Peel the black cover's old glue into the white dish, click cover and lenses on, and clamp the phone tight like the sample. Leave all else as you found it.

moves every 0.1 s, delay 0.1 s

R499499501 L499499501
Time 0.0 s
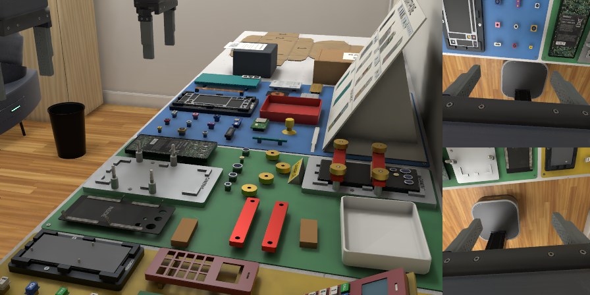C524 R429558432500600500476500403110e356470434 L469566516500600500475500403110e412476561

B503498500
B511493500
B522485500
B533478499
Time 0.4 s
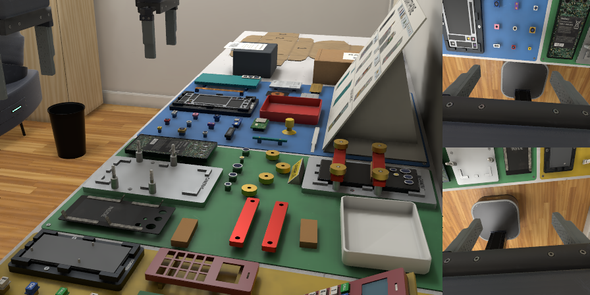C524 R432558429500600500476500403110e360470430 L472565513500600500475500403110e416476557

R501501497 B542472499
L500500498 B548468499
B552465499
B552465499
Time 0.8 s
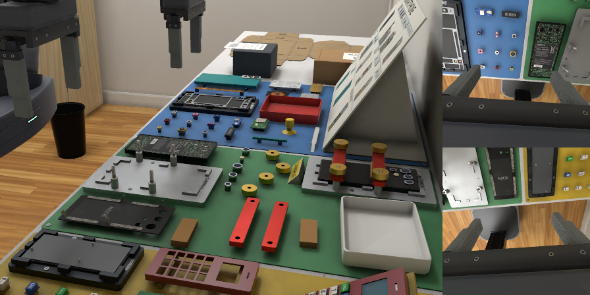C524 R446558413500600500475500403110e371470417 L486566497500600500475500403110e428476544

B551466499
B549468499
B542472499
B534477499
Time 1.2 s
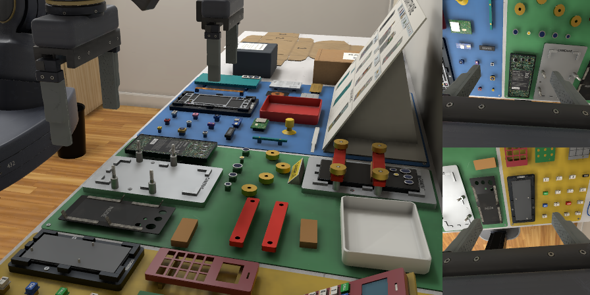C524 R463558393500600500475500403110e389470397 L503566476500600500475500403110e445476525

B524484500
B513492500
hold
hold
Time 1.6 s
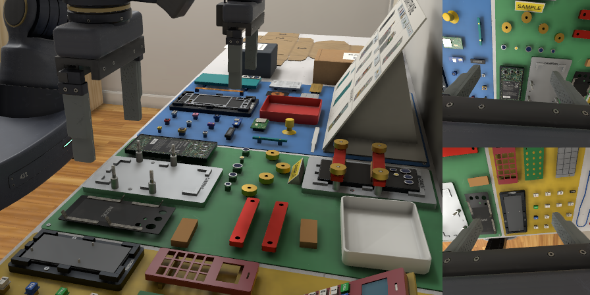C524 R470558385500600500475500403110e397470388 L510566469500600500475500403110e454476515

hold
hold
hold
R497506508 L490503499500500500460
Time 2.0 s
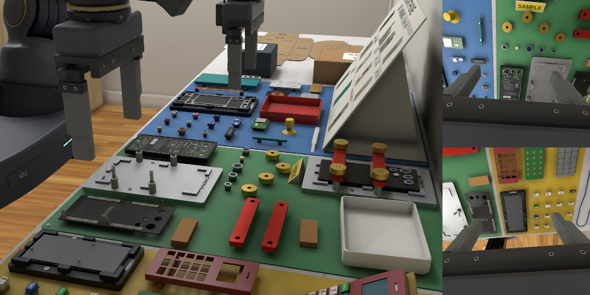C524 R470558385500600500475500403110e397470388 L510566469500600500475500403110e454476515

R493512518 L478507498500500500460
R489515533 L463509496500500500460
R486516544 L453509494
R485517550 L447510493
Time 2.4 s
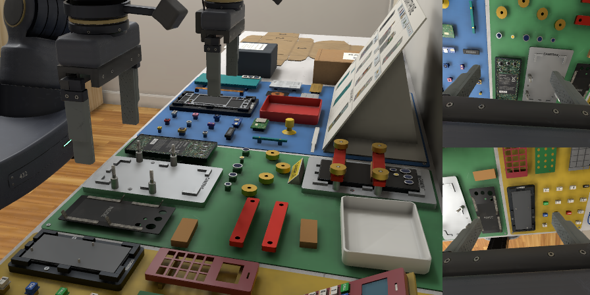C524 R466564398500600500475500403110e397469389 L496569467500600500475500403099e448473516

R484519552 L444511493500500500460
R485524549 L446514493500499500460
R487527541 L452517494500499500460
R492526527 L466519496500500501462
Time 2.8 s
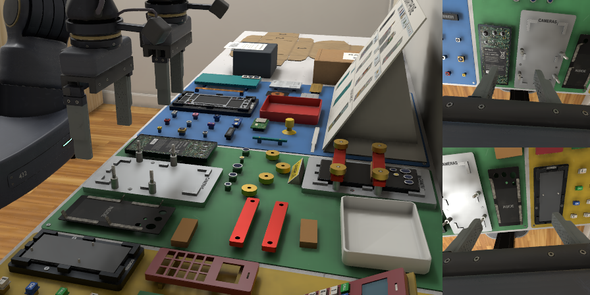C524 R460575418500600499475499403110e403469393 L474576464501600501476501403042e441469516

R495521514501499500500 L481517498
R497512505 L491510499
R498504501 L497503500499500500500
hold
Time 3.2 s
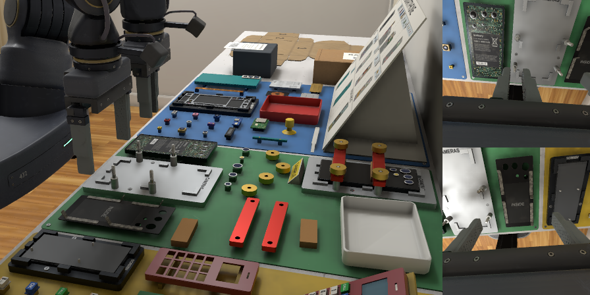C524 R459581421500600500476500403110e407470394 L469581463500600500475500403018e442469514

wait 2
L499499500
hold
R499498501 L498499500
hold
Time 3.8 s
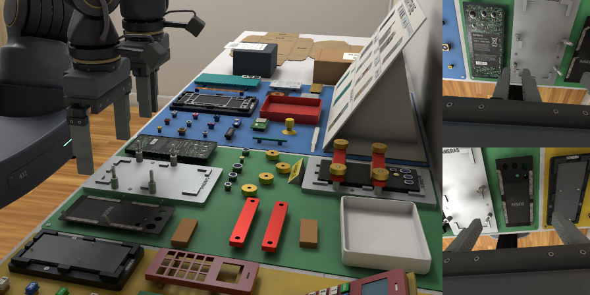C524 R459581421500600500476500403110e407470394 L469580463500600500476500403018e442469515

hold
hold
R499505500501494496460
R499510499503487493460
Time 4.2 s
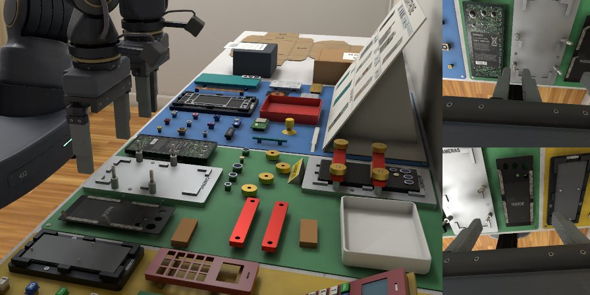C524 R459580421500600501476501403110e407470394 L469580463500600500476500403018e442469515

R499512498506479489460 L499499500
R499510498508474487500
R498509499509471485460
R498507499509472485460 L499500499
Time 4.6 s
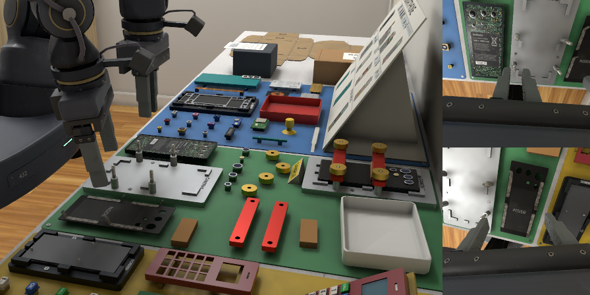C524 R459585421514598513510511401080e404470390 L469580463500600500476500403018e442469515

R498507499508472486460 L501504493500500498500
R498507499507473486460 L503508485499500496500
R497507499508473487460 L505511473498500493500
R496507499508473487460 L507512462498500490500
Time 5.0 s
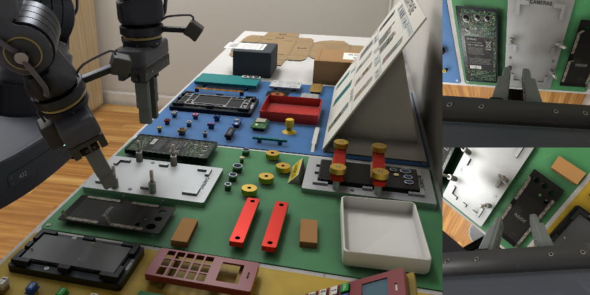C524 R458589420525591532550516415035e400474380 L470583459504600499476500403018e443470511

R496507498508472486473 L509512453497500488500
R496508499508471485500 L510512449496500487500
R495510499509471485500 L510515450496500487500
R494512499509471485500 L510518452497500487500
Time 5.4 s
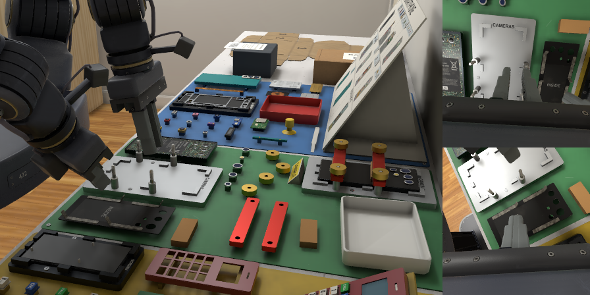C524 R457593420524579556586510450000e396492355 L475589436523597494476500403018e441474488

R495515499507476487500 L508519464498500490500
R496517500505483491500 L504518479498500493500
R497513501502490495500 L502513492
hold
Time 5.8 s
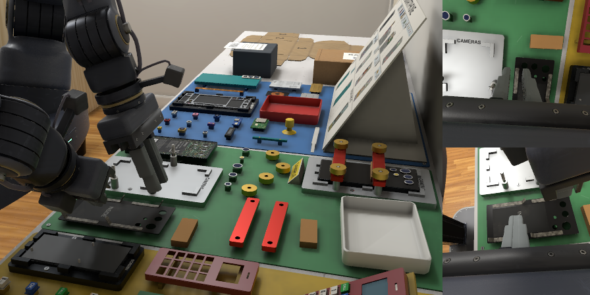C524 R455599419518571568597501474000e394507345 L477596425533594492476501403018e438479475

R499501501
R499500501500500500500
hold
R500499501
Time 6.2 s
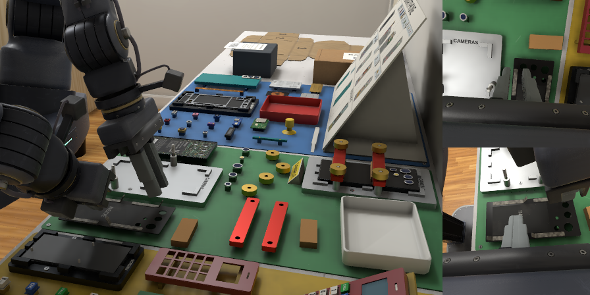C524 R455600419517571568597500476000e394510343 L477597424533594492476500403018e437480473

hold
hold
L500500502
hold
hold
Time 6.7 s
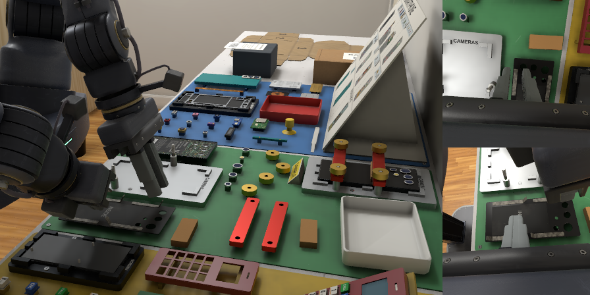C524 R455600419517571568597500476000e395510343 L477597425533594492476500403018e437480473

R499500501
R499504501 L500504501
R499508502 L500510501
R499508502 L500513501
R500506502500500500500 L500511501
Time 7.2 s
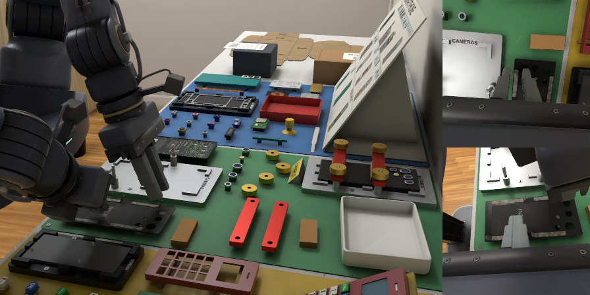C524 R455601419517571569597500476000e395511343 L478600425533594492476501403018e437481471

L499506502
hold
hold
L500499501499500500482
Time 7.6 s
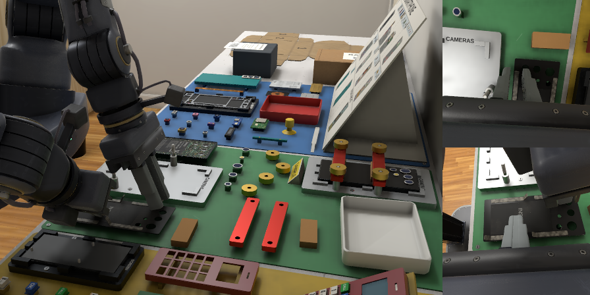C524 R455602419517571569597500476000e396512342 L478603425533594492476500403018e437483469

hold
hold
hold
hold
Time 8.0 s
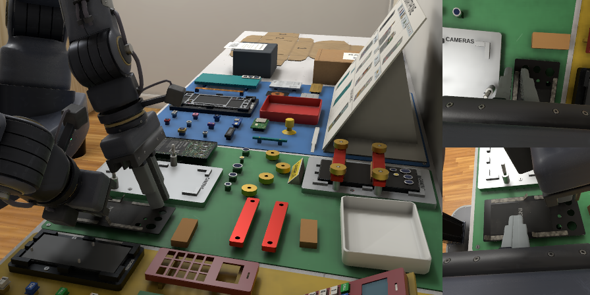C524 R455602419517570569597500476000e396512342 L478603425533594491475500403007e437483469

hold
L499498501
L499495501
L498492501
L498490501
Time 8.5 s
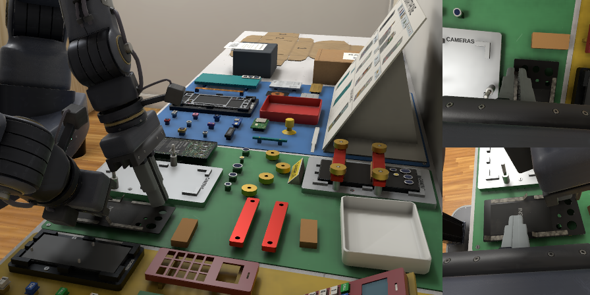C524 R455602419517570569597500476000e396512342 L478602425533594491475500403006e437482470

L498491501
L498494501
L499497502
hold
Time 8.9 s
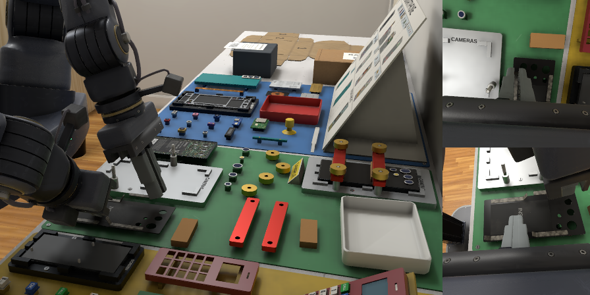C524 R455602419517570569597500476000e396512342 L477599425533594491476500403006e437481472

hold
L506494500
L514488499500499499500
L528485498
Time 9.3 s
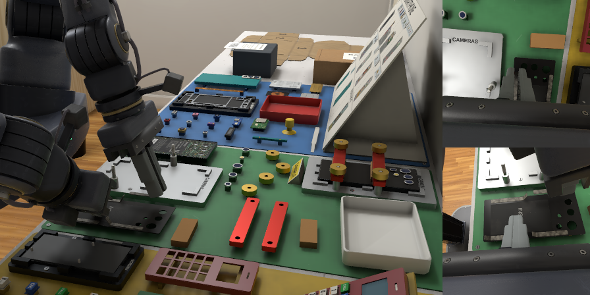C524 R455602419517570569597500476000e396512342 L479597425533594491476500403006e438480474

L539486497500499499500
L547489497
L550491497499499498500
L551493497e529515505
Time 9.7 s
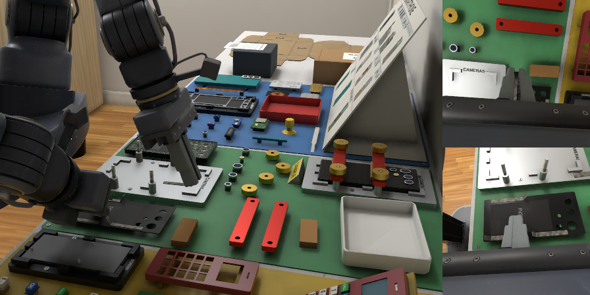C524 R455602419517570569597500476000e396512342 L496592423534594492477500403006e449483477

L551495496e529518504
L553496496500499498500e528521502
L552497496
L551498497499499498500
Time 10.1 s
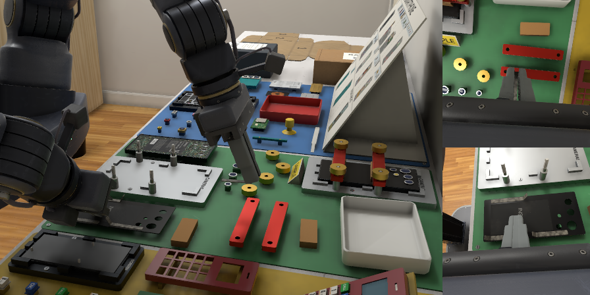C524 R455602419517570569597500476000e396512342 L516590421536593492478500402006e458490478

L551499497
L551500496499499498500
L551501496
L550502496499499498500
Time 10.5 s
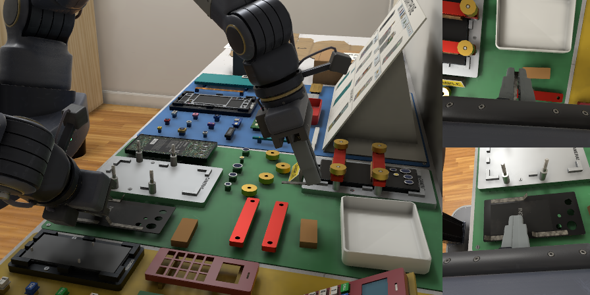C524 R455602419517570569597500476000e396512342 L538590419538592492479500402006e469502477

L545504497
L534506498
L522507500500499498500
L510503500
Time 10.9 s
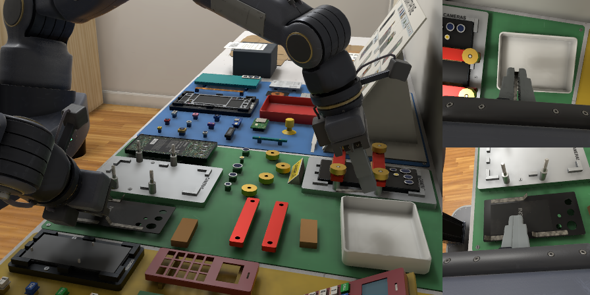C524 R455602419517570569597500476000e396512342 L556593418539592492480500402006e477520474

L503501501
hold
hold
L500508500
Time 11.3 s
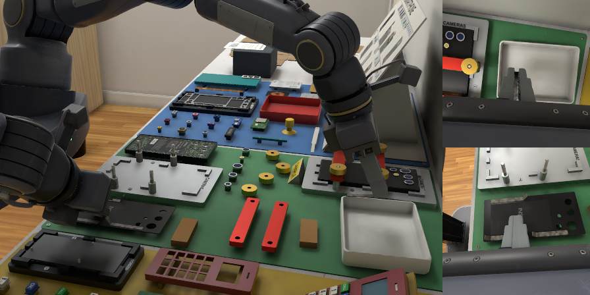C524 R455602419517570569597500476000e396512342 L559594418540591493481500402006e477524472

L500518498499499501500
L500523499
L500520500500500500510
L499512501
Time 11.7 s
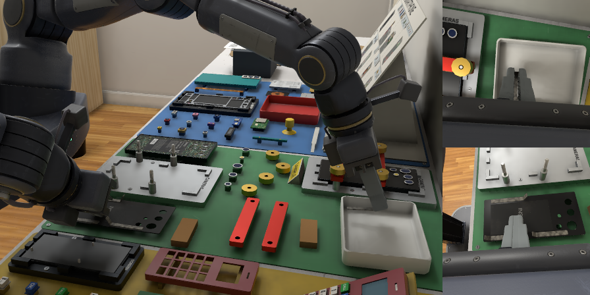C524 R455602419517570569597500476000e396512342 L559600417539592492482500402006e478529471

hold
hold
hold
hold
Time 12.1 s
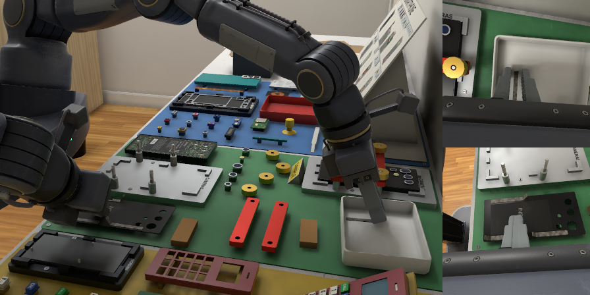C524 R455602419517570569597500476000e396512342 L559603417540591493482500402016e478530471

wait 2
L499489501
L495479502500500500503
L480477503
L465482505
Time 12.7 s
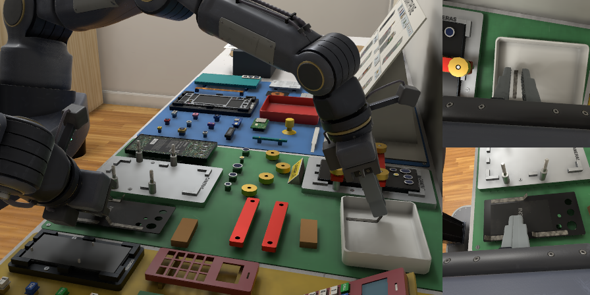C524 R455602419517570569597500476000e396512342 L559599417540591493482500402016e478527471

L454485507500501501500
L447488508500501502500
L443492508500501502500
L442495508
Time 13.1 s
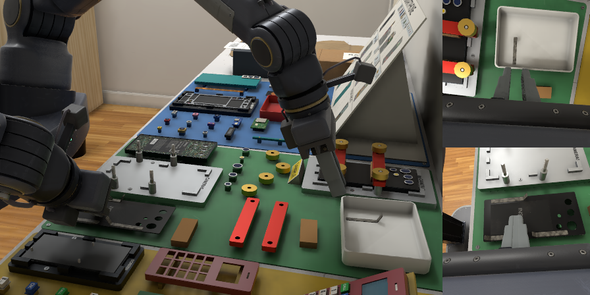C524 R455602419517570569597500476000e396512342 L541593419539592492481500402016e470505476

L442496508501501502500e475468506
L444497508501501502500
L443498508501501502500
L443499508501501502500
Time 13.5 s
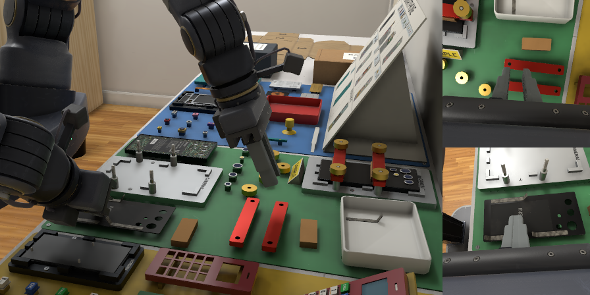C524 R455602419517570569597500476000e396512342 L517591422537592492479500402019e458490478

L444500508
L444501508500501501500
L443503508500502501500
L444504508501501502500
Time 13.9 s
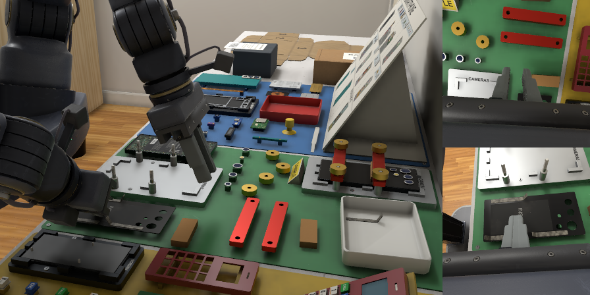C524 R455602419517570569597500476000e396512342 L493591425536593492478500402019e444481478

L444506508501501502500
L448508508
L459511507500501501500
R499503501 L474512504
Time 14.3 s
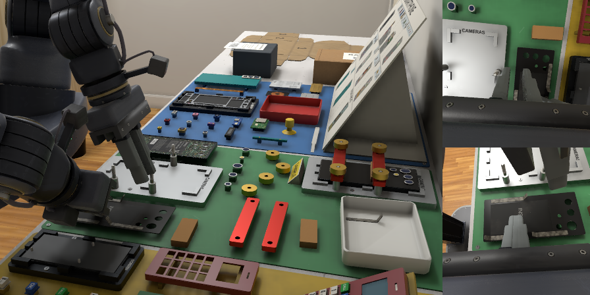C524 R455602419517570569597500476000e396513342 L467594428534594492476500403019e428476475

L486510502
hold
hold
hold
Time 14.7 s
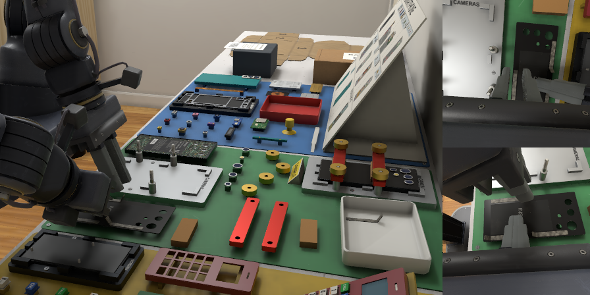C524 R455603419517570569597500476000e396513342 L462597428533594492476500403019e426476472

L500505502
L500510502500499500500
L500512501e504507491
L500510501e504507493
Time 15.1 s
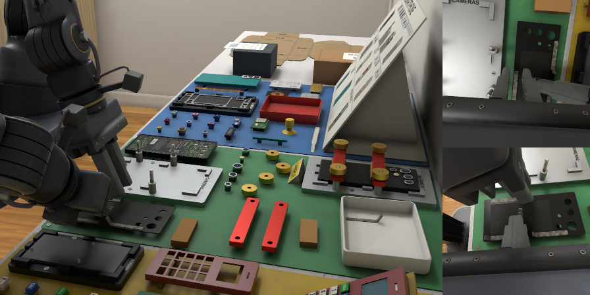C524 R455603419517570569597500476000e396513342 L463600429533594492476500403019e427478470

L500506501e501504495
L499502501e499502498
hold
L499499501500500500481
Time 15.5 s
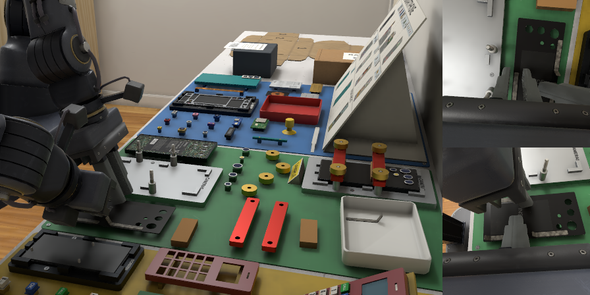C524 R455603419517570569597500476000e396513342 L463603428533594492477500403019e427480469

hold
hold
hold
hold
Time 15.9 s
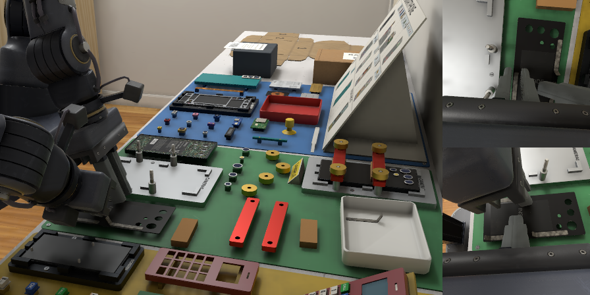C524 R455603419517570569597500476000e396513342 L462603428533594492477500403007e427480469

hold
L500499501
L499496501
L498492501
L498490502
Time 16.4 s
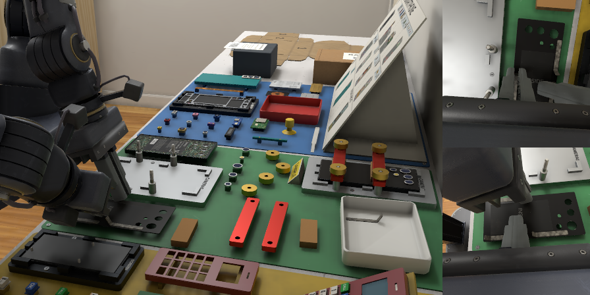C524 R455603419517570569597500476000e396513342 L462602428533594492477500403006e427479469

L498491502
L498494501
hold
hold
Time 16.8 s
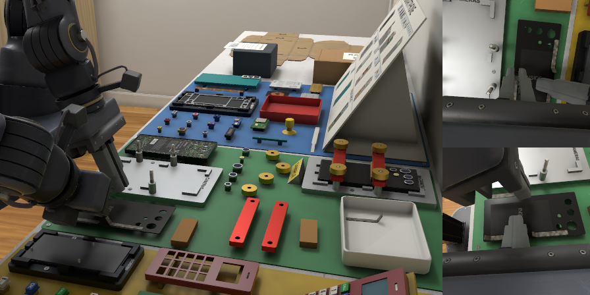C524 R455603419517570569597500476000e396513342 L462599429533594492477500403006e427477472

hold
L506492500
L515484499
L529482496499501499500
L542483492499501498500
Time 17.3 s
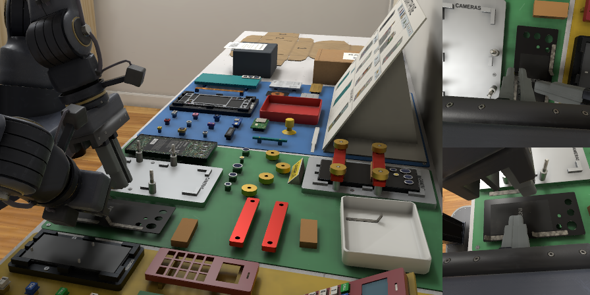C524 R455603419517570569597500476000e396513342 L465596428533594492476500403006e429476475

L551486491499501497500
L553490491499500497500
L555492491499500497500
L555494490499501497500
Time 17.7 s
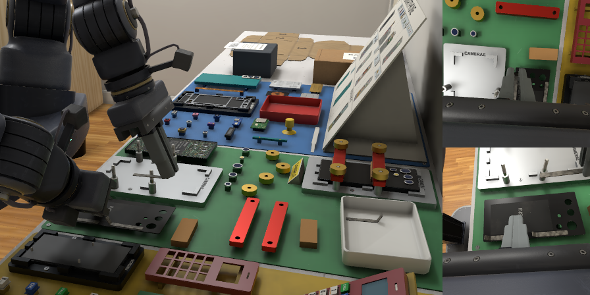C524 R455603419517570569597500476000e396513342 L485590424536593491475500403006e440478478

L555495490499501496500
L555496491499501496500
L555497491499501497500
L555498490499501497500
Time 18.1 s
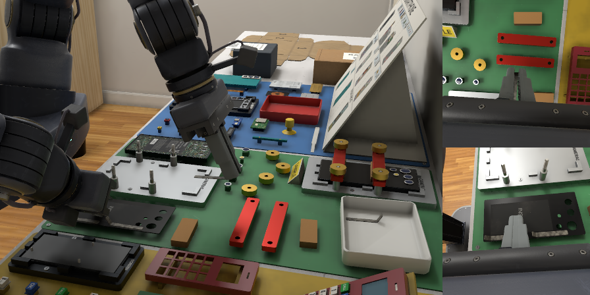C524 R455603419517570569597500476000e396513342 L508588420540591490474500403006e451485477

L554499490498501497500
L554500490498501496500
L554501491
L554502490499501497500
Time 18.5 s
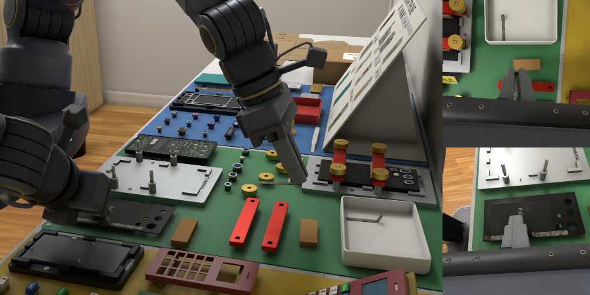C524 R455603419517570569597500476000e396513342 L535588415544589488473500404006e467501475

L553504490499501496500
L548505491
L536506494499500497500
L523507497
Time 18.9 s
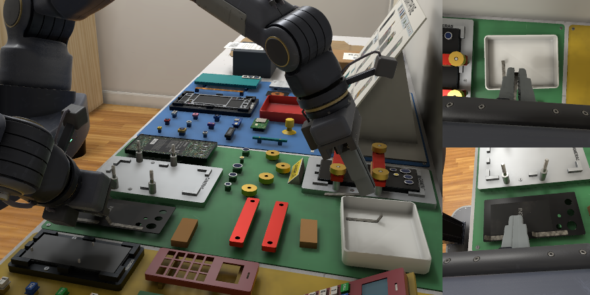C524 R455603419517570569597500476000e396513342 L557590411546588487472501404006e475520471

L511504498
L503501500
hold
hold
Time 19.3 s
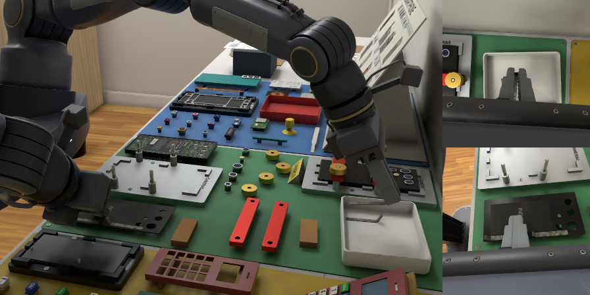C524 R455603419517570569597500476000e396513342 L561592410548587486472500404006e476525470

L500509501
L501518500
L500522501499500500500
L499519501499500500510
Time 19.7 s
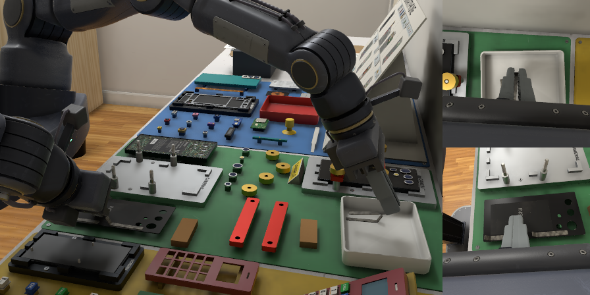C524 R455603419517570569597500476000e396513342 L562597410548587486472500404006e477528469

L499511501
hold
hold
hold
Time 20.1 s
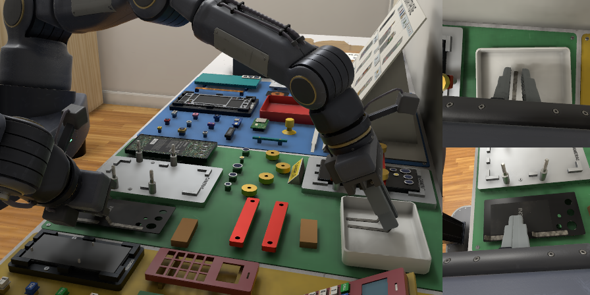C524 R455603419517570569597500476000e396513342 L562601410548587486472500404016e477531469

hold
R500495501499503502518 L499490502500500500484
R501488500498508503500 L495481502499500501500
R502487499495516506500 L477478504497497507500
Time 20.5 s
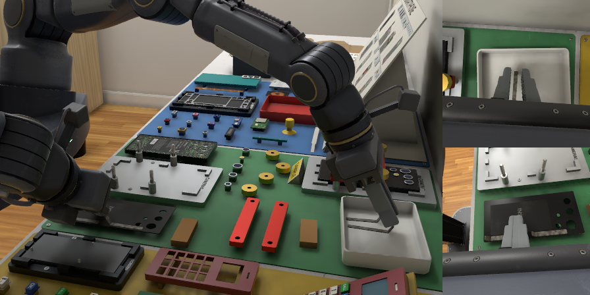C524 R455601419518571568596502473000e395512343 L562599410548587486472500404016e477530469

R504490498493525510500 L458481508494494514500
R505494497493530511500 L446487510493493518500e498458525
R504496496493530511500 L443493510493492519500
R504497495493529511500 L443496509493492520500
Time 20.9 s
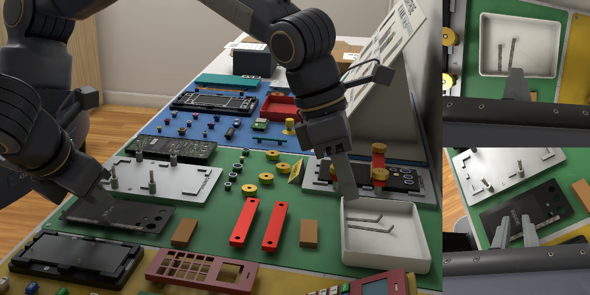C524 R457598418530580552579510440018e397495353 L544593413531593482481487403000e475514476

R504497495493528511500 L445498509493492519500
R502498496494524510500 L452499508493493517500
R502498497495522508500 L456500507494494516500
R501498498495521508500e513481540 L459500506494495515500
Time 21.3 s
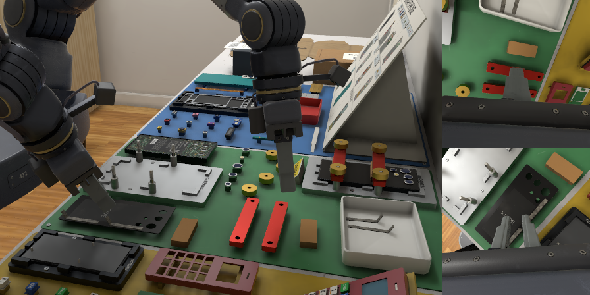C524 R459597415533589530545513412018e406477377 L520592416507596473499473404000e474501488

R501498497495520508500 L460500506495495514500
R501499497495522508500 L459500506495494514500
R501499497495522508500 L459500507495494514500
R500500497494524509500 L455501507494494516500
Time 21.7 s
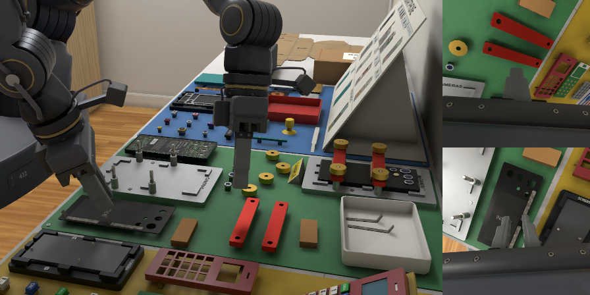C524 R459597414530594516519510402018e409472390 L505592418492594467511468406000e474498494

R500500496493526510500e512494548 L449502507493493518500
R501500497494524509500e512498540 L446503508492492519500
R500502497495519507500 L444503508492492519500
R499502498497512504500 L445506507492493519500e512512528
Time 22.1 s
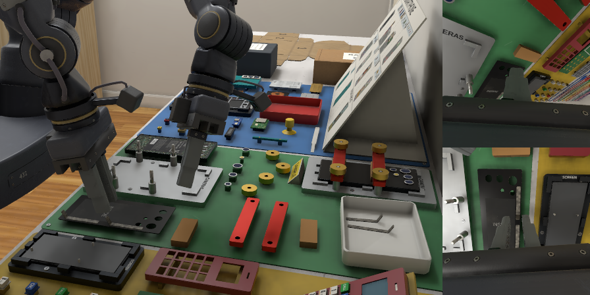C524 R460597412520598499483502401018e413469409 L484593421473585455530463412000e475496504

R499501500 L448509507493493518500e515519526
L458511506494494515500e515521520
L474511503496497509500
L487508502498499505500
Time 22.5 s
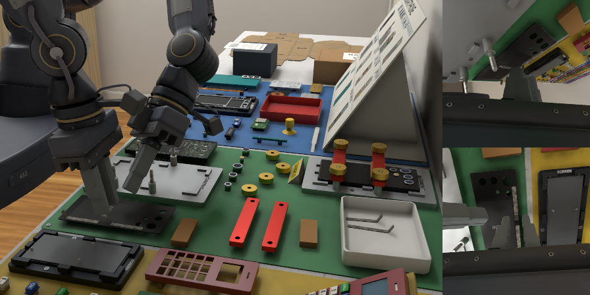C524 R460597412517598495476500403018e415469414 L465597423459572444547464419000e480502514

L494504501
hold
hold
L500499500
hold
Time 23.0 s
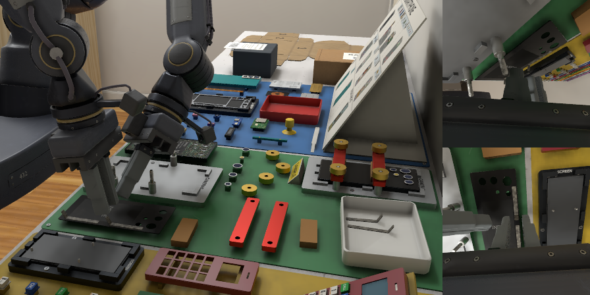C524 R460598412517598496476500403018e415469414 L463599423458571443548465420000e482505515

hold
L500500499
hold
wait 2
R498505500500500501500 L498504501
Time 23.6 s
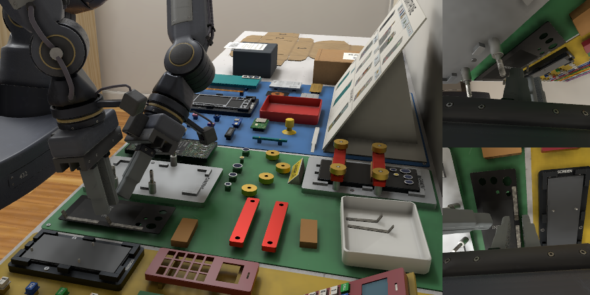C524 R460598412517598496476500403018e415469414 L463599423458571443548465420000e482505515

R498511500 L498509501
R499514500 L498510500
R499512500 L498507499
R499506500 L498503500
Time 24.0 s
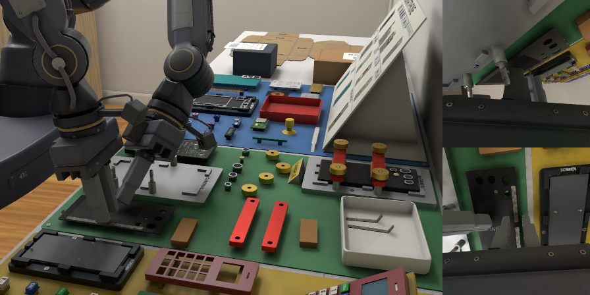C524 R460602412516599496476500403018e421472415 L462602423458571443548465420000e483508514

R499501500501500500500
hold
R499499500500500500482
hold
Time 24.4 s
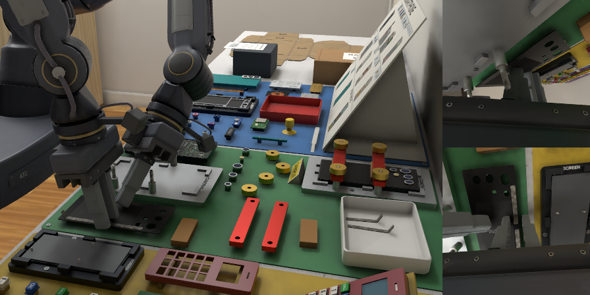C524 R460603412516599496476500403018e422472414 L462602423458570443548464420000e484508514

hold
hold
hold
hold
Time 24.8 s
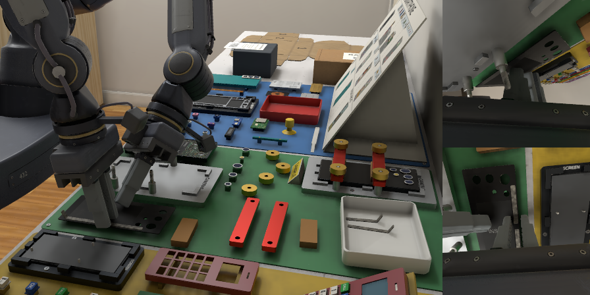C524 R459603412516599496476500403006e422472415 L462602423458570443548464420000e484508514

hold
R500496500
R501492500
R501490500
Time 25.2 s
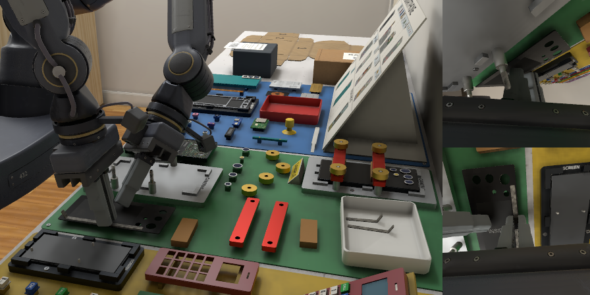C524 R460602412516599496476500403006e420471414 L462602423458570443548464420000e484508514

R501491500
R500494500
hold
hold
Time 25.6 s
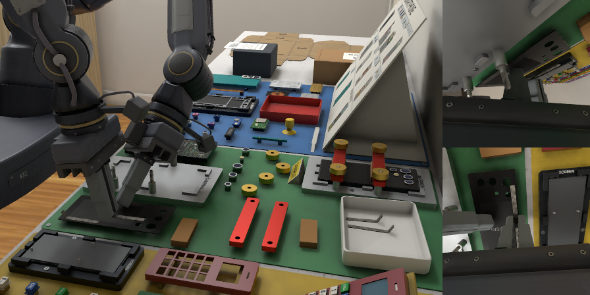C524 R460599412516599496476500403006e418470414 L462602423458570443548464420000e484508514

hold
R506491500
R514484499
R529482498
R543484497500499500500
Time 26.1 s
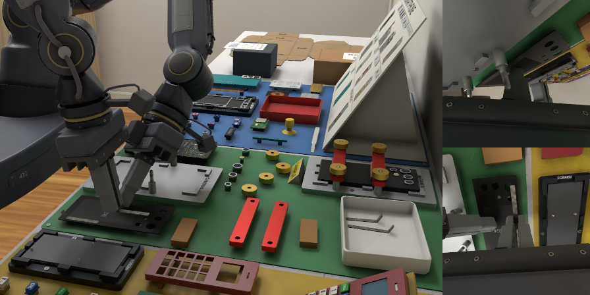C524 R464595411516599496476500403006e416470412 L462602423458570443548464420000e484508514

R551488496
R555490496500499499500
R555494496500499499500
R555496496500499499500
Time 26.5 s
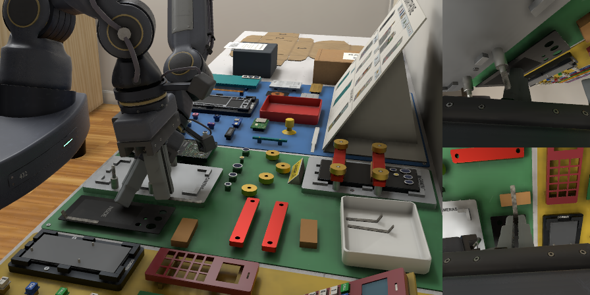C524 R487590410516599496478500403006e427475411 L462602423458570443548465420000e484508514

R555497495500499499500
R556498495500499499500
R555500496500498499500
R555501496
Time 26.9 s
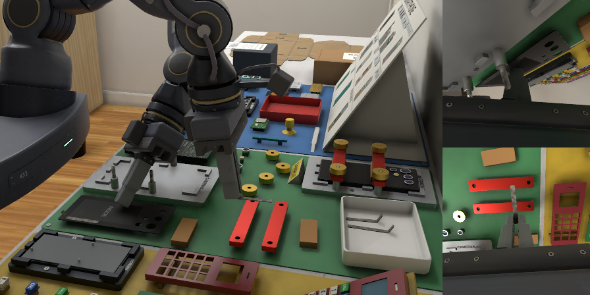C524 R508590408516599497479500402006e437483411 L462602423458570443548464420000e484508514

R556502496500499499500
R555503496
R554504496500499499500
R549505496
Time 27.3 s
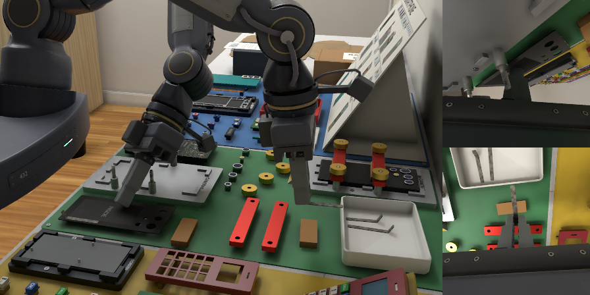C524 R532591406516599497481500402006e452499411 L462602423458570443548464420000e484508514

R538508497499499499500
R524508498
R513504499
hold
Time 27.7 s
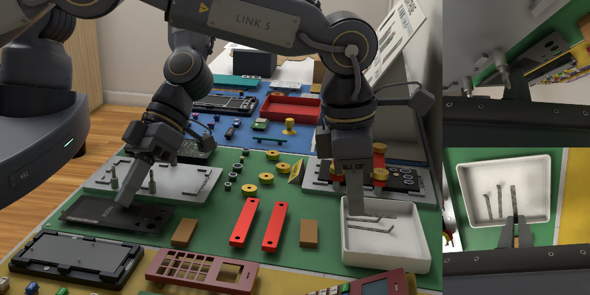C524 R548595405516599497482500402006e462518412 L462602423458570443548464420000e483508514

hold
hold
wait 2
R498499500
hold
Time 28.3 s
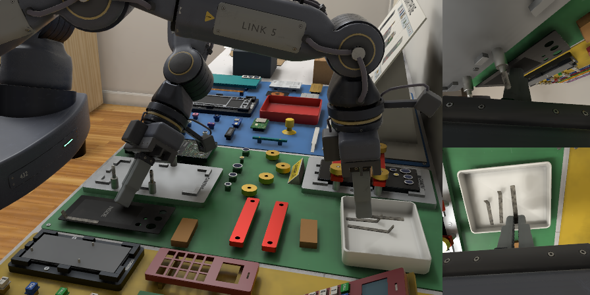C524 R550595405517599497482500402006e463520412 L462602423458570443548464420000e483508514

R498499500
hold
hold
R500509500
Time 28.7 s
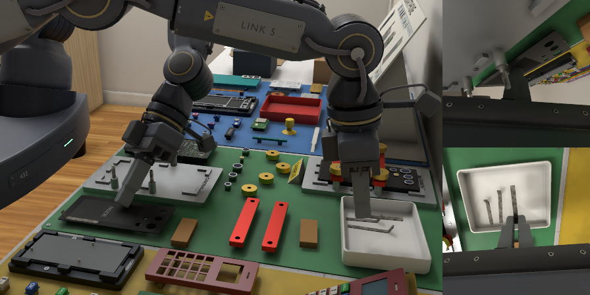C524 R549595405517599496482500402006e463520411 L462602423458570443548464420000e483508514

R501518501501499499500
R500523501
R499520500500500500510
R499512500
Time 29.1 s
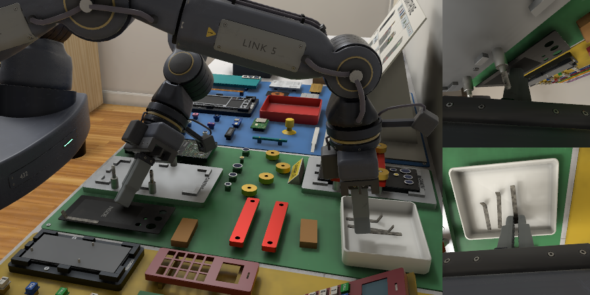C524 R550603405517598497483500402006e464524411 L462602423458570443548464420000e483508514

hold
hold
hold
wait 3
R498490500500500500503
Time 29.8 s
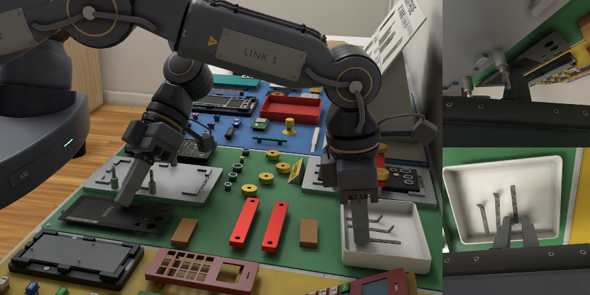C524 R550605405517599497482500402016e464525411 L462602423458570443548464420000e483508514

R495481500
R482476502
R467478503
R456479505500501499500
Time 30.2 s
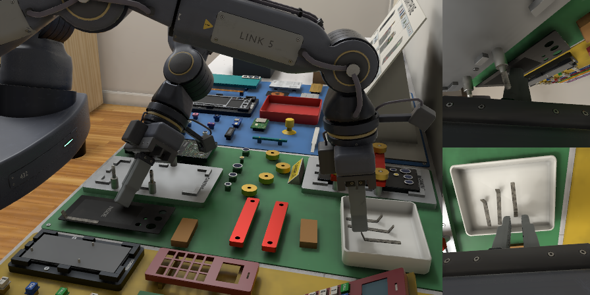C524 R547599405517599497482500402019e462517411 L462602423458570443548465420000e483508514

R450483505
R447487506500501501500
R446490505500501501500
R446491506500501501500
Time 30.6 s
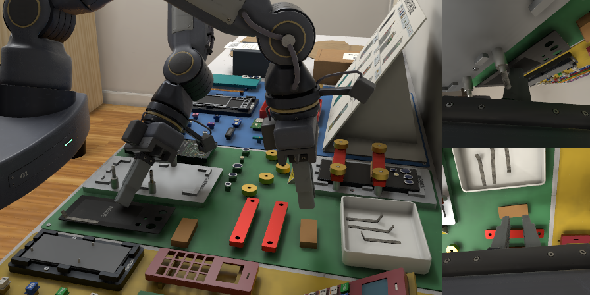C524 R528591407518598497481500402019e449494411 L462602423458570443548464420000e484508514

R446491506e468469504
R446493506500501501500
R446494506
R447495505500501501500
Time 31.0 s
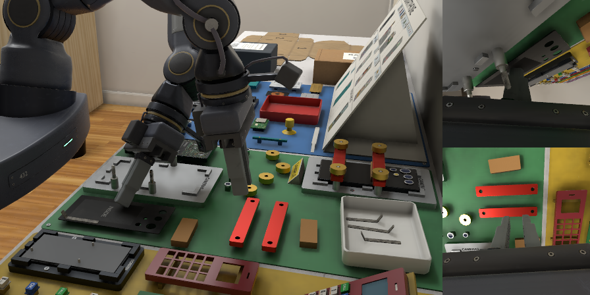C524 R503587410518598497480500402019e430477412 L462602423458570443548464420000e484508514

R446496506500501501500
R447498506
R448499506500501501500
R448500505
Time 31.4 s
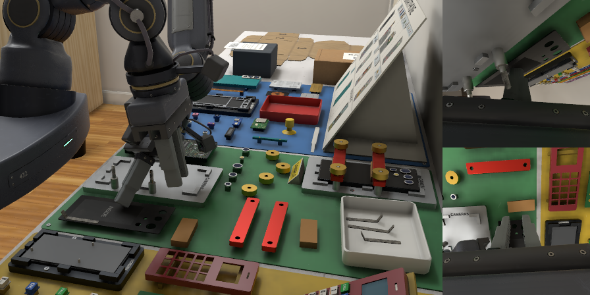C524 R480586412517598496479500402019e415469411 L462602423458570443548464420000e484508514

R447502505500501500500
R446505506500501500500
R449508506
R452514505500501501500
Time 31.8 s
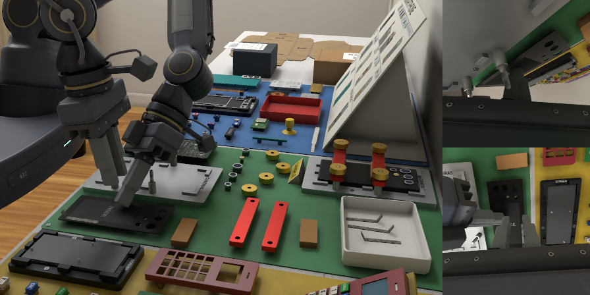C524 R458588415518598496477500403019e402465410 L462602423458570443548464420000e484508514

R458519505
R471521503
R484519502
R495511501
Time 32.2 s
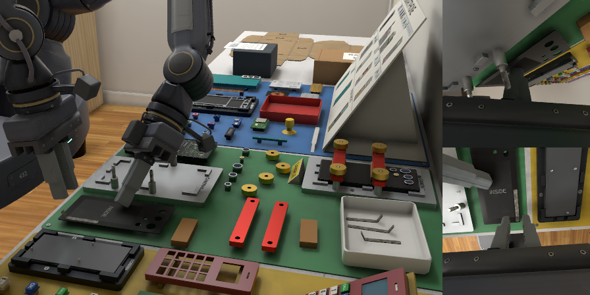C524 R443596416517598496476500403019e405466415 L462602423458570443548464420000e484508514

hold
R499500500
hold
hold
R500504500
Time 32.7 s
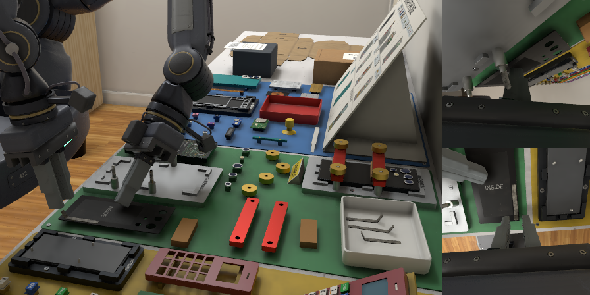C524 R442598416517599496476500403019e407466416 L462602423458570443548464420000e484508514

R501510499
R500513499
R499512500
R499507501
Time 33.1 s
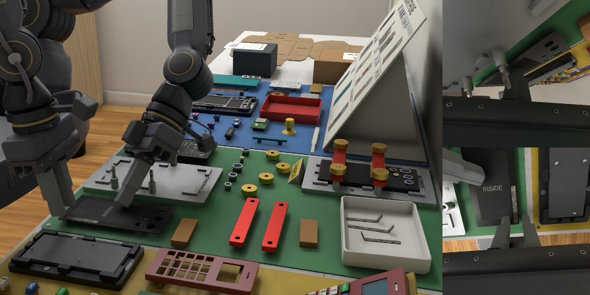C524 R443602416517599496476500403019e414469419 L462602423458570443548465420000e484508514

R499502501
hold
R499499500500501500481
hold
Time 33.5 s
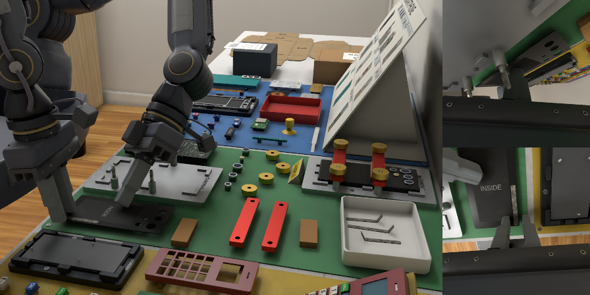C524 R443603416517599496477500403019e415469420 L462602423458570443548464420000e484508514

hold
R499500500
hold
R500496500
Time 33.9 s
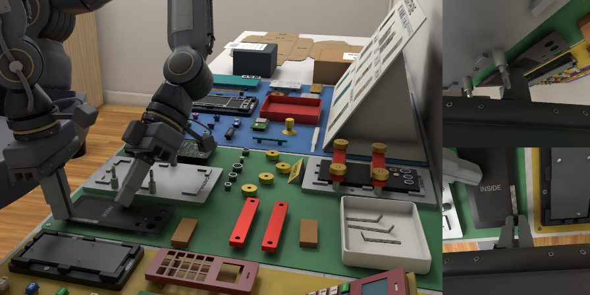C524 R443603416517599496476500403006e415469420 L462602423458570443548464420000e484508514

R501492500
R501490500
R500491500
R500494500
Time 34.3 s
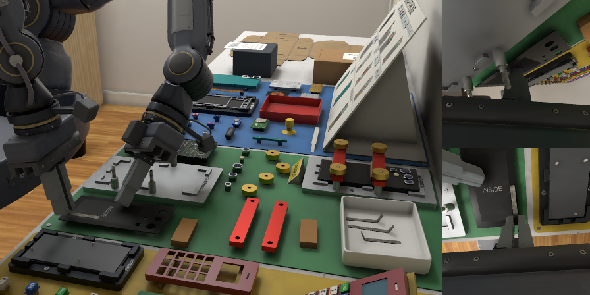C524 R443601416517599496476500403006e412468418 L462602423458570443548464420000e484508514

hold
hold
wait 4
R500500500
hold
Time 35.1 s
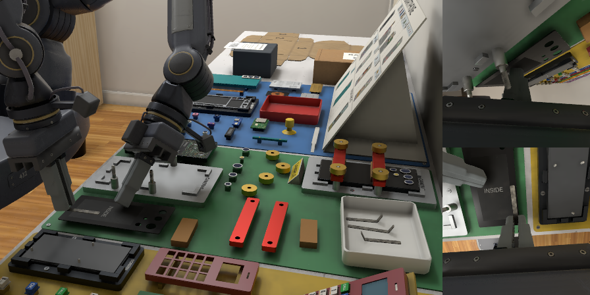C524 R443599416517599496476500403006e410467417 L462602423458570443548464420000e484508514

hold
hold
R504492499 L499493501
R512485498499499500500 L499485504501501498500
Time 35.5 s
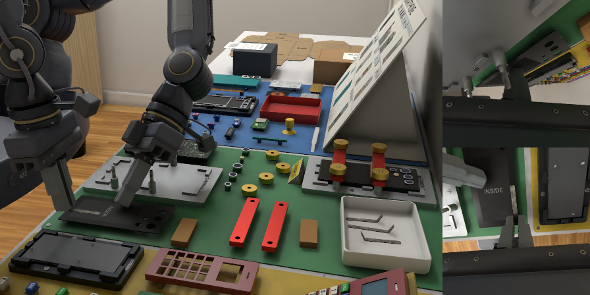C524 R444599416516599496476500403006e410467417 L462602423458570443548465420000e484508514

R526482496 L500479518504505493500
R540483494 L502479534508510489540
R548487492 L504483546511514486540
R551490492500499499500 L505488552512516483540
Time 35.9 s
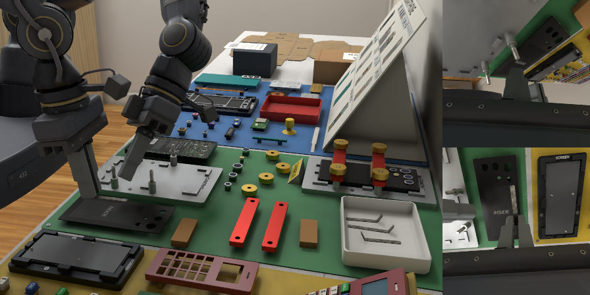C524 R457592414516599495477499403006e407466412 L463594433461579453536466413000e476497516

R551492492 L506492554512517482540
R552493492500499499500 L506494555513517482540
R551495491500499500500 L506496554513517483540e471477511
R553496491 L507497555513517482539
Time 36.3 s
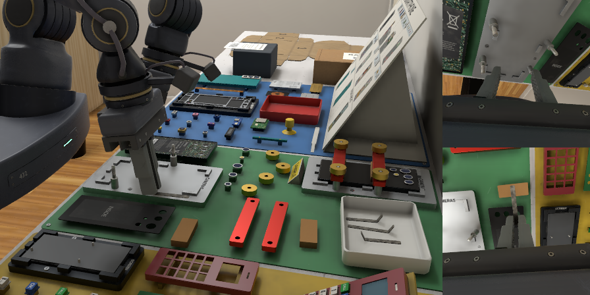C524 R482589409516599496478499402006e421472409 L466591458477595479503479402062e459479522

R552497492500499499500 L507499553512517483500
R552498492 L506499549512516484500
R552499491500499499500 L505501537509512488500
R552500491 L503503524506507492500
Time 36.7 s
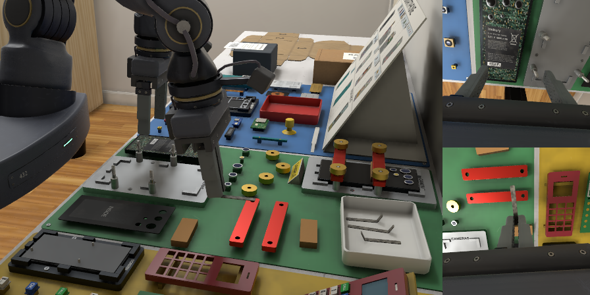C524 R505588406516599496479500402006e434481408 L469591478496600497479496402087e448473526

R552500491500499499500 L501503512503503496500
R552501491500499499500
R553502491500499499500
R552504491500499499500
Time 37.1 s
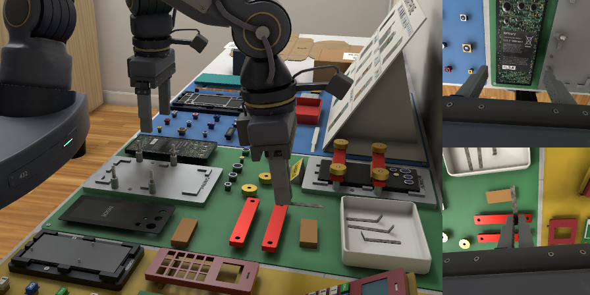C524 R524589403516599497480500402006e445490407 L470591481500600499476499403087e447473526

R551506492500499499500
R546509492
R533510494
R520510497
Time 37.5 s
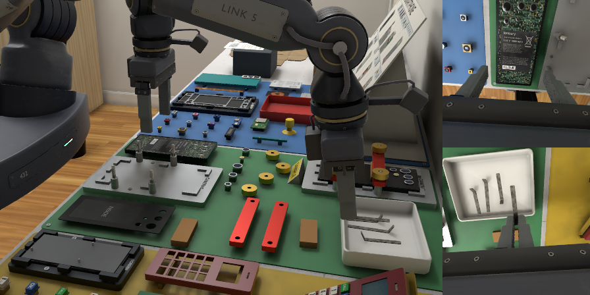C524 R545593399516599497482500402006e459511407 L470591481500600500476499403087e447472526

R509505499 L499499500
hold
hold
R499499500500499500500
hold
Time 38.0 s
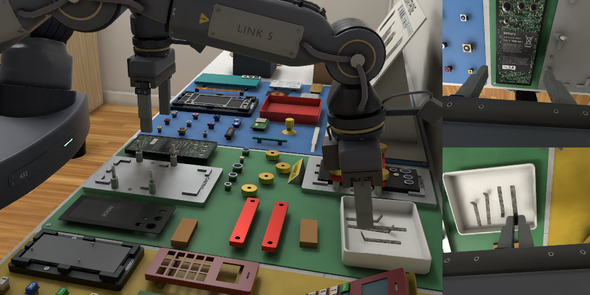C524 R549595399517598497482500402006e462519407 L470591481500600500476499403087e447472526

hold
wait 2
L498500500
R499498500
hold
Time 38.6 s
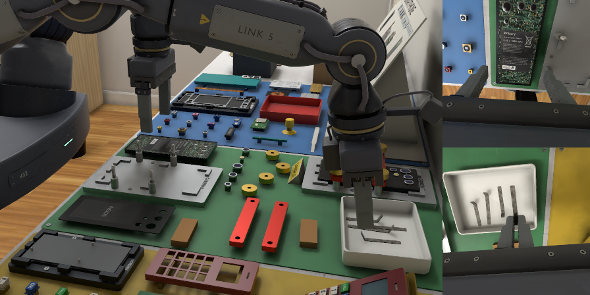C524 R549595399517599497482500402006e462520407 L469592481500600500476499403087e447472526

hold
hold
R499509500
R499519499
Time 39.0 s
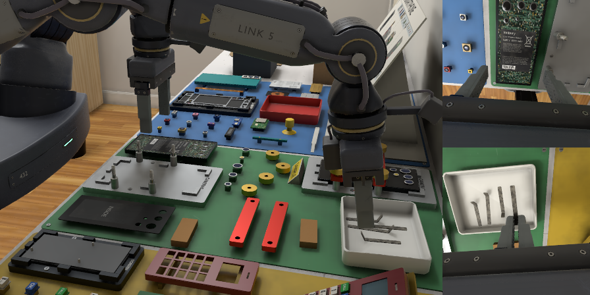C524 R549596399517598497482500402006e463520407 L469592481500600500476499403087e447472526

R499523499
R499519500500501500510
R499511501
R499503500
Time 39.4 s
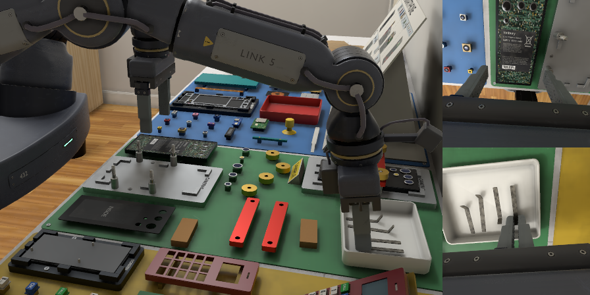C524 R549604399516599497482500402006e464524407 L469592481500600500476499403087e447472526

hold
hold
hold
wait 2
R498489500 L501505500501501499500
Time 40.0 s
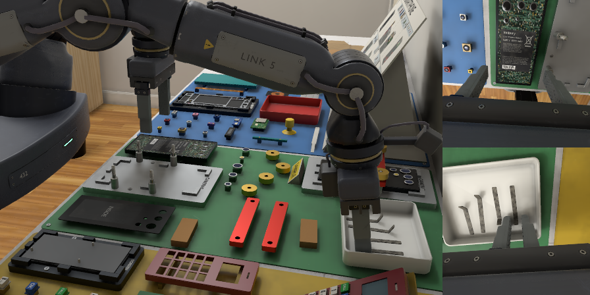C524 R549605399517599497482500402016e464525407 L469592481500600500476499403087e447472526

R495479501500500500540 L504512500
R480473503500500500540 L503521499
R463474506500500502540 L501526500
R451477508501501502540 L499522500
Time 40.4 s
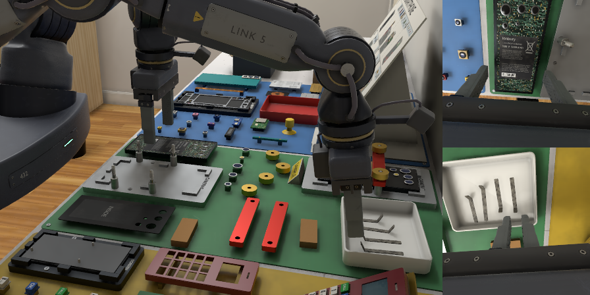C524 R542595400516599497481500402016e458510407 L471600481500600500475500403087e453476520

R446483510501501503540 L499516500500500500460
R445488510501501503540 L499507500500500500460
R443491510501501504540 L499502500500500500460
R442492509500501504528 L499499500500500499460
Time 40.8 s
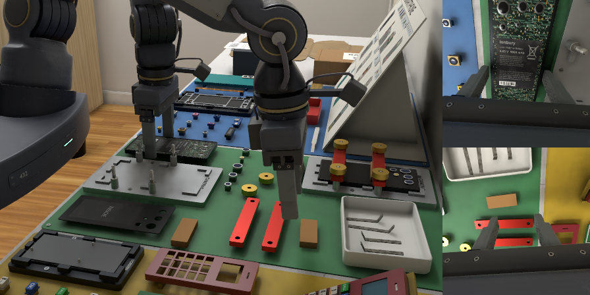C524 R522590403513599498480501402063e448494407 L471604481500600501475500403078e457478517

R443494510500501504500 L499499500500500499490
R443495510501501504500 L499499500500500500490
R443496509501501504500 L499499500500500500490
R444497509501501503500
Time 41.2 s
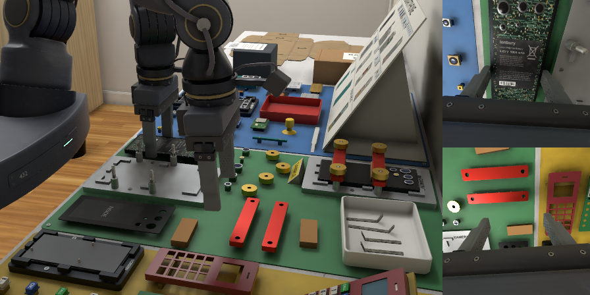C524 R498587407508600498479500402084e434480407 L471604481500600501475501403078e457478517

R443498510501501503500
R443499510501501503500e469483502
R444500510500501504500
R445501509500501504500
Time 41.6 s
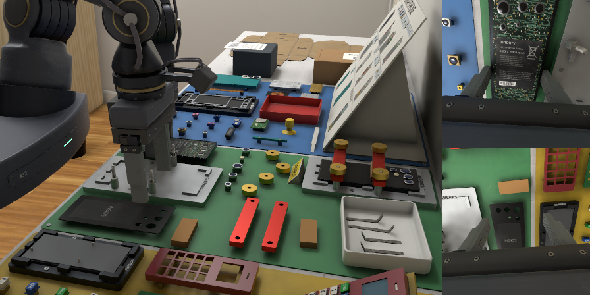C524 R474587411504600500477501403084e420472406 L471604481500600501475501403078e457478517

R450503508501501503500
R461506507501501502500
R474507505500501502500
R487505503
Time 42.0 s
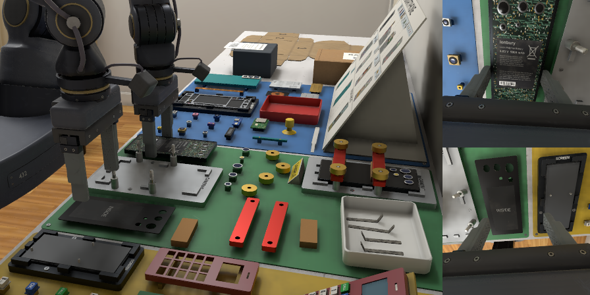C524 R455589414501600500476500403084e409468406 L471604481500600501475501403078e457478517

hold
hold
hold
L499489499
L498477496
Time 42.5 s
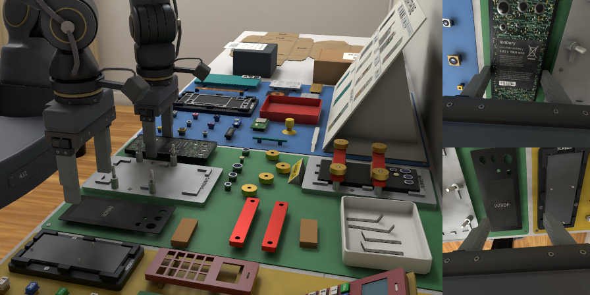C524 R454590415500600500475500403084e409468406 L471604481500600501475501403078e457478517

L497465486499500500500
L496459475498500500500
L494458464497500499500
L492466457497500499500
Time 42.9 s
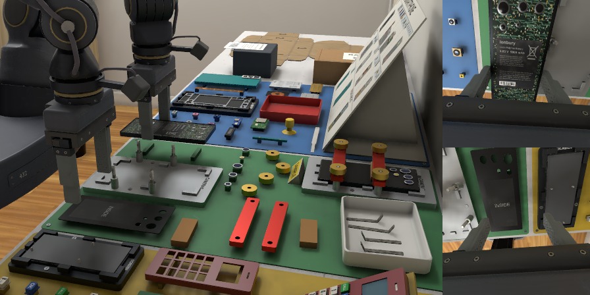C524 R454590415500600500476500403084e409468406 L470591475500600499475499403078e449473522

L492484452497500499500
L492504453497500500500
L494525465e522514465
L497539481e524517467
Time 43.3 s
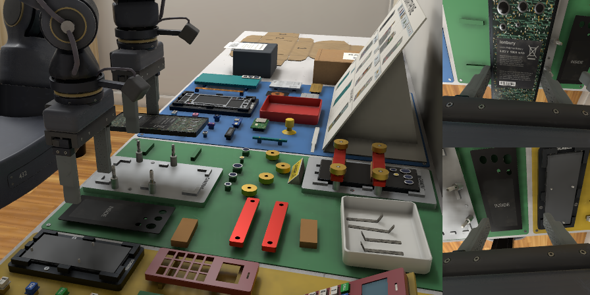C524 R454590415500600500476500403084e409468406 L467585453501600495475496403078e452475510

L498538493498500499500
L499526500
L499513502
hold
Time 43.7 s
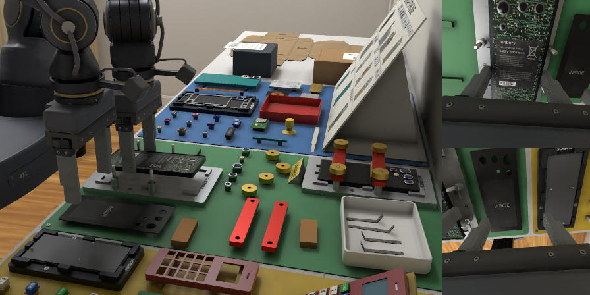C524 R454590415500600500476500403084e409468406 L466598450501600494475494403078e457479502

hold
hold
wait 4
L500504501
L500508501
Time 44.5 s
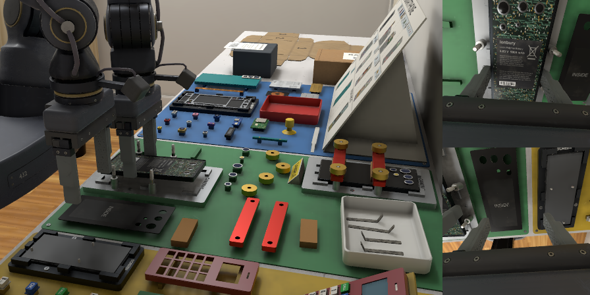C524 R454590415500600500476500403084e409468406 L466600450502600494475494403078e457480501

L499506501
R499499500 L498502500
L498500500501500501500
L499500501501500503500
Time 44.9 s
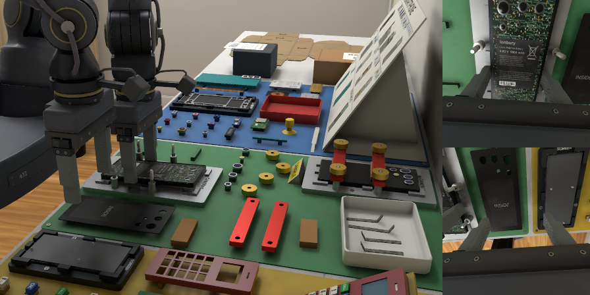C524 R454590415500600500476500403084e409468406 L466602450501600494475494403078e458480500

L500500502
L501500503
L500500502502500499500
L500500501504500499500
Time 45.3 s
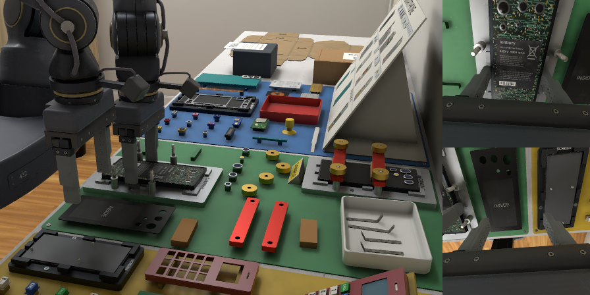C524 R454590414500600500476500403084e409468406 L467603451499600495475494403078e460482501

L499501501505500499500
L499502501504500499500
hold
hold
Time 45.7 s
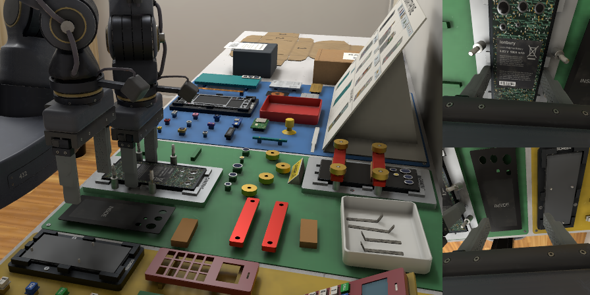C524 R454590414500600500476500403084e409468406 L466604451500600501475501403078e459482497

hold
hold
L500500501500500500510
L500500501500500500507
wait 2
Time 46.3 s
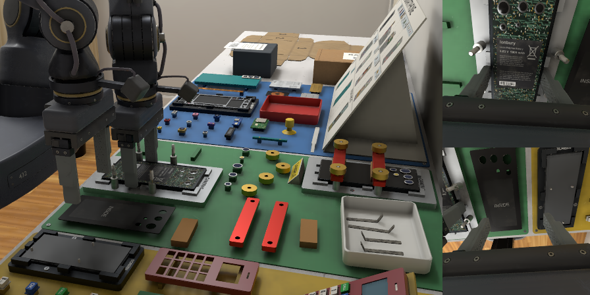C524 R454590414500600500476500403084e409468406 L467604451500600501475501403086e459482497

hold
hold
hold
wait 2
R507503504 L499491500
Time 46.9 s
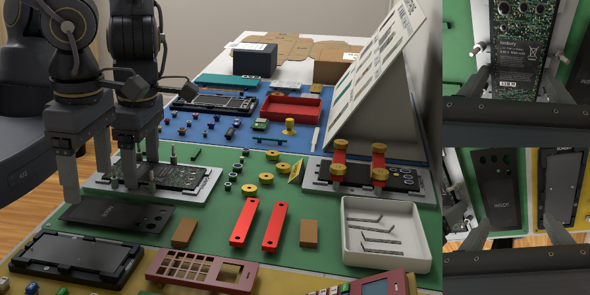C524 R454590414500600500476500403084e409468406 L467604451500600501475501403085e459482497

R515509508 L499480500499500500500
R522521511500499500500 L500469501495500501500
R524532512 L501464502489500503500
R516532509 L502467502481500505500
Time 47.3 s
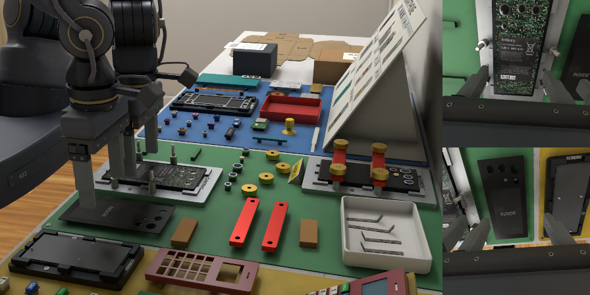C524 R461596418500600500476500403084e423473411 L467594451499600495475495403085e455477508

R506525504500500499488 L502474501474500507500
R500514501 L502477502470500508500
L503480502470500508500e503512559
L504482503470500508500e504518553
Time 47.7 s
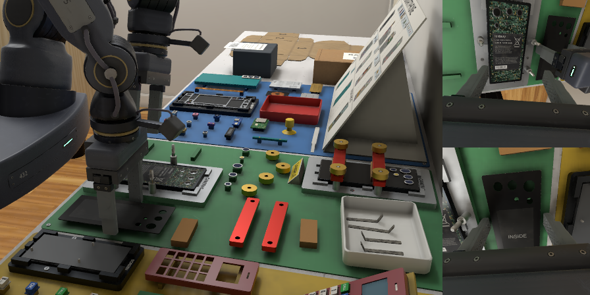C524 R464605419500600500476500403084e429477413 L468584451490593464477463410085e455478528

L504482503470500507500e507525553
L504482503469500508500e512537556
L504482504469500508500e515550559
R499499500500500500496 L505482505469500508500
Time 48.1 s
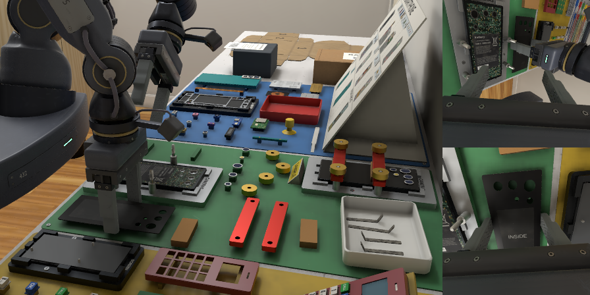C524 R464605419500600500476500403074e429477413 L469577453481567428484426435085e457488551

L504482505470500508500
L504484506469500508500
L504486507471499507500
L504489506476499506500
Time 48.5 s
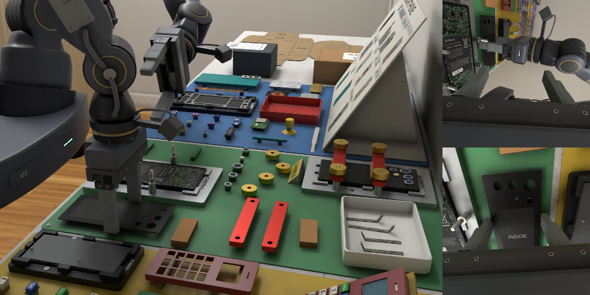C524 R464605419500600500476500403074e429476413 L472569455476521405495402479085e462523577

L502494504483500504500
L501498501491500502500
hold
hold
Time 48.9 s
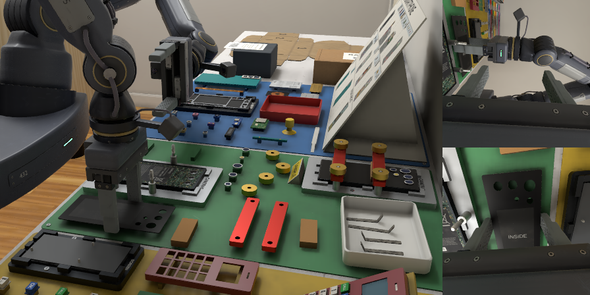C524 R464605420500600500476500403074e429476413 L473567457476500403500400500085e461535581

hold
hold
R499500499 L498500499
L497500498
hold
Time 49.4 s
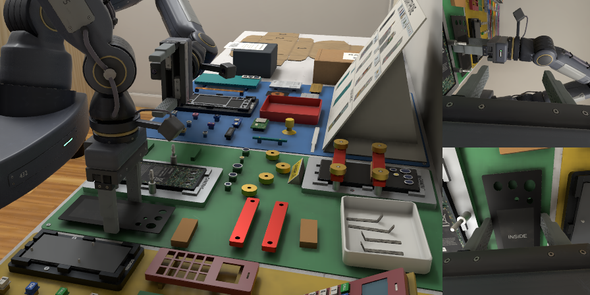C524 R464605419500600500476500403074e429477413 L473567457476500403500400500085e461536581

hold
L499499500
hold
R500495500501500500500
R500485501502500500500
R502475506509500498500
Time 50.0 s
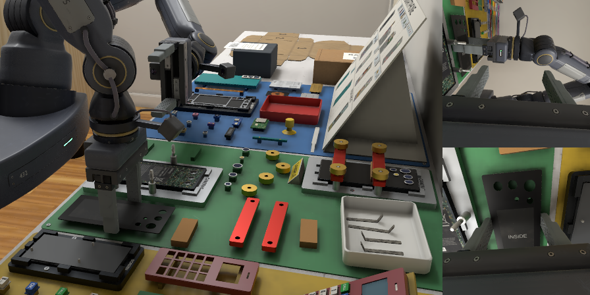C524 R464605419500600500477500403074e429476412 L473567457476500403500400500085e461536581

R506468514519500495500
R509466519527500493500
R510469521531500493500
R511471523532500492500
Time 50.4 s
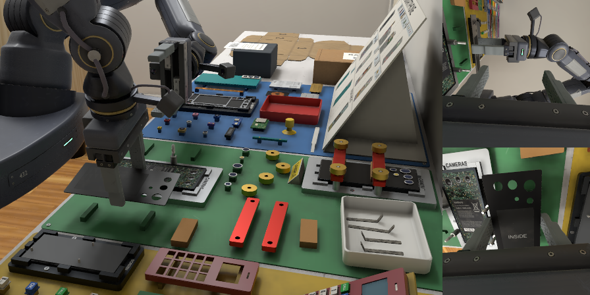C524 R466593425506597524477524406074e418473397 L473567457476500403500400500085e461536581

R512473523533500492500
R512475522532500492500
R512475522534500491500
R511476521533501491500
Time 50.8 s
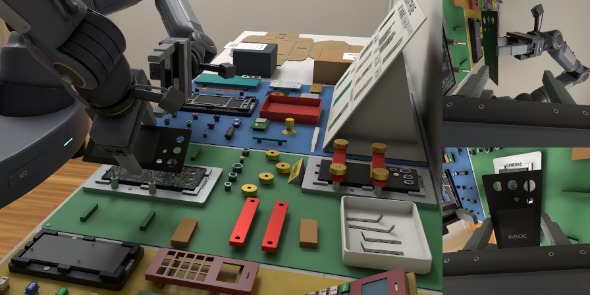C524 R472580435516571569483570431074e414483373 L473567457476500403500400500085e461535581

R510477520533501492500e510538461
R510478520533500492500
R510479518532500492500
R509482515529501492500
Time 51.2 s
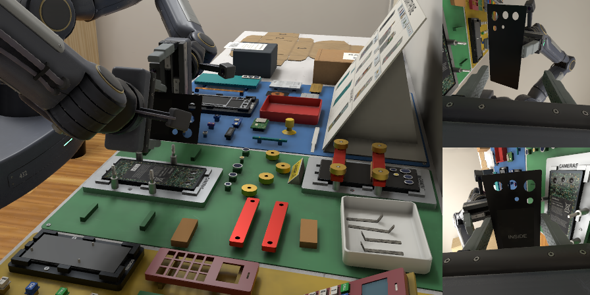C524 R477571444523529593493596472074e419501357 L473567457476500403500400500085e461535581

R506488511523501494500
R503494507514500496500
hold
R499499501501500500500
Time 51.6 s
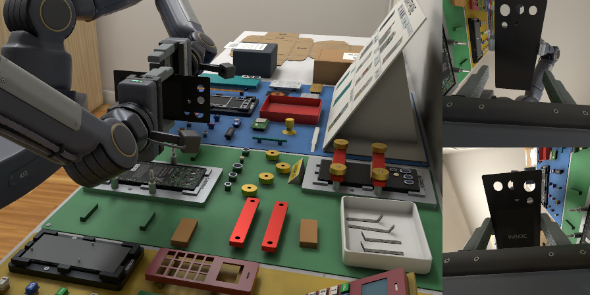C524 R480567448525501597500600499074e422514351 L473567457476500403500400500085e461535581

hold
hold
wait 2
R499500501
hold
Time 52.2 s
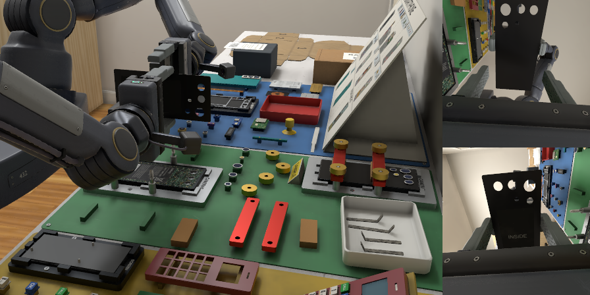C524 R480567448525500597500600500074e423515351 L473567457476500403500400500085e461536581

hold
hold
L497500491500501500500
L495501483
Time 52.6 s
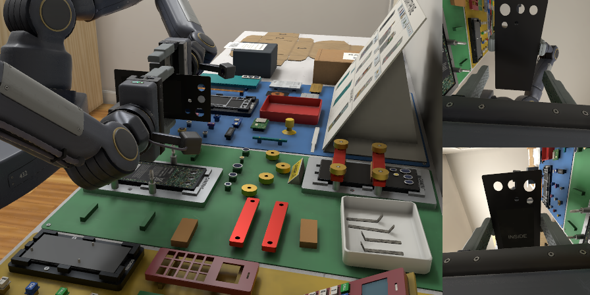C524 R480567448525500597500600500074e423515351 L473567456476500403500400500085e461536581

L494501480500501500500
L494500484
L496499491
L498499497
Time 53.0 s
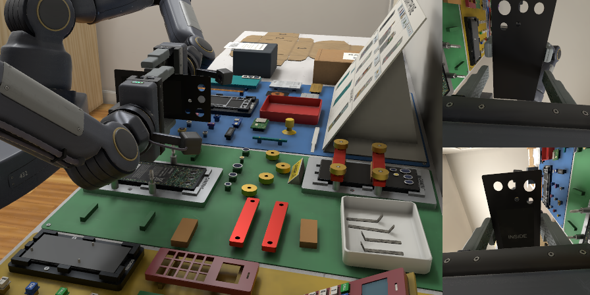C524 R480567448525500597500600500074e423515351 L471567449475500403500400500085e467539576

hold
L499499500500500500486
hold
hold
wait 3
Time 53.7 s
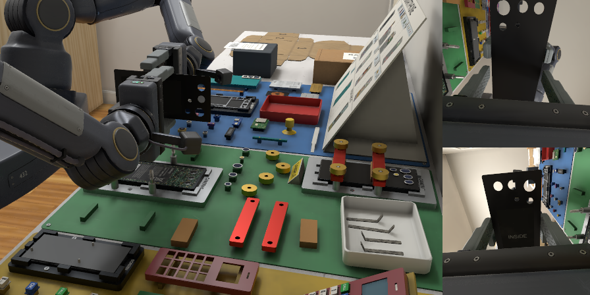C524 R480567448525500597500600500074e423515351 L471567449475500403500400500075e467539576

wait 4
L499499501
hold
R498500500
hold
hold
R499500500500500500510 L500499501500500500500
hold
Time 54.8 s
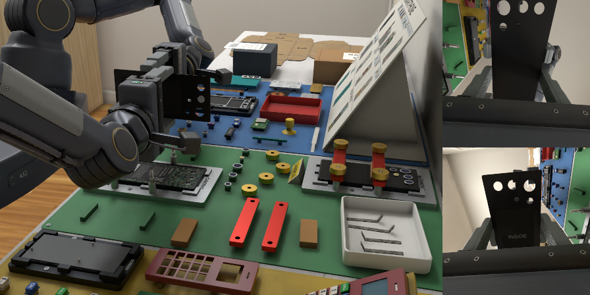C524 R479567448525500597500600500074e423515351 L471567449475500403500400500074e467539576

hold
hold
hold
hold
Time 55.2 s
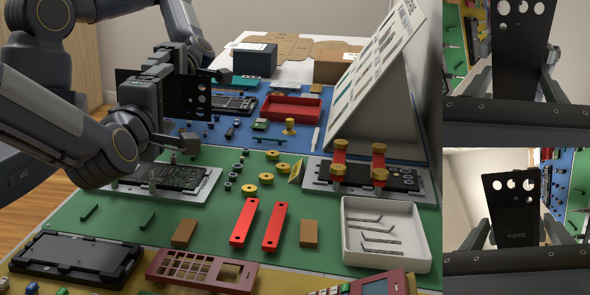C524 R479567448525500597500600500084e423515351 L471567449475500403500400500074e467539576

R499499500
hold
R499498500
hold
R499499500
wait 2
R496499490 L498505499506500498500
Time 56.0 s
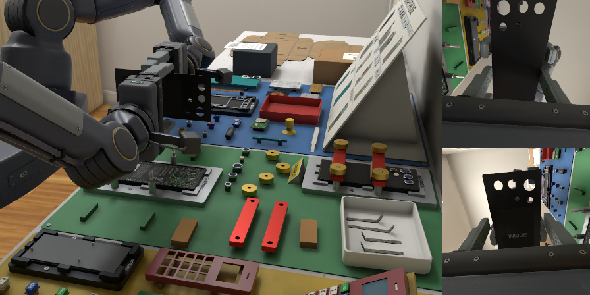C524 R480567448525500597500600500084e423515351 L471567449475500403500400500074e467539576

R493500478498500500500 L497511499513500497500
R489503465489500502500 L495515498521500495500
R485506460480499505500 L495516498526500493500
R483507460473500507500 L495515498529500492500
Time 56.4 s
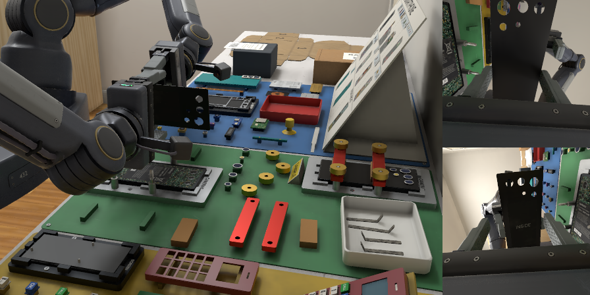C524 R476568437525511596498599490084e417508351 L470572448475523406495403477074e468526572

R483509463469500508500 L495514499530500492500
R484509466467499509500 L495513501530500492500
R485509466466499509500 L496513502530500492500e477437440
R486509468467500508500 L496512502529500492500e478453444
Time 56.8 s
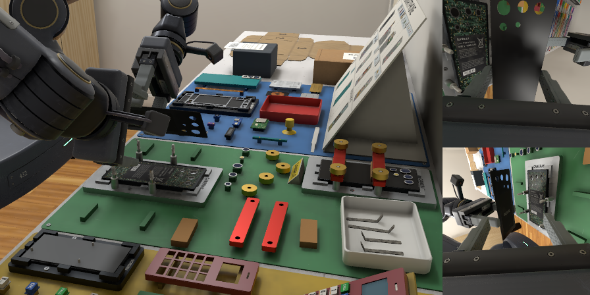C524 R470572422520554582486584447084e405485365 L468578448480563425485423438074e463494552

R485509468466500508500 L497511502529500492500e480464446
R485508469467500508500 L496511503529500492500e483474449
R486507469468500508500 L496512503529500492500e485481448
R486508469468500509500 L496513504530500492500
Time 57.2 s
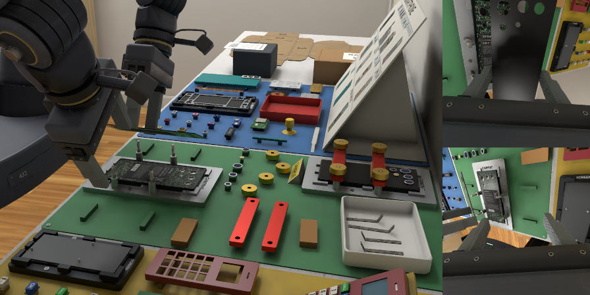C524 R464575408512588546479547415084e397474378 L467584449488590459478457412074e455478530

R486508470468500509500 L497515504529500492500
R488509475473500507500 L497523503524500493500
R491509482480500505500 L497530502517500495500
R495507491489500503500 L498528502509500497500
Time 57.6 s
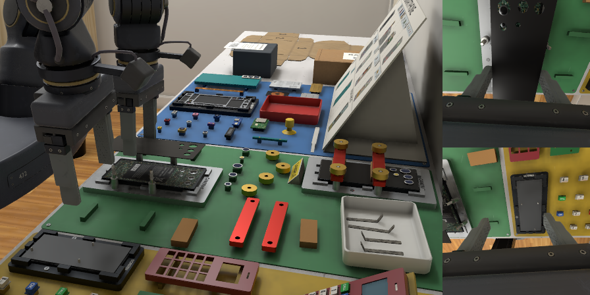C524 R459579396502600507475507403084e397471385 L467592451498600495475495403074e451475506

L498521501
L498511501
L499504501
hold
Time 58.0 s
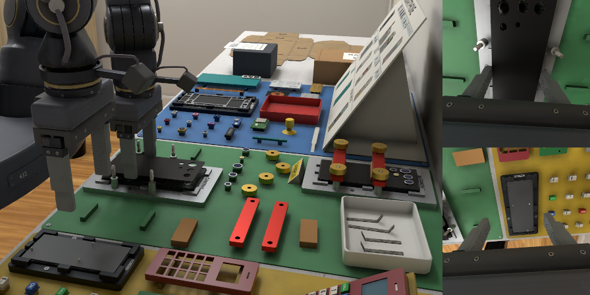C524 R458580394500600500475500403084e399471386 L466600451500600501475501403074e453478495

hold
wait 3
R499500502
hold
hold
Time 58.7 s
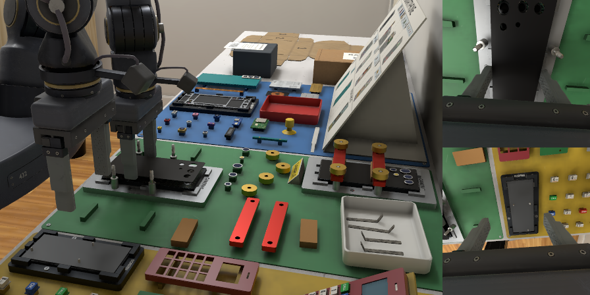C524 R458581395500600500475500403084e399471386 L466600451500600500475500403074e453478495

hold
L499503501500500501500
L499506501
hold
L499501501500499500510
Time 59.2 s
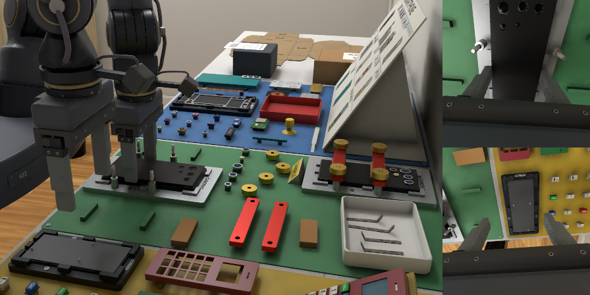C524 R458581395500600500475500403084e399471386 L466602451499600500475500403074e454479495

L499500501
L499500501500500500506
hold
hold
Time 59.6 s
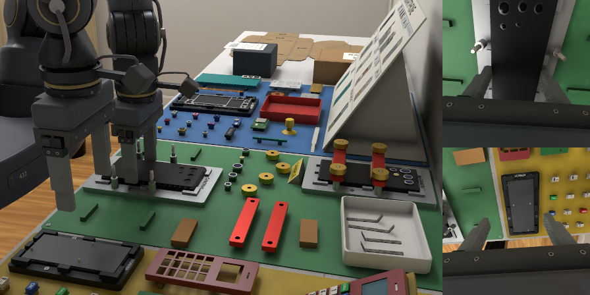C524 R458581395500600500475500403084e399471386 L466602451499600500476500403082e455479495

hold
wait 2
L500496500
L501494500500500500465
L509495498500500499500
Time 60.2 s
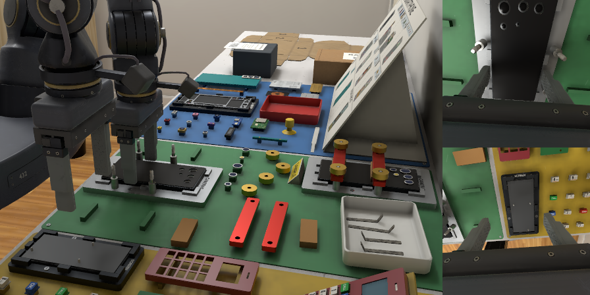C524 R458581395500600500475500403084e399471386 L466601451499600501476500403074e454479495

L516497496
L513498497
L504500500
L499505501
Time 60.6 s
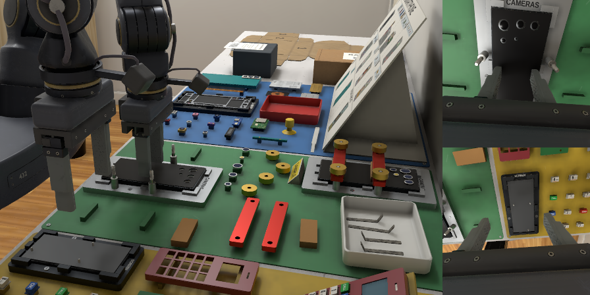C524 R458581395500600500475500403084e399471386 L471600449500600501476501403045e456480495

L499510501
L499512500
L499513501
L499514501
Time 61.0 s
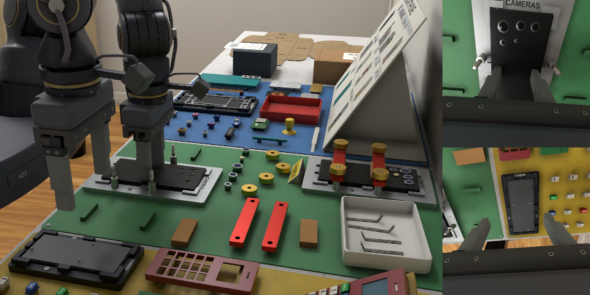C524 R458580395500600500475500403084e399471386 L471602449500600500476500403045e456481494

L499514501500500500500
hold
hold
L499504501
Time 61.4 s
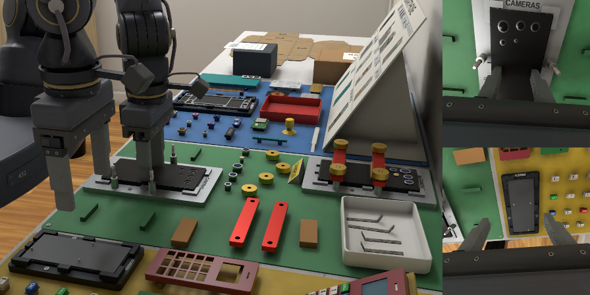C524 R458581395500600500475500403084e400471386 L471602449500600500476500403045e456481494

L501493502500500501472
L511478507
L523466513
L535472519
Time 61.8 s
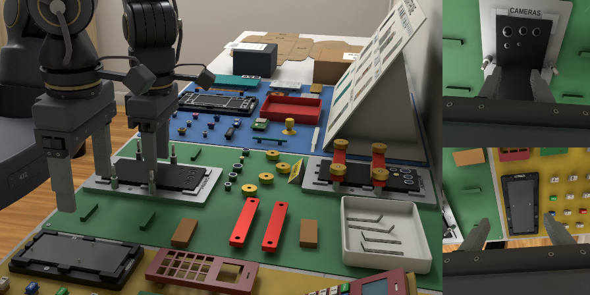C524 R458581394500600500475500403084e399471386 L476594452499600500476500403034e455478501

R499499501 L544486523
L548498525
L548504525
L546510524500500499500
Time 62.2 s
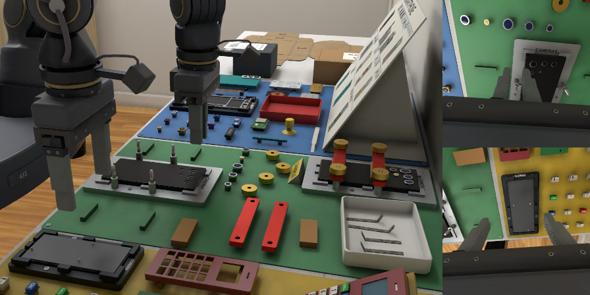C524 R458580395500600500475500403084e399471386 L496592462499600500476500403017e461481509

L541514522e522518509
L531516516
L518514510
L507507504
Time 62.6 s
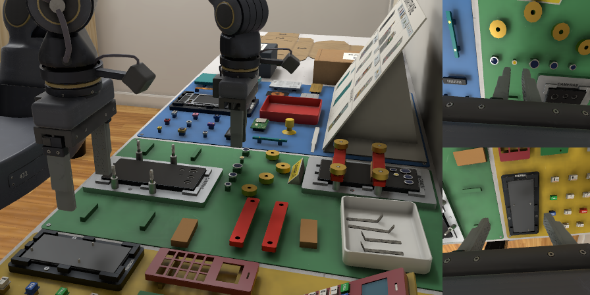C524 R458580395500600500475500403084e399471386 L510598469499600500476500403017e469488511

hold
hold
hold
L499506500
L499511499
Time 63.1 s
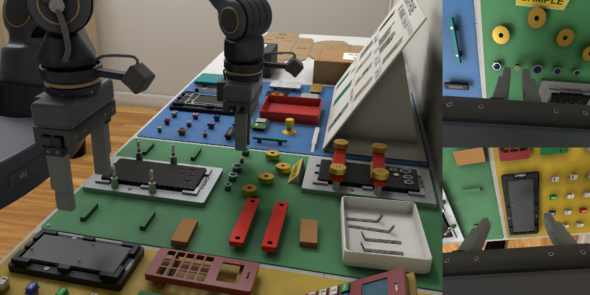C524 R458580395500600500475500403084e399471386 L510599469500600500476500403017e469488511

L498513499
L499511500
L499507500
hold
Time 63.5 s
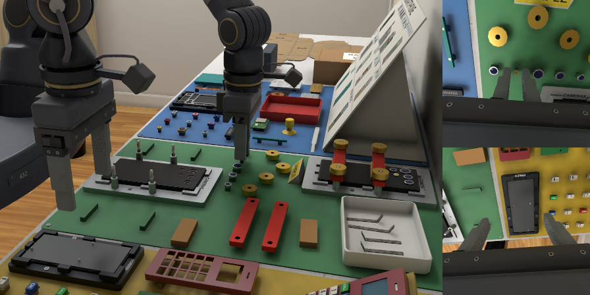C524 R458580395500600500475500403084e399471386 L510604469500600500476500403017e471490510

L499500500
L499499501500500500483
hold
hold
hold
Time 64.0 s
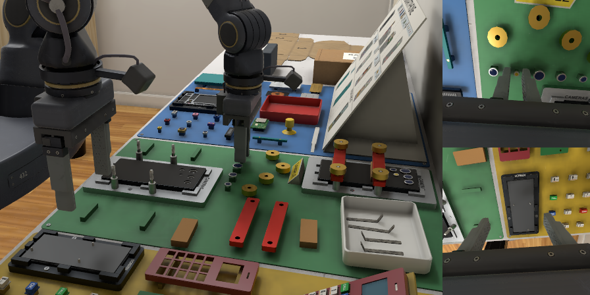C524 R458580395500600500475500403084e399471386 L510604469500600500476500403009e471491509

hold
hold
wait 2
L496493498
L492487494
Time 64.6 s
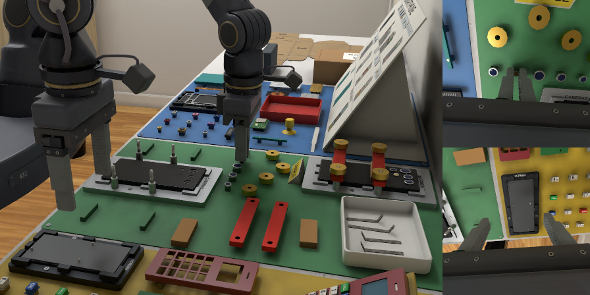C524 R458580395500600500475500403084e399471386 L510604469500600500476500403008e471491509

L481485485
L470487478
L463490473
L461494471
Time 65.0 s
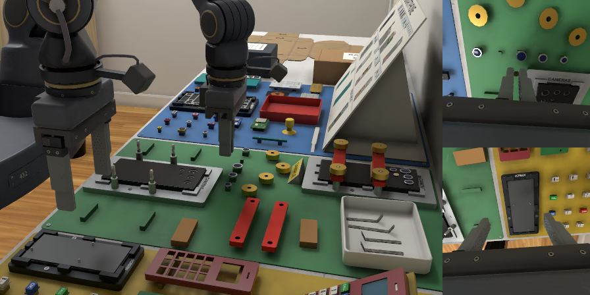C524 R458580395500600500475500403084e399471386 L501599462500600500476500403008e467486507

L462497471
L466501474
L474504481
L485506489
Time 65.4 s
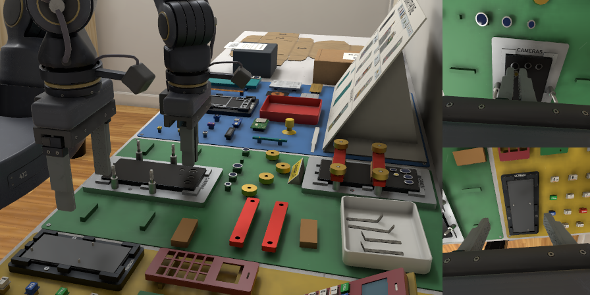C524 R458580395500600500475500403084e399471386 L486598449500600500476500403008e461483499

L493504496
hold
L499499501
hold
L499500501
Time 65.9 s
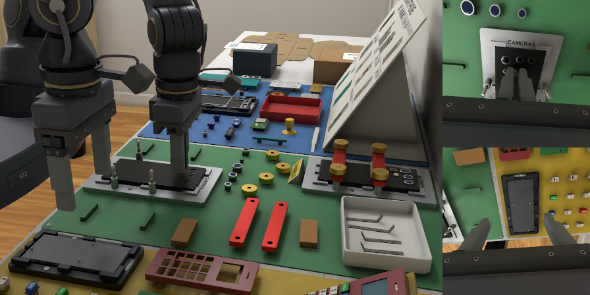C524 R458580395500600500475500403084e399471386 L483600448500600500476500403008e460483496

L500504501
L500508501
L500510500
L499508500
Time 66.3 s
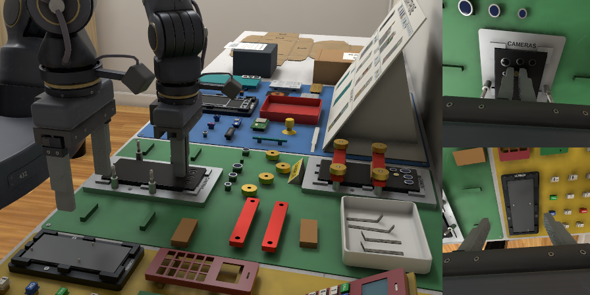C524 R458580395500600500475500403084e399471386 L484602448500600500476500403008e461484495

L499507501
hold
hold
L499503501500500500510
L499500501500500500505
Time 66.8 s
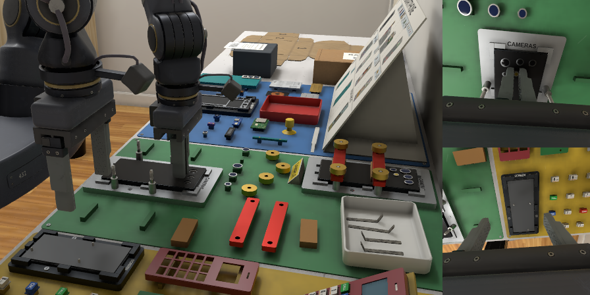C524 R458581395500600500475500403084e399471386 L484602448500600500476500403008e461485494

L499499501
hold
hold
hold
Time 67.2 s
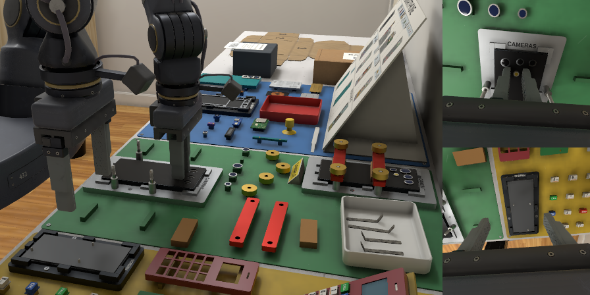C524 R458580395500600500475500403084e399471386 L484602448500600500476500403018e461485495

hold
hold
hold
L504493503500498500513
L512488506500496500500
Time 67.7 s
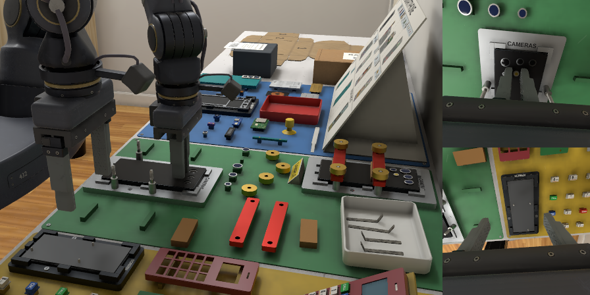C524 R458580395500600500475500403084e399471386 L484601448500600500477500403013e461484495

L525489513499493500500
L536492520500489500500
L542496523500487500500
L541499522500487500500
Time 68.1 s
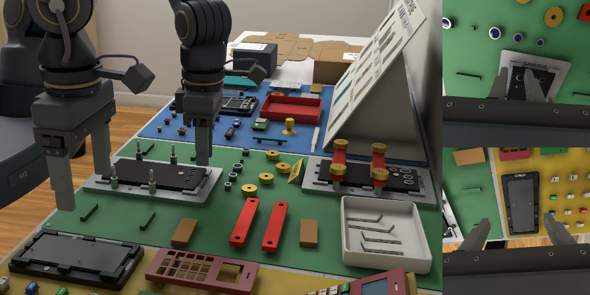C524 R458580395500600500475500403084e399471386 L498597455500600500491500400026e464485501

L530502516500490500500
L519504510500494499500
L509503506500497499500
hold
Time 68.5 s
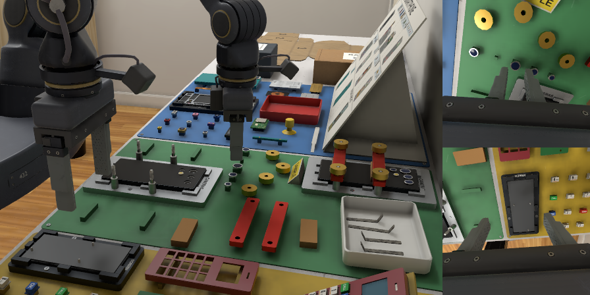C524 R458580395500600500475500403084e399471386 L508599460500600500501500400026e467488503

hold
hold
L499505500
L499511500
L499513500
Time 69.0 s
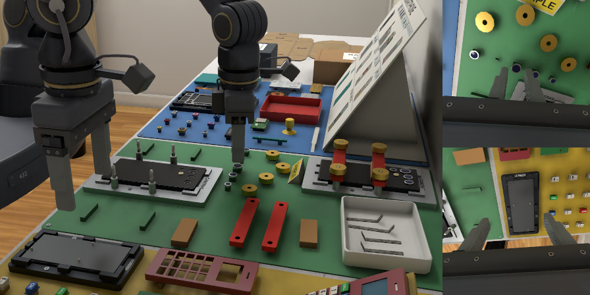C524 R458580395500600500475500403084e399471386 L508600460500600500502500400026e468488502

L499511500e507507499
L499507501
hold
hold
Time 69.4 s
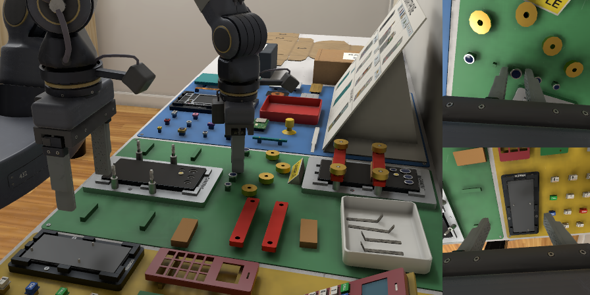C524 R458580395500600500475500403084e399471386 L508605460500600500502500400026e470491502

L499499500500500500484
hold
hold
hold
hold
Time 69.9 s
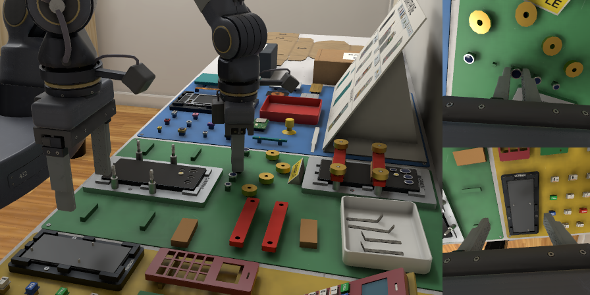C524 R458580395500600500475500403084e399471386 L508604460500600500502500400016e470491501

hold
L499499501500500500493
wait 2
L497492499
L493486497
L481484492
L468486487
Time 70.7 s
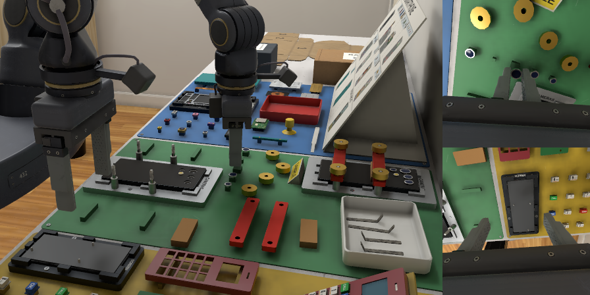C524 R458580395500600500475500403084e399471386 L506601459500600500502500400016e469489502

L463491484
L464497484
L473503489
L483506494
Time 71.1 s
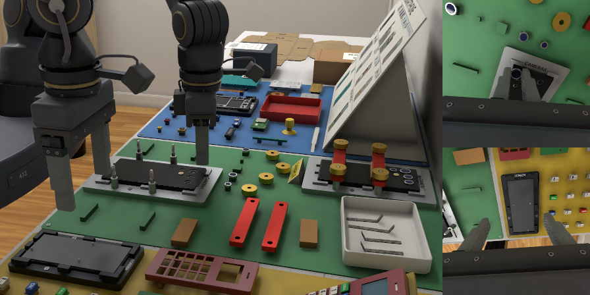C524 R458580395500600500475500403084e399471386 L491598452500600500502500400016e462483499

L493505498
L497502500
hold
hold
L500503500
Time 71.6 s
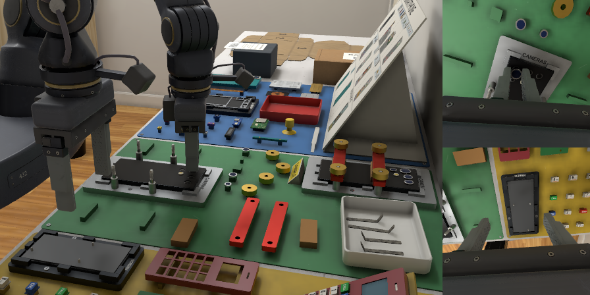C524 R458580395500600500475500403084e399471386 L488600451500600500502500400016e461483496

L500508500
L500510501
L499508501
L499507501
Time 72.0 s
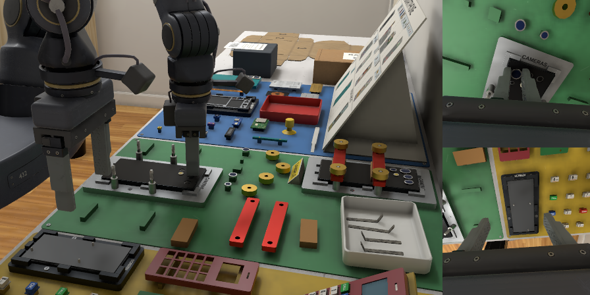C524 R458580395500600500475500403084e399471386 L489602451500600500502500400016e462485495

hold
hold
hold
L499503501500500500510
L499500501500500500506
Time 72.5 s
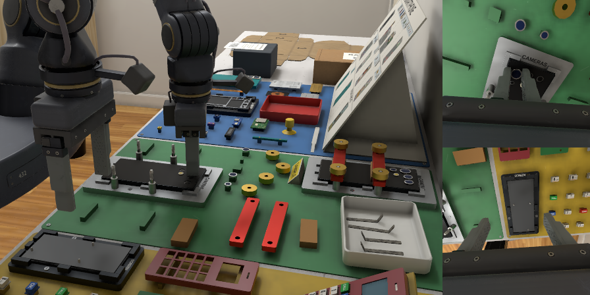C524 R458581395500600500475500403084e400471386 L489602451500600500502500400016e462485495

L499499501
hold
hold
hold
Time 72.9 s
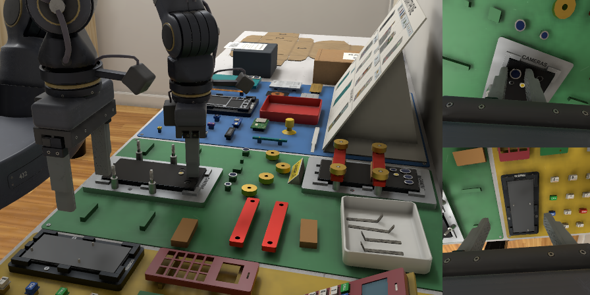C524 R458580395500600500475500403084e399471386 L489602451500600500502500400022e462485495

hold
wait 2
L503494499500504500500
L507488497500510500497
L514488493500518500500
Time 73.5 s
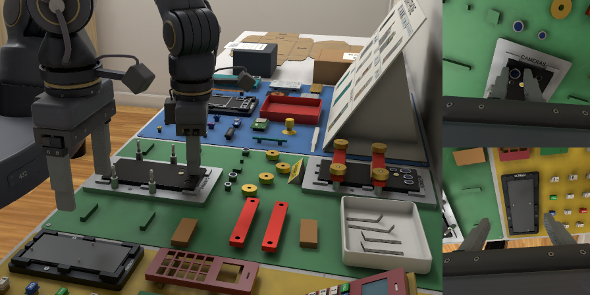C524 R458580395500600500475500403084e399471386 L490600450500600500495500400022e462484496

L520492489500525500500
L523496488500529500500
L522499488499528500500
L518502491499523499500
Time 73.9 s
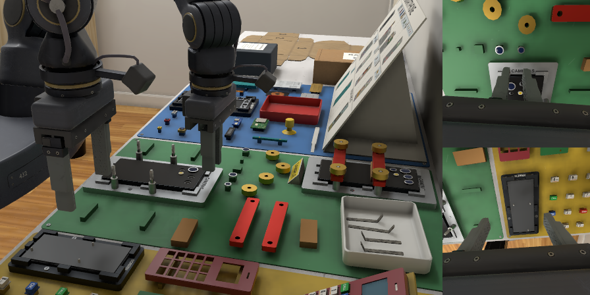C524 R458580395500600500475500403084e399471386 L498597446500600500462500408019e466488497

L512504494500516499500
L505503497500508500500
hold
L499500501500500500500
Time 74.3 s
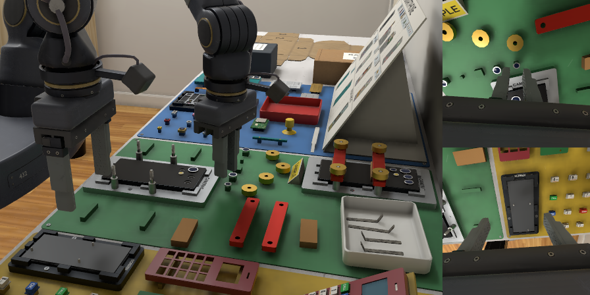C524 R458580395500600500475500403084e399471386 L503599443500600500444500417019e470492497

hold
L499500501
L499505501
L499510501500500499500
L499513501
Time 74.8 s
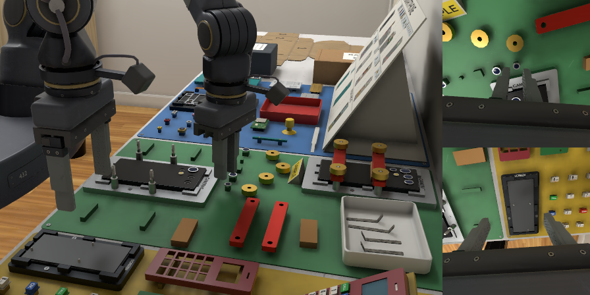C524 R458580395500600500475500403084e399471386 L503601443500600500444500417019e471493496

L499511500
L499507501
hold
hold
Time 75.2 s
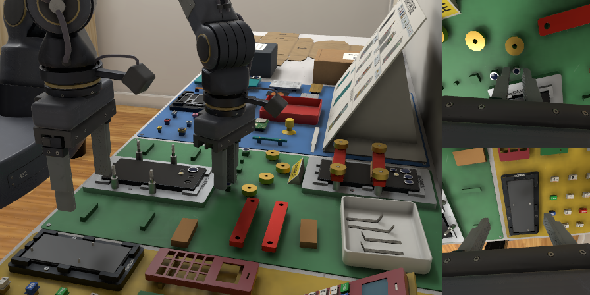C524 R458580395500600500475500403084e399471386 L502605443500600500444501417019e472495495

L499499500500500500487
hold
hold
hold
hold
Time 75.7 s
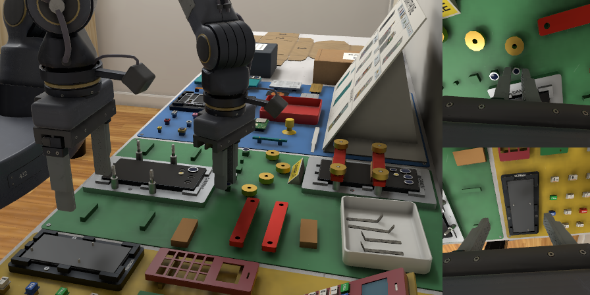C524 R458580395500600500475500403084e399471386 L502604443500600501444501417011e472495494

hold
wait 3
L497492502
L492485505499502500500
L480483511499505500500
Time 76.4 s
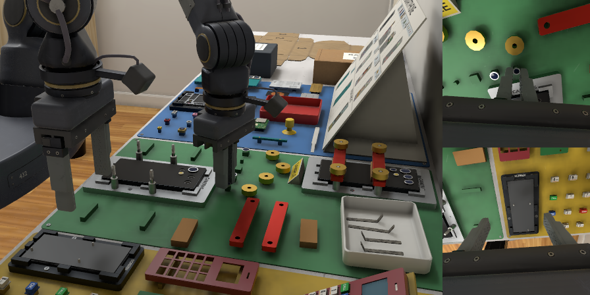C524 R458581395500600500475500403084e399471386 L502604443500600501444501417011e471494495

L469486516500508500500
L462491519501510500500e487482517
L463497519501509501500e489486515
L473503514500507501500
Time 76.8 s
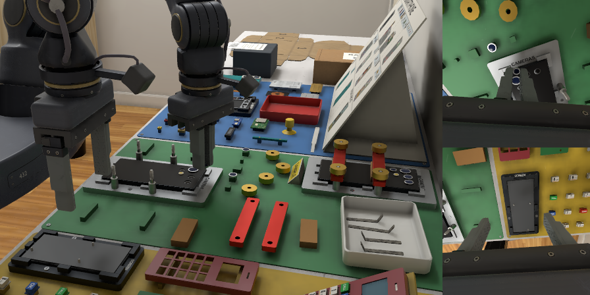C524 R458580395500600500475500403084e399471386 L491598449501600500436501423011e466486501

L483506509500504500500
L492505504500502500500
hold
hold
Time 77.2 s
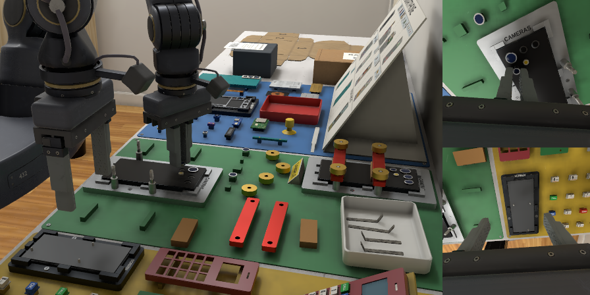C524 R458580395500600500475500403084e399471386 L483600453500600500430500428011e463484503

L499499501
L499500501
L499504501
L499508501
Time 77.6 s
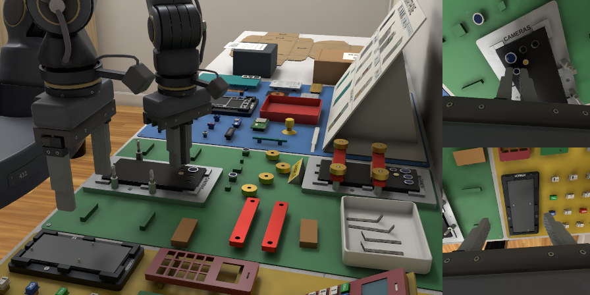C524 R458580395500600500475500403084e399471386 L483601453500600500430500428011e464484503

L499509501
L499508500
L499507500
hold
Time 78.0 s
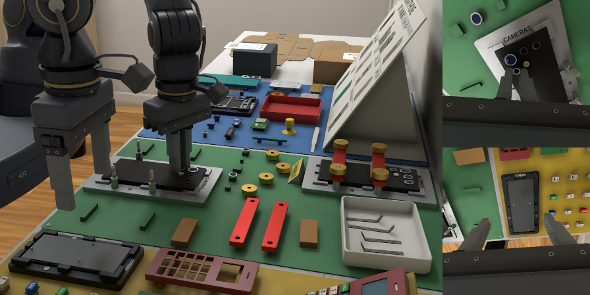C524 R458580395500600500475500403084e399471386 L483602453500600500430500428011e464485502

hold
L499503501500500500510
L499500501500500500505
L499499501
hold
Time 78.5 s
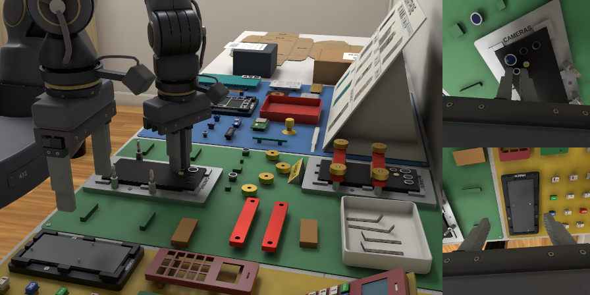C524 R458581395500600500475500403084e399471386 L483602453500600500430500428011e464485502

hold
hold
hold
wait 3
L504494500499502500500
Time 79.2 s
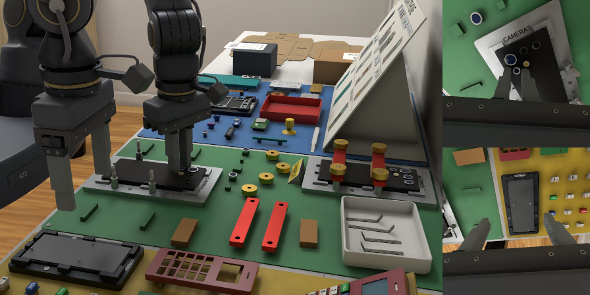C524 R458580395500600500475500403084e399471386 L483602453500600500430500428016e464485502

L510489499499507500507
L523488497500515500500
L535491496500523500500
L540496495500526500500
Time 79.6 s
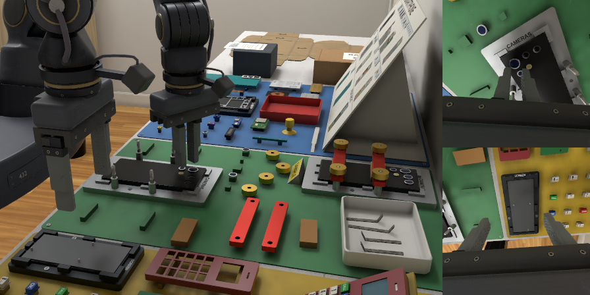C524 R458580395500600500475500403084e399471386 L490598452500600500420500440019e468487506

L539499496500526500500
L530502497500520500500
L518504498500513499500
L508503499500507499500
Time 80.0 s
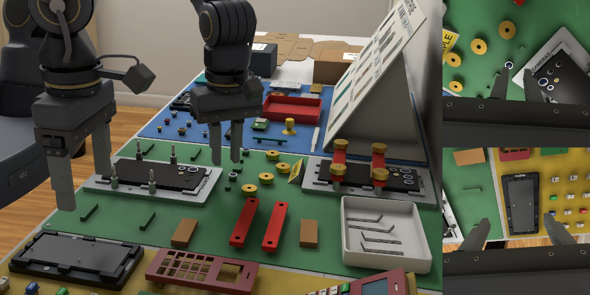C524 R458581395500600500475500403084e399471386 L504598451499600500406499467023e473494507

L502501500
hold
hold
L499505500
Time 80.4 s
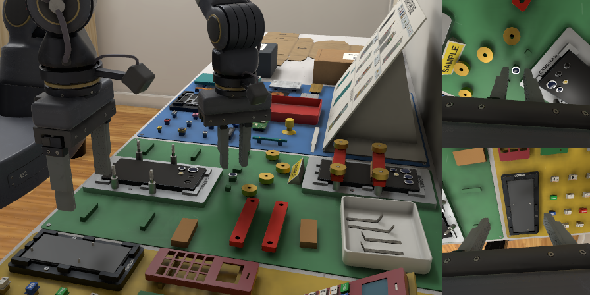C524 R458580395500600500475500403084e399471386 L506599450500600500404500473023e475495506

L500510500
L500512500
L499511501
L499507501
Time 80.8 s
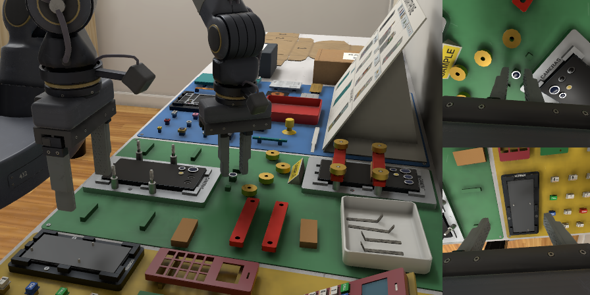C524 R458580395500600500475500403084e399471386 L506604450500600500404500473023e476497505

hold
hold
L499499501500500500486
hold
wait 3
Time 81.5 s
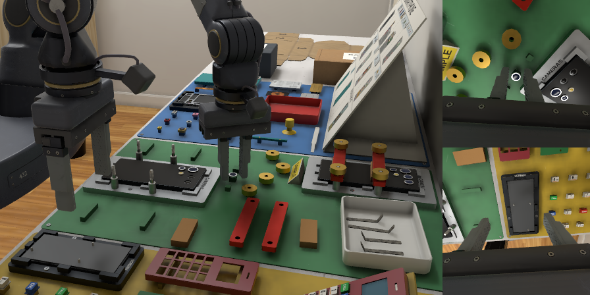C524 R458580395500600500475500403084e399471386 L506604450500600500404500473023e476498505

hold
hold
L499499500500500499494
hold
hold
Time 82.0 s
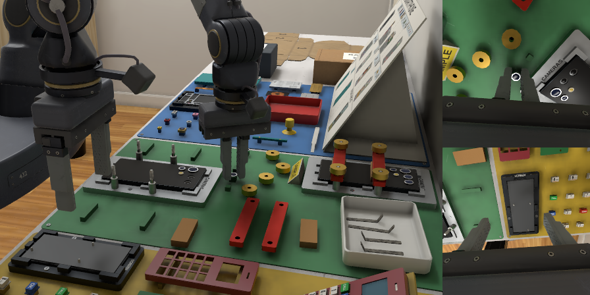C524 R458580395500600500475500403084e399471386 L506604450500600500404501473014e476497504

hold
hold
L500500501
L500500502
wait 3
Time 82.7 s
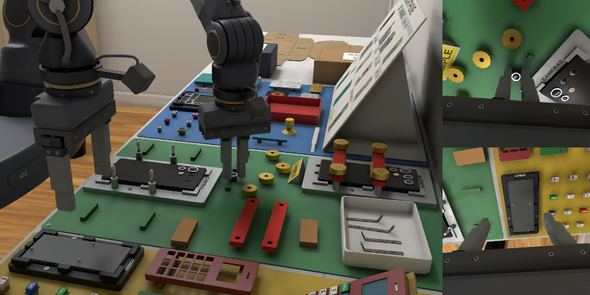C524 R458580395500600500475500403084e399471386 L506604450501600500404501473014e476497505

L493492499
L484486496
L469484490
L458487487500500501500
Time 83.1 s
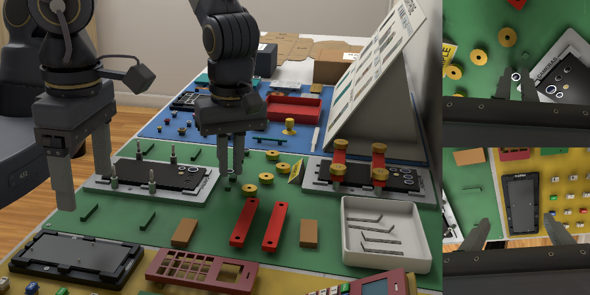C524 R458581395500600500475500403084e399471386 L503602449501600500404501473014e474495505

L463494489
L474502493e497498495
L488504497
hold
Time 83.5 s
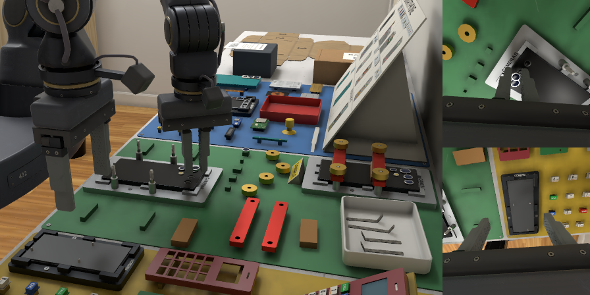C524 R458580395500600500475500403084e399471386 L489599445500600500404500473014e470491502

hold
L499503501
L499508501
L499510501
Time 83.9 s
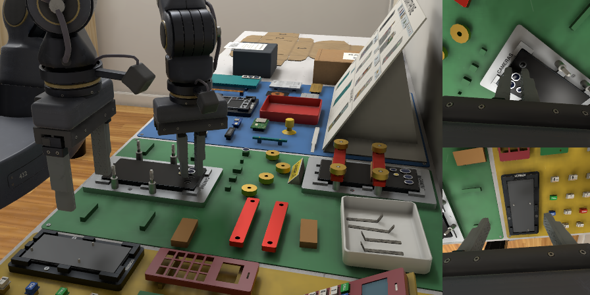C524 R458580395500600500475500403084e399471386 L488601445500600500404500472014e470491502

L499508500
L499507501
hold
hold
L499503501500500500510
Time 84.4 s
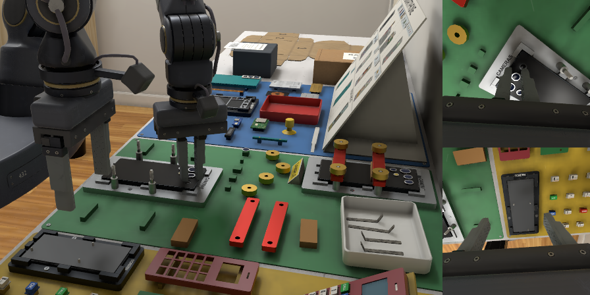C524 R458581395500600500475500403084e399471386 L488602444500600500404500473014e471492501

L499499501500500500505
hold
hold
hold
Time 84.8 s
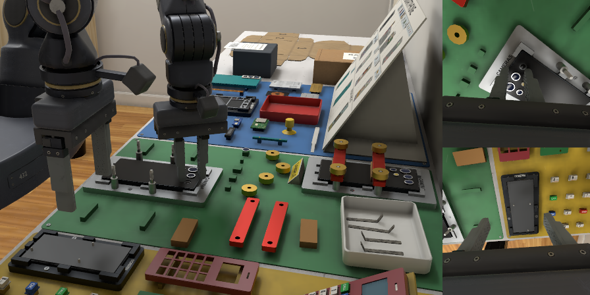C524 R458581395500600500475500403084e399471386 L488602444500600500404500473019e471492501

hold
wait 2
L503492505499502500504
L508485512499505500500
L517486525500510500500
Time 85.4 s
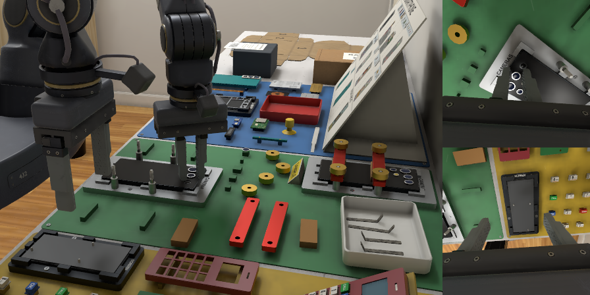C524 R458580394500600500475500403084e399471386 L489601445500600500403500474019e470491502

L525490536500516500500
L531494543500519499500
L531498545500520499500
L530501544500520500500
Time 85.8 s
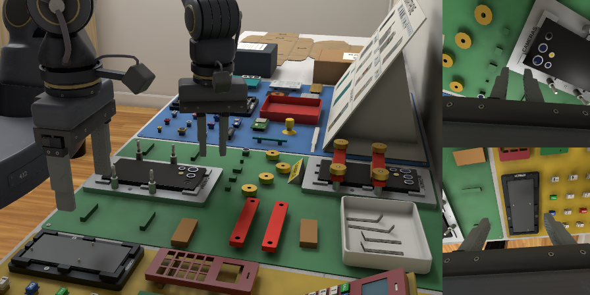C524 R458580395500600500475500403084e399471386 L500596461500600500400500498023e471491518

L529503542500519500500
L523505532501514500500
L515506521501510500500
L506504509
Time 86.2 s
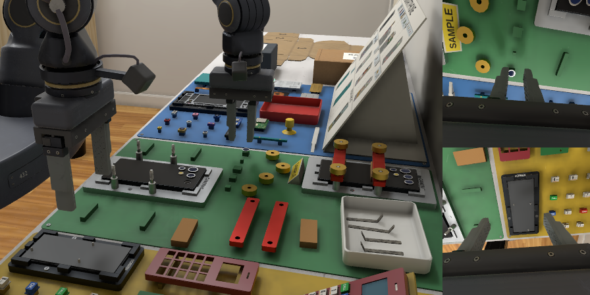C524 R458580395500600500475500403084e399471386 L511598475500600500402500520023e473493527

L501501503
L499499500500500499500
hold
L499500500
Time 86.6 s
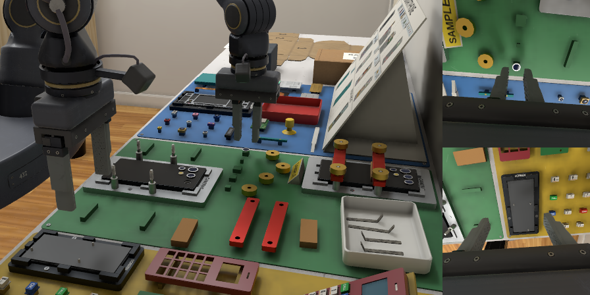C524 R458580395500600500475500403084e399471386 L512599478500600500403500524023e473494528

L498505500
L498510499
L499512499
L499512499
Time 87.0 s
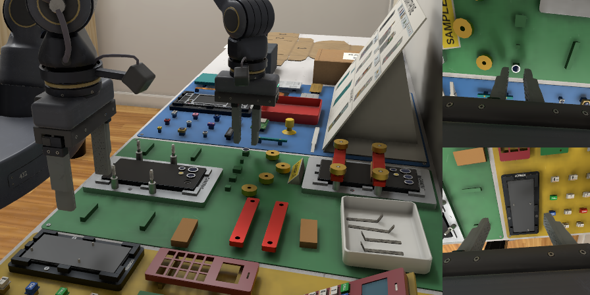C524 R458580395500600500475500403084e399471386 L512601478500600500403500524023e474495527

hold
L499502501
hold
L499499501499500500486
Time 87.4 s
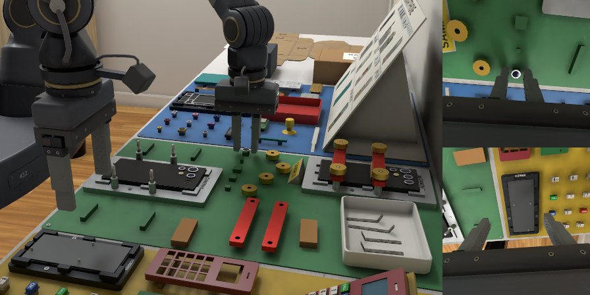C524 R458580395500600500475500403084e399471386 L512604477500600500403500524023e476497527

L499499500
hold
hold
hold
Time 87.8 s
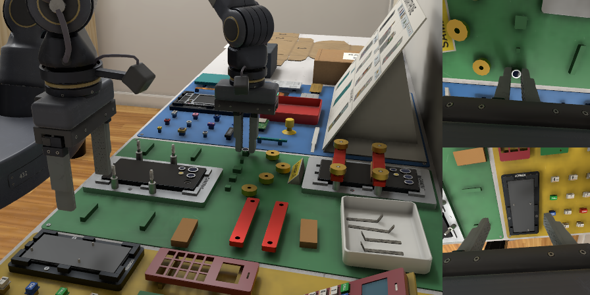C524 R458580395500600500475500403084e399471386 L512604477500600499403500524014e475497527

hold
L499499500500500500494
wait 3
L497493497
L494487492
L486486481
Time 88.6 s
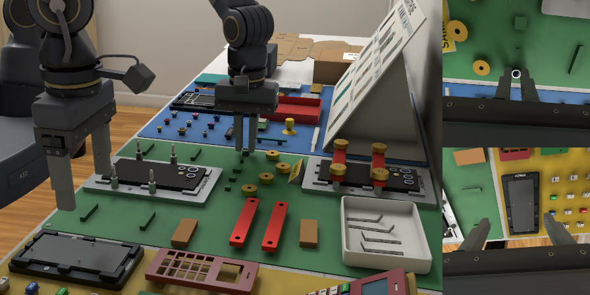C524 R458580395500600500475500403084e399471386 L512603477500600499403500524014e475496527

L478488470
L473491464
L471494461e500498476
L471496460e501500474
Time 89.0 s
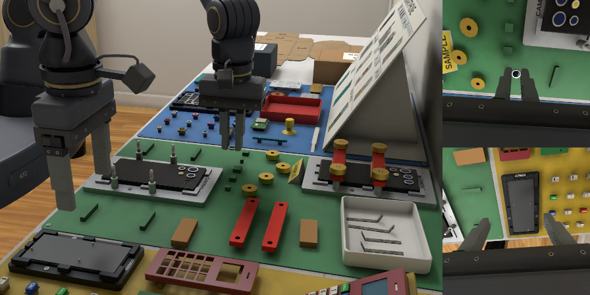C524 R458580395500600500475500403084e399471386 L504598465500600500403500524014e473493520

L471498460e500501472
L472500463e499502471
L475501467500500500500e499503473
L482503475
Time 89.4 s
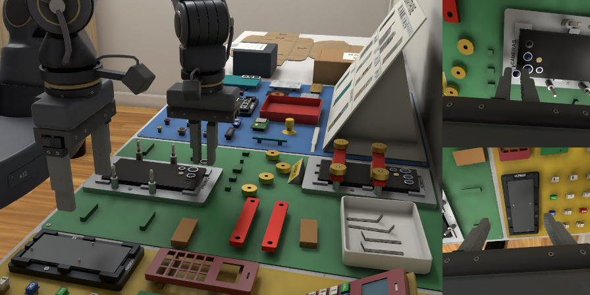C524 R458581395500600500475500403084e399471386 L492598449500600500403500524014e473493509

L489505485
L494504494
L498501499
hold
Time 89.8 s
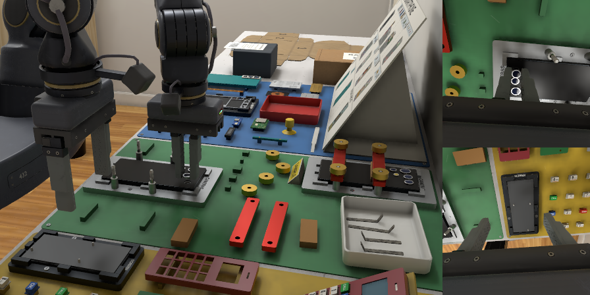C524 R458580395500600500475500403084e399471386 L487600441500600500403500524014e473494502

hold
L500504500
L500508500
L500510501
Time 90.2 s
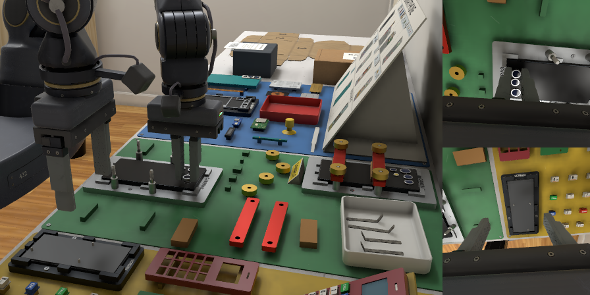C524 R458580395500600500475500403084e399471386 L487601441500600500403500524014e473494502

L499508501
L499507501500500500500
hold
hold
hold
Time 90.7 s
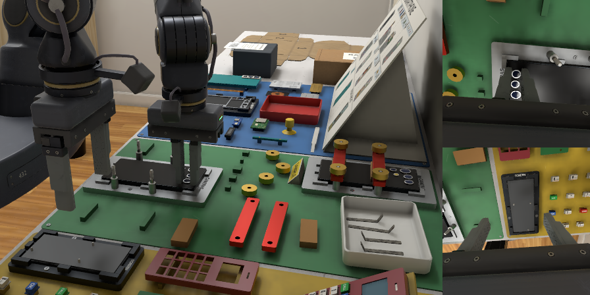C524 R458581395500600500475500403084e399471386 L487602441500600500403500524014e474495501

L499503501500500500510
L499499501500500500505
hold
hold
L499498501
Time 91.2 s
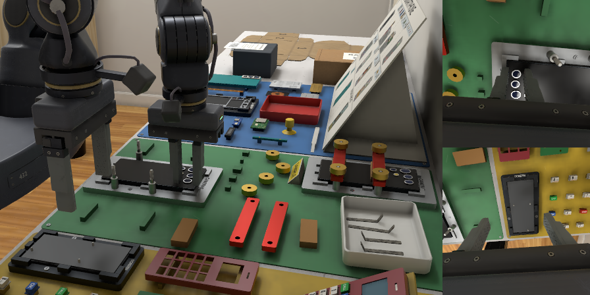C524 R458581394500600500475500403084e399471386 L487602441500600500403500524024e473495501

hold
hold
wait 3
L500497500
L499494501500500500494
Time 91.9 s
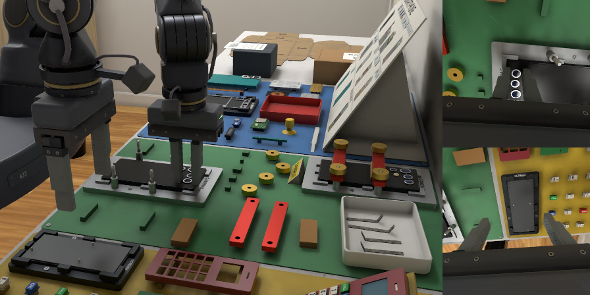C524 R458580395500600500475500403084e399471386 L487602441500600500403500524019e473495501

L494495502
L490499503
L492504502
L497508502
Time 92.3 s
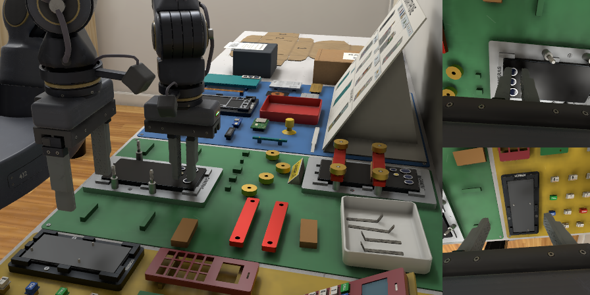C524 R458580395500600500475500403084e399471386 L485601441500600500403500524013e472493502

L499511501
L499513501
L499514501
hold
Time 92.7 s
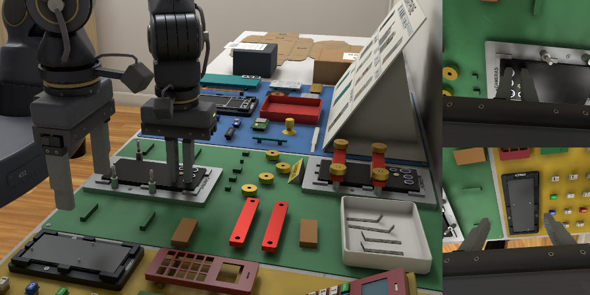C524 R458580395500600500475500403084e399471386 L484601441501600500403501524012e472493501

hold
L499509501
L499504501
L499499501
L500496502
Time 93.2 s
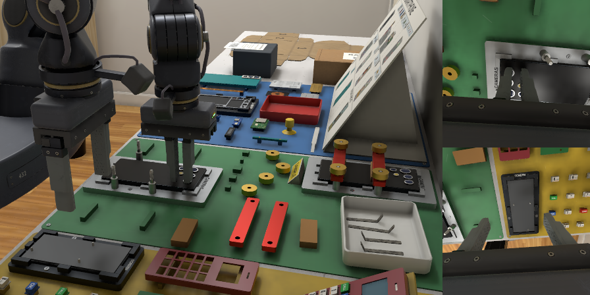C524 R458581395500600500475500403084e399471386 L484601441501600500403501524012e472493501

L501495506
L501496510
L502499512
L503501512
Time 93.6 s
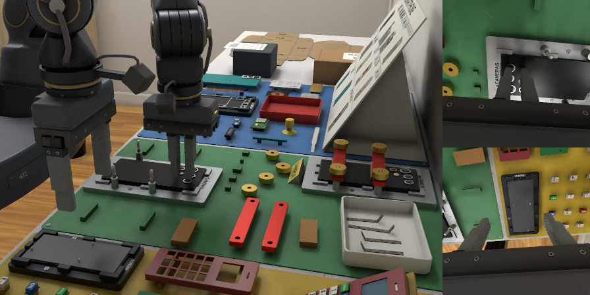C524 R458580395500600500475500403084e399471386 L485600443500600500403500524013e472492503

L502504508
L500508503
L499511501
L499513500
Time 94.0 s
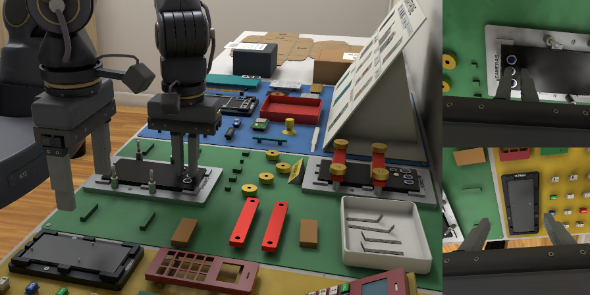C524 R458580395500600500475500403084e399471386 L486601447500600500403500524013e472492505

L499514501
hold
hold
hold
L499509501
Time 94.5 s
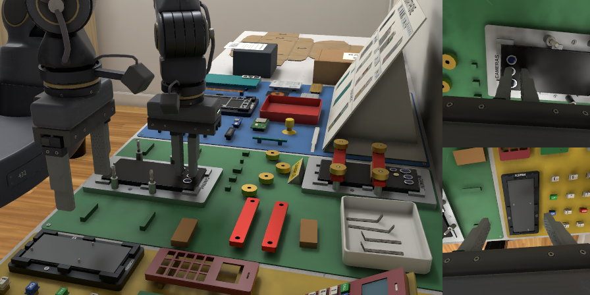C524 R458581395500600500475500403084e400471386 L486601446500600500403500524013e472493505

L499504501
L499500501
L499496501
L499495506
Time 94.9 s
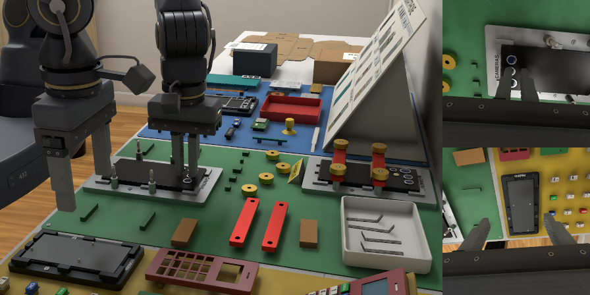C524 R458581394500600500475500403084e399471386 L486601447500600500403500524013e472493505

L499496510
L500499512
L500501511
L500504507
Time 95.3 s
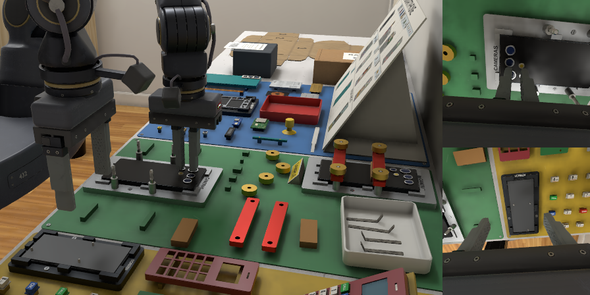C524 R458580395500600500475500403084e399471386 L486600451500600500403500524013e471491509

L499508503
L499511501
L499513501
L499514501
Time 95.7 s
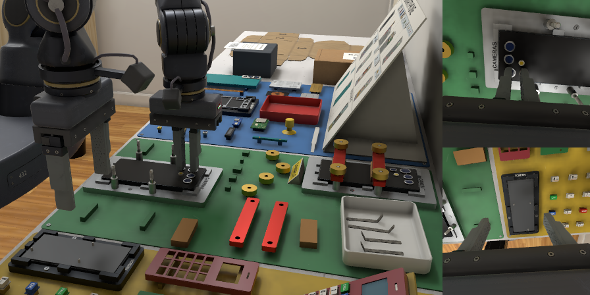C524 R458580395500600500475500403084e399471386 L486601451501600500403501524013e472491509

hold
hold
R504504502500493500460 L499505501
R509508505500485500460 L499494503
R515509508500477500460 L499480513e492490519
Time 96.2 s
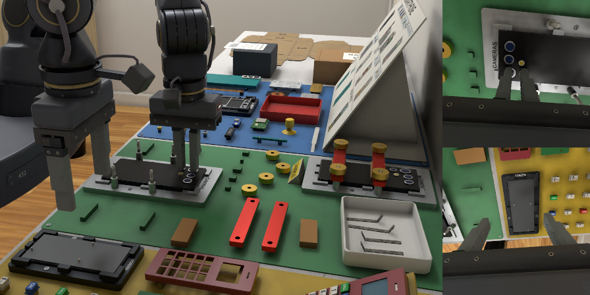C524 R459581395500600500479500402084e400471385 L486601451500600500403500524013e472491509

R517507510500471499460 L499467525
R517506511500468499473 L498467537
R519506510499468500500 L498472545
R520507510499468500500 L499479550
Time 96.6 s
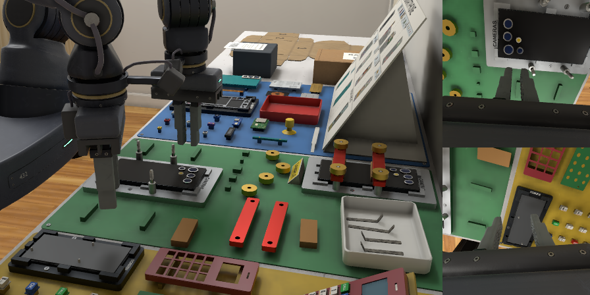C524 R466585398500600501518500402044e408474384 L486591461500600500403500524013e465485520

R519507510500468499500 L500483550
R518507510500468499500 L499486550
R519508510500469500500 L499488551
R519509510500468500500 L499490551
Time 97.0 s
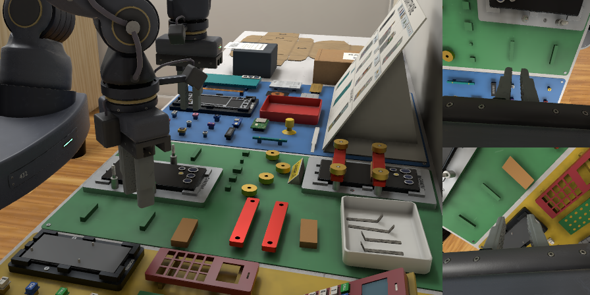C524 R474588402500600500561500421033e417479382 L486583482500600500403500524013e452478535

R519510510500468500500 L499492547
R519512510500468499500 L499497536
R518514509500470500500 L500500524
R514516506500477500500 L499501512
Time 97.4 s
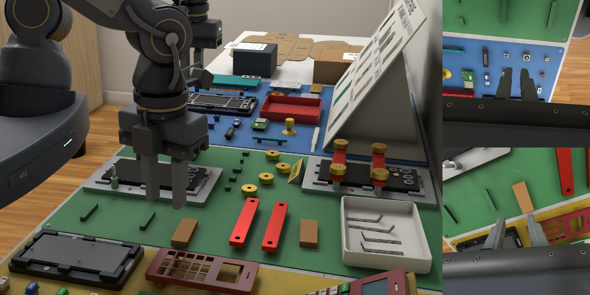C524 R484593407500600500593500463033e429488380 L486580502500600500403500524013e439474544

R508516504500486499500
R503510502500493499500
hold
L499500500
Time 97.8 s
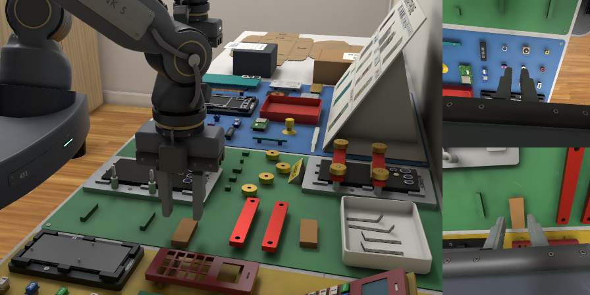C524 R487599409500600500598500481033e433491380 L486580504500600500403500524013e439474544

hold
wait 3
R499500499 L499499499
hold
hold
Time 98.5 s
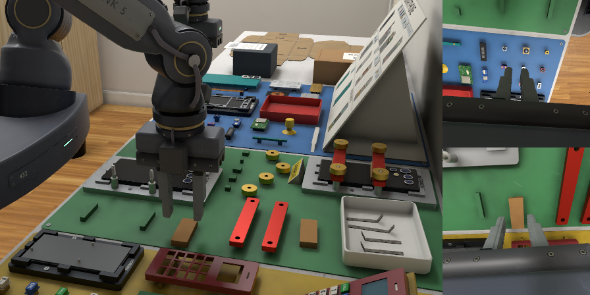C524 R487599409500600500598500480033e433491380 L486580504500600500403500524013e439474544

hold
R500506501
R501512501500501500500
R500515500
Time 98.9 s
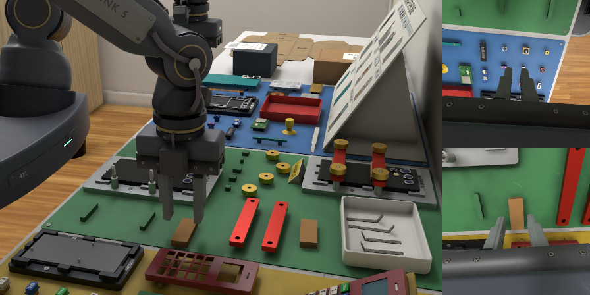C524 R487600409500600500598500480033e434491380 L486580504500600500403500524013e439474544

R499514500
R499509500
hold
R499499500
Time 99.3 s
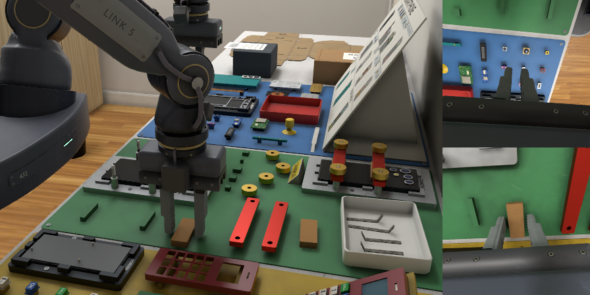C524 R488605409500600500598500480033e437494380 L486580504500600500403500524013e439474544

R499499500500500500484
hold
hold
hold
hold
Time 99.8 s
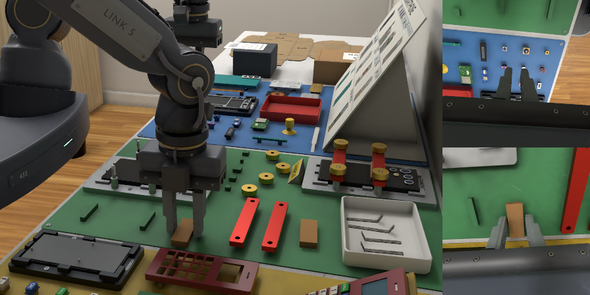C524 R488605409500600500598500480024e437494380 L486580504500600500403500524013e439474544

hold
hold
R499499500500500500493
R499499500500500500504
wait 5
R498491501
R496481504
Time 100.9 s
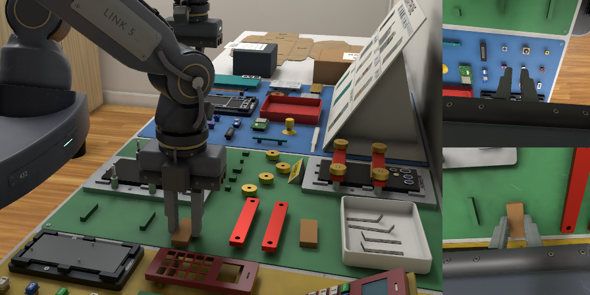C524 R488605409499600500598500480023e437494380 L486580504500600500403500524013e439474544

R490472515e486485502
R483470526500501500500
R476473535
R473480541500501500500
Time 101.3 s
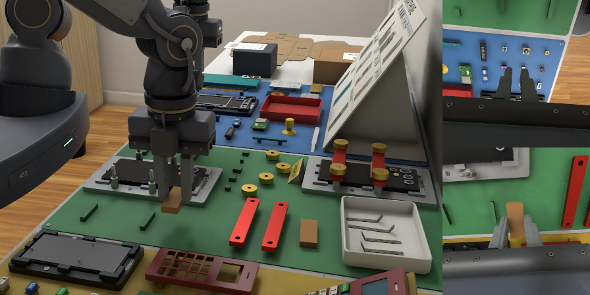C524 R481592418500600500598500479023e430486383 L486580504500600500403500524013e439474544

R471487544
R471492544501501501500
R471497544
R471502545500502500500
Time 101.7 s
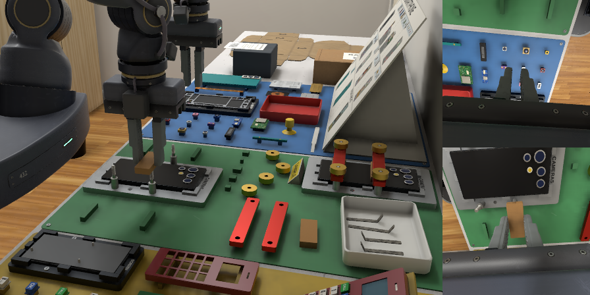C524 R471589435500600500597500477023e428482390 L486580504500600500403500524013e439474544

R473510541
R477517535
R484520523
R492518510
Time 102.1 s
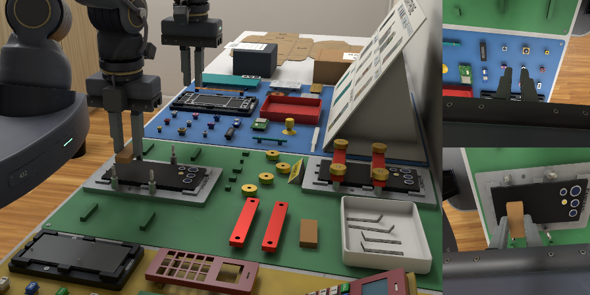C524 R460595452500600499597500476023e434481403 L486580504500600500403500524013e439474544

R497511502
R499503500
hold
hold
R500504499501500500500
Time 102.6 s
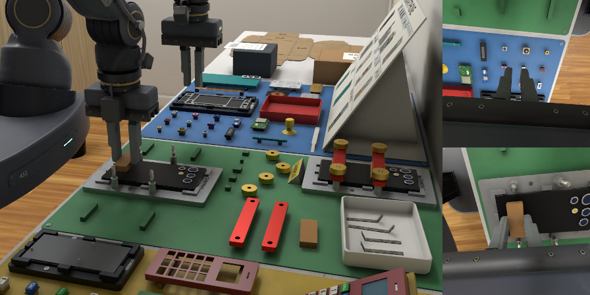C524 R460598452500600500597500476023e436482404 L486580504500600500403500524013e439474544

R500508499501501500510
R499507499501501500506
R499502500
hold
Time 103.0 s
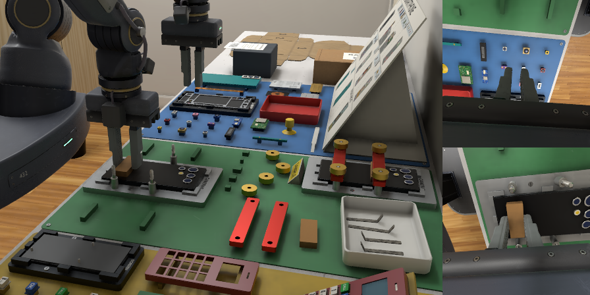C524 R460600452500600501597501475023e437484404 L486580504500600500403500524013e439474544

hold
hold
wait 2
R501490499500500500504
R505480496
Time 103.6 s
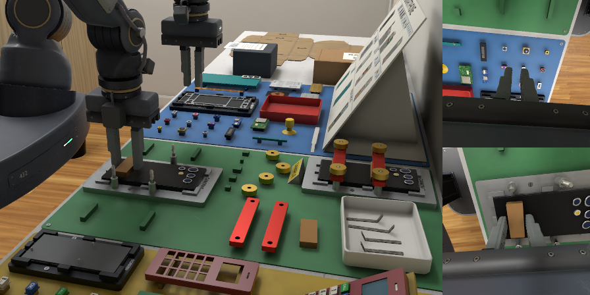C524 R460600452500600501597501475029e436483404 L486580504500600500403500524013e439474544

R518475488500499500500
R531477480500498500500
R542481474500498500500
R545488472500498500500
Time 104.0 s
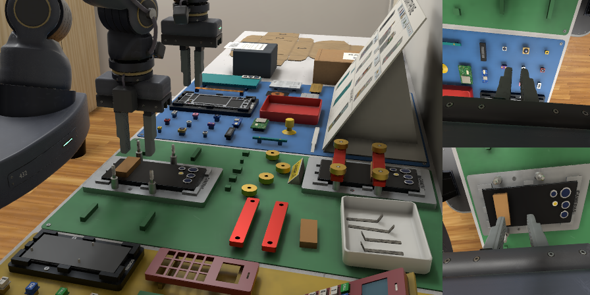C524 R470590446500600501597501477033e433483396 L486580504500600500403500524013e439474544

R547494470499498500500
R546497471499498499500
R546499471500498499500
R547501470500498499500e519524490
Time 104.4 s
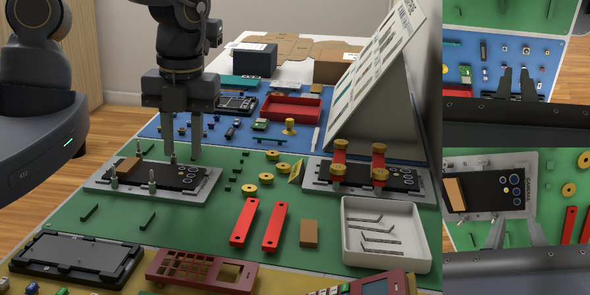C524 R488588436499600501598501479033e437487392 L486580504500600500403500524013e439474544

R547504471499498500500
R546505471499498499500
R547506471500498499500
R546508472500498499500
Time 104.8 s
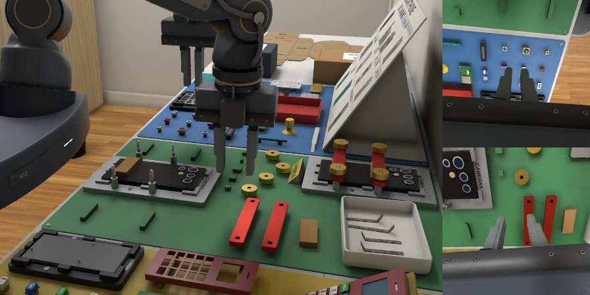C524 R508589423499600500598501482033e446498389 L486580504500600500403500524013e439474544

R545512472500498499500
R541515474499498499500
R529515482
R518514490
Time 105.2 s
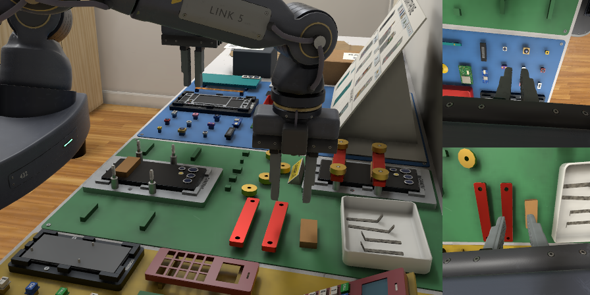C524 R529595410499600500599501486033e457516392 L486580504500600500403500524013e439474544

R508508496
R502502499500500499500
hold
hold
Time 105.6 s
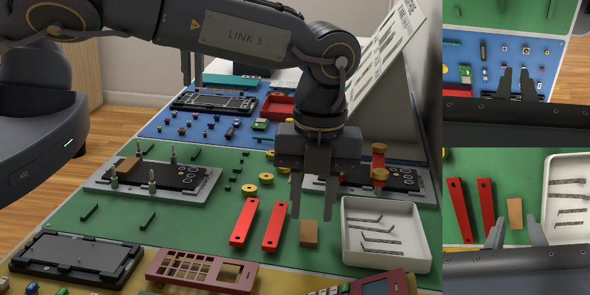C524 R532598409500600500599500486033e458518393 L486580504500600500403500524013e439474544

hold
R498506500500501500500
R498513500
R498516500500501500500
R498514500
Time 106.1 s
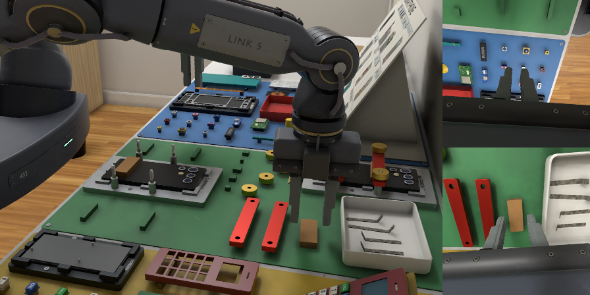C524 R532601409500600500599500485033e459520393 L486580504500600500403500524013e439474544

R498508500
R499502499
hold
R499499500500500500484
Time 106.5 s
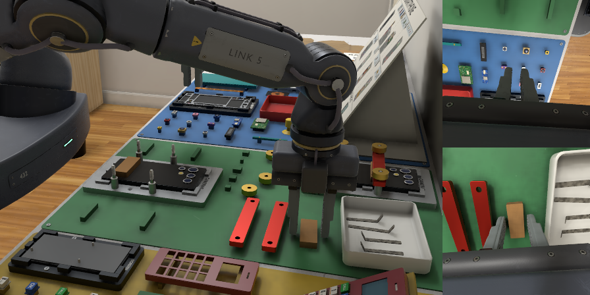C524 R532605409500600500599500484033e459521392 L486580504500600500403500524013e439474544

hold
hold
hold
hold
hold
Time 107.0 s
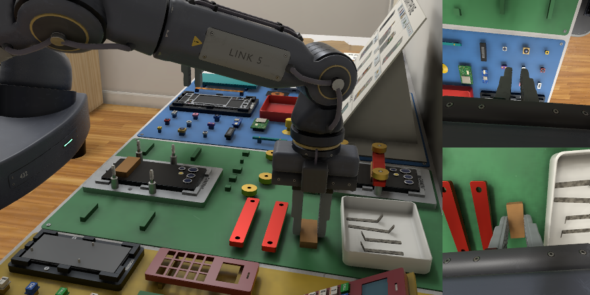C524 R532605409500600500599500485023e459521393 L486580504500600500403500524013e439474544

R499499499500500500493
R499499499500500500504
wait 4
R496491502
R492483505
R481478513500501499500
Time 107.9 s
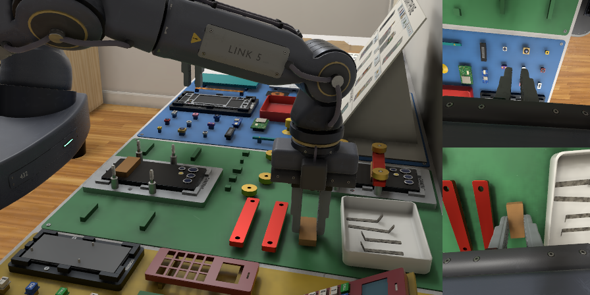C524 R531603409500600500599500484023e459520392 L486580504500600500403500524013e439474544

R469480522
R461484527500502500500e482469494
R457489530
R456493530501502501500
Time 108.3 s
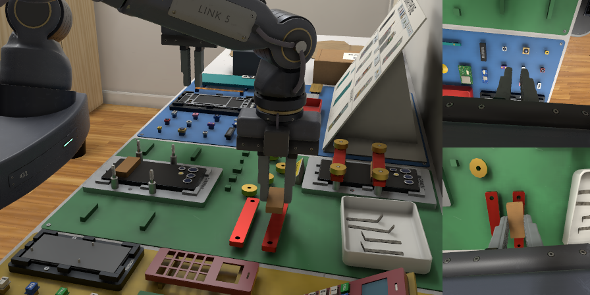C524 R518596418501600500598499482023e452508390 L486580504500600500403500524013e439474544

R456495531501502501500
R455497531500502501500
R456498530500502500500
R456500530500502500500
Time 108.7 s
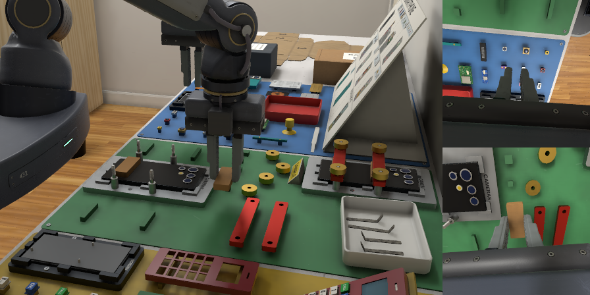C524 R500594431500600500598500480023e445497392 L486580504500600500403500524013e439474544

R457501530500502501500
R458503529500502501500
R463504526
R471507519501501500500
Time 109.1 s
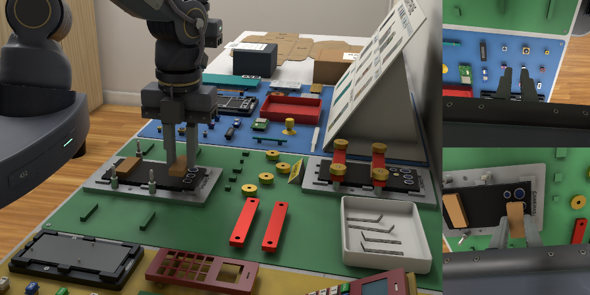C524 R480595445500600499597500476023e440488399 L486580504500600500403500524013e439474544

R483508511
R492505505
hold
hold
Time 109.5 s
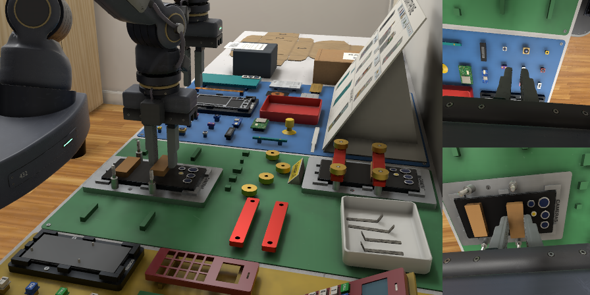C524 R476598448500600500597500476023e440488401 L486580504500600500403500524013e439474544

hold
R499505500
R499509500500501500510
R499507499500501500506
hold
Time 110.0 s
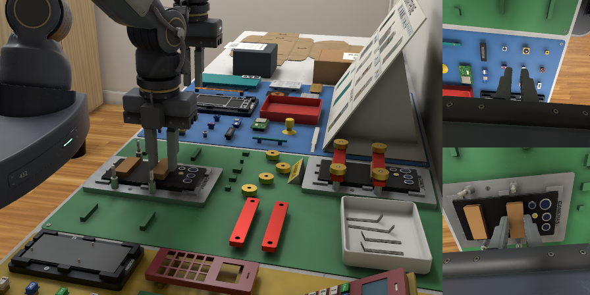C524 R476600448500600500597500475023e442489401 L486580504500600500403500524013e439474544

hold
R499499500
hold
hold
hold
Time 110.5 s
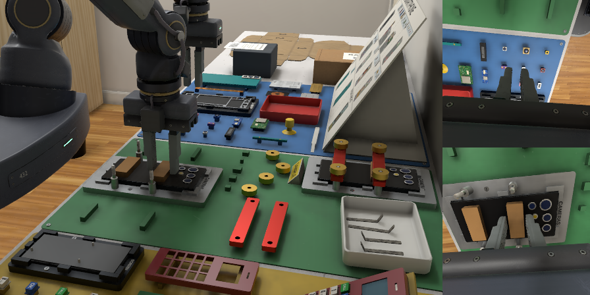C524 R476600448500600500597500475029e442489401 L486580504500600500403500524013e439474544

R500490498
R504480495
R515476484
R525479473
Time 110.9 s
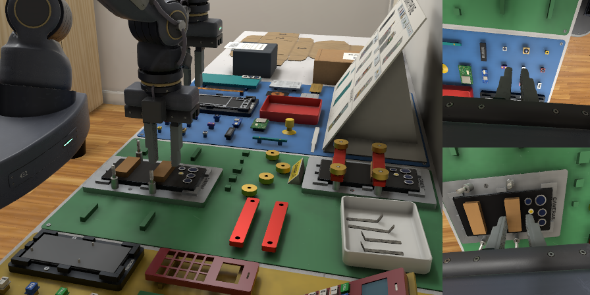C524 R479594446500600500597500475029e439487399 L486580504500600500403500524013e439474544

R534485464
R536493461
R538499459
R537503461e511520483
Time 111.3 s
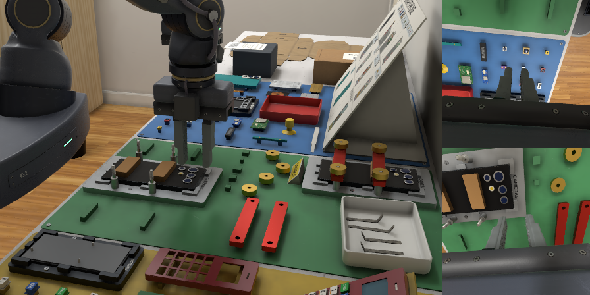C524 R492590432499600501597501475029e439489392 L486580504500600500403500524013e439474544

R536507461
R533511464
R524513474499499499500
R515512484
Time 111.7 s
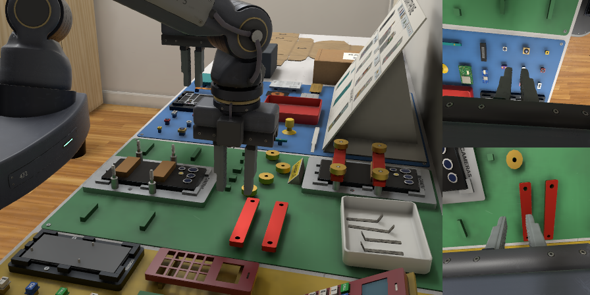C524 R507594416499600501597501475029e444498386 L486580504500600500403500524013e439474544

R506507493
hold
hold
hold
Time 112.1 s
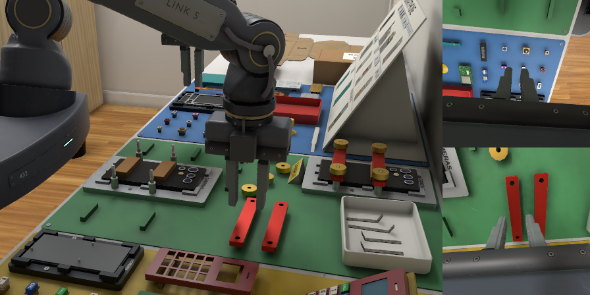C524 R510597413500600500597500476029e446501386 L486580504500600500403500524013e439474544

R498507502
R498514502
R498516502
R499514500
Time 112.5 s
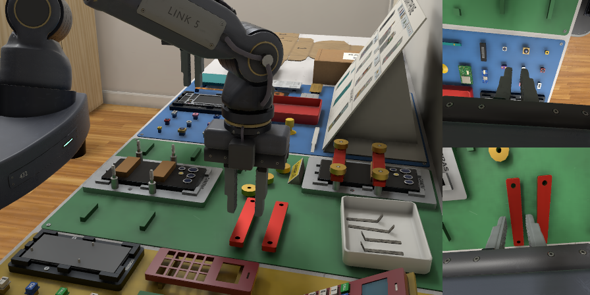C524 R510601414500600500597500476029e447503386 L486580504500600500403500524013e439474544

R499508500
hold
R499499500
R499499500501501500471
hold
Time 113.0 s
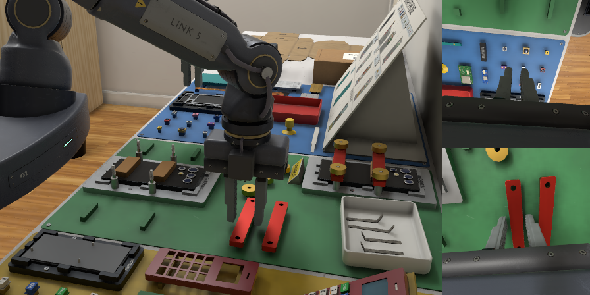C524 R509604414500600500597500476029e448504386 L486580504500600500403500524013e439474544

R499499500500500500500
hold
hold
hold
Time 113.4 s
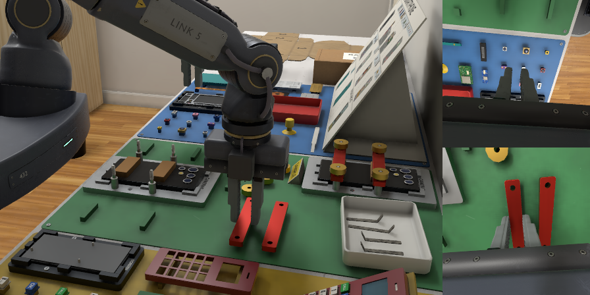C524 R509604414500600500597500476019e448504386 L486580504500600500403500524013e439474544

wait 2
R496491502
R490483507
R478479517
R466481525
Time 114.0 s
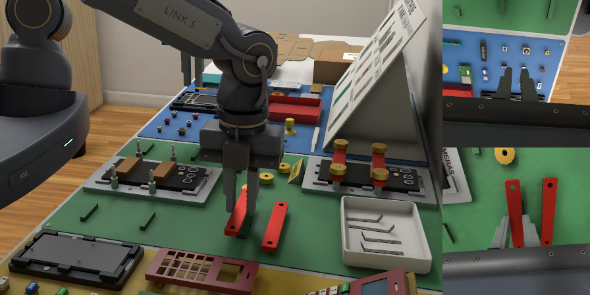C524 R507599416500600500597500475019e447502386 L486580504500600500403500524013e439474544

R459483531
R457486533
R456490533
R455492534
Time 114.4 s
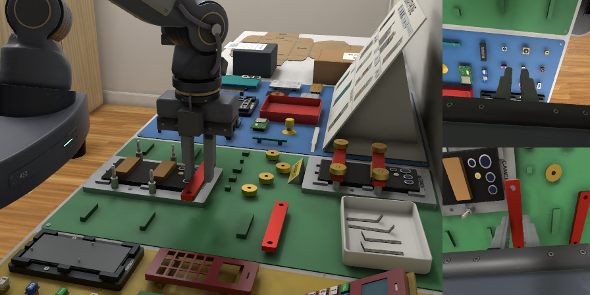C524 R488593431500600500597500476019e437489391 L486580504500600500403500524013e439474544

R456493534
R456494534
R457496533e492489513
R459498530
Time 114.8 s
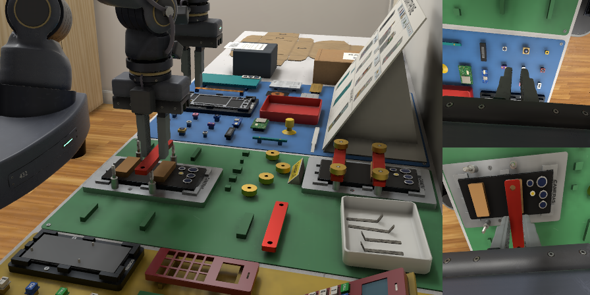C524 R469590445500600500597500475019e432482397 L486580504500600500403500524013e439474544

R469502522
R481504514
R490503507
hold
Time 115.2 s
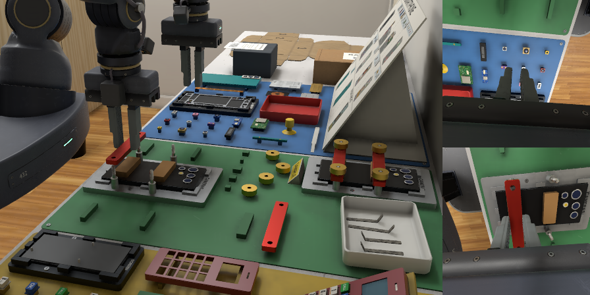C524 R460592452500600500597500476019e432480402 L486580504500600500403500524013e439474544

hold
hold
R499505500501500500500
R499509500
R499507499501500500500
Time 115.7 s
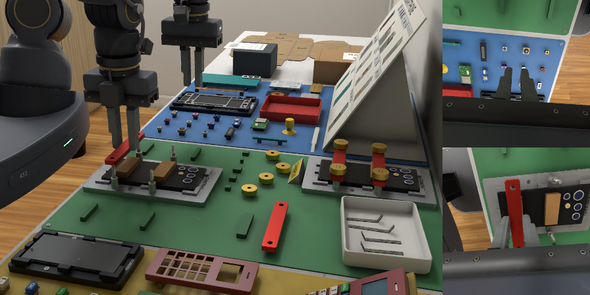C524 R460592452500600501597500476019e432481402 L486580504500600500403500524013e439474544

hold
hold
hold
R500503500
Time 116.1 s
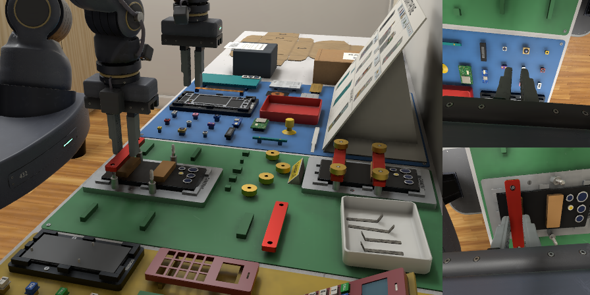C524 R460594452500600501597501476019e433481402 L486580504500600500403500524013e439474544

R500508500
R499510500
R498509499500500500510
R499505499500500500507
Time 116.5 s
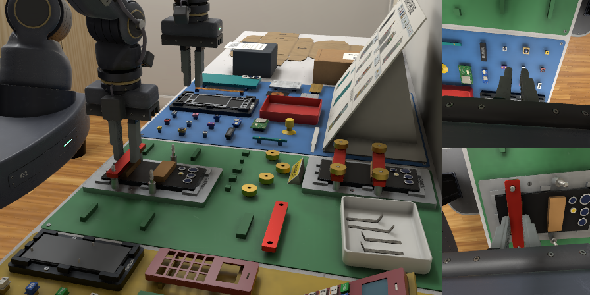C524 R460598452500600501597501476019e436483403 L486580504500600500403500524013e439474544

hold
hold
hold
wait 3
R500490499500500499503
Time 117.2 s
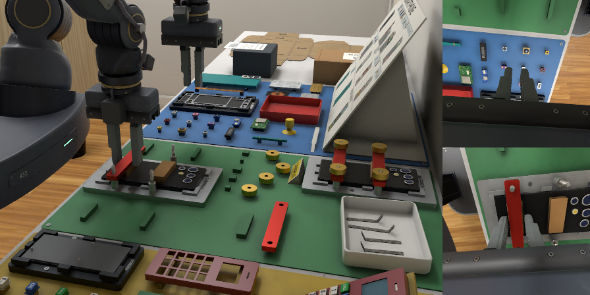C524 R460599452500600501597501476026e436483403 L486580504500600500403500524013e439474544

R504480496
R517475487
R531477478
R541483471
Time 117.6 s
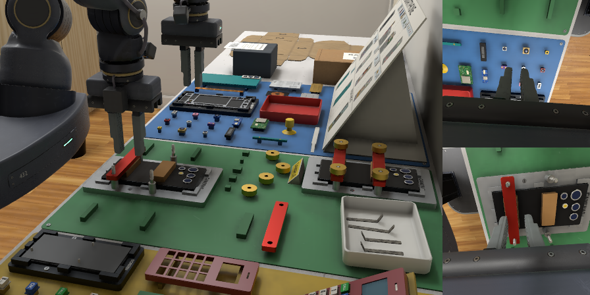C524 R463592450501600501597500476026e432481400 L486580504500600500403500524013e439474544

R544491469
R546497468499500500500
R546500468
R546503467
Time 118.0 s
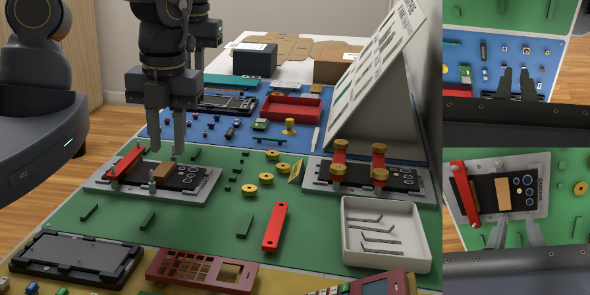C524 R484587436500600501597501476029e436487392 L486580504500600500403500524013e439474544

R546505467
R545507468
R544508470
R542510471
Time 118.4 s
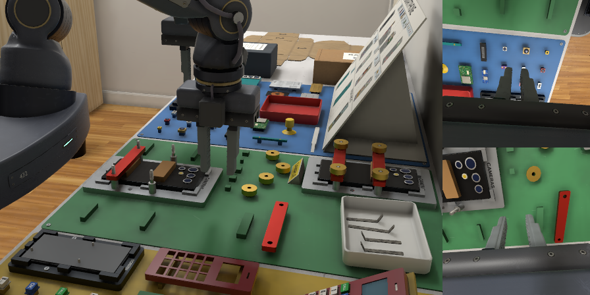C524 R504590422499600501597501476029e444497388 L486580504500600500403500524013e439474544

R539513472
R530513478499500499500
R519512487
R507506495
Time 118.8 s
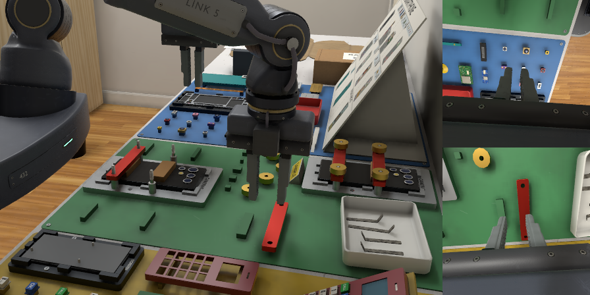C524 R519596412500600500597501476029e451507388 L486580504500600500403500524013e439474544

R501502498
hold
hold
R499506501
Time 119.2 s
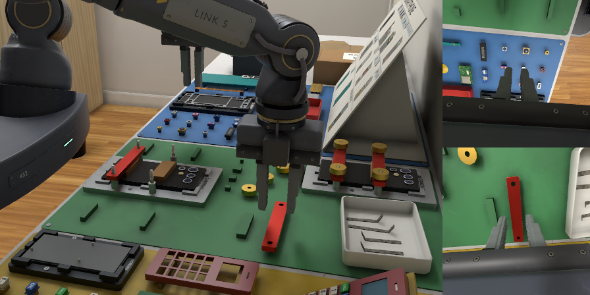C524 R520597411500600500597500476029e451507388 L486580504500600500403500524013e439474544

R499513501e505510498
R499517500
R499514500500500500500
R499508500
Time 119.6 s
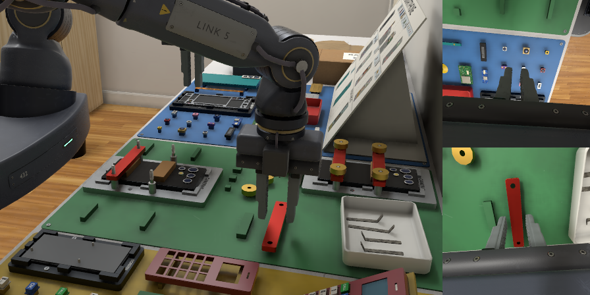C524 R521601411500600500597500476029e453510388 L486580504500600500403500524013e439474544

R499502500
hold
R499499500500500500471
hold
hold
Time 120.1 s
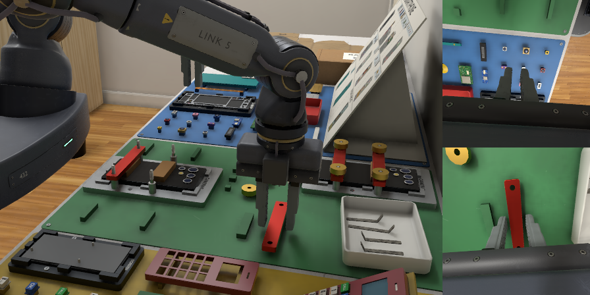C524 R521604411500600500597500476029e453511388 L486580504500600500403500524013e439474544

hold
hold
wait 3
R496492502
R491484506
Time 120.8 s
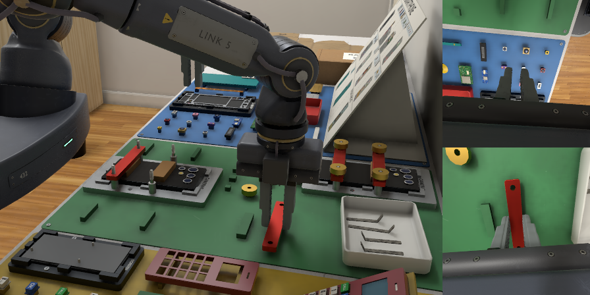C524 R520603411500600500597500476019e453511388 L486580504500600500403500524013e439474544

R481479516
R471480525
R464483530
R460486532
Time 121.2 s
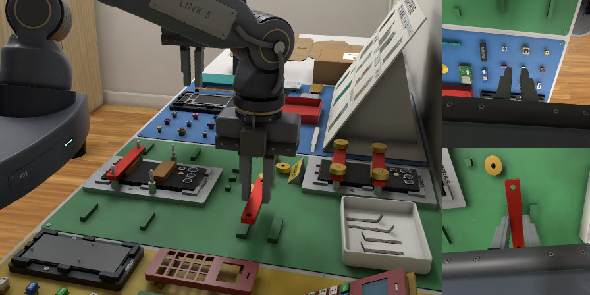C524 R512596419500600500597500476019e449503389 L486580504500600500403500524013e439474544

R460489532
R459491533
R459493533
R460494532
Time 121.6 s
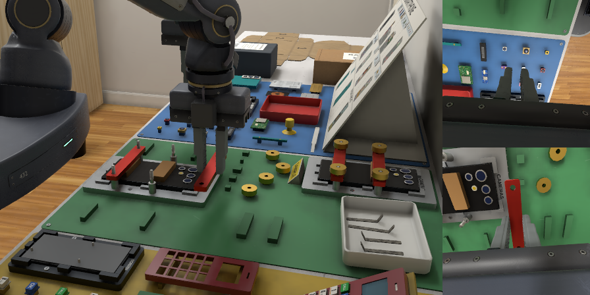C524 R495592433500600500597499476019e442492392 L486580504500600500403500524013e439474544

R460496532e492487510
R463498530
R473502522 L499500500
R483504514
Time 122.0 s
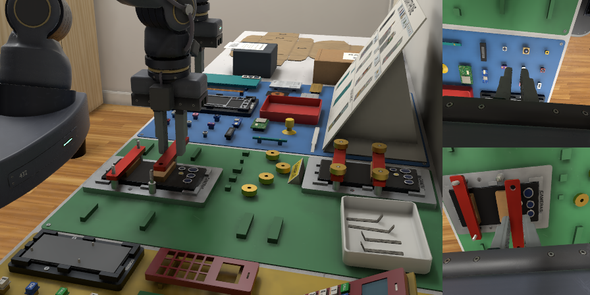C524 R478591447500600500597500476019e438485398 L486580504500600500403500524013e439473544

R492503506
hold
R499499499
hold
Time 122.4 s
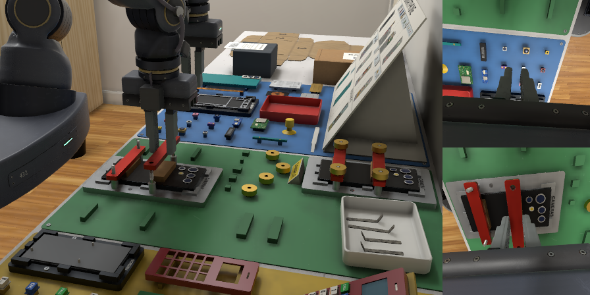C524 R476592448500600500597500476019e438485399 L486581504500600500403500524013e439473544

R499500500
R499504500
R498507499
R498506499
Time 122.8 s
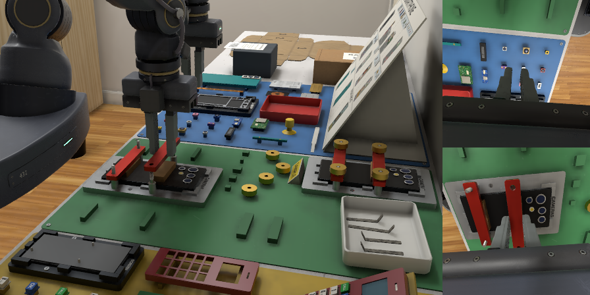C524 R476593448500600500597500476019e438486400 L486580504500600500403500524013e439473544

hold
hold
hold
R499504500
R499508499
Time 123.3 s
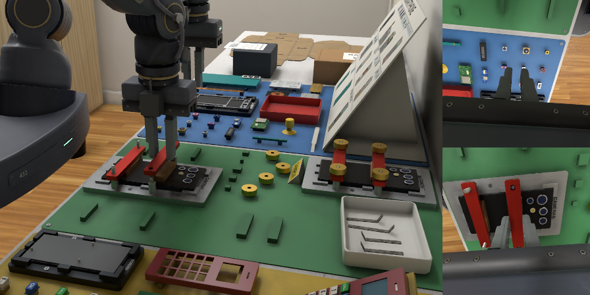C524 R476595448500600500597500476019e439486400 L486580504500600500403500524013e439473544

R499510499
R499509499500500500510
R499505500500500500507
hold
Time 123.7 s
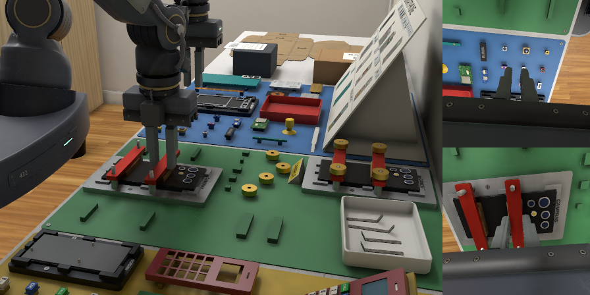C524 R476599448500600500597500476028e441488401 L486580504500600500403500524013e439473544

hold
hold
hold
hold
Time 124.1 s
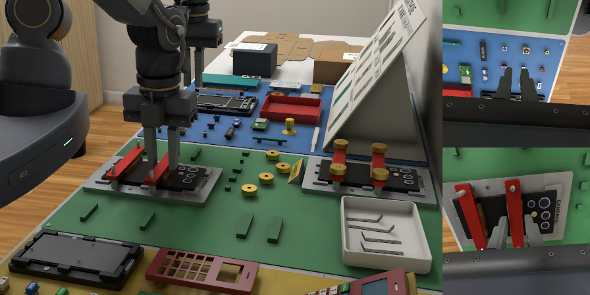C524 R476599448500600500597500476026e441488401 L486580504500600500403500524013e439473544

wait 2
R501490499500500500510
R507482498
R523481493
R539486488
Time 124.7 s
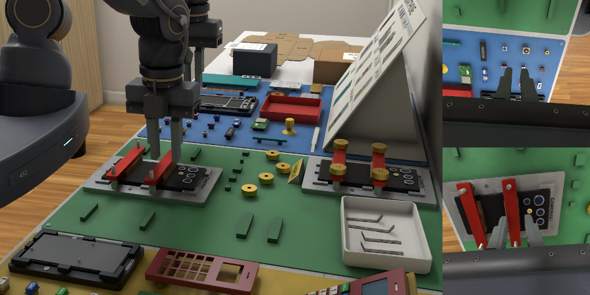C524 R479594448500600500597500476026e440487400 L486580504500600500403500524013e439473544

R548494486
R551502486
R551508486
R546512486
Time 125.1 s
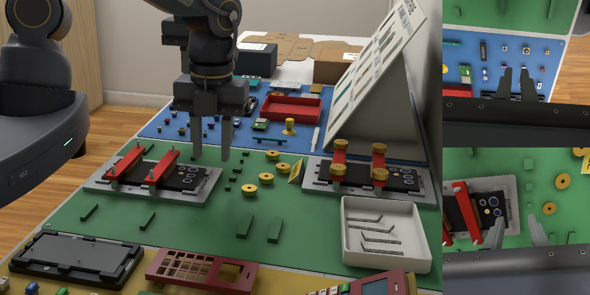C524 R499592442499600500597501476036e446493399 L486580504500600500403500524013e439473544

R532514490
R519514494
R508508498
hold
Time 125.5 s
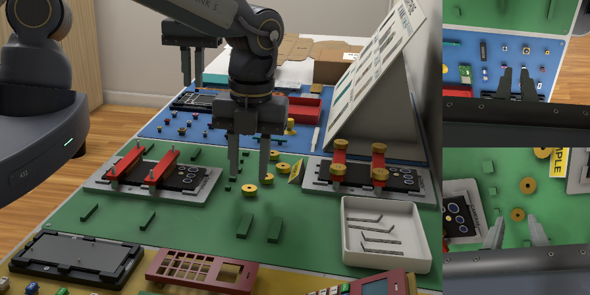C524 R512598438499600500597501476036e454504400 L486580504500600500403500524013e439473544

hold
hold
R498506499
R498513499501500499500
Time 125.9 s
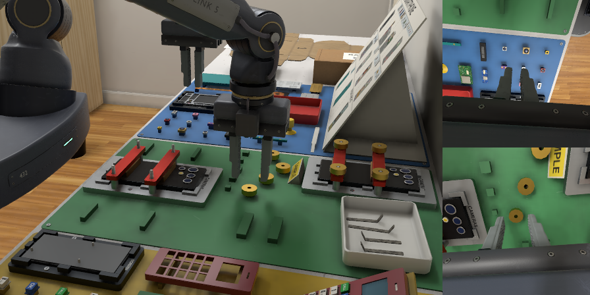C524 R512599438500600500597500476036e454504400 L486580504500600500403500524013e439473544

R498517499
R499515499
R499508500
R499502500
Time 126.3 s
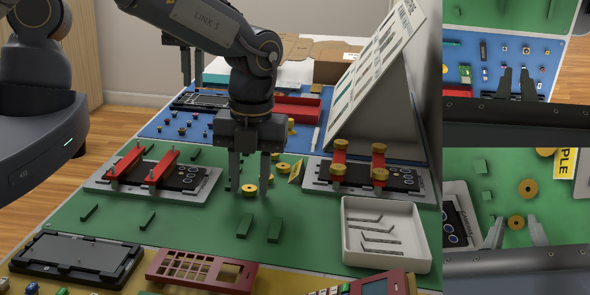C524 R512605438500600501597500476036e455507400 L486580504500600500403500524013e439473544

hold
R498499499500500500464
hold
R499499500
hold
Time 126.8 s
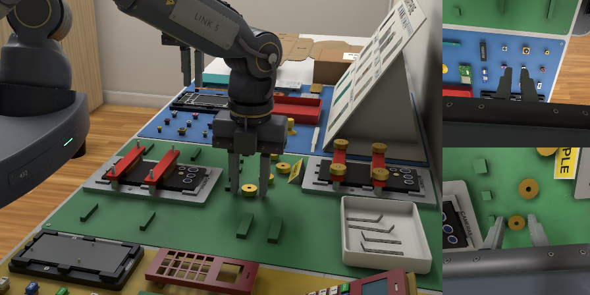C524 R512605438500600501597500476036e455507400 L486580504500600500403500524013e439473544

hold
hold
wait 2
R496491500
R491483500
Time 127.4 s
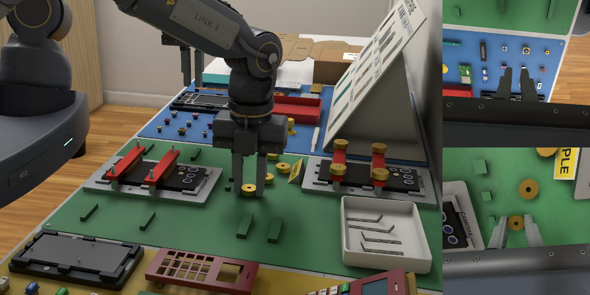C524 R512605438500600501597500476025e455507400 L486580504500600500403500524013e439473544

R478478500e485481492
R464477500e479474489
R455479500e474471489
R450481501e473471491
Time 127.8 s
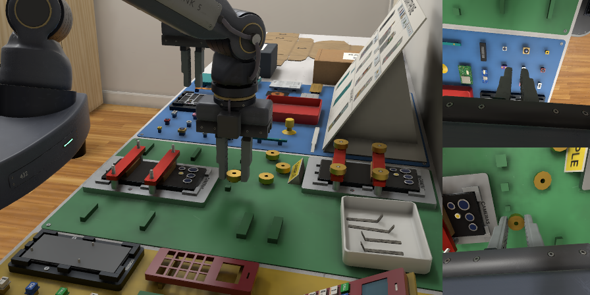C524 R501596438501600501597499476025e446495396 L486580504500600500403500524013e439474544

R450486502
R449487502
R449490502
R447492501
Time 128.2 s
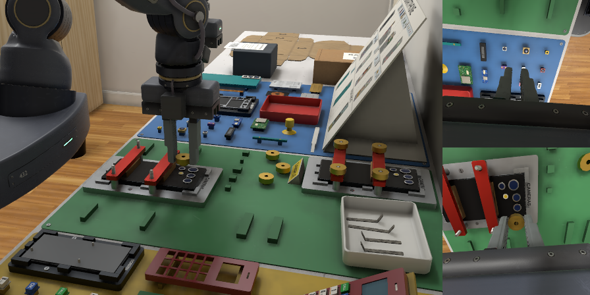C524 R483591439501600501597499476025e437487394 L486580504500600500403500524013e439474544

R450495501
R454498501
R467503501
R480507501
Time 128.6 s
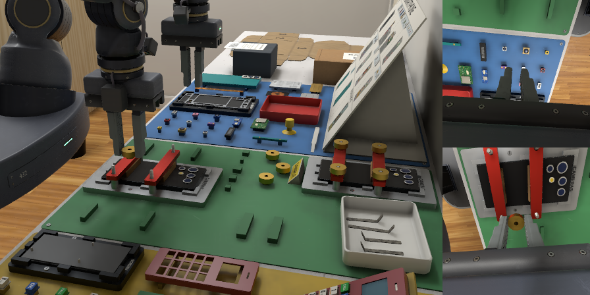C524 R462589439501600501597499476025e425478393 L486580504500600500403500524013e439474544

R491506500
hold
hold
hold
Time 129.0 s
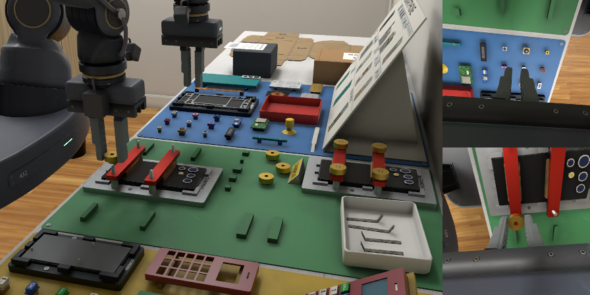C524 R457591440500600501597500476025e424478394 L486580504500600500403500524013e439474544

R499504500
R499509499
R498507499
R499502500
hold
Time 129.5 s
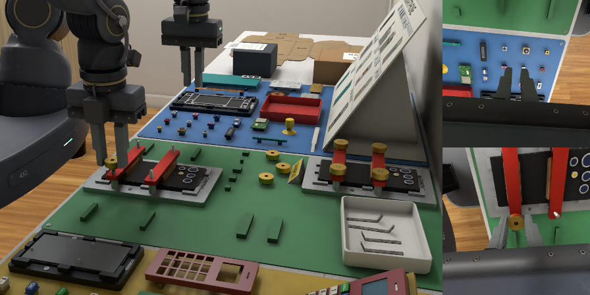C524 R457594439500600501597500476025e426478394 L486580504500600500403500524013e439474544

hold
R499502500
R499505500500502500500
R499504500500512500500
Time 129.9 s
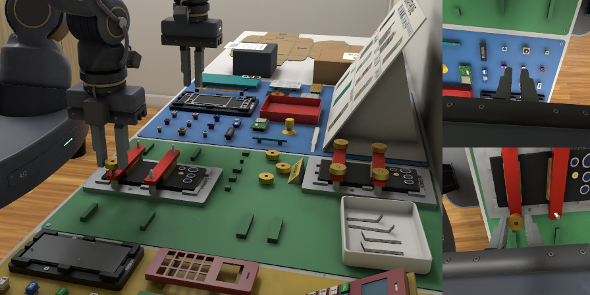C524 R457595440500600501597500476025e427479394 L486580504500600500403500524013e439474544

R499501500500522500500
R499501500500528500500
R499501500500527500510
R499501500500517500509
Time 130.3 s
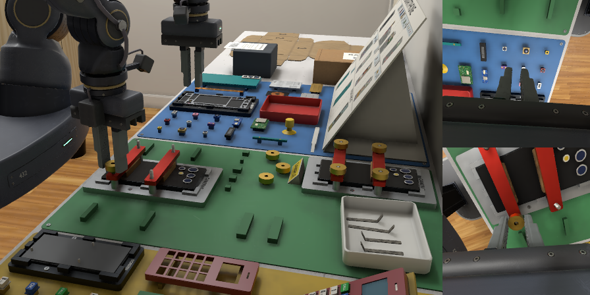C524 R457595439500600500582500443025e426477398 L486580504500600500403500524013e439474544

hold
hold
hold
R497500502
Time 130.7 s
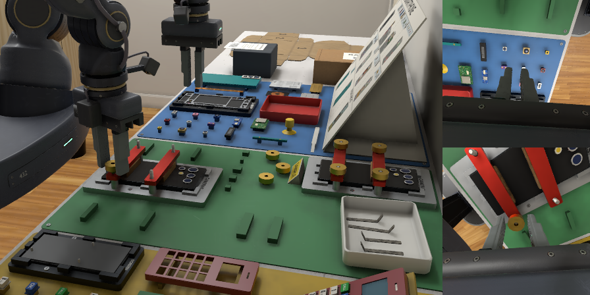C524 R457596440500600500579500438034e426477398 L486581504500600500403500524013e439474544

R494500502
R491500498
R489500494
R486500494
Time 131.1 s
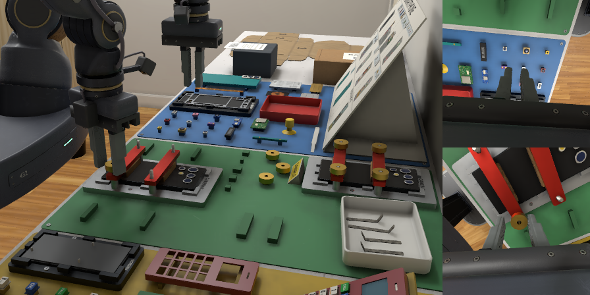C524 R455596439501600500579500438035e425476398 L486581504500600500403500524013e439474544

R484500497
R483500504
R484500511
R491499514
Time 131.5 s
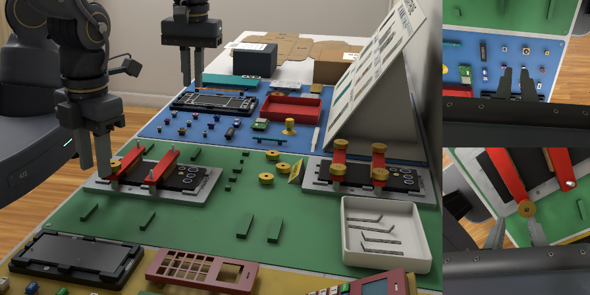C524 R449596439501600500578499438034e423475399 L486580504500600500403500524013e439474544

R497499515
R507499519
R515499522
R518499515e514508504
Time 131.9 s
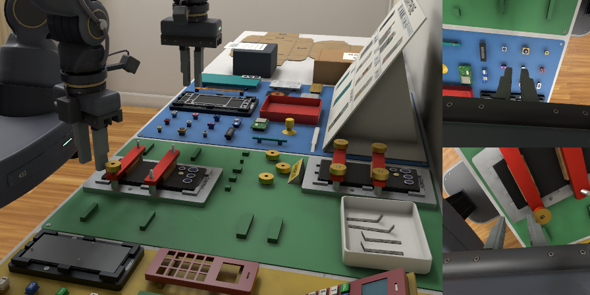C524 R449596445500600500578500438032e425475402 L486580504500600500403500524013e439474544

R516499505
R516499495
R514499488
R508499486
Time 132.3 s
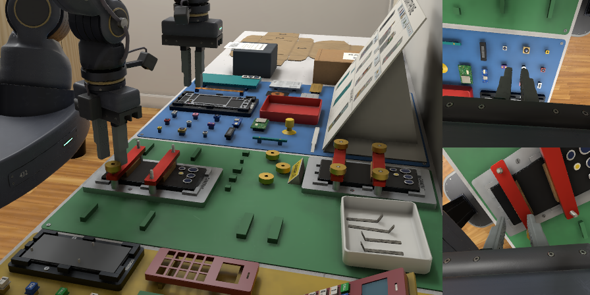C524 R456596447500600501579501438033e429478402 L486581504500600500403500524013e439474544

R501499484
R491500480
R482500478
R480500484
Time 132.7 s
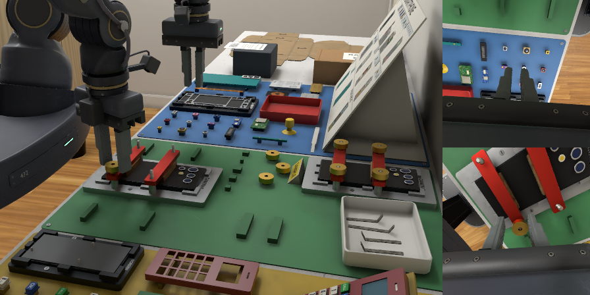C524 R455596440501600501579500439035e426477398 L486581504500600500403500524013e439473544

R481499493
R482500504
R485499511
R491499514
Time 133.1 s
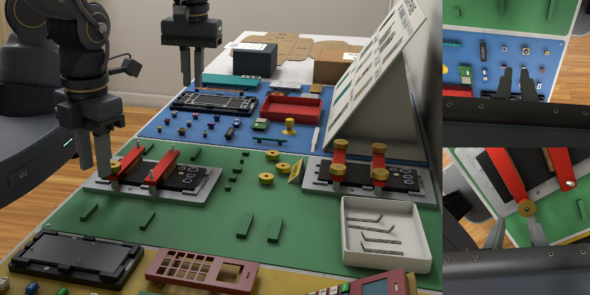C524 R449596439501600500578499438034e423475399 L486580504500600500403500524013e439473544

R496500515
R506500520
R516499522
R519499515
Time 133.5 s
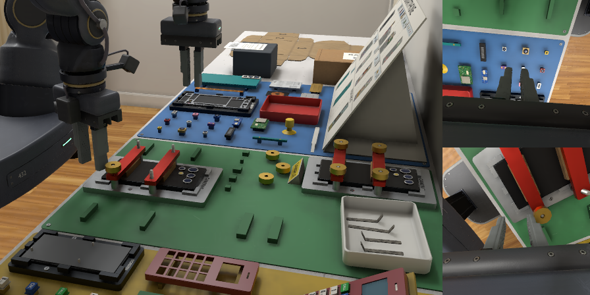C524 R449596445500600500578500438033e425476402 L486580504500600500403500524013e439474544

R517499505
R515499496
R513499489
R508499486
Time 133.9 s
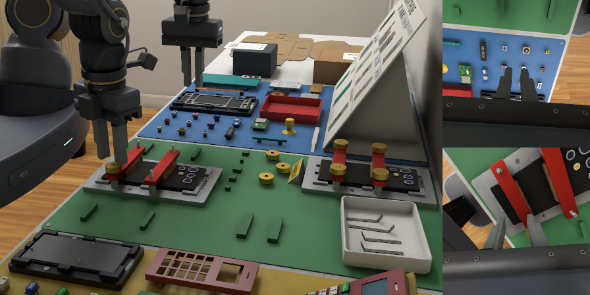C524 R456596447500600501579501438033e429478402 L486581504500600500403500524013e439474544

R501499484
R491500480
R482500477
R479500484
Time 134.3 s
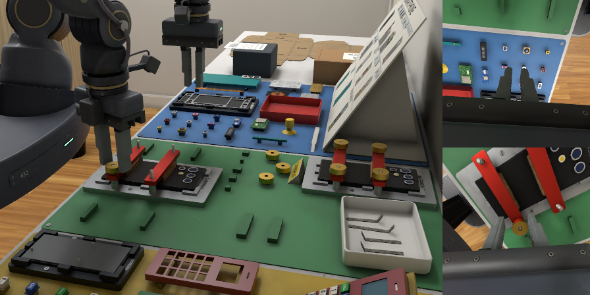C524 R456596441501600501579500439035e427478399 L486581504500600500403500524013e439474544

R481499494
R483499503
R485499511
R491500514
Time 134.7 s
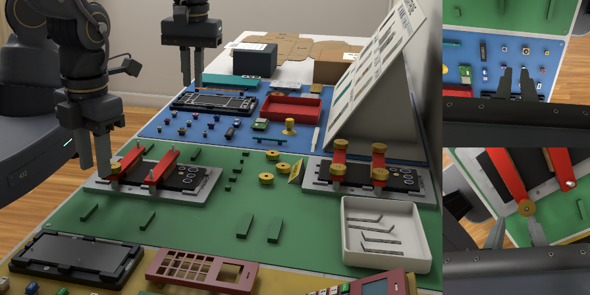C524 R449596438501600500578499438034e423475398 L486580504500600500403500524013e439473544

R496500515
R506500519
R515500522
R519499516
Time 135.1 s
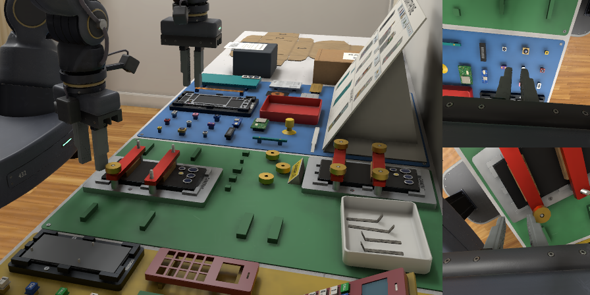C524 R449596445500600500578500438033e425475402 L486580504500600500403500524013e439474544

R516499505
R515499495
R513499489
R508499487
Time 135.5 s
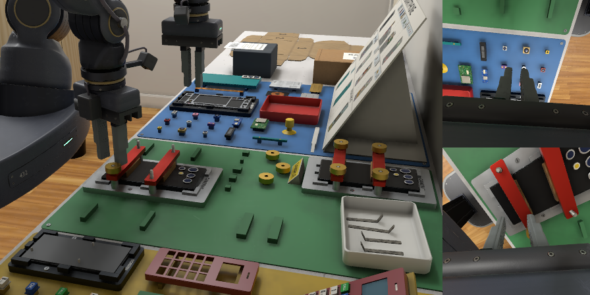C524 R455596448500600501579501438032e429478403 L486581504500600500403500524013e439474544

R503500484
R500500487
hold
hold
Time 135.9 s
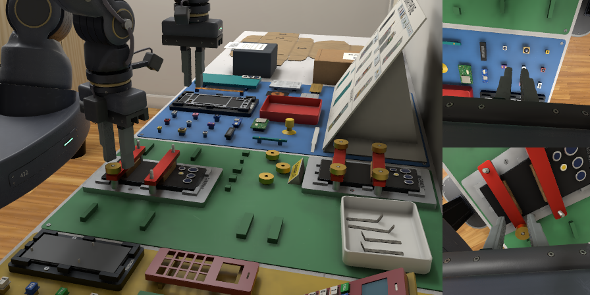C524 R458596444501600501579500439034e428478400 L486581504500600500403500524013e439474544

R496500496
R496500497
R496500491
R495500486
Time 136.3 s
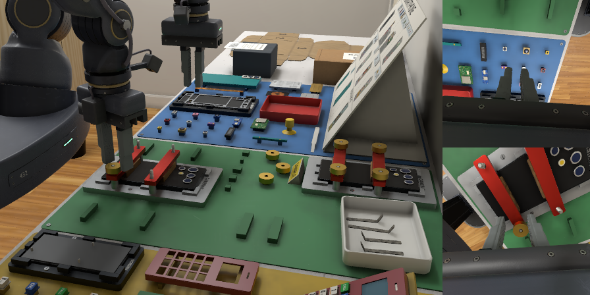C524 R458596443501600501579500439034e428478400 L486581504500600500403500524013e439474544

R495500488
hold
hold
R499500500500500500466
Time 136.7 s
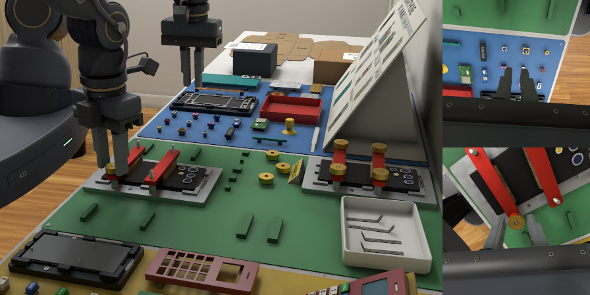C524 R457596440500600500579500438034e427477398 L486580504500600500403500524013e439474544

hold
hold
hold
hold
R499499500
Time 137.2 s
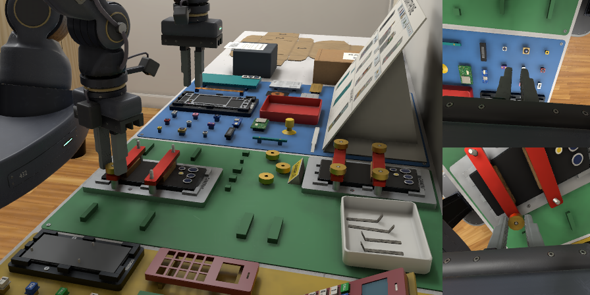C524 R457596440500600501579500438025e427477398 L486580504500600500403500524013e439474544

R499499500500504500500
R499499500500523500500
R499499500500544500500
R499499500500555500500
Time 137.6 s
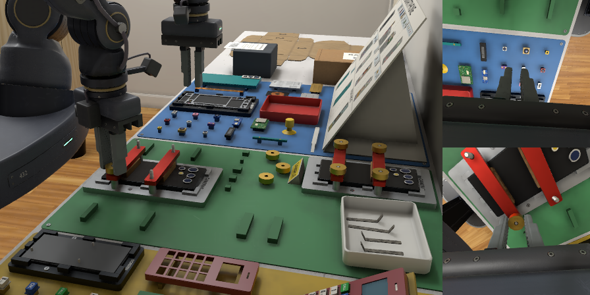C524 R457596440500600500563500422024e426476401 L486580504500600500403500524013e439474544

R499499500501553500500
R499499500501535500500
hold
hold
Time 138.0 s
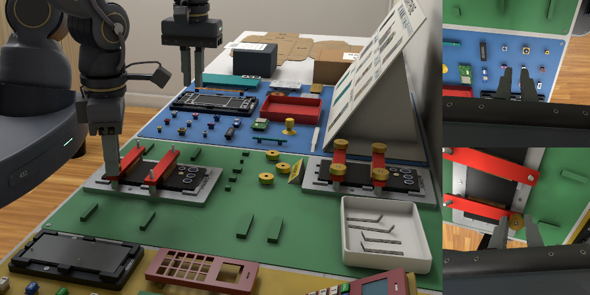C524 R457596440501600501508501400025e424474406 L486580504500600500403500524013e439474544

hold
R499499500500524501500e499499504
R499499500500544501500
R499499500500534500500
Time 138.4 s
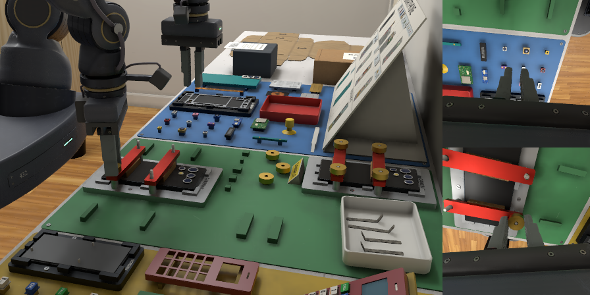C524 R457596440500600501496501400025e424474406 L486580504500600500403500524013e439474544

hold
R499499500500503500500
hold
hold
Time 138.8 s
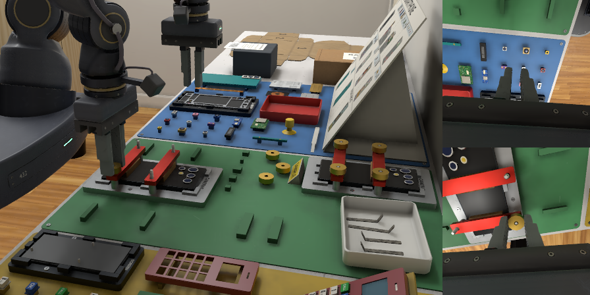C524 R457596440500600500466500406024e423473409 L486580504500600500403500524013e439474544

R499499500500500500511
hold
hold
hold
hold
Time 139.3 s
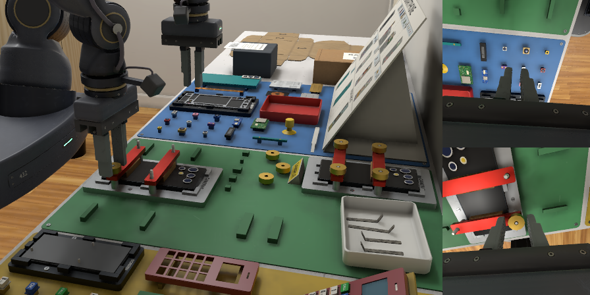C524 R457596440500600500466500406035e423473409 L486580504500600500403500524013e439474544

hold
R501492500
R505485500
R519484502500499499500
R534488504500498500500
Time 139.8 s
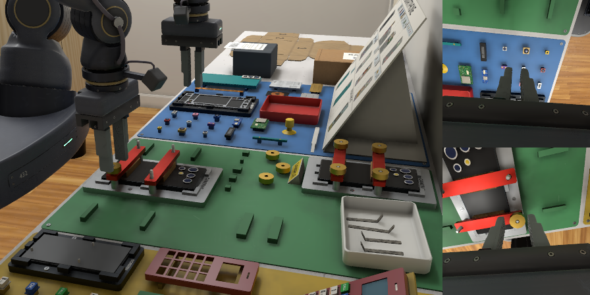C524 R458593440500600500466500406035e421472408 L486580504500600500403500524013e439474544

R544493506500497500500
R548496507500497500500
R549499507
R549501507500498500500
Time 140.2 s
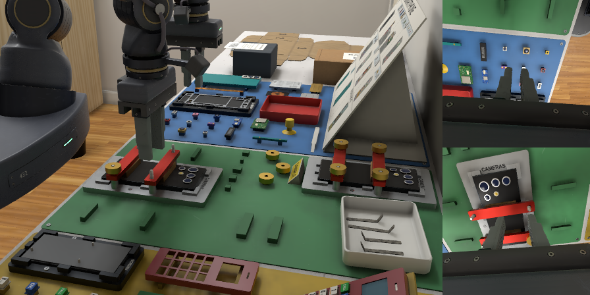C524 R475589442500600500469500405035e429477409 L486581504500600500403500524013e439474544

R549502507500497499500
R548503507
R548505506500498499500
R547507506500498500500
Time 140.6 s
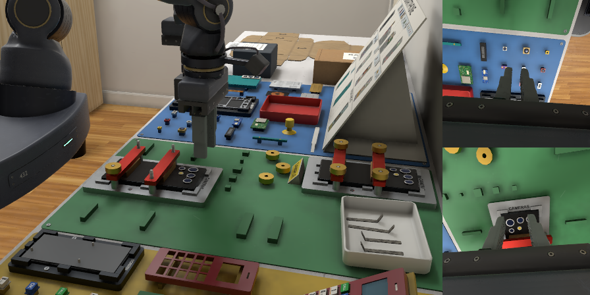C524 R499591446500600500472500404035e445489414 L486580504500600500403500524013e439474544

R544510506500498500500
R540513506500498499500
R527514503
R515512501500499499500
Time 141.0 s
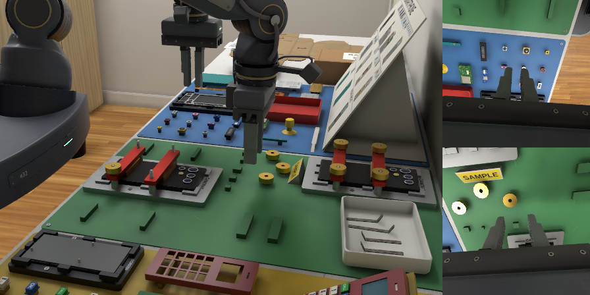C524 R517596449499600500475500403035e455502419 L486581504500600500403500524013e439474544

R506507500
hold
hold
hold
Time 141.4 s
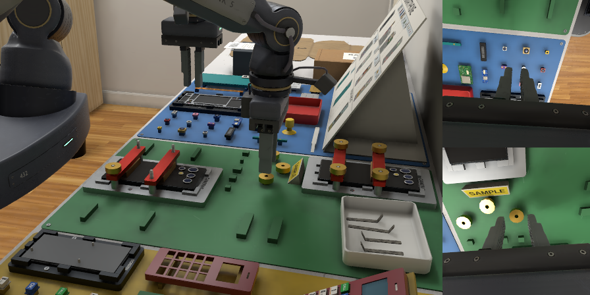C524 R520599449500600500476500403035e456505420 L486580504500600500403500524013e439474544

hold
R498506499
R498513499
R498516499
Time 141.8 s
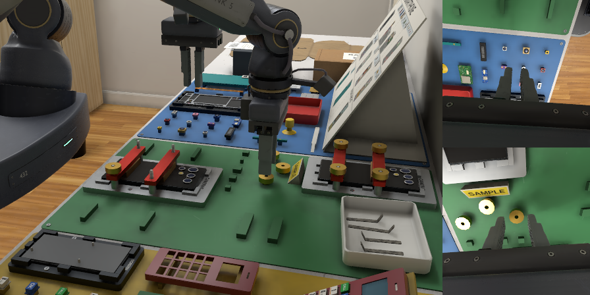C524 R520600449500600500476500403035e456505420 L486580504500600500403500524013e439474544

R499514500
R499508500
hold
hold
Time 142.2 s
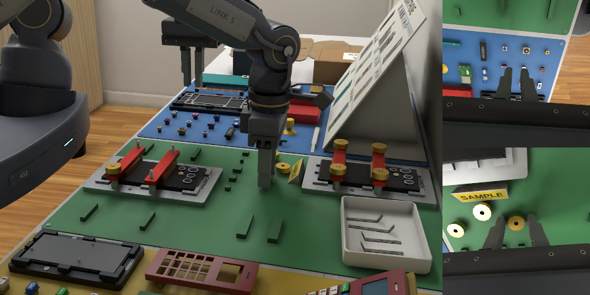C524 R520605449500600500476500403035e458507420 L486580504500600500403500524013e439474544

R499500500500500500465
Re501502496
hold
hold
hold
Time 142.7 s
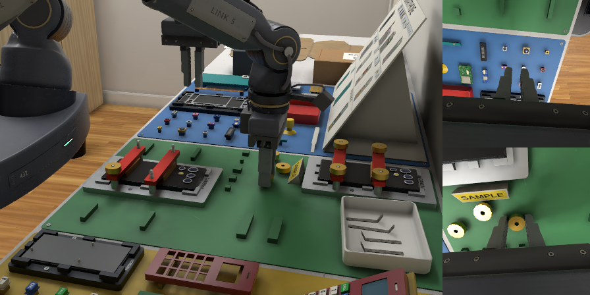C524 R520605449500600500476500403025e458508420 L486580504500600500403500524013e439474544

R499499499
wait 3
R495490498
R489482497
R476477493
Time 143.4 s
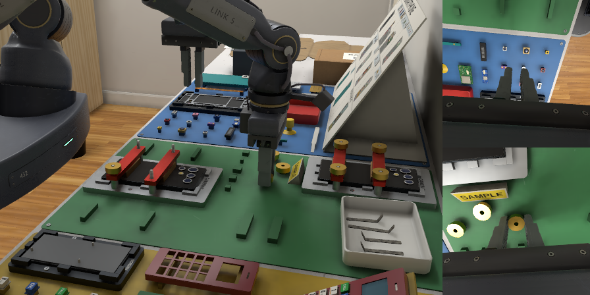C524 R519604449500600500476500403025e457507419 L486581504500600500403500524013e439474544

R462477489
R452478486
R449483486
R447486486
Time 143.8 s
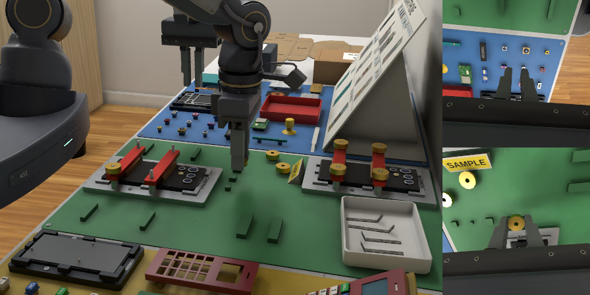C524 R506595445500600500476500403025e448493414 L486580504500600500403500524013e439474544

R448489486e469474482
R449492486
R453495486
R463499490
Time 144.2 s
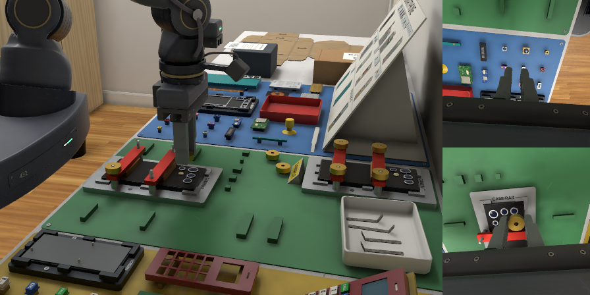C524 R481590438500600500476500403025e430478406 L486580504500600500403500524013e439474544

R476503494
R489503497
hold
hold
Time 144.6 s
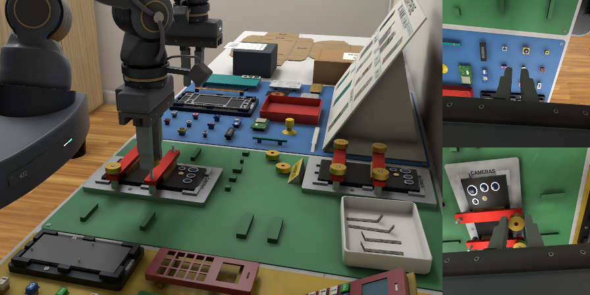C524 R473591436500600500476500403025e427477405 L486580504500600500403500524013e439474544

hold
R499505500
R499509500
R499507500
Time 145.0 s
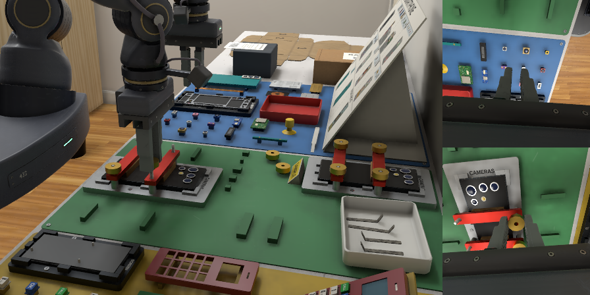C524 R473593436500600500476500403025e428477405 L486580504500600500403500524013e439474544

hold
hold
hold
R499502499
R499505499500502500500
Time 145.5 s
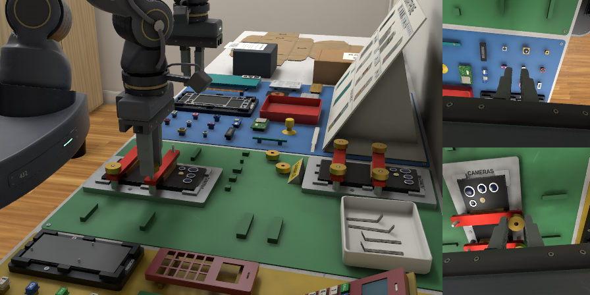C524 R473594436500600500476500403025e429478405 L486580504500600500403500524013e439474544

R499504500500512500500
R499501500500523500500
R499500500500528500500
R499500500500526500510
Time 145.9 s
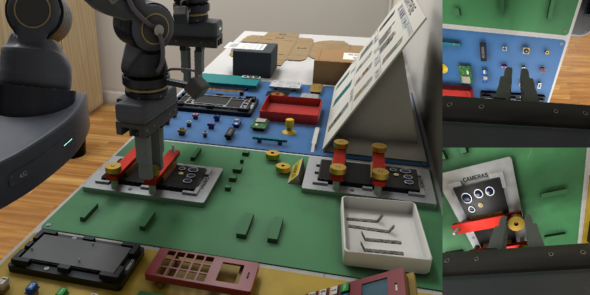C524 R473595436500600500460500408025e430478407 L486580504500600500403500524013e439474544

R499500500500517500509
hold
hold
hold
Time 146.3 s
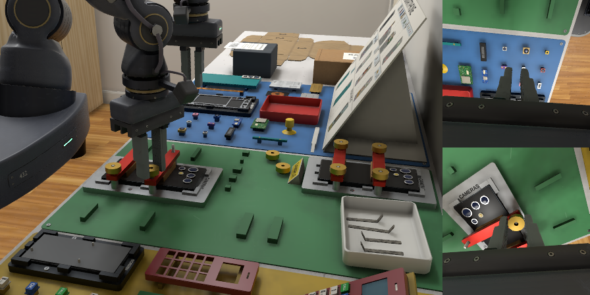C524 R473595436500600500438500421030e429477410 L486580504500600500403500524013e439474544

R499500500
hold
R501500502
R501501504
R497500507
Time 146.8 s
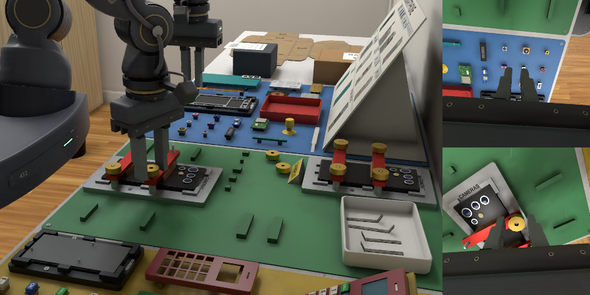C524 R473596436499600500438500421034e430477410 L486580504500600500403500524013e439474544

R493500509
R494499512
R497499514
R503499516
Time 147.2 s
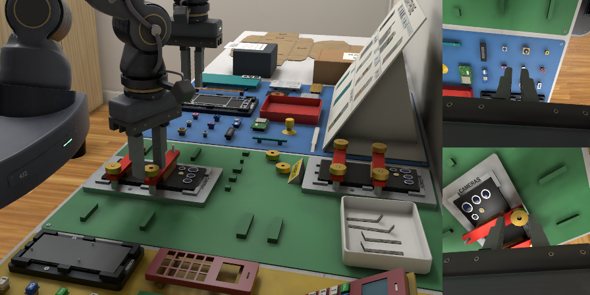C524 R471596439499600499438499421035e430477413 L486580504500600500403500524013e439474544

R510499516
R514499510
R515499502
R518499492
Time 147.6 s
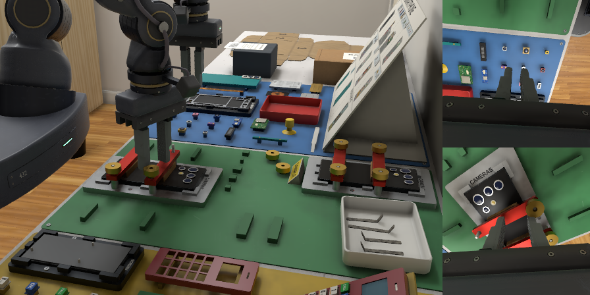C524 R473596445499600500438499421034e432478416 L486580504500600500403500524013e439474544

R520499483500500499500
R513499481
R504499482
R495499483
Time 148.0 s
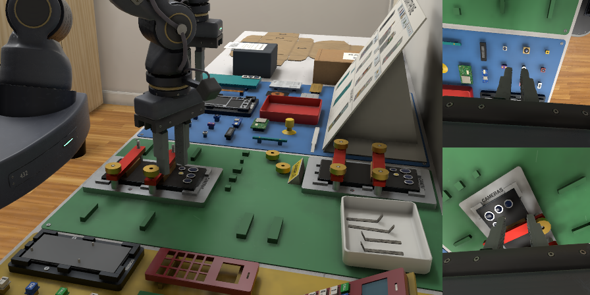C524 R481596441500600501438500422033e435480413 L486581504500600500403500524013e439474544

R488499485
R485499490
R483499497
R478499507
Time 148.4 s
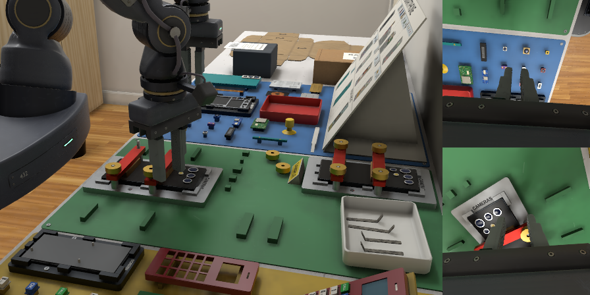C524 R479596435501600500438501421034e432479410 L486580504500600500403500524013e439474544

R476499516
R485499518
R494499516
R504499515
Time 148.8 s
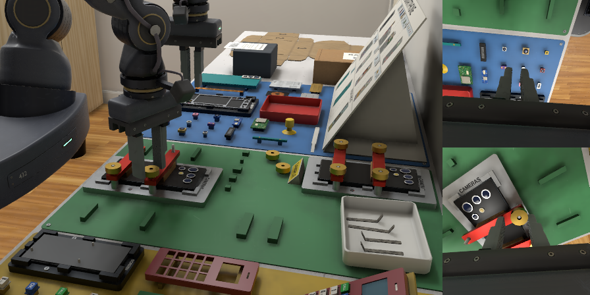C524 R471596439500600499438499421035e429477413 L486580504500600500403500524013e439474544

R510499515
R514499509
R514499502
R518499492
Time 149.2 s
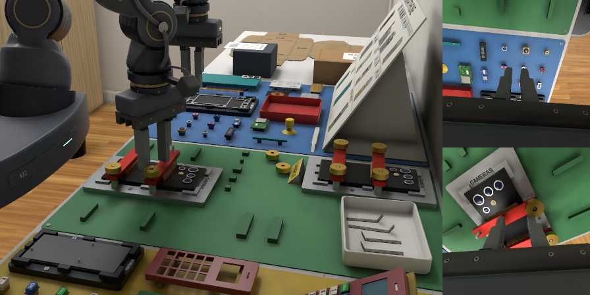C524 R474596445499600500438499422034e432478416 L486581504500600500403500524013e439474544

R520499483
R513499481
R504499483e501501489
R495499483e497499489
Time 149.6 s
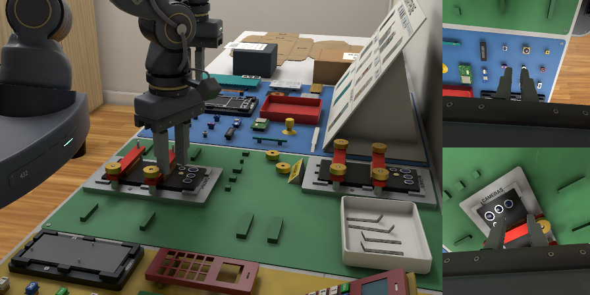C524 R481596441500600501438500422033e434480414 L486581504500600500403500524013e439474544

R488499484e494497491
R484499489e493496494
R483499497
R478500507
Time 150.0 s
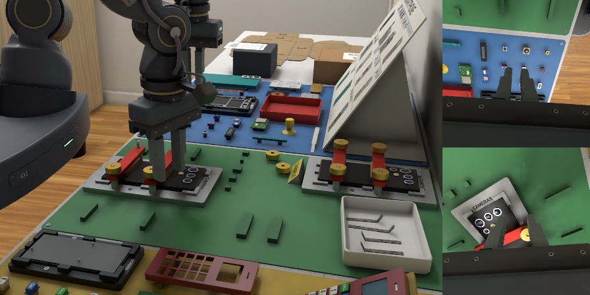C524 R479596435501600500438500421034e432478409 L486580504500600500403500524013e439474544

R477499516
R485499518
R494499516
R503499517
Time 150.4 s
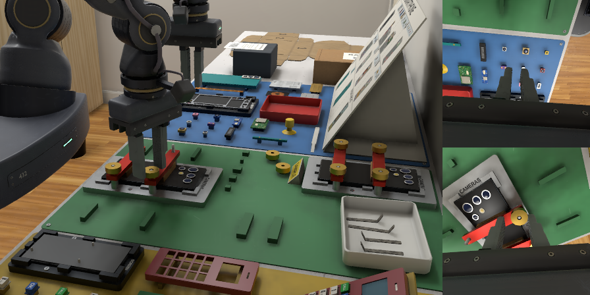C524 R471596439499600499438499421035e430477413 L486580504500600500403500524013e439474544

R510499516
R514499510
R514499502
R518499492
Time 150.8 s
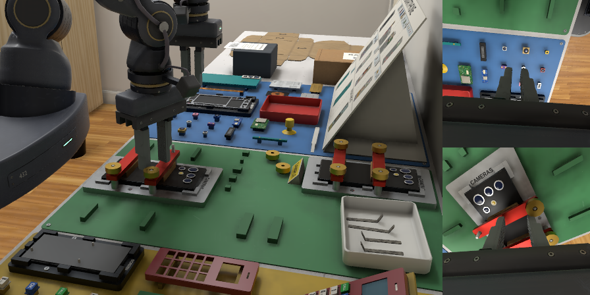C524 R474596445499600500438499422034e432478415 L486580504500600500403500524013e439474544

R520499483
R513499481
R503499483
R495499483
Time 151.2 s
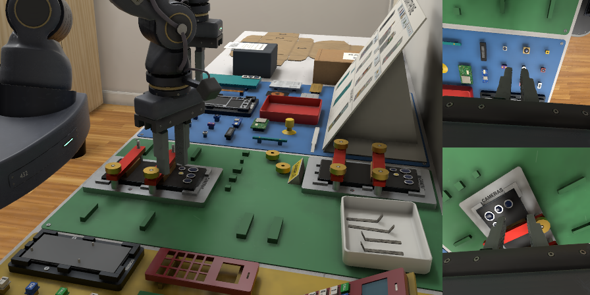C524 R481596440500600501438500421033e434480412 L486581504500600500403500524013e439474544

R488499484
R485499490
R484499495
R486500499
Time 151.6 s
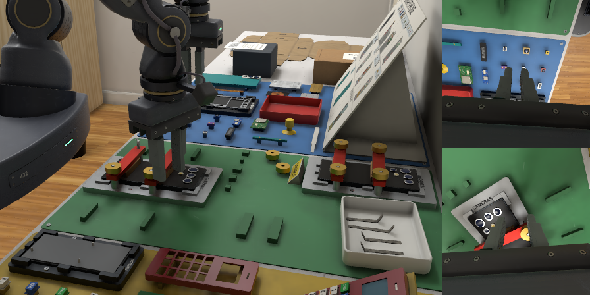C524 R479596435501600500438501421033e432478410 L486581504500600500403500524013e439474544

hold
hold
hold
R485500503
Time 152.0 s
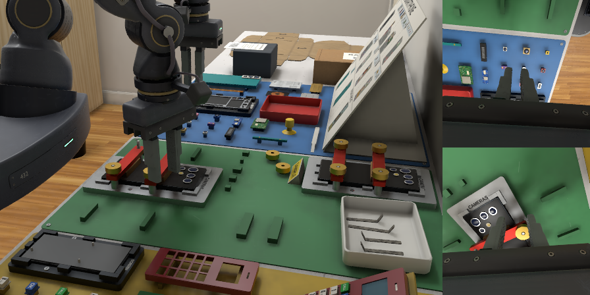C524 R478596434502600500439501421033e431478410 L486581504500600500403500524013e439474544

R479500504500501502467
R480500505
R483500505
hold
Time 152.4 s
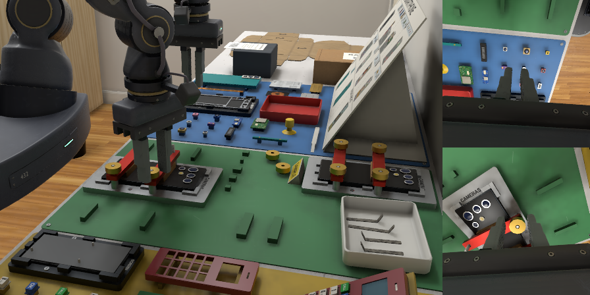C524 R473596436501600499439500421030e429477411 L486580504500600500403500524013e438474544

hold
hold
R500500499500504500500
R500500499500523500500
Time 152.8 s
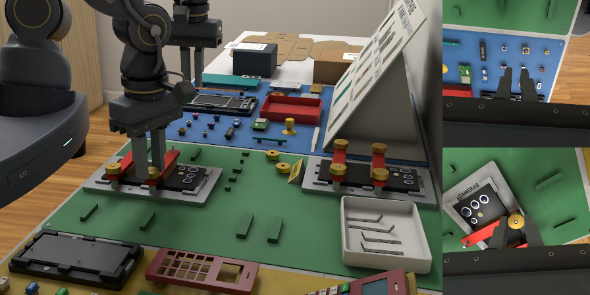C524 R472596436500600500438500421025e429477410 L486580504500600500403500524013e439474544

R500501499500545500500
R499500499500556500500
R499500500500554500500
R499500500500535499500
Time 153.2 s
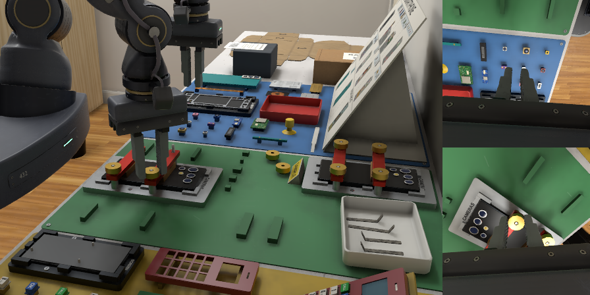C524 R473596435499600500407499463024e428476416 L486580504500600500403500524013e439474544

hold
R499500499500503500500
hold
hold
R499500499500524500500e500500506
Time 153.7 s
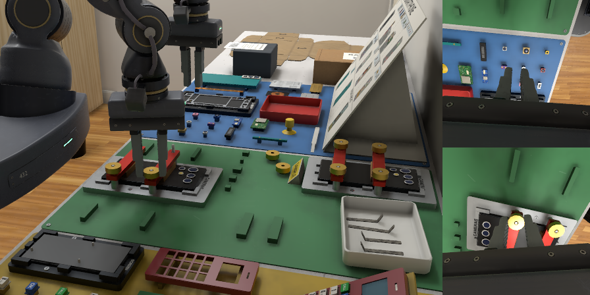C524 R473596436500600500400500492024e427475419 L486580504500600500403500524013e439474544

R499500499500543500500
R499500500500534500500
R499499500500513500500
hold
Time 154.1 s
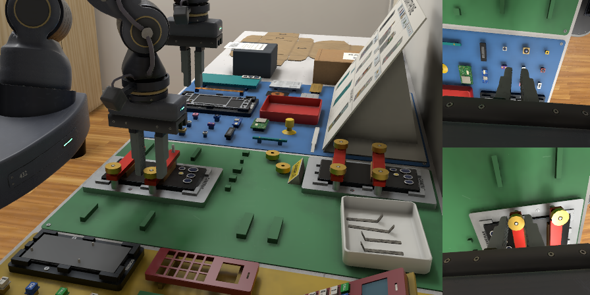C524 R473596436500600500406500533025e427475423 L486580504500600500403500524013e439474544

R499499500
R499499500500500500511
hold
hold
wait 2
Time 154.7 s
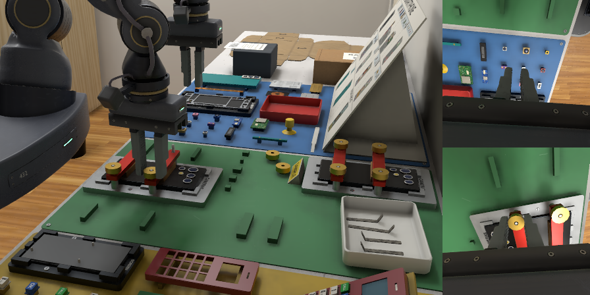C524 R473596436500600500406500534029e427475423 L486580504500600500403500524013e439474544

hold
hold
hold
R498490498500498500500 L503503496500493500523
R497480495500495500500 L508506492500485500500
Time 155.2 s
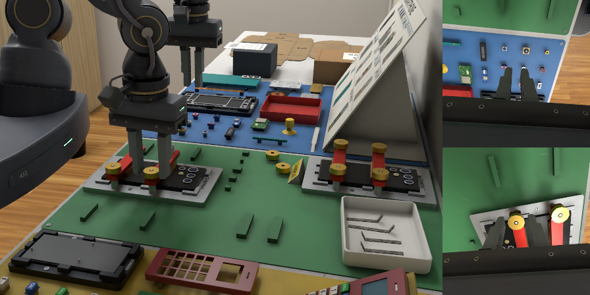C524 R473595436499600500406499534035e427475423 L486581504500600500403500523013e439474544

R495476486500484499500 L514506487500477500500
R491478476500473500500 L518505484500472499500
R489483471500467500500 L519504483500469500500
R489486470500465500500 L519504483500468500500
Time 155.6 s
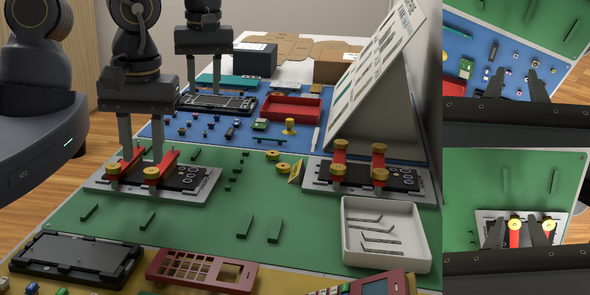C524 R470585427500600500400500499035e417470412 L494584497500600500402500481036e449477540

R488490471500466500500 L519503483500468500500
R488491470500466500500 L520503483500467499500
R488492470500466500500 L520504483500467499500
R489493471499466500500 L520504483500468500500
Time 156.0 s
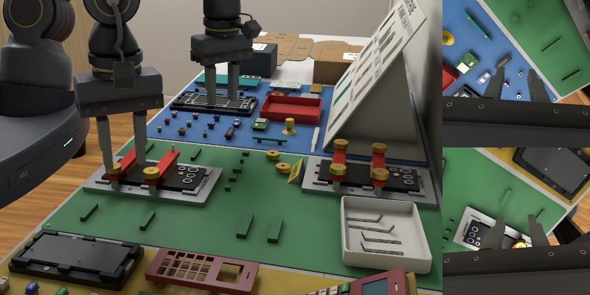C524 R466582416500600501410500457035e412469403 L502585491500600500418500443036e455479535

R489495472499465500500 L520504483500468500500e518510484
R489496472500466500500 L519504483500468500500
R489496471500466500500 L519505484500468500500
R489497472500467500500 L519506484500468499500
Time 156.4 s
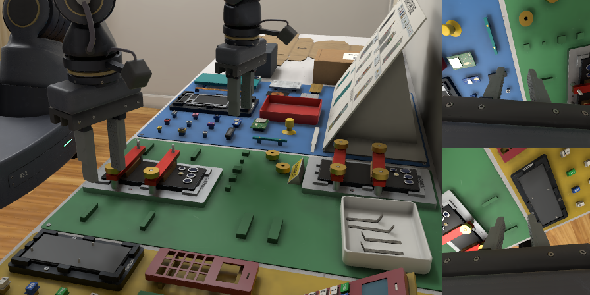C524 R462580403500600500442500419035e404469395 L511587484499600500453500412036e462483527

R491500477500472500500 L520507484500468499500
R493502483500480500500 L520509483500468500500
R496502492499490500500 L520512484500468500500
L518515485500470499500
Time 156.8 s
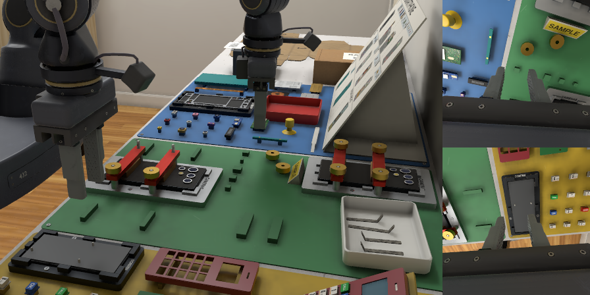C524 R458580394500600500475500403035e400469390 L520592476499600501504501400036e470489515

R499499501500499500500 L514517489499477499500
L507516494499487499500
L503510498500494500500
L500503499
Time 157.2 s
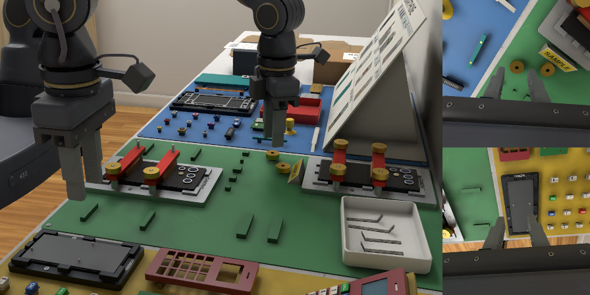C524 R458580394500600500476500403035e400469390 L525598473500600500527500404036e473493511

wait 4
L499499501
hold
L499499501
hold
hold
L499506500
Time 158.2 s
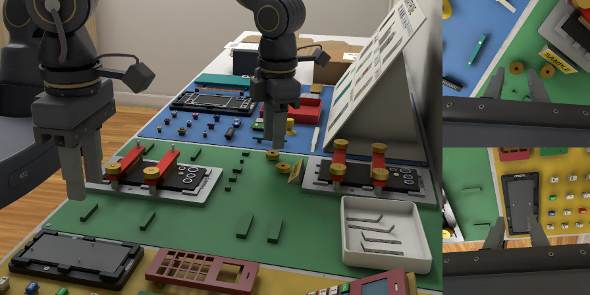C524 R458580394500600500476500403035e400469390 L525598473500600500527500404036e474493510

L499513500500500499500
L499517501
L499515501
L499509501
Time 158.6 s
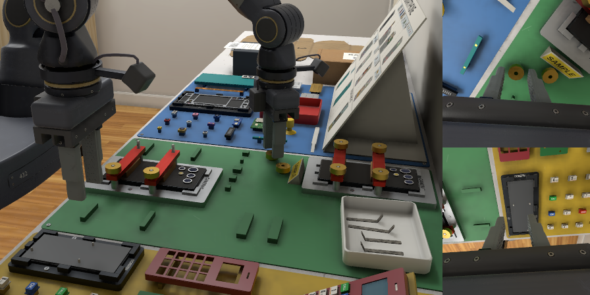C524 R458580394500600500476500403035e400469390 L525605473500600500527500404036e476496509

hold
L499499500
L499499500499500500464
hold
L499499501500500500500
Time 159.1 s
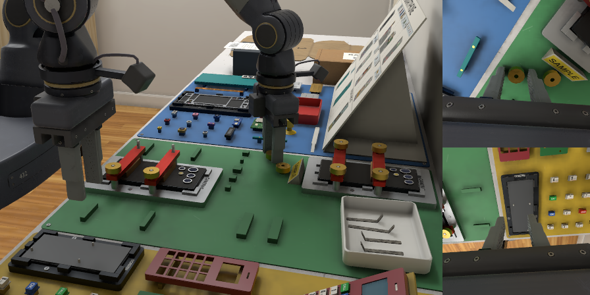C524 R458580394500600500476500403035e400469390 L525605473500600500527500404036e476496509

hold
hold
hold
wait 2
L495491500
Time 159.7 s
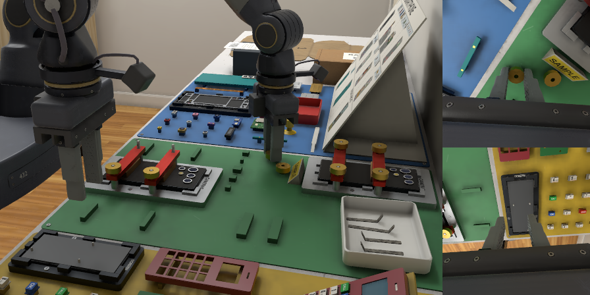C524 R458580394500600500476500403035e400469390 L525605473500600500527500404023e476496509

L488483499
L473478497
L459479496
L451482494
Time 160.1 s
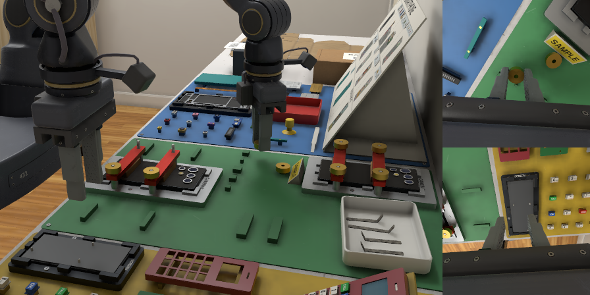C524 R458580394500600500476500403035e400469390 L517599472501600500527500404023e471491510

L447485493e474476505
L446488494
L445489494
L444491494
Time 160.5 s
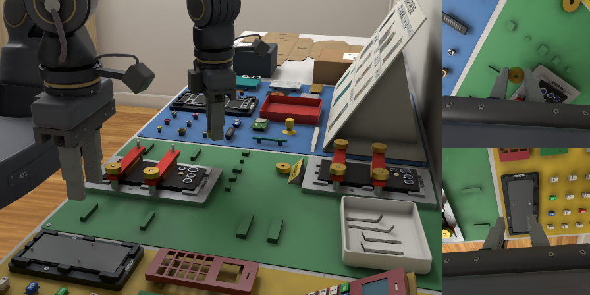C524 R458580394500600500476500403035e400469390 L495593469501600500527500404023e460480512

L445493494
L447494494
L451496494
L462500496
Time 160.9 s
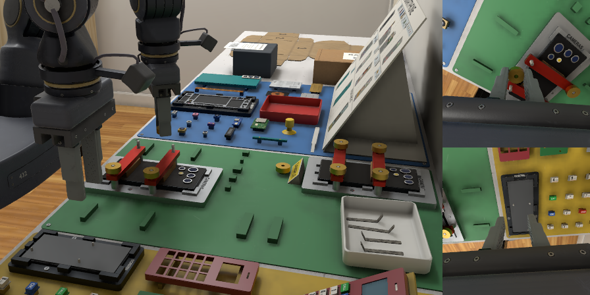C524 R458580394500600500476500403035e400469390 L472590466501600500527500404023e449473512

L475503498
L488503499
L496501500
hold
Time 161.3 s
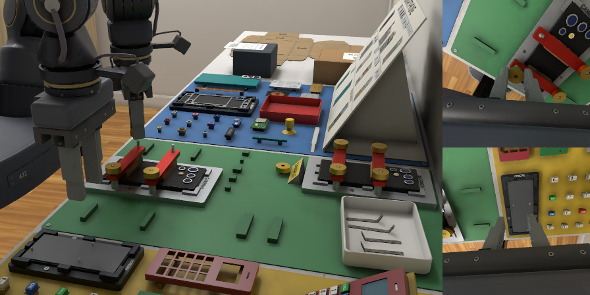C524 R458580394500600500476500403035e400469390 L463591465500600500527500404023e444471510

hold
L500505500
L500509500
L499507501
L499502501
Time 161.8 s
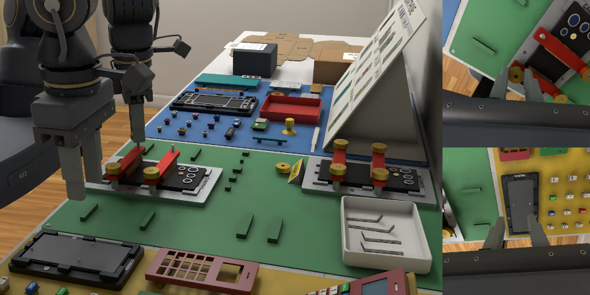C524 R458580394500600500476500403035e400469390 L463594465500600500527500404023e446472508

hold
hold
L499502500
L499505500500502500500
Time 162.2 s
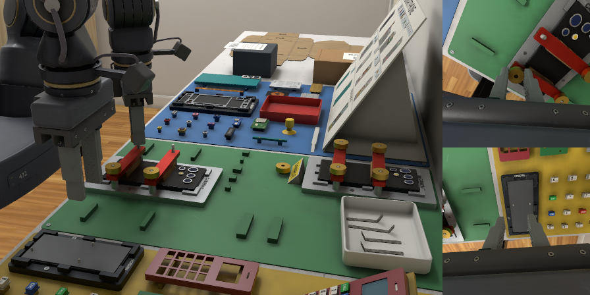C524 R458580394500600500476500403035e400469390 L463594465500600500527500404023e446472507

L500504501500511500500
L499501501500522500500
L499501501500528500500
L499501501500527500511
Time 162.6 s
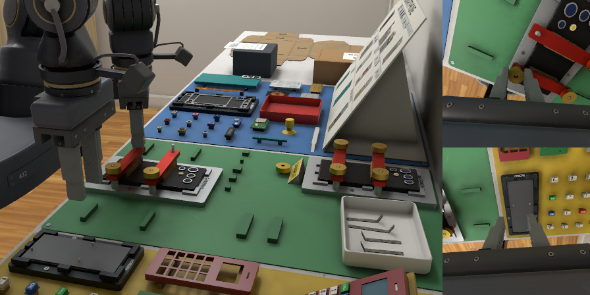C524 R458580394500600500476500403035e400469390 L463595465500600500501500400023e448473508

L499501501500517500500
hold
hold
hold
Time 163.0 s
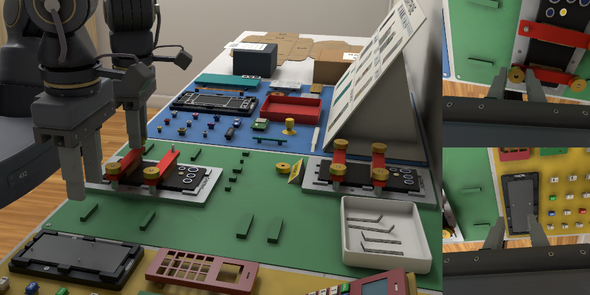C524 R458580394500600500476500403035e400469390 L463595465500600500486500401034e449473509

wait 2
L500500503
L499501506
L494501506
L489500506
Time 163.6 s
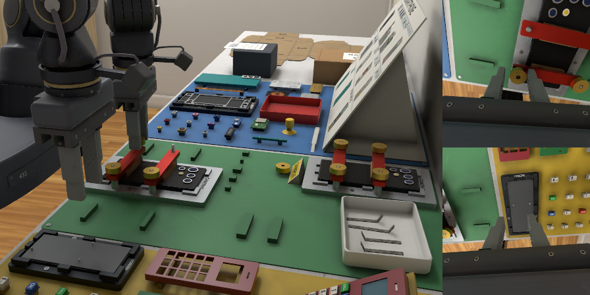C524 R458580394500600500476500403035e400469390 L463596466500600500486500401034e450474510

L488499508
L490499512
L494499518
L501499521
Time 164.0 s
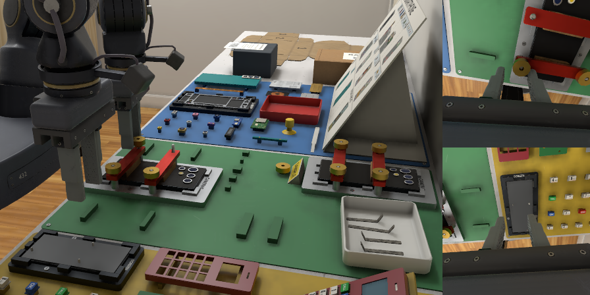C524 R458580394500600501476501403035e400469390 L459596467500600499486499401036e448472511

L508499517
L511499510
L520499502e508504506
L526499496
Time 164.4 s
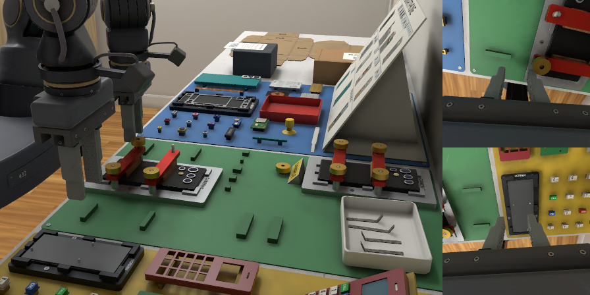C524 R458580395500600500476500403035e400469390 L461596475499600500486500401033e448473516

L521499491
L512499488
L504499484
L498499482
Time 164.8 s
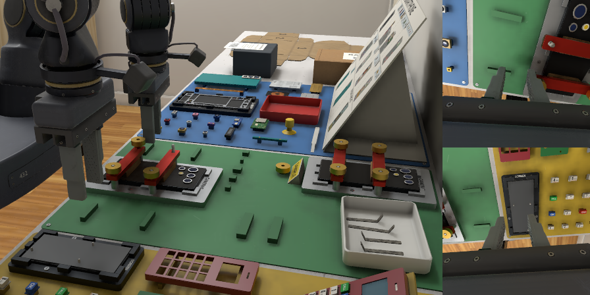C524 R458580395500600500476500403035e400469390 L469596472500600501487501401034e451474514

L492499485
L487499490
L477499497
L472499504
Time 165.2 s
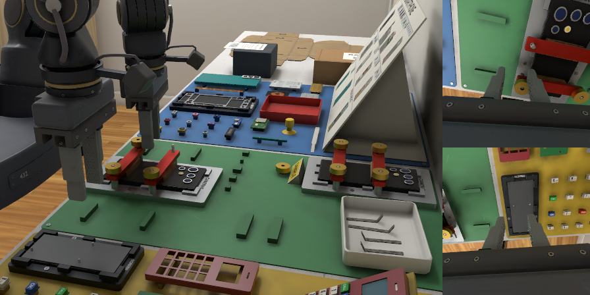C524 R459580394500600500476500403035e400469390 L468596467501600500487500401035e451474511

L477499510
L486500512
L494500517
L501500519
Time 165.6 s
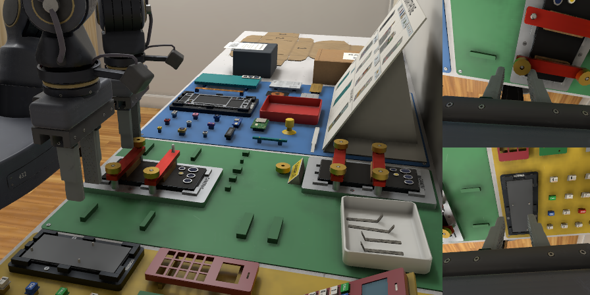C524 R458580394500600501476501403035e400469390 L459596468500600499486499401036e448472511

L507500516
L511500510
L520500504
L526500498
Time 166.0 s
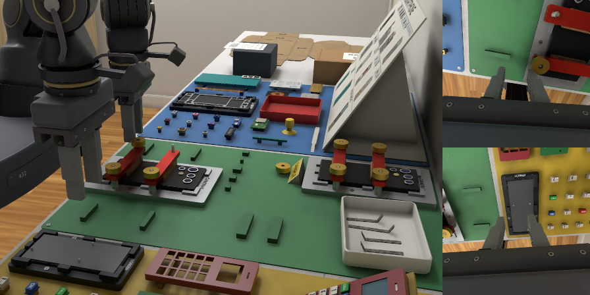C524 R458580394500600500476500403035e400469390 L460596474499600500486500401034e447472515

L522500492
L512499488
L504499484
L498499482
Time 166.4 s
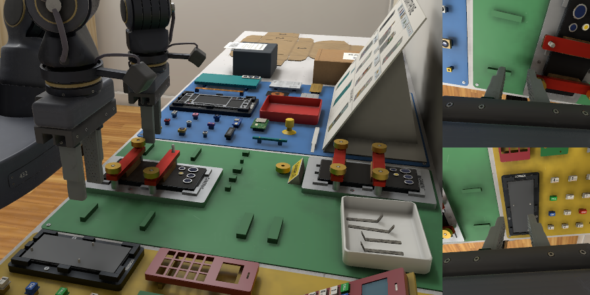C524 R459580395500600500476500403035e400469390 L469596472500600501486500401033e451474513

L492499486
L487499490
L478499497
L472499504
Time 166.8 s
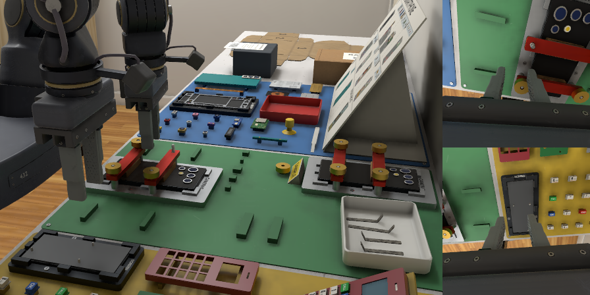C524 R458580394500600500476500403035e400469390 L468596466501600500487500401035e451474510

L477499509
L486500513
L494500517
L501500520
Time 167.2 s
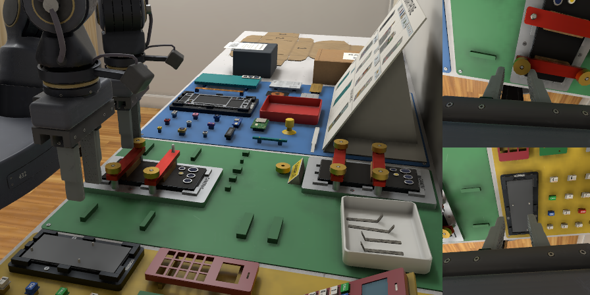C524 R458580394500600501476501403035e400469390 L459596469500600499486499401036e447472512

L507500516
L511500510
L519500503
L526500498
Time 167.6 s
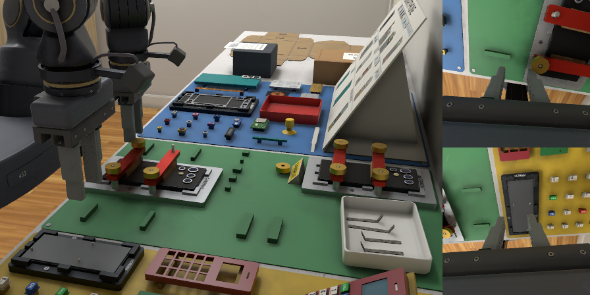C524 R458580394500600500476500403035e400469390 L460596474499600500486500401034e447472515

L521500492
L512499488
L504499484
L498499482
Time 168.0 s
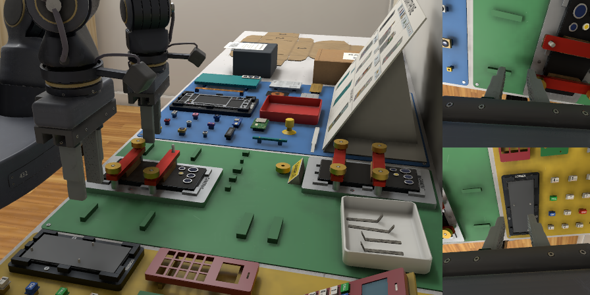C524 R459580395500600500476500403035e400469390 L469596473499600501486501401033e451474514

L492499485
L489499489
L488499493
hold
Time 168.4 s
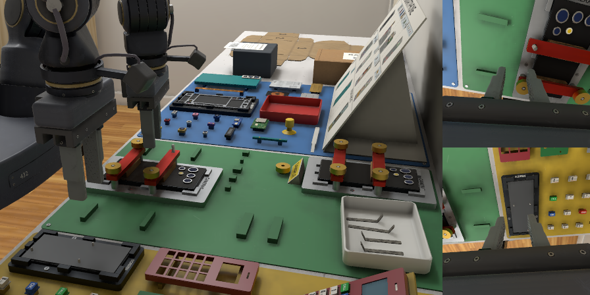C524 R459580395500600500476500403035e400469390 L469596467501600500487501401033e451474510

hold
hold
L490500500e502501501
L485500497
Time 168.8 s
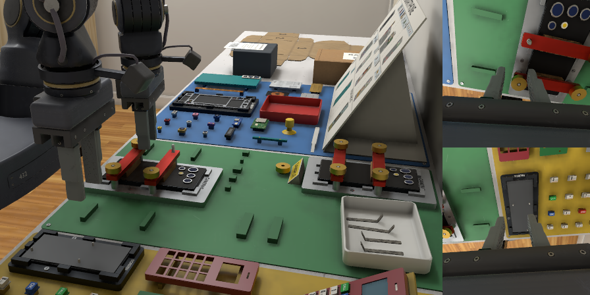C524 R458580394500600500476500403035e400469390 L467596466501600500487500401035e450474510

L489500497
hold
hold
L499499501500500500466
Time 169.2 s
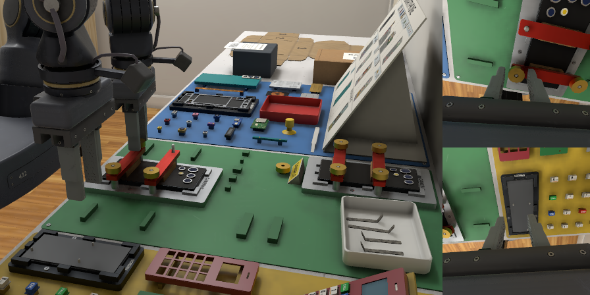C524 R458580394500600500476500403035e400469390 L463596465500600500486500401034e450474509

L499499501
hold
hold
hold
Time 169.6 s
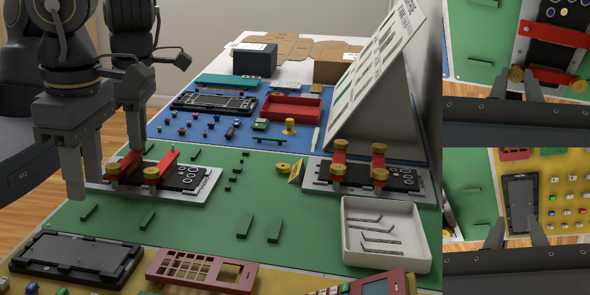C524 R458580394500600500476500403035e400469390 L463596465500600500486500401024e450474509

hold
L499500501500504500500
L499500501500524500500
L499500501500545500500
L499500501500555500500
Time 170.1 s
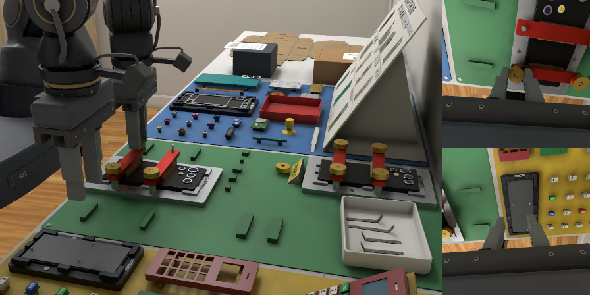C524 R458580394500600500476500403035e400469390 L463596465500600500465500406024e452475511

L500500501500554500500
L500500500500536500500
L500500500500513499500
L499500501
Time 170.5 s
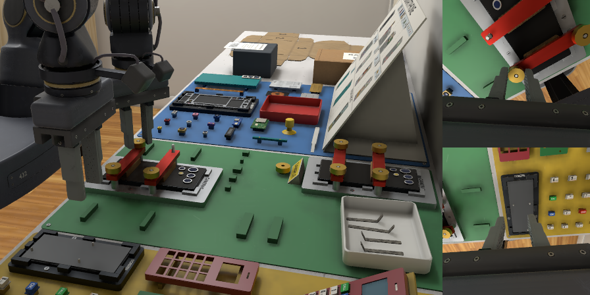C524 R458580394500600500476500403035e400469390 L463596465500600500419500442025e455477514

hold
L499500501500504500500
L499500501500523500500
L499500501500540500500
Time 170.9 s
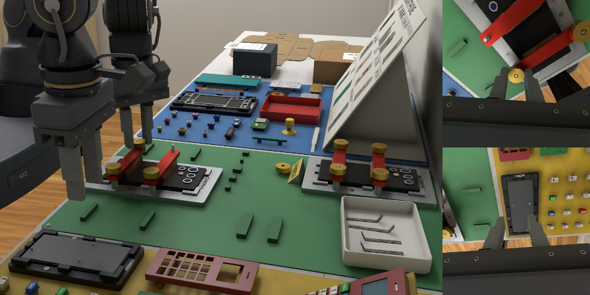C524 R458580394500600500476500403035e400469390 L463596465501600500416500445024e455477514

L499499501500531500500
L500499500500514500500
L500500500500504500500
hold
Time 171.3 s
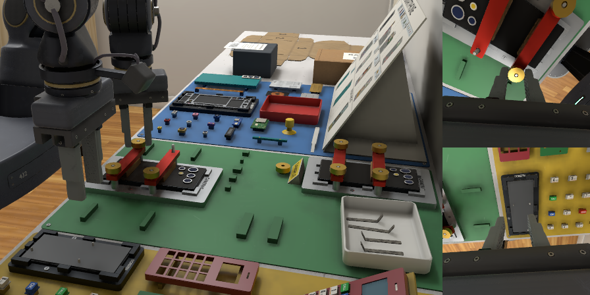C524 R458580394500600500476500403035e400469390 L463596465500600500402500481025e458478516

hold
L499500500500501500510
hold
hold
hold
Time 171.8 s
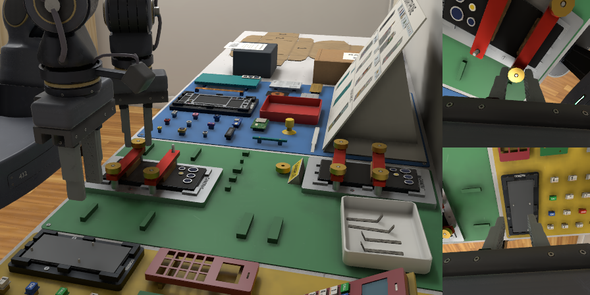C524 R458580394500600500476500403035e400469390 L463596465500600500402500482035e458478516

hold
L499499501
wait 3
L501491500500499500500
L504483500500497500500
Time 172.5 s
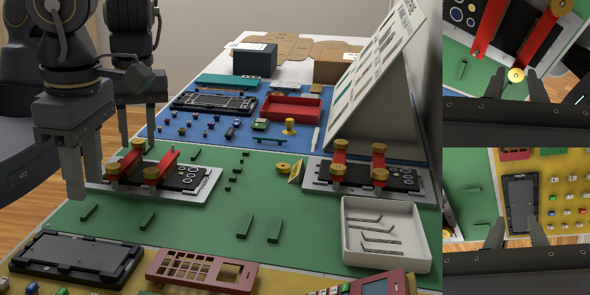C524 R458580394500600500476500403035e400469390 L463596465500600500402500482035e458478516

L519481499500490500500
L535484498500482500500
L545489496500477500500
L549494496500475500500e515510497
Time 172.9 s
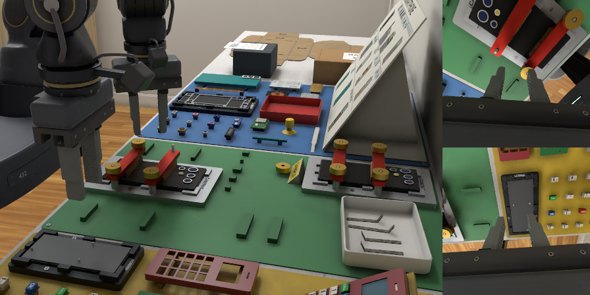C524 R458580394500600500476500403035e400469390 L471589464500600500405500468035e456477520

L550499496500474499500e518513494
L551502496500473499500
L551503496500474500500
L551504496500474500500
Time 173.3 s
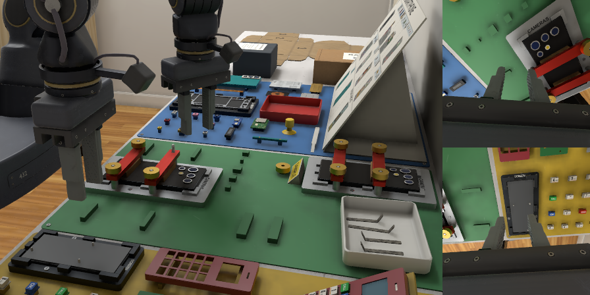C524 R458580394500600500476500403035e400469390 L493588462500600500424500435035e463482517

L549507496500475499500
L548509495500475499500
L545512496500476499500
L541515497500479499500
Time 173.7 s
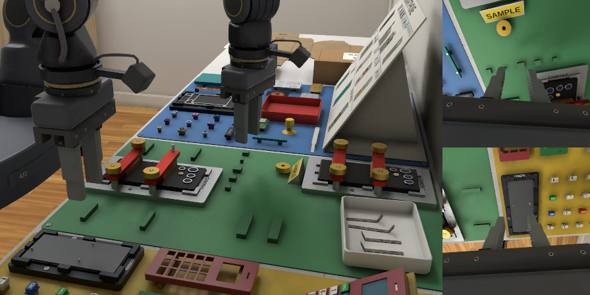C524 R458580394500600500476500403035e400469390 L515591461499600500453500412035e471491511

L529516498500485499500
L515514499499492499500
L506508500
L501502500500499500500
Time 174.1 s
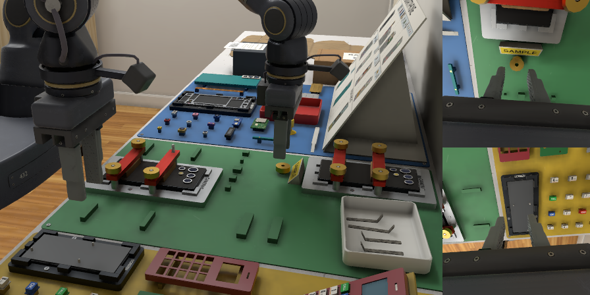C524 R458580394500600500476500403035e400469390 L528598459500600500475500403035e478499505

hold
hold
L499506500
L499513499
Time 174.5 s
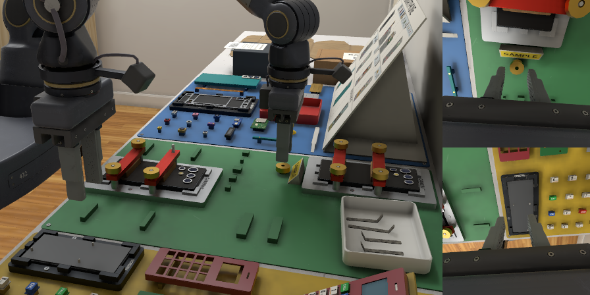C524 R458580394500600500476500403035e400469390 L528599459500600500476500403035e478500505

L499517500
L499515500499500499500
L499508501
hold
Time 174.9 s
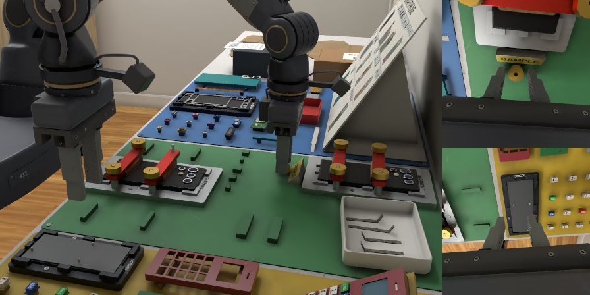C524 R458580394500600500476500403035e400469390 L528605459500600500476500403035e480503504

hold
L499500500500501500466
hold
hold
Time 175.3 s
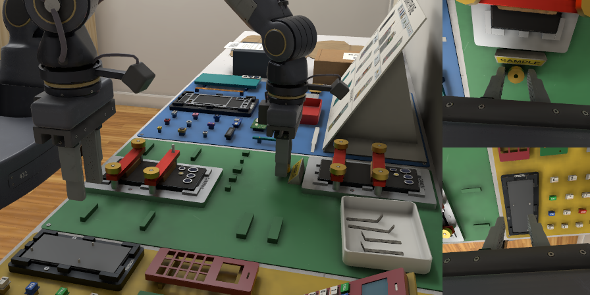C524 R458580394500600500476500403035e400469390 L528606459500600499475500403035e480503504

hold
hold
hold
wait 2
L495490501
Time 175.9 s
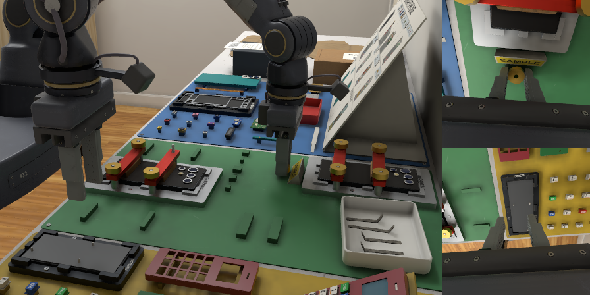C524 R458580394500600500476500403035e400469390 L528606459500600499475500403025e480503504

L489481501
L475477502
L461478502
L451479502
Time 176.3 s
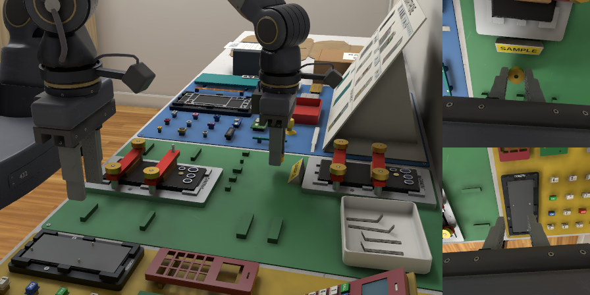C524 R458580394500600500476500403035e400469390 L521599459501600499475500403025e473494507

L448483503e476473511
L446487503e477476510
L446490503
L447492503
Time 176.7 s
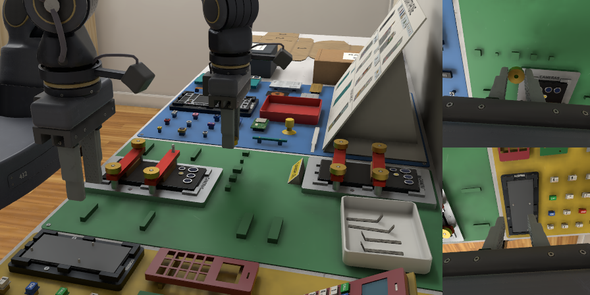C524 R458580394500600500476500403035e400469390 L499592460501600499475500403025e462482511

L452495503
L463499502
L476502501
L489502501
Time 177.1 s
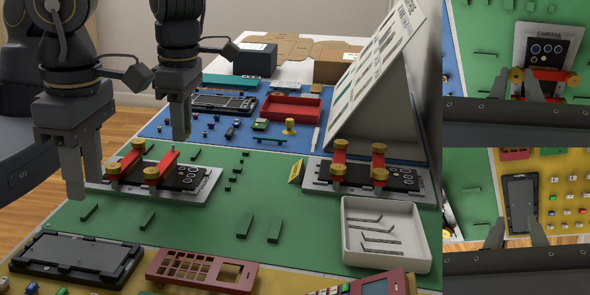C524 R458580394500600500476500403035e400469390 L481591461501600499475500403025e456477511

L496501501
hold
hold
hold
L499505500
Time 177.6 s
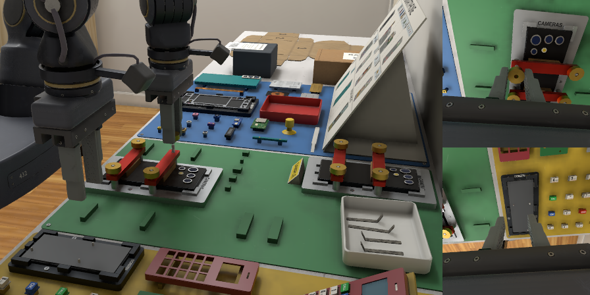C524 R458580394500600500476500403035e400469390 L479591461500600499475500403025e455477511

L499509500500499500500
L499507500
hold
hold
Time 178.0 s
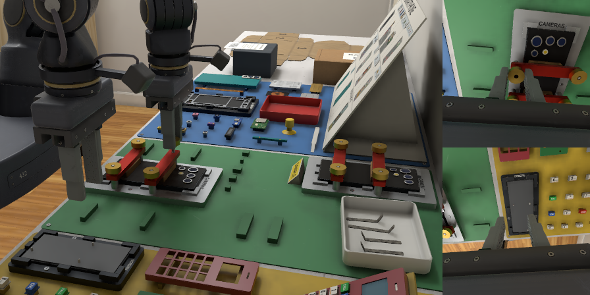C524 R458580394500600500476500403035e400469390 L479594461500600500476500403025e457478510

hold
L500502501
L500505501500502500500
L499504501500512500500
L499501500500522499500
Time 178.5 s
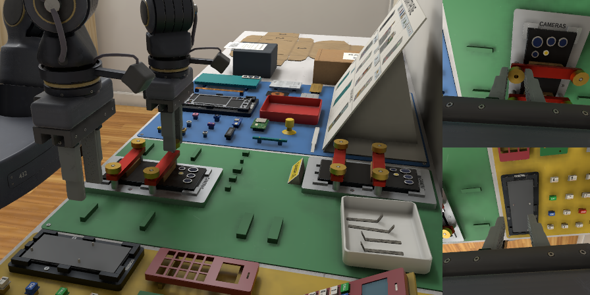C524 R458580394500600500476500403035e400469390 L479595461500600500475500403025e457478509

L499500500500527499500
L499500500500527500510
L499500500500518500509
hold
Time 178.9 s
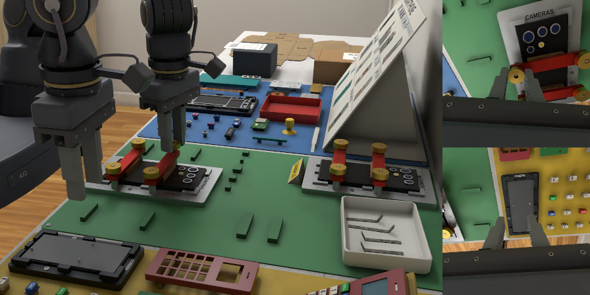C524 R458580394500600500476500403035e400469390 L479596461500600499443500418025e459480511

hold
L500500501
L501500503
L502501506
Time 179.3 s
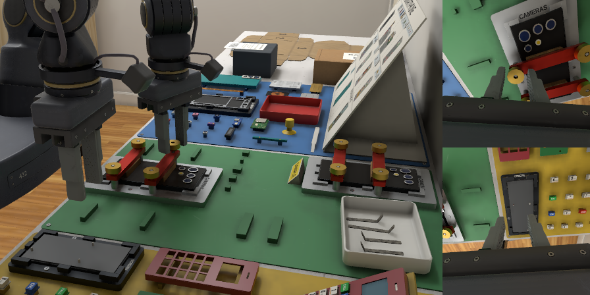C524 R458580394500600500476500403035e400469390 L479596461500600499438500421034e460480511

L498500508
L493500510
L493500514
L496499515
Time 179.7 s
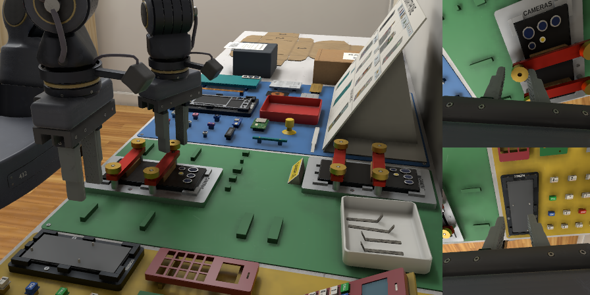C524 R458580394500600500476500403035e400469390 L479596463500600499438499421035e459479513

L503499517
L511499516
L514499510
L515499503
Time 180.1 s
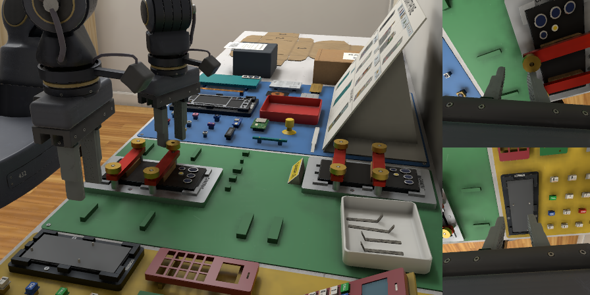C524 R458580394500600500476500403035e400469390 L479596469500600499438499422034e458479517

L518499493
L521499484
L514499482
L505499483
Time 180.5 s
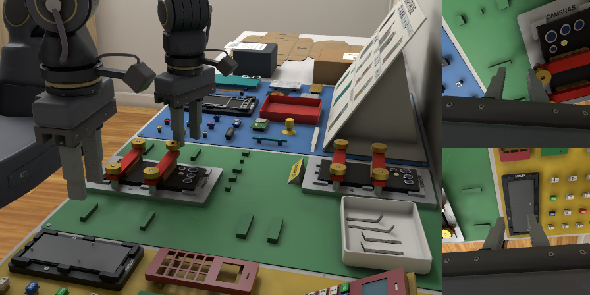C524 R458580395500600500476500403035e400469390 L487596467500600500438500421032e462481515

L494499484
L488499485e501502493
L485499491e500500496
L484499498
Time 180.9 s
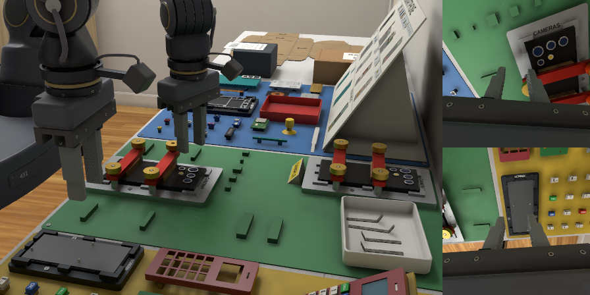C524 R458580394500600500476500403035e400469390 L486596461501600499439500421034e462482512

L479499508
L477499517
L485499519
L494500517
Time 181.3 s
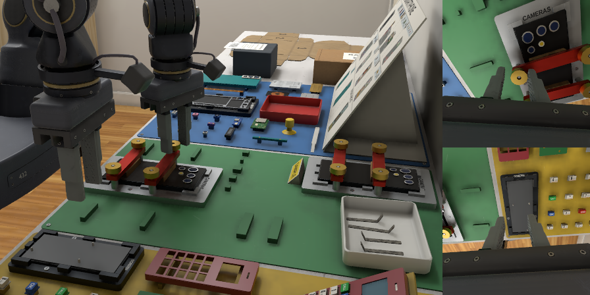C524 R458580394500600500476500403035e400469390 L478596463501600499438500421035e459479514

L503500517
L510500516
L514500510
L515499503
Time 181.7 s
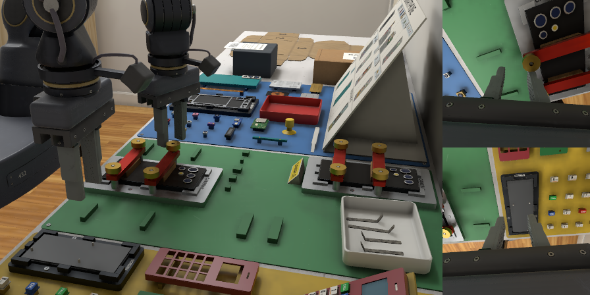C524 R458580394500600500476500403035e400469390 L479596470500600499438499421034e459479518

L519499493
L521499484
L513499482
L504499484
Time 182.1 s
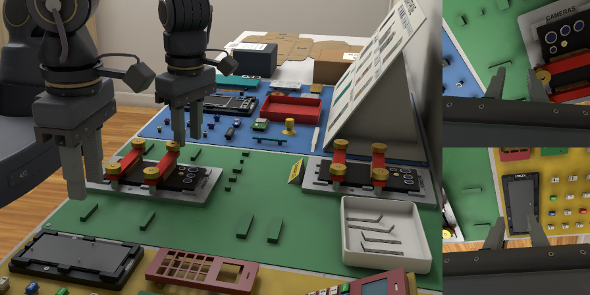C524 R459580395500600500476500403035e400469390 L487596467500600500438500421033e462482515

L495499484
L488499486
L485499491
L483499497
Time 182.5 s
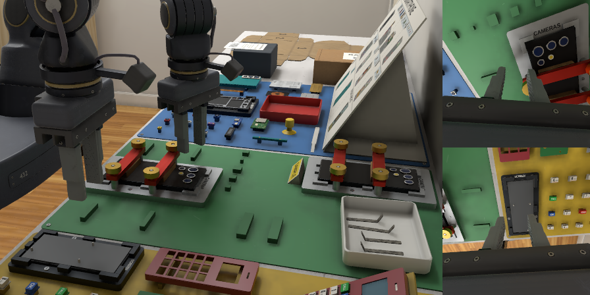C524 R458580394500600500476500403035e400469390 L486596461501600499439500421033e462482512

L479499508
L477499517
L485500519
L494500517
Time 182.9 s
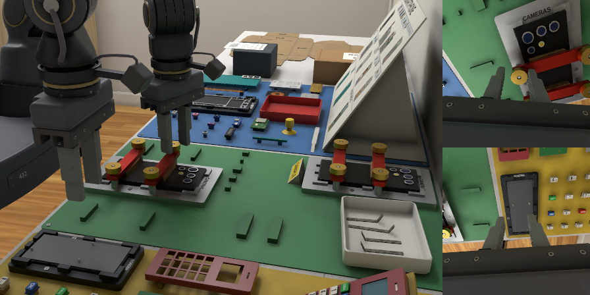C524 R458580394500600501476500403035e400469390 L479596463501600499439500421034e459479513

L503500517
L510500516
L514500510
L515499503
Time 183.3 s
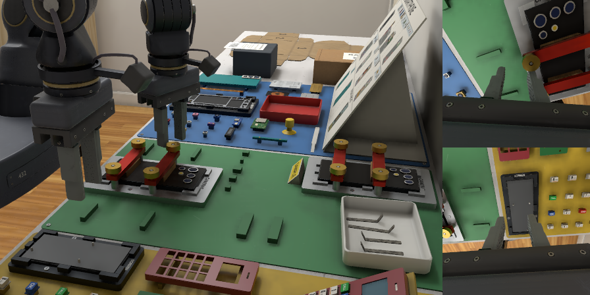C524 R458580394500600500476500403035e400469390 L479596469500600499438499422034e458479517

L519499493
L522499484
L514499481
L504499484
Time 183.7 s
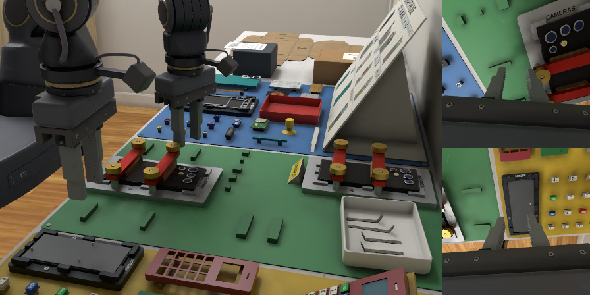C524 R459580395500600500476500403035e400469390 L487596467500600500438500421033e462482515

L495499484
L489499486
L485499491
L485499497
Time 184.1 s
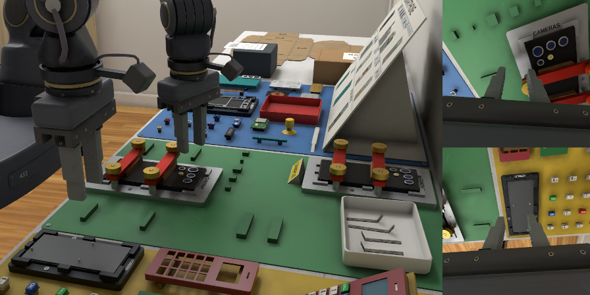C524 R458580394500600500476500403035e400469390 L486596461501600499439500421033e462482511

L488499501
hold
L492500504
hold
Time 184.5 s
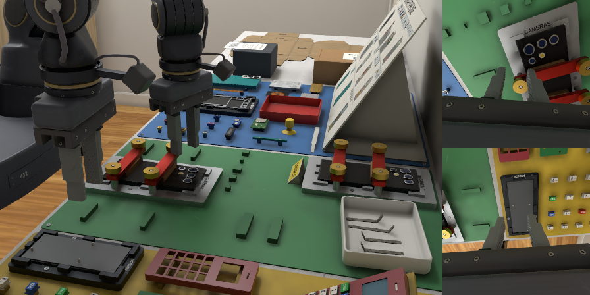C524 R458580394500600500476500403035e400469390 L485596460502600498439500421033e461481511

L496500503
L492500503
L487500504501500501466e498499503
L489499503e499499503
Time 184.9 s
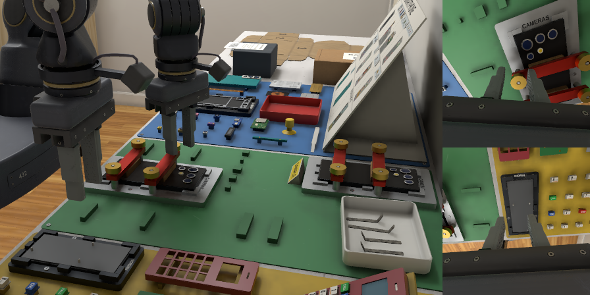C524 R458580394500600500476500403035e400469390 L482596460501600499439500421034e461481511

hold
hold
hold
hold
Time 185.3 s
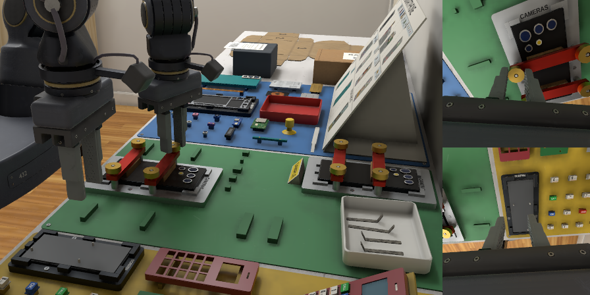C524 R458580394500600500476500403035e400469390 L479596461500600500439500421025e460480512

L499500501500504500500
L499500500500523499500
L499500501500545499500
L499500501500555500500
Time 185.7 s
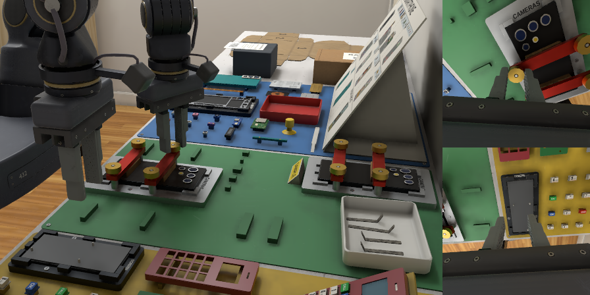C524 R458580394500600500476500403035e400469390 L479596461501600500416500445024e462481514

L499500501500553500500
L500500500500534500500
L500500500
hold
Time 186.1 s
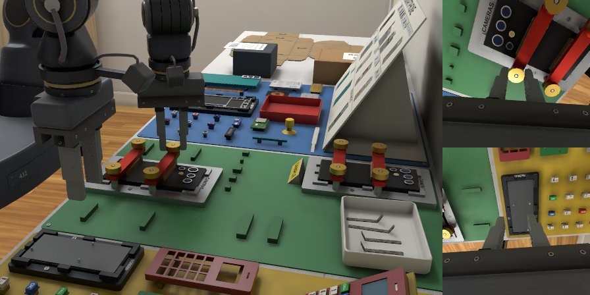C524 R458580394500600500476500403035e400469390 L479596461500600499400500491024e465484517

L500500501500502499500
hold
hold
L500500501500524500500
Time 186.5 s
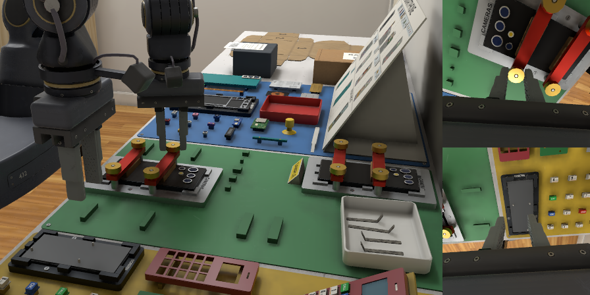C524 R458580394500600500476500403035e400469390 L479596461500600500400500492024e465484517

L500500501500543499500
L500500501500533499500
L500500500500514499500
L500500500500503500500
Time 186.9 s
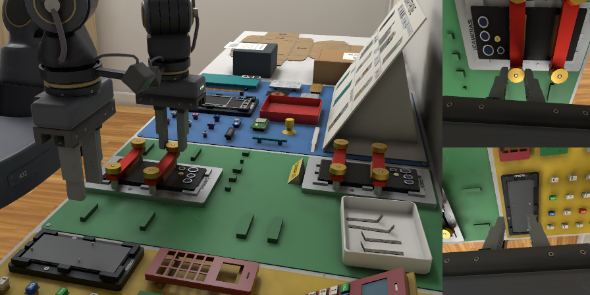C524 R458580394500600500476500403035e400469390 L479596461500600499406501533025e467486519

hold
hold
L500500500500499500511
hold
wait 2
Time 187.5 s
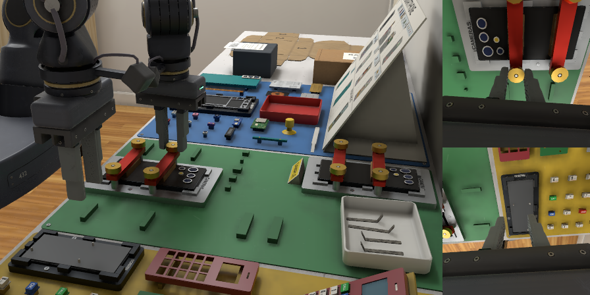C524 R458580394500600500476500403035e400469390 L479596461500600500406500534026e467486519

hold
L498499501
hold
hold
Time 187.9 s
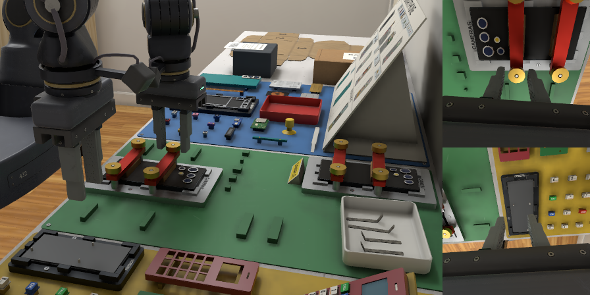C524 R458580394500600500476500403035e400469390 L479596461500600500406500534035e467486519

hold
L499491501
L500481504
L502475517500499500500
L504474531500498500500
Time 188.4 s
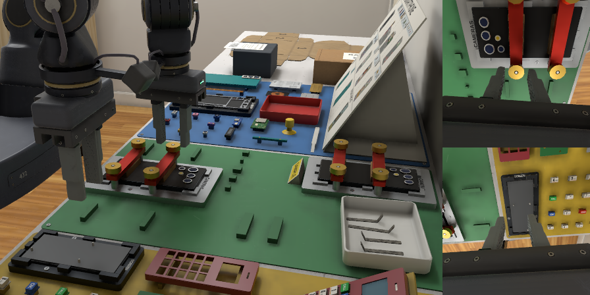C524 R458580394500600500476500403035e400469390 L480591462500600500406500533035e463483524

L506478542500497500500
L507482547500497500500
L507487550500497500500
L507490550501497500500
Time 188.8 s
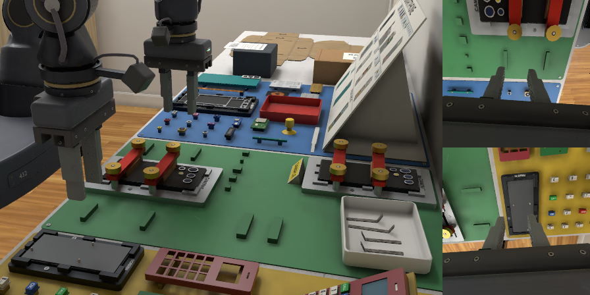C524 R458580394500600500476500403035e400469390 L482583477500600499405500530035e454478534

L506493549501497500500
L506495544500497500500
L505498534500498500500
L503501523
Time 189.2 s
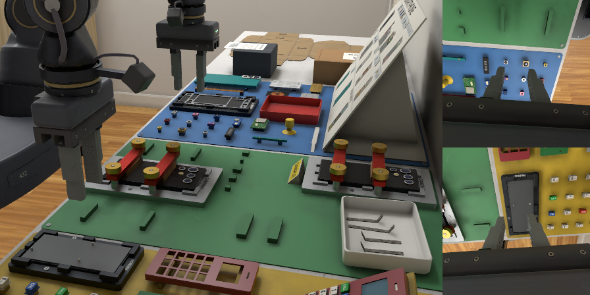C524 R458580394500600500476500403035e400469390 L485580498500600499403500526035e441474544

L501502512501499500500
hold
hold
hold
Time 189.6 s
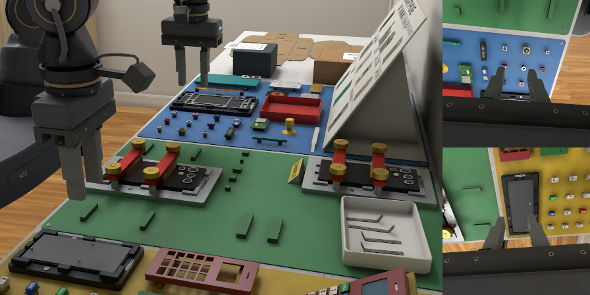C524 R458580394500600500476500403035e400469390 L486580504500600500403500524035e439474545

hold
hold
L499500499
hold
hold
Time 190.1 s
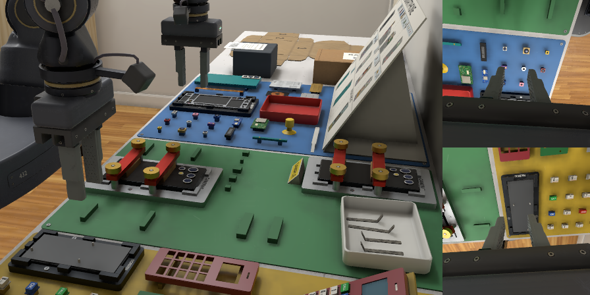C524 R458580394500600500476500403035e400469390 L486581504500600500403500524035e439474545

hold
hold
hold
hold
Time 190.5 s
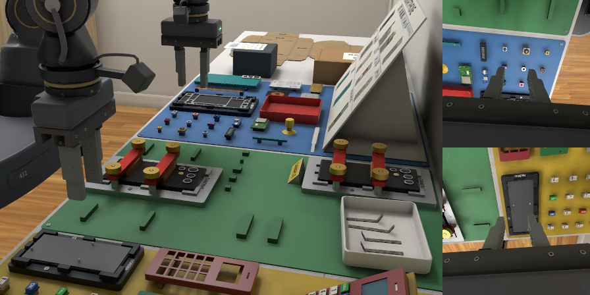C524 R458580394500600500476500403035e400469390 L486581504500600500403500524035e439474545

hold
hold
hold
hold
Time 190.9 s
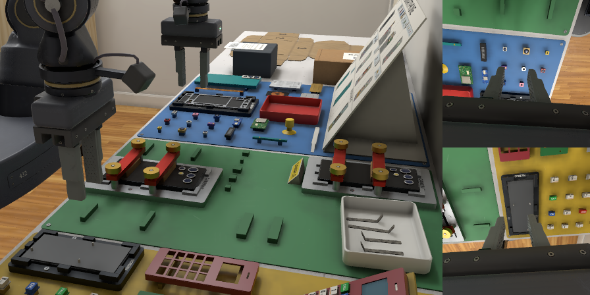C524 R458580394500600500476500403035e400469390 L486581504500600500403500524035e439474545

done
